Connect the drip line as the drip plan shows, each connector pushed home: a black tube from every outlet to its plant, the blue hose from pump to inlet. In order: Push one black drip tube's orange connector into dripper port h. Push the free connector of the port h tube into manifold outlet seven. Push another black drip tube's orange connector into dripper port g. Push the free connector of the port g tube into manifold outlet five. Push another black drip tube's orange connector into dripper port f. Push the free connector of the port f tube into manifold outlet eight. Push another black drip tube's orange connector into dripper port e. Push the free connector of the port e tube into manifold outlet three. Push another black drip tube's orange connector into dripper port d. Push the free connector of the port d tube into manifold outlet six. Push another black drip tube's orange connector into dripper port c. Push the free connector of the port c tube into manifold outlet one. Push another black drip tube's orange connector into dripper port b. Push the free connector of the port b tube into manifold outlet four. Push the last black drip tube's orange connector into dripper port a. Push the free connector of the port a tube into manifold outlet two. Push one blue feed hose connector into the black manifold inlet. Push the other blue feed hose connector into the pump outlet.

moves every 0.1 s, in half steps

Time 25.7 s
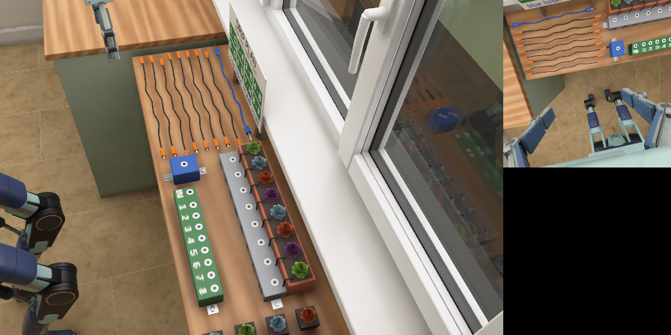C552 R425671477500600500537500407138e356573431

hold
B502498500
B506491500
B512483500
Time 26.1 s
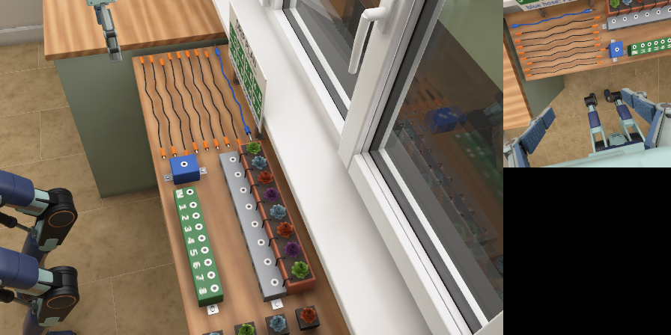C552 R427671476500600500537500407138e358573430

B517476500
B520471500
B521470501
B520472501
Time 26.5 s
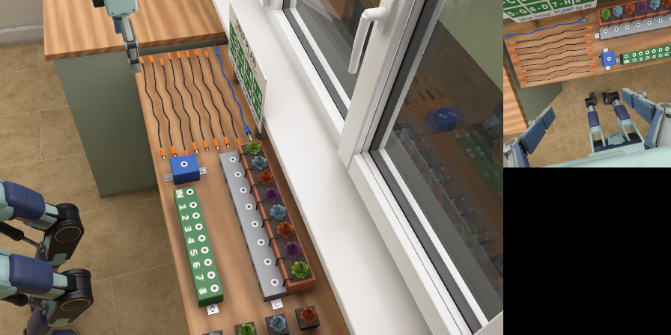C552 R439671468500600500537500407138e369573422

B516477500
B510485500
B505493500
hold
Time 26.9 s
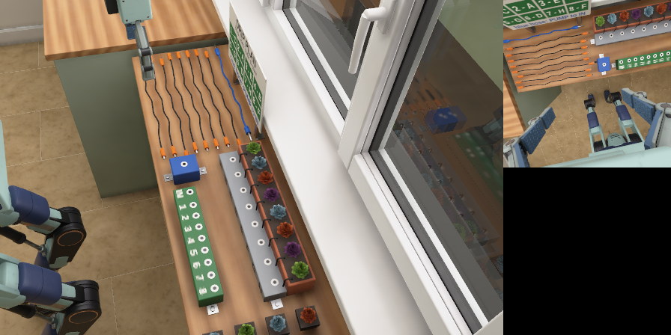C552 R445671464500600500537500407138e377573417

hold
hold
hold
hold
R508498507496496502500
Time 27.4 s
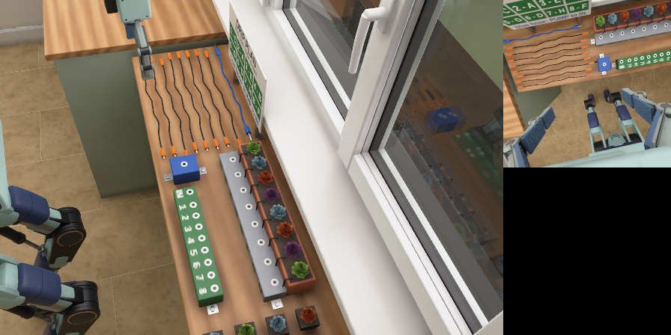C552 R445671464500600500537500407138e376573417

R518498513493488504500
R526502520484474508500
R530504523476462510480
R531508525472456512500
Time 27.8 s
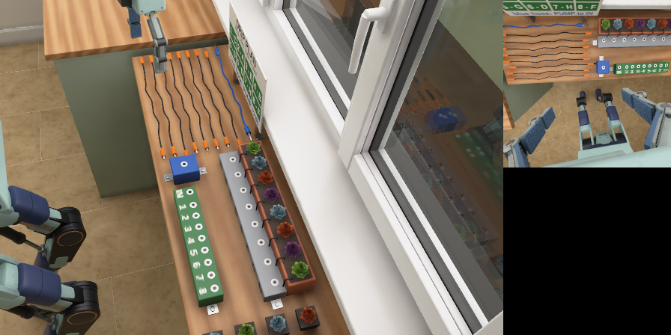C552 R450671468496599489553493416136e387577424

R530510523473454514460
R529510521472454515464
R529512521471456513460
R529514521472456512465
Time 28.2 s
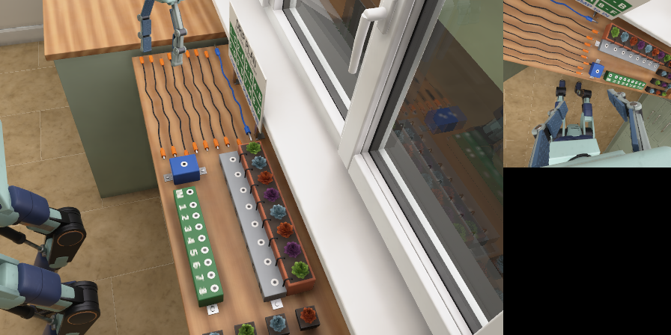C552 R456673472493594466579485441085e401587436

R528516519472454512460
R525518519472454512467
R523520518472456512465
R524520517472456512500
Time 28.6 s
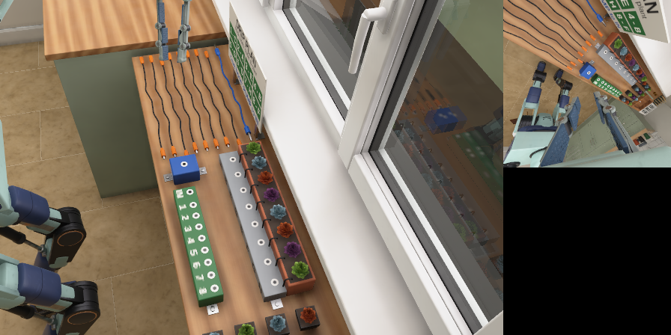C552 R462677477499584446596485475027e408598448

R523522515472454512500
R521526514472454512500
R517528511472456512500
R513530509474456511500
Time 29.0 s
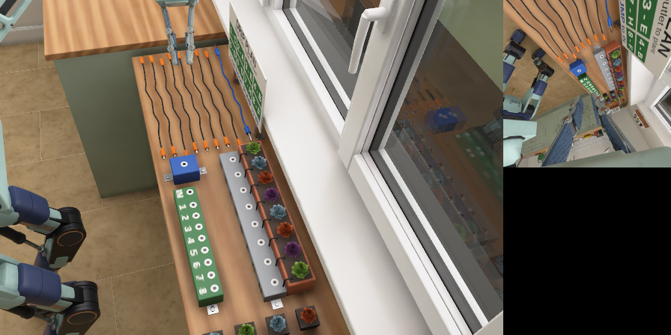C552 R467683480512572432599493511021e410608458

R509530504478460509500
R504528500485474506500
R503524496
R501514497498498501500
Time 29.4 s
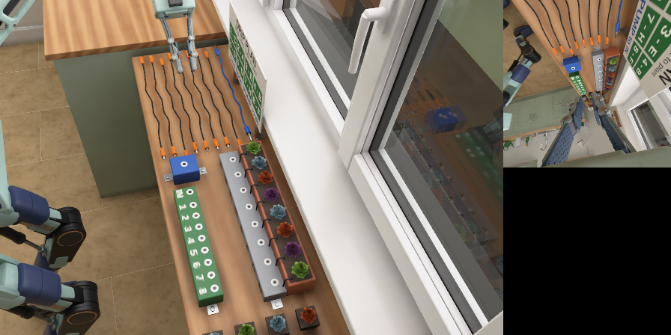C552 R468689480523564427595500531021e409611461

hold
hold
hold
hold
R500504500
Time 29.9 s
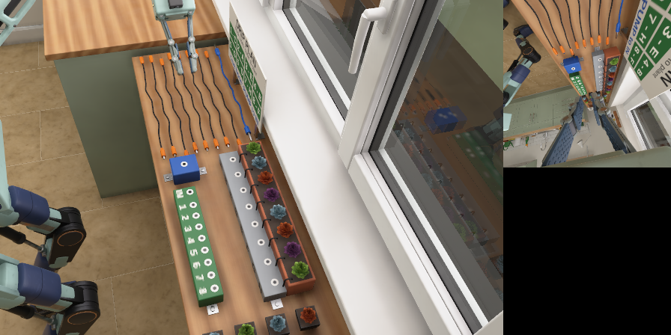C552 R468689480523564427595501531021e409611462

R500510500e501510497
R500522500e501522497
R500532500e501532497
R500540500e500538500
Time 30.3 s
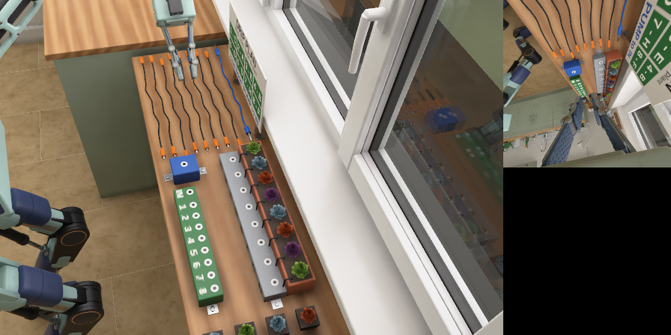C552 R468695480523564427595501531021e409615461

R500550500e501542502
R500546500e501540502
R500540500e500538500
R500538500e499538498
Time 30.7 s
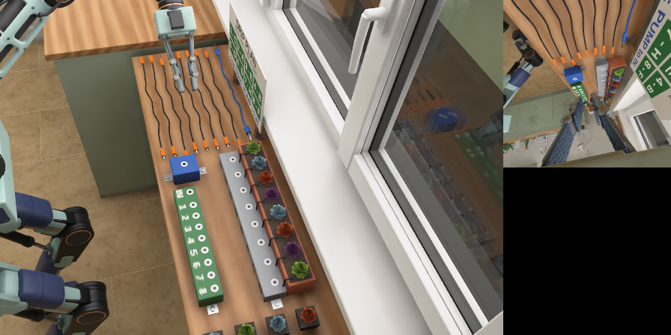C552 R468705480523564427595501531021e410624462

R501538502e499538498
R501536502e499536498
R500534500e499534498
R500536500e499536498
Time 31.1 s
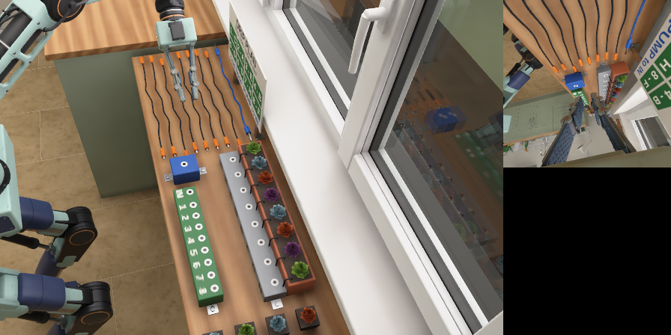C552 R468713480523564427595501531021e410632462

R500536500e499536498
R500536500e499536498
R500538500e499536498
R500538500e499536498
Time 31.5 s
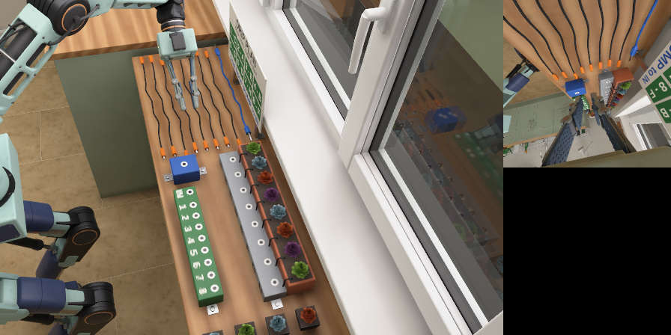C552 R468721480523564427595501531021e410640462

R500536500e499536498
R500536500e499536498
R500536500e499536498
R500538500e499536498
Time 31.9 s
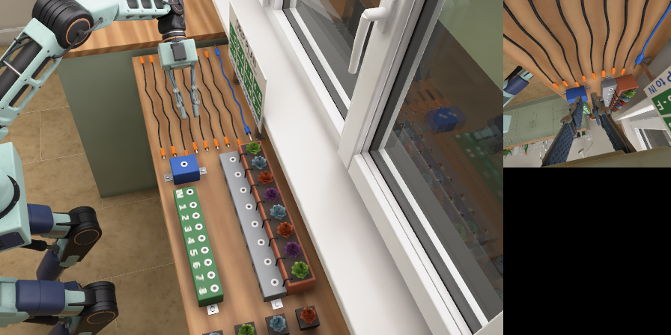C552 R468729480523564427595501531021e410648462

R500536500e499536498
R500538500e499538498
R500536500e499538498
R500530500e496534497
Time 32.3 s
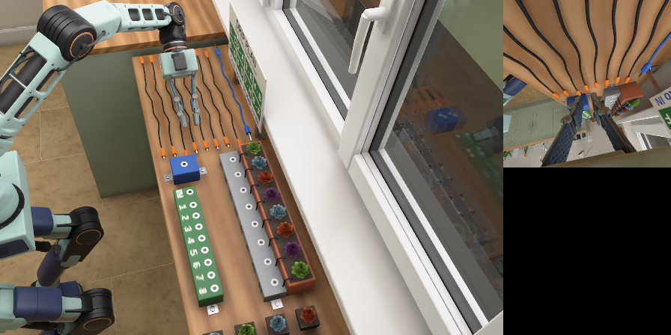C552 R468737480523564427595501531021e410657462

R500520500e496526497
Re499512498
hold
hold
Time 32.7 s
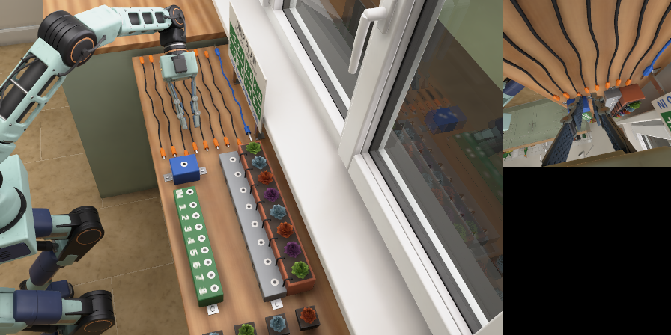C552 R468738480523564427595501531021e409660461

hold
hold
R503508492
R506516481
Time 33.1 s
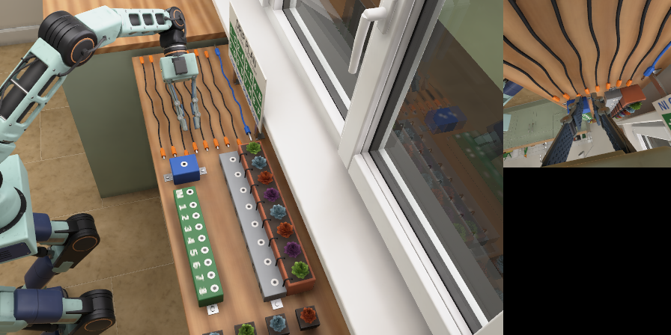C552 R468739479523564427595501531021e410660461

R511524469500502500500
R512530462
R510530468500502500500
R506522481
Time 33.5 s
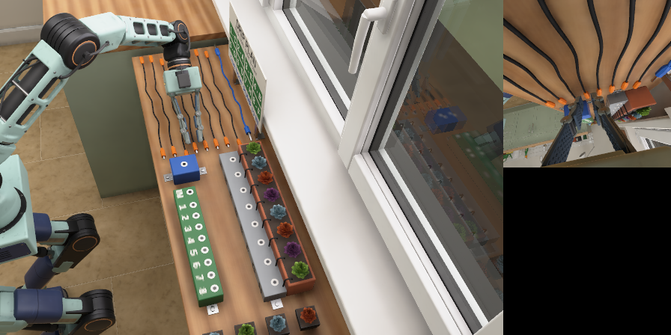C552 R471745472522564427596501529021e412659459

R503516492
R500512496
hold
R500502500
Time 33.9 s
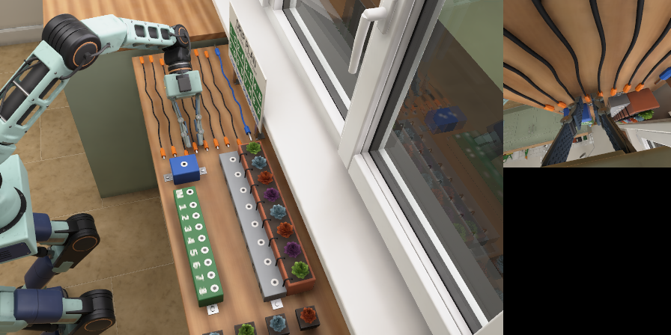C552 R471747471522564427596500529021e412660458

R500502500501500502490
R500502500501500502490
R500502500500500500490
R500502500500500500486
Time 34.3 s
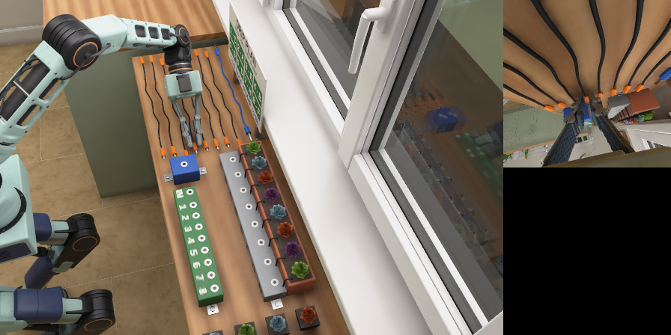C552 R471747471522564427596501529012e412660458

hold
hold
hold
hold
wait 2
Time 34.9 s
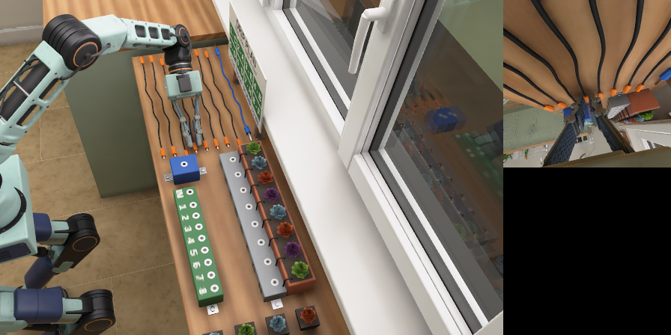C552 R471747471522565427596501529011e412660458

R499488498
R499472494504504498500
R499450471514512493500
R499436445525520487500
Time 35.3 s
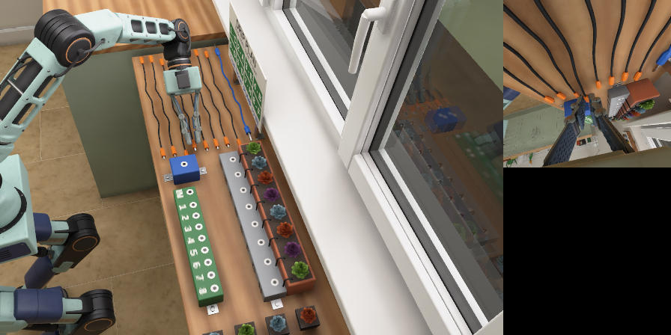C552 R471740467520569430597495524011e411655455

R498432422532526484500
R497438411534528483500
R500446408534530483500
R501450405534530483500
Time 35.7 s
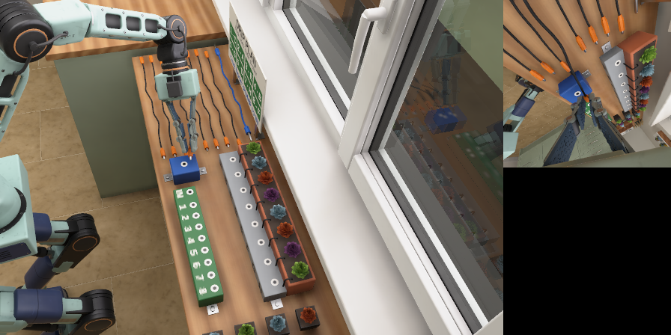C552 R470727448518582446598479500011e401635434

R506454402534528483500
R509458399534528483500
R513462399534528483500
R516466400533528481500
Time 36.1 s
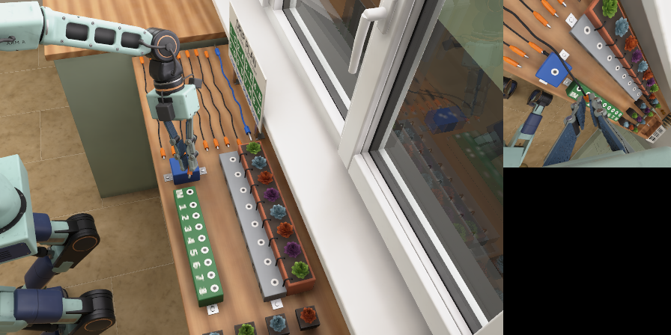C552 R473718426520591465591469472011e386624417

R519470396533528481500
R522474394534528483500
R525476395534528483500
R527480399533528481500
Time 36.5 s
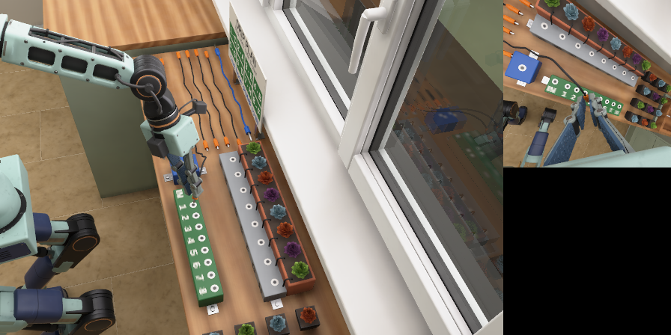C552 R478712403527595484578469446011e376621409

R529482395533528481500
R532486396533528481500
R536490399533528481500
R538494399533528481500
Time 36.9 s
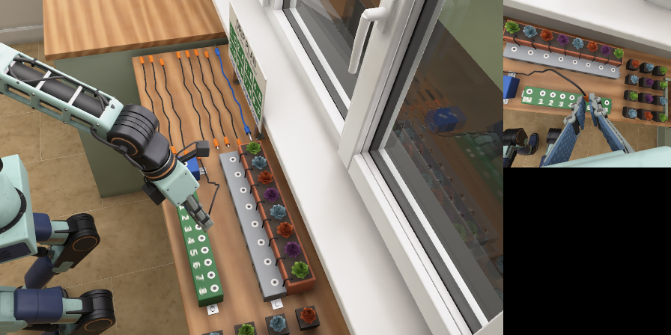C552 R485710381539592502560476424011e376621403

R543500404533528481500
R547504408533528481500
R556514415535528480500
R564524431533528481500
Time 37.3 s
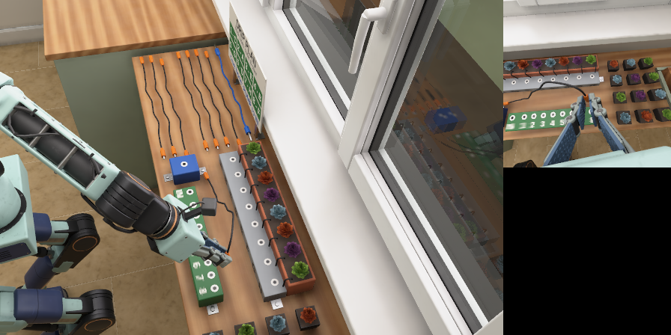C552 R496711362552584515540491409011e386625394

R577538456529526483500
R582548485524520485500
R584558515513512491500
R576562535
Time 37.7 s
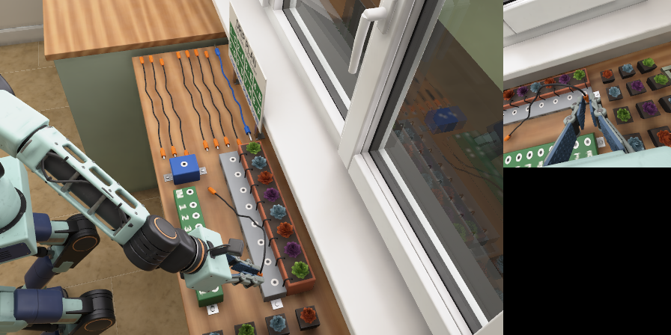C552 R514722359561577520528502404011e399632385

R561562541
R541554533
R520538521
R505524511
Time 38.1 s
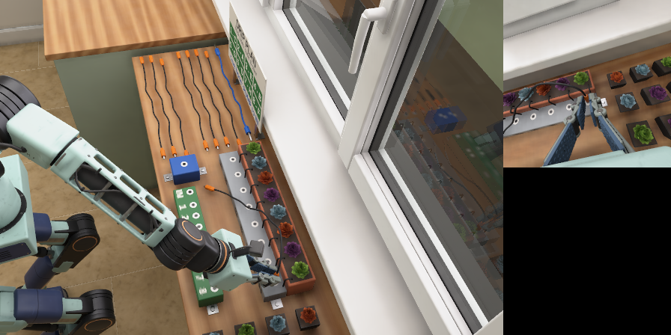C552 R521732364561577519528501404011e407638384

R500510504
hold
hold
hold
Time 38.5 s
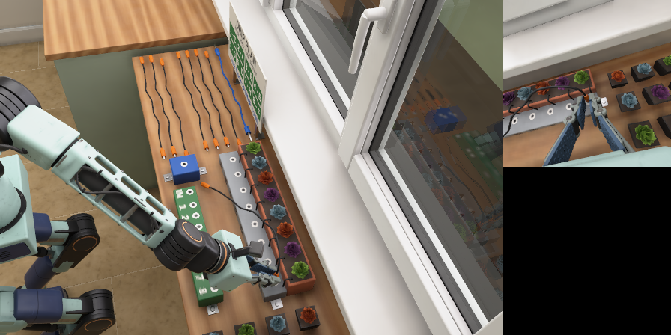C552 R521733364561577519528502404011e408638384

R501500502
hold
hold
hold
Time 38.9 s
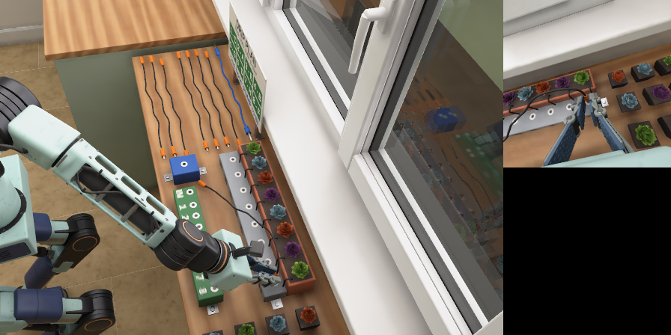C552 R521733365561577519528502404011e408638384

hold
hold
hold
hold
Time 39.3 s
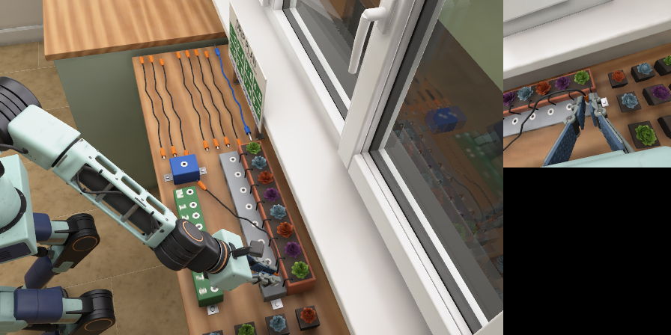C552 R521733365561577519528502404011e408638384

hold
hold
hold
hold
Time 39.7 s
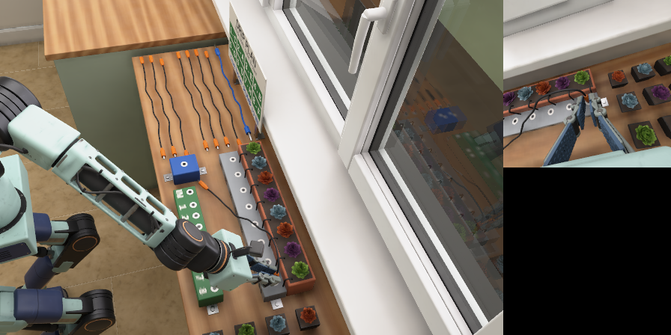C552 R521733365561577519528502404011e408638384

hold
hold
R501504502
R501508502
R501512502
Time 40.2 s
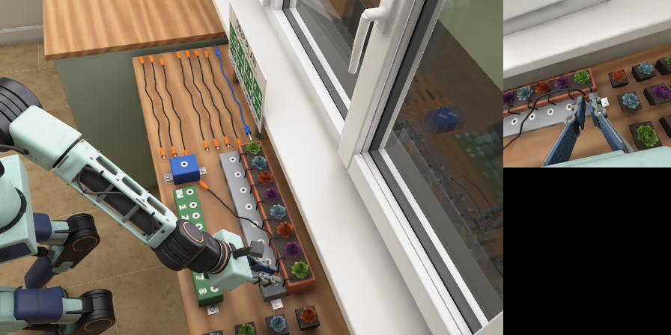C552 R521734365561577519528502404011e408639384

R500514500
R500516500
R500516500
R498522501499500503500
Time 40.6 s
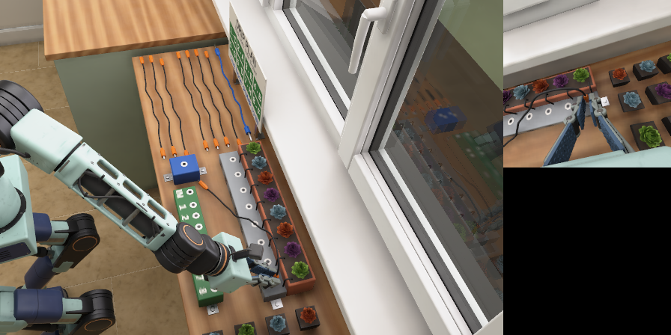C552 R521736365562576519528501404011e409639383

R497528499498500505500
R496532500497500508500
R496536500
R496528500499500507500
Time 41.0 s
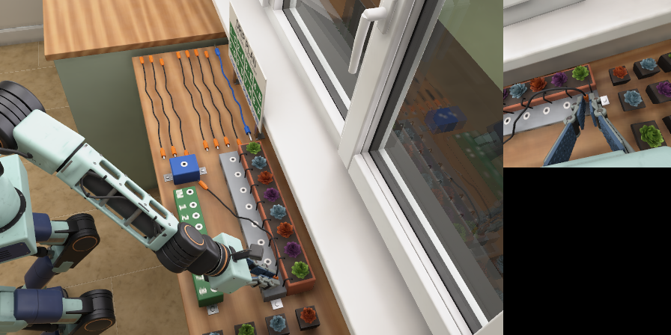C552 R521738365561577518528500404011e410640383

hold
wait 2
R497518499500500504500
R498510501500500500500
R500506500
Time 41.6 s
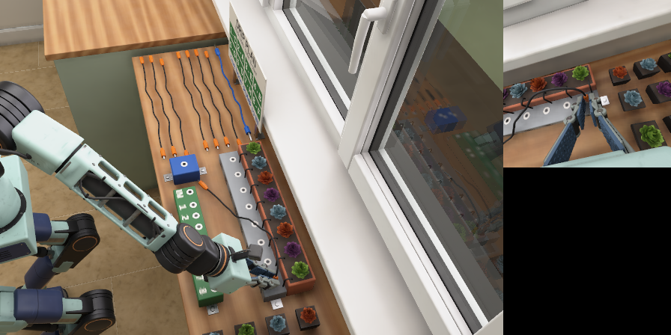C552 R521738365562576518528500404011e409640383

R500504500500500500510
R500502500
hold
hold
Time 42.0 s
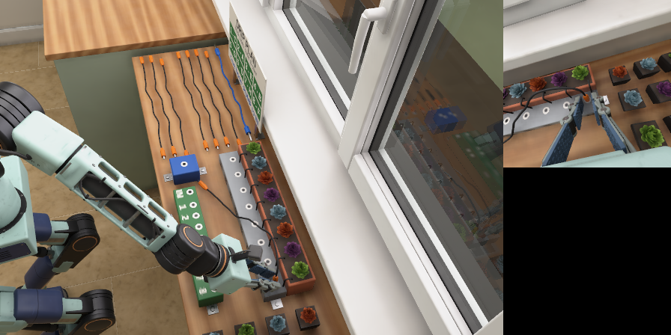C552 R521738365562577518528500404021e409640383

R498498501
R493490499
R483480497501502502500
R467462497505508511500
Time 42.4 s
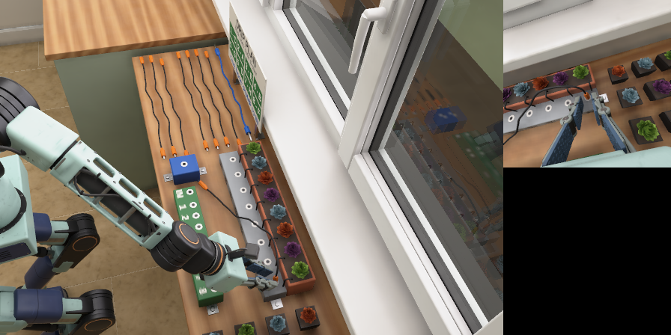C552 R518735365561577518527502404021e407638383

R453448501509514522500
R446444509512522532500
R444450517515526537500
R441454526516528539500
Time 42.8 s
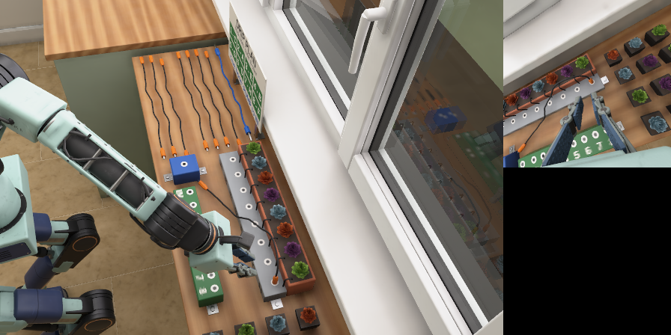C552 R507724367544588518509515402021e403633392

R441456530515530542500
R446460539515530542500
R449464546516530541500
R458470555516530541500
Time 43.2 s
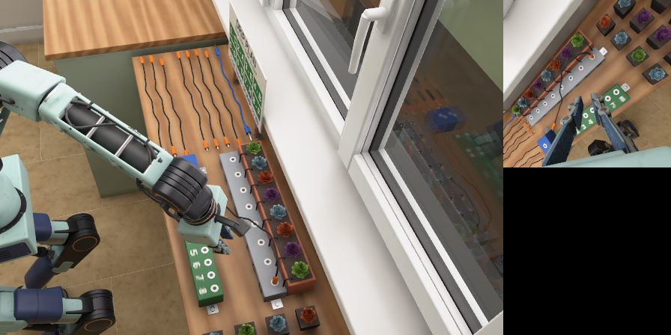C552 R495715376522595521481525405021e402632398

R472476564516528541500
R486486574517528543500
R495496579516528541500
R502508580516528541500
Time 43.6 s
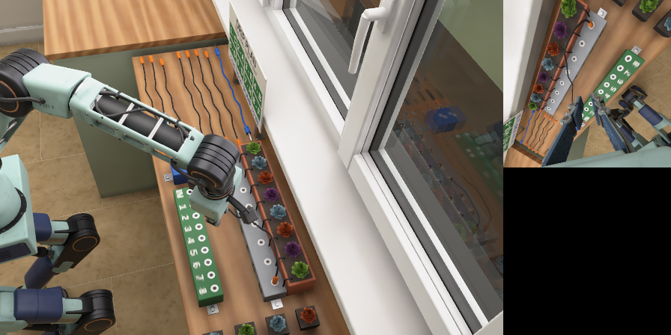C552 R492712392498595530454526415021e410637401

R505514580516530541500
R507524575516530541500
R502532573518530540500
R493542566517528538500
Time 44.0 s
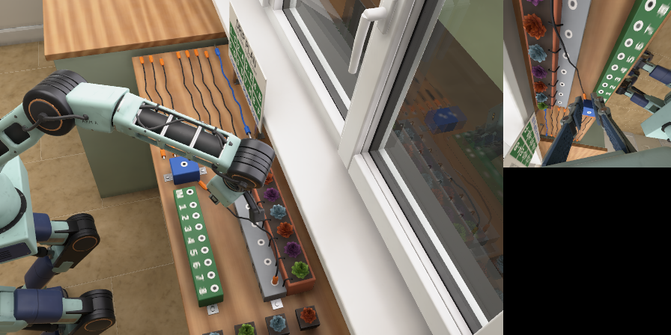C552 R493718407478587543430517431021e423648402

R487548563517528538500
R484554560517530538500
R480556553517528538500
R478556545516526535500
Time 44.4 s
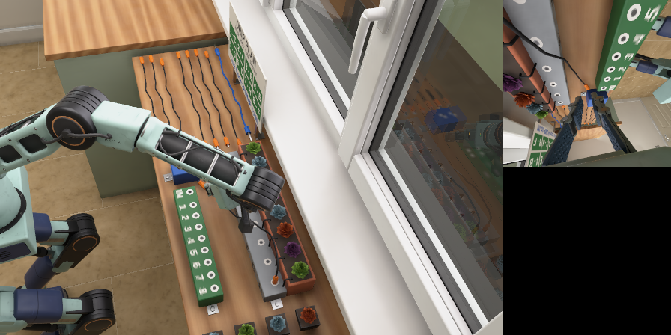C552 R489729420465573559414501448021e430657401

R482556539514524531500
R488540524507514519500
R493524513504506507500
R496510506
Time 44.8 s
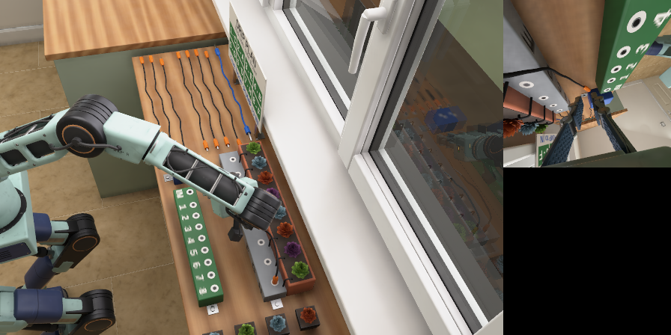C552 R487737425463565566410493456021e433662401

hold
hold
hold
R498506505501492497500
R494512514503482496500
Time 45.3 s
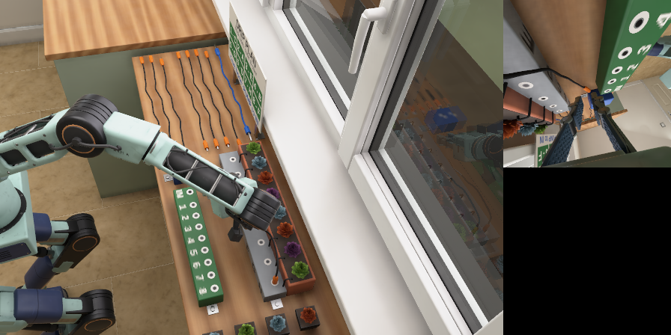C552 R487738425462565566411494454021e434662401

R490520525504472495500
R489526531506468495500
R490530528506472495500
R491528522504480495500
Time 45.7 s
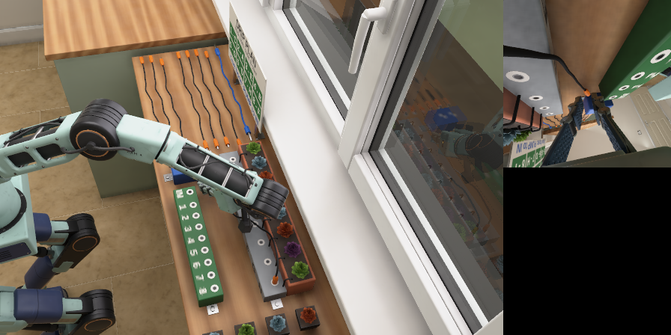C552 R484743431451564559422499437021e437668404

R493524513
R496516506
R498508501500500500500
hold
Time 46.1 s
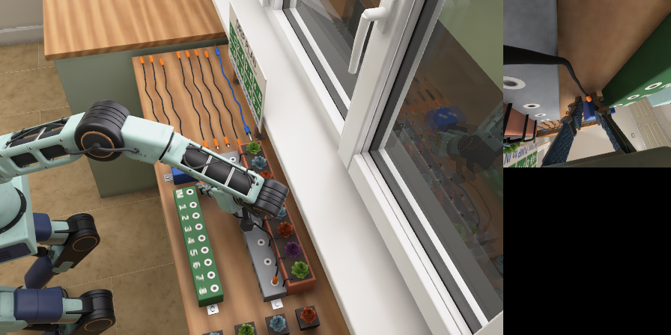C552 R483746433449564557425501433021e438670405

hold
R500500500500500500490
R500500500500500500490
R500500500500500500481
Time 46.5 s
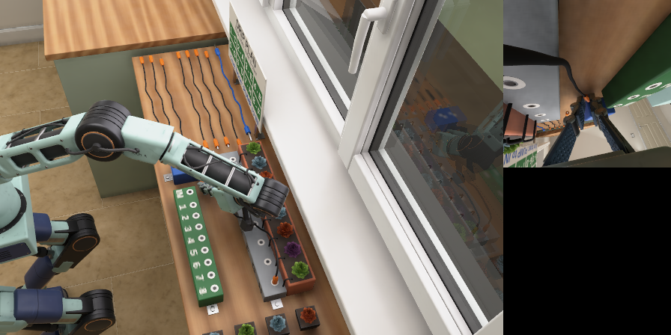C552 R483746433449564557426501433012e438670405

hold
hold
hold
hold
hold
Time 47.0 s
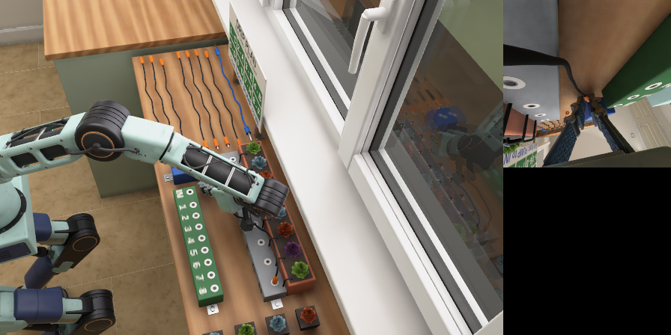C552 R483746433449564557425501433011e438670405

R500488500
R501474497498498496500
R504452487495492482500
R506438472493484468500
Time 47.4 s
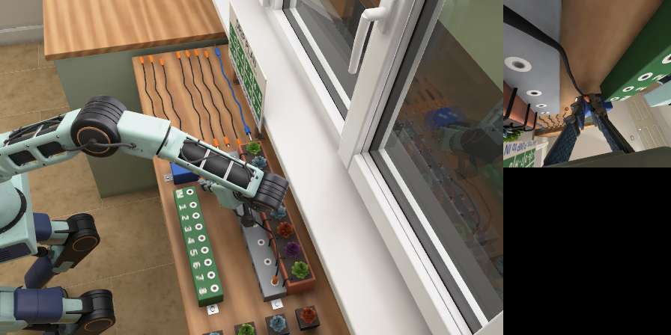C552 R484741432451568555427504431011e436665406

R507440456489478461500
R508450444488476459500
R508460437487476457500
R507466434488476454500
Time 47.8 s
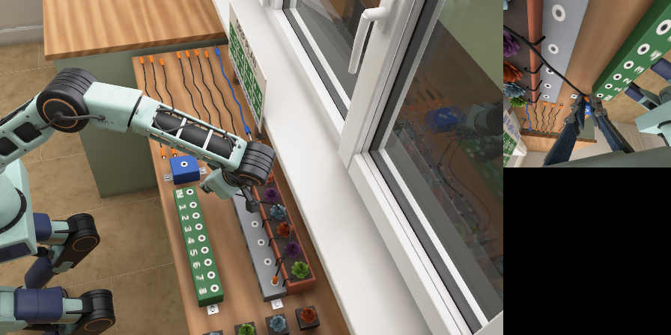C552 R485730420467585542443518420011e424649406

R507470434487476457500
R505474435487478457500
R504480433487478457500
R502480429486476455500
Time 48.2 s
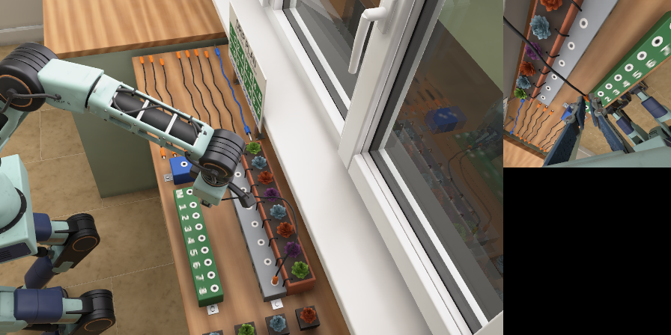C552 R486724406491595531466526410011e410636405

R501484428486476455500
R500486430489476456500
R500488430489478456500
R500492430487478457500
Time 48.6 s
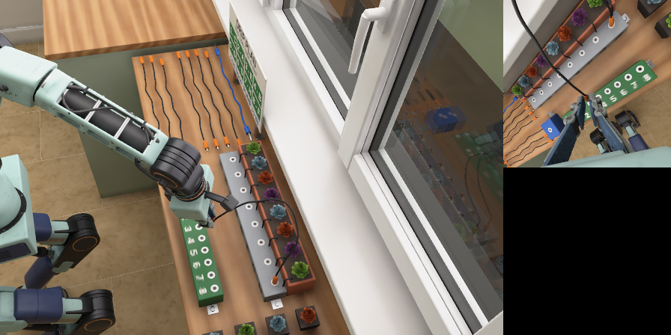C552 R487721390519595523492525404011e394627402

R500496430487476457500
R500502430489476456500
R498508429489476456500
R498518434487478457500
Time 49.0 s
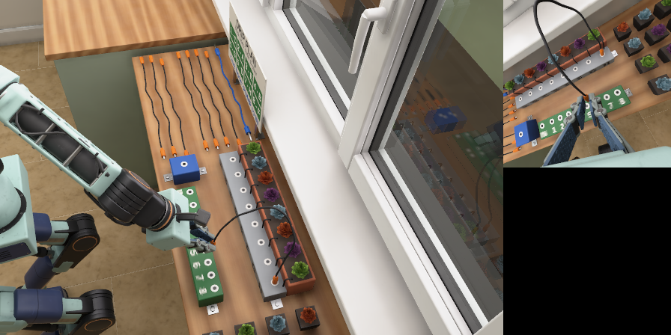C552 R487722375546586521516515402011e384624397

R497532450490480463500
R496540466492484471500
R497534481494492483500
R499520494
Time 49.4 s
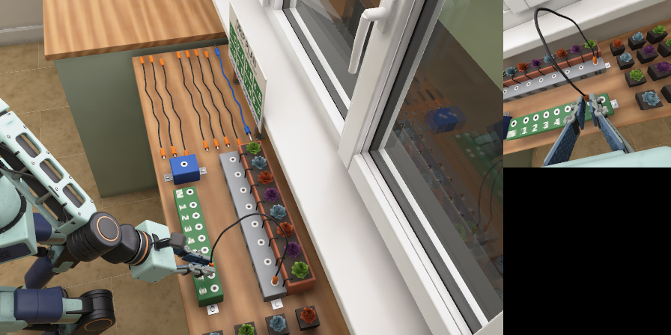C552 R486729367562576522529505404011e384625392

hold
R501504502
hold
hold
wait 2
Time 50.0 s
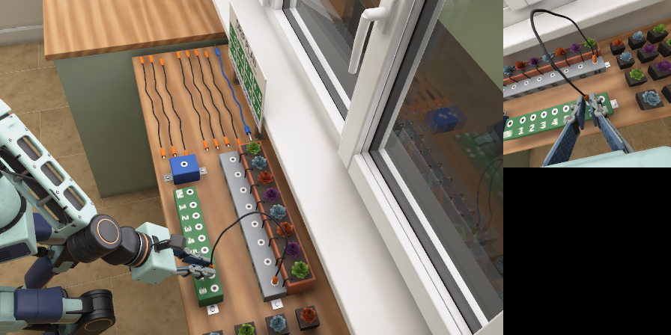C552 R486730367562576522529504404011e385625392

R500502500
R498506501
R499512503
R499514503
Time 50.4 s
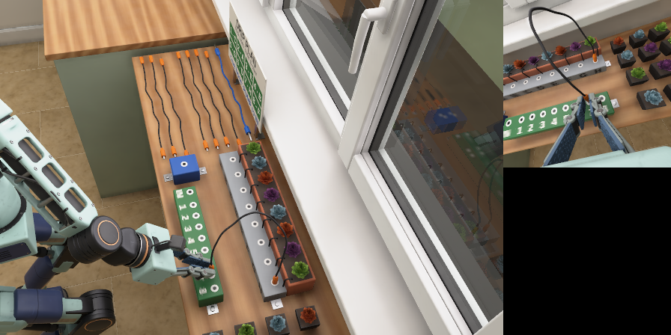C552 R486732367562576522529504404011e385625391

R500516500
R499516498498500501500
R497520499497500504500
R497526499496500506500
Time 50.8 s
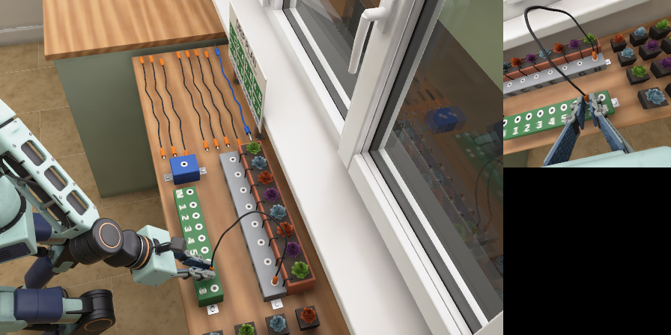C552 R486734367562576521529503404011e387626391

R496532500496500506500
R494534501497500508500
R496528500
hold
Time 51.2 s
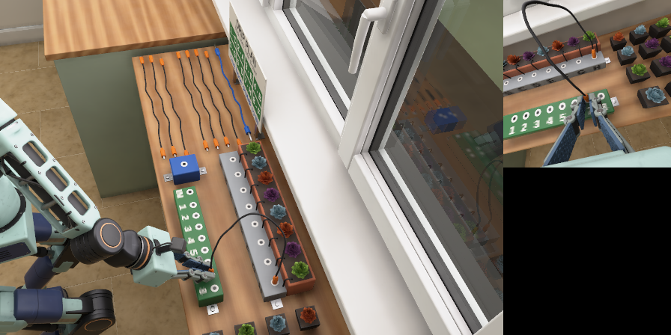C552 R486735367561576520529502404011e387626390

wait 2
R498518501498500505500
R498508501499500503500
R500504500501500502500
R500502500500500500510
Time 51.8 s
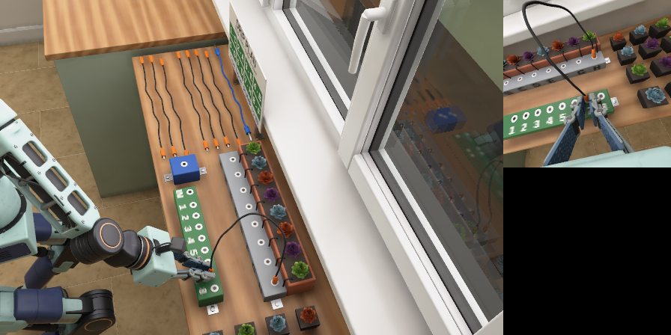C552 R486735367561576520529502404011e387626390

hold
hold
hold
R497498499
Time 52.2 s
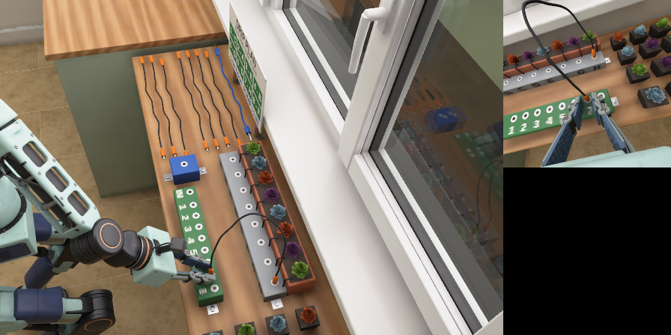C552 R486736367562576520529502404021e387626390

R492490497
R481478498498498501500
R467462510491492505500
R454454528480482510500
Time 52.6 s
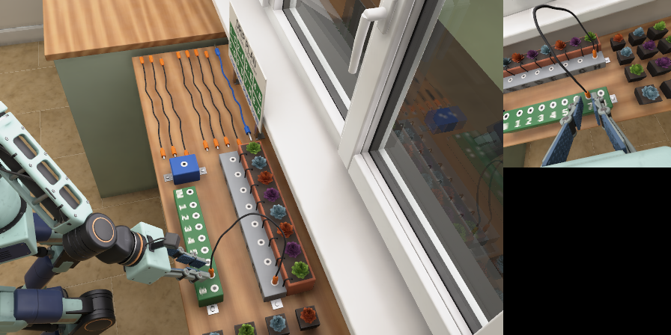C552 R482731367560578519531499405021e382624393

R456462559472476515500
R465478581467472519500
R473488592465472520500
R480492598464470518500
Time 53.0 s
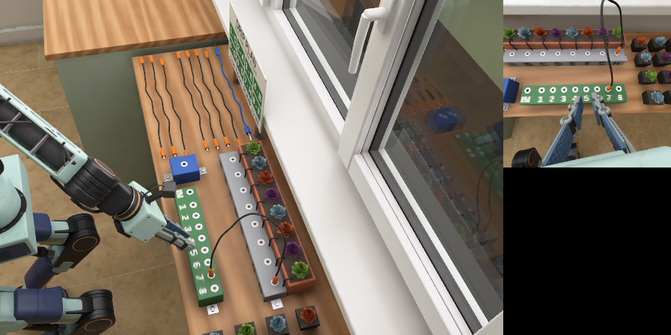C552 R473725383547588510550483415021e369620403

R487494603464470518500
R493496600464470518500
R496498601464470518500
R497498600464472518500
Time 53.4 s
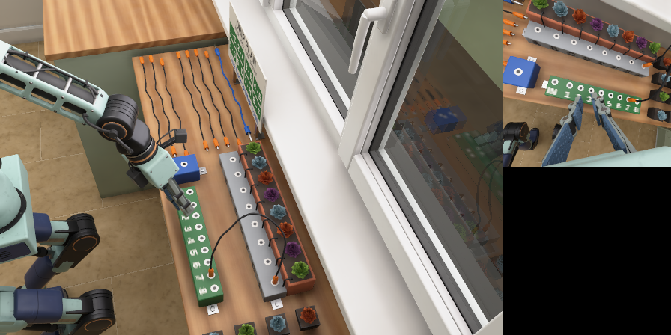C552 R471724404534594495570471435021e368620407

R498500602464470518500
R501502598466470517500
R504502604464470518500
R503504602463472516500
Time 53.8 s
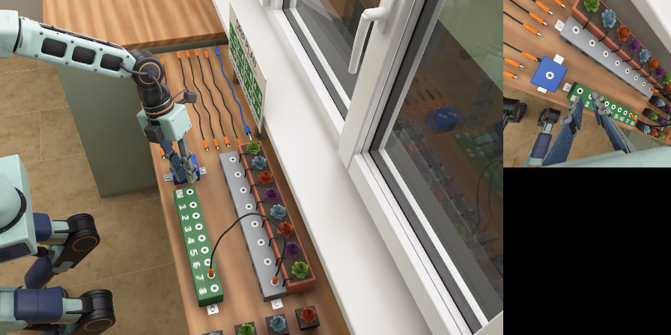C552 R471724426525594475586467461021e380622413

R504504604465470516500
R503506602466470517500
R503508602464470518500
R504510599466472517500
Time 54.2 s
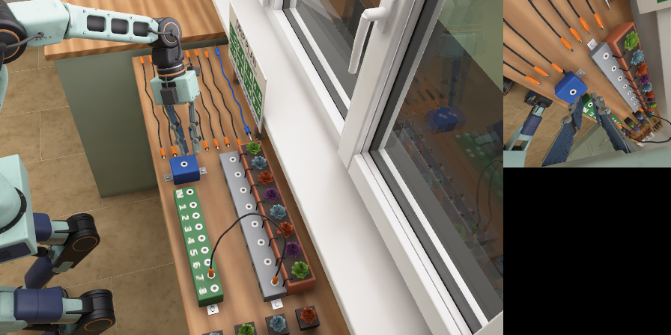C552 R472725449521587456596472490021e395630427

R504510601466472517500
R505514598466470517500
R506520600463470516500
R505526594463470516500
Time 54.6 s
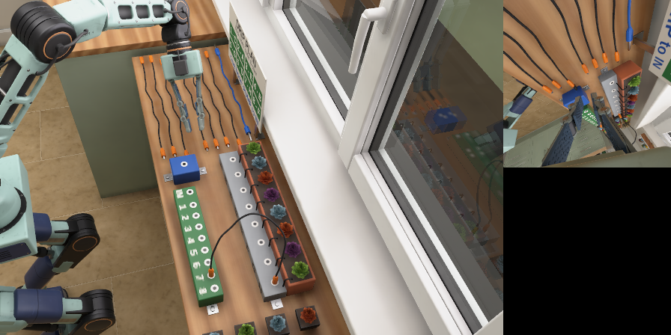C552 R473727470521576439598486516021e407646447

R508540577468472516500
R509550554472476515500
R509546522481484507500
R506528499
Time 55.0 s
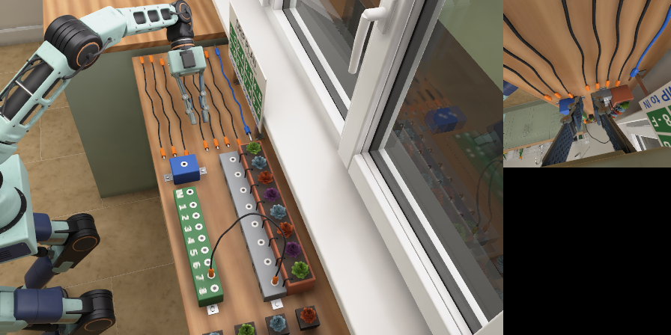C552 R474737483525564428594501534021e411664463

R503510492500498500500
hold
R502502499
hold
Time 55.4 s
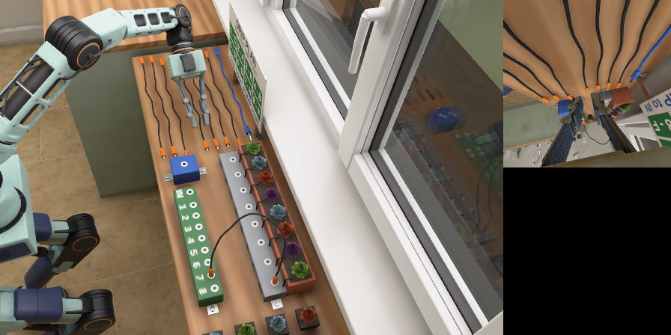C552 R474738482526564428594501535021e412664462

hold
hold
R503506492500502500500
R507514483500504500500
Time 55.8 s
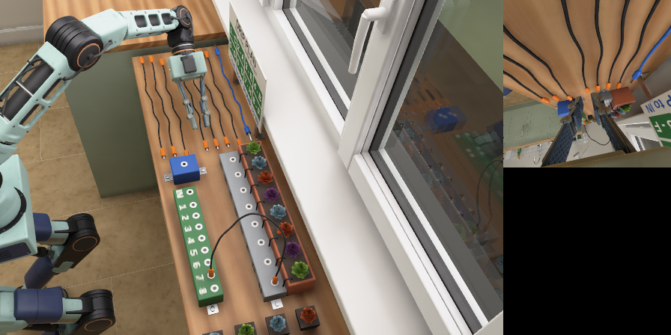C552 R475739480525564428594501534021e412663462

R514524470500506500500
R518530464502508499500
R514530470
R506524481
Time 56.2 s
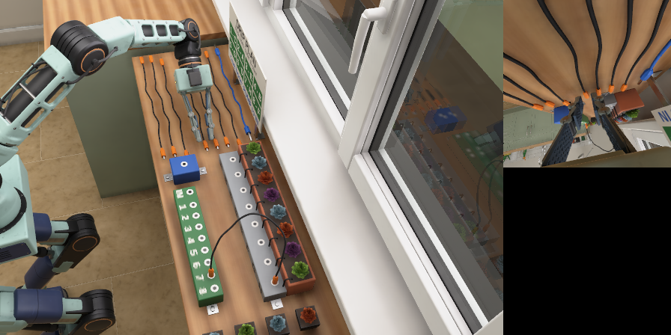C552 R478745474523565427595500530021e415664460

R503518492500502500500
R502512495
R501506497
hold
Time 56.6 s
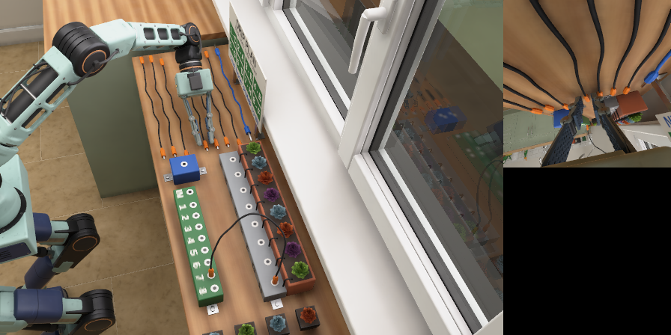C552 R478747473522565427596500529021e416665460

R500502500501500502479
hold
hold
hold
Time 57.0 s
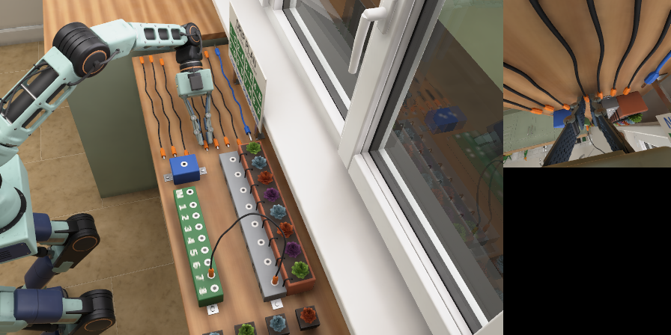C552 R478747473521565427596501529011e416665460

R500500500
hold
hold
hold
R499486498
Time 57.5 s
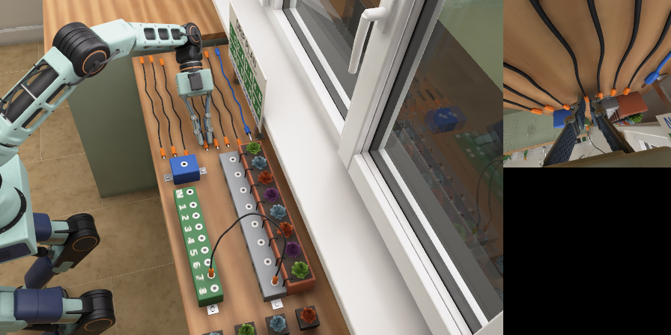C552 R478747473521565427596501529011e416665460

R499470494501502497500
R496446475509510491500
R494428454518518486500
R490416436525524483500
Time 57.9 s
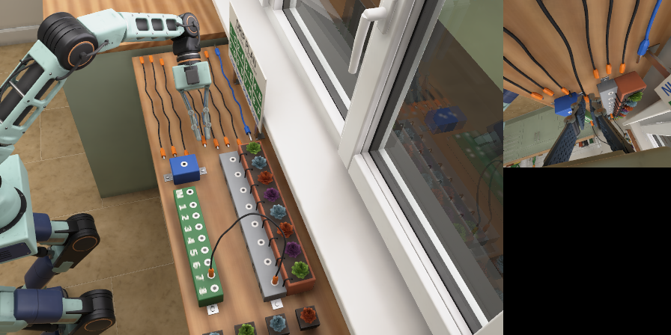C552 R477734466521570431598491520011e413655453

R487416426527528482500
R487418421526530480500
R487420421526528480500
R486422424524528481500
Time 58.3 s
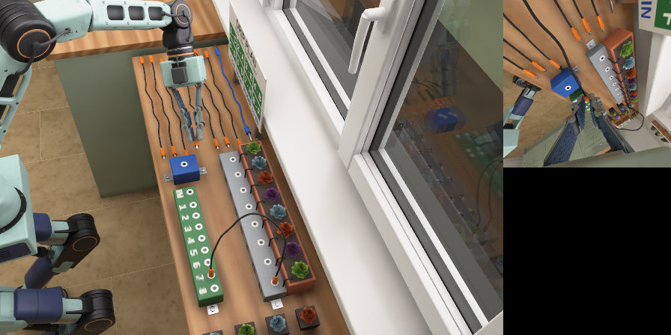C552 R474716449519580442596474496011e401636435

R487420421524528481500
R489420420527526482500
R489418420526528480500
R489416422526528480500
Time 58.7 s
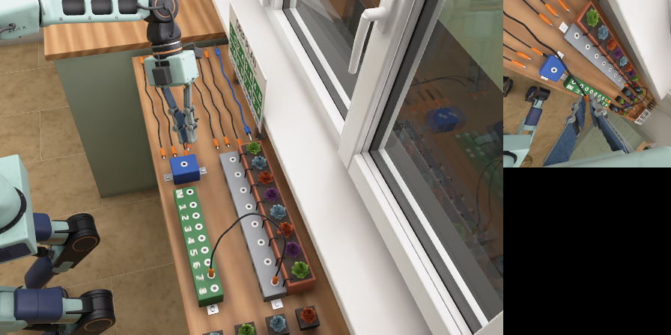C552 R472699432521587455588463471011e385625420

R492416423524528481500
R497414423524528481500
R501414428524526481500
R509412430526526480500
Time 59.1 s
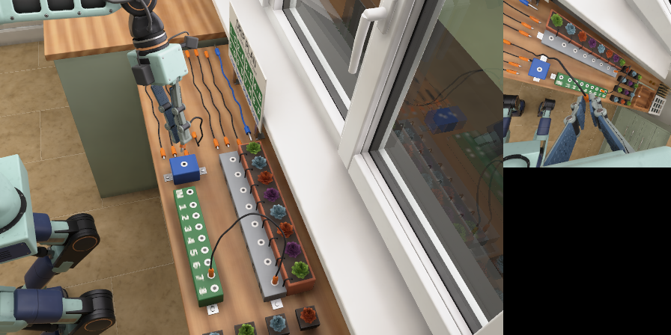C552 R471680416526591467574459446011e371620412

R521416431525528478500
R542440433525528478500
R562470437525528478500
R572514443526528480500
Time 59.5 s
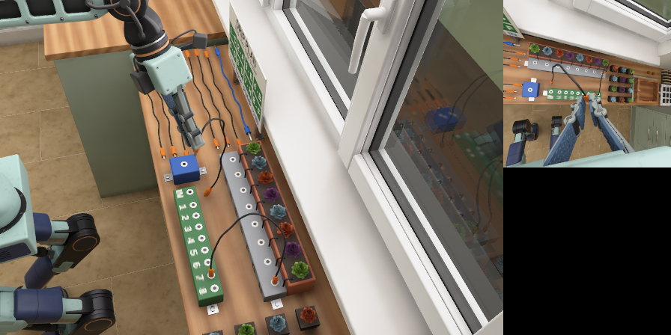C552 R481670402534592479554463425011e370620409

R569550451525528478500
R565572456524528477500
R557578462525526478500
R553586464525526478500
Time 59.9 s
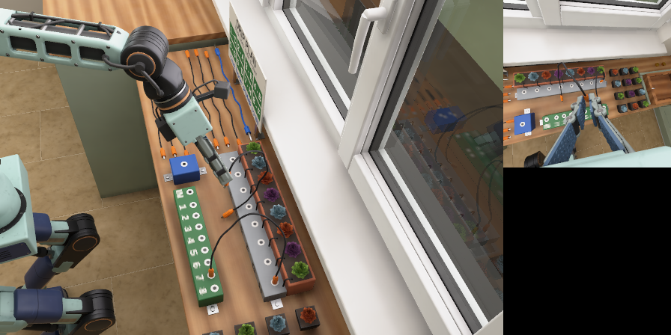C552 R495685393545589488532472409011e376621407

R548588466525526478500
R544588468525526478500
R545592470525526478500
R544594471525526478500
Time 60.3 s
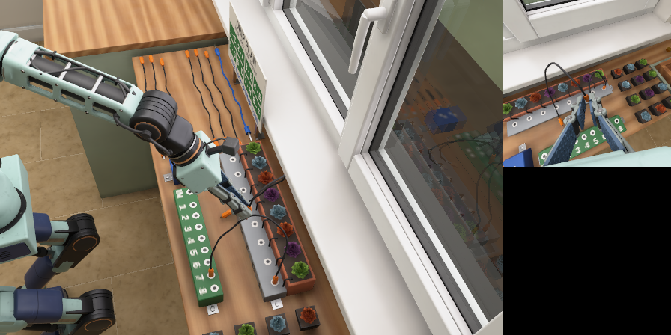C552 R506704386556582494509487401011e382623405

R542596472526524480500
R542598472520520483500
R541598475514516488500
R532586484508508494500
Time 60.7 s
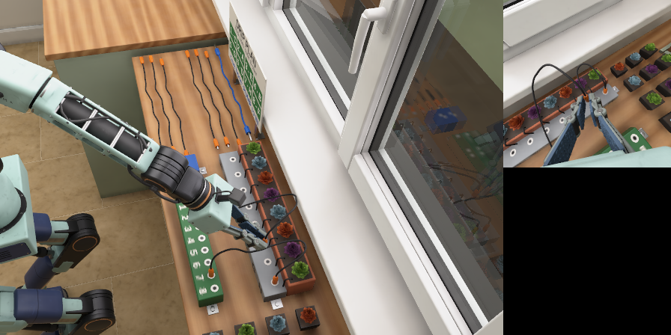C552 R515724379564577497494500400011e393627400

R522570491
R512548496
R503528501
R499510503
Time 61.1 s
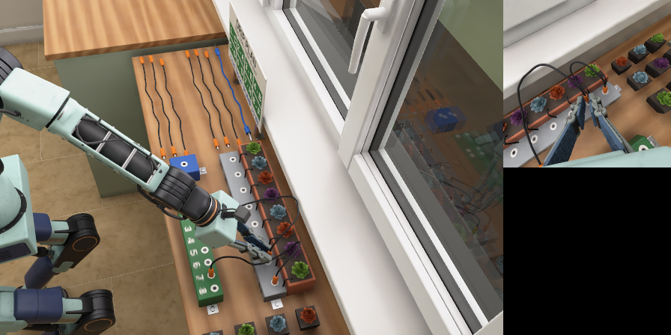C552 R517733378565576497494501400011e400631395

R499504503
hold
hold
hold
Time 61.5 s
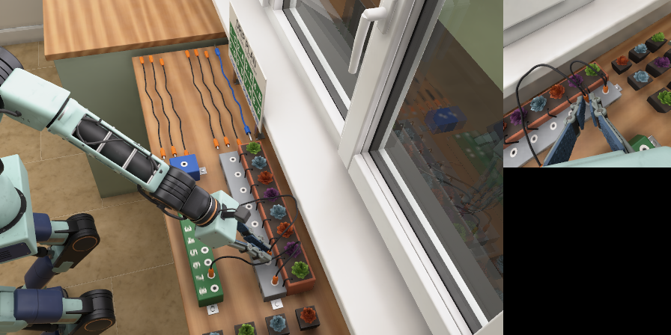C552 R517733379565576497494501400011e400631395

R500504500
R500508500
R501512502
R501512502
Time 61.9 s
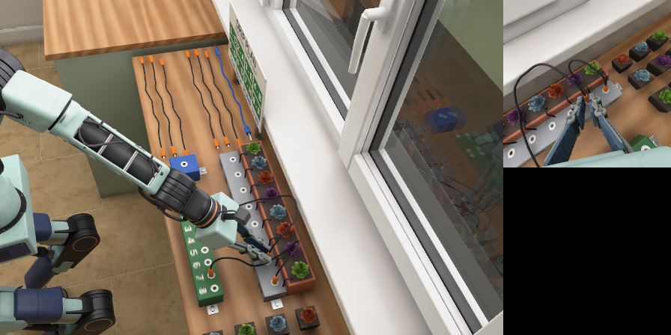C552 R517735379565576497494501400011e401631395

R501514502
R500516500
R498524501500500504500
R498530501501500506500
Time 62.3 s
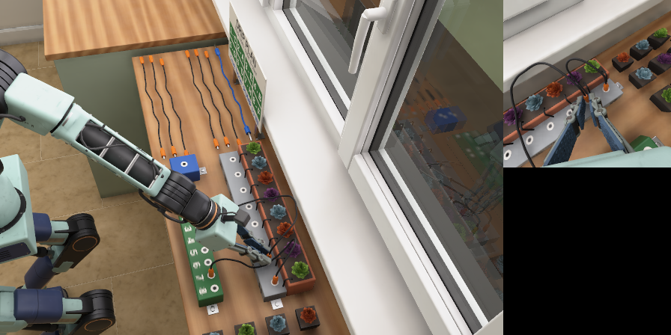C552 R517737379565576497494501400011e402632394

R496534502500500509500
R495538503
R495532503
hold
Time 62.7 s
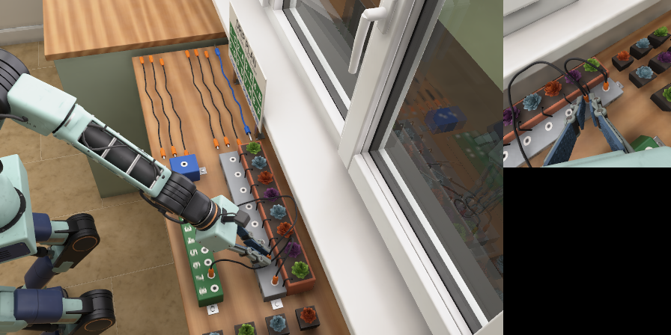C552 R517738379565576496494500400011e403633394

hold
R496520502501500506500
R498510501501500502500
R500506500500500500500
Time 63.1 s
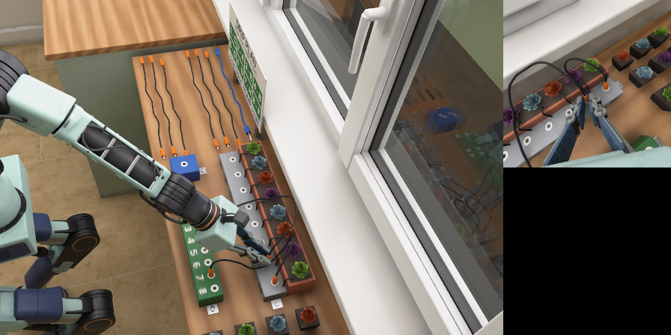C552 R517738379565576496494500400011e402633394

R500502500500500500510
hold
hold
hold
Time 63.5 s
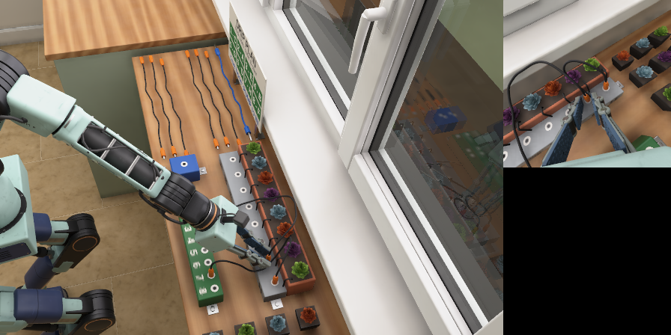C552 R517738379565576496494500400021e402632394

R500498500
R491490500
R483478502499498503500
R471454508499496512500
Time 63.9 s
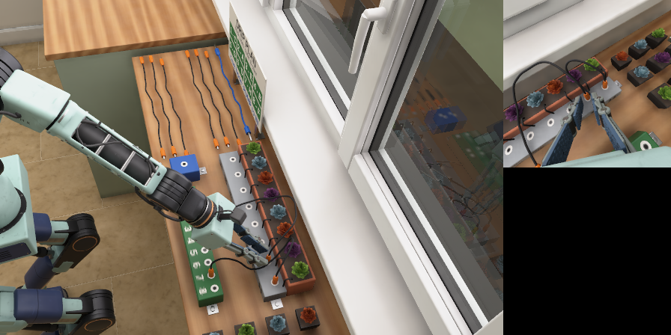C552 R515735379564577496495500400021e400631395

R463434516498494523500
R464418530496490536500
R467418537495488543500
R458428542494488546500
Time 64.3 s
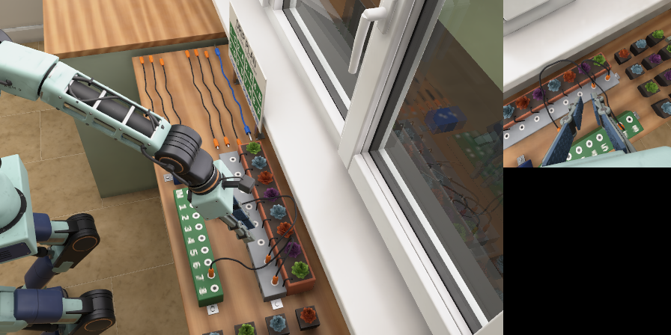C552 R507718386542591498503497400021e395628404

R445440546494488546500
R434464547494488546500
R431486549494488546500
R446516557495486547500
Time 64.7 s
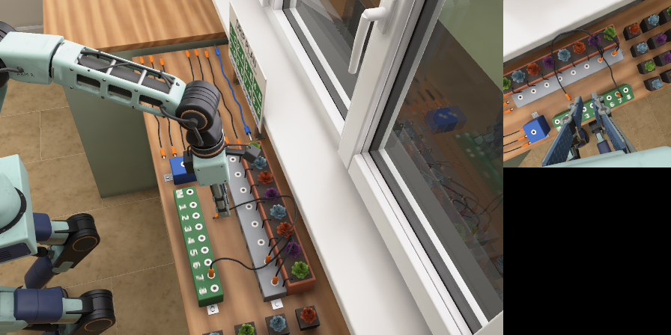C552 R493711396511599496514495401021e398629408

R470540569495486547500
R509560570495488547500
R533568564496488545500
R541574553497488542500
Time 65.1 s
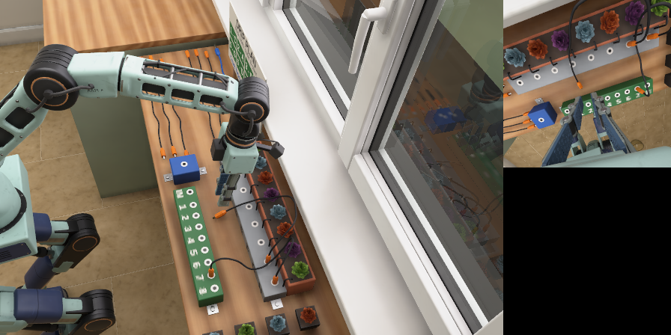C552 R495724410478597492524498403021e420645414

R533570539496490536500
R518556522498492523500
R502534508
R497512499
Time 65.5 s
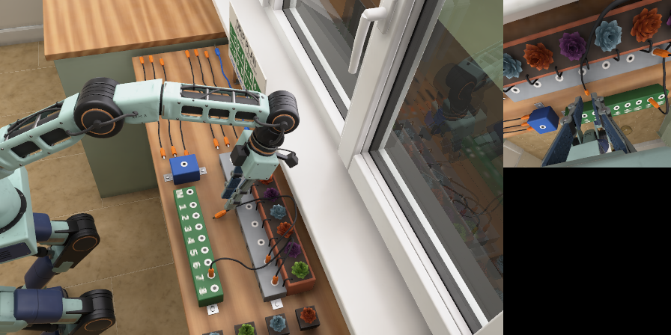C552 R498733414465593490529500404021e435665416

R500504500
hold
hold
R496510497
R491522496
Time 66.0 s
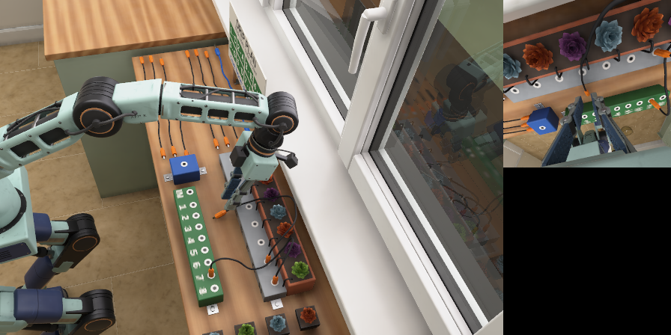C552 R498734414465593490529500404021e435664416

R484534495500498500500
R480542497
R485538497
R495530498
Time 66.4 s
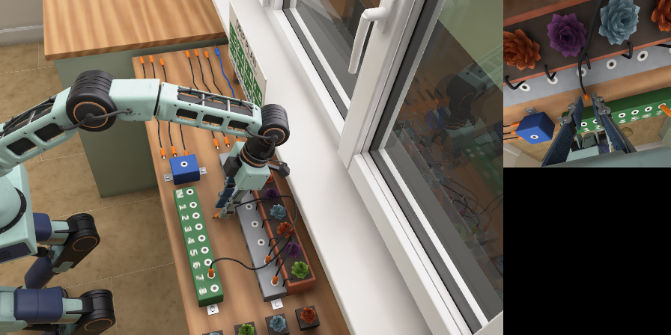C552 R494742413465593490530501404021e432661417

R500518500
R502512499
R502506499
hold
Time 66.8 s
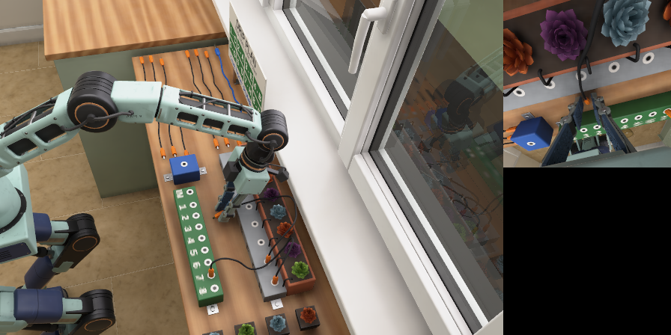C552 R495745413465593490530501404021e433662417

R500500500500500500479
hold
hold
hold
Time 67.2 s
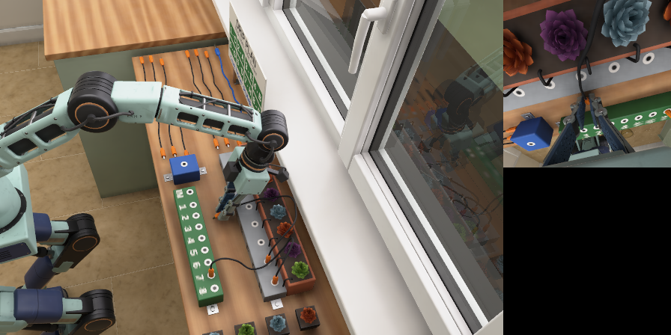C552 R495745413465593490530501404012e433662417

hold
hold
hold
hold
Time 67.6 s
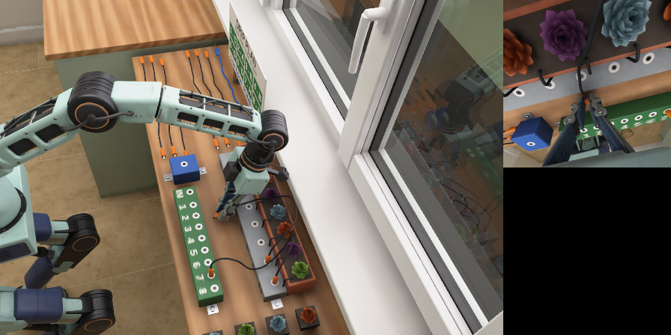C552 R495745413465593490530501404011e433662417

R500488500
R499474498501500497500
R495456491506500481500
R490442480511500465500
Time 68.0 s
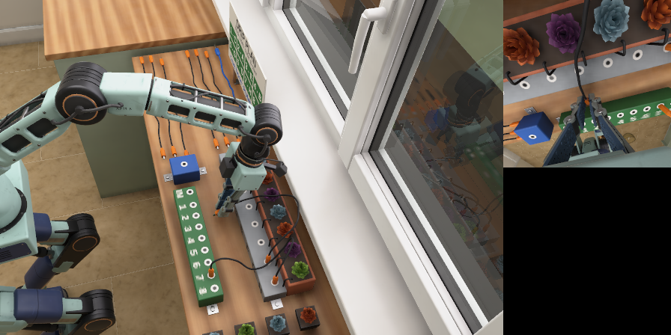C552 R494739411474596492530500405011e429656416

R483438466515500454500
R480446456516500452500
R477456451514502452500
R476462445516502452500
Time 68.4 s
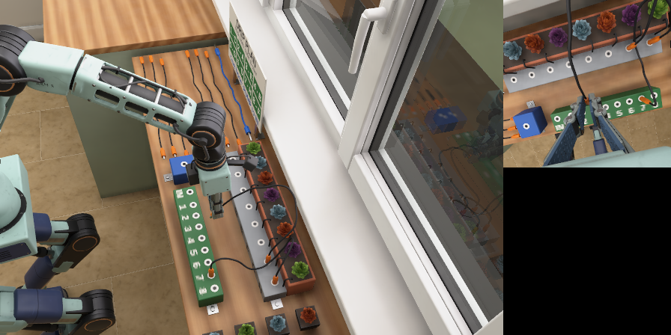C552 R490728402510599503529500404011e403632408

R476470440516500452500
R478480439517500453500
R479494441515500454500
R481504440515502454500
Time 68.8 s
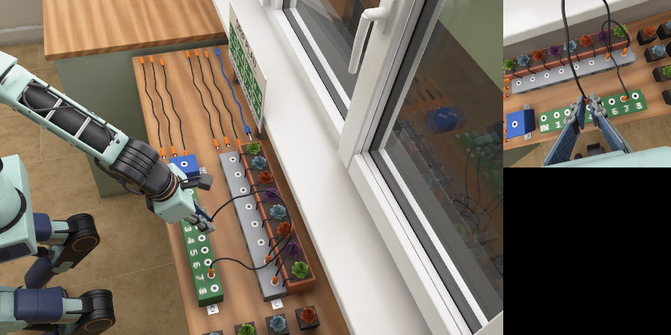C552 R485725389545588515529502404011e381623402

R485520454513502460500
R487532466509500469500
R493528481503500480500
R498518492
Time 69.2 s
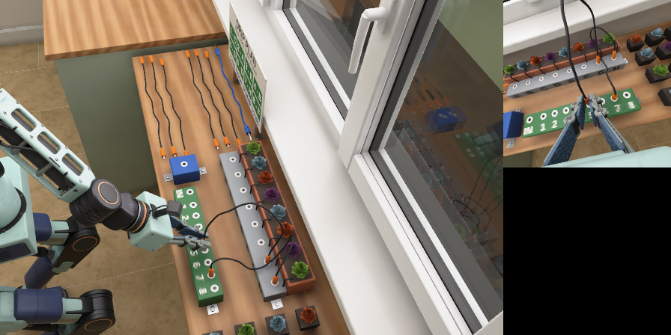C552 R483730382562576519528501404011e377622398

R500508500
hold
R501500502
hold
hold
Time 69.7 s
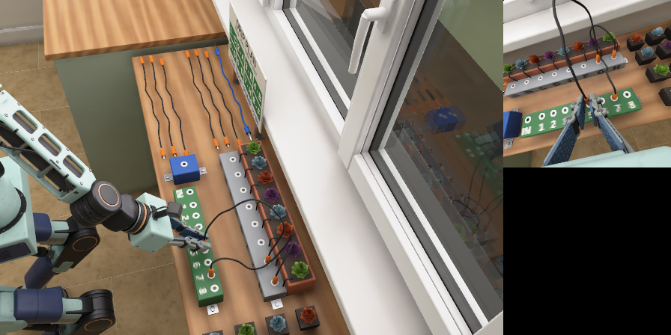C552 R483731383561577519529501404011e378622397

hold
R500504500
R502510499
R502514499
R500518500
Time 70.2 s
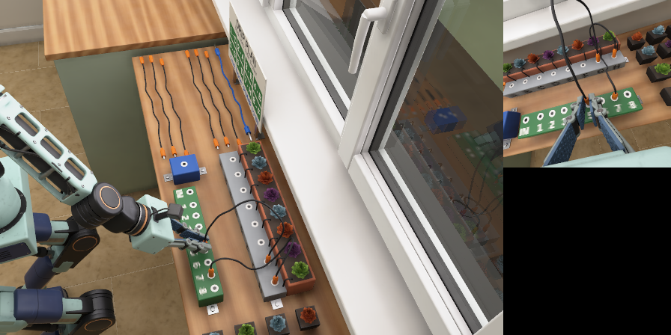C552 R483732382561577519529501404011e379622397

R498522501499500503500
R497526499498500505500
R496532500497500508500
R496534500
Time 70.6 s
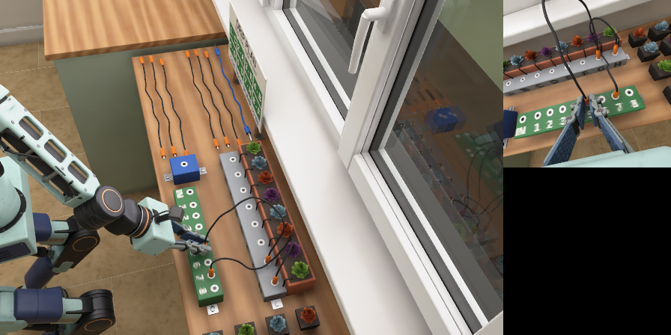C552 R483735383560577519529501404011e381623396

R496526500
R495526498499500507500
hold
hold
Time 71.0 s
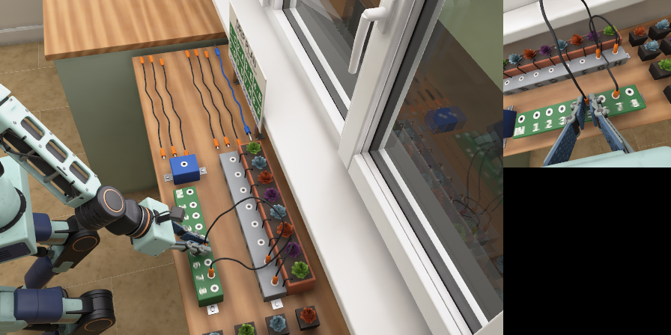C552 R483736383560578519529501404011e381623396

hold
R497516499499502503500
R500508500501500502500
R500504500501500502500
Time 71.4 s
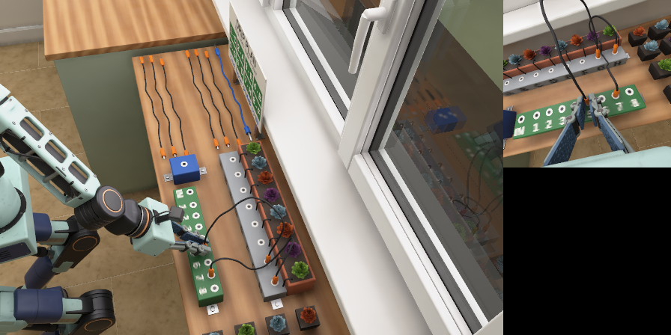C552 R483736383560577519529501404011e381623396

R500502500500500500510
hold
R500500500
hold
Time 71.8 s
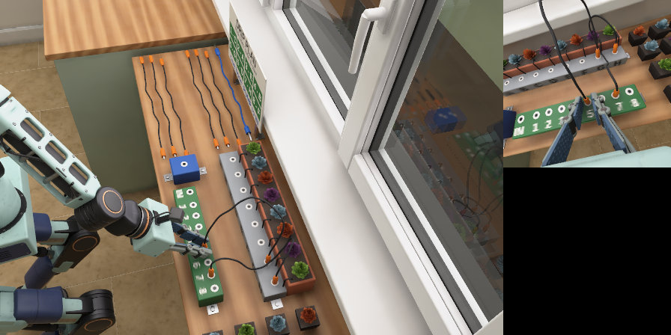C552 R483736383560577519529501404021e381623396

R500498500
R493490499
R483480497498498501500
R466466504491492505500
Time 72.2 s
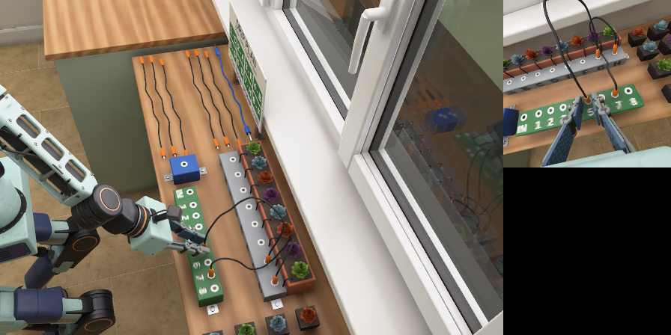C552 R481733382560578519530500404021e378622397

R454460515483486511500
R454472542472478516500
R465490567467472519500
R482500583464470518500
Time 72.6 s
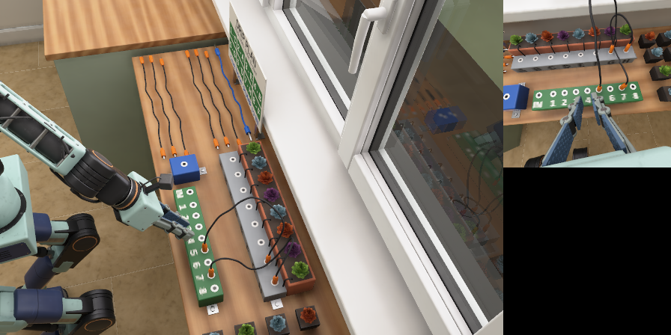C552 R472728391549586512544487411021e367620404

R491500588464470518500
R500500592464470518500
R504500592464472518500
R507498593464472518500
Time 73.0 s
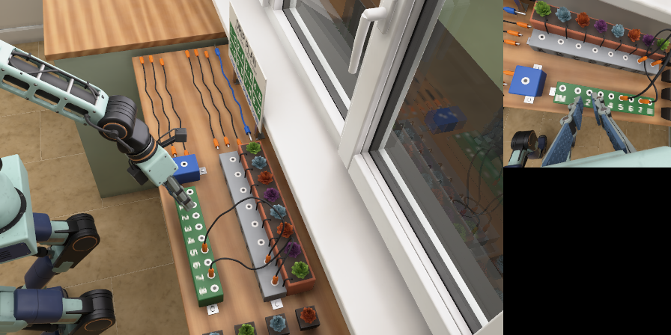C552 R471728410536593497565473429021e369620407

R509496592464472518500
R511498591466472517500
R512498590466470517500
R512498590466470517500
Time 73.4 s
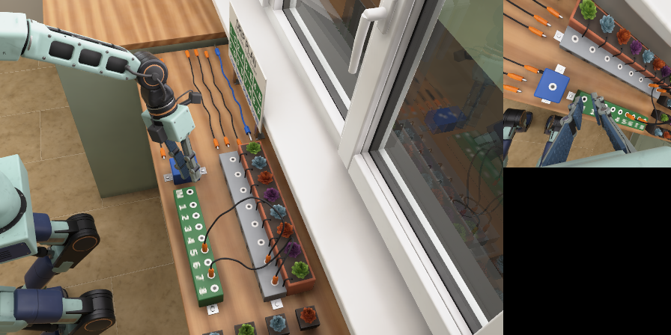C552 R473727430526594479582467453021e383623413

R512500593466470517500
R512502593466472517500
R512502590466472517500e579552563
R512502590466470517500
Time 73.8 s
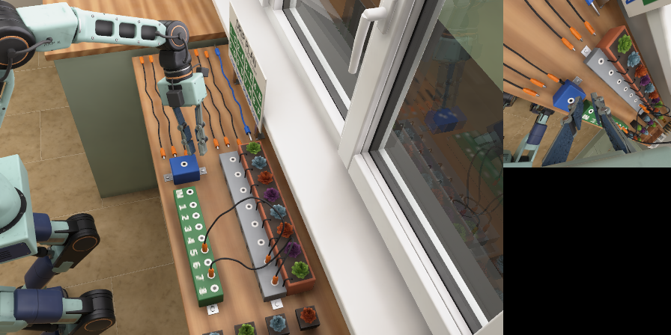C552 R476727450520589460593470480021e399632425

R513504592464470518500
R512506593464470518500
R512510590464470518500
R513514588466470517500
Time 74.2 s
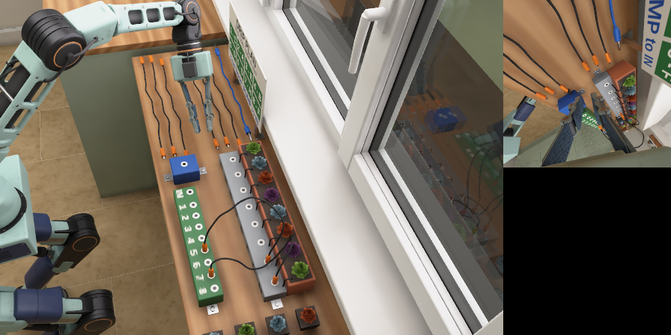C552 R478727470519579442598483509021e412649445

R515524582465470516500
R515538564467472515500
R514548545472476515500
R512538514484486508500
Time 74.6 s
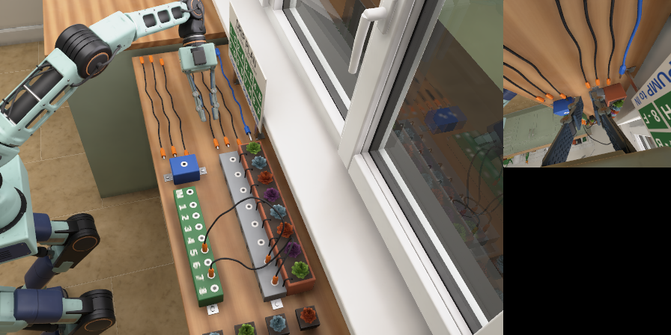C552 R481735484523566428596499530021e416671464

R506526499
R504510494
R501504497500498500500
R502500499
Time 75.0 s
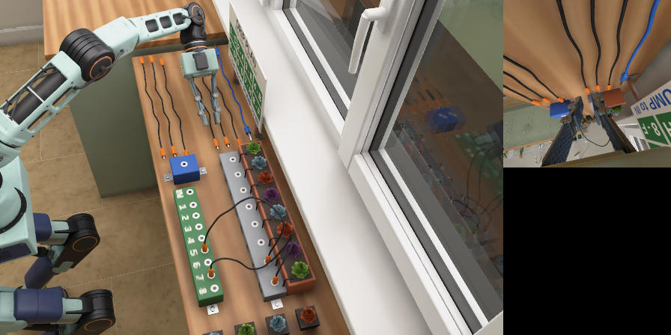C552 R482738484524564427595501532021e416673465

hold
hold
hold
R503506492
R506514481502502499500
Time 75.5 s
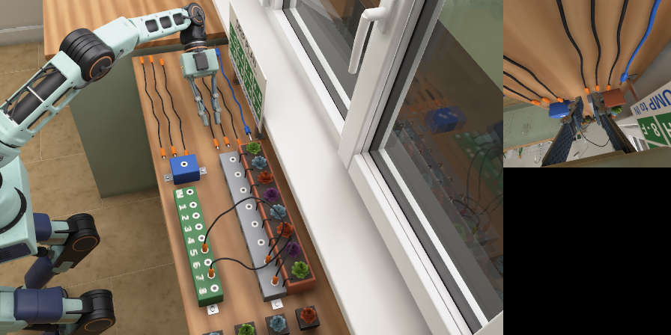C552 R482738483524564427595501533021e416673464

R511524469502504499500
R516532465500504500500
R512532471
R506524481
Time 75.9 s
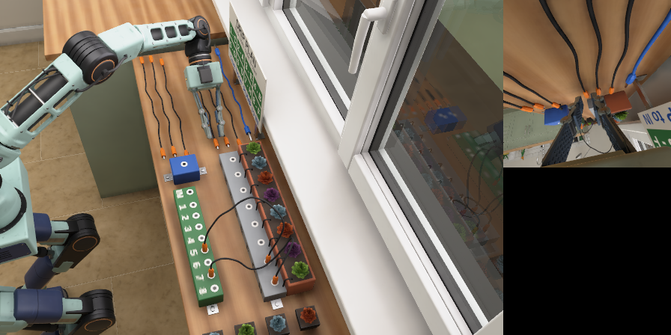C552 R485744477523564427595501530021e419672461

R503516492502500499500
R502512495
hold
R500502500
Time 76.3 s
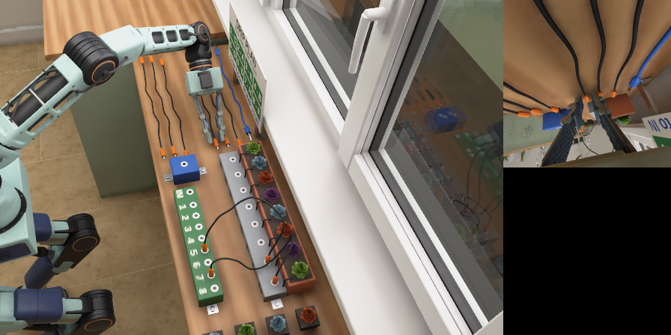C552 R485747475523565427595500530021e419672460

R500502500500500500479
hold
hold
hold
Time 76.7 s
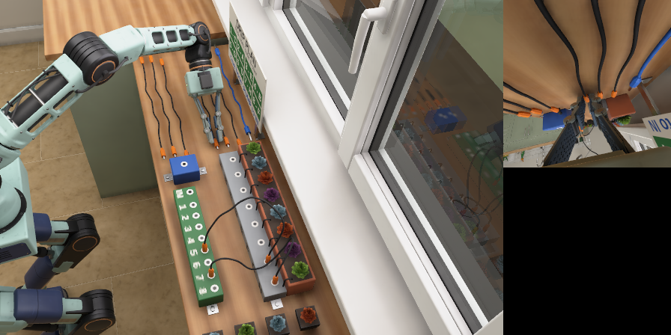C552 R485747475523565427595500530011e419672460

hold
hold
hold
hold
R500488500
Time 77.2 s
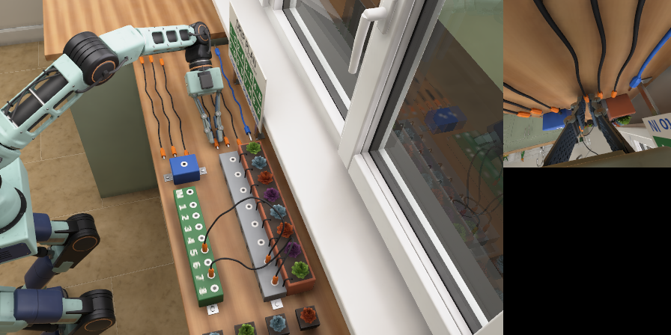C552 R485747475523565427595500530011e419672460

R495472496502502499500
R480454479512512492500
R461446459523524484500
R449442443529530478500e467388418
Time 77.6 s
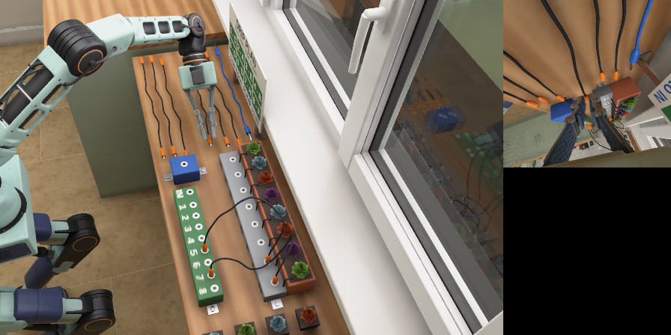C552 R480737469521571432598489519011e416660454

R440448436529532478500
R439454433529534478500
R440456432530534480500
R443454428530532480500
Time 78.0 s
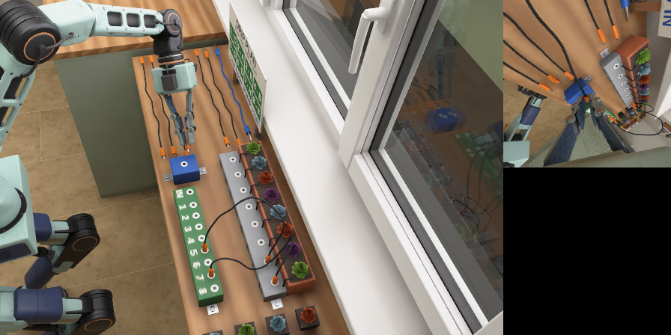C552 R467727455520581445595471491011e403637435

R446454424530532480500
R450452420529534478500
R462450416529534478500
R484450412531532477500
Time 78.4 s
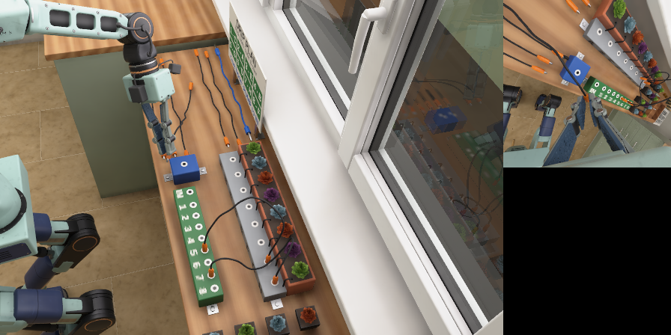C552 R458717437523588459583460461011e380623418

R510456410531532477500
R538470416529532478500
R560482420529532478500
R573496431528530476500
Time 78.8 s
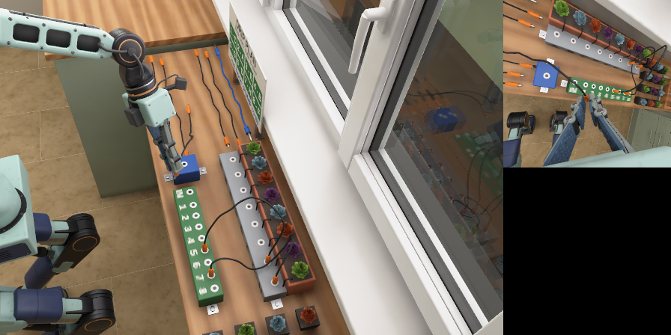C552 R467711419530592474564461434011e367620410

R576506439528530475500
R581516443528532475500
R583522446528532476500
R581526452528530476500
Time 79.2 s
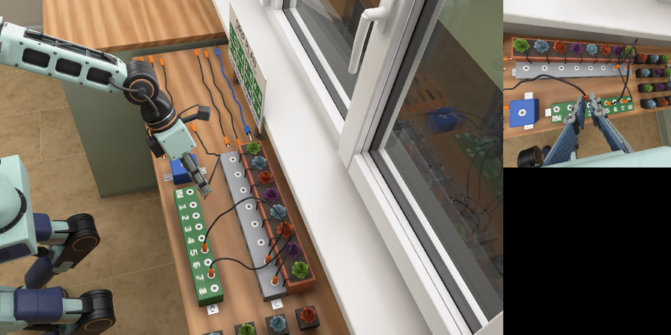C552 R484715407541590485539468414011e373621409

R579530453529530474500
R578534455529530474500
R579536457530532476500
R577540458530532476500
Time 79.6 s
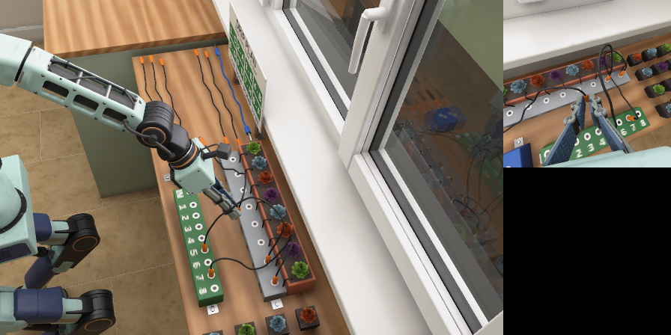C552 R501722397554584494513484402011e384623406

R572542461528528475500
R561546469525524478500
R544544480519520484500
R523536493511512490500
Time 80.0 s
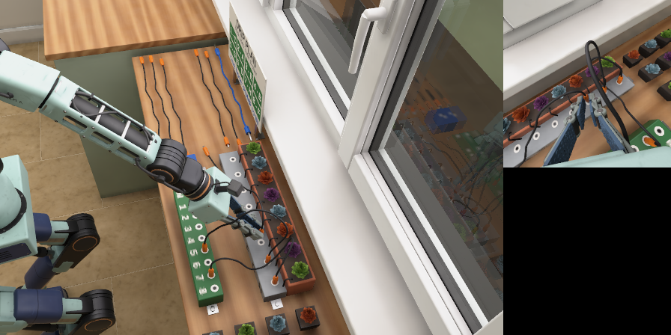C552 R513731391564577496494500400011e395628401

R507524501
R500512504
R500506504
hold
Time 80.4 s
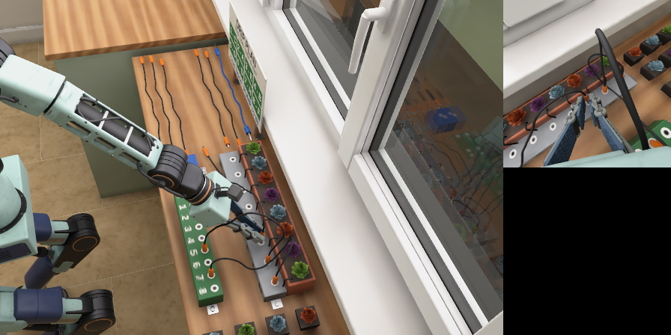C552 R513733391565576496493501400011e397629400

hold
hold
hold
hold
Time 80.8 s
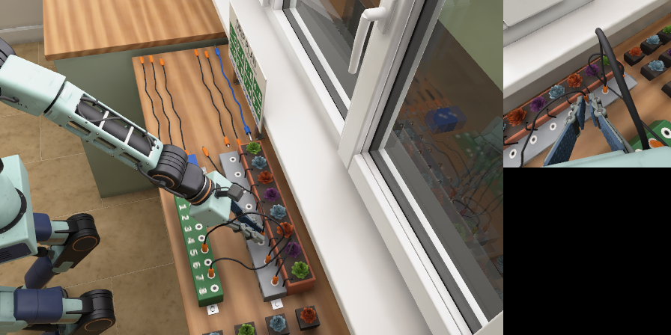C552 R513733391565576496494501400011e397629400

hold
R500504500
R498510501
R498514501
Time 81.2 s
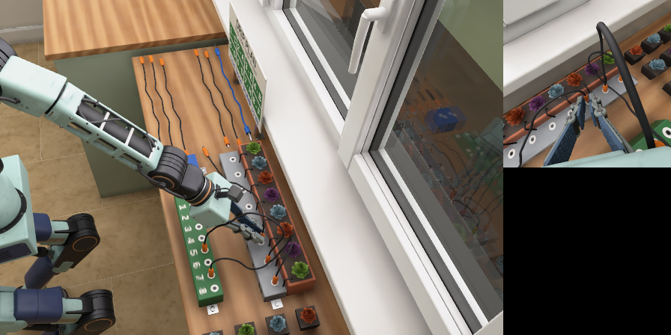C552 R513735391565576497494501400011e397629400

R500518500
R500522500501500502500
R496528502501500506500
R496532502500500509500
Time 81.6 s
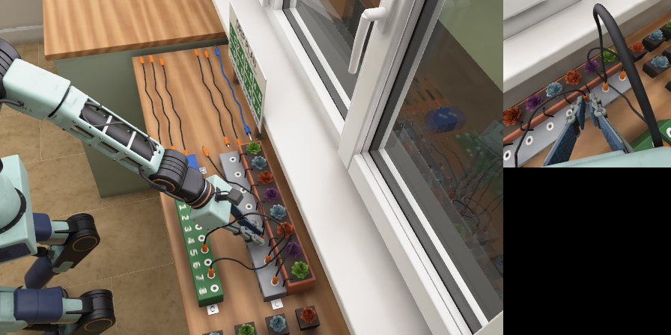C552 R514737391564576496494501400011e399630399

R494536501500500509500
R494534501
hold
hold
R496518502501500506500
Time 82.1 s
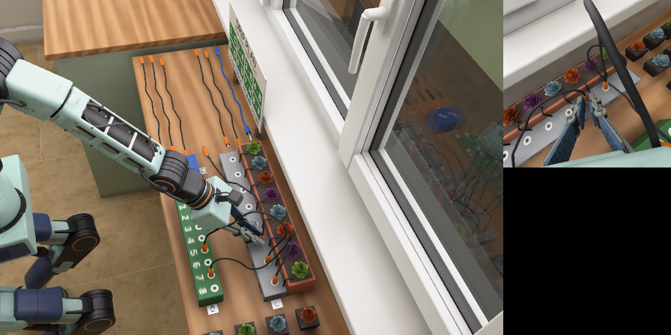C552 R513738391564576496494501400011e400631400

R498508501501500502500
R498504501
R500502500500500500510
hold
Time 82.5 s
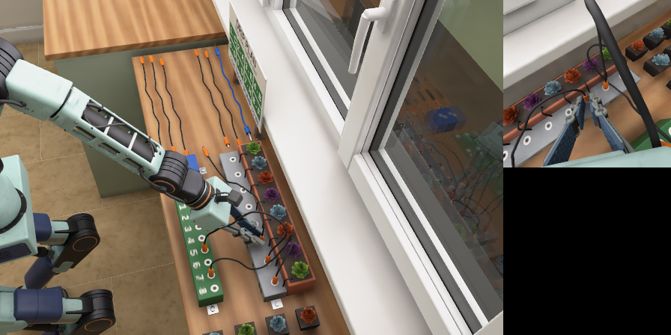C552 R513738391565576496494501400017e399630400

hold
hold
R498498501
R492490502
R482480505
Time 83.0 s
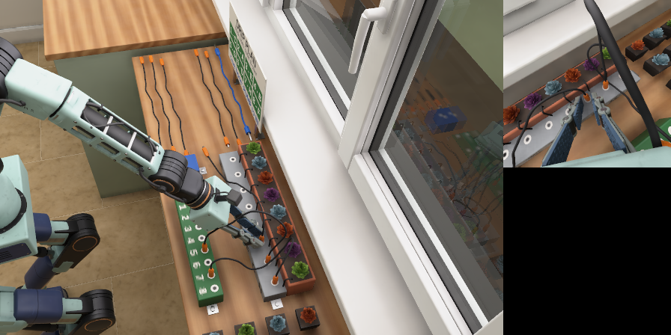C552 R513738391564576496494501400021e398630400

R463468516
R448462531504502503500
R444466549512510514500
R450480557520518526500
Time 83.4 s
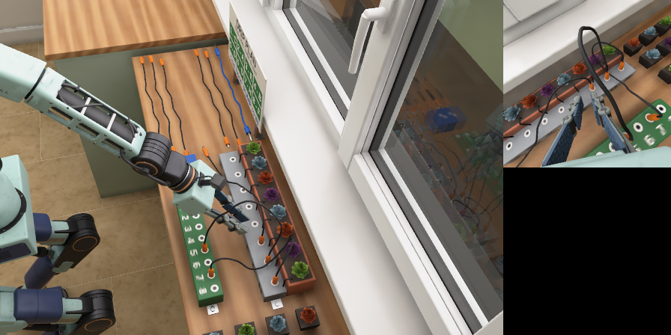C552 R503730397562579497491504401021e388625405

R458488562524524535500
R461490556525526536500
R464494557528526537500
R466496556527526536500
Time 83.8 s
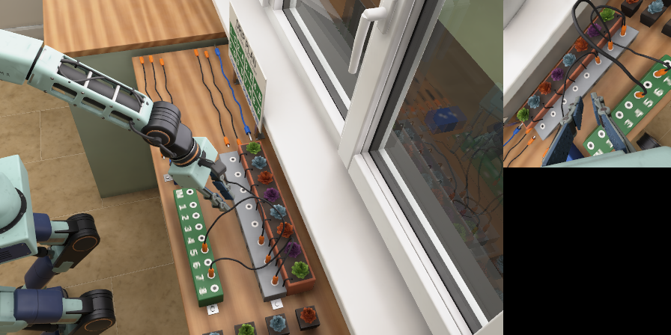C552 R494728410540592504470517406021e387625409

R468498557527526536500
R469500558528526537500
R469502558528526537500
R470502560528526537500
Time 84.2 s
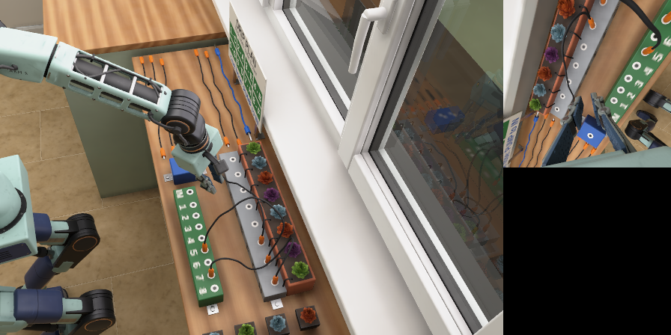C552 R487727423517597518447524419021e394627410

R474502558527526536500
R479504560529526535500
R487508563529526535500
R496512563527526536500e558534491
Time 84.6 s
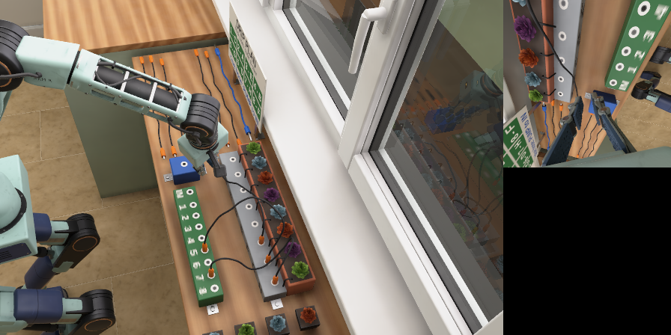C552 R482728436497593536426522436021e402632410

R509518563527526536500
R518522558529526535500
R515534551528524533500
R507540539523520527500
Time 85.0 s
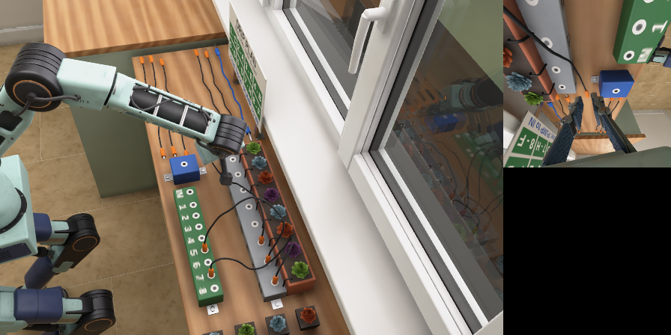C552 R485733448482581555411511455021e416642408

R500534527514512515500
R497522513505506506500
R496512505
hold
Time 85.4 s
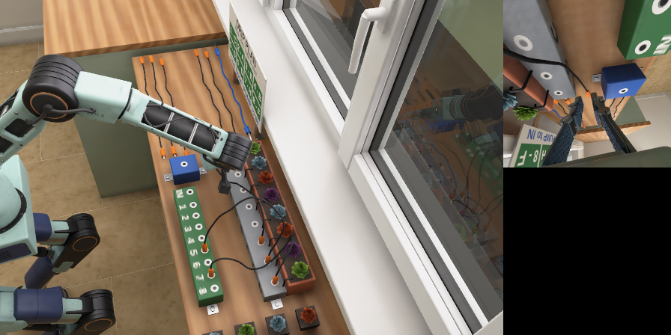C552 R485738452479576562408506461021e420646407

R500500500
hold
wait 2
R497506508498496501500
R494512519497492504500
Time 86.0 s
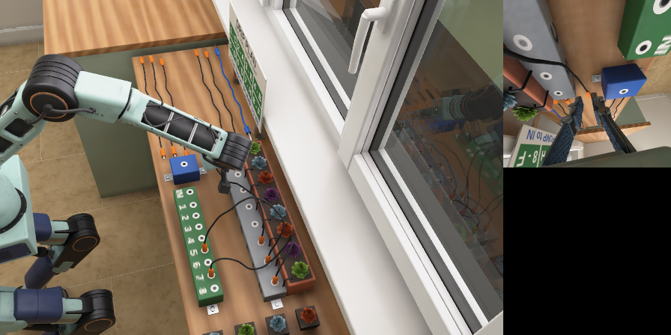C552 R484739453479576561409506460021e421646408

R491522531497488508500
R490528537497488508500
R490528530498490505500
R493522517
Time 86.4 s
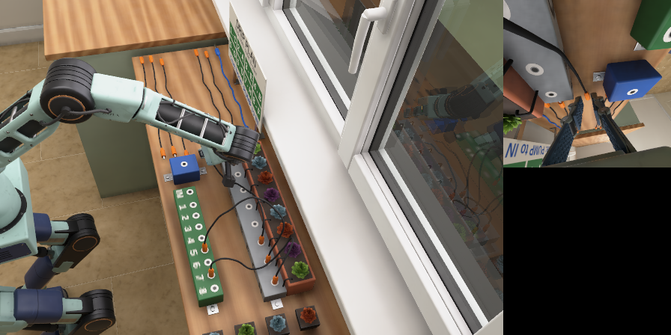C552 R482744459470576557412501452021e425651412

R497516508
R497510504498500501500
R498506501
R500502500500500500500
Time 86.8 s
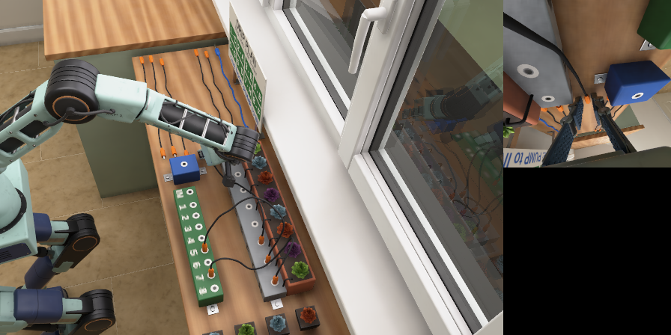C552 R482746460469576557412500452021e426652413

hold
R500502500500500500490
R500502500500500500490
R500502500500500500490
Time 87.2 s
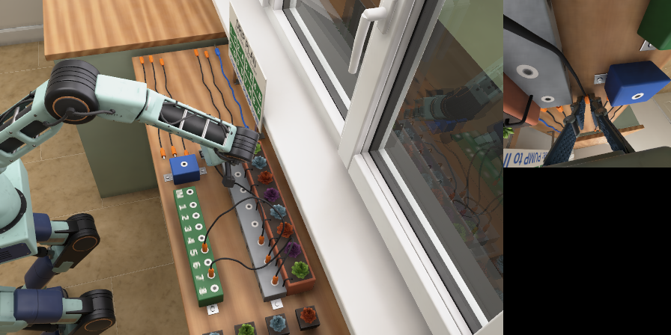C552 R482746460469576557412500452012e426652412

R500500500500500500487
hold
hold
hold
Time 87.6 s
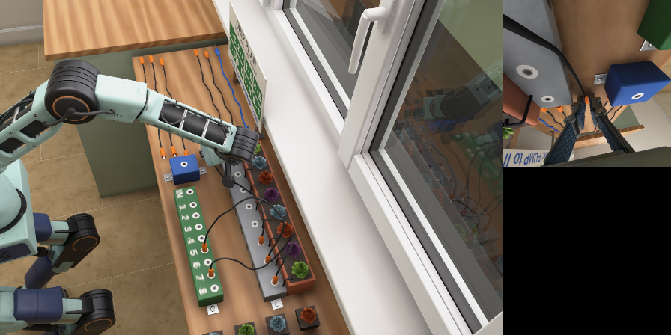C552 R482746460469576557412500452011e426652412

hold
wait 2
R502488499
R501472497499500498500
R499450485495492487500
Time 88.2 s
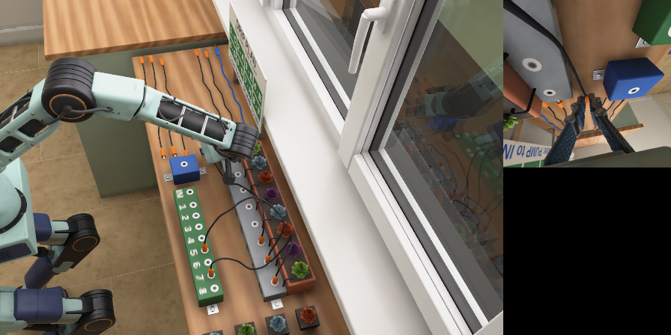C552 R482742460470577556413501451011e425651412

R495432469490484476500
R491432446486478469500
R487446430484476468500
R485458418484474468500
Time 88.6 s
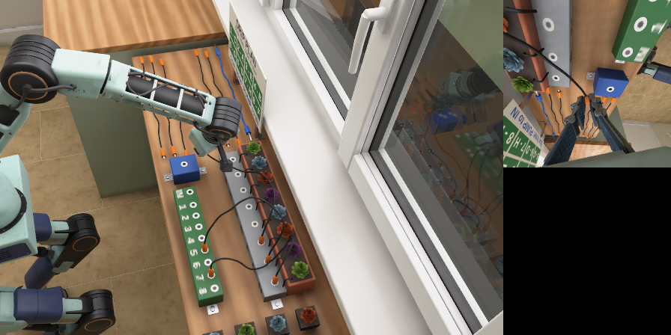C552 R480729447482588544424516437011e412638411

R485468413484474465500
R485478413485476467500
R483480414484476468500
R483486414483476466500
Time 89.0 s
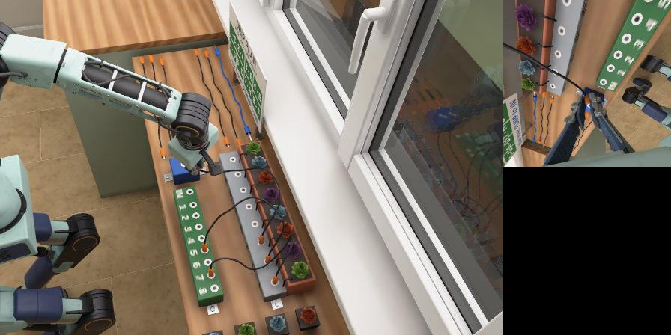C552 R476724428499595532443525422011e397629408

R481488411484476465500
R482490412485476467500
R485494413484476468500
R484496412483476466500
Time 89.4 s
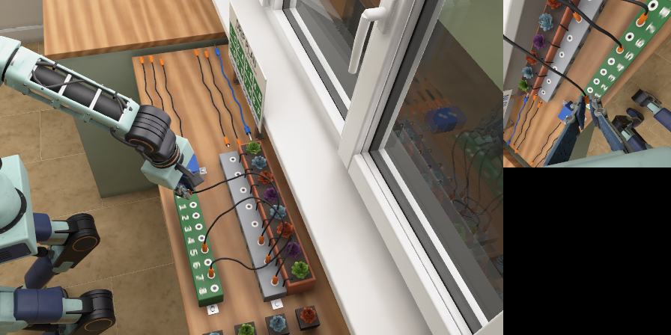C552 R473723409519596522465528411011e381623405

R483496410483476466500
R485496409484478465500
R488500410484476465500
R488502407483476466500
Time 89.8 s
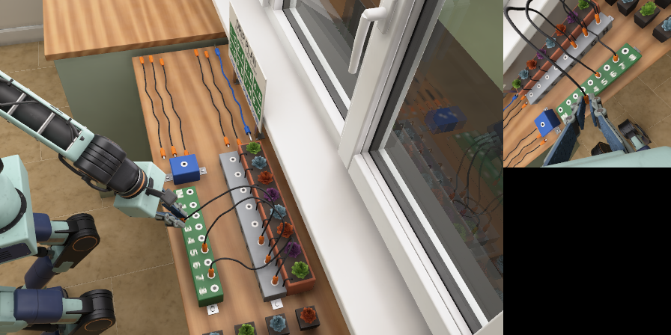C552 R470722389541590517489524403011e368620404

R492502410483476466500
R500502412484476465500
R507504413485476467500
R523508417483474466500
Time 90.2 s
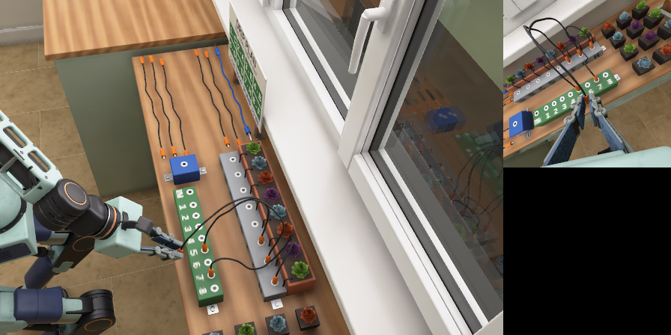C552 R470723370559579517511513401011e367620401

R540508425482474464500
R561510444483476466500
R571512464486480469500
R563522483490488480500
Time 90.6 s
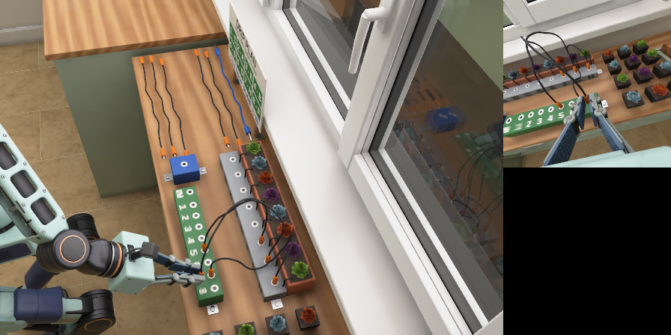C552 R483726359573565520528498404011e381624393

R548528493
R528524502498498496500
R513516503
R502508504
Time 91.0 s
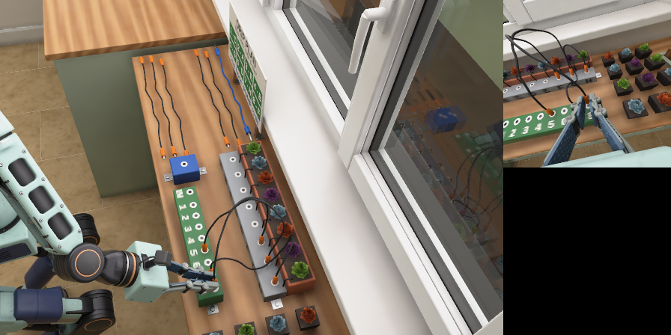C552 R488730359574564520529496404011e388627389

R499502503
hold
hold
hold
R501504502
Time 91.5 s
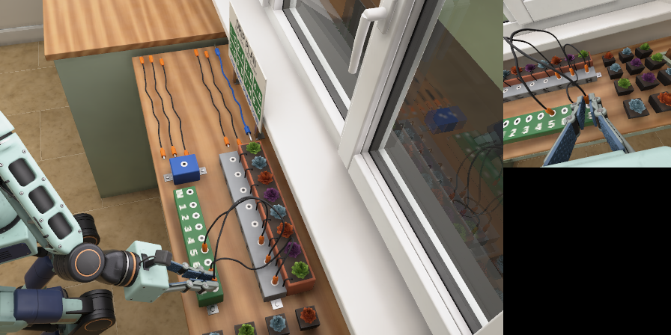C552 R488730359574564520529496405011e388627389

R503508501
R502512499
R500512500
R498516501
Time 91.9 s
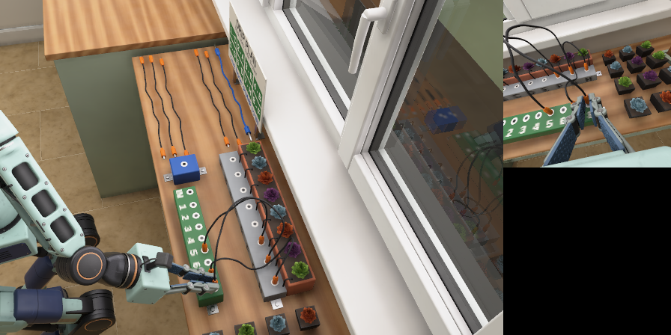C552 R488733359574564520530496405011e390628388

R498518501501502502500
R497522499501502506500
R497528499500500509500
R496532500500500509500
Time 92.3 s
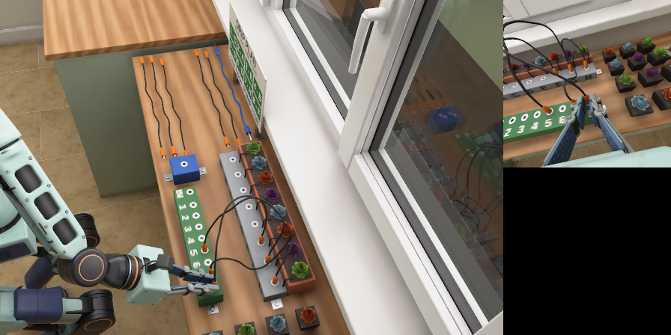C552 R488735359573565521529497404011e391628388

R495534498500500509500
hold
R497528499
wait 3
R500518500500500504500
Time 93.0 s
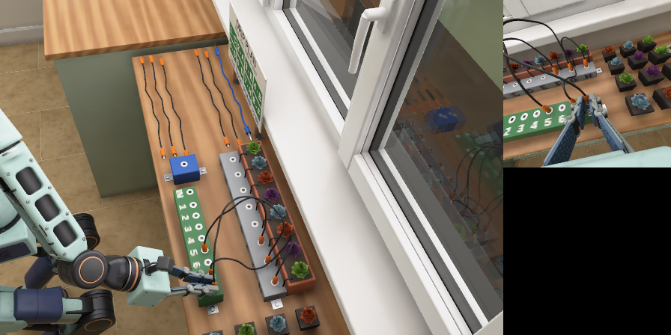C552 R488735359573564521529498404011e392629387

R500510500499500503500
R500506500498500501500
R501502502500500500510
hold
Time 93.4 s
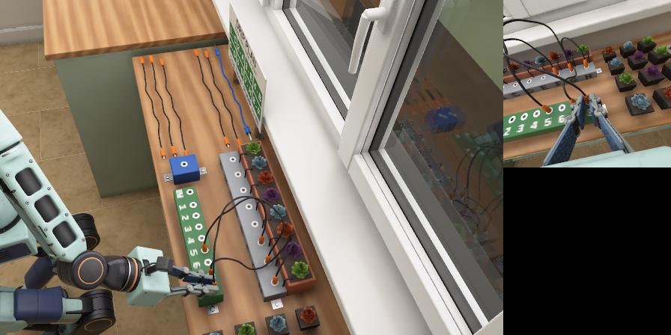C552 R488736359574564521529498404013e391629387

hold
hold
R499498498
R491492496
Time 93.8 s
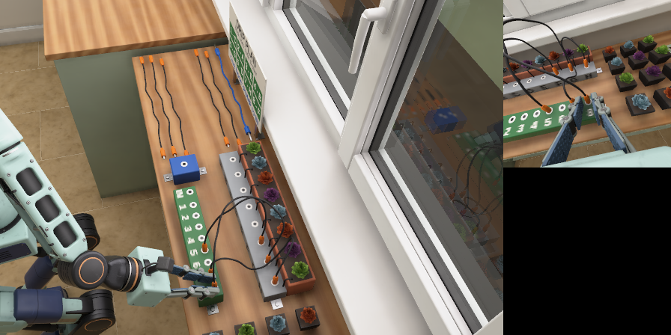C552 R488735359573564522530498404021e391629387

R478482493
R456470489
R443466484
R442472483
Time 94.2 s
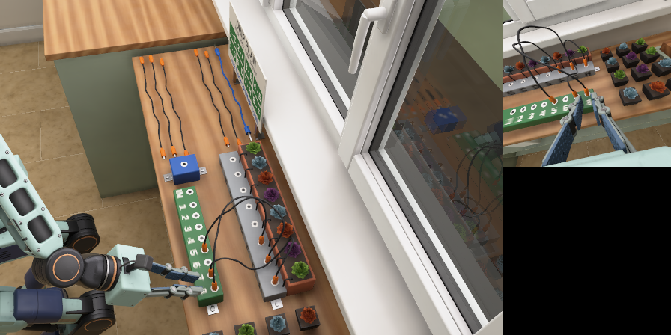C552 R478729356574564521529498404021e384625389

R451484487
R472494494
hold
hold
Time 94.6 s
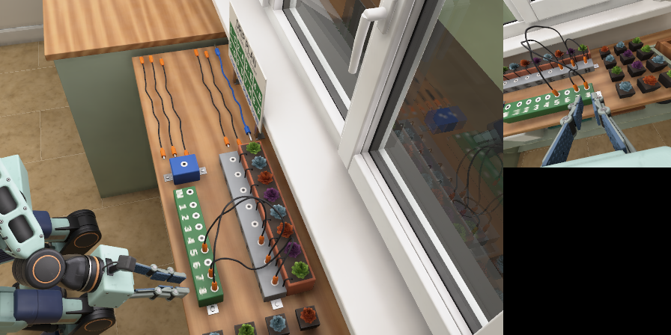C552 R473728355574564521529498404021e380624390

R500500500
hold
B500503500
B500508500
R500500500 B500515500
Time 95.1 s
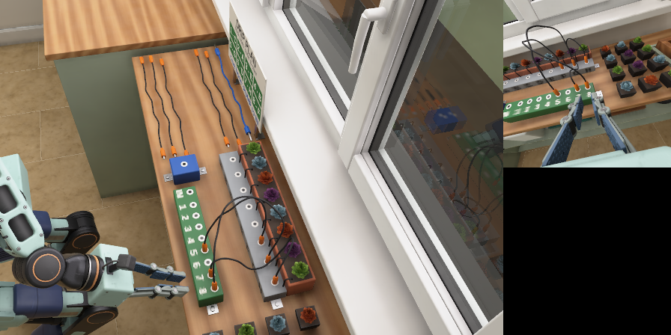C552 R473728356573564522530498405021e379624392

B500520500
B500525500
B500529500
B501532500
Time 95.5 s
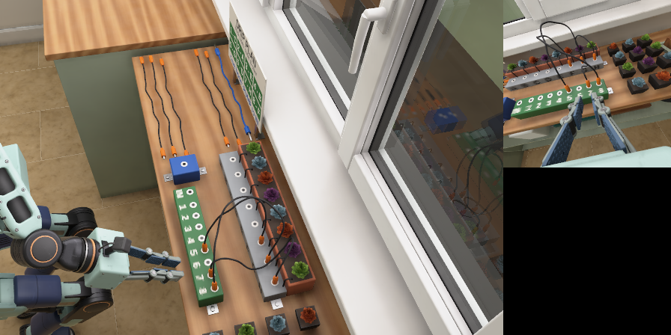C552 R469728366573564522530498405021e376624401

B501533500
B501535499
B500536499
B500535500
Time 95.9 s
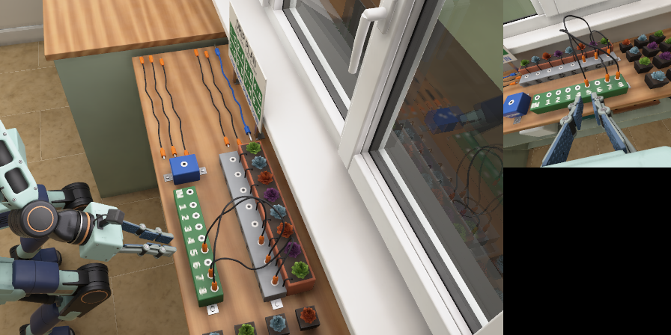C552 R463728380574564521529498404021e370624415

B500534500
B501531500
B501527500
B500523500
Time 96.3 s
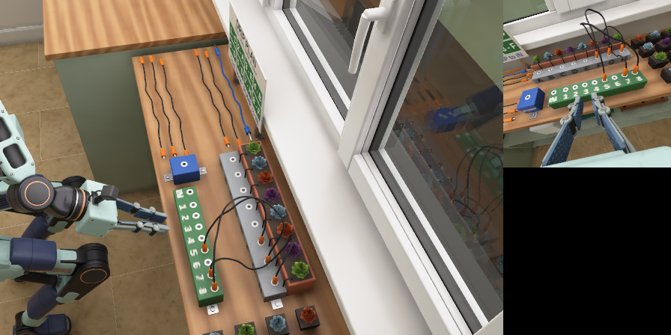C552 R459728393574564521529498404021e366624428

B500519500
B500514500
B500508500
hold
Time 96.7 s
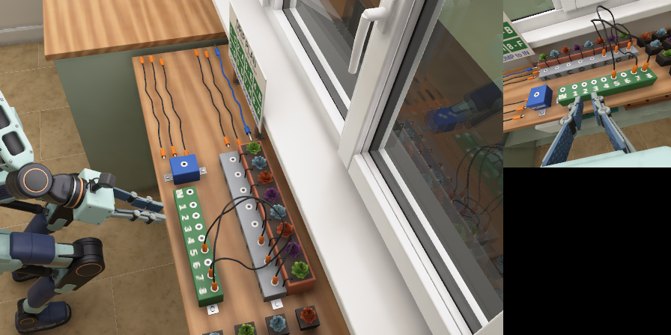C552 R456728399574564521529498404021e363624434

hold
hold
hold
R504494512498498501500
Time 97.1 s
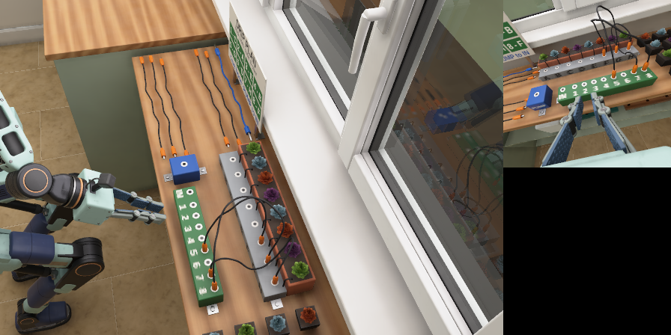C552 R456728399574564521529498404021e363624434

R508488525495496503500
R517484547480488510500
R523486562468478516500
R526486572461472520500
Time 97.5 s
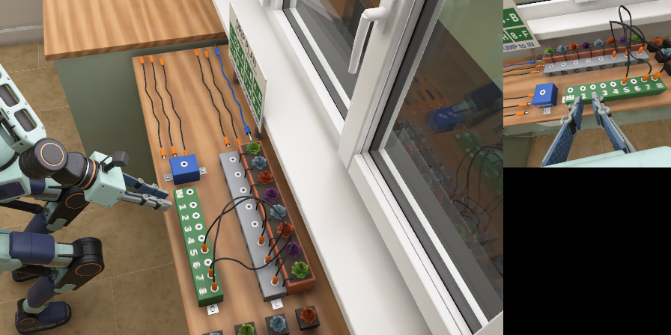C552 R460725408567572519539488409021e359622440

R524488573459472521500
R528490576458472519500
R528494578458472519500
R526498577461474520500
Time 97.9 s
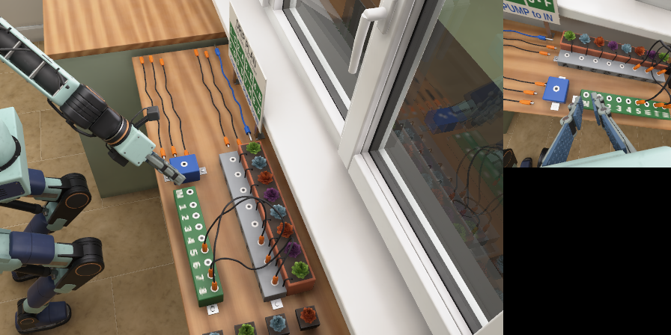C552 R465723425552585507560469426021e357621447

R526498577461472520500
R527500578458472519500
R527502574458472519500
R527502578456472520500
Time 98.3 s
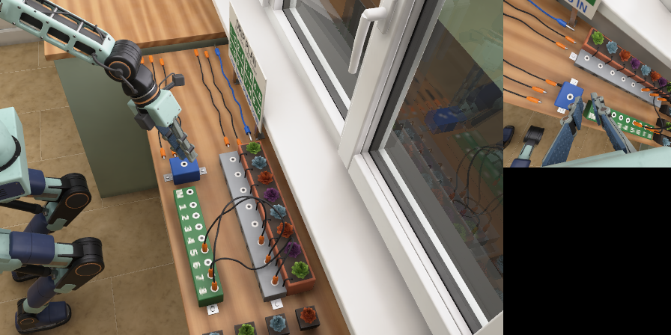C552 R471723442539591489579461452021e364622452

R528506576459472521500
R528506576460472518500
R526508577458472519500
R524508578458474519500
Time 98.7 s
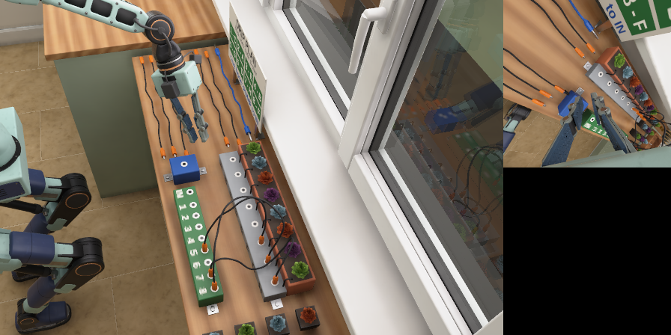C552 R476724458530590468591463482021e376628463

R527512578459472521500
R526514577461472520500
R526518577458472519500
R528522576458470519500
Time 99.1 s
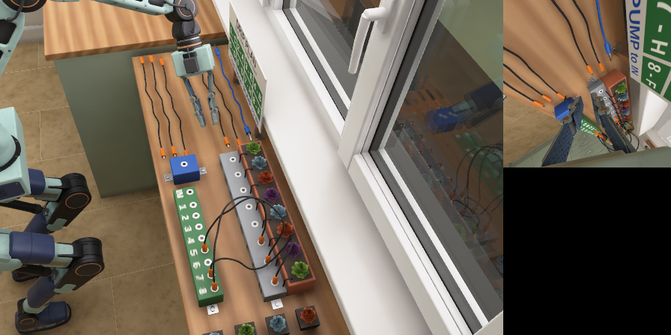C552 R482727475525581447597477512021e390639478

R528528569460472518500
R527538549462474517500
R525550532466476517500
R518542509479484511500
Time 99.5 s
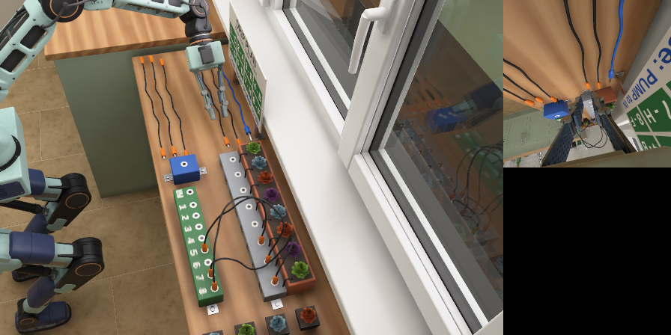C552 R488735486527567431594498534021e399656493

R509526495
R501510493
hold
hold
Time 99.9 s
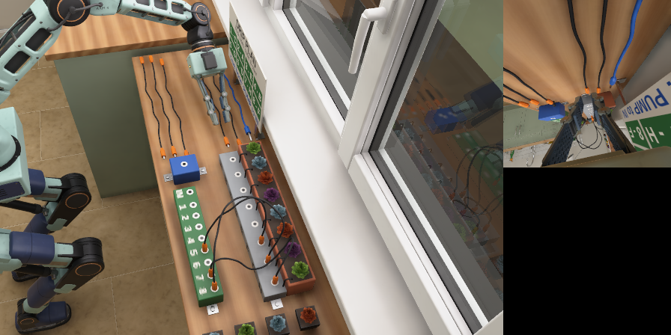C552 R489738486528565429593501537021e400658494

R504506491500502500500
R511516481500506500500
R516526469500508500500
R518530464500510500500
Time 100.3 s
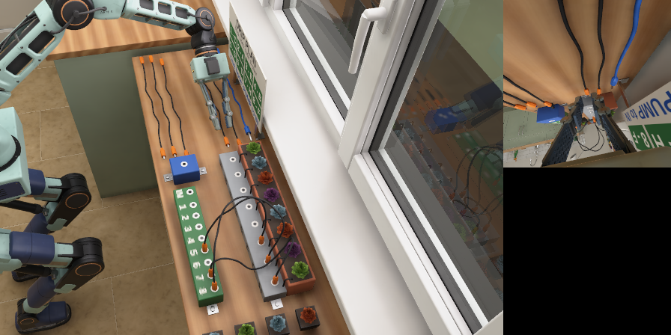C552 R491741482525565428594501533021e403661493

R513530469500508500500
R508524480
R503518492
R502512495
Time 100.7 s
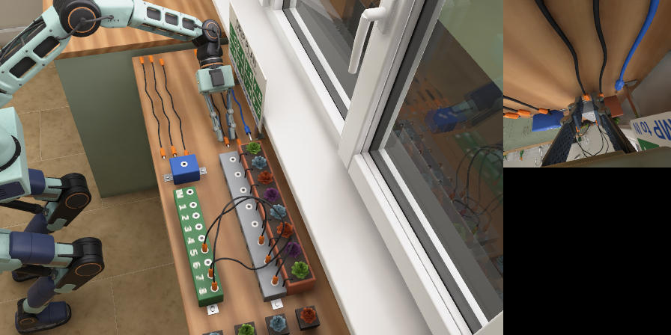C552 R493747477522565427595501530021e406664493

hold
hold
R501506497500500500490
R501506497500500500490
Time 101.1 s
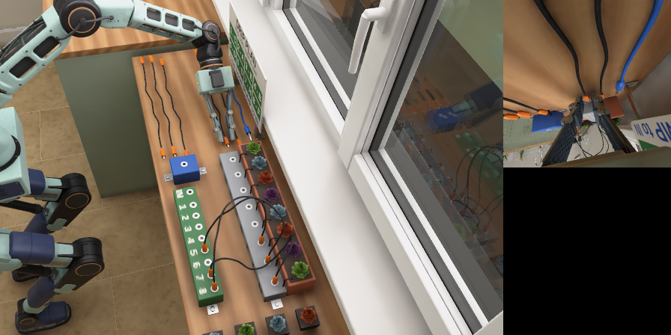C552 R493747477523564427595500530014e406664493

R502504499502500499481
hold
hold
R500504500500500500500
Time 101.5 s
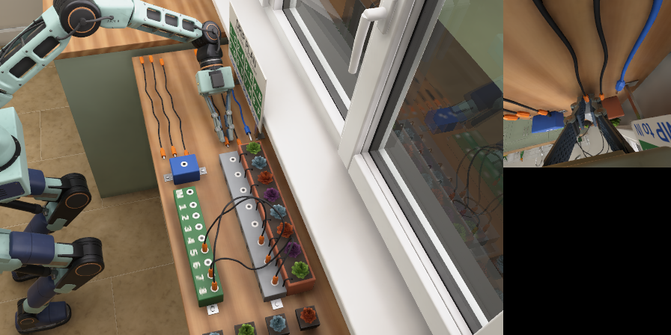C552 R493747477523565427595500530011e406664492

hold
hold
R500492500
R498478496504502498500
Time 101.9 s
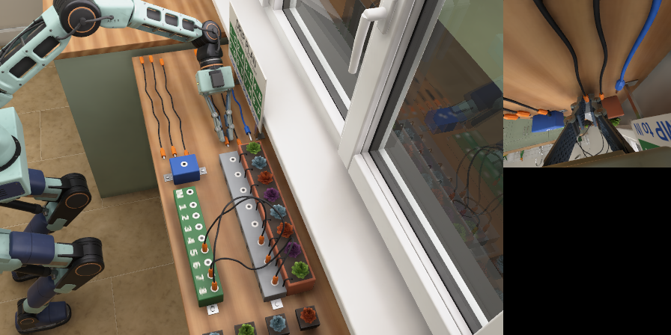C552 R493746477523565427596500530011e406664493

R492460479513512491500
R484452461523524484500
R479454446530530480500
R475460438534532478500
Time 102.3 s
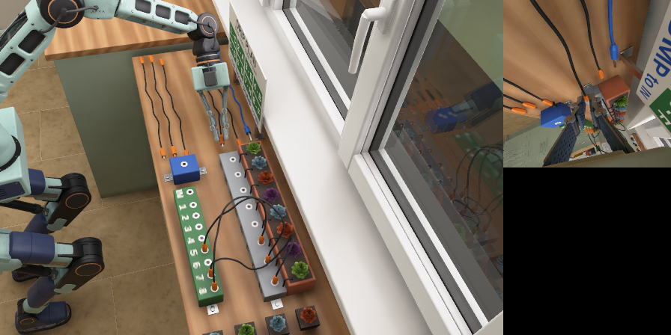C552 R489737468520574436598483511011e401652484

R473464435534532478500
R474468432534532478500
R475470430532532479500
R477470429532532479500
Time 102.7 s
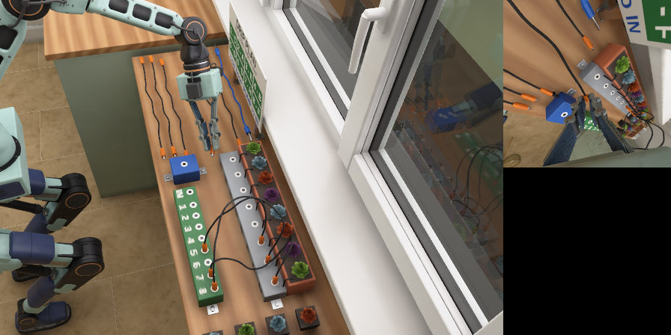C552 R484730453520585452593468481011e392638471

R479472428533532476500
R484474425533532476500
R491476421534532478500
R500478421534532478500
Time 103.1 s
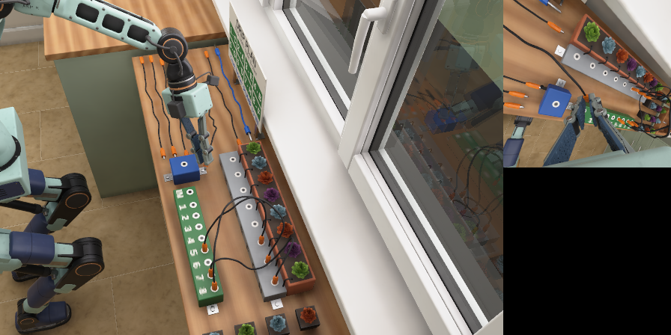C552 R481724436525591469578461451011e382630459

R510482423533532476500
R521486426531532477500
R531492428533532476500
R541498434533532476500
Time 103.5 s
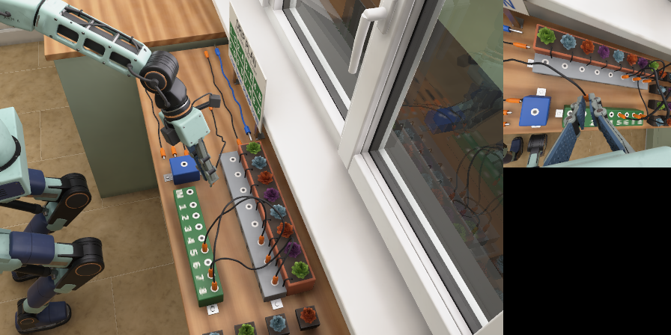C552 R486722421535592484557465425011e380628449

R549504441533532476500
R555510449533532476500
R557512457532532475500
R558516459532532475500
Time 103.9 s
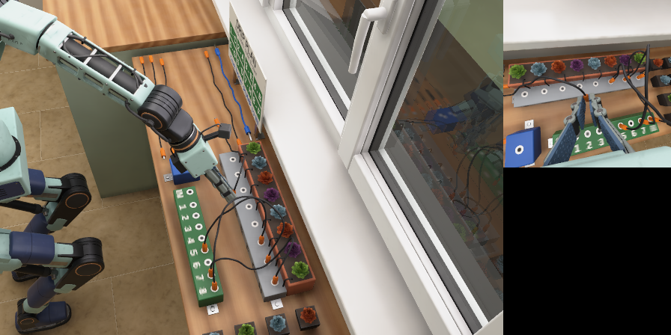C552 R498724410549587496531479407011e385632440

R557522466533530476500
R556526469533530476500
R545534475528528479500
R532538484522522482500
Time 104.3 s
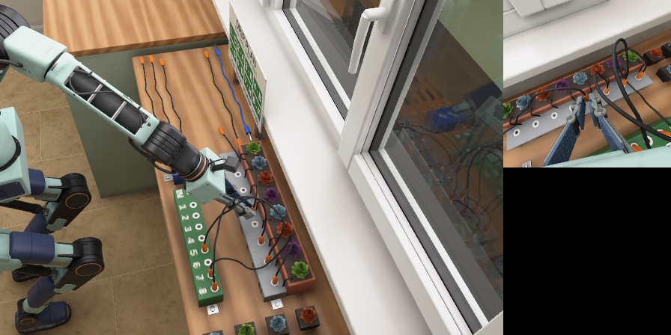C552 R509730404561579503508497400011e391638431

R515530494512512489500
R504520500
R500510504
R501506502500500500500
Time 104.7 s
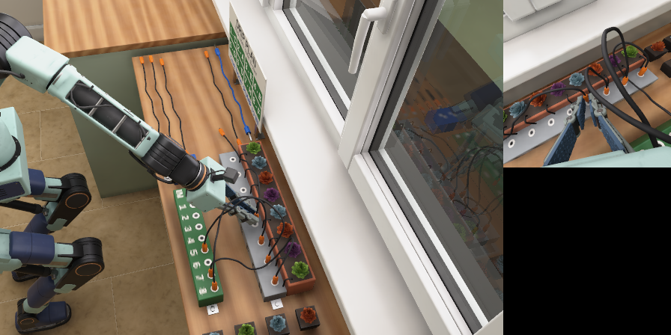C552 R510734403564577503504501400011e392639427

hold
hold
R499500503
hold
hold
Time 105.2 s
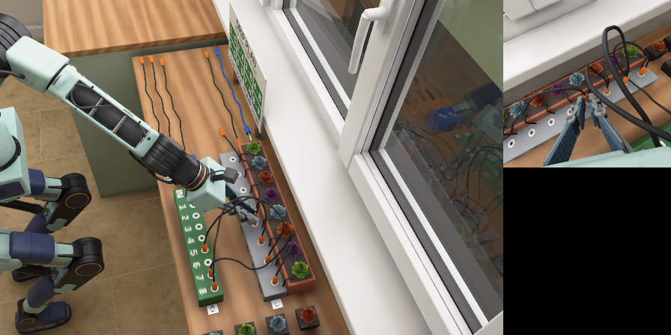C552 R510734403564577503504501400011e392639427

hold
R500504500
R499508498
R497514499
R498518501
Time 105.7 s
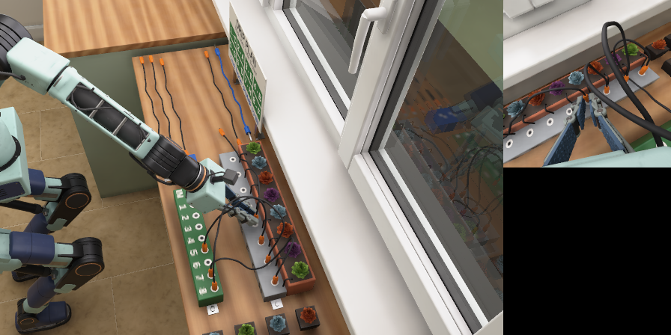C552 R510735403564577503504501400011e392640427

R498522501499500503500
R496526502501500506500
R496532502500500509500
R495536503500500509500
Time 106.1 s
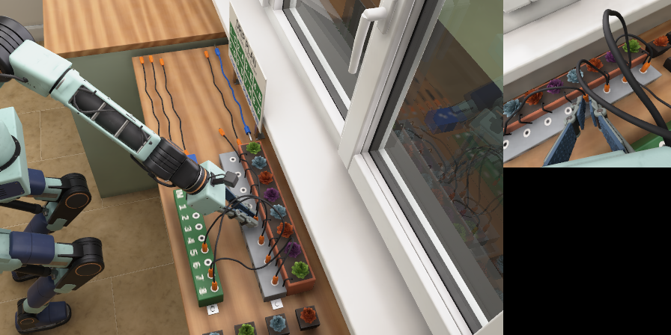C552 R510737403564577503504500400011e394641427

R494536501
hold
hold
R498518501500500504500
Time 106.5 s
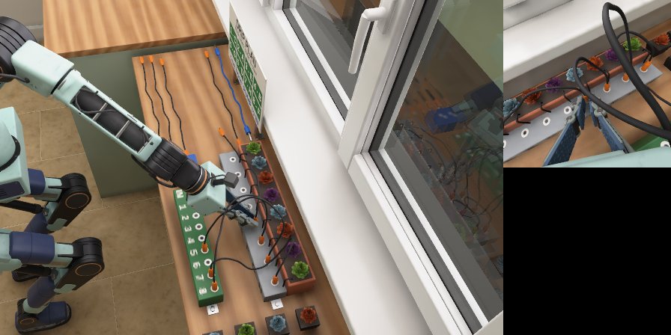C552 R510738403563577502504500400011e394641427

R498508501501500502500
R500504500
R500502500500500500510
hold
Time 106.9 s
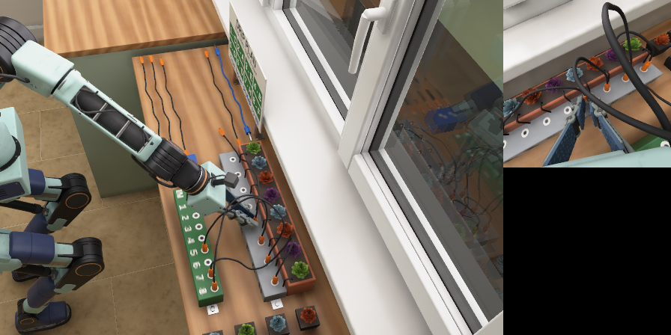C552 R510739403563577502504500400012e393641427

hold
hold
R499498498
R493490499
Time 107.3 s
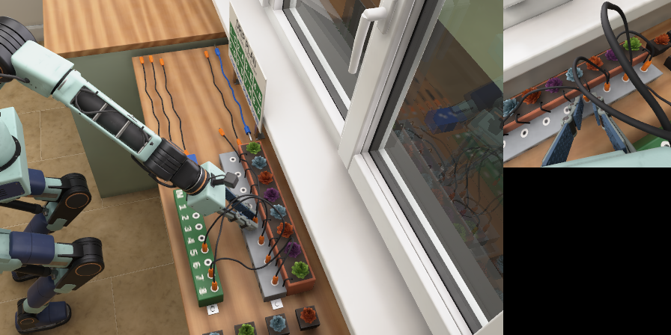C552 R510739403563577502504500400021e393641427

R482480500501500502500
R464464505505508509500
R450452512512516519500
R440456528518522527500
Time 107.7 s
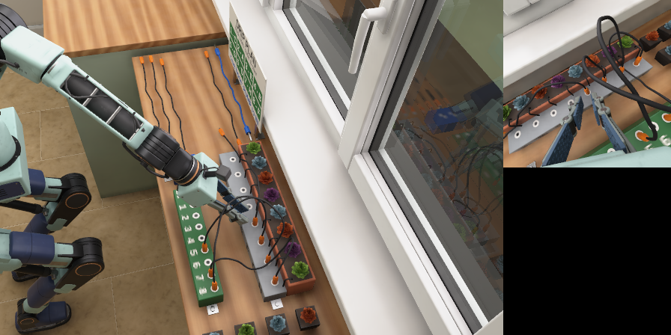C552 R503732405558581502498504400021e389636432

R436468537521526532500
R437478548522528534500
R441484552520530535500
R448488560521530536500
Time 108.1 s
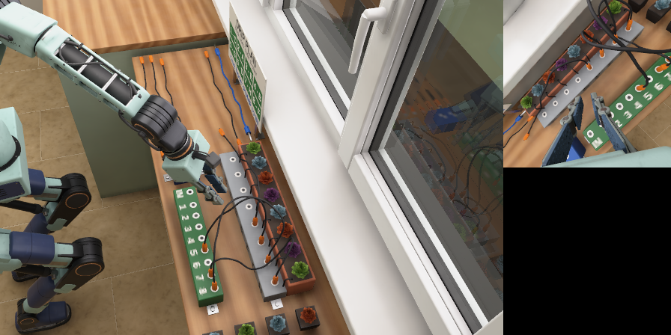C552 R489726414538592506475516405021e386632442

R456492567523528536500
R466498574523528536500
R477502577523530536500
R488506582523530536500
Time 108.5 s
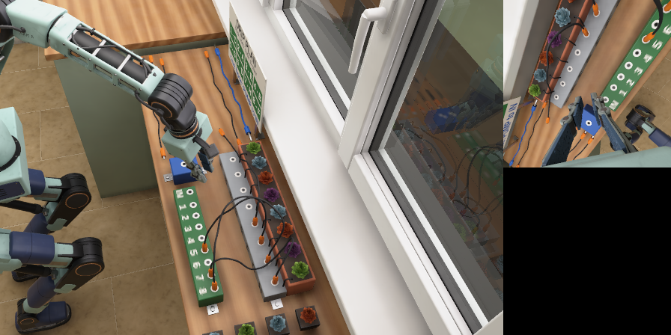C552 R481725430516597516450522416021e390634446

R500508583523528536500
R511510584523528536500
R522514583524528535500
R529516579524530533500
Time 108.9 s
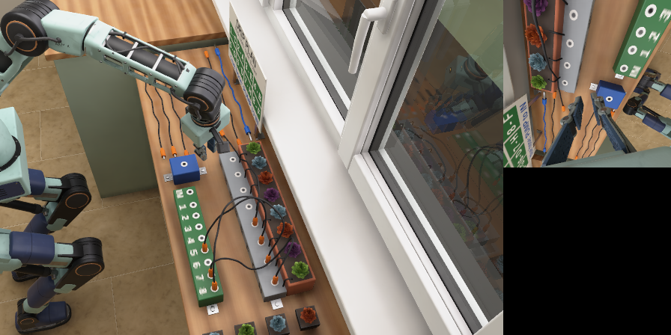C552 R483726447495595530429518432021e403645447

R536520576524530533500
R540522574524530533500
R541526571524528533500
R535532565522526529500
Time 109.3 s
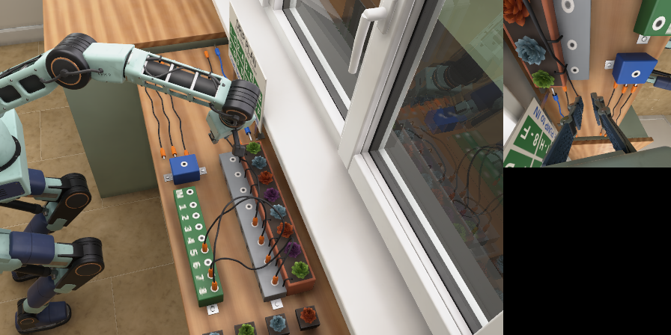C552 R491731463481586547413507452021e418665445

R527538553520524526500
R516532535513516516500
R505522518
R499510507502502499500
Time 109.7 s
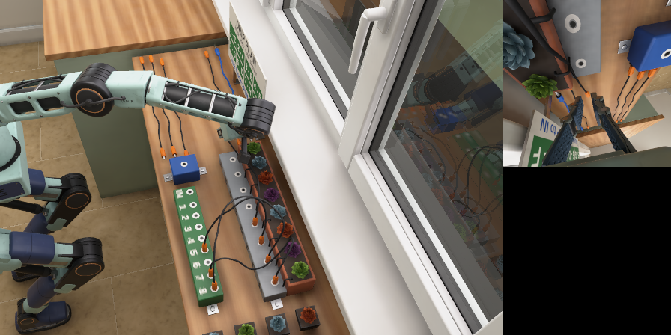C552 R495737471476579557407499462021e425679444

hold
hold
hold
R497506508503498501500
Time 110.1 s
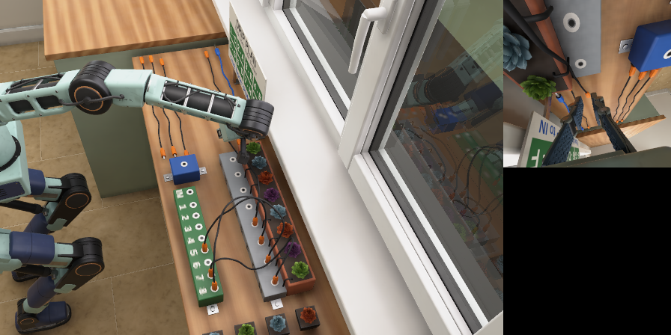C552 R495738471476578558407499463021e424677444

R494514519504498500500
R490526530505496502500
R486528534507496501500
R489530526505498502500
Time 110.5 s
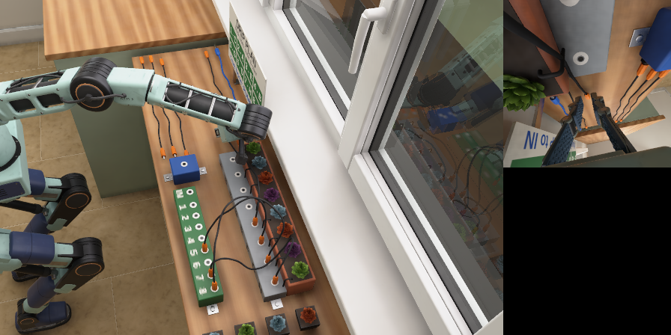C552 R492743478474575561408500460021e424677446

R492522515503498501500
R499518507
R499512503
R500506500
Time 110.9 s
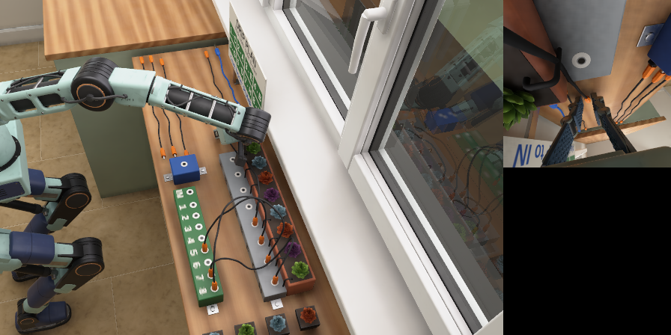C552 R492746479474575561408501460021e425678446

hold
R500504500500500500490
R500504500500500500490
R500504500500500500490
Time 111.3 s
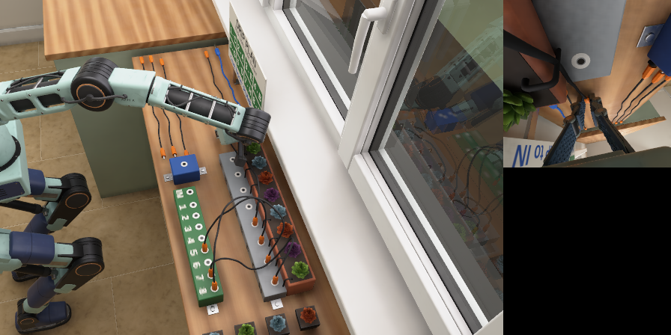C552 R492746479473575561409501460012e425678446

R500502500500500500488
hold
hold
hold
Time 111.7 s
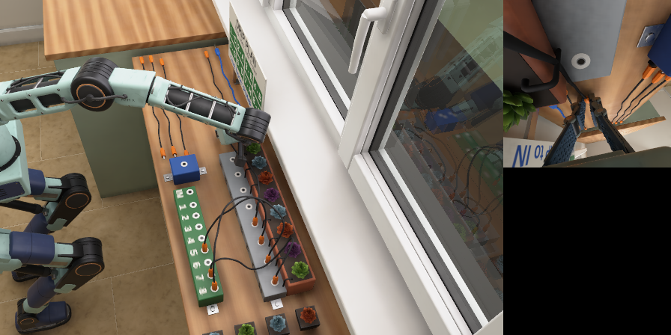C552 R492746479474575561409501460011e425678446

hold
R500490500
R499476498497498499500
R495456482494490488500
R491446464489480474500
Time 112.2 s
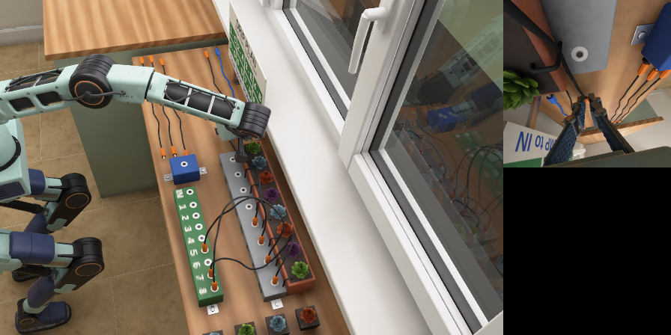C552 R491742478474577559410503457011e423674447

R486446446485474467500
R483456437483470466500
R483462428483468466500
R485466427482470464500
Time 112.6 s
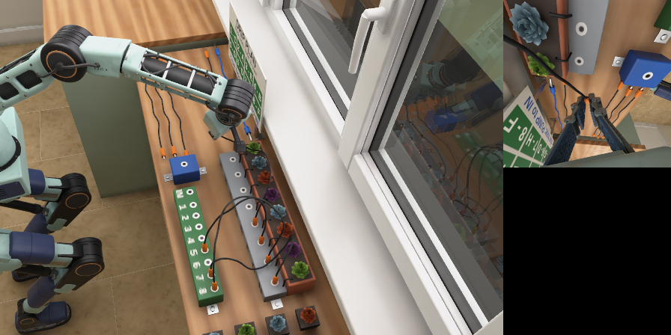C552 R488732464485588545424519438011e413656447

R486472429483470466500
R485474427483470466500
R489476425482470464500
R489478425482470464500
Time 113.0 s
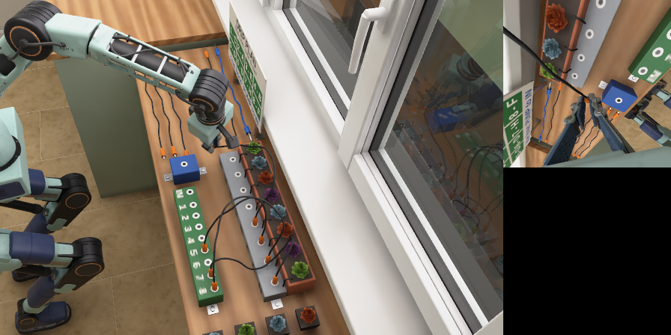C552 R485726449501595532447528420011e400642446

R487482426483470466500
R488484423483470466500
R489486425482470464500
R489490425483470466500
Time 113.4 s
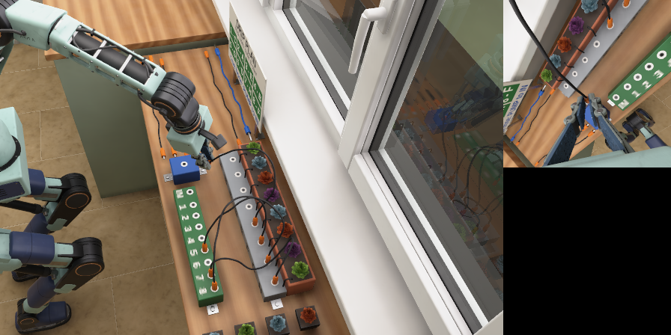C552 R483723432521595522474527407011e387633443

R489494425483472466500
R489496422484472465500
R488500423484470465500
R488504423484470465500
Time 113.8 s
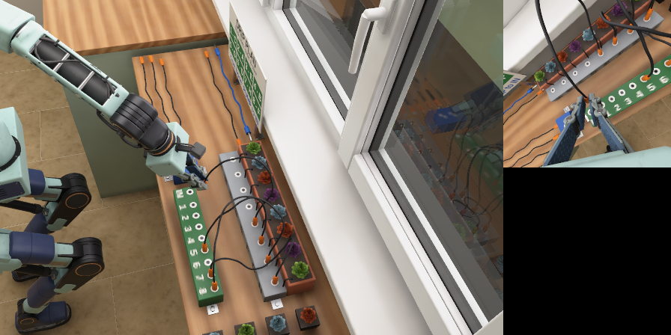C552 R480722416541589518501519402011e377628438

R488512423482470464500
R489518425483470466500
R491528442487476471500
R492536459489480479500e503510467
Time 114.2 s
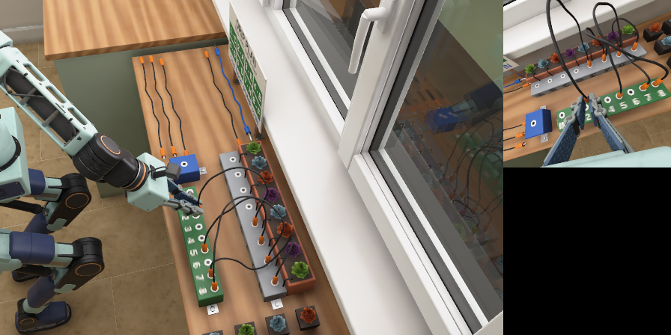C552 R478726401558579519524505403011e373628429

R497530481492490488500
R500520496
R500508500
hold
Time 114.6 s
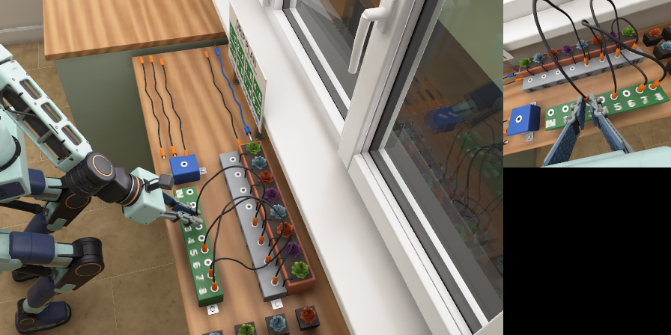C552 R478731398562576519529500404011e374629427

hold
hold
hold
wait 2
R499504498
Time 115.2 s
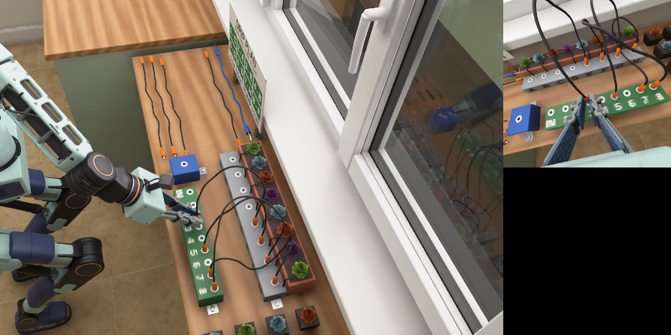C552 R478731398562577519529500404011e374629427

R499510498
R499514498
R500516500
R500522500501500502500
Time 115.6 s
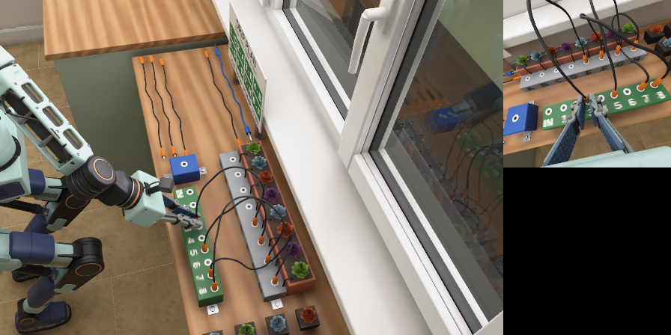C552 R477733398562576519529500404011e375630426

R498526501500500504500
R496530500497498508500
R496534500
R496534500499500507500
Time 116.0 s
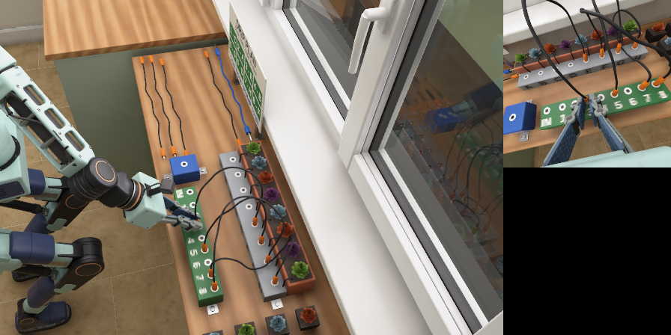C552 R477735398561577519530500404011e376631425

hold
hold
hold
hold
R497514499500500504500
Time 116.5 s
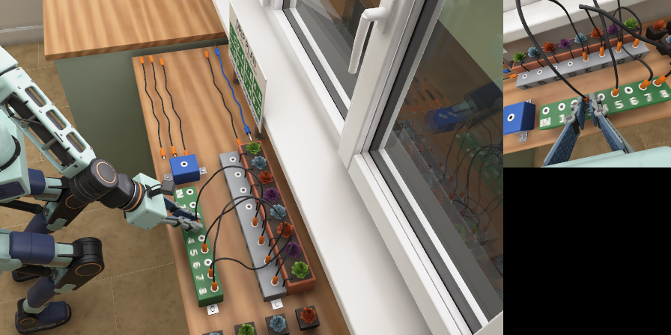C552 R477736398561577519529500404011e376631425

R500508500501500502500
R500504500500500500500
R500502500500500500510
hold
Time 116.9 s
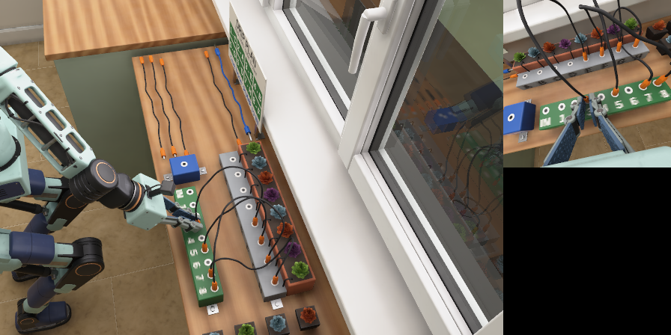C552 R477736398561577519529500404011e376631425

hold
hold
R499496498
R492488497
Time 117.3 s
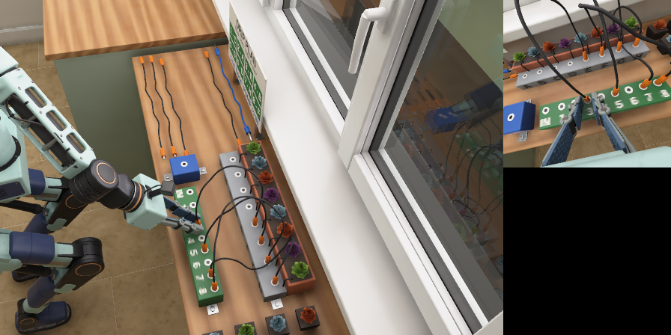C552 R477736398561577519529500404021e376631425

R481478498498498501500
R465462507489490505500
R456454520479480511500
R459460548468474516500
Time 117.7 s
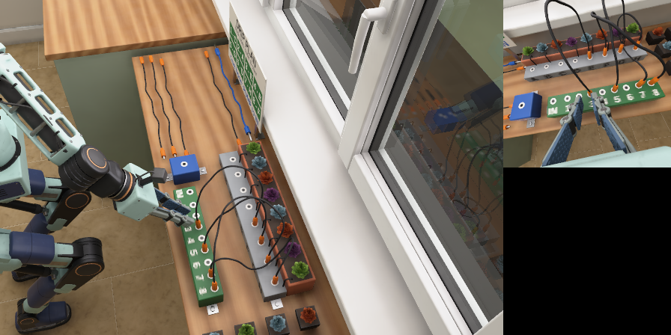C552 R471728399557581517536494407021e369627431

R471476571463470519500
R488486587461468520500
R501490589461468520500
R512494590461468520500
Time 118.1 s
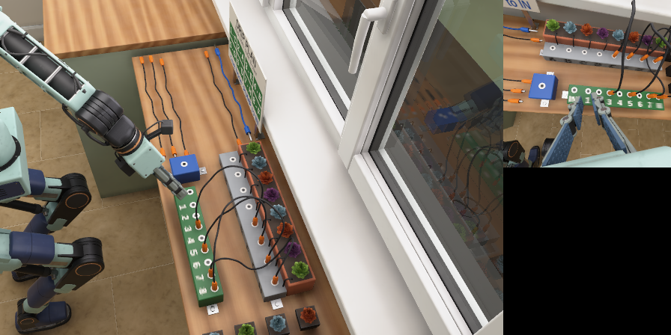C552 R467724416542591503558476423021e364623443

R520496588461468520500
R525498588461468520500
R527498587463468519500
R528500587463468519500
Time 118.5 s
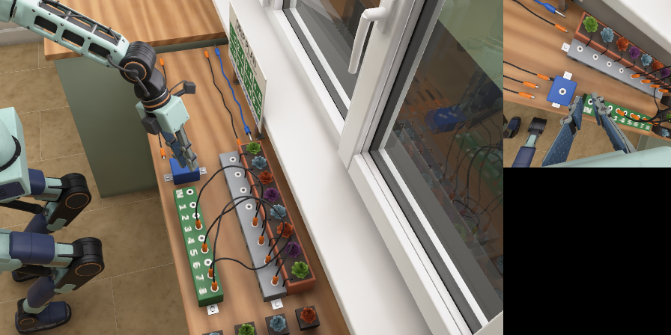C552 R472724436530594485579467448021e370624450

R530502586463470519500
R533504586463470519500
R534506584463468519500
R536508583463468519500
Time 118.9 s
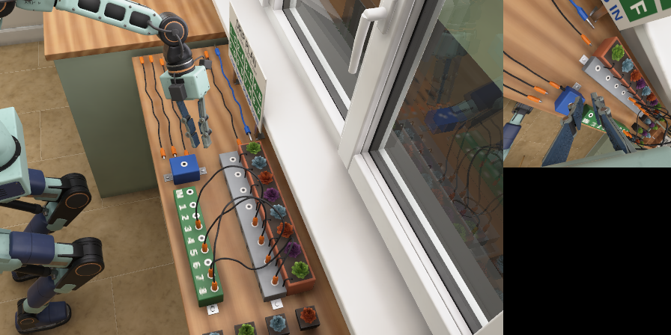C552 R479724454522591464592469478021e383631461

R539510586460468518500
R539514581460468518500
R540520578462468517500
R543526575463468519500
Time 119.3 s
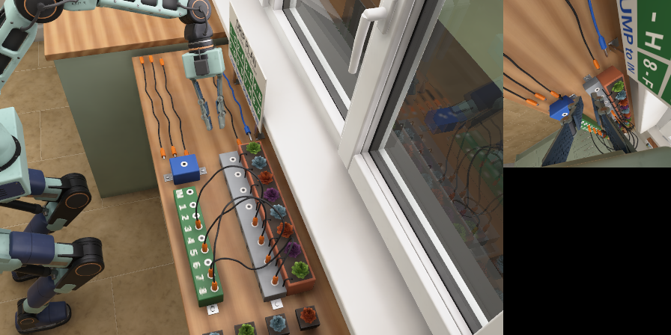C552 R487727472521580444598481508021e397644476

R544532572463468519500
R543540557463470516500
R540544543469472514500
R525538519482484509500
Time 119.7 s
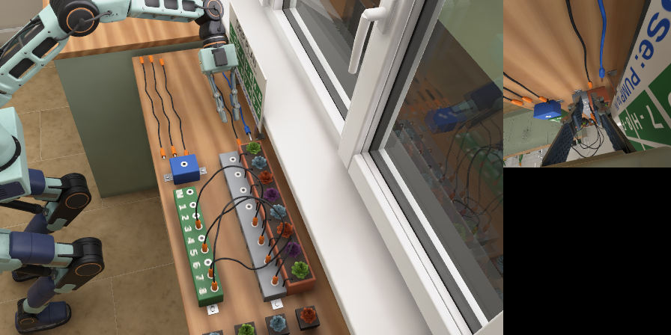C552 R496735485525566429595499532021e407663491

R511526499
R504512491
hold
hold
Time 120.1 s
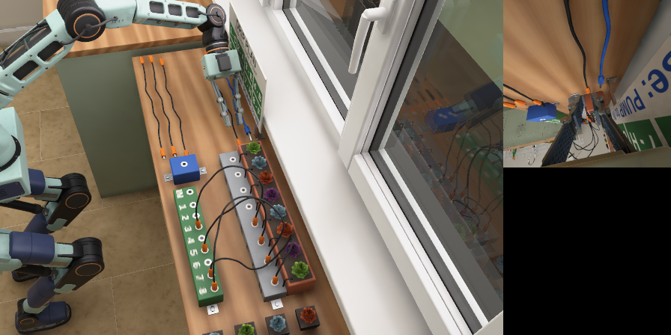C552 R498738484525565428594502534021e408666492

hold
R503508492500498500500
R507516483
R511524469501498497500
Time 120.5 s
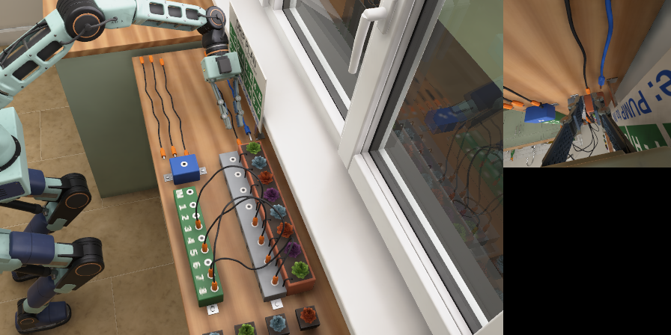C552 R498740483526565428594501535021e408666491

R513530464501496497500
R511530469
R507526483
R504518491
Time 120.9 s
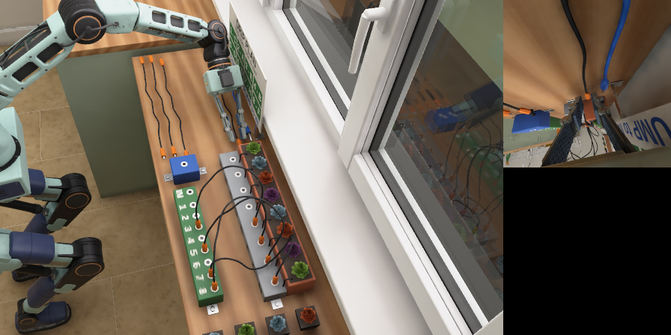C552 R501746477528565429593500537021e410666489

R502510495
R501506497
hold
R499504498500500500479
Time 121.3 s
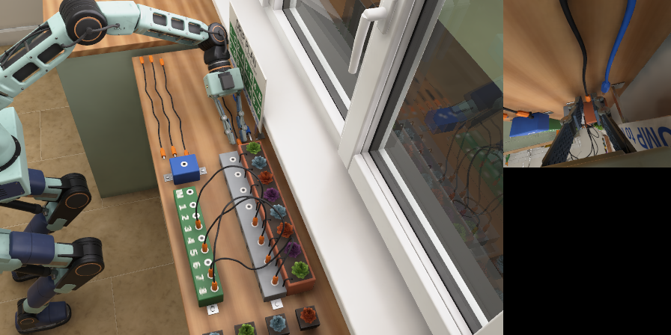C552 R501747476528565429593500537021e410666489

hold
hold
hold
hold
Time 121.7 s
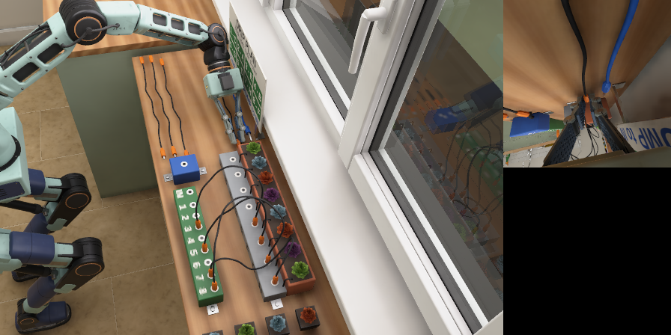C552 R501747476528564429593500537011e410666489

hold
hold
hold
R500490500
R497476499502502499500
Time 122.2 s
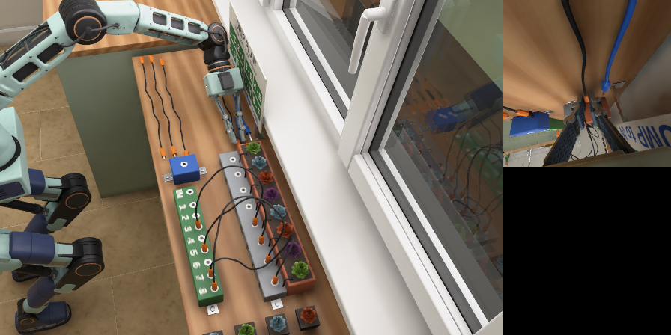C552 R501746476528565429593500537011e410666489

R487458488510510493500
R477452478520520486500
R472452467528528479500
R468460464533534476500
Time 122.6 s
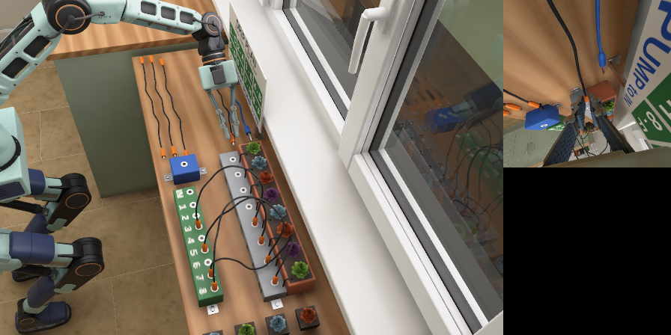C552 R496736471526572436597484520011e405655483

R468466460533536476500
R469466457533534476500
R472470454533534476500
R475470450533536476500
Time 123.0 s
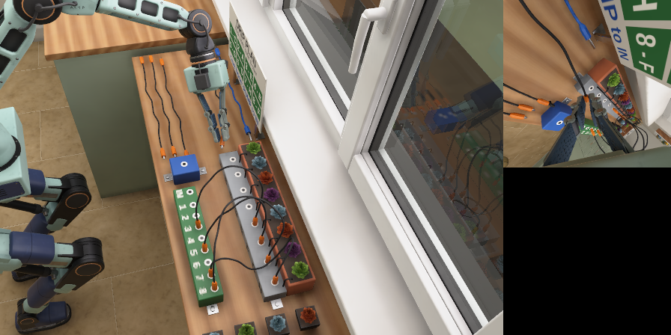C552 R490729461525582448593464489011e395642473

R482474446533534476500
R490474440532534475500
R498478438532534475500
R507484438533534476500
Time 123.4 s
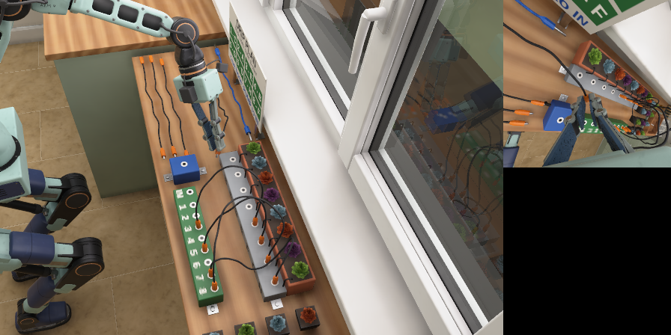C552 R488724448529588462578455456011e387633463

R514488439533534476500
R520490438532534475500
R524492441532534475500
R527496443532534475500
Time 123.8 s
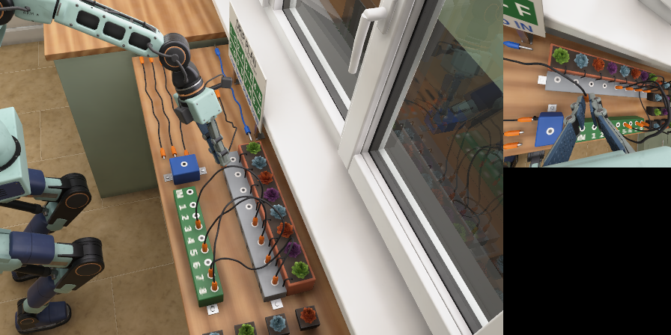C552 R493722435538589475554457427011e384631455

R530500444532534475500
R530504449532532475500
R531508451533534472500
R533512454531534473500
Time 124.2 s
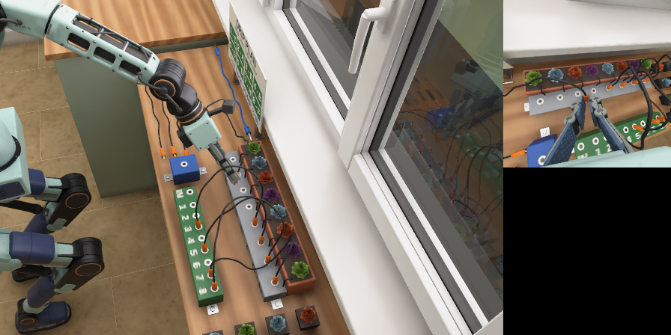C552 R499723424550585485525470408011e384631448

R533518459532534475500
R531524464532532475500
R525532469528530476500
R517538480524526481500
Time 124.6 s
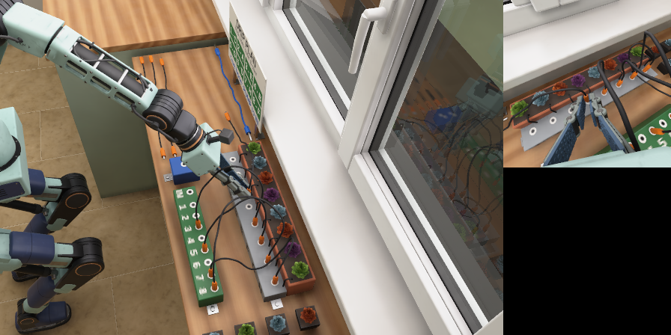C552 R506729417561579491498489401011e387633441

R507534492514516488500
R501520497
R500508500502500499500
hold
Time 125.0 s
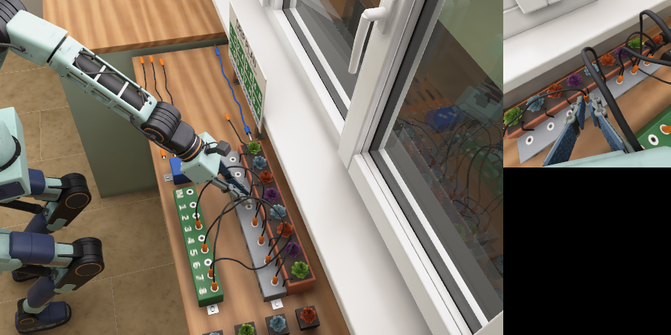C552 R506733416564577491493494400011e388634438

hold
hold
hold
R501504502
R501506502500498500500
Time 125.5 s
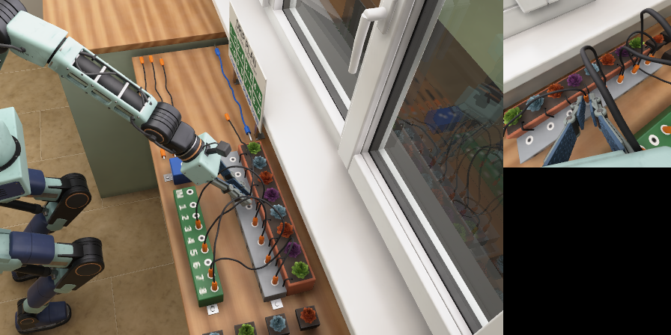C552 R506734416564577492494494400011e388634438

R502510499
R501514497
R500516500503500501500
R498516501
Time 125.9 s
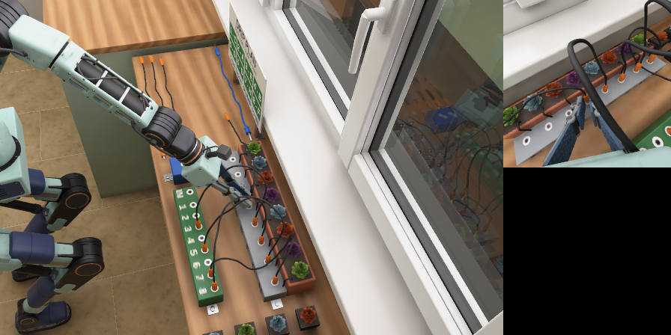C552 R507736416564577493494495400011e389635437

R497524499503500505500
R496530500504500507500
R494534501505500509500
R494538501
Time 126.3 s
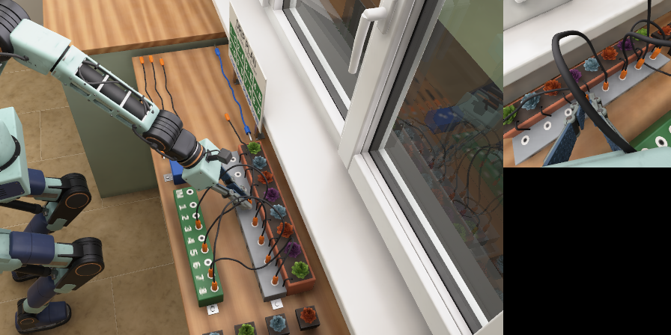C552 R506738416563578494494497400011e390636435

R496530500
R496530500502500508500
hold
hold
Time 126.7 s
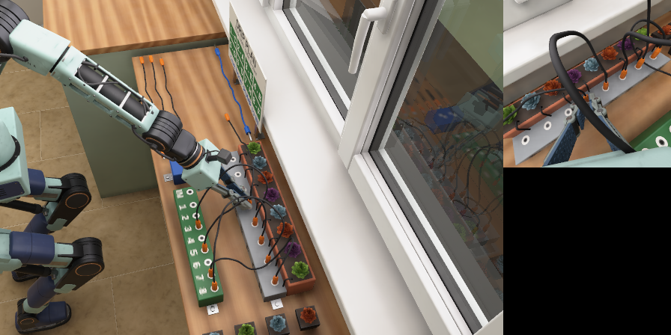C552 R506738416563578495494497400011e390636435

R498520501500500504500
R498510501499500503500
R500506500501500502500
R500502500500500500510
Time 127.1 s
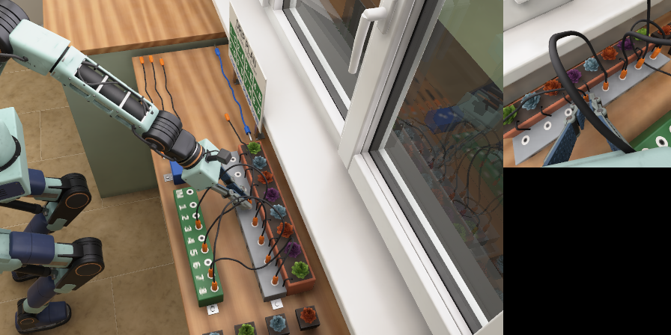C552 R506738416563577495494498400012e390636435

hold
R501500502
hold
R498498501
R492490502
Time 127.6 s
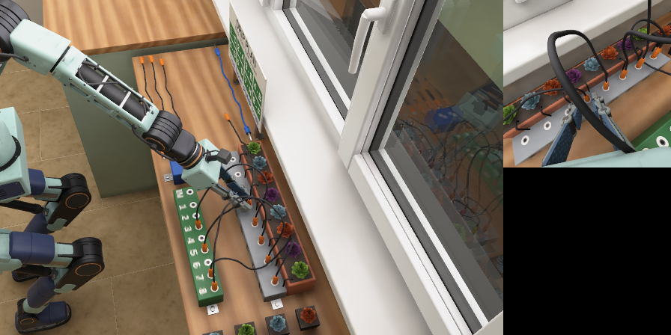C552 R506738416563577494494497400021e390636435

R481480503501500502500
R464464509507508510500
R450452517516516519500
R442456532523522527500
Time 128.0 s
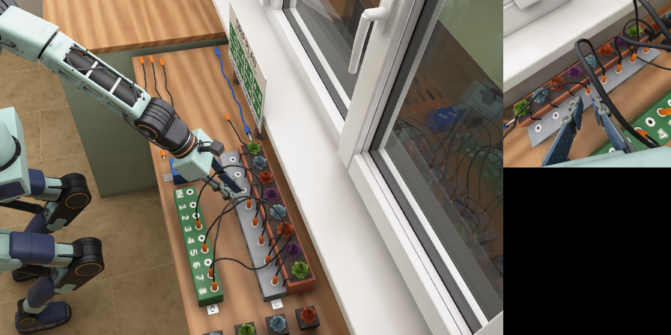C552 R499731419557582496489503401021e384631439

R440468540525526532500
R441476552527528536500
R446482557529530535500
R454488564529530535500
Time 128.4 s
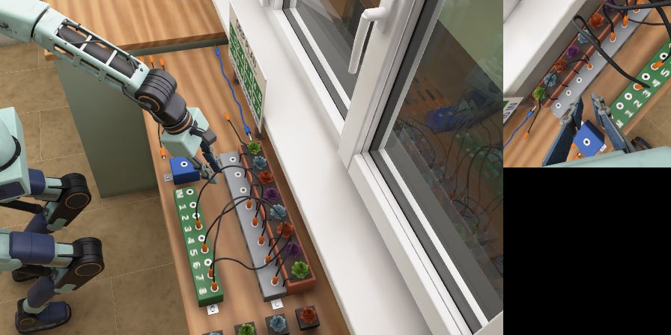C552 R486725429536593504467517407021e381629445

R464492570529528535500
R477498577527528536500
R489502580527528536500
R501504580529528535500
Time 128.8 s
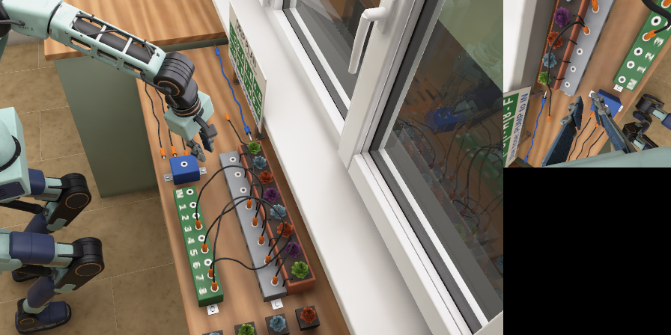C552 R481724445514597518443522421021e387633447

R510508580531528534500
R520512582531528534500
R527514578528528533500
R534516575528528533500
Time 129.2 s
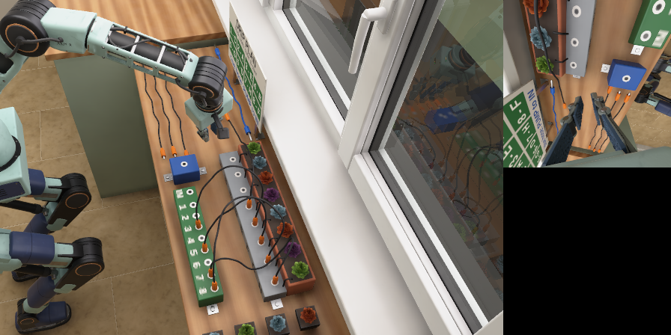C552 R484726462495593537422520440021e402644447

R540518574530528532500
R544522569530528532500
R545524567528528533500
R538532561527526531500
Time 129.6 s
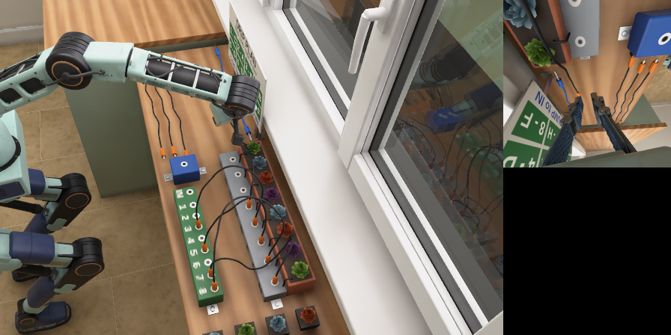C552 R493730477483580557408508461021e418664445

R529536553524524526500
R516530535516516514500
R507524519507508505500
R501510506
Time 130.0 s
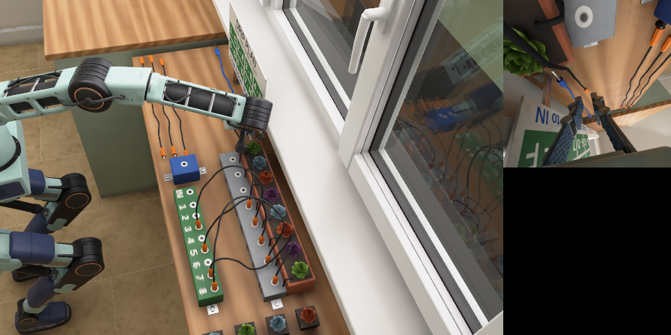C552 R497736485480571568404500472021e424676444

hold
hold
hold
hold
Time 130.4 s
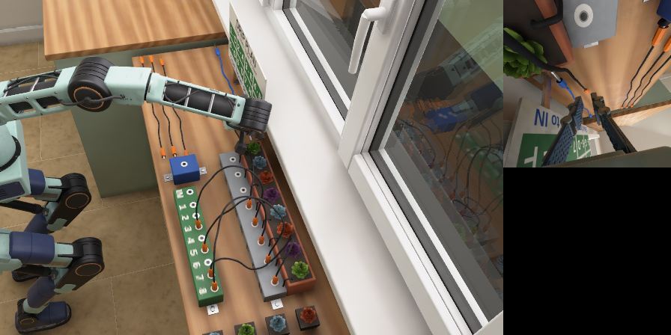C552 R497737486481570568404500473021e424676444

R500508509497502499500
R497516520495502498500
R491526531492504497500
R489532535489506497500
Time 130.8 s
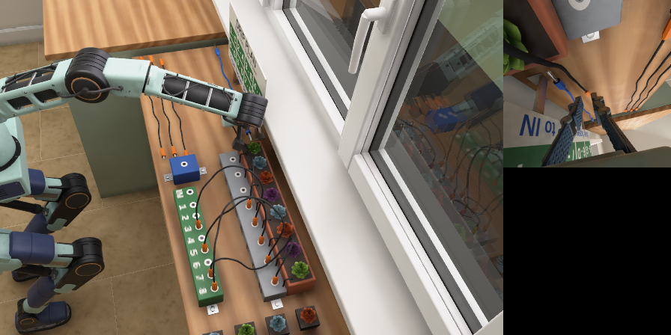C552 R496741491483574566403500475021e422672447

R490530528492504497500
R495526516495502498500
R499520507
R500512504
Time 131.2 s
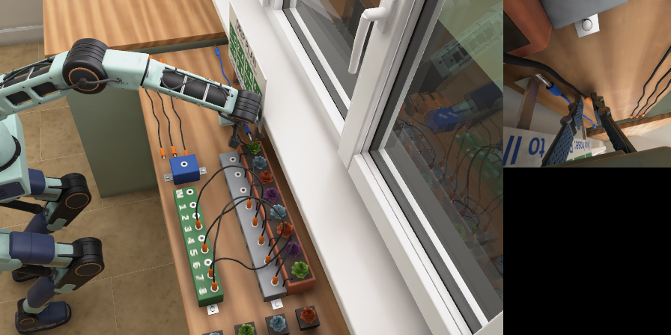C552 R495746494485576563403500477021e421669451

hold
hold
R500502500500500500479
hold
hold
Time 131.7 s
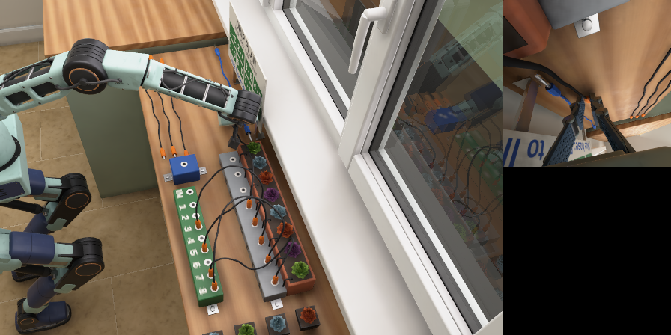C552 R495746494485576563403500477012e421669451

hold
hold
hold
hold
hold
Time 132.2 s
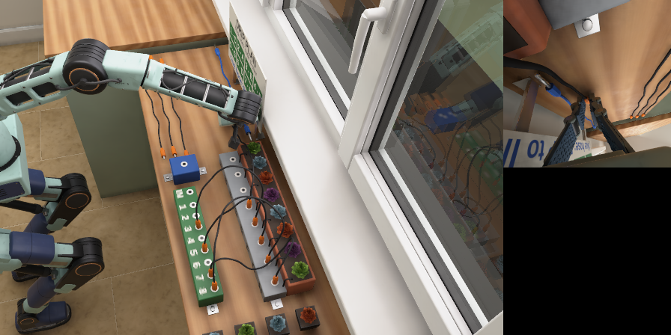C552 R495746494485576563403500477011e421669451

R499490498
R496476493499498498500
R487460471495490489500
R476456445488482481500
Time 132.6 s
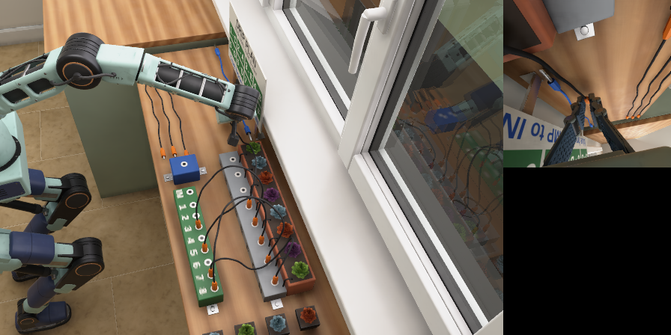C552 R493741490486578561404505472011e419665450

R467458427485476476500
R463468418484472472500
R463474415484470472500
R462474416482470473500
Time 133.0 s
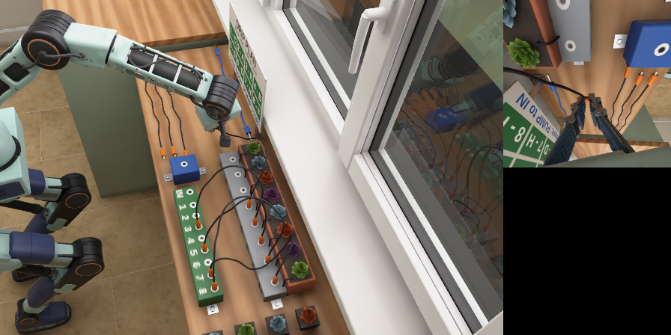C552 R485734472493587549415520452011e408650447

R462476416481470472500
R462476416483470471500
R463478414484470472500
R465480414482472473500
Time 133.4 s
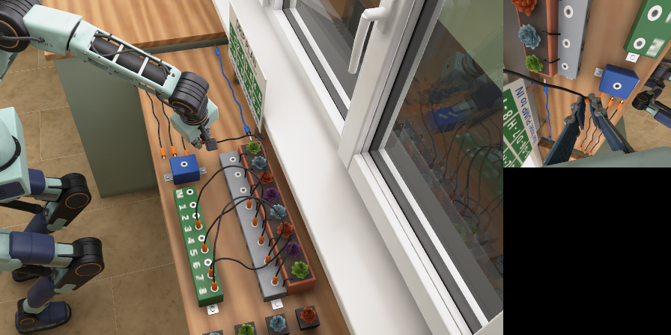C552 R477729454504593537434530432011e394637444

R467482414481472472500
R467482414483470471500
R470484410484470472500
R471486409484472472500
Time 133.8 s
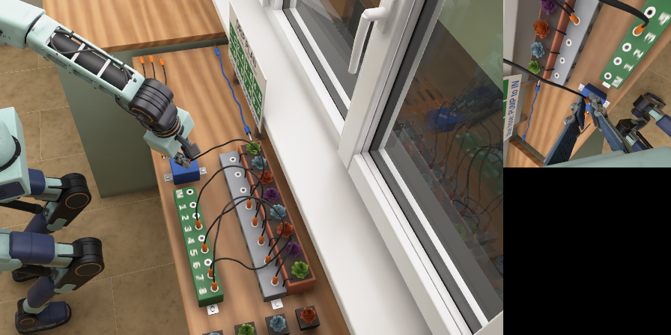C552 R470725435518594528458533416011e380629441

R476488409483472471500
R479490410483472471500
R482492408483470471500
R486492406483470471500
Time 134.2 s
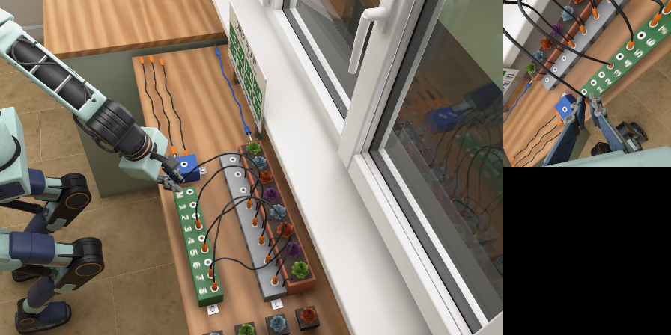C552 R466723415534591522484528405011e371626437

R491494408483472471500
R495496406481472472500
R502500407481472472500
R509500408483472471500
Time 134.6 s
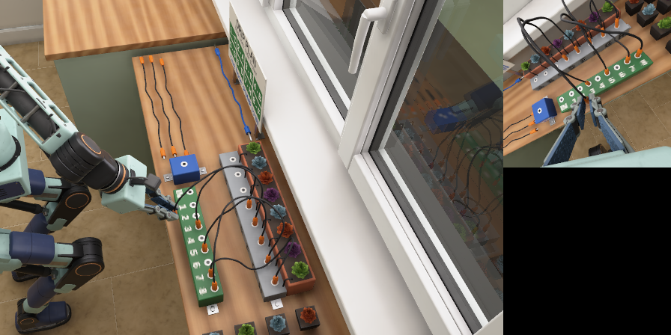C552 R466722394549585519510516402011e368626431

R522502410483472471500
R536506416484472472500
R561508431487480480500
R577512449495490489500
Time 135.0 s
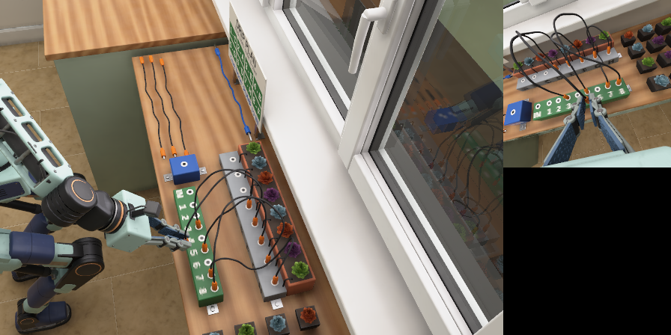C552 R476724378560577521529504404011e373632419

R573524472497498495500
R550532488
R528526497
R510518502
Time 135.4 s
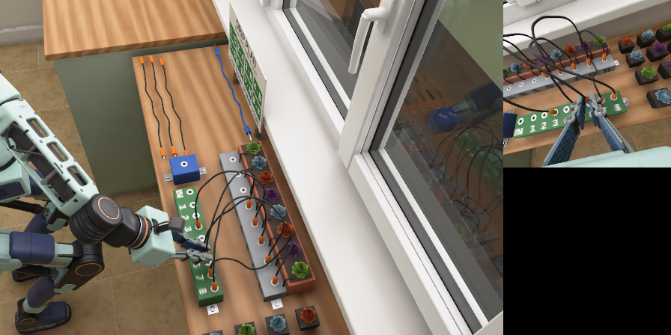C552 R485729375561577521529503404011e382639412

R501508502
hold
hold
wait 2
R501506502
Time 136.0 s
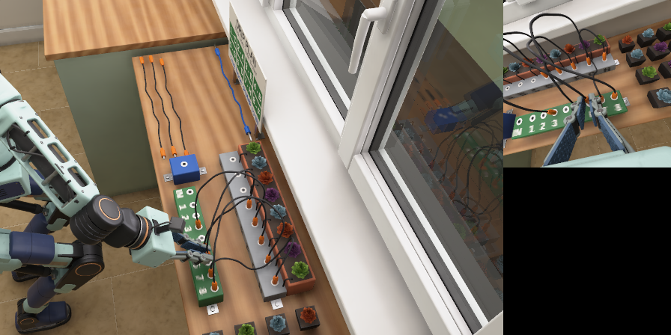C552 R485730375561577521529503404011e382639412

R500510500
R500516500
R500518500
R498522501499500503500
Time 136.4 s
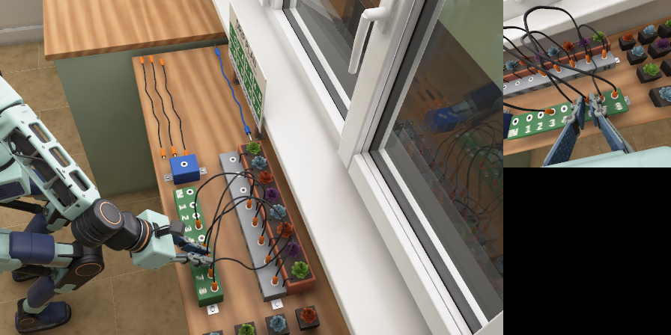C552 R485733375561577520529503404011e382640411

R498526501496498506500
R496532502
R496538502497500508500
R496532502
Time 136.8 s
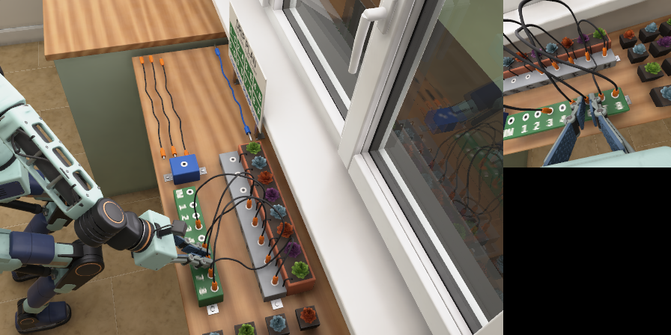C552 R485735375560578519529501404011e383641411

hold
hold
R498518501500500504500
R498510501499500503500
R500506500
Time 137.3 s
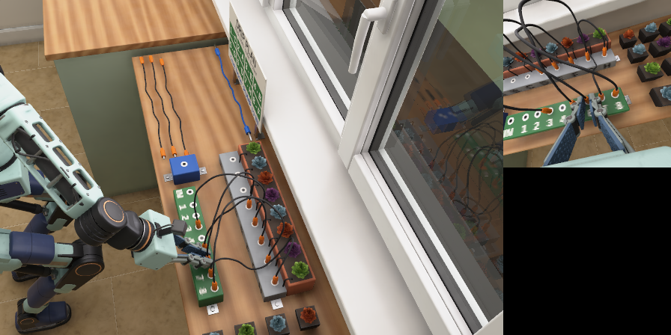C552 R485735375560578519529501404011e383640412

R501504502501498502510
hold
R500502500500500500500
R500498500
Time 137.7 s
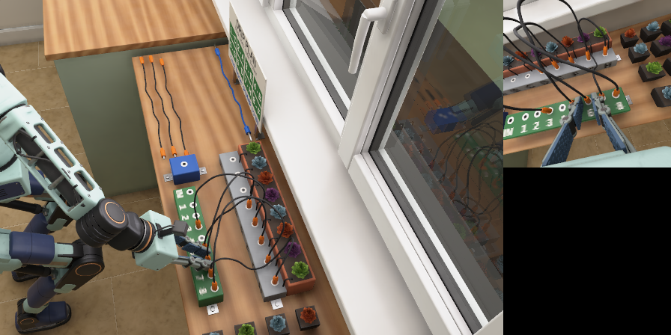C552 R485735375560578519529501404021e383641412

R497498499
R492490497
R481480498498498501500
R460468509489492505500
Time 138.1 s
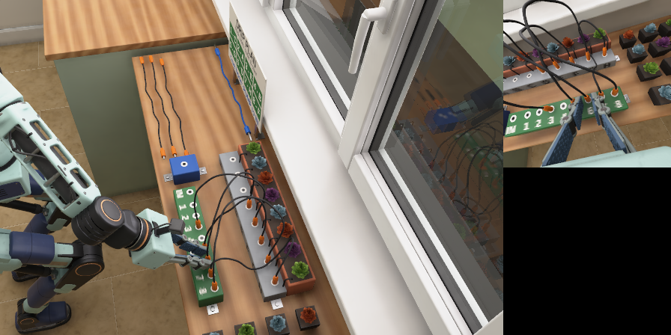C552 R483733375559578519530500405021e381639413

R443466525480484510500
R435472544472478515500
R436488560469474518500
R438496572465470520500
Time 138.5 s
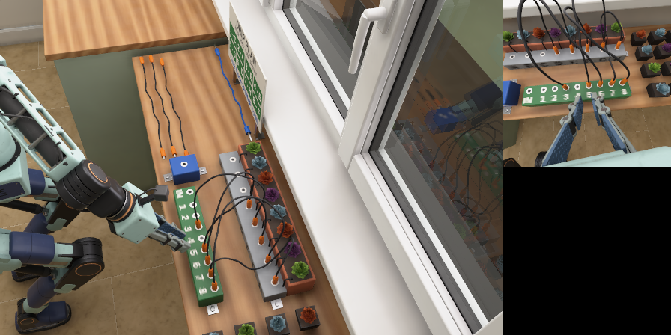C552 R470728384550586511544486411021e373630425

R438502572465470520500
R440504576465472520500
R442504579465472520500
R446504584465472520500
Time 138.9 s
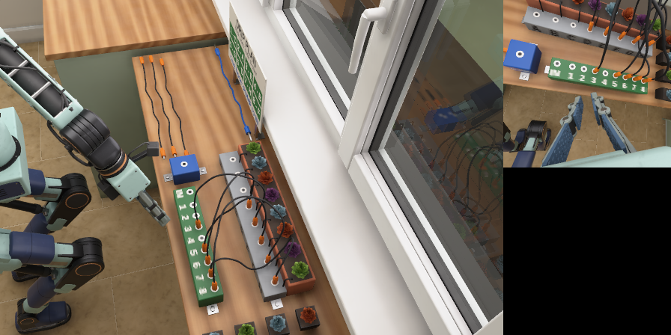C552 R457728400536593496564472429021e363623440

R451506584466472522500
R456506590466470522500
R463506591467470519500
R471506593467472519500
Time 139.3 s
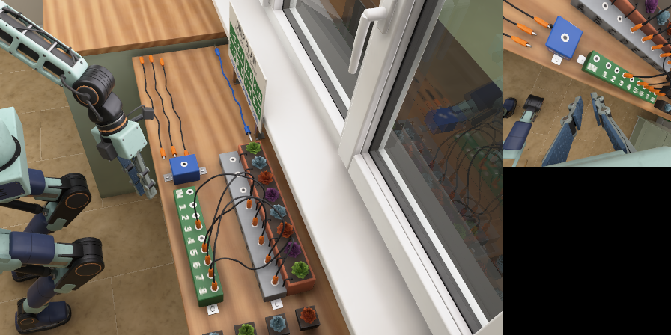C552 R447729418526594479582467453021e354620448

R480504598465472520500
R495502595465472520500
R507502597465472520500
R521502597465472520500
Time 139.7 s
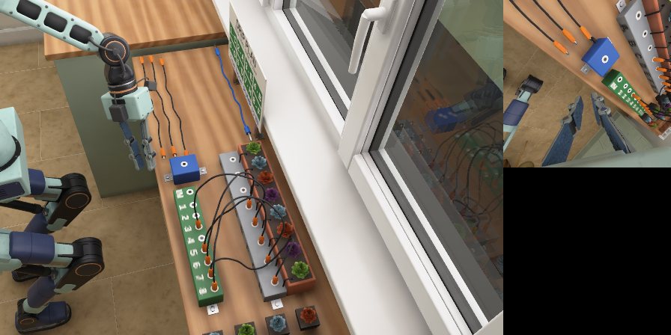C552 R445730439519589459594471480021e358621453

R532502594467472519500
R538502588469472518500
R546504589466470517500e590540544
R548508585464470518500
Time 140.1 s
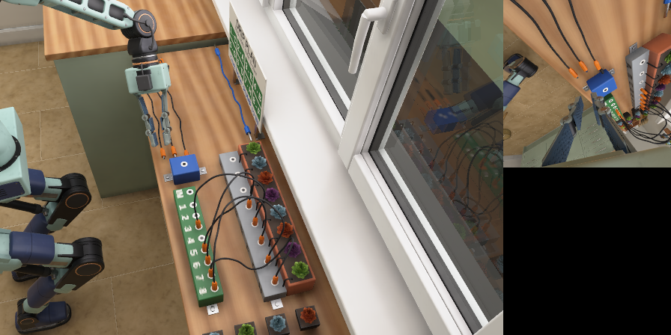C552 R453730459518579441598482507021e377628462

R549514578466472517500
R541528562470474515500
R533542539473476514500
R522540516482484509500
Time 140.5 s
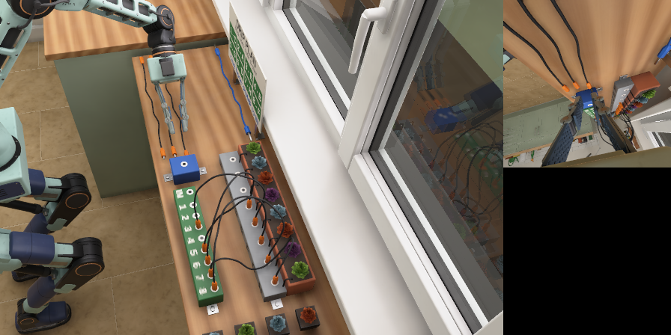C552 R462736473522566428596499528021e393640474

R508526498
R504510494
hold
R499500498
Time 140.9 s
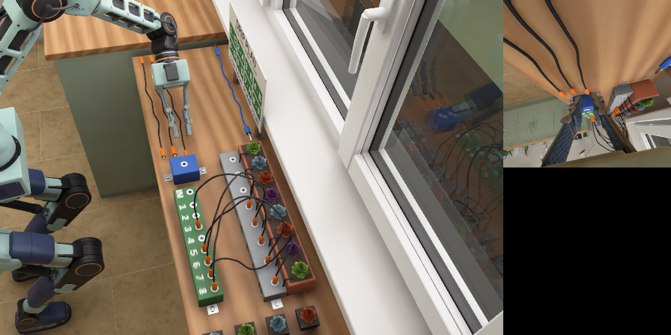C552 R463739473523564426595501531021e395642476

hold
hold
hold
R503506492
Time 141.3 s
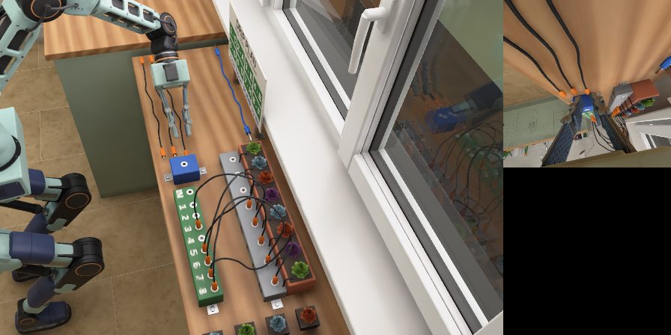C552 R463739472523564427595501531021e395642476

R507514483
R511522469502502499500
R512528462
R510526468
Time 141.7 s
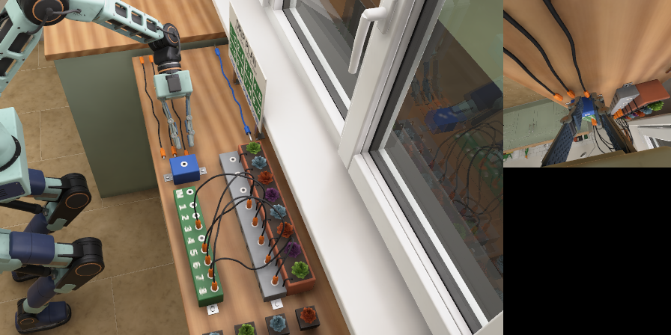C552 R465744466522564427595500530021e397643474

R507522483
R503516492
R500510496
R501506497
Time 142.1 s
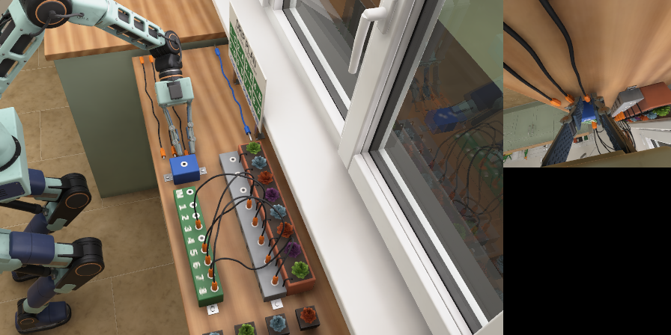C552 R466747464523564427595500530021e398644474

hold
R500502500501500502490
R500502500500500500490
R500502500500500500490
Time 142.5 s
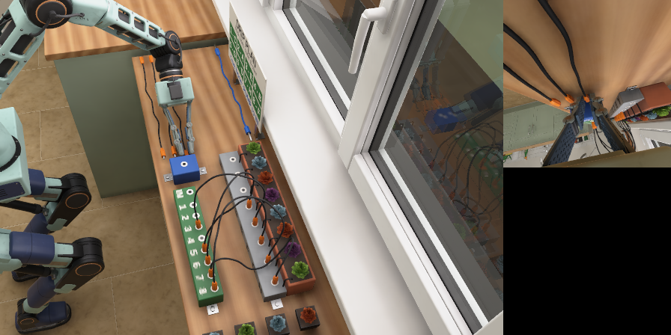C552 R466747464523564427595500530012e398644474

R500502500500500500486
hold
hold
hold
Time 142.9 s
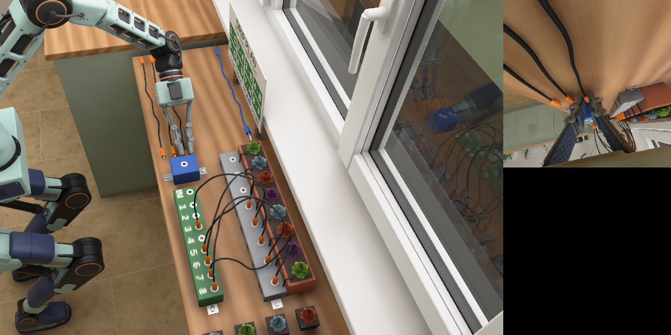C552 R466747464523564427595500530011e398644474

hold
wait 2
R500490500
R502474499504502498500
R509454495516512492500
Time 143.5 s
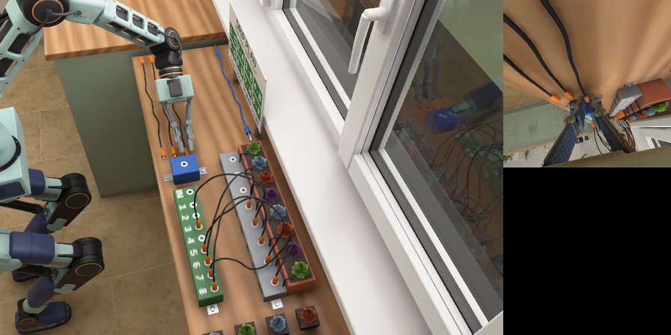C552 R466743464522566428596499528011e397643473

R517442489527522486500
R524436481534528483500
R529440478536530479500
R532444475538532478500
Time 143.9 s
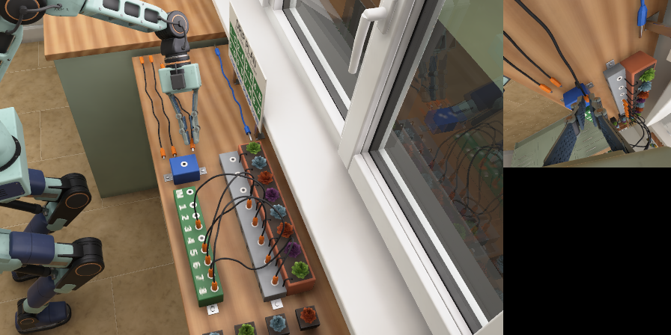C552 R472730460519580443598481505011e390636464

R533446472536530479500
R534448469536528479500
R536452468536530479500
R538458465536530479500
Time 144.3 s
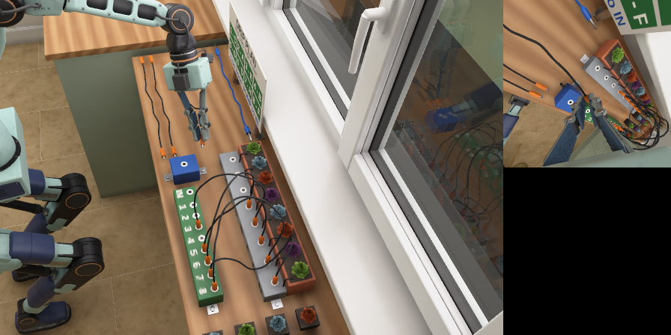C552 R479719453521590462592469475011e385631455

R541464461536530479500
R540474459536528479500
R542482458538530478500
R543492458538530478500
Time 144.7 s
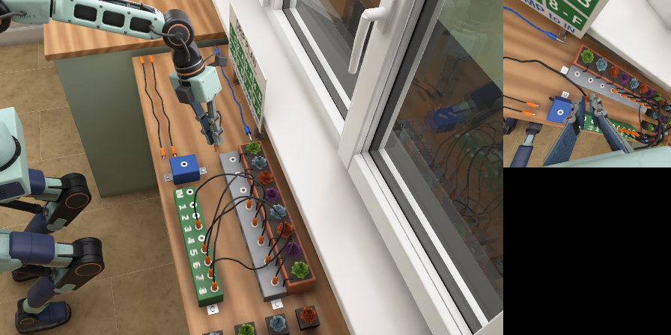C552 R488714445529594483578467447011e383630448

R543500456536530479500
R539514458536528479500
R535522459536528479500
R531532464536530479500
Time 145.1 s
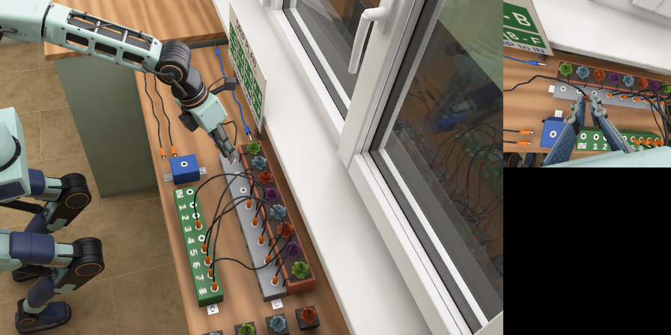C552 R497717435541591501558474423011e383631440

R528538468536530479500
R526544467538530478500
R520546469536528479500
R513548478531526482500
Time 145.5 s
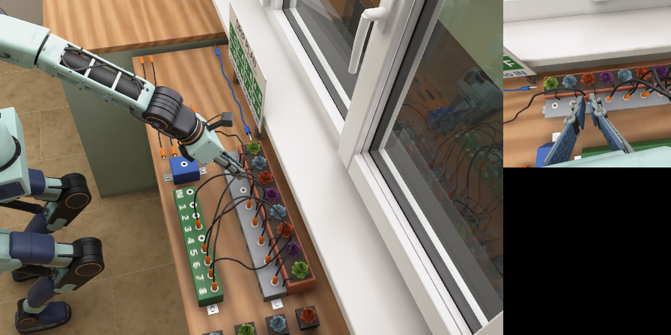C552 R502727429556582514536491407011e383633430

R508548485528522485500
R503536492516512492500
R500522496
R499510503500500500500
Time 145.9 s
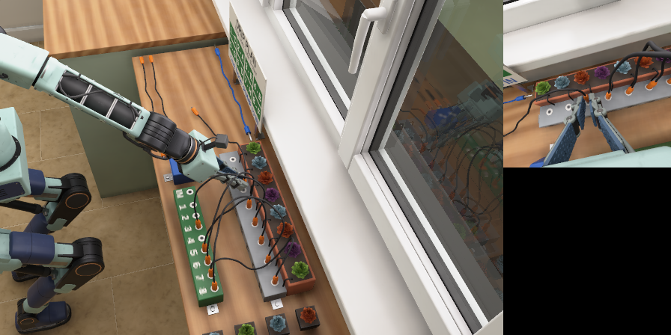C552 R503733427562577517529498404011e384636422

hold
hold
hold
hold
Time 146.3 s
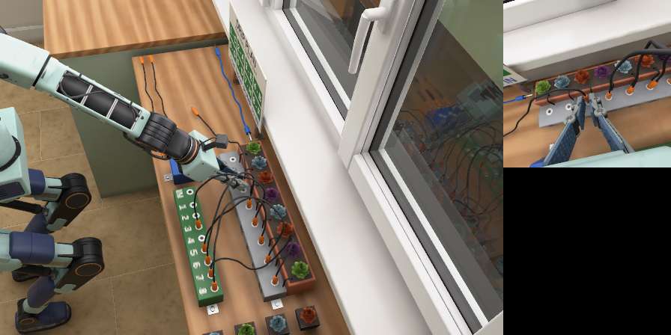C552 R503733427562577517529498404011e384636422

R498504501
R498508501
R498514501
R500518500
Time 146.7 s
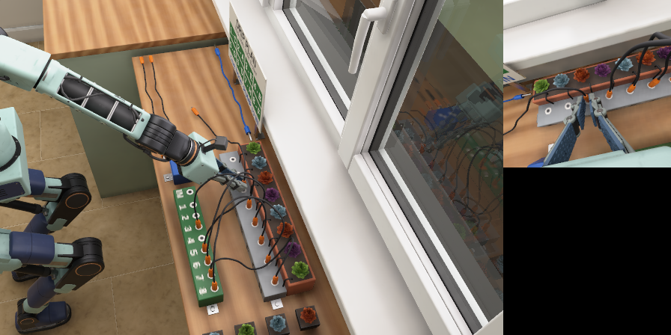C552 R503735427562577517529498404011e384636422

R498522501501500502500
R497526499501500506500
R497532499500500509500
R496536500500500509500
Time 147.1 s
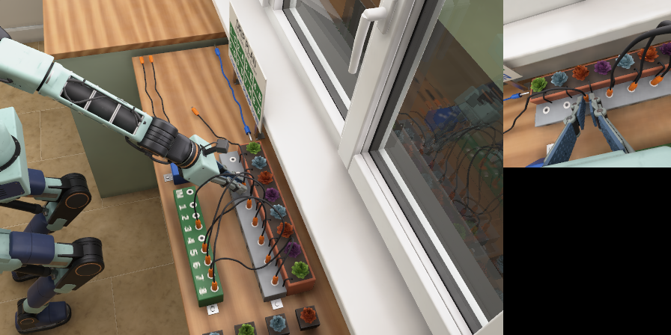C552 R503738427560578517529499404011e386638421

R496530500
R496528500
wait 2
R497518499500500504500
R497508499501500502500
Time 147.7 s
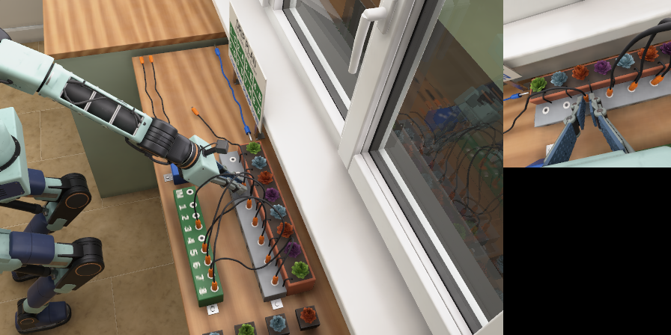C552 R503738427561577517529499404011e386638421

R500504500
R500500500500500500510
hold
hold
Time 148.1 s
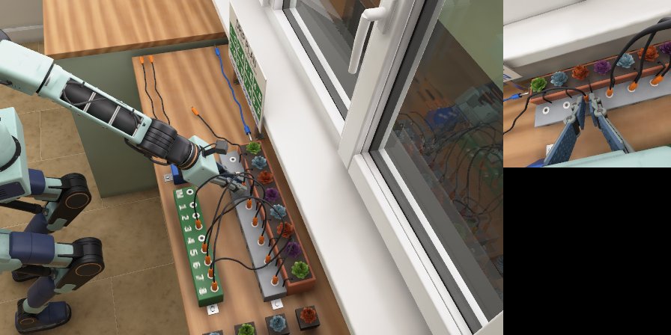C552 R503738427561577518528499404011e385638421

hold
hold
hold
hold
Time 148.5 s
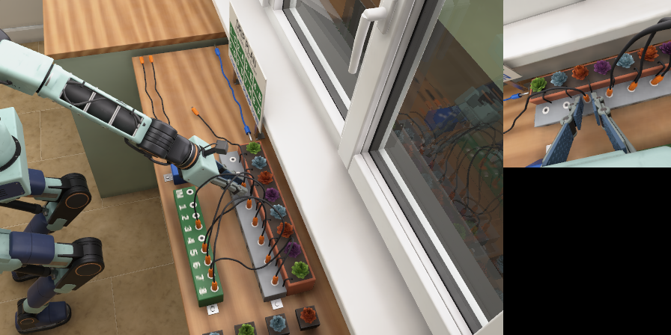C552 R503738427561577518528499404021e385638421

hold
R498498501
R492490497
R481480498501502502500
R467466506505508513500
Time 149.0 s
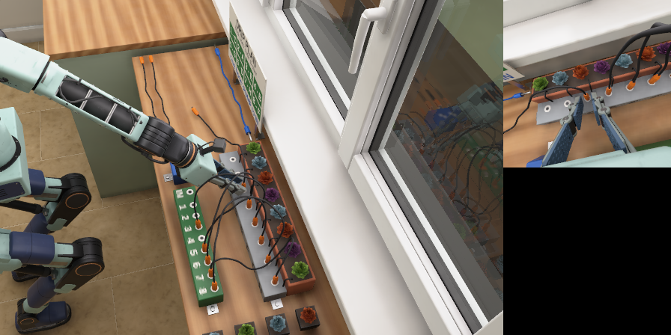C552 R501736427561577517528500404021e383636421

R455458518511516526500
R453462535514522536500e491476556
R455476548516528541500e504488547
R458484558516530544500
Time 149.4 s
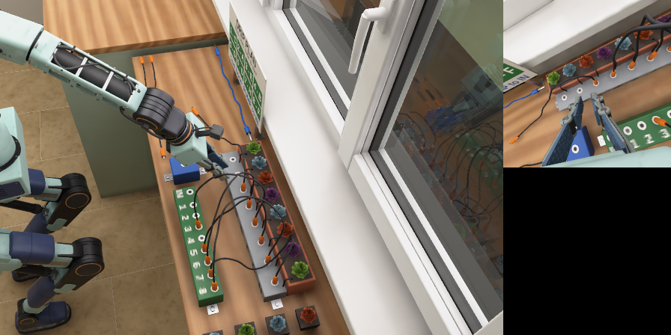C552 R491728434544588518511514402021e381631433

R458488559517528545500
R463492559516528544500
R462496562518530545500
R464496566518528545500
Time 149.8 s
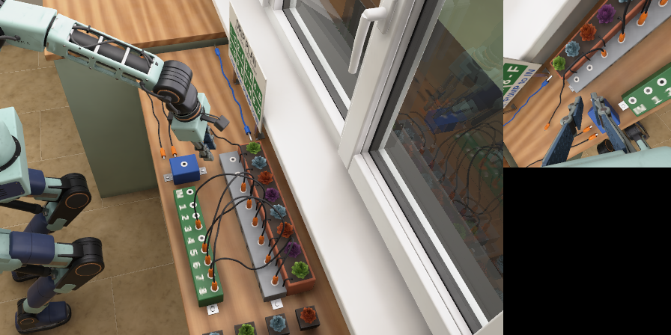C552 R482726447518596522484525405021e386633438

R466498565518528545500
R471498566517528543500
R474500567517528543500
R480502566517528543500
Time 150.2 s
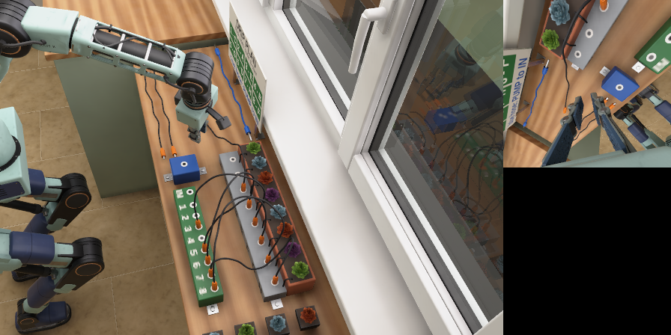C552 R476725461493594533456527414021e395639441

R486506570518528545500
R496512572517528543500
R506518573517528543500
R511522571519528542500
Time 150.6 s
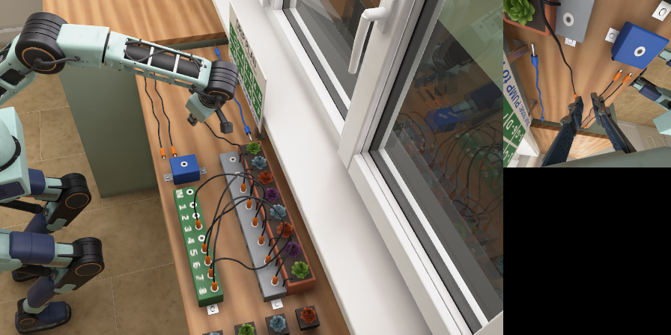C552 R475727476473583548431518430021e408650442

R514528567519528542500
R512536559518526540500
R509542552516524535500
R502536535509516522500
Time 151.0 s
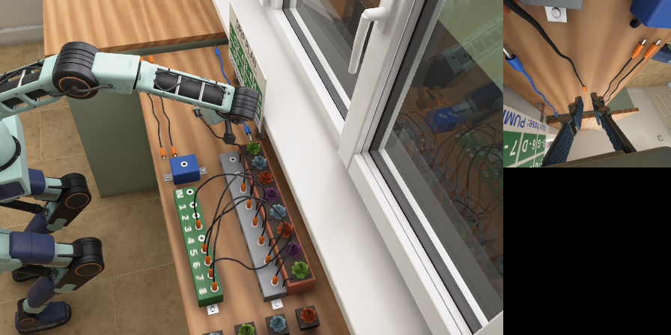C552 R477734489461567564416503446021e419666442

R496522518
R496510506502502499500
hold
hold
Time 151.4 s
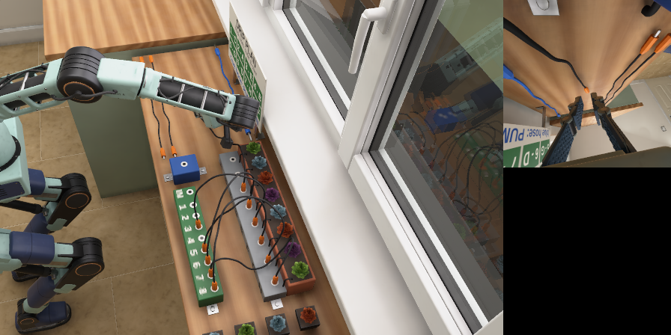C552 R477737491460564566414501448021e420668442

hold
hold
R496506506
R490514516500498500500
R485526528501496502500
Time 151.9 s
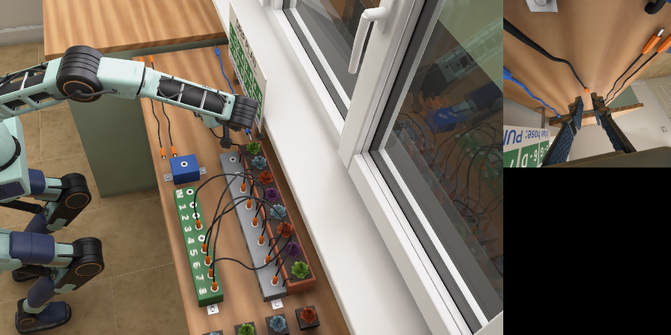C552 R476739493460564566415501448021e420667443

R483532533501494502500
R484530526
R489524517
R496516506
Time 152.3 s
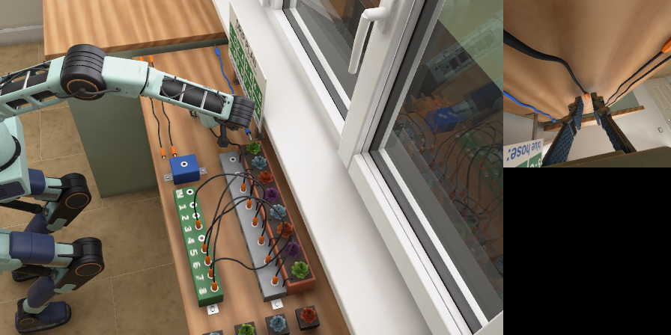C552 R472745499458563565416500445021e421669445

R498512505
R499506503
R500502500
R500502500498500501490
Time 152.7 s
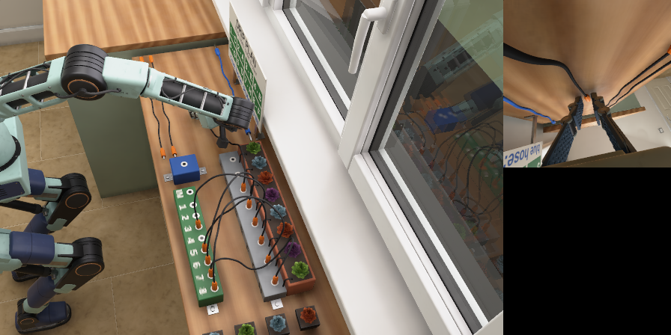C552 R472746499458563565416500446021e421669445

R500502500498500501490
R499502498500500500480
hold
hold
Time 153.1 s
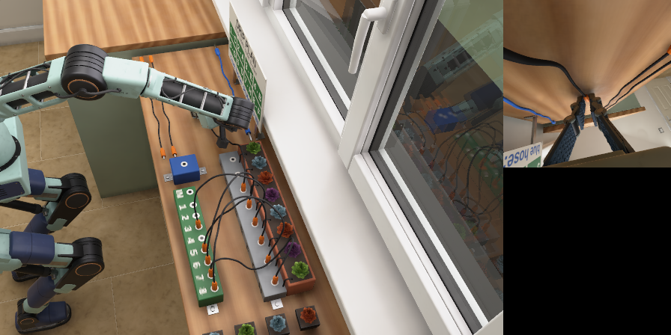C552 R472746499458563565416500446011e421669445

hold
hold
hold
R500490500
R501474497498498496500
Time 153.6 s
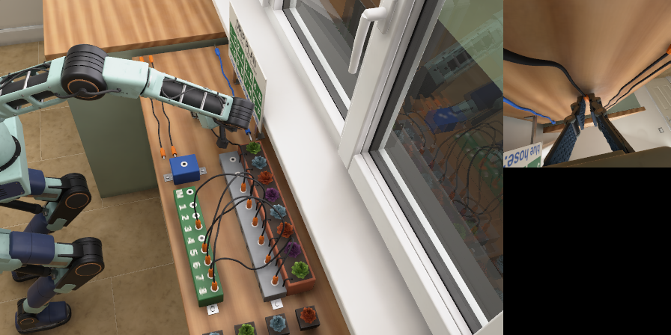C552 R472746499458563565416500446011e421669445

R504452482494490485500
R506442463491482473500
R505444444486478464500
R503456431485476463500
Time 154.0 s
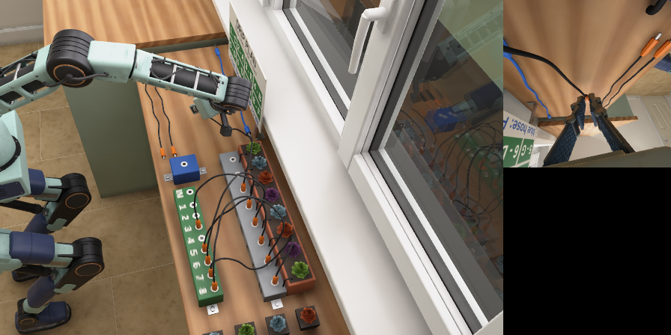C552 R473735492464574556424511436011e414658446

R504466424484474461500
R506470423484474461500
R503472422484474461500
R502474420484474461500
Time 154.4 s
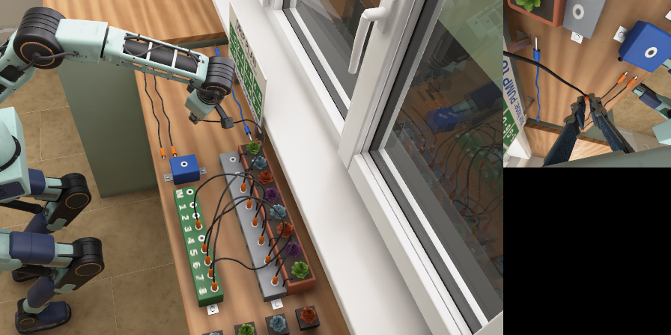C552 R474728475479589542443523422011e403645444

R501478423485476463500
R500478421484476461500
R498482422484476461500
R498484420486476460500
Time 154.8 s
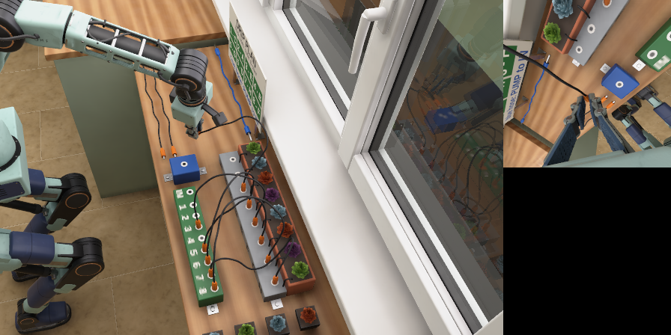C552 R474724458500595530466528410011e389634441

R497486419486474460500
R497488419484474461500
R497490419484476461500
R497494419485476463500
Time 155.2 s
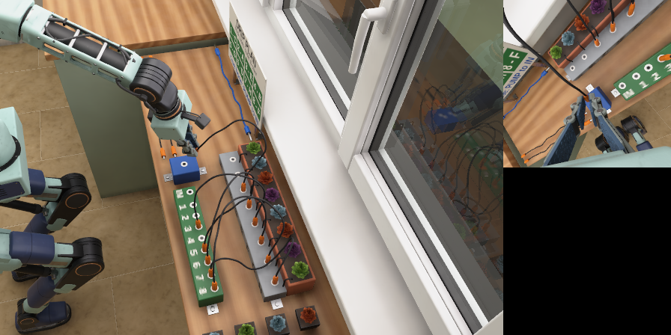C552 R473721441524594522492525404011e375627439

R497500419484474461500
R497506419486474460500
R497512419486476460500
R498518420485476463500
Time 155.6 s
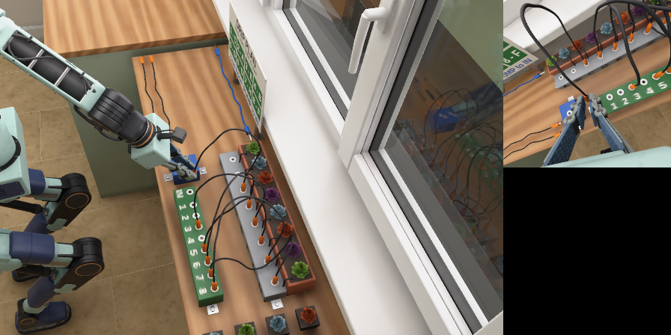C552 R473723423548586520516514402011e365624436

R498530438486480469500
R497538459490484476500e493508456
R496530479493492486500
R498520492
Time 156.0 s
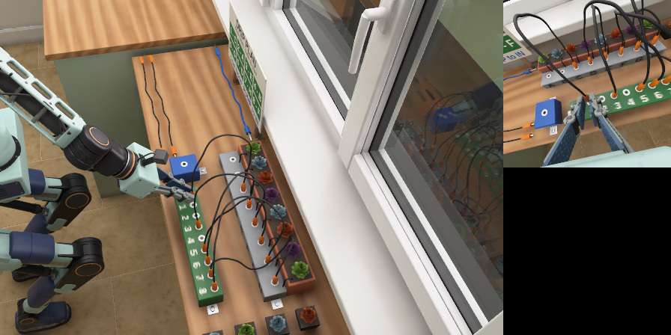C552 R472729413561577520528502404011e363625428

hold
hold
R500500500
hold
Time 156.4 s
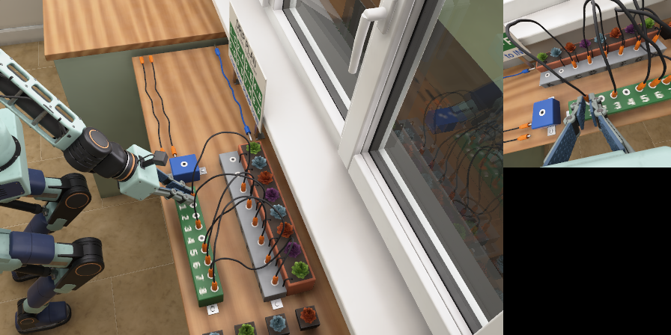C552 R472730413561577519528502404011e364626428

hold
hold
hold
R500504500
R500510500
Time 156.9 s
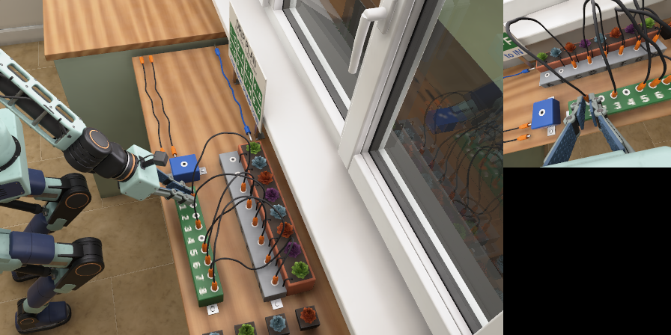C552 R472731413561577519528502404011e364626427

R500514500
R500518500
R498522501499498503500
R497526499498500505500
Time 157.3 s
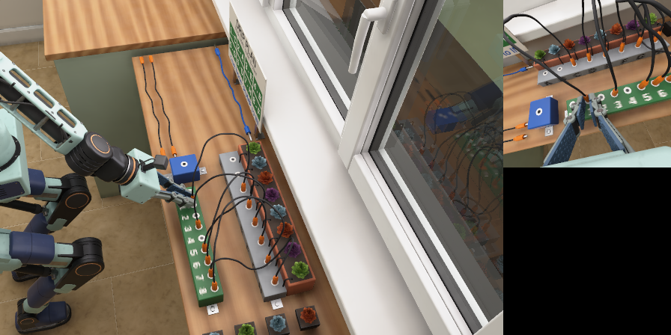C552 R472733413561577520529502404011e365627426

R496532500
R496534500497500508500
R496528500
hold
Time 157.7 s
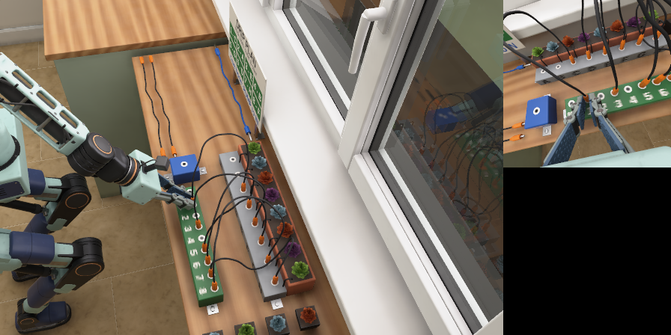C552 R472735413560578519529501404011e366627425

hold
R497518499500500504500
R498508501501500502500
R498504501
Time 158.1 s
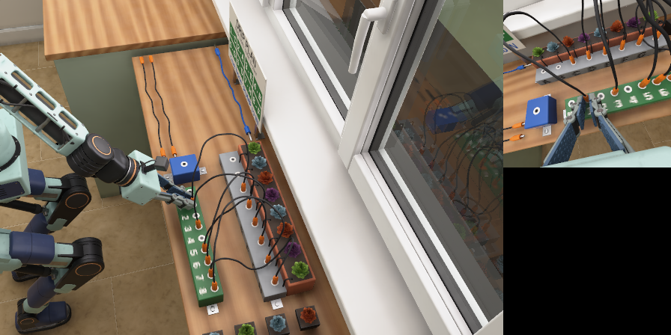C552 R472735413560577519529501404011e366627425

R500502500501500502510
hold
hold
hold
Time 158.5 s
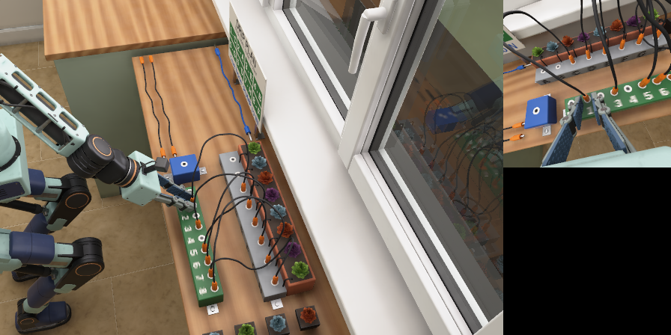C552 R472735413560578519529502404021e366627425

R498498501
R492490497
R483480497498498501500
R470464499487490505500
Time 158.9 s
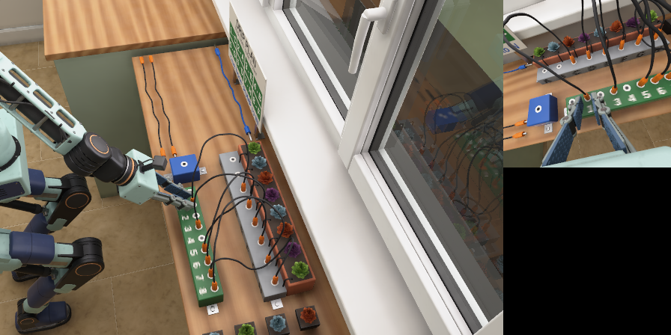C552 R471733413560578519529501404021e364626427

R462454508477482512500
R459458525470474515500
R464472539465470520500
R467484550462468522500
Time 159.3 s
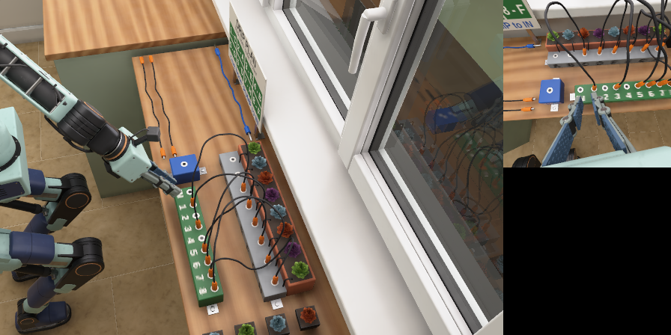C552 R462725417548587511546486413021e357622439

R473488557461470520500
R480492562463470519500
R482496565462468522500
R486498565462468522500
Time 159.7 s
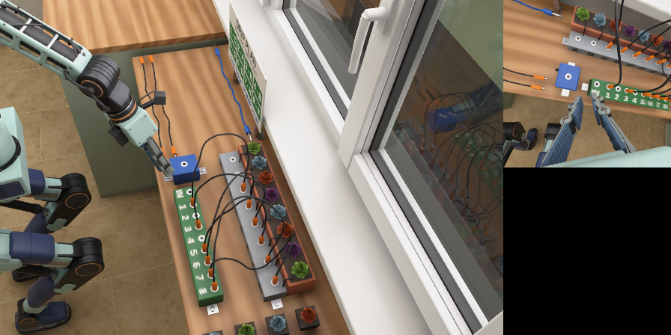C552 R457723430534594495568472432021e354621446

R490498568461468520500
R492502567463468519500
R493504569464468521500
R494504568464470521500
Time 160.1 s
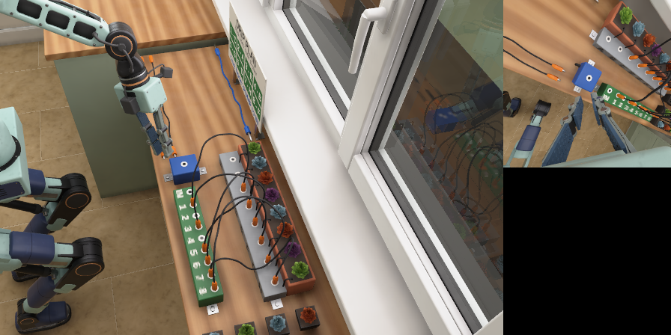C552 R455723445524594475586468460021e360621449

R494506568463470519500
R495508570461468520500
R497510569461468520500
R496514567463470519500
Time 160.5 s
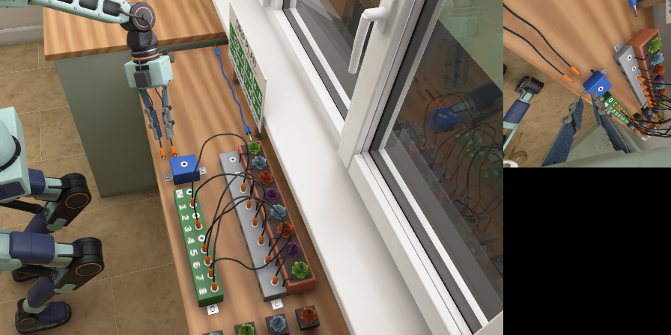C552 R454725460519586453596474490021e373625453

R495518565463470519500e572534535
R496524563463468519500
R499532559464468521500
R499540543465470520500
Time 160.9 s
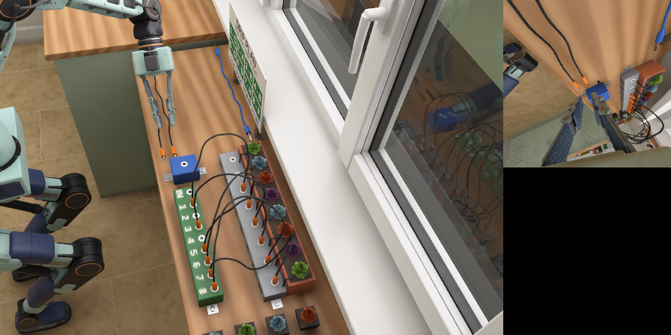C552 R453729473520573435598490519021e388634463

R501548524470474515500
R501540506480484510500
R502524495
R501512493
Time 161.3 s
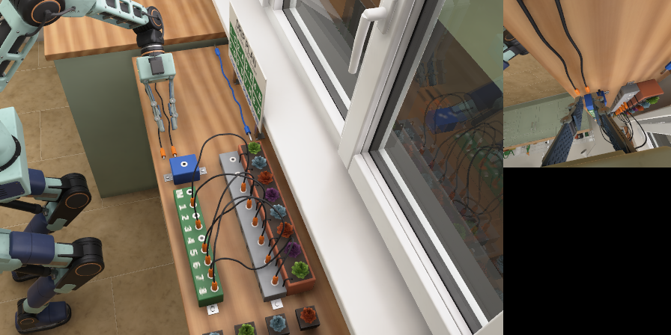C552 R453737476523564427595501531021e396641470

hold
R500500500
hold
hold
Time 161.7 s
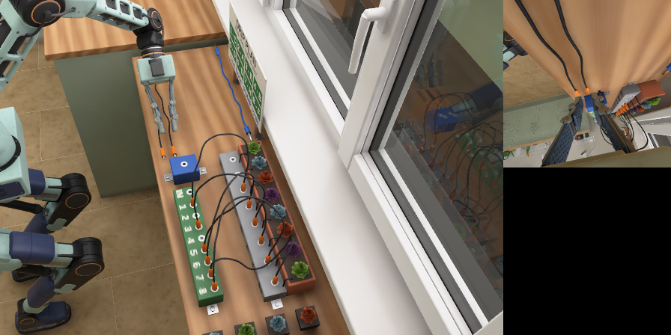C552 R453738476523565427595501531021e396641469

hold
R503506492
R509514482
R513524469
R515530463
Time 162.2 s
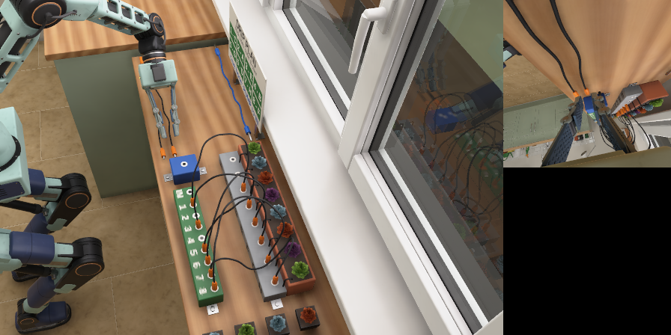C552 R455741472523564427595501531021e397641468

R511528469
R505524484
R502518490
R502512495501500497500
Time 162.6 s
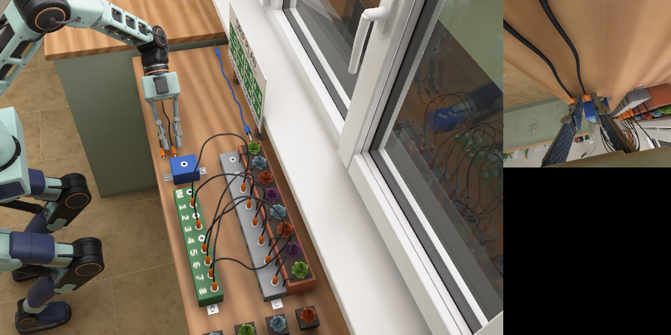C552 R457746467523565427595501531021e399643467

R501506497
hold
hold
R500502500500500500479
hold
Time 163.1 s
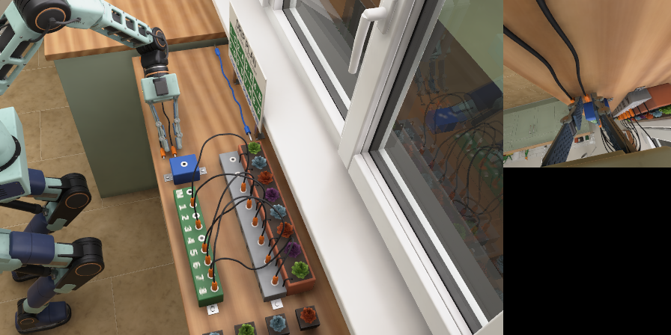C552 R457747467524564427595500531021e399643467

hold
hold
hold
hold
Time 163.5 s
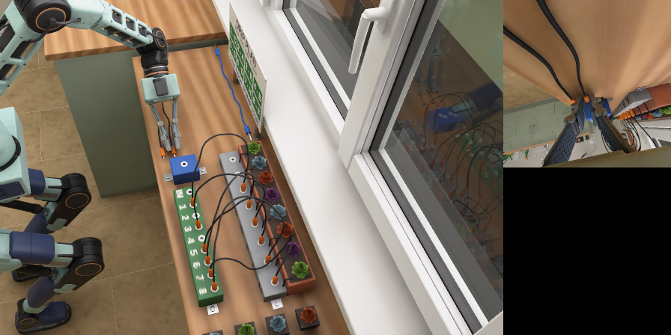C552 R457747467524564427595500531011e399643467

hold
hold
R502488499
R504474500504502498500
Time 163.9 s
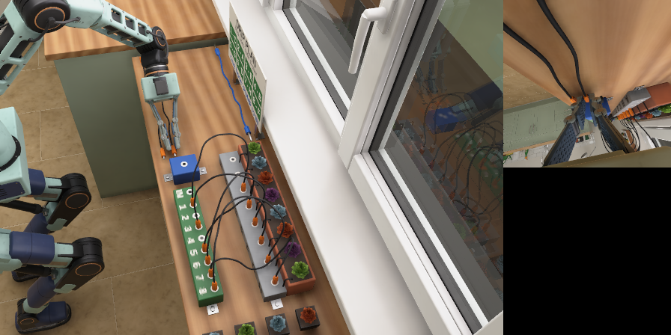C552 R457745467524565427595500531011e399643467

R512458496516514492500e478478471
R521452492528526484500e472470458
R530452485535530480500
R537458484536532477500
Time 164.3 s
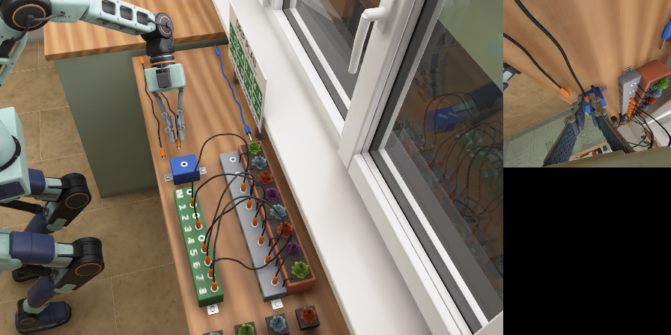C552 R462735465520576438598484511011e393637460

R541464479537532476500
R541468479537532476500
R540470477536532477500
R542474476536532477500
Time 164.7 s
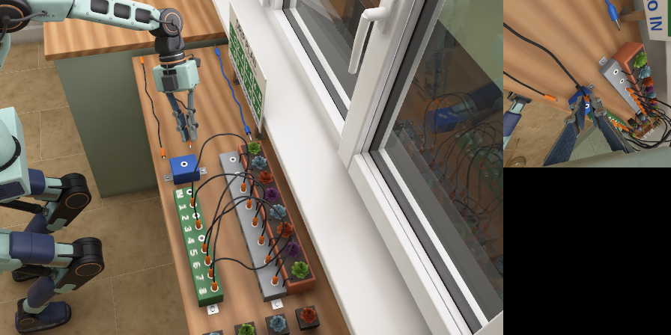C552 R471729460521587456593468480011e387632452

R544478475536532477500
R543480474537532476500
R542484472537532476500
R539488471536530477500
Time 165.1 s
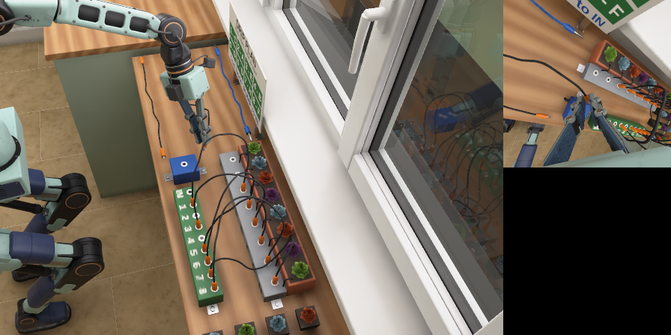C552 R480725455527593475578463449011e383630446

R541490470536532477500
R539492471536532477500
R539498471537532476500
R537502472537532476500
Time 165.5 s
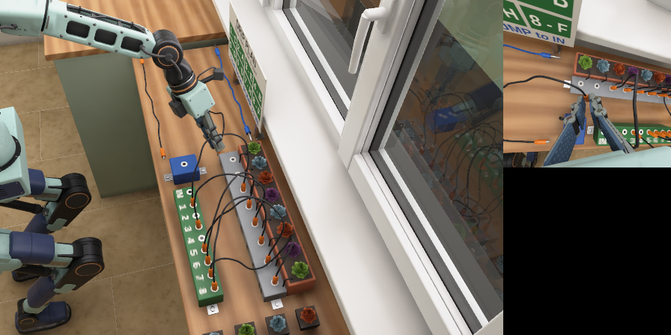C552 R489724448539592492557470423011e380629440

R536506473536532477500
R536510473536532477500
R534516474537532476500
R530520476537532476500
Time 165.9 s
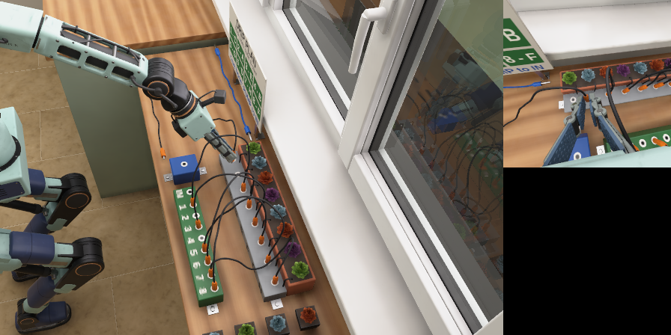C552 R496726443554584505531486406011e379630434

R521528480532528479500
R512534485528524484500
R505530493517514489500
R501520497
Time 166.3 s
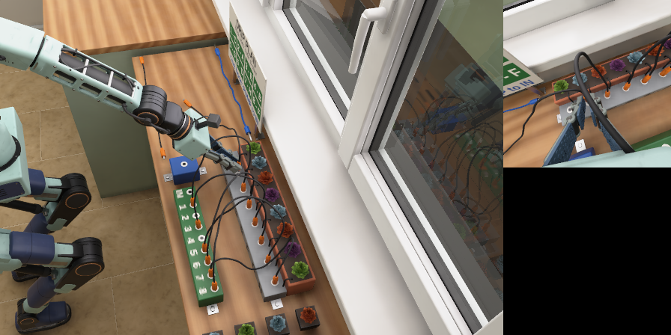C552 R499732440564576510517499401011e380632428

hold
R498504501501500502500
hold
hold
hold
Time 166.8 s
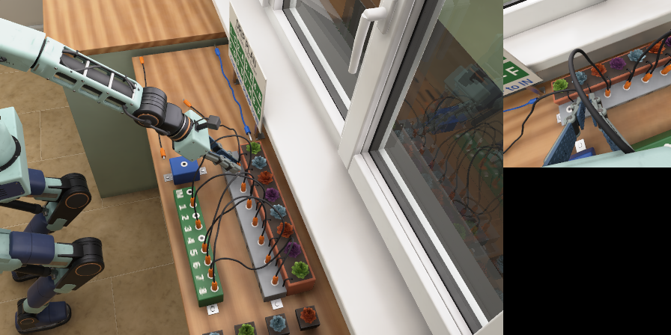C552 R499733440563577511517500401011e380632428

R501504502
R501510502
R500516500
R498518501
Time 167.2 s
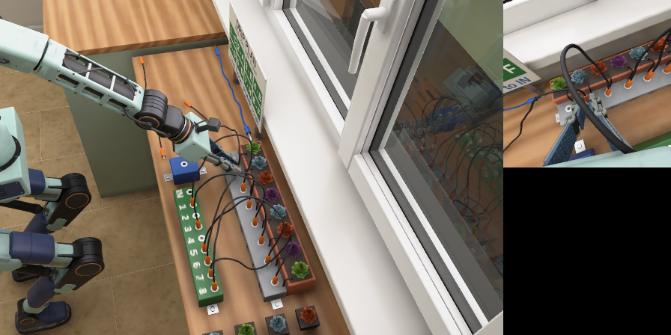C552 R499735440563577511517500401011e381633428

R498520501499500503500
R498526501498500505500
R496532500499500507500
R496536500500500509500
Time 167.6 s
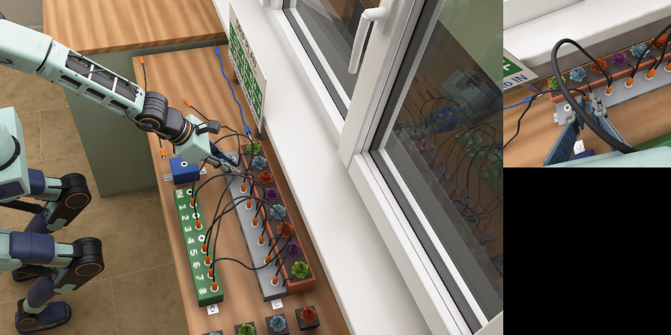C552 R499738440563577510516499401011e383633428

R496532500
hold
hold
R498518501500500504500
R500510500499500503500
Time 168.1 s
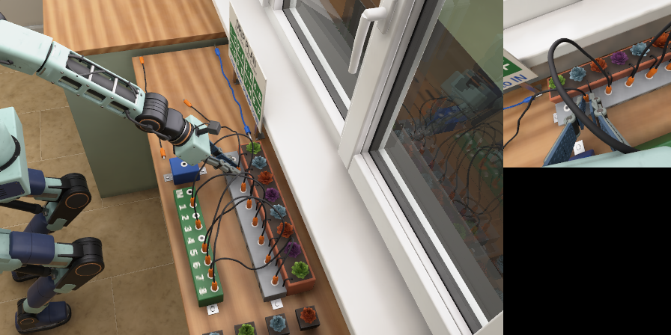C552 R499738440563577510516499401011e383634428

R500506500
R500504500500500500510
R500504500500500500500
hold
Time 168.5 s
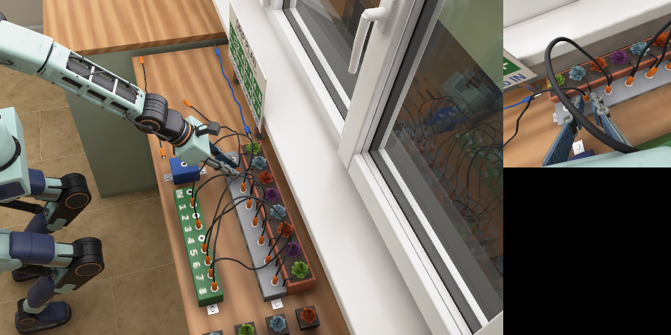C552 R499738440563577510516499401021e383634428

R503498501
R500496500
R493490499
R482482500501500502500
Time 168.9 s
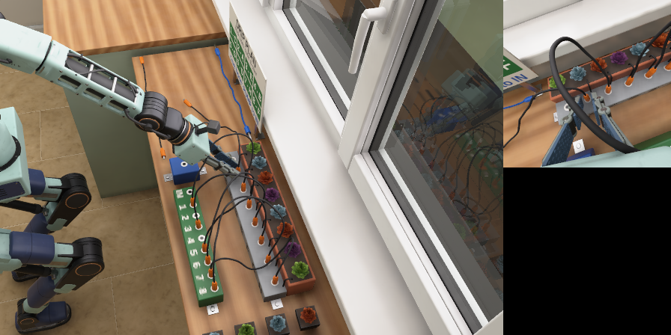C552 R498737440563577510516499401021e382633428

R467466506504504507500
R454456515506510517500
R449460528510516529500
R451468541515522537500e489488531
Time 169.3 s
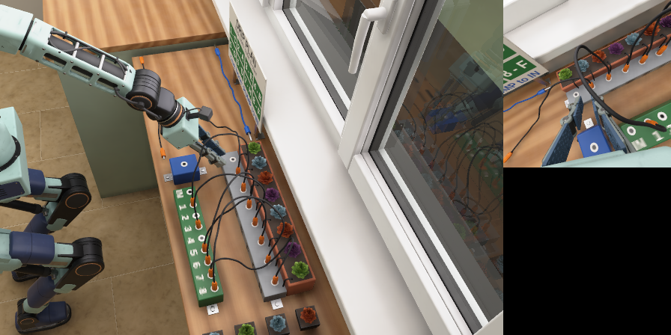C552 R488729444551585510507507401021e375628433

R451476550515524542500
R453480553516524544500
R456484559516524544500
R458488558515524542500
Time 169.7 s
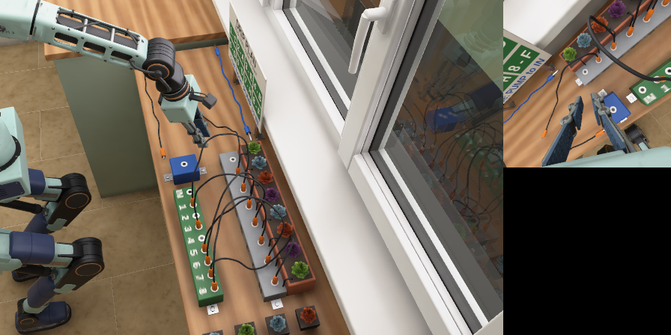C552 R478724456525596513485517403021e377628438

R464492561515524542500
R468492566517524543500
R476496568517524543500
R483498572516524544500
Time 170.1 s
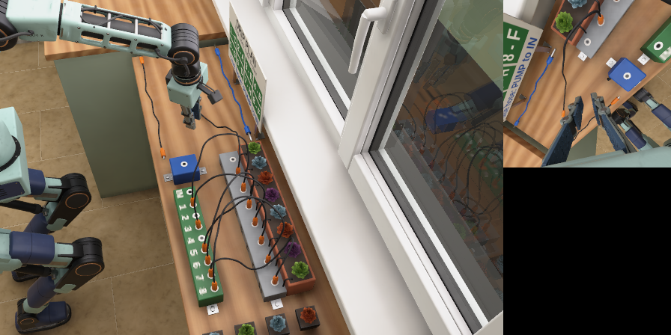C552 R472722470497597523462520410021e387633439

R494506573515524542500
R502512571516524541500
R506520573517524543500
R509528570516524541500
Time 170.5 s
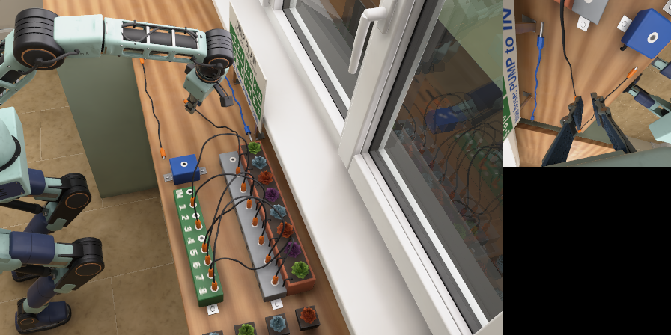C552 R472725486473589536441514420021e404646442

R508536568516524541500
R506542564516524541500
R503546555514522536500
R498548544514520531500
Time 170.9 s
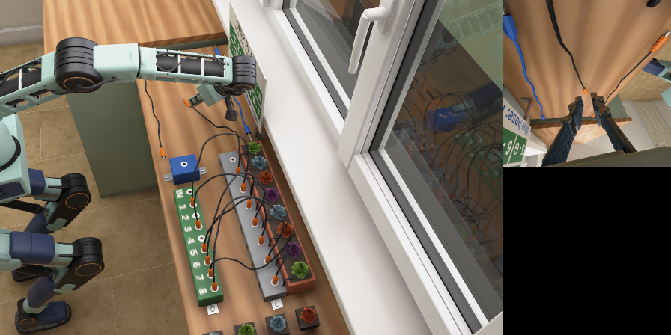C552 R473734498456575550426503432021e418664445

R494538528510512520500
R496524513
R496510506
R498504501
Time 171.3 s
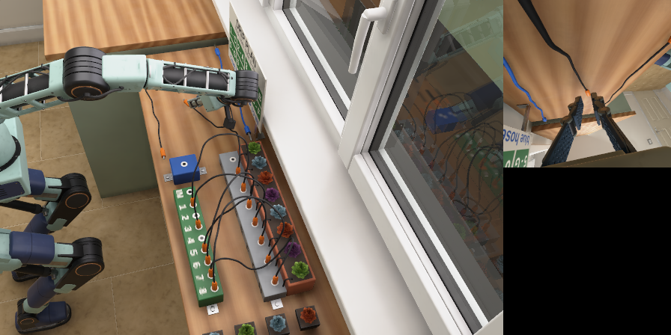C552 R472738501454570554424500435021e421669445

hold
hold
hold
R495506507e500500496
R487512514
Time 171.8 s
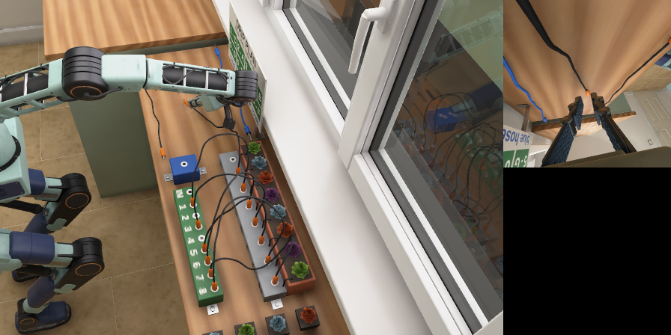C552 R472739502454570554424500435021e421669444

R478522523500498500500
R474526529500496500500
R479526524
R488522513
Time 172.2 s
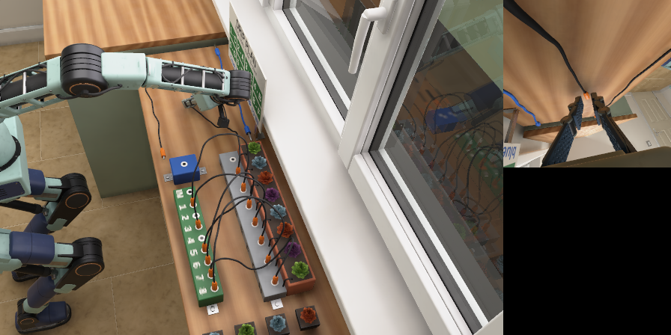C552 R467744507453570553425500433021e420668445

R496516506
R497512504
hold
hold
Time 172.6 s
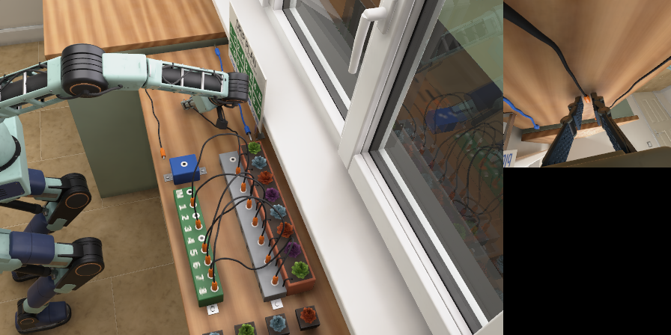C552 R466746508453570554425500434021e420668445

R500502500498500501490
R500502500498500501490
R498504501500500500490
R499502498500500500487
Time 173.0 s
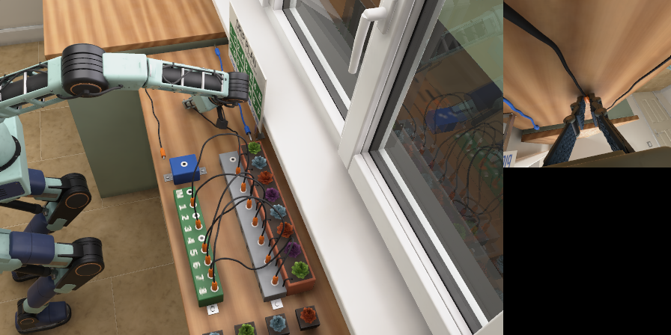C552 R466746508453570553425500434012e420668446

hold
R500502500
hold
hold
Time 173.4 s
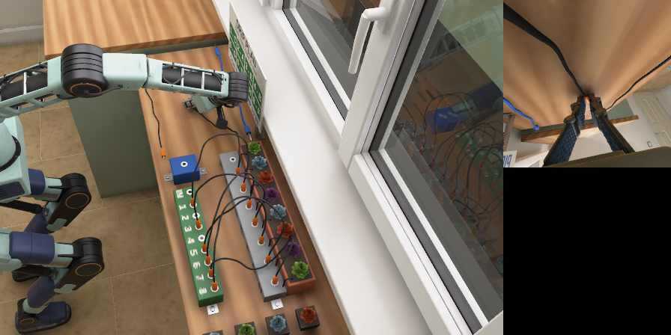C552 R466746508453570553425500434011e420668446

R500488500
R499474494499498498500
R498456470497492486500
R494446445494486474500
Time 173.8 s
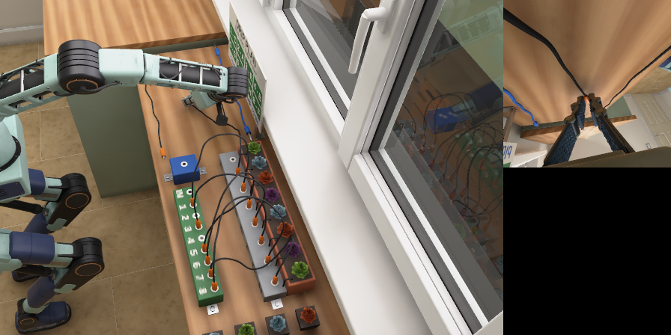C552 R466741505454573551427502432011e418664445

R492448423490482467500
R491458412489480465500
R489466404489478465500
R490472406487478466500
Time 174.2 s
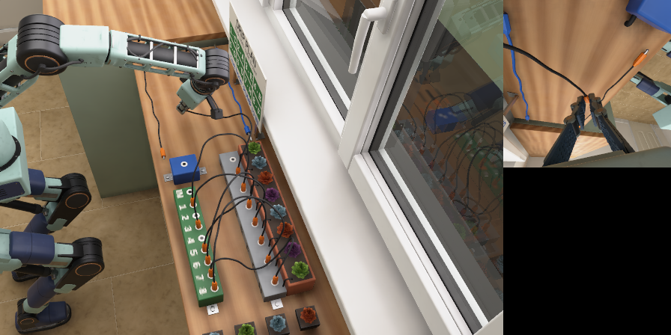C552 R464732487469586540440515422011e404646440

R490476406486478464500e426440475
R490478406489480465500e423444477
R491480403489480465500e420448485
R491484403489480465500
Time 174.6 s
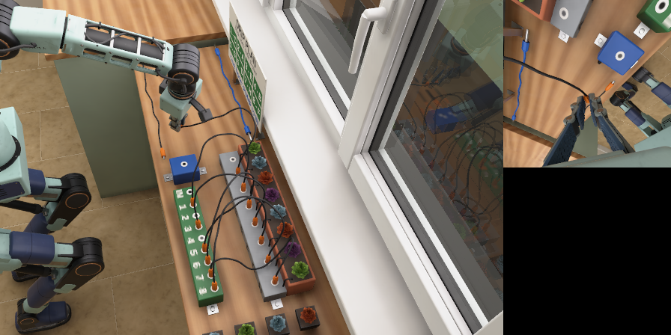C552 R462727466488595529457522412012e387634435

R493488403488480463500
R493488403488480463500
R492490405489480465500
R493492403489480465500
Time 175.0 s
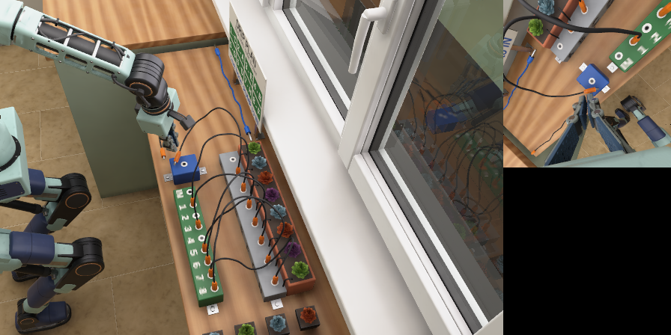C552 R460725445511597522478524405000e370626435

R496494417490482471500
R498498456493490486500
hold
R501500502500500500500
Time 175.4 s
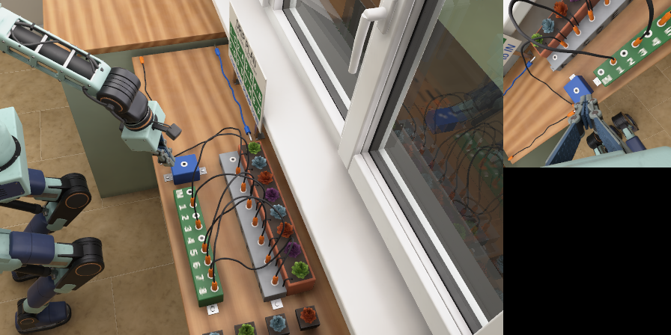C552 R460724435523596519489522403000e364624435

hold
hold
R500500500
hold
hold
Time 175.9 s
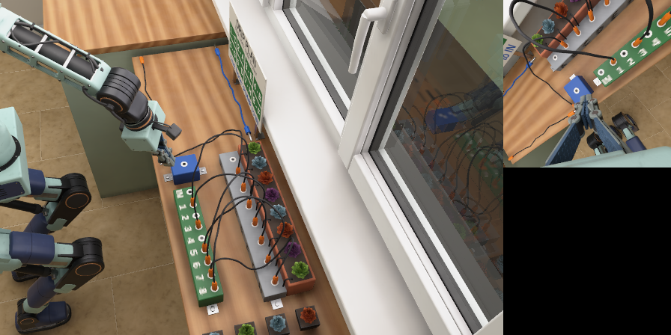C552 R460724434523596519489522403000e364624435

hold
R499504516497494504500
R497506538492488506500
R496510563488480511500
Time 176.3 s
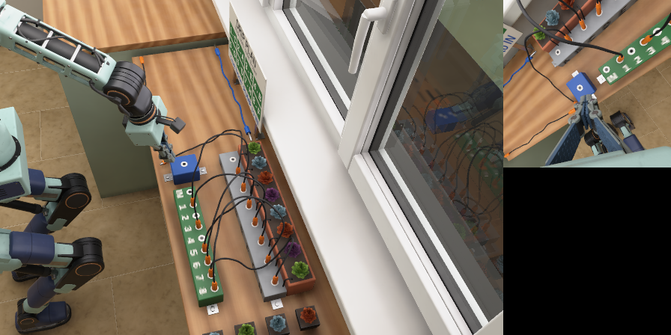C552 R459725440518597517494518402000e365624436

R495512579485472514500
R495516588484468517500
R494518586484470517500
R494530573485474514500
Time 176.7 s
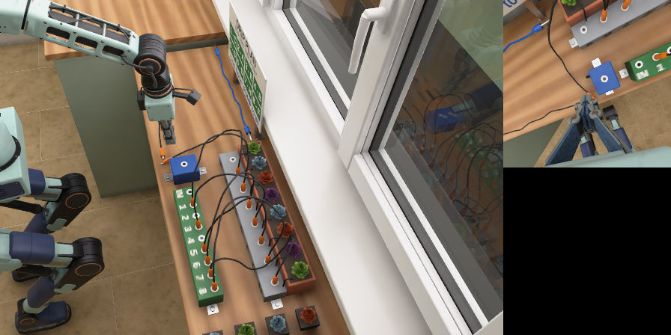C552 R458729458504600507515507401000e373626439

R495544556487478514500
R494552532491484509500
R497554517494488505500
R496556509496490505500
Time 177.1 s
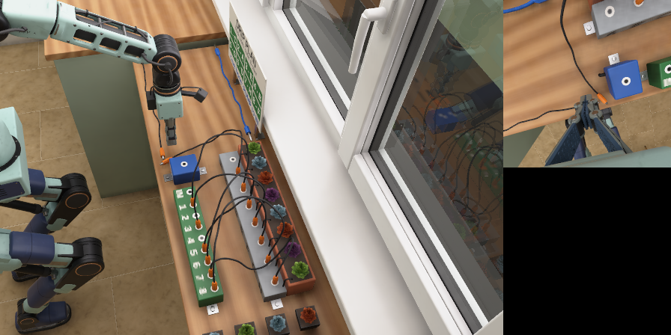C552 R457740464496600500526501403000e383631441

R495554507497492504500
R489534501499496503500
R482512496
R481500494
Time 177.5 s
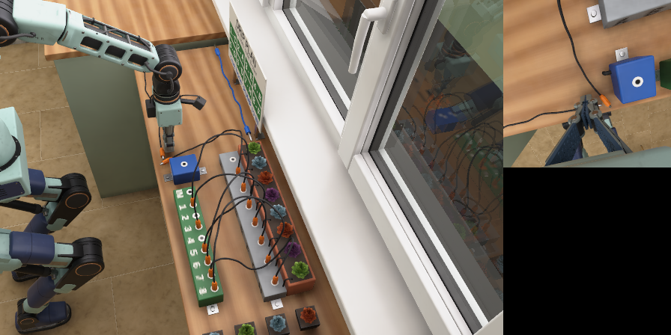C552 R454746464495600499528501404000e386633441

R481500494
R484500495
R487500496
hold
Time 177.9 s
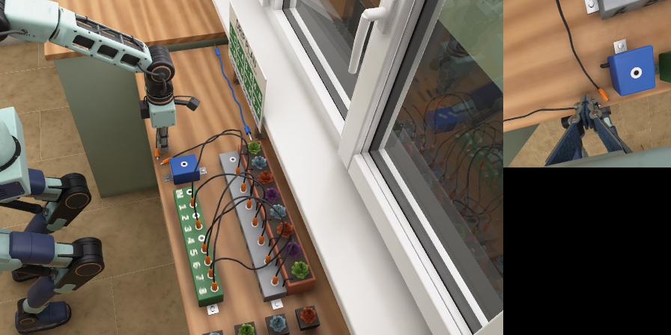C552 R451746463495600499528501404000e383631441

R498498501499498503500
R504490503495492507500
R510482502491488513523e532518497
R514476502489482522500e550530501
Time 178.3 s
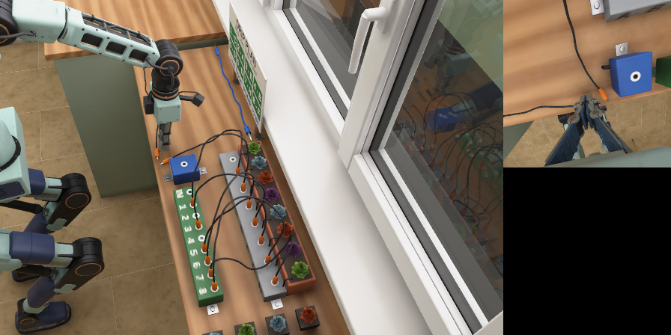C552 R452743464488599494535499406004e386632441

R518474500485476528500e562540511
R517480498483474529500
R513488491481474530500
R510494488481474530500
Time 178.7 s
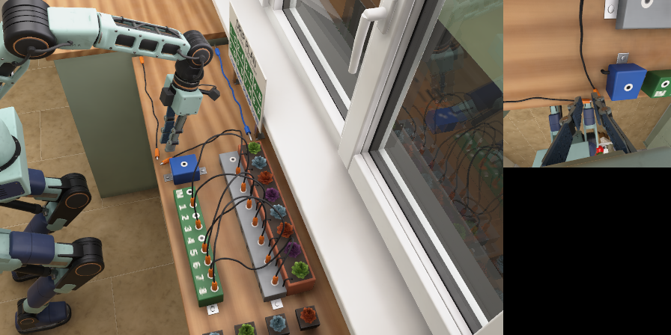C552 R456739462470593478552497415023e400642444

R512494489481474530500
R512494489482476527500
R511494490484476526500
R507496492488482520500
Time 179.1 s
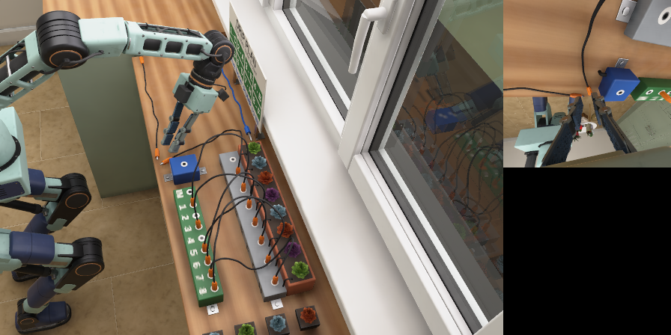C552 R458738460457582462567500426023e411653451

R506498495491488513500
R503500496495494507500
hold
hold
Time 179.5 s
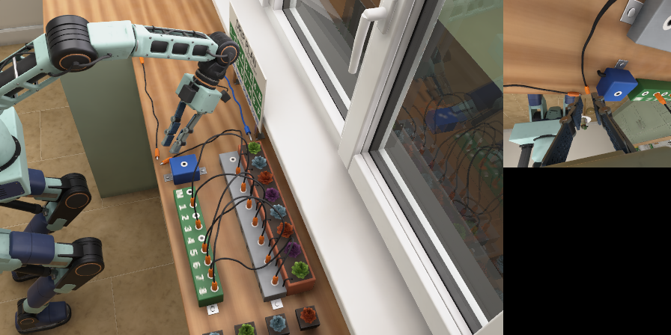C552 R459738460455579458569501428023e414657454

hold
R499506498500498500500
R497516495
R494526492
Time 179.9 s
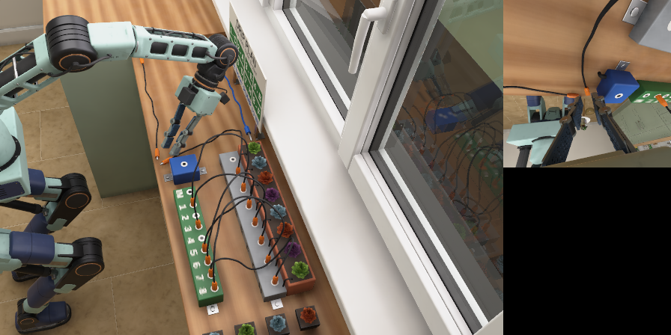C552 R458740459455579457570501429023e414657453

R491532491499498498500
R492528493
R495520494
R497514495
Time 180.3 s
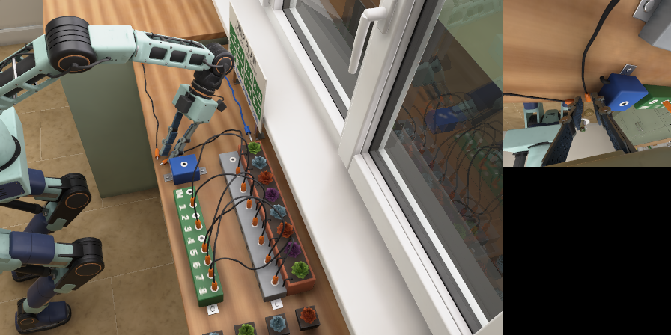C552 R457745457456579457571500429023e414657453

R499510498
R498504501
hold
R500500500500500500477
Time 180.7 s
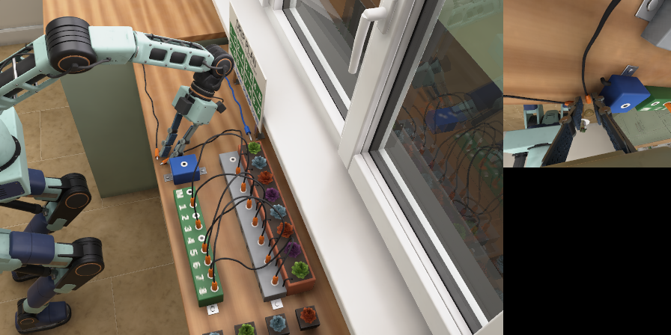C552 R456746457457579457571500429023e414657452

hold
hold
hold
hold
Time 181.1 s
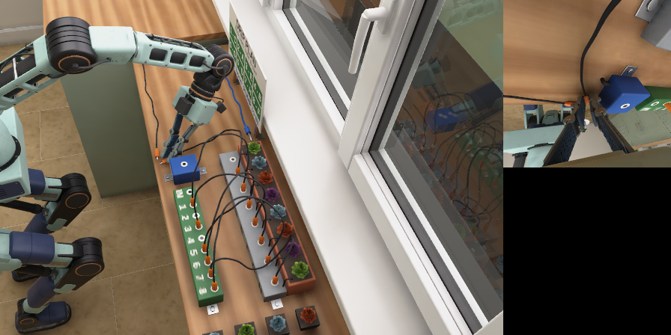C552 R457746457456579457571500429011e414657452

hold
hold
hold
R500490500
R498474496501500497500
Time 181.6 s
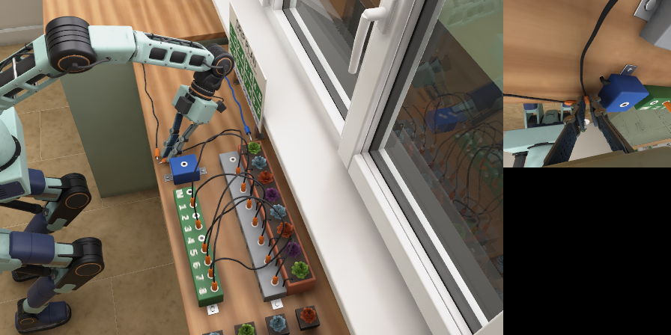C552 R457745457457579457571500429011e414657452

R494450483509504487500
R487434466515508472500e422414448
R484438443521510462500
R485452422522510460500
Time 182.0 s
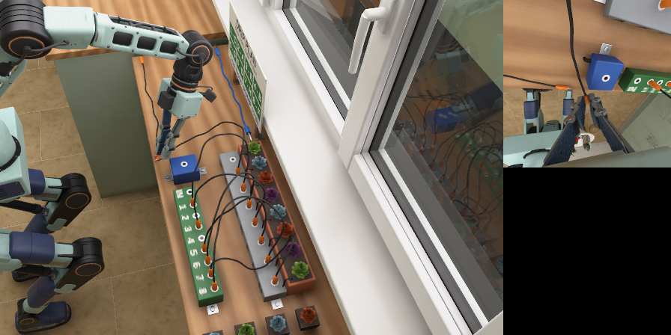C552 R454733448474591468566493425011e398641443

R487464412525510460500
R490470411525510460500
R493474407522510460500
R496476408522510460500
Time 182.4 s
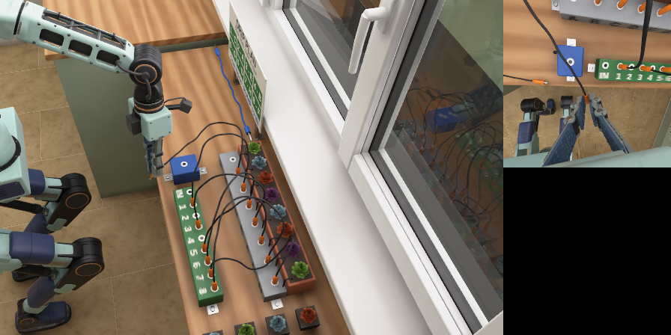C552 R452727428501599487558488419011e372626437

R500480412522510460500
R504482411523510457500
R512486413521510458500
R523488417522510460500
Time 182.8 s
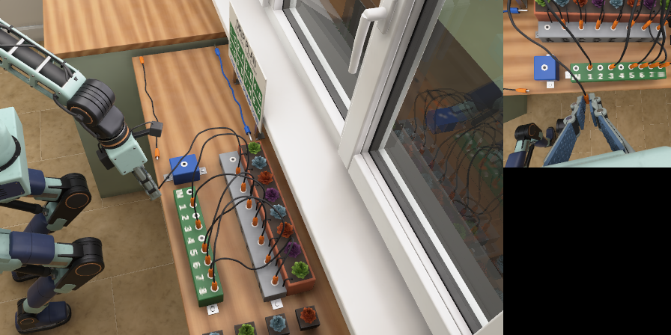C552 R454723409532595502547486413011e357622437

R536494425522510460500
R545498434521510458500
R554504448521510458500
R561508457522510460500e498524413
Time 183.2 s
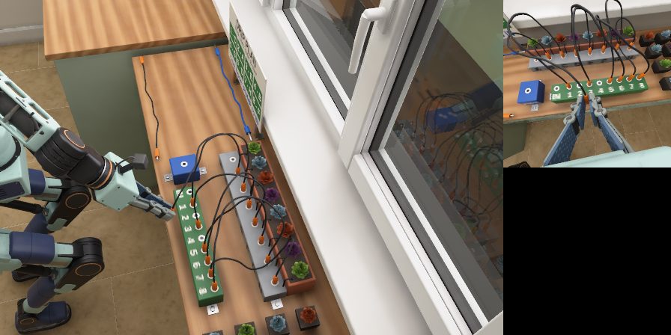C552 R464723396559580513536489407011e356624427

R566514466524510459500e494536395
R566516471522510460500
R556524483513506473500
R543530492505502488500
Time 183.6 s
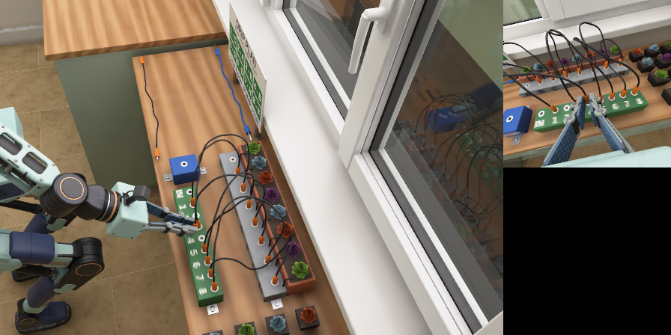C552 R477727389576562518528493404011e356633405

R526524502
R512516505
hold
hold
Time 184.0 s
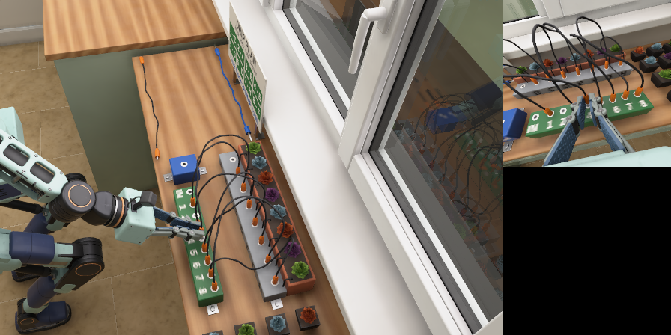C552 R479730389577561518528493404011e357637401

R501500502
hold
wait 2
R501504502502500499500
R501510502502498499500
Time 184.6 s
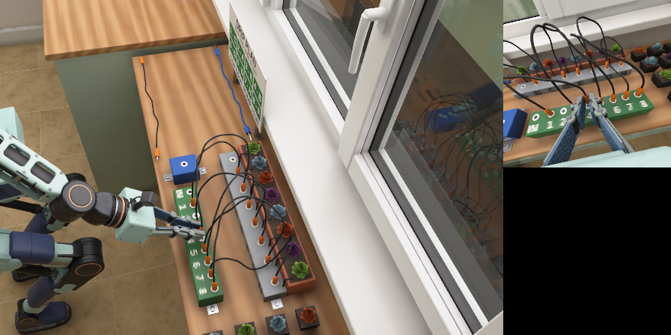C552 R479731390577561519528494404011e358637400

R500514500502498499500
R498518501
R498522501501500502500
R497526499501500506500
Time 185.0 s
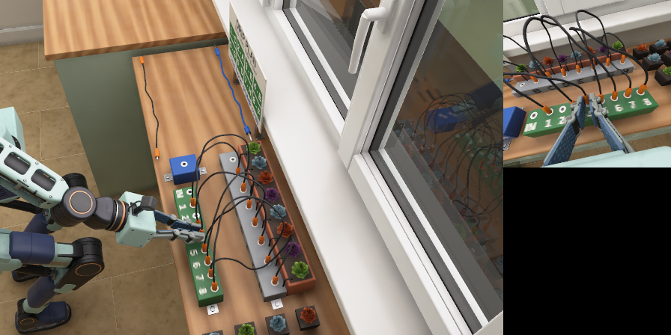C552 R479734390577561520529494405011e358639397

R496532497503500510500
R495534498503502510500
R496528497
hold
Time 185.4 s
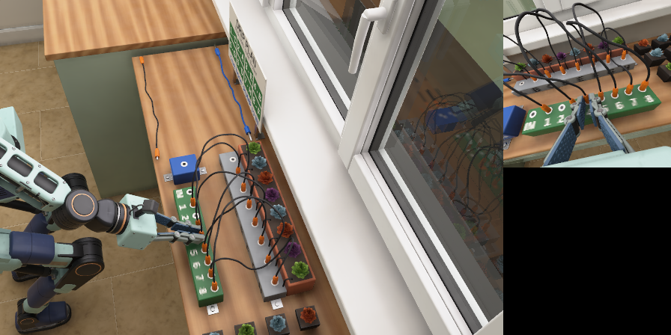C552 R479735390576562521529497404011e359640397

hold
hold
R497516499500500504500
R500508500501500502500
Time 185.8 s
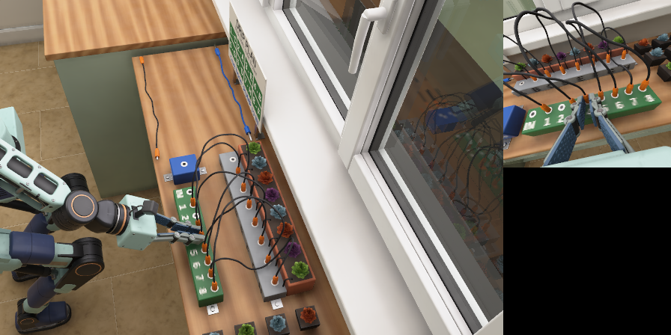C552 R479736390576562521529497404011e359640396

R500504500500500500500
R501502502500500500510
hold
hold
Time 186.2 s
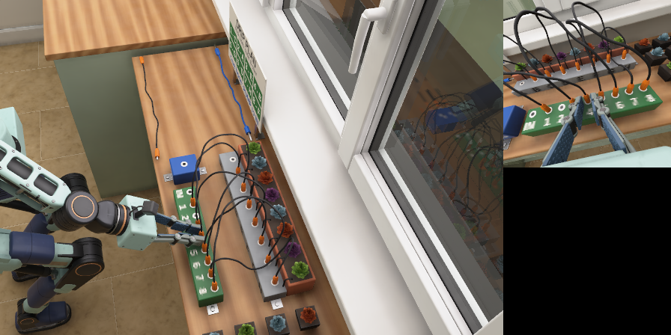C552 R479736390576561522529497404021e359640396

hold
R497498499
R489492497
R476482497498498501500
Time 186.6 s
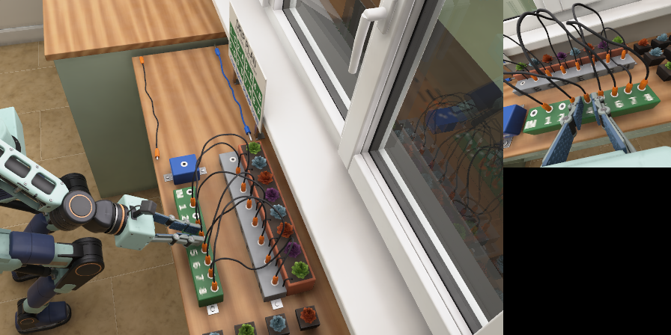C552 R477735390576562521529497404021e358639397

R458470506488492506500
R446462517476486515500
R444468540466478522500
R449478558461474524500
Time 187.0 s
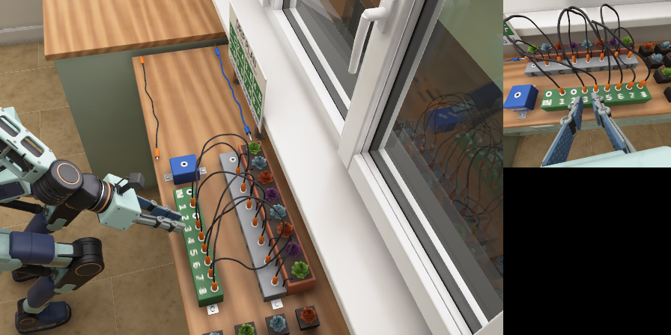C552 R466728395566573517542483411021e355629413

R457486569460474527500
R460490575458474528500
R464492579457474526500
R468492582459474525500
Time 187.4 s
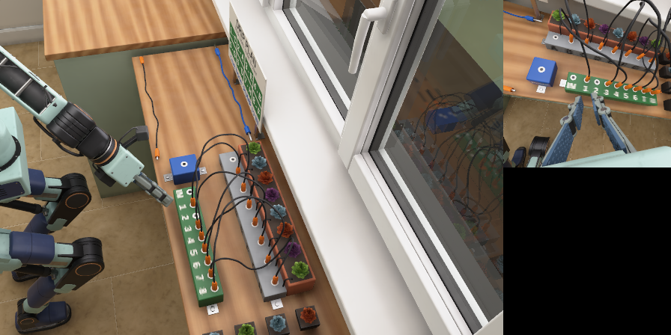C552 R458726411549587503562468428021e354622436

R472494582460474527500
R475496583460474527500
R477498586460474527500
R479498587459474525500
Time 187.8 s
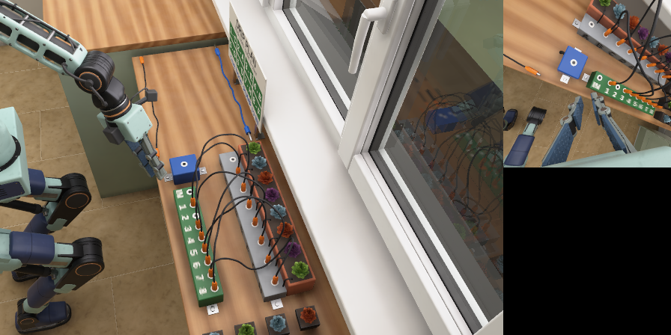C552 R452725429532593483580464452021e351620447

R484500587459474525500
R484502587459476525500
R486502586460476527500
R486504586461474524500
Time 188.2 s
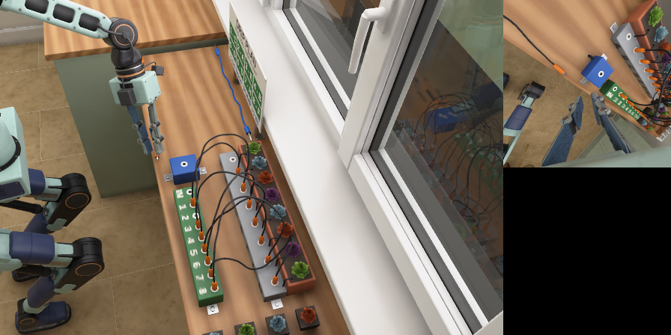C552 R448725448520589460593470480021e360622447

R487508585461474524500e598530499
R486512586461476524500
R486518583461476524500
R486526582462474526500
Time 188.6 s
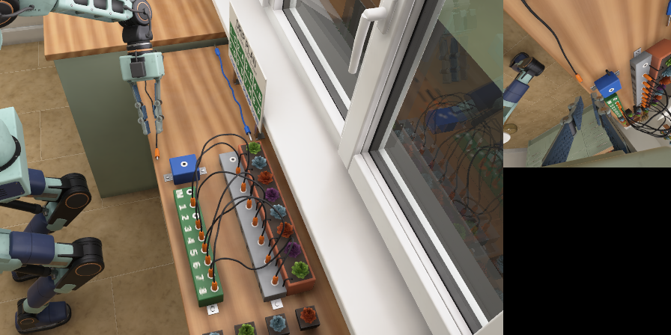C552 R445728467515577438599485505021e382629451

R489542562464476525500
R492552542466480522500
R495544516478488514500
R497530499
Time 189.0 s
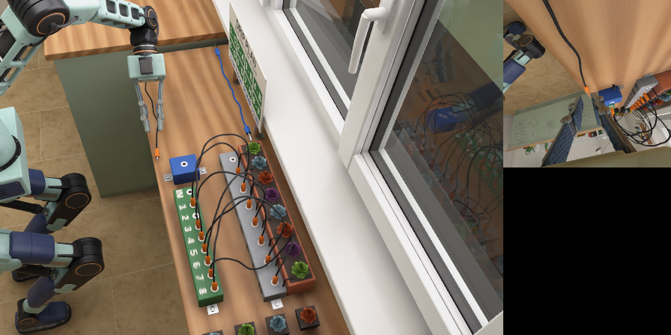C552 R444737474514564425598500519021e399642463

R500514491
hold
R500500500
hold
hold
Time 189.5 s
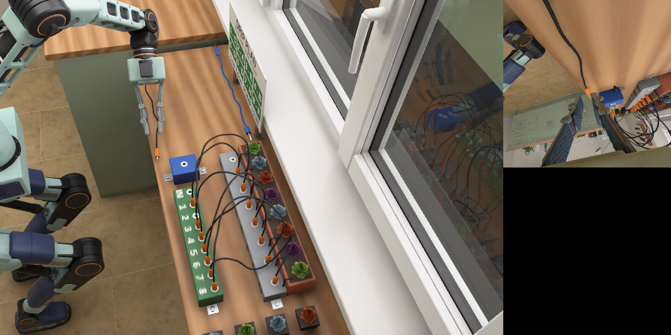C552 R444738473514565425598500519021e399642462

hold
R502506490500498500500
R503514480498496501500
R506524468498494501500
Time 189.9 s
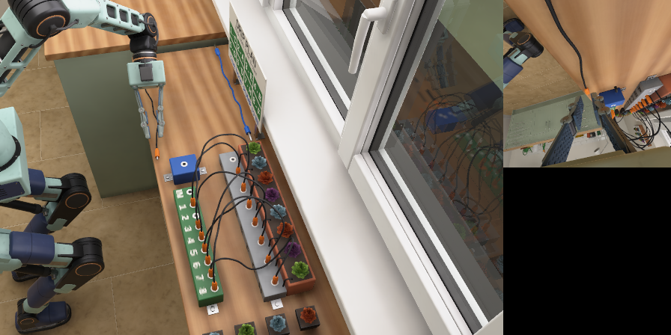C552 R445740471515564425598501521021e400642462

R508530462500494500500e506502477
R506528468500496500500
R503524480
R502518490500498500500
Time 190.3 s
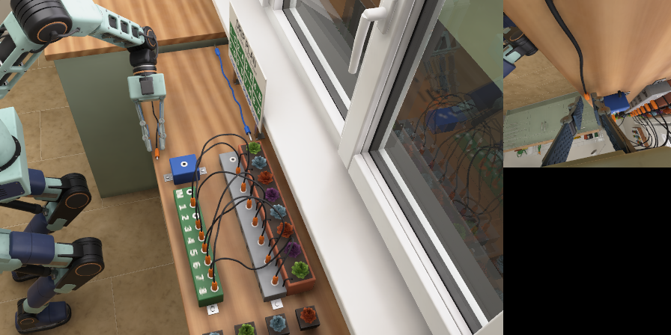C552 R446746465517564425597501523021e401643459

R502512495
R501506497
hold
R500502500500500500479
hold
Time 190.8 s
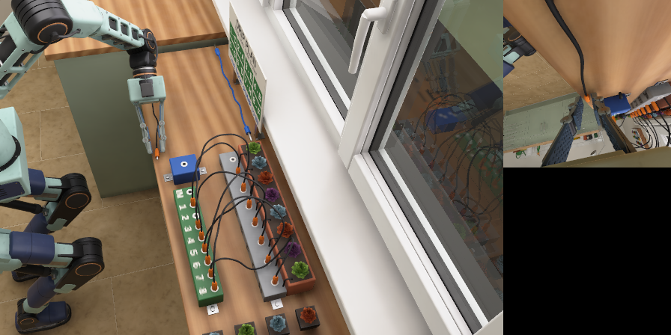C552 R446747464518564425597501524020e402644458

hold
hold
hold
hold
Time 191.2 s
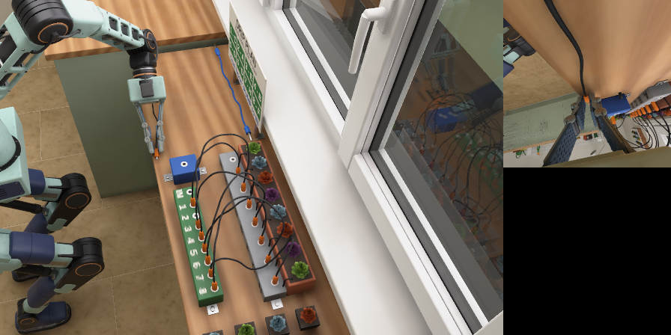C552 R446747464518564425597501524011e402644459

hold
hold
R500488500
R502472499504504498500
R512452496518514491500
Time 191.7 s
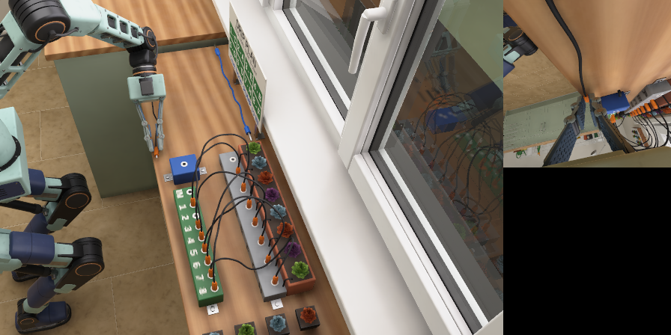C552 R446744464517565426597500523011e400642458

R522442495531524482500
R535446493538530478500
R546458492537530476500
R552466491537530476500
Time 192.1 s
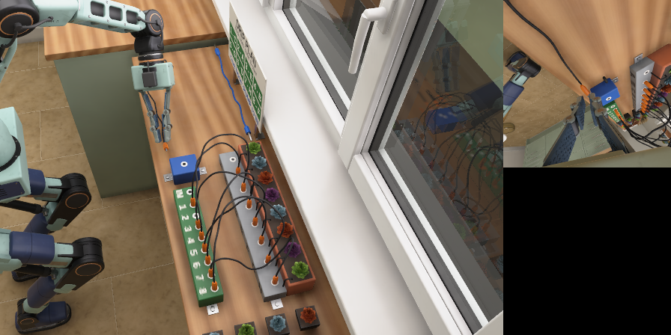C552 R453733463515580441598482500012e389634450

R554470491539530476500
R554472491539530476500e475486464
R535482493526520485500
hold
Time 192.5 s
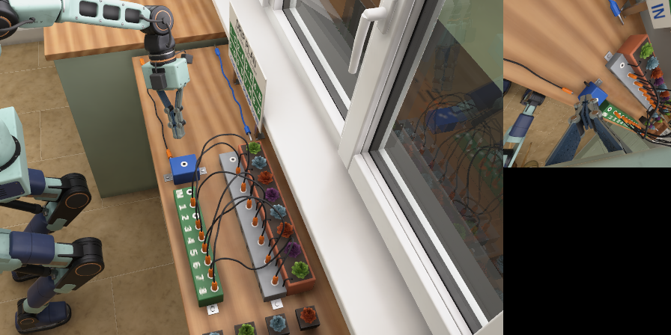C552 R463727461517590460592471474000e384631443

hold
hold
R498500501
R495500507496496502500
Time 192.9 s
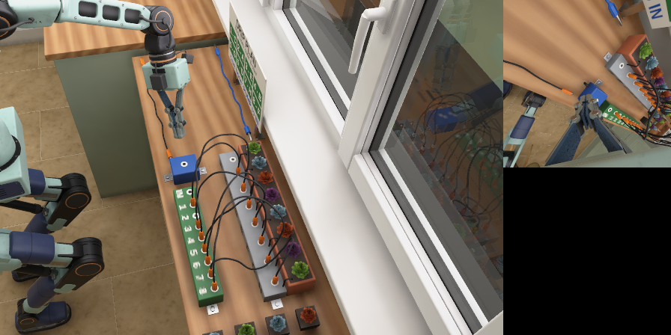C552 R463727461518590461592470474000e384631443

R487500514491490505510
R478506523480480510507
R473510530470470515514
R470514533465466516500
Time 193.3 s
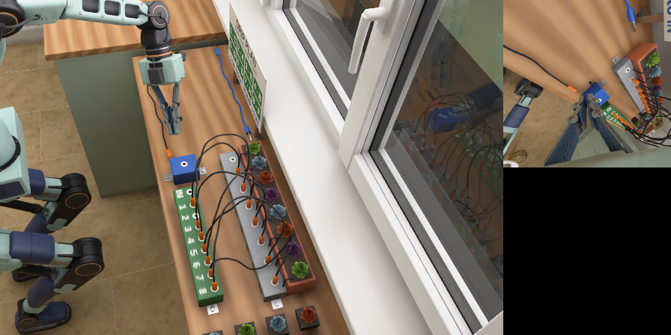C552 R459728466518585451596475491005e386632447

R470514533465466516516
R471516531466466517500
R471522526466466517500
R475528517466466517500
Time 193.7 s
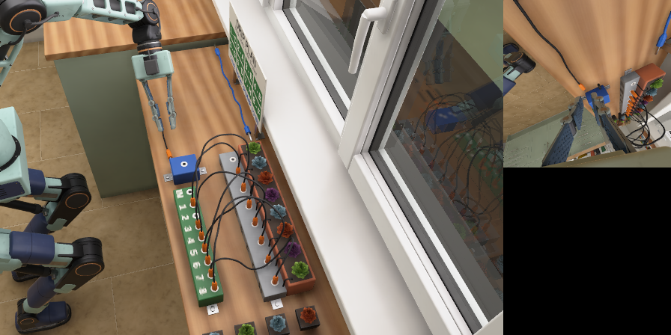C552 R452732472523573436597488521021e392636456

R484530508472470515500
R494528501482482509500
R500520496491492505500
R502510495496496502500
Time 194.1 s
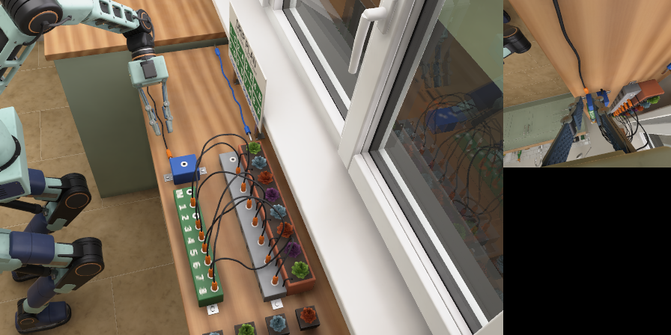C552 R451738473528565429593500537021e397640460

hold
hold
hold
R503506492500502500500e507506492
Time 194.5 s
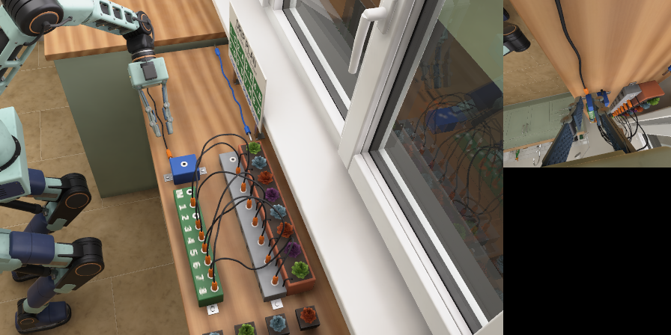C552 R451738473529565429593500538021e397640460

R506514481500504500500
R511524469500504500500
R515528463500504500500
R511530469
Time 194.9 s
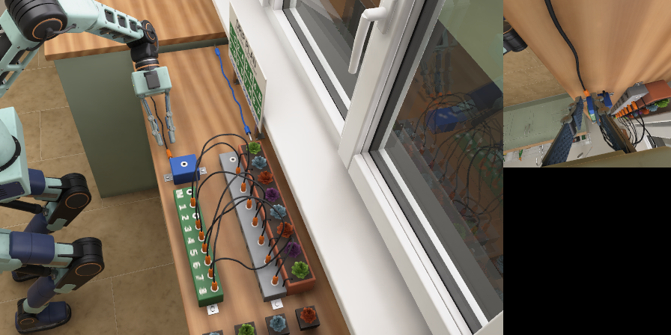C552 R453743467527565428594500535021e400642458

R506524481500502500500
R503516489
R502512495
hold
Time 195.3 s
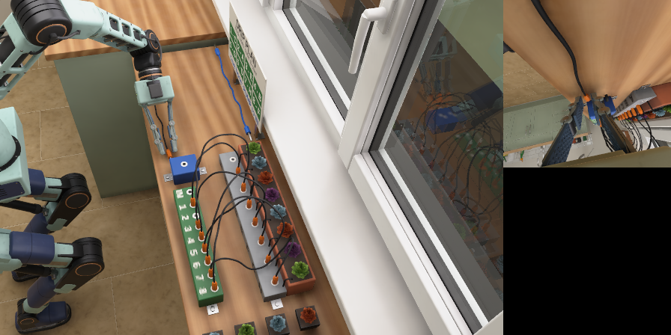C552 R454747464526565428594500534021e402644457

R500502500
R500502500500500500490
R500502500500500500490
R501502502500500500481
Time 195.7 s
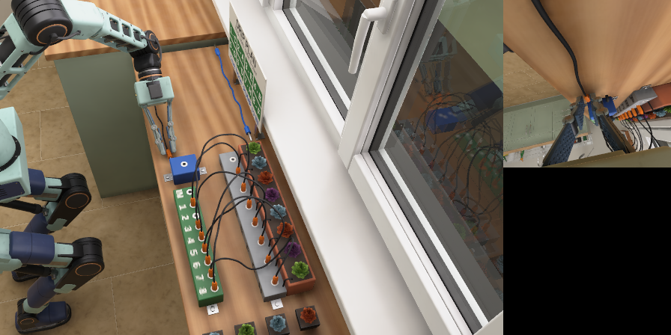C552 R454747464526564428594500534012e402644457

hold
hold
hold
hold
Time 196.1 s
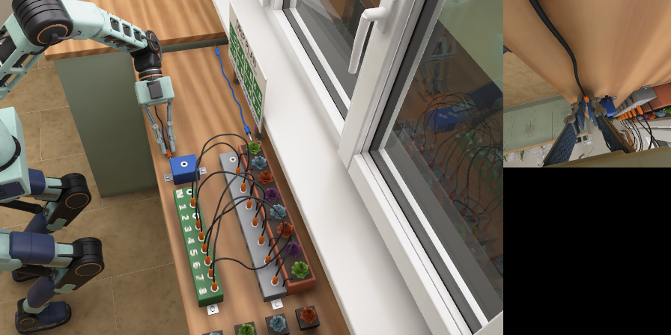C552 R454747464526564428594500534011e402644458

hold
R500488500
R502474499504502498500
R510460497516512492500
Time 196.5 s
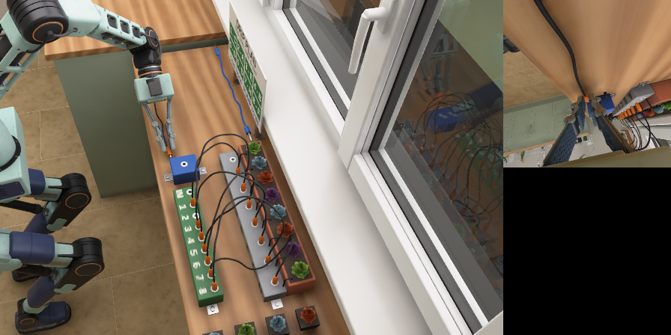C552 R454743464526566429595498533011e400642457

R522454495528524485500
R531456495537530484500e467472456
R538462494538532483500
R538468492537530481500
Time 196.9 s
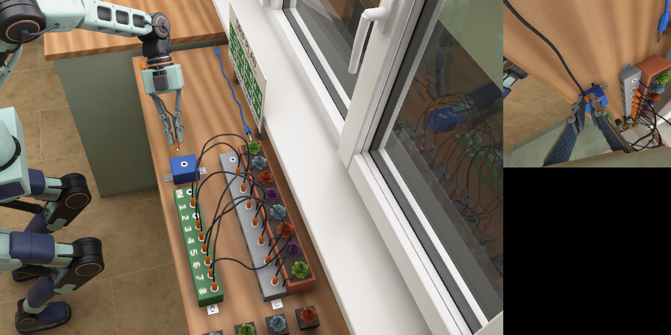C552 R461734463520580444598481507011e393636449

R540470491537530481500
R542474490537532481500
R542478490539532480500
R539480489539530480500
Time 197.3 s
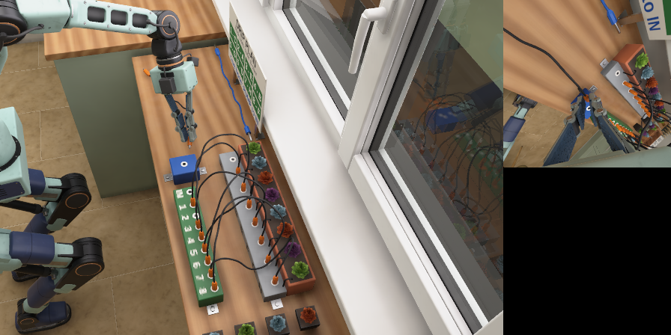C552 R470729461522590463592469477011e388633442

R541480488539530480500
R541484488537530481500
R539486489537530481500
R538490487537532481500
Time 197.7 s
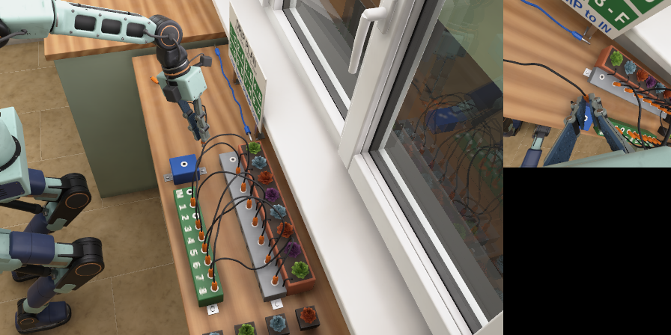C552 R479725458529594484579467448011e383631436

R539492484539532480500e485498463
R537496485537530481500
R536500486537530481500
R537502488539532480500
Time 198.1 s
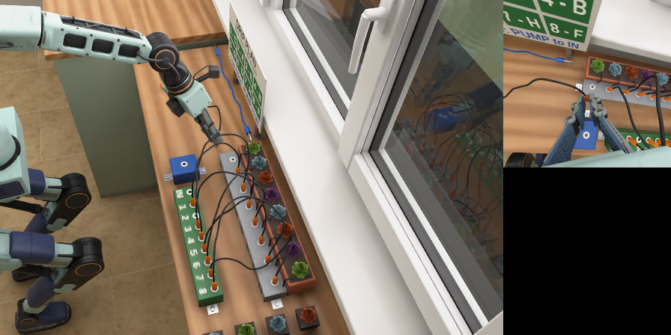C552 R487725455540591503559476423011e380631429

R537504488537530481500
R534510487537530481500
R530518489537530481500
R520526490536528482500
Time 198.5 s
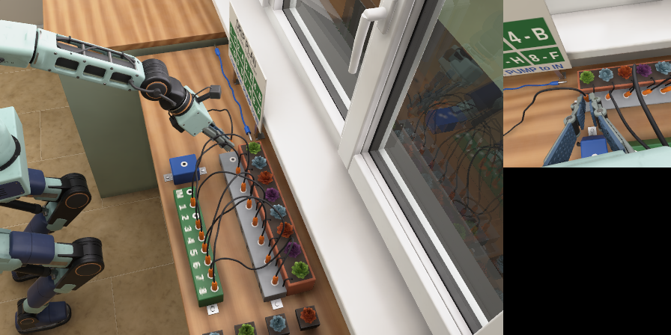C552 R494728453555582516537494407011e379632423

R512532492530524485500
R504528495518514491500
R502520499
R500510500
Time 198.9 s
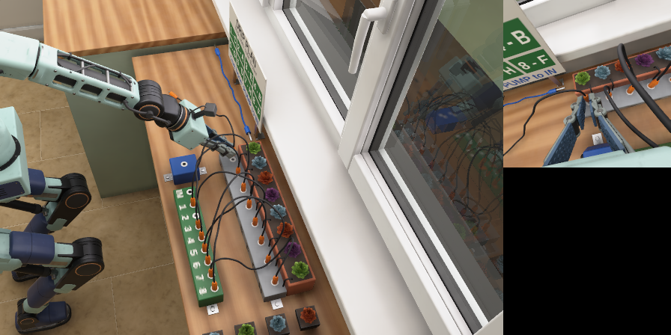C552 R495733452561577520529503404011e379634420

hold
hold
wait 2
R500504500
R500510500
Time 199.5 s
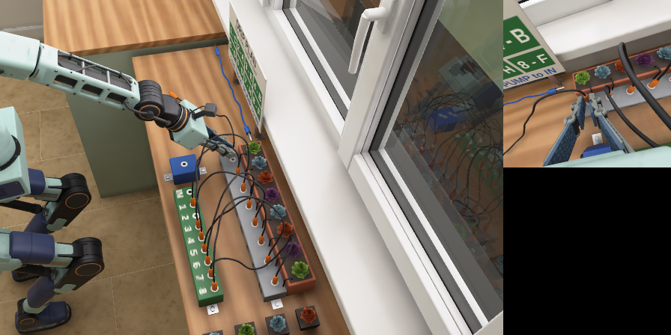C552 R495733452561577520529502404011e379634420

R498516501
R498518501
R500520500499502503500
R497526499498500505500
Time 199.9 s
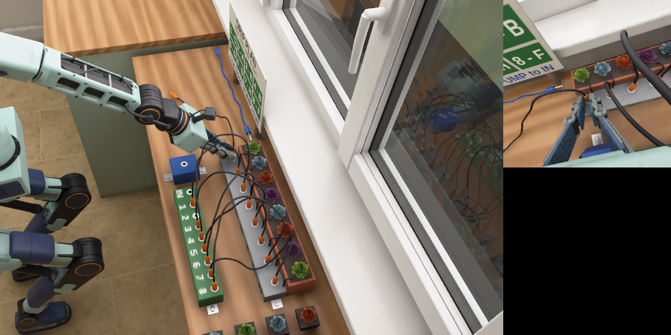C552 R495736452561577520528502404011e381635421

R496532500496500506500
R495536498497500508500
R496528500
hold
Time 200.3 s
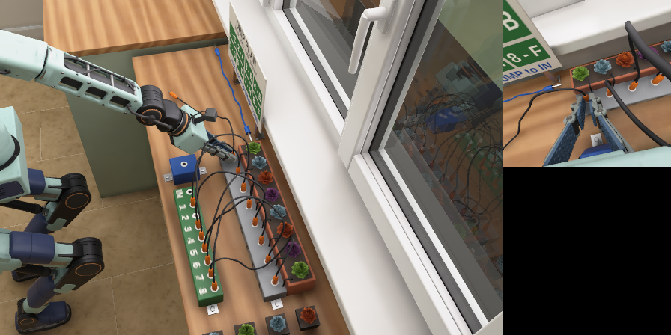C552 R495738452561577519528501404011e382635422

hold
R497518499498500505500
R498508501499500503500
R500504500501500502500
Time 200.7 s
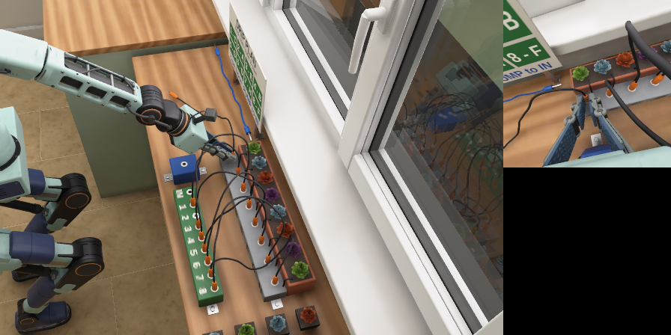C552 R495738452561577519528501404011e382635422

R500502500501500502510
R500502500500500500500
hold
hold
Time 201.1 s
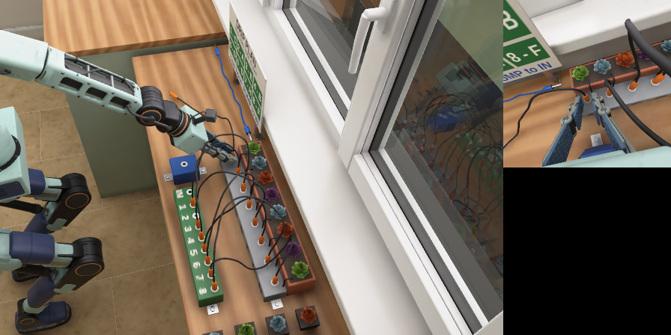C552 R495738452561577519528501404021e382635422

R498498501
R493490499
R482480496501502502500
R464464496504508512500
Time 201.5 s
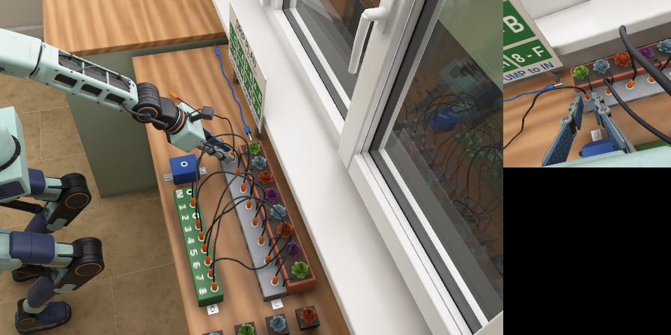C552 R492735452560578519527502404021e379633422

R449454501506512524500
R438458511509518536500
R433472523510522542500
R431478533512522546500
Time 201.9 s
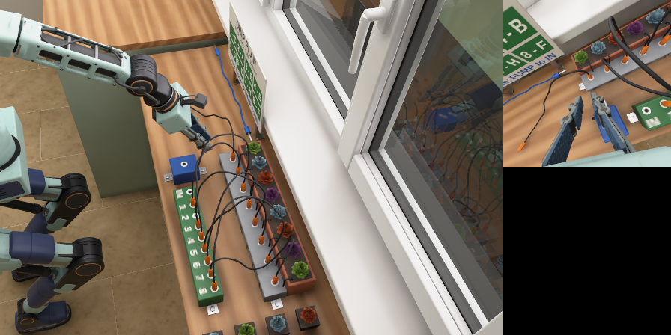C552 R479727455540590517511514402021e372628426

R433484536512522546500e506500512
R435488540512524546500e517506507
R437492548512524546500
R443496556512522546500
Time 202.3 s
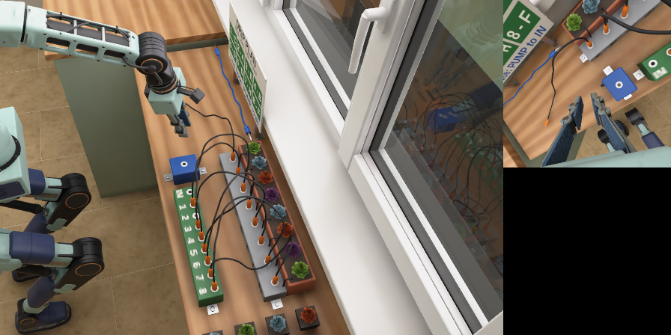C552 R465724464513597521488522403021e374629429

R450500561513522547500
R459504566511524548500
R468506570510522546500
R478510576512522546500
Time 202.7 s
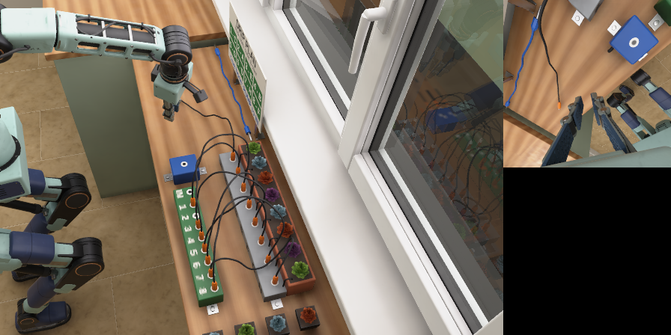C552 R457725479483594529464522409021e386634430

R490514577511524544500
R502518580511524544500e587570507
R513520579513522543500e590580513
R523524576514524545500e590590522
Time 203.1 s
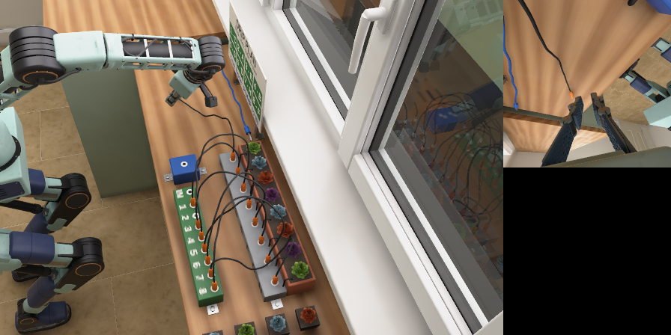C552 R458728496460582541443513419021e405649433

R527528574513524543500e581594526
R521536568511522539500
R513540556508518534500
R504530534506512521500
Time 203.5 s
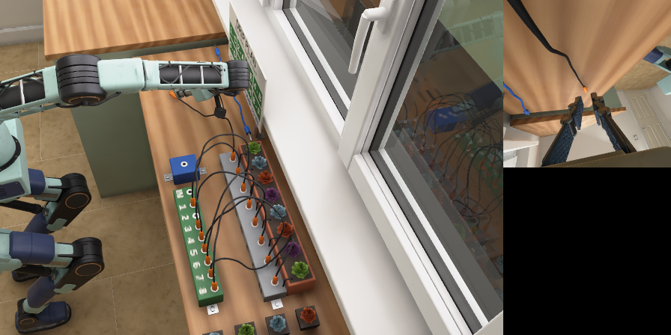C552 R462736509446565553430500429021e420668439

R497522517
hold
hold
R502500499
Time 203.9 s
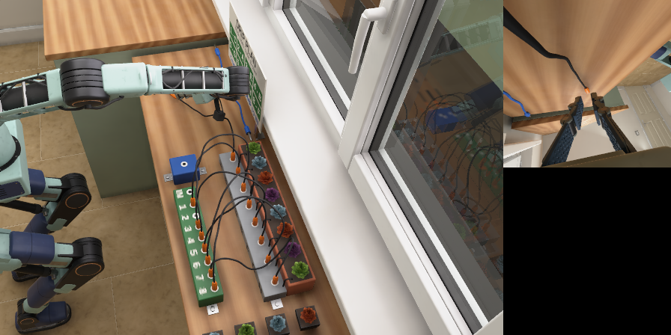C552 R462738510446564555429500430021e421671439

hold
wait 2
R492506506
R486514512500498500500
R477524521502496499500
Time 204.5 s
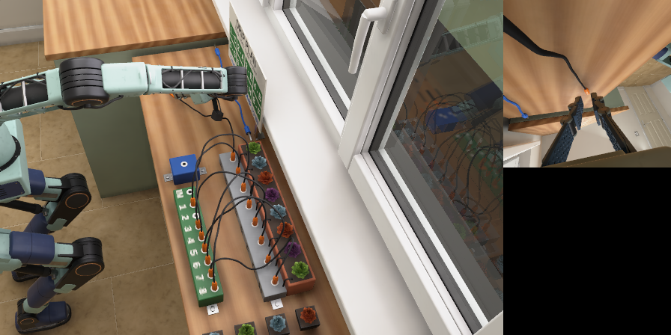C552 R459740512445564554430500429021e421670439

R473530527502494499500
R478528523
R487522514500498500500
R494516505
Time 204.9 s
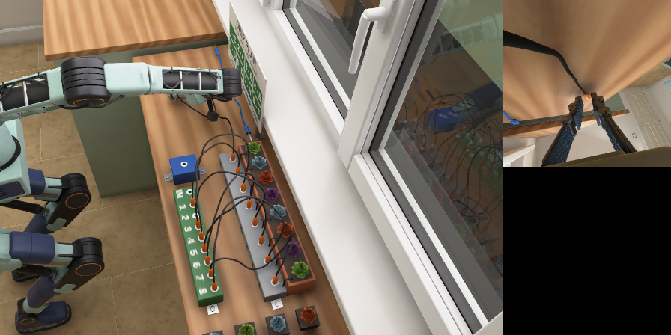C552 R455745516444564553432501427021e421671440

R496512505
R498506501
R500502500
R500502500500500500479
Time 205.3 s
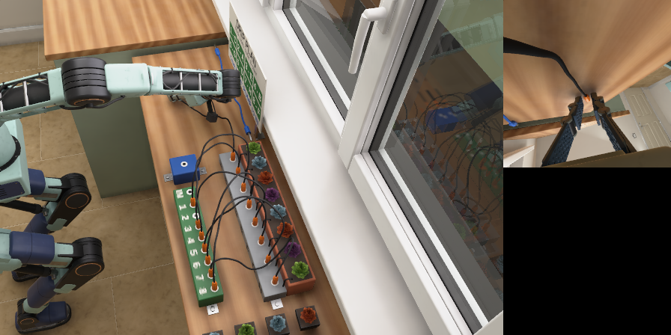C552 R455746516444563553432501427021e421671440

hold
hold
hold
hold
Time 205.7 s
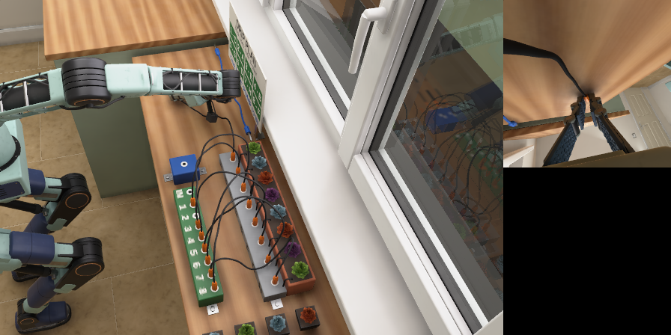C552 R455746516444563553432501427011e421671440

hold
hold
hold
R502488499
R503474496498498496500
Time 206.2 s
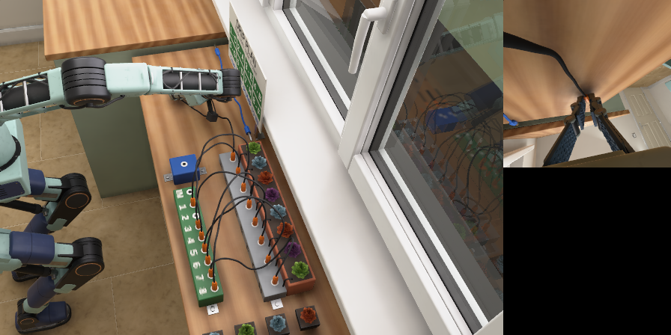C552 R455745516444564553432501427011e421671440

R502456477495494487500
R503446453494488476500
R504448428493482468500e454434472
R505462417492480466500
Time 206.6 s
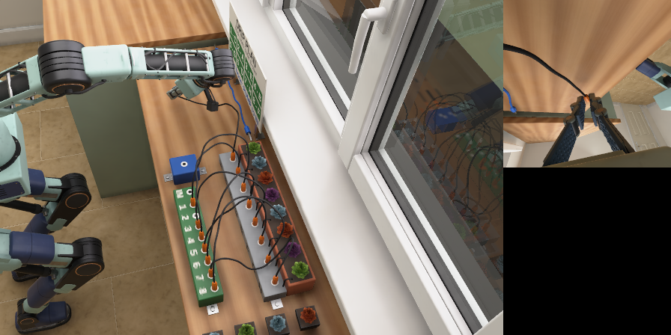C552 R456735505453576545440510420012e414659437

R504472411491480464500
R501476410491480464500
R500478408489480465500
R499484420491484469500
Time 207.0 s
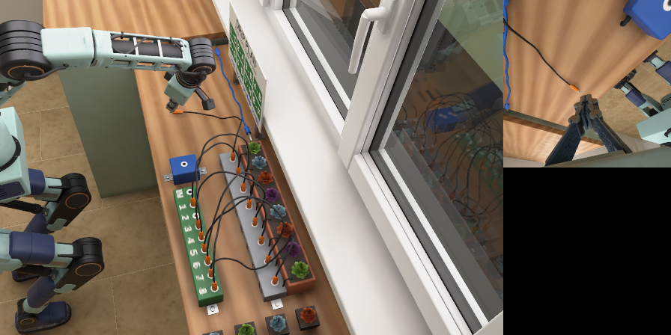C552 R456730485470589534456519412000e400645431

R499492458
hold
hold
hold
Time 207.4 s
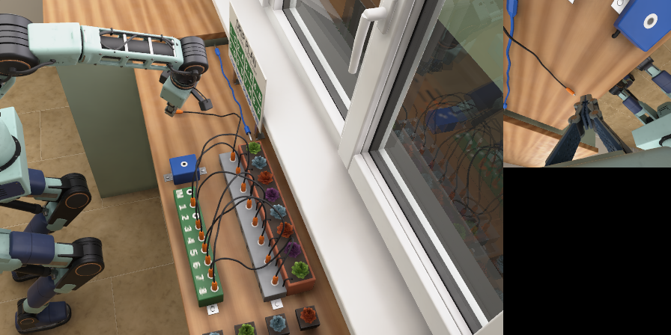C552 R456729482473591532459519411000e396641430

R500500500500500500500
hold
R501500502
R505500513499496503500
R508502529498488505516
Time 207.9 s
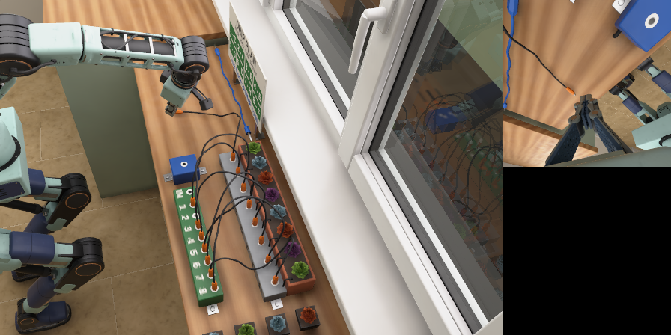C552 R456729483472591532459519411000e397642431

R517506554494474510500
R522512570491462513523
R521526572490458516500
R515536560490460516500
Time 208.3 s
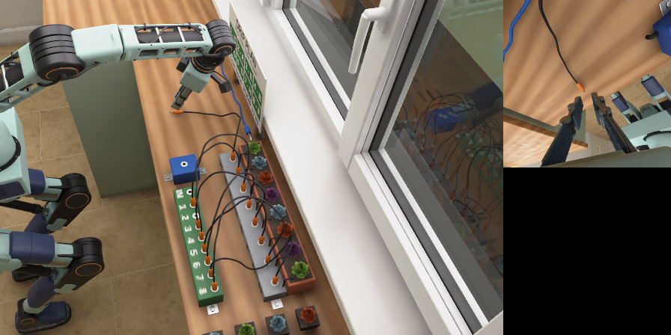C552 R460732496457589518481511402023e413656444

R507534535494474510500
R500524513
R500510500499498498500
hold
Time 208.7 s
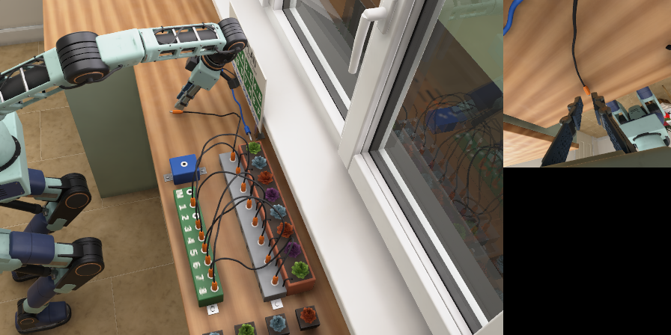C552 R461737500452587510492508401023e418664452

hold
hold
R498512501500498500500
R496526502501496502500
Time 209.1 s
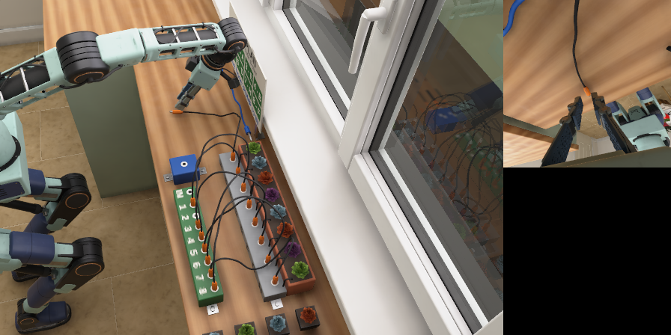C552 R461738501452587510493508401023e419665452

R496534500501494502500
R493536499
R494526501
R496516500
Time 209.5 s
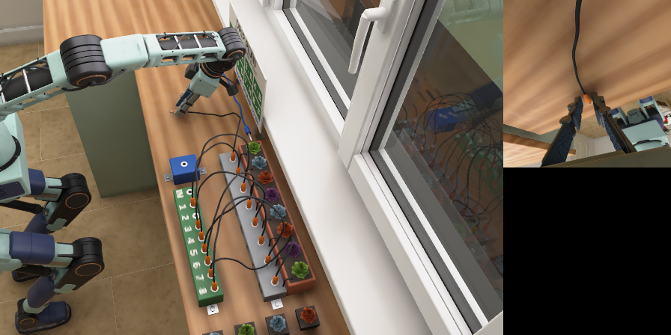C552 R460745501451587509496508400023e420666452

R497508499
hold
hold
R500500500500500500477
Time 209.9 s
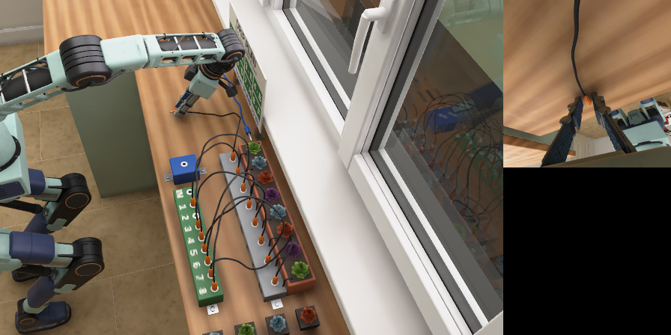C552 R460746501451587509496508400023e420666451

hold
hold
hold
hold
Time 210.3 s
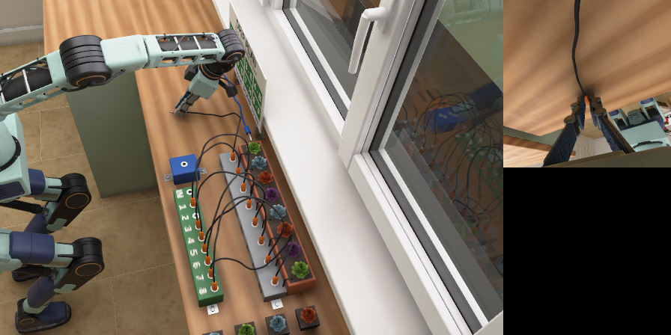C552 R460746501451587509496508400011e420666451

hold
hold
hold
R500488500
R500474496501500497500
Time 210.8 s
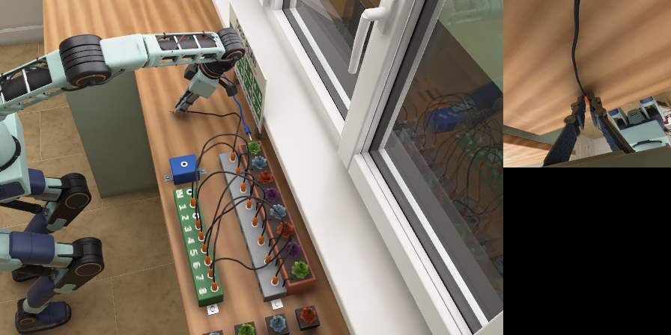C552 R460744501451587509496508400011e419666451

R500454473501498484500e468448467
R499444449503496471500
R497446423505496461500
R494462409505496457500
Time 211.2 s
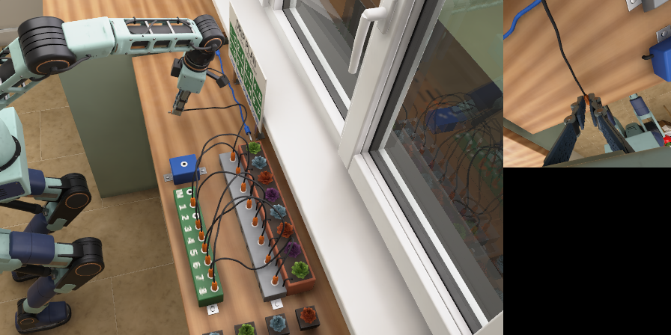C552 R459734488472596510501511401010e407649441

R493472403503494458500
R492476401503494458500
R492482401504494460500
R490486402504494460500e379444483
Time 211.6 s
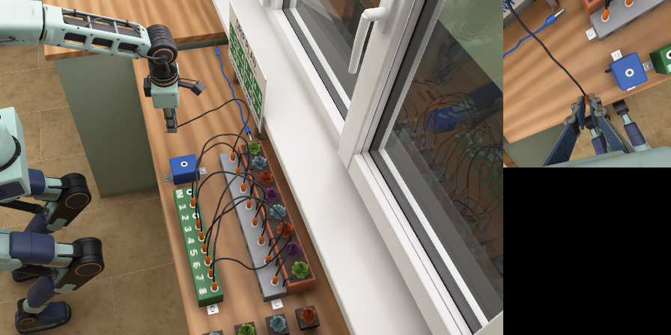C552 R458729467504599513509513401010e380631432

R490486402504496460500
R490488402505496457500
R491490399505494457500e402468546
R493492398503496458500
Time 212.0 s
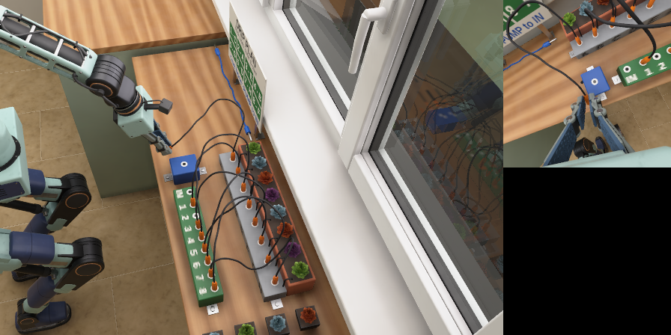C552 R456727445534592518516513402010e356622436

R497492403502496461500
R497494403501496462500
R501496405502496461500
R508496406503494458500
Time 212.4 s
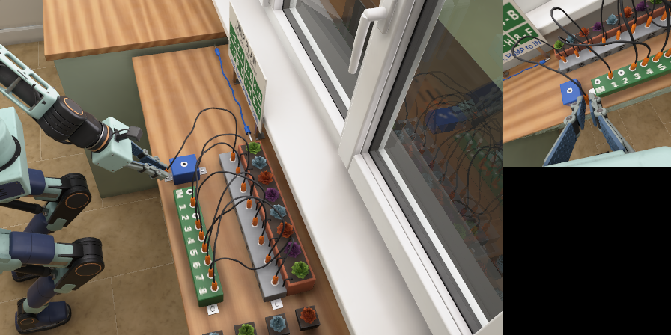C552 R456726425559578521522509403010e348620439

R520496402502494456500e466528367
R531496410502496456500e454552330
R549498430503496458500e459578323
R569502451503496462500e474604327
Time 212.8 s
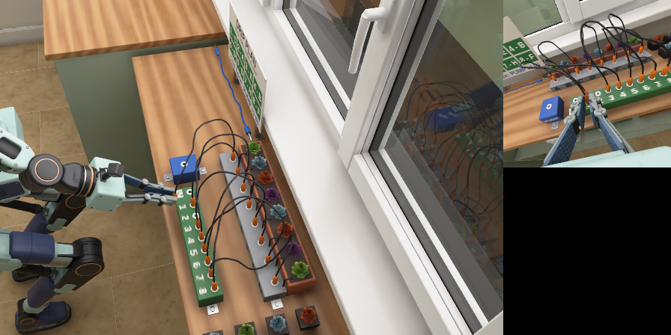C552 R464726407579555526528504404010e340631406

R569512472502498477500e499594370
R555520490e519570418
R536522500
R516518501
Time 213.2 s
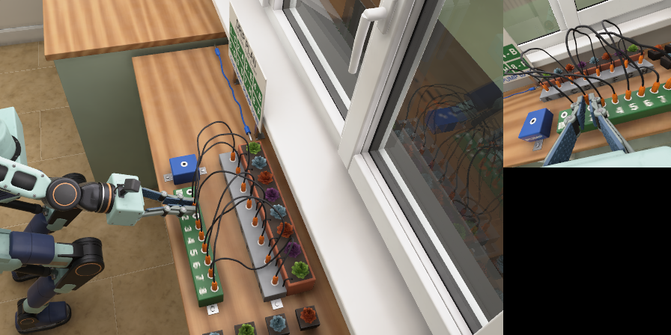C552 R474730405583549526529503404010e342646387

R504510503
hold
hold
R501500502500498500500
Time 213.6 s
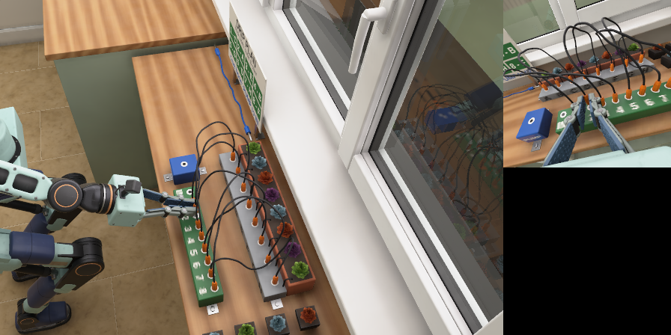C552 R474731405583549526529503404010e342648385

hold
R500500500
hold
hold
R500504500
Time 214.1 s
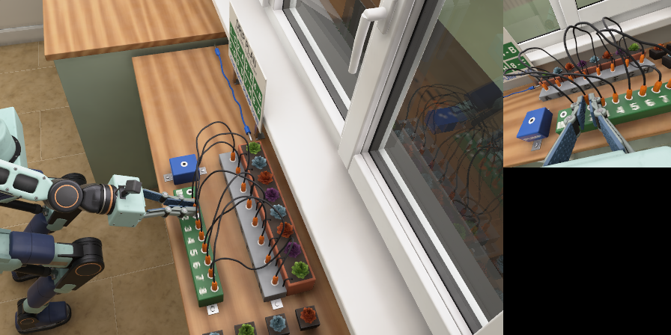C552 R474731405583549527529502404010e343648385

R500510500
R500514500
R498518501
R498522501498500501500
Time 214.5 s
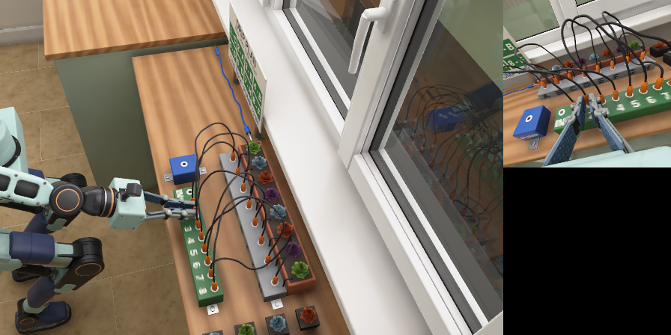C552 R474733405583549526529502404010e342652382

R497526499497500504500
R496532500497500508500
R496536500
R497528499497500508500
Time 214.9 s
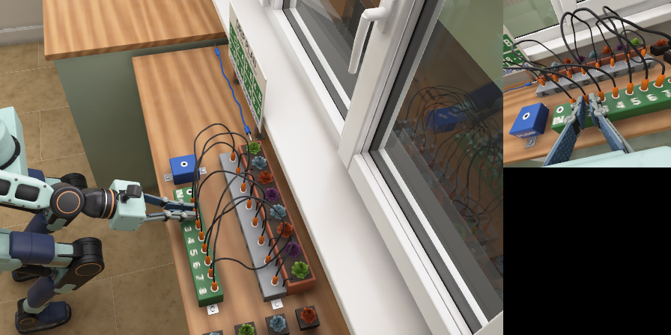C552 R474735405583549526530501404010e342655379

hold
hold
R498518501498502505500
R498508501498500501500
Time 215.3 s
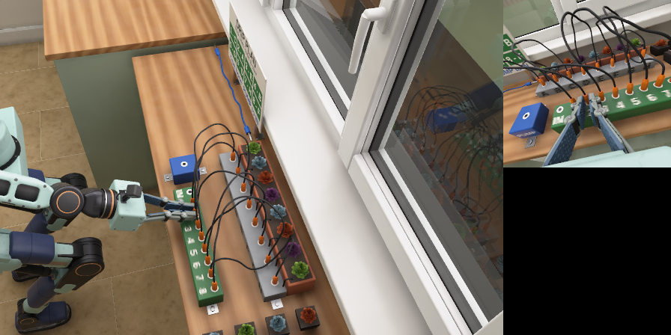C552 R474735405583549526529501404010e341655379

R499504498500500500500
R500502500500500500510
hold
hold
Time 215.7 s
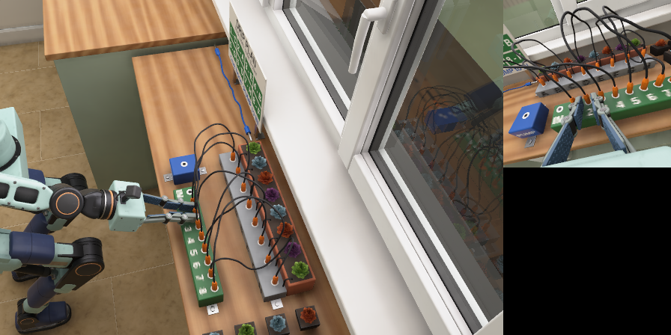C552 R473736405583549526530501404021e340657378

hold
R499498498
R491494496
R481488494501500502500
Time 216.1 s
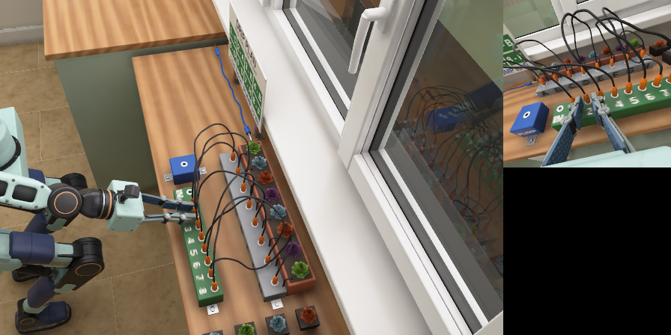C552 R472735404583549526530501404021e340655379

R474478493498500510500
R471470492493500517500e531386617
R473466505489500523500e539390637
R475474535490502532500e549404657
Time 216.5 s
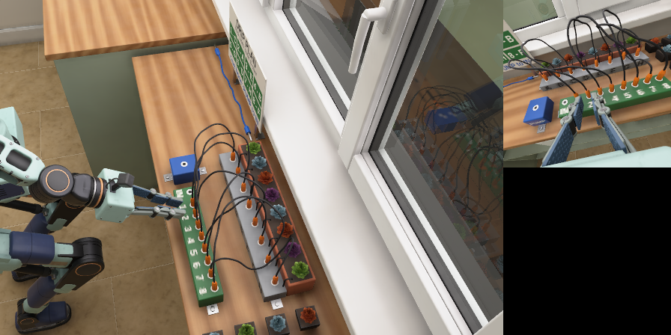C552 R466729404576561523529500404021e344635401

R482480570490502537500e552422669
R486488595490500537500e542446653
R488492605489500535500e526468621
R492496607490500532500
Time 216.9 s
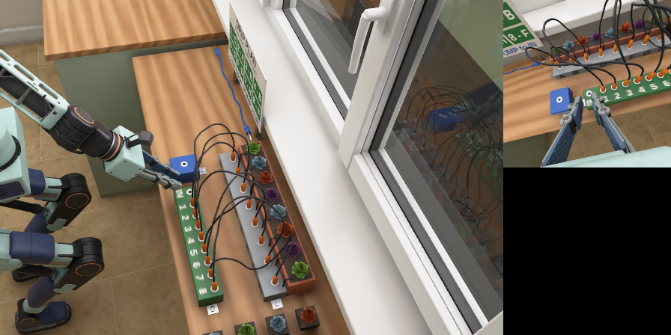C552 R463727425557581517529500404021e353622432

R496498607490500530500
R504502608494500523500
R510506607496500518500
R517510608
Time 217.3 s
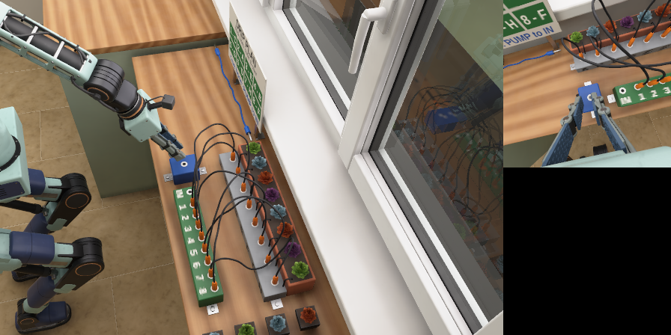C552 R464727448543589513529500404021e357621441

R527512605
R531514610503500496500
R533514609
R531514605502500495500
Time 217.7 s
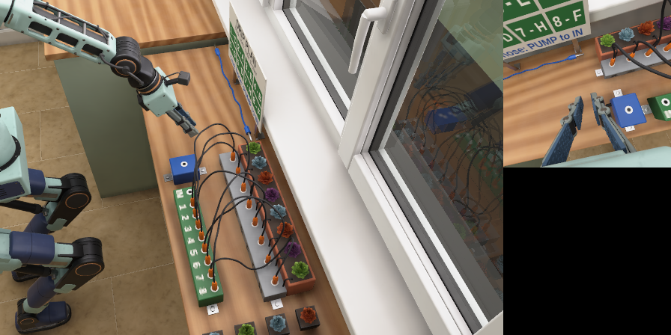C552 R471730471544589513529500404021e365623443

R532514607502500495500
R533512604504502494500
R534514606504500494500
R536516605504500494500
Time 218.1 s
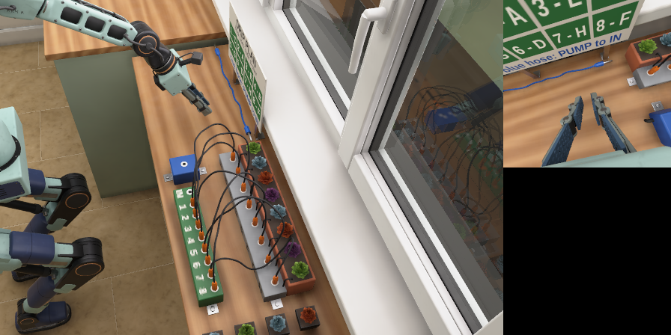C552 R478733494548587514529500404021e375626450

R538516600503500492500
R542518591503500489500
R545520576505500488500
R547520561504500487500e535528543
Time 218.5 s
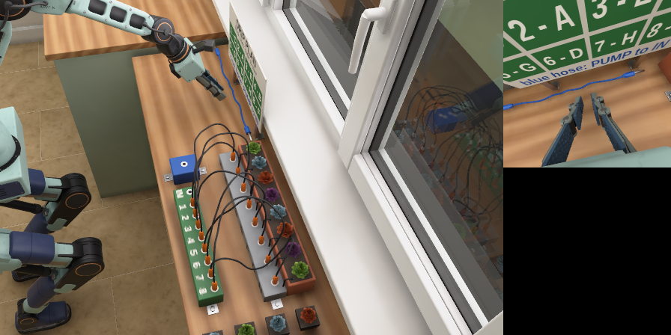C552 R487738513554583516529500404021e385632461

R543518550504500487500e528524542
R532512536503500489500
R519508520
R508502507501500497500
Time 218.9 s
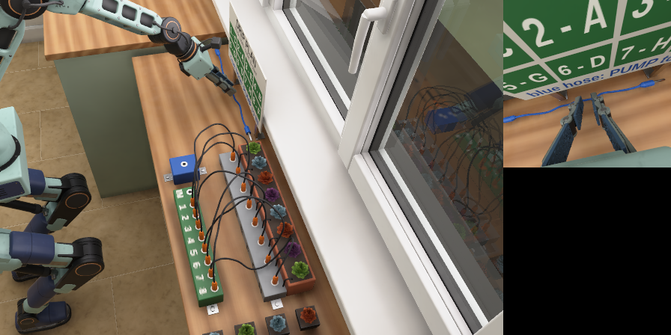C552 R493740520558579517529500404021e390636469

hold
hold
hold
R502502499
R509506500502500499500
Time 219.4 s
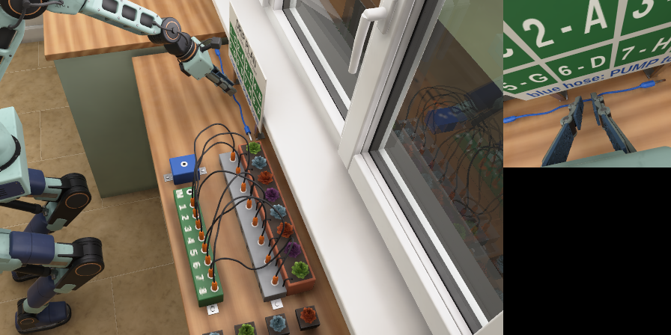C552 R493740520559579518529500404021e390636469

R520510503501500497500
R527514504
R529518508
R525518505
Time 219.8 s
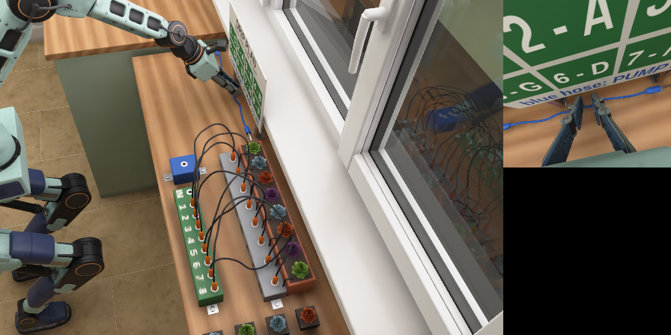C552 R498743521559578518529500404021e394640471

R515516503500500504500
R500512500498500510500
R486510494495500516500
R471506492492500524500
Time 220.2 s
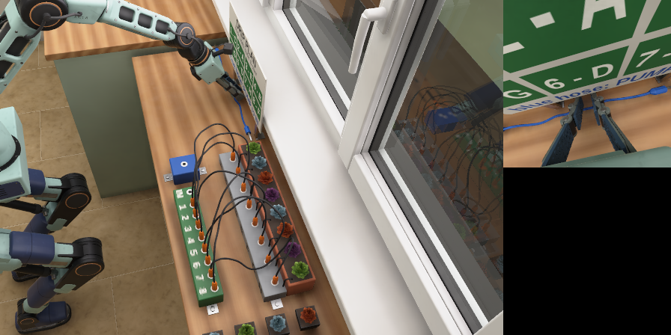C552 R499746521554583516529500404021e398642468

R461504489491500531500
R455504487490500534500
R455502487489500535500
R466492490492500529500
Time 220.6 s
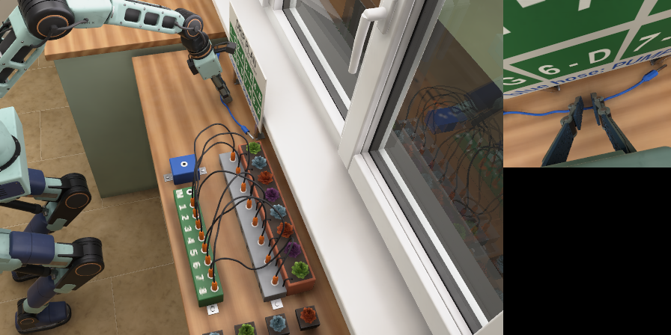C552 R490746518533594510528500404021e402645464

R478480496496500522500
R492476497497500513500
R499482498497500508500
R500492500
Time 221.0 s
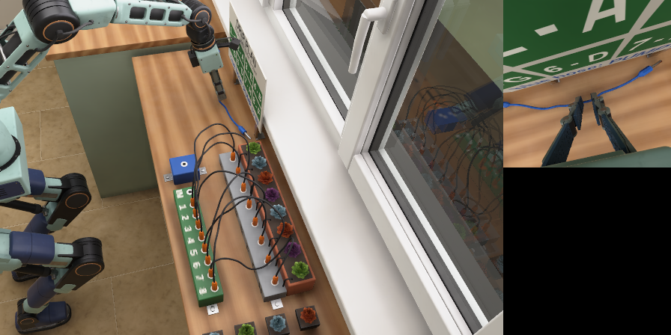C552 R487742517522597507529501404021e404647463

hold
hold
hold
R504492494496496500500
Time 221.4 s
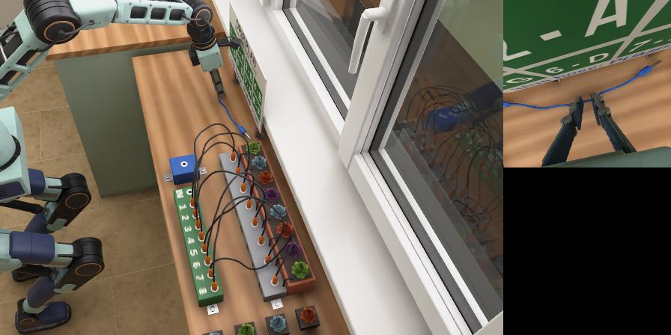C552 R487742517521598507529500404021e404647464

R506486486492490502500
R504484482482476505500
R500488482474464506500
R496488484471458508500
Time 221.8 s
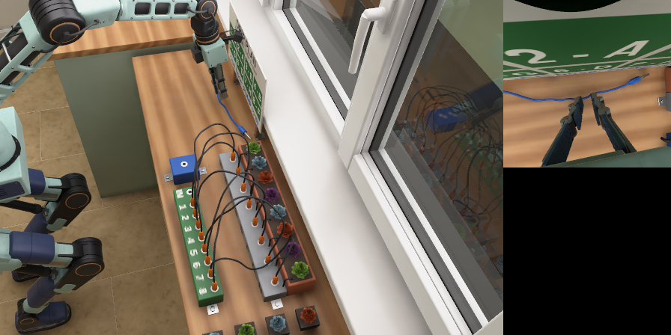C552 R487738514517598496548488413021e406649465

R494488480469458509500
R496488479466458508500
R497490481468458507500
R499490480468456507500e508518521
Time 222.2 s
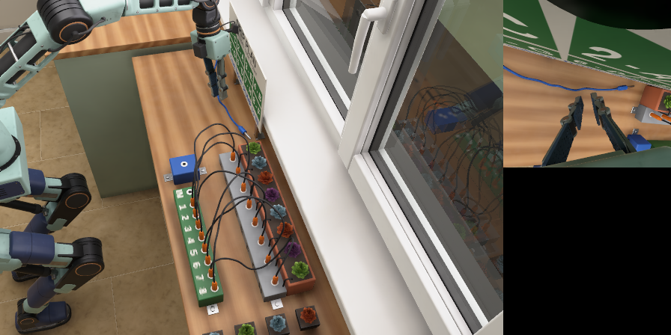C552 R487736509515596478574474437021e407652471

R502490479468456507500
R505492479467458510500
R507492483467458510500
R511496481468458507500
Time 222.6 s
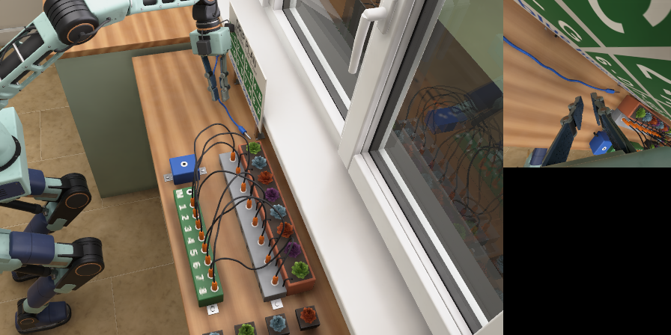C552 R488734505518590462591469471021e409656475

R513496482468458507500
R515498481468458507500
R517500485468458507500
R516500483468458507500
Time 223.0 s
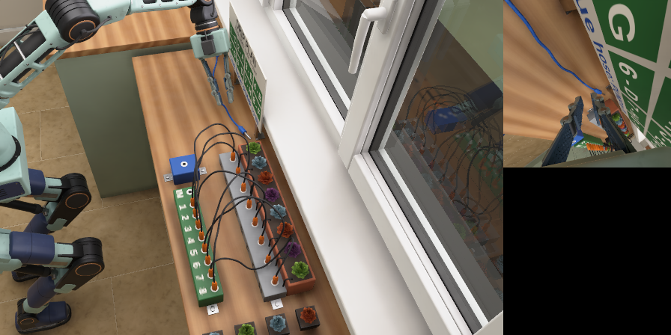C552 R491734501528581448596472509021e408657479

R517502485469456509500
R520504486469458509500
R520504486470458507500
R515510486471458508500
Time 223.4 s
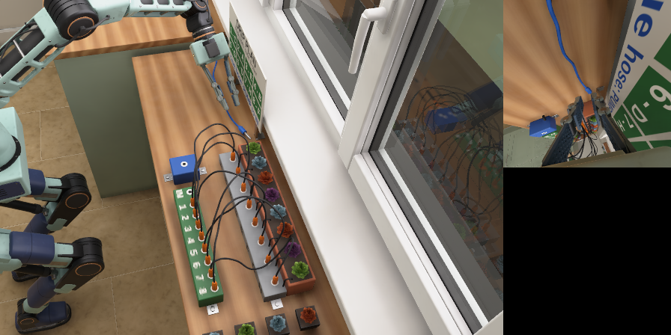C552 R495735498541570442588485544021e407657481

R513510486472462507500
R511514490482476505500
R505514493492488502500e505500493
R502508495
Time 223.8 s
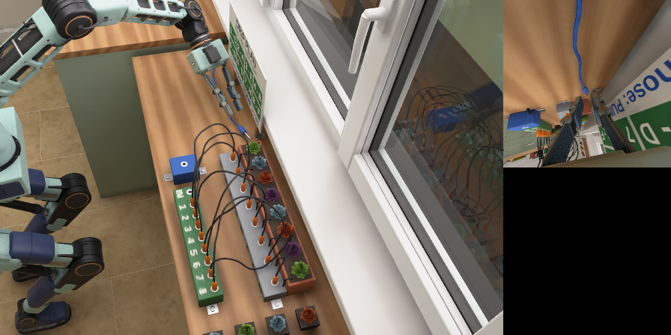C552 R497738496548565441580494559021e407656480

hold
R500500500500500500500
hold
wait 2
R505506493500502500500
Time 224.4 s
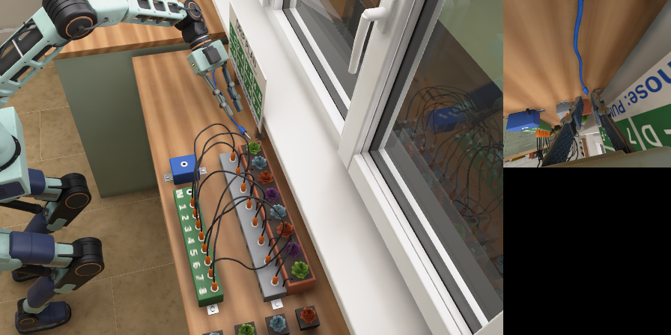C552 R497738495548565441580493559021e407656480

R512514485500504500500
R521524476500506500500
R523532470500508500500
R519530475
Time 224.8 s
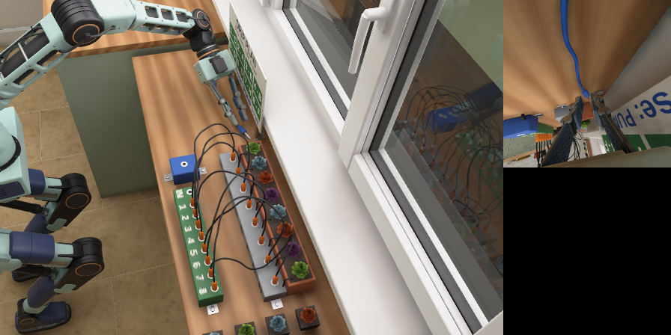C552 R501743490545565439583494555021e410660480

R511524486499502498500
R505516493
R503512496
hold
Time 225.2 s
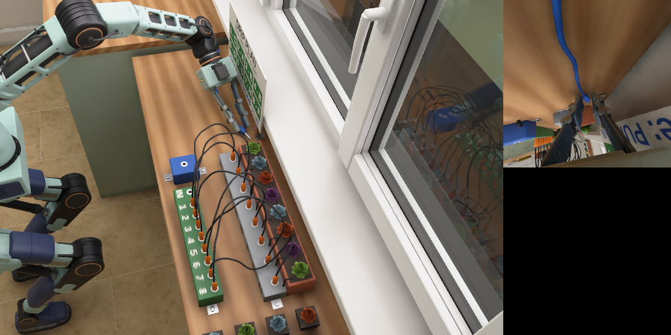C552 R503747488545564438584493555021e412662480

R500502500
R500502500500500500479
hold
hold
hold
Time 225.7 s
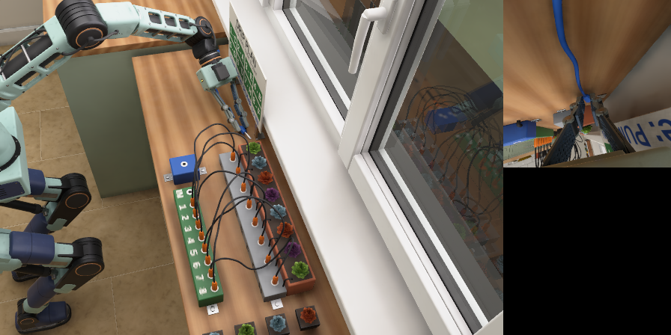C552 R503747488545564438584493555014e412663480

hold
hold
hold
hold
R500488500
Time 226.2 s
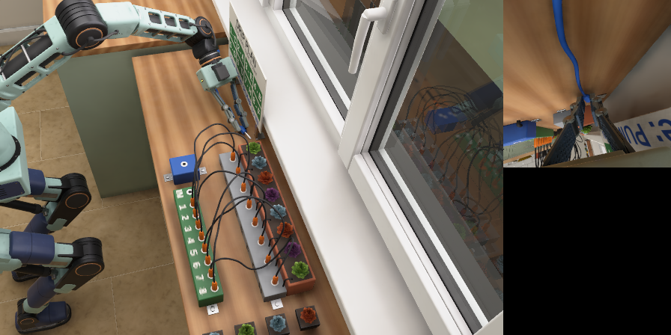C552 R503747488545564438584493555013e412663480

R496474497503502501500
R483462484512510496500
R472460472521518494500
R468460464531524491500
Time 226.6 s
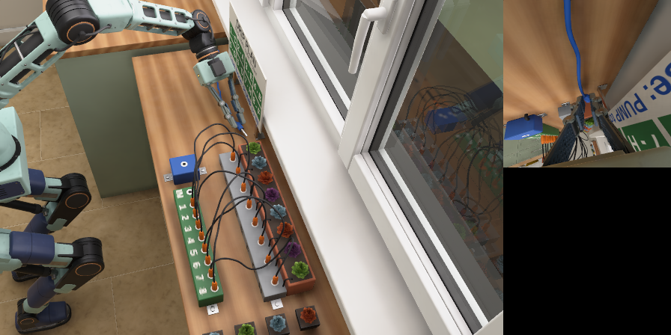C552 R499740485543568441587487548013e408655475

R468470464537530490500
R467474463539534489500
R467474458539534489500
R467474456539532489500
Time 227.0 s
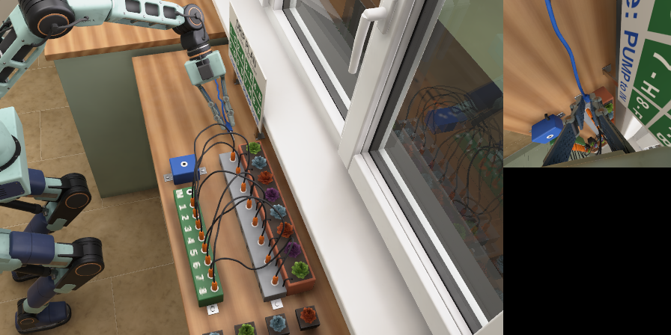C552 R492733477538580453593468520013e400643463

R467478456539532489500e454454440
R466478455539532489500
R465478453539532489500
R465476453537532490500
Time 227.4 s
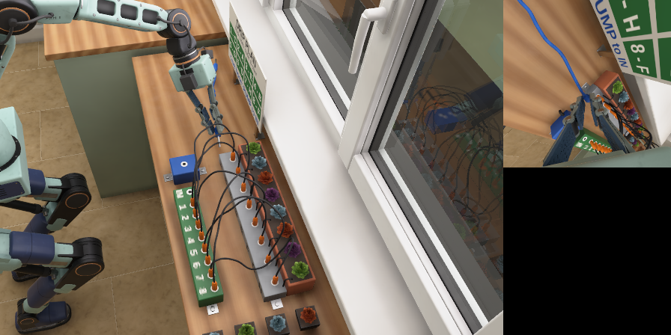C552 R485728467536588469590459487013e388633452

R465478448539534489500
R465480448539532489500
R463480445539532489500
R463480445537532490500
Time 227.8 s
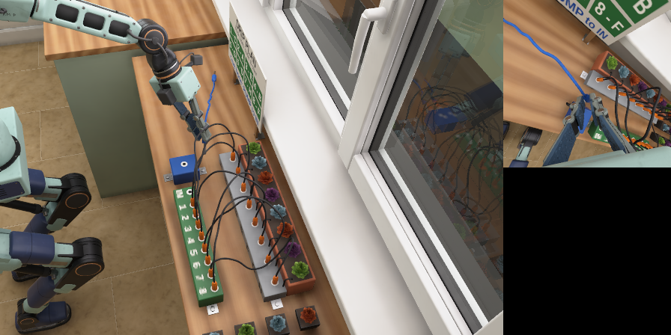C552 R477724456539591486579460454013e372625445

R464482442540532491500
R465482439539532489500
R470482437539532489500
R479484432539532489500
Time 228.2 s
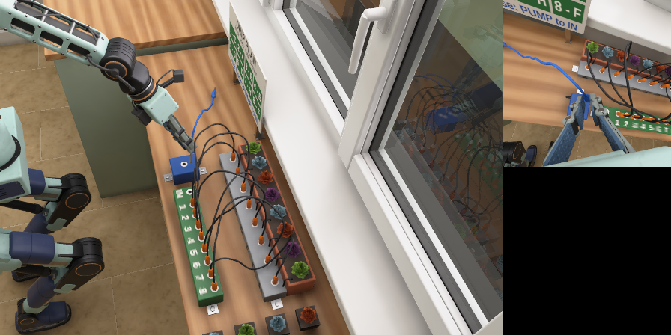C552 R469720443545589503561471426014e358621444

R491488430539532489500
R500496430539532489500
R506508432537532490500
R506522445533528490500
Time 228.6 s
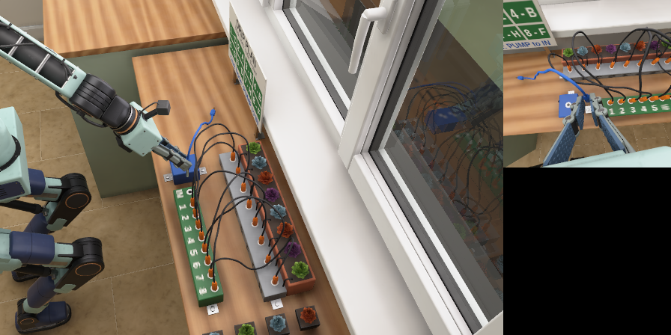C552 R469719428555582516539492408014e356621439

R505532461529524490500
R502528481515514494500
R499520494
R500508500500502500500
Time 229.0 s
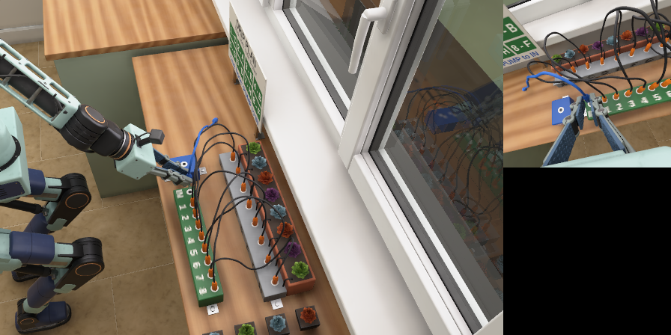C552 R470725422560577520529502404014e358623433

hold
R498500501
hold
R500500500
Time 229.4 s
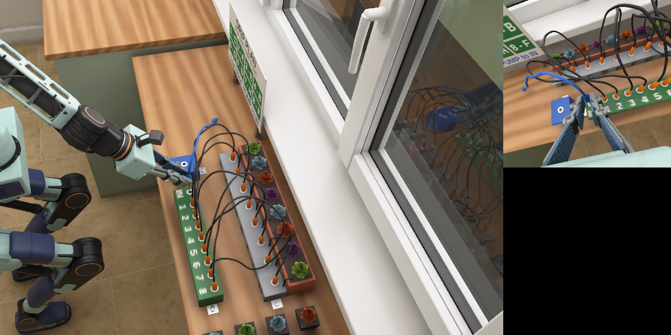C552 R469725423560577520528503404014e358623433

hold
hold
hold
hold
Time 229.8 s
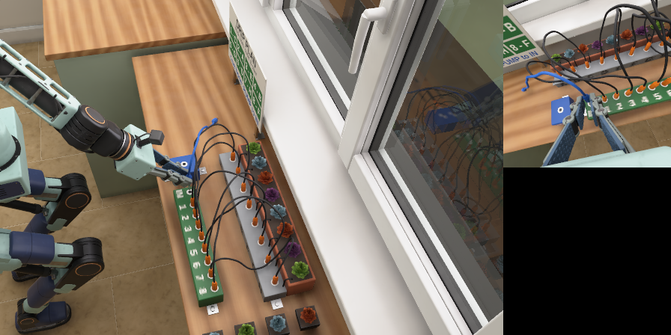C552 R469725423560577520528503404014e358623433

hold
R500504500502498499500
R500510500504498500500
R500516500
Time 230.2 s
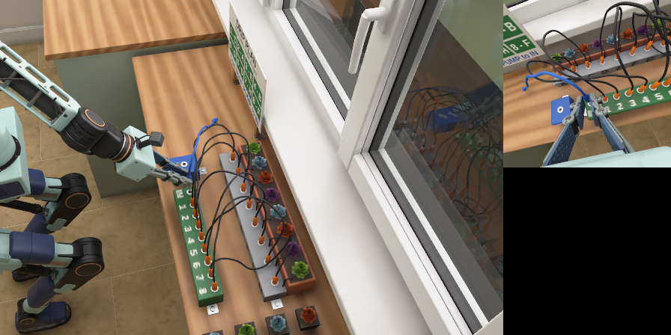C552 R469726423560577521529504404014e359623432

R501516502
R500518500
R500522500
R500524500
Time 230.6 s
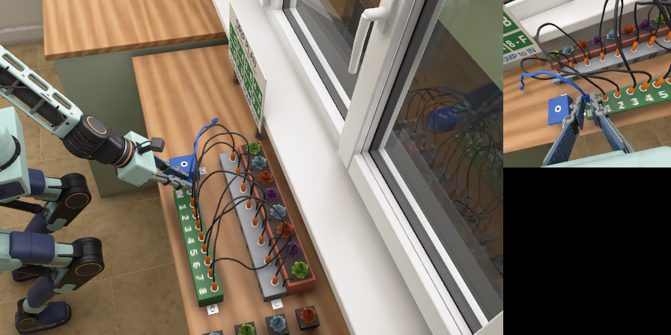C552 R470730423560577522529504404014e360624429

R500524500
R498530501497500504500
R498532501496500506500
R496538502496500509500
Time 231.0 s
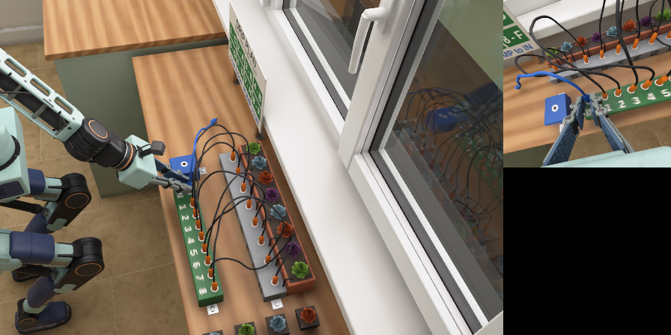C552 R470733423560577520529503404014e362625427

R496538502497498508500
R496522502498498505500
R496522502
hold
hold
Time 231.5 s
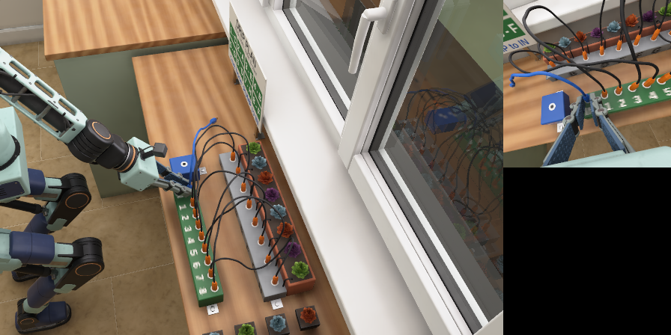C552 R470735423559578520530502404014e363625427

R498514501499500503500
R498508501501500502500
R500504500501500502500
R500504500500500500510
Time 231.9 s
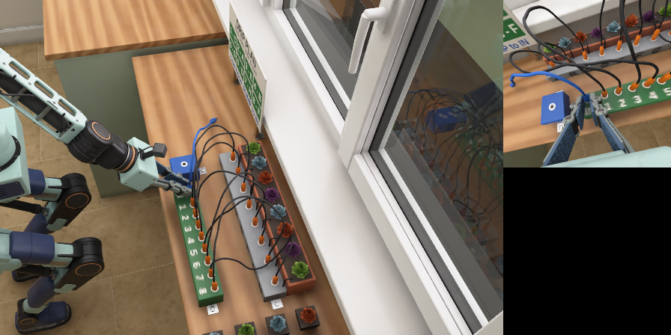C552 R470735423559578520530502404014e362625427

R500502500
hold
hold
R500498500
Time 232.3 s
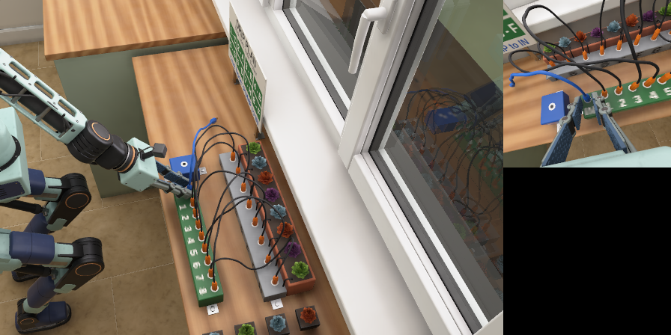C552 R470736423559578520530502404024e362625427

R493490499
R485480497501502502500
R476466506505514506500
R472458521510526511500
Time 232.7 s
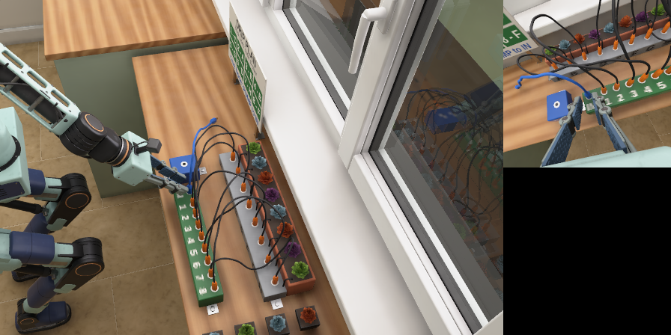C552 R466730423558579518523505403024e359623432

R480460540514536515500
R491472549518544518500
R499480559518548518500
R501482558518546518500
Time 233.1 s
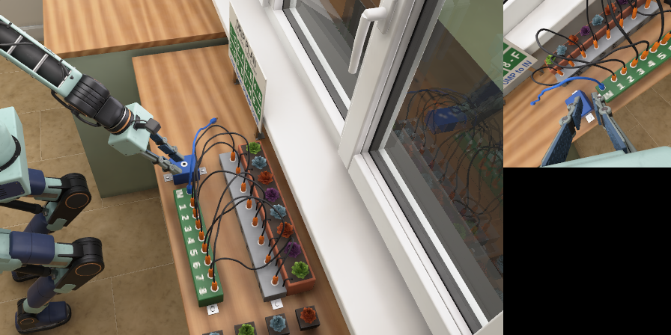C552 R464724435553584510489518402024e353620444

R503484559521546519500
R505488558521548519500
R507488562521548519500
R506488560520548517500
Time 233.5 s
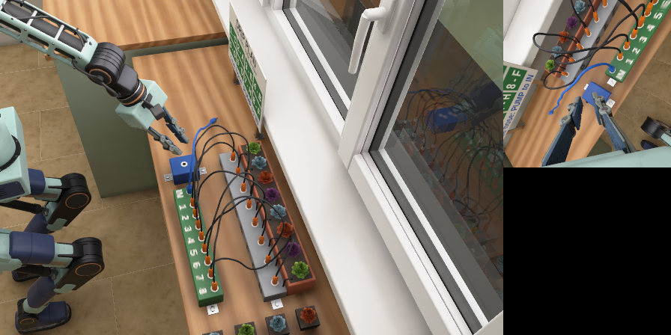C552 R465721447543590506454527415024e355620447

R507490557518548518500
R510492560519546520500
R512492559521546519500
R513494556520546517500
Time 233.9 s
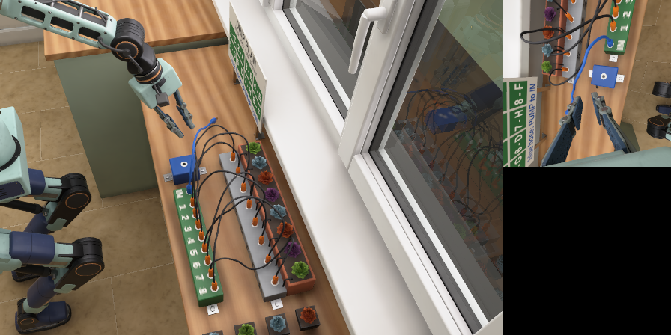C552 R467719460532595505425529441024e361622447

R515496555520546517500e546514492
R519498555520548517500e552518491
R523500553518548518500
R527502553518546518500
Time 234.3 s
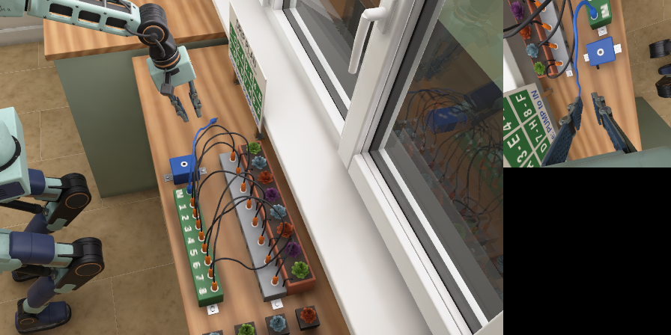C552 R471719472521597508406523475024e372625446

R532508549520544517500
R534510545520546517500
R536516544520546517500
R535522538518546518500
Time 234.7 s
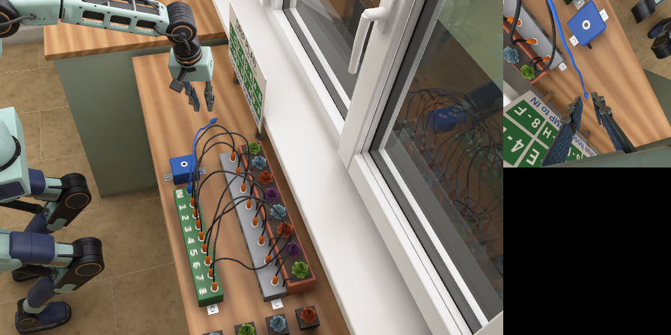C552 R478721481512598516401511511024e386632447

R527532531517544516500
R521538523516538514500
R509534513511524508500
R505526504
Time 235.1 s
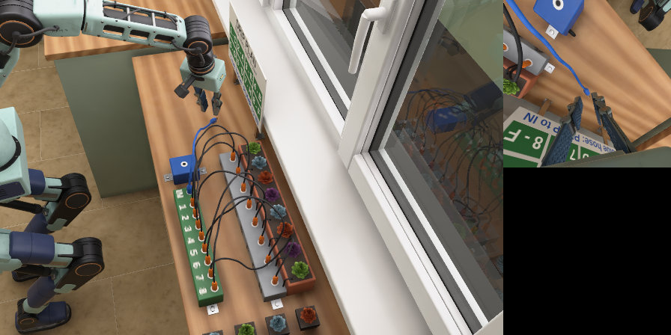C552 R482728486508597523406499534024e394637448

hold
R500502500
hold
hold
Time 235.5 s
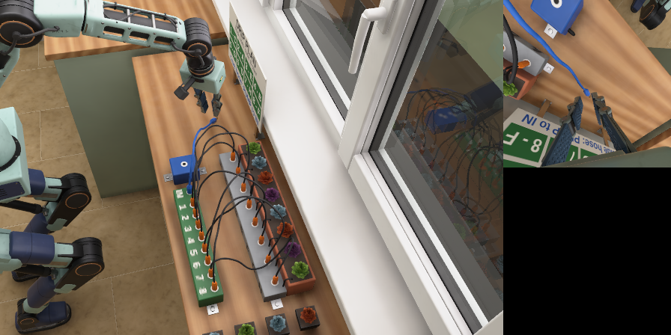C552 R482729486508597523406500534024e395638448

R501510502
R503522505502496499500
R505538509504494500500
R505546511504494500500
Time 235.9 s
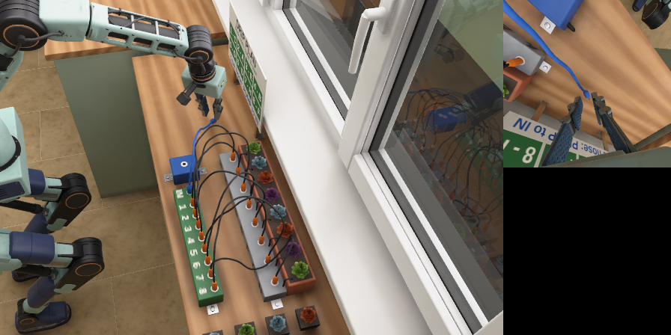C552 R483735487508597525405499531024e396639447

R504544507503494501500
R501530502
R499520498
R501510497
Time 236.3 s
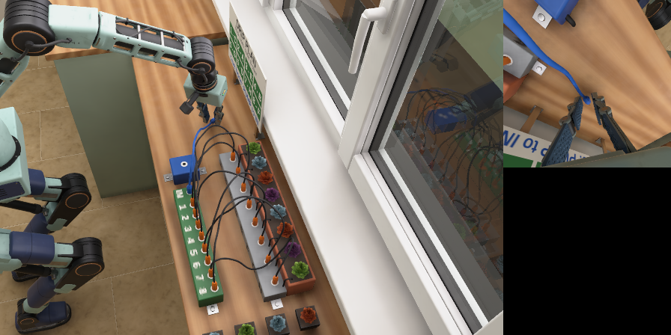C552 R483741488507596526404499529024e399642447

R501506497
R499502498
hold
hold
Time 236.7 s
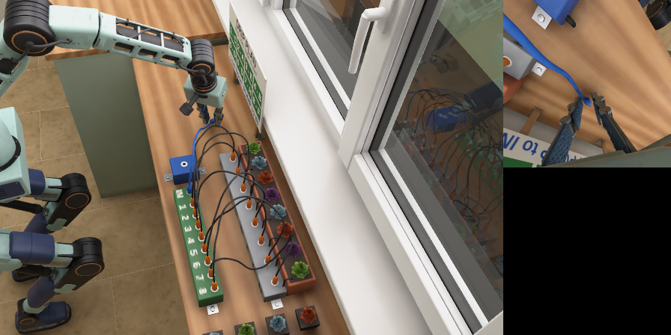C552 R483742487507596526404499529024e400642447

R500500500500500500476
hold
hold
hold
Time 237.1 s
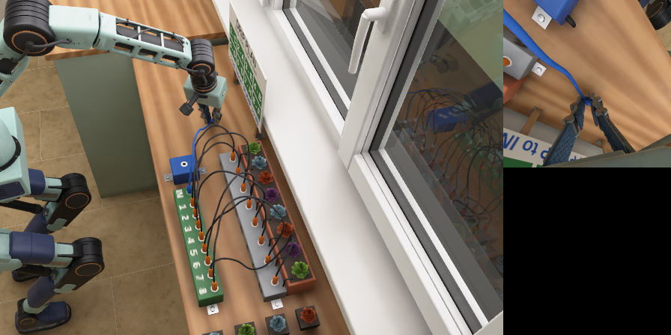C552 R483742487507596526404499529014e400642447

hold
hold
hold
hold
R500486500
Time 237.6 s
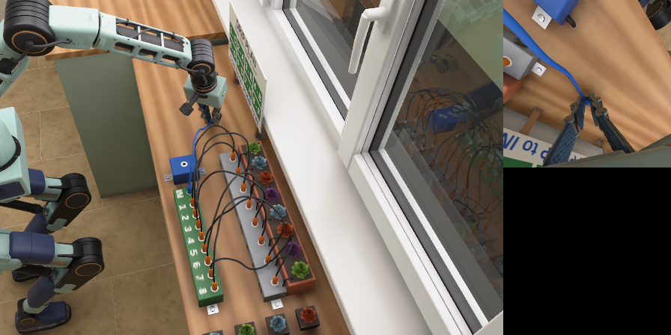C552 R483742487507596526404499529013e400642447

R502470499498496496500
R499454494493480490500e480484497
R496450488486462485500e474478498
R493452477479454481500e466474499
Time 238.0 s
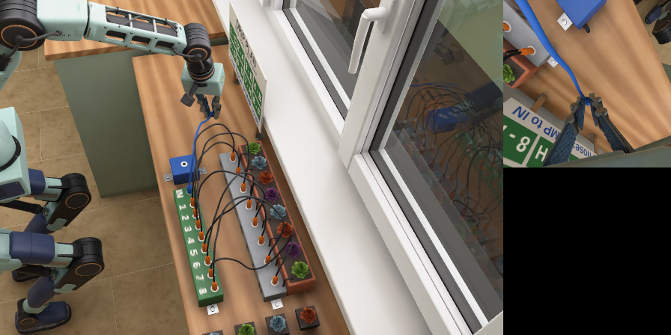C552 R483732485511597520401509510013e396638447

R489460470478452480500
R488468463481452480500
R490470458481452480500
R490474458479452481500
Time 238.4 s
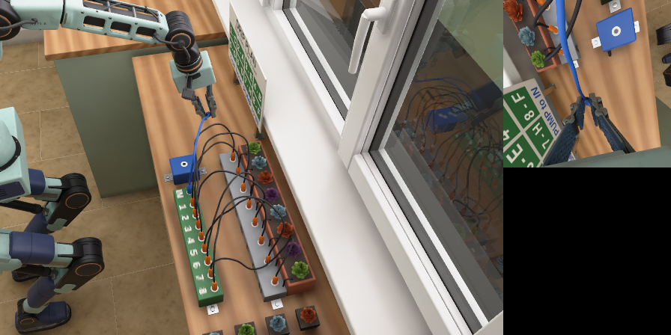C552 R480725477521597512407523472013e386632445

R490476458479452481500
R490478458479452481500
R490478458481454480500
R488482459481454480500
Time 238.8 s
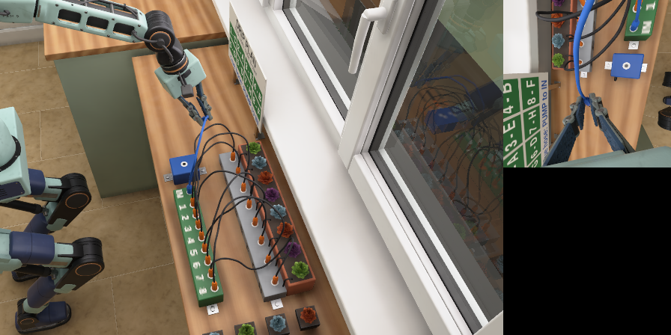C552 R478720468532595506427529438013e376627444

R487482457478452480500
R486484460479452481500
R484484461481452480500
R483488457481452480500
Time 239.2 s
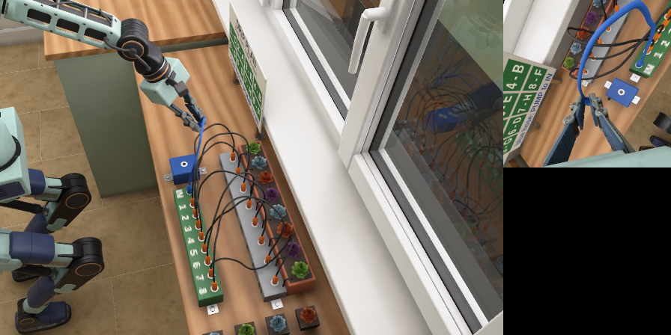C552 R475717459544589506459527413013e364623444

R481490458481454480500
R480496456479452481500
R478498457478452480500
R477506460479452481500
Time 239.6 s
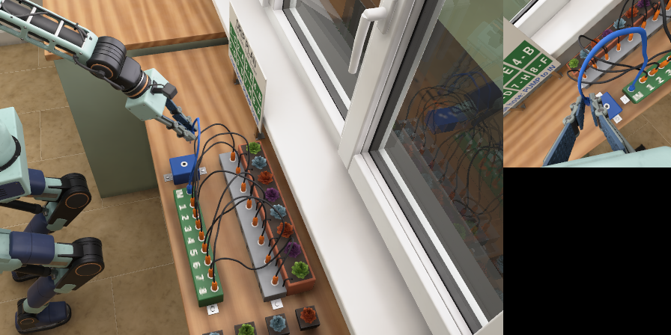C552 R470716450554583511495516401013e354620446

R476510463482456482500
R478522471483458484500
R482532478483460484500
R489532488487472488500
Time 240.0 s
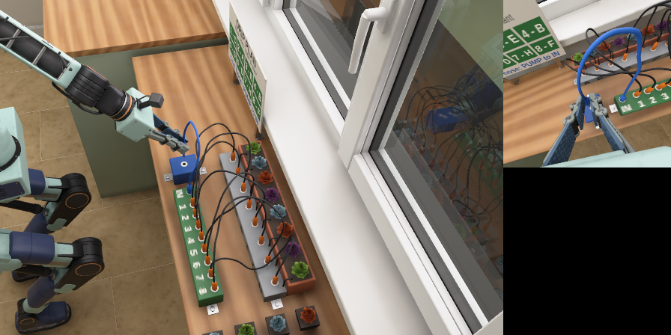C552 R466721444560578518525503403013e351620446

R495524496493488495500
R498514501497496499500
hold
hold
hold
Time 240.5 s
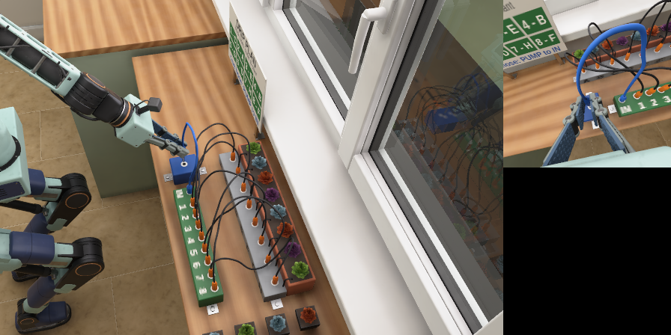C552 R466724444560578519529501404013e352620445

hold
R502504499502500499500
R501508497
R501514497502498499500
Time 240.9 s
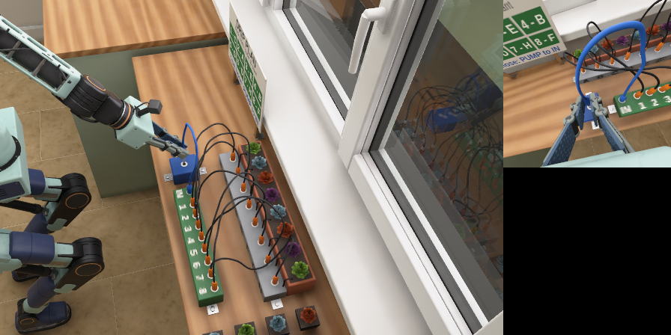C552 R466725444561577520529502404013e353620444

R500518500
R500520500
R498520501
R500522500
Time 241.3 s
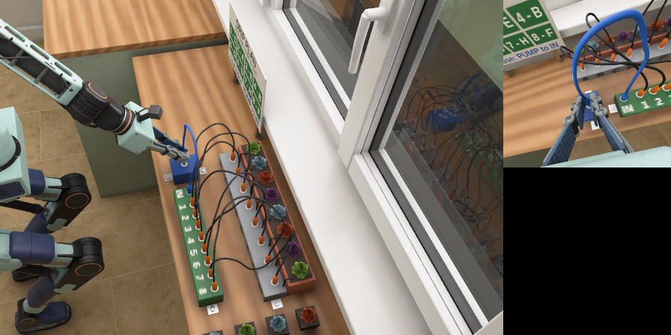C552 R466729444561577520529502404013e355621441

R500524500
R497534499499500503500
R497542499497500508500
R500540500497500508500
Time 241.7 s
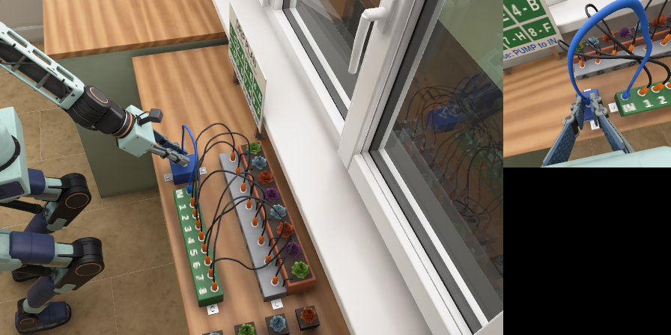C552 R466732444560577520530501405014e357622438

R497538499497500508500
R499528498
hold
hold
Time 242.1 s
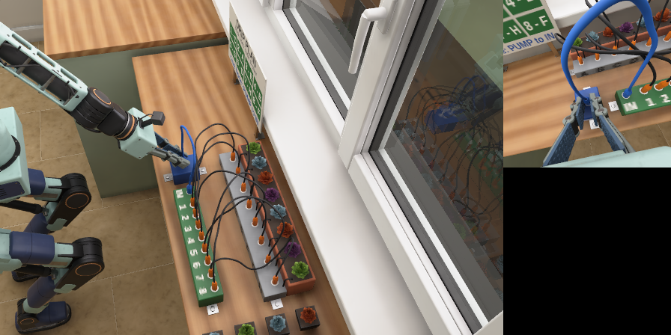C552 R466735444559578519530501405013e359622437

hold
R499510498
R499506498500500500500
R500502500
R502502499500500500510
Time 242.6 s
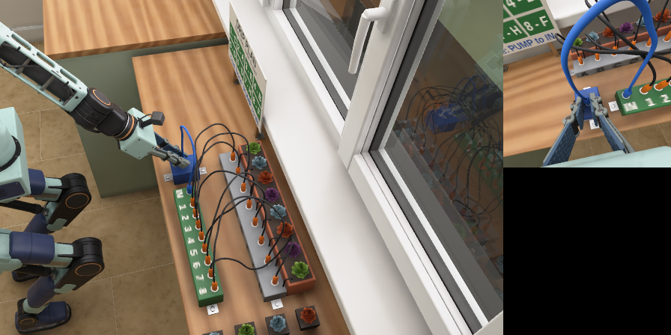C552 R466735444559578519530501405013e358622437

hold
R502500499
R500498500
R498498501500500500504
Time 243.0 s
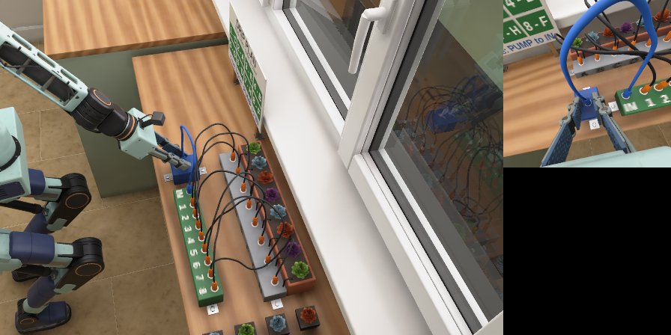C552 R466735444559578519530501405025e358622437

R495494498
R489488497500500500509
R482478496
R478470493500500500507
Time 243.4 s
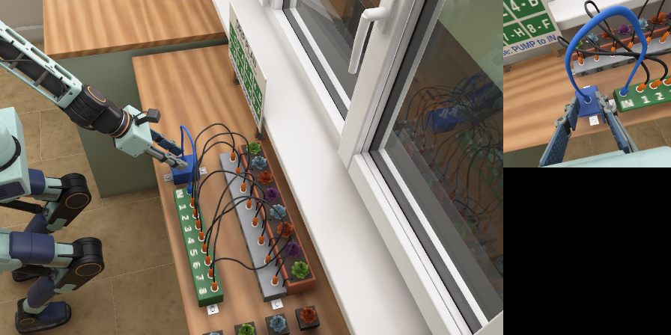C552 R463731443559578519530501405039e355621440

R479474495
R487484496
hold
R499498498
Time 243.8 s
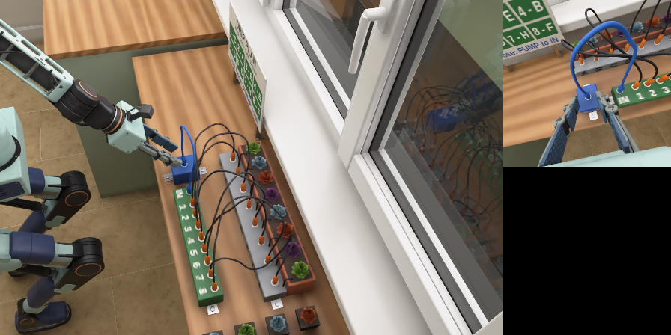C552 R461728442559578519530501405040e351620445

hold
hold
B496500500
B484501500
B468503500
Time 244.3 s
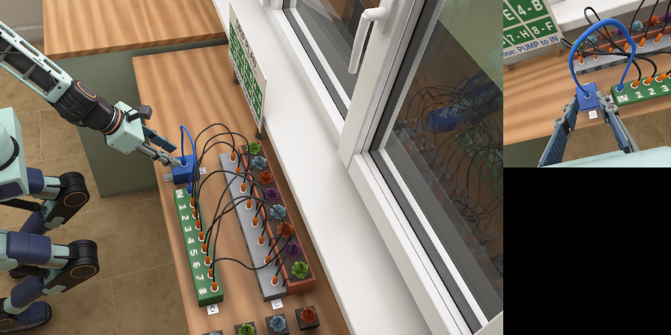C552 R459728442559578519530501405040e349620444

B455504500
B452505500
B458504500
B471503500
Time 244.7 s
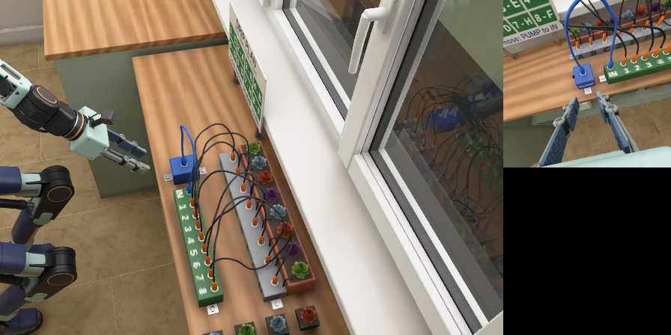C552 R439728436559578519530501405040e330620439

hold
hold
hold
hold
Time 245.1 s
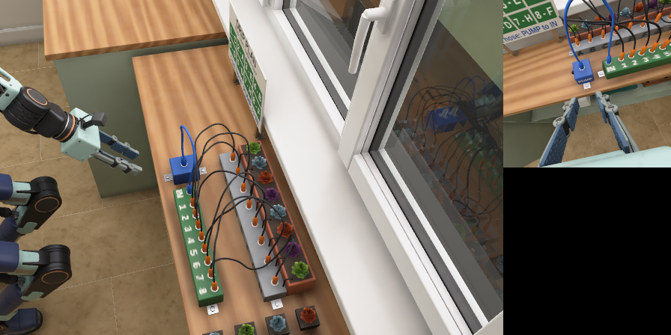C552 R437728436559578519530501405040e327620438

hold
hold
hold
hold
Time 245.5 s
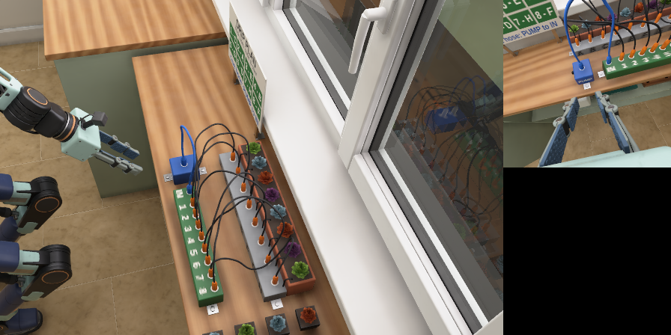C552 R437728436559578519530501405040e327620438

hold
hold
hold
hold
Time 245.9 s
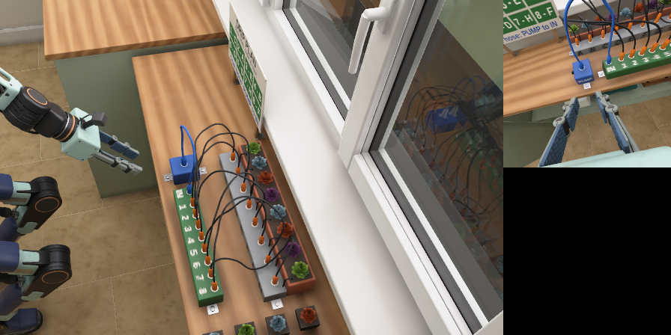C552 R437728436559578519530501405040e327620438

done
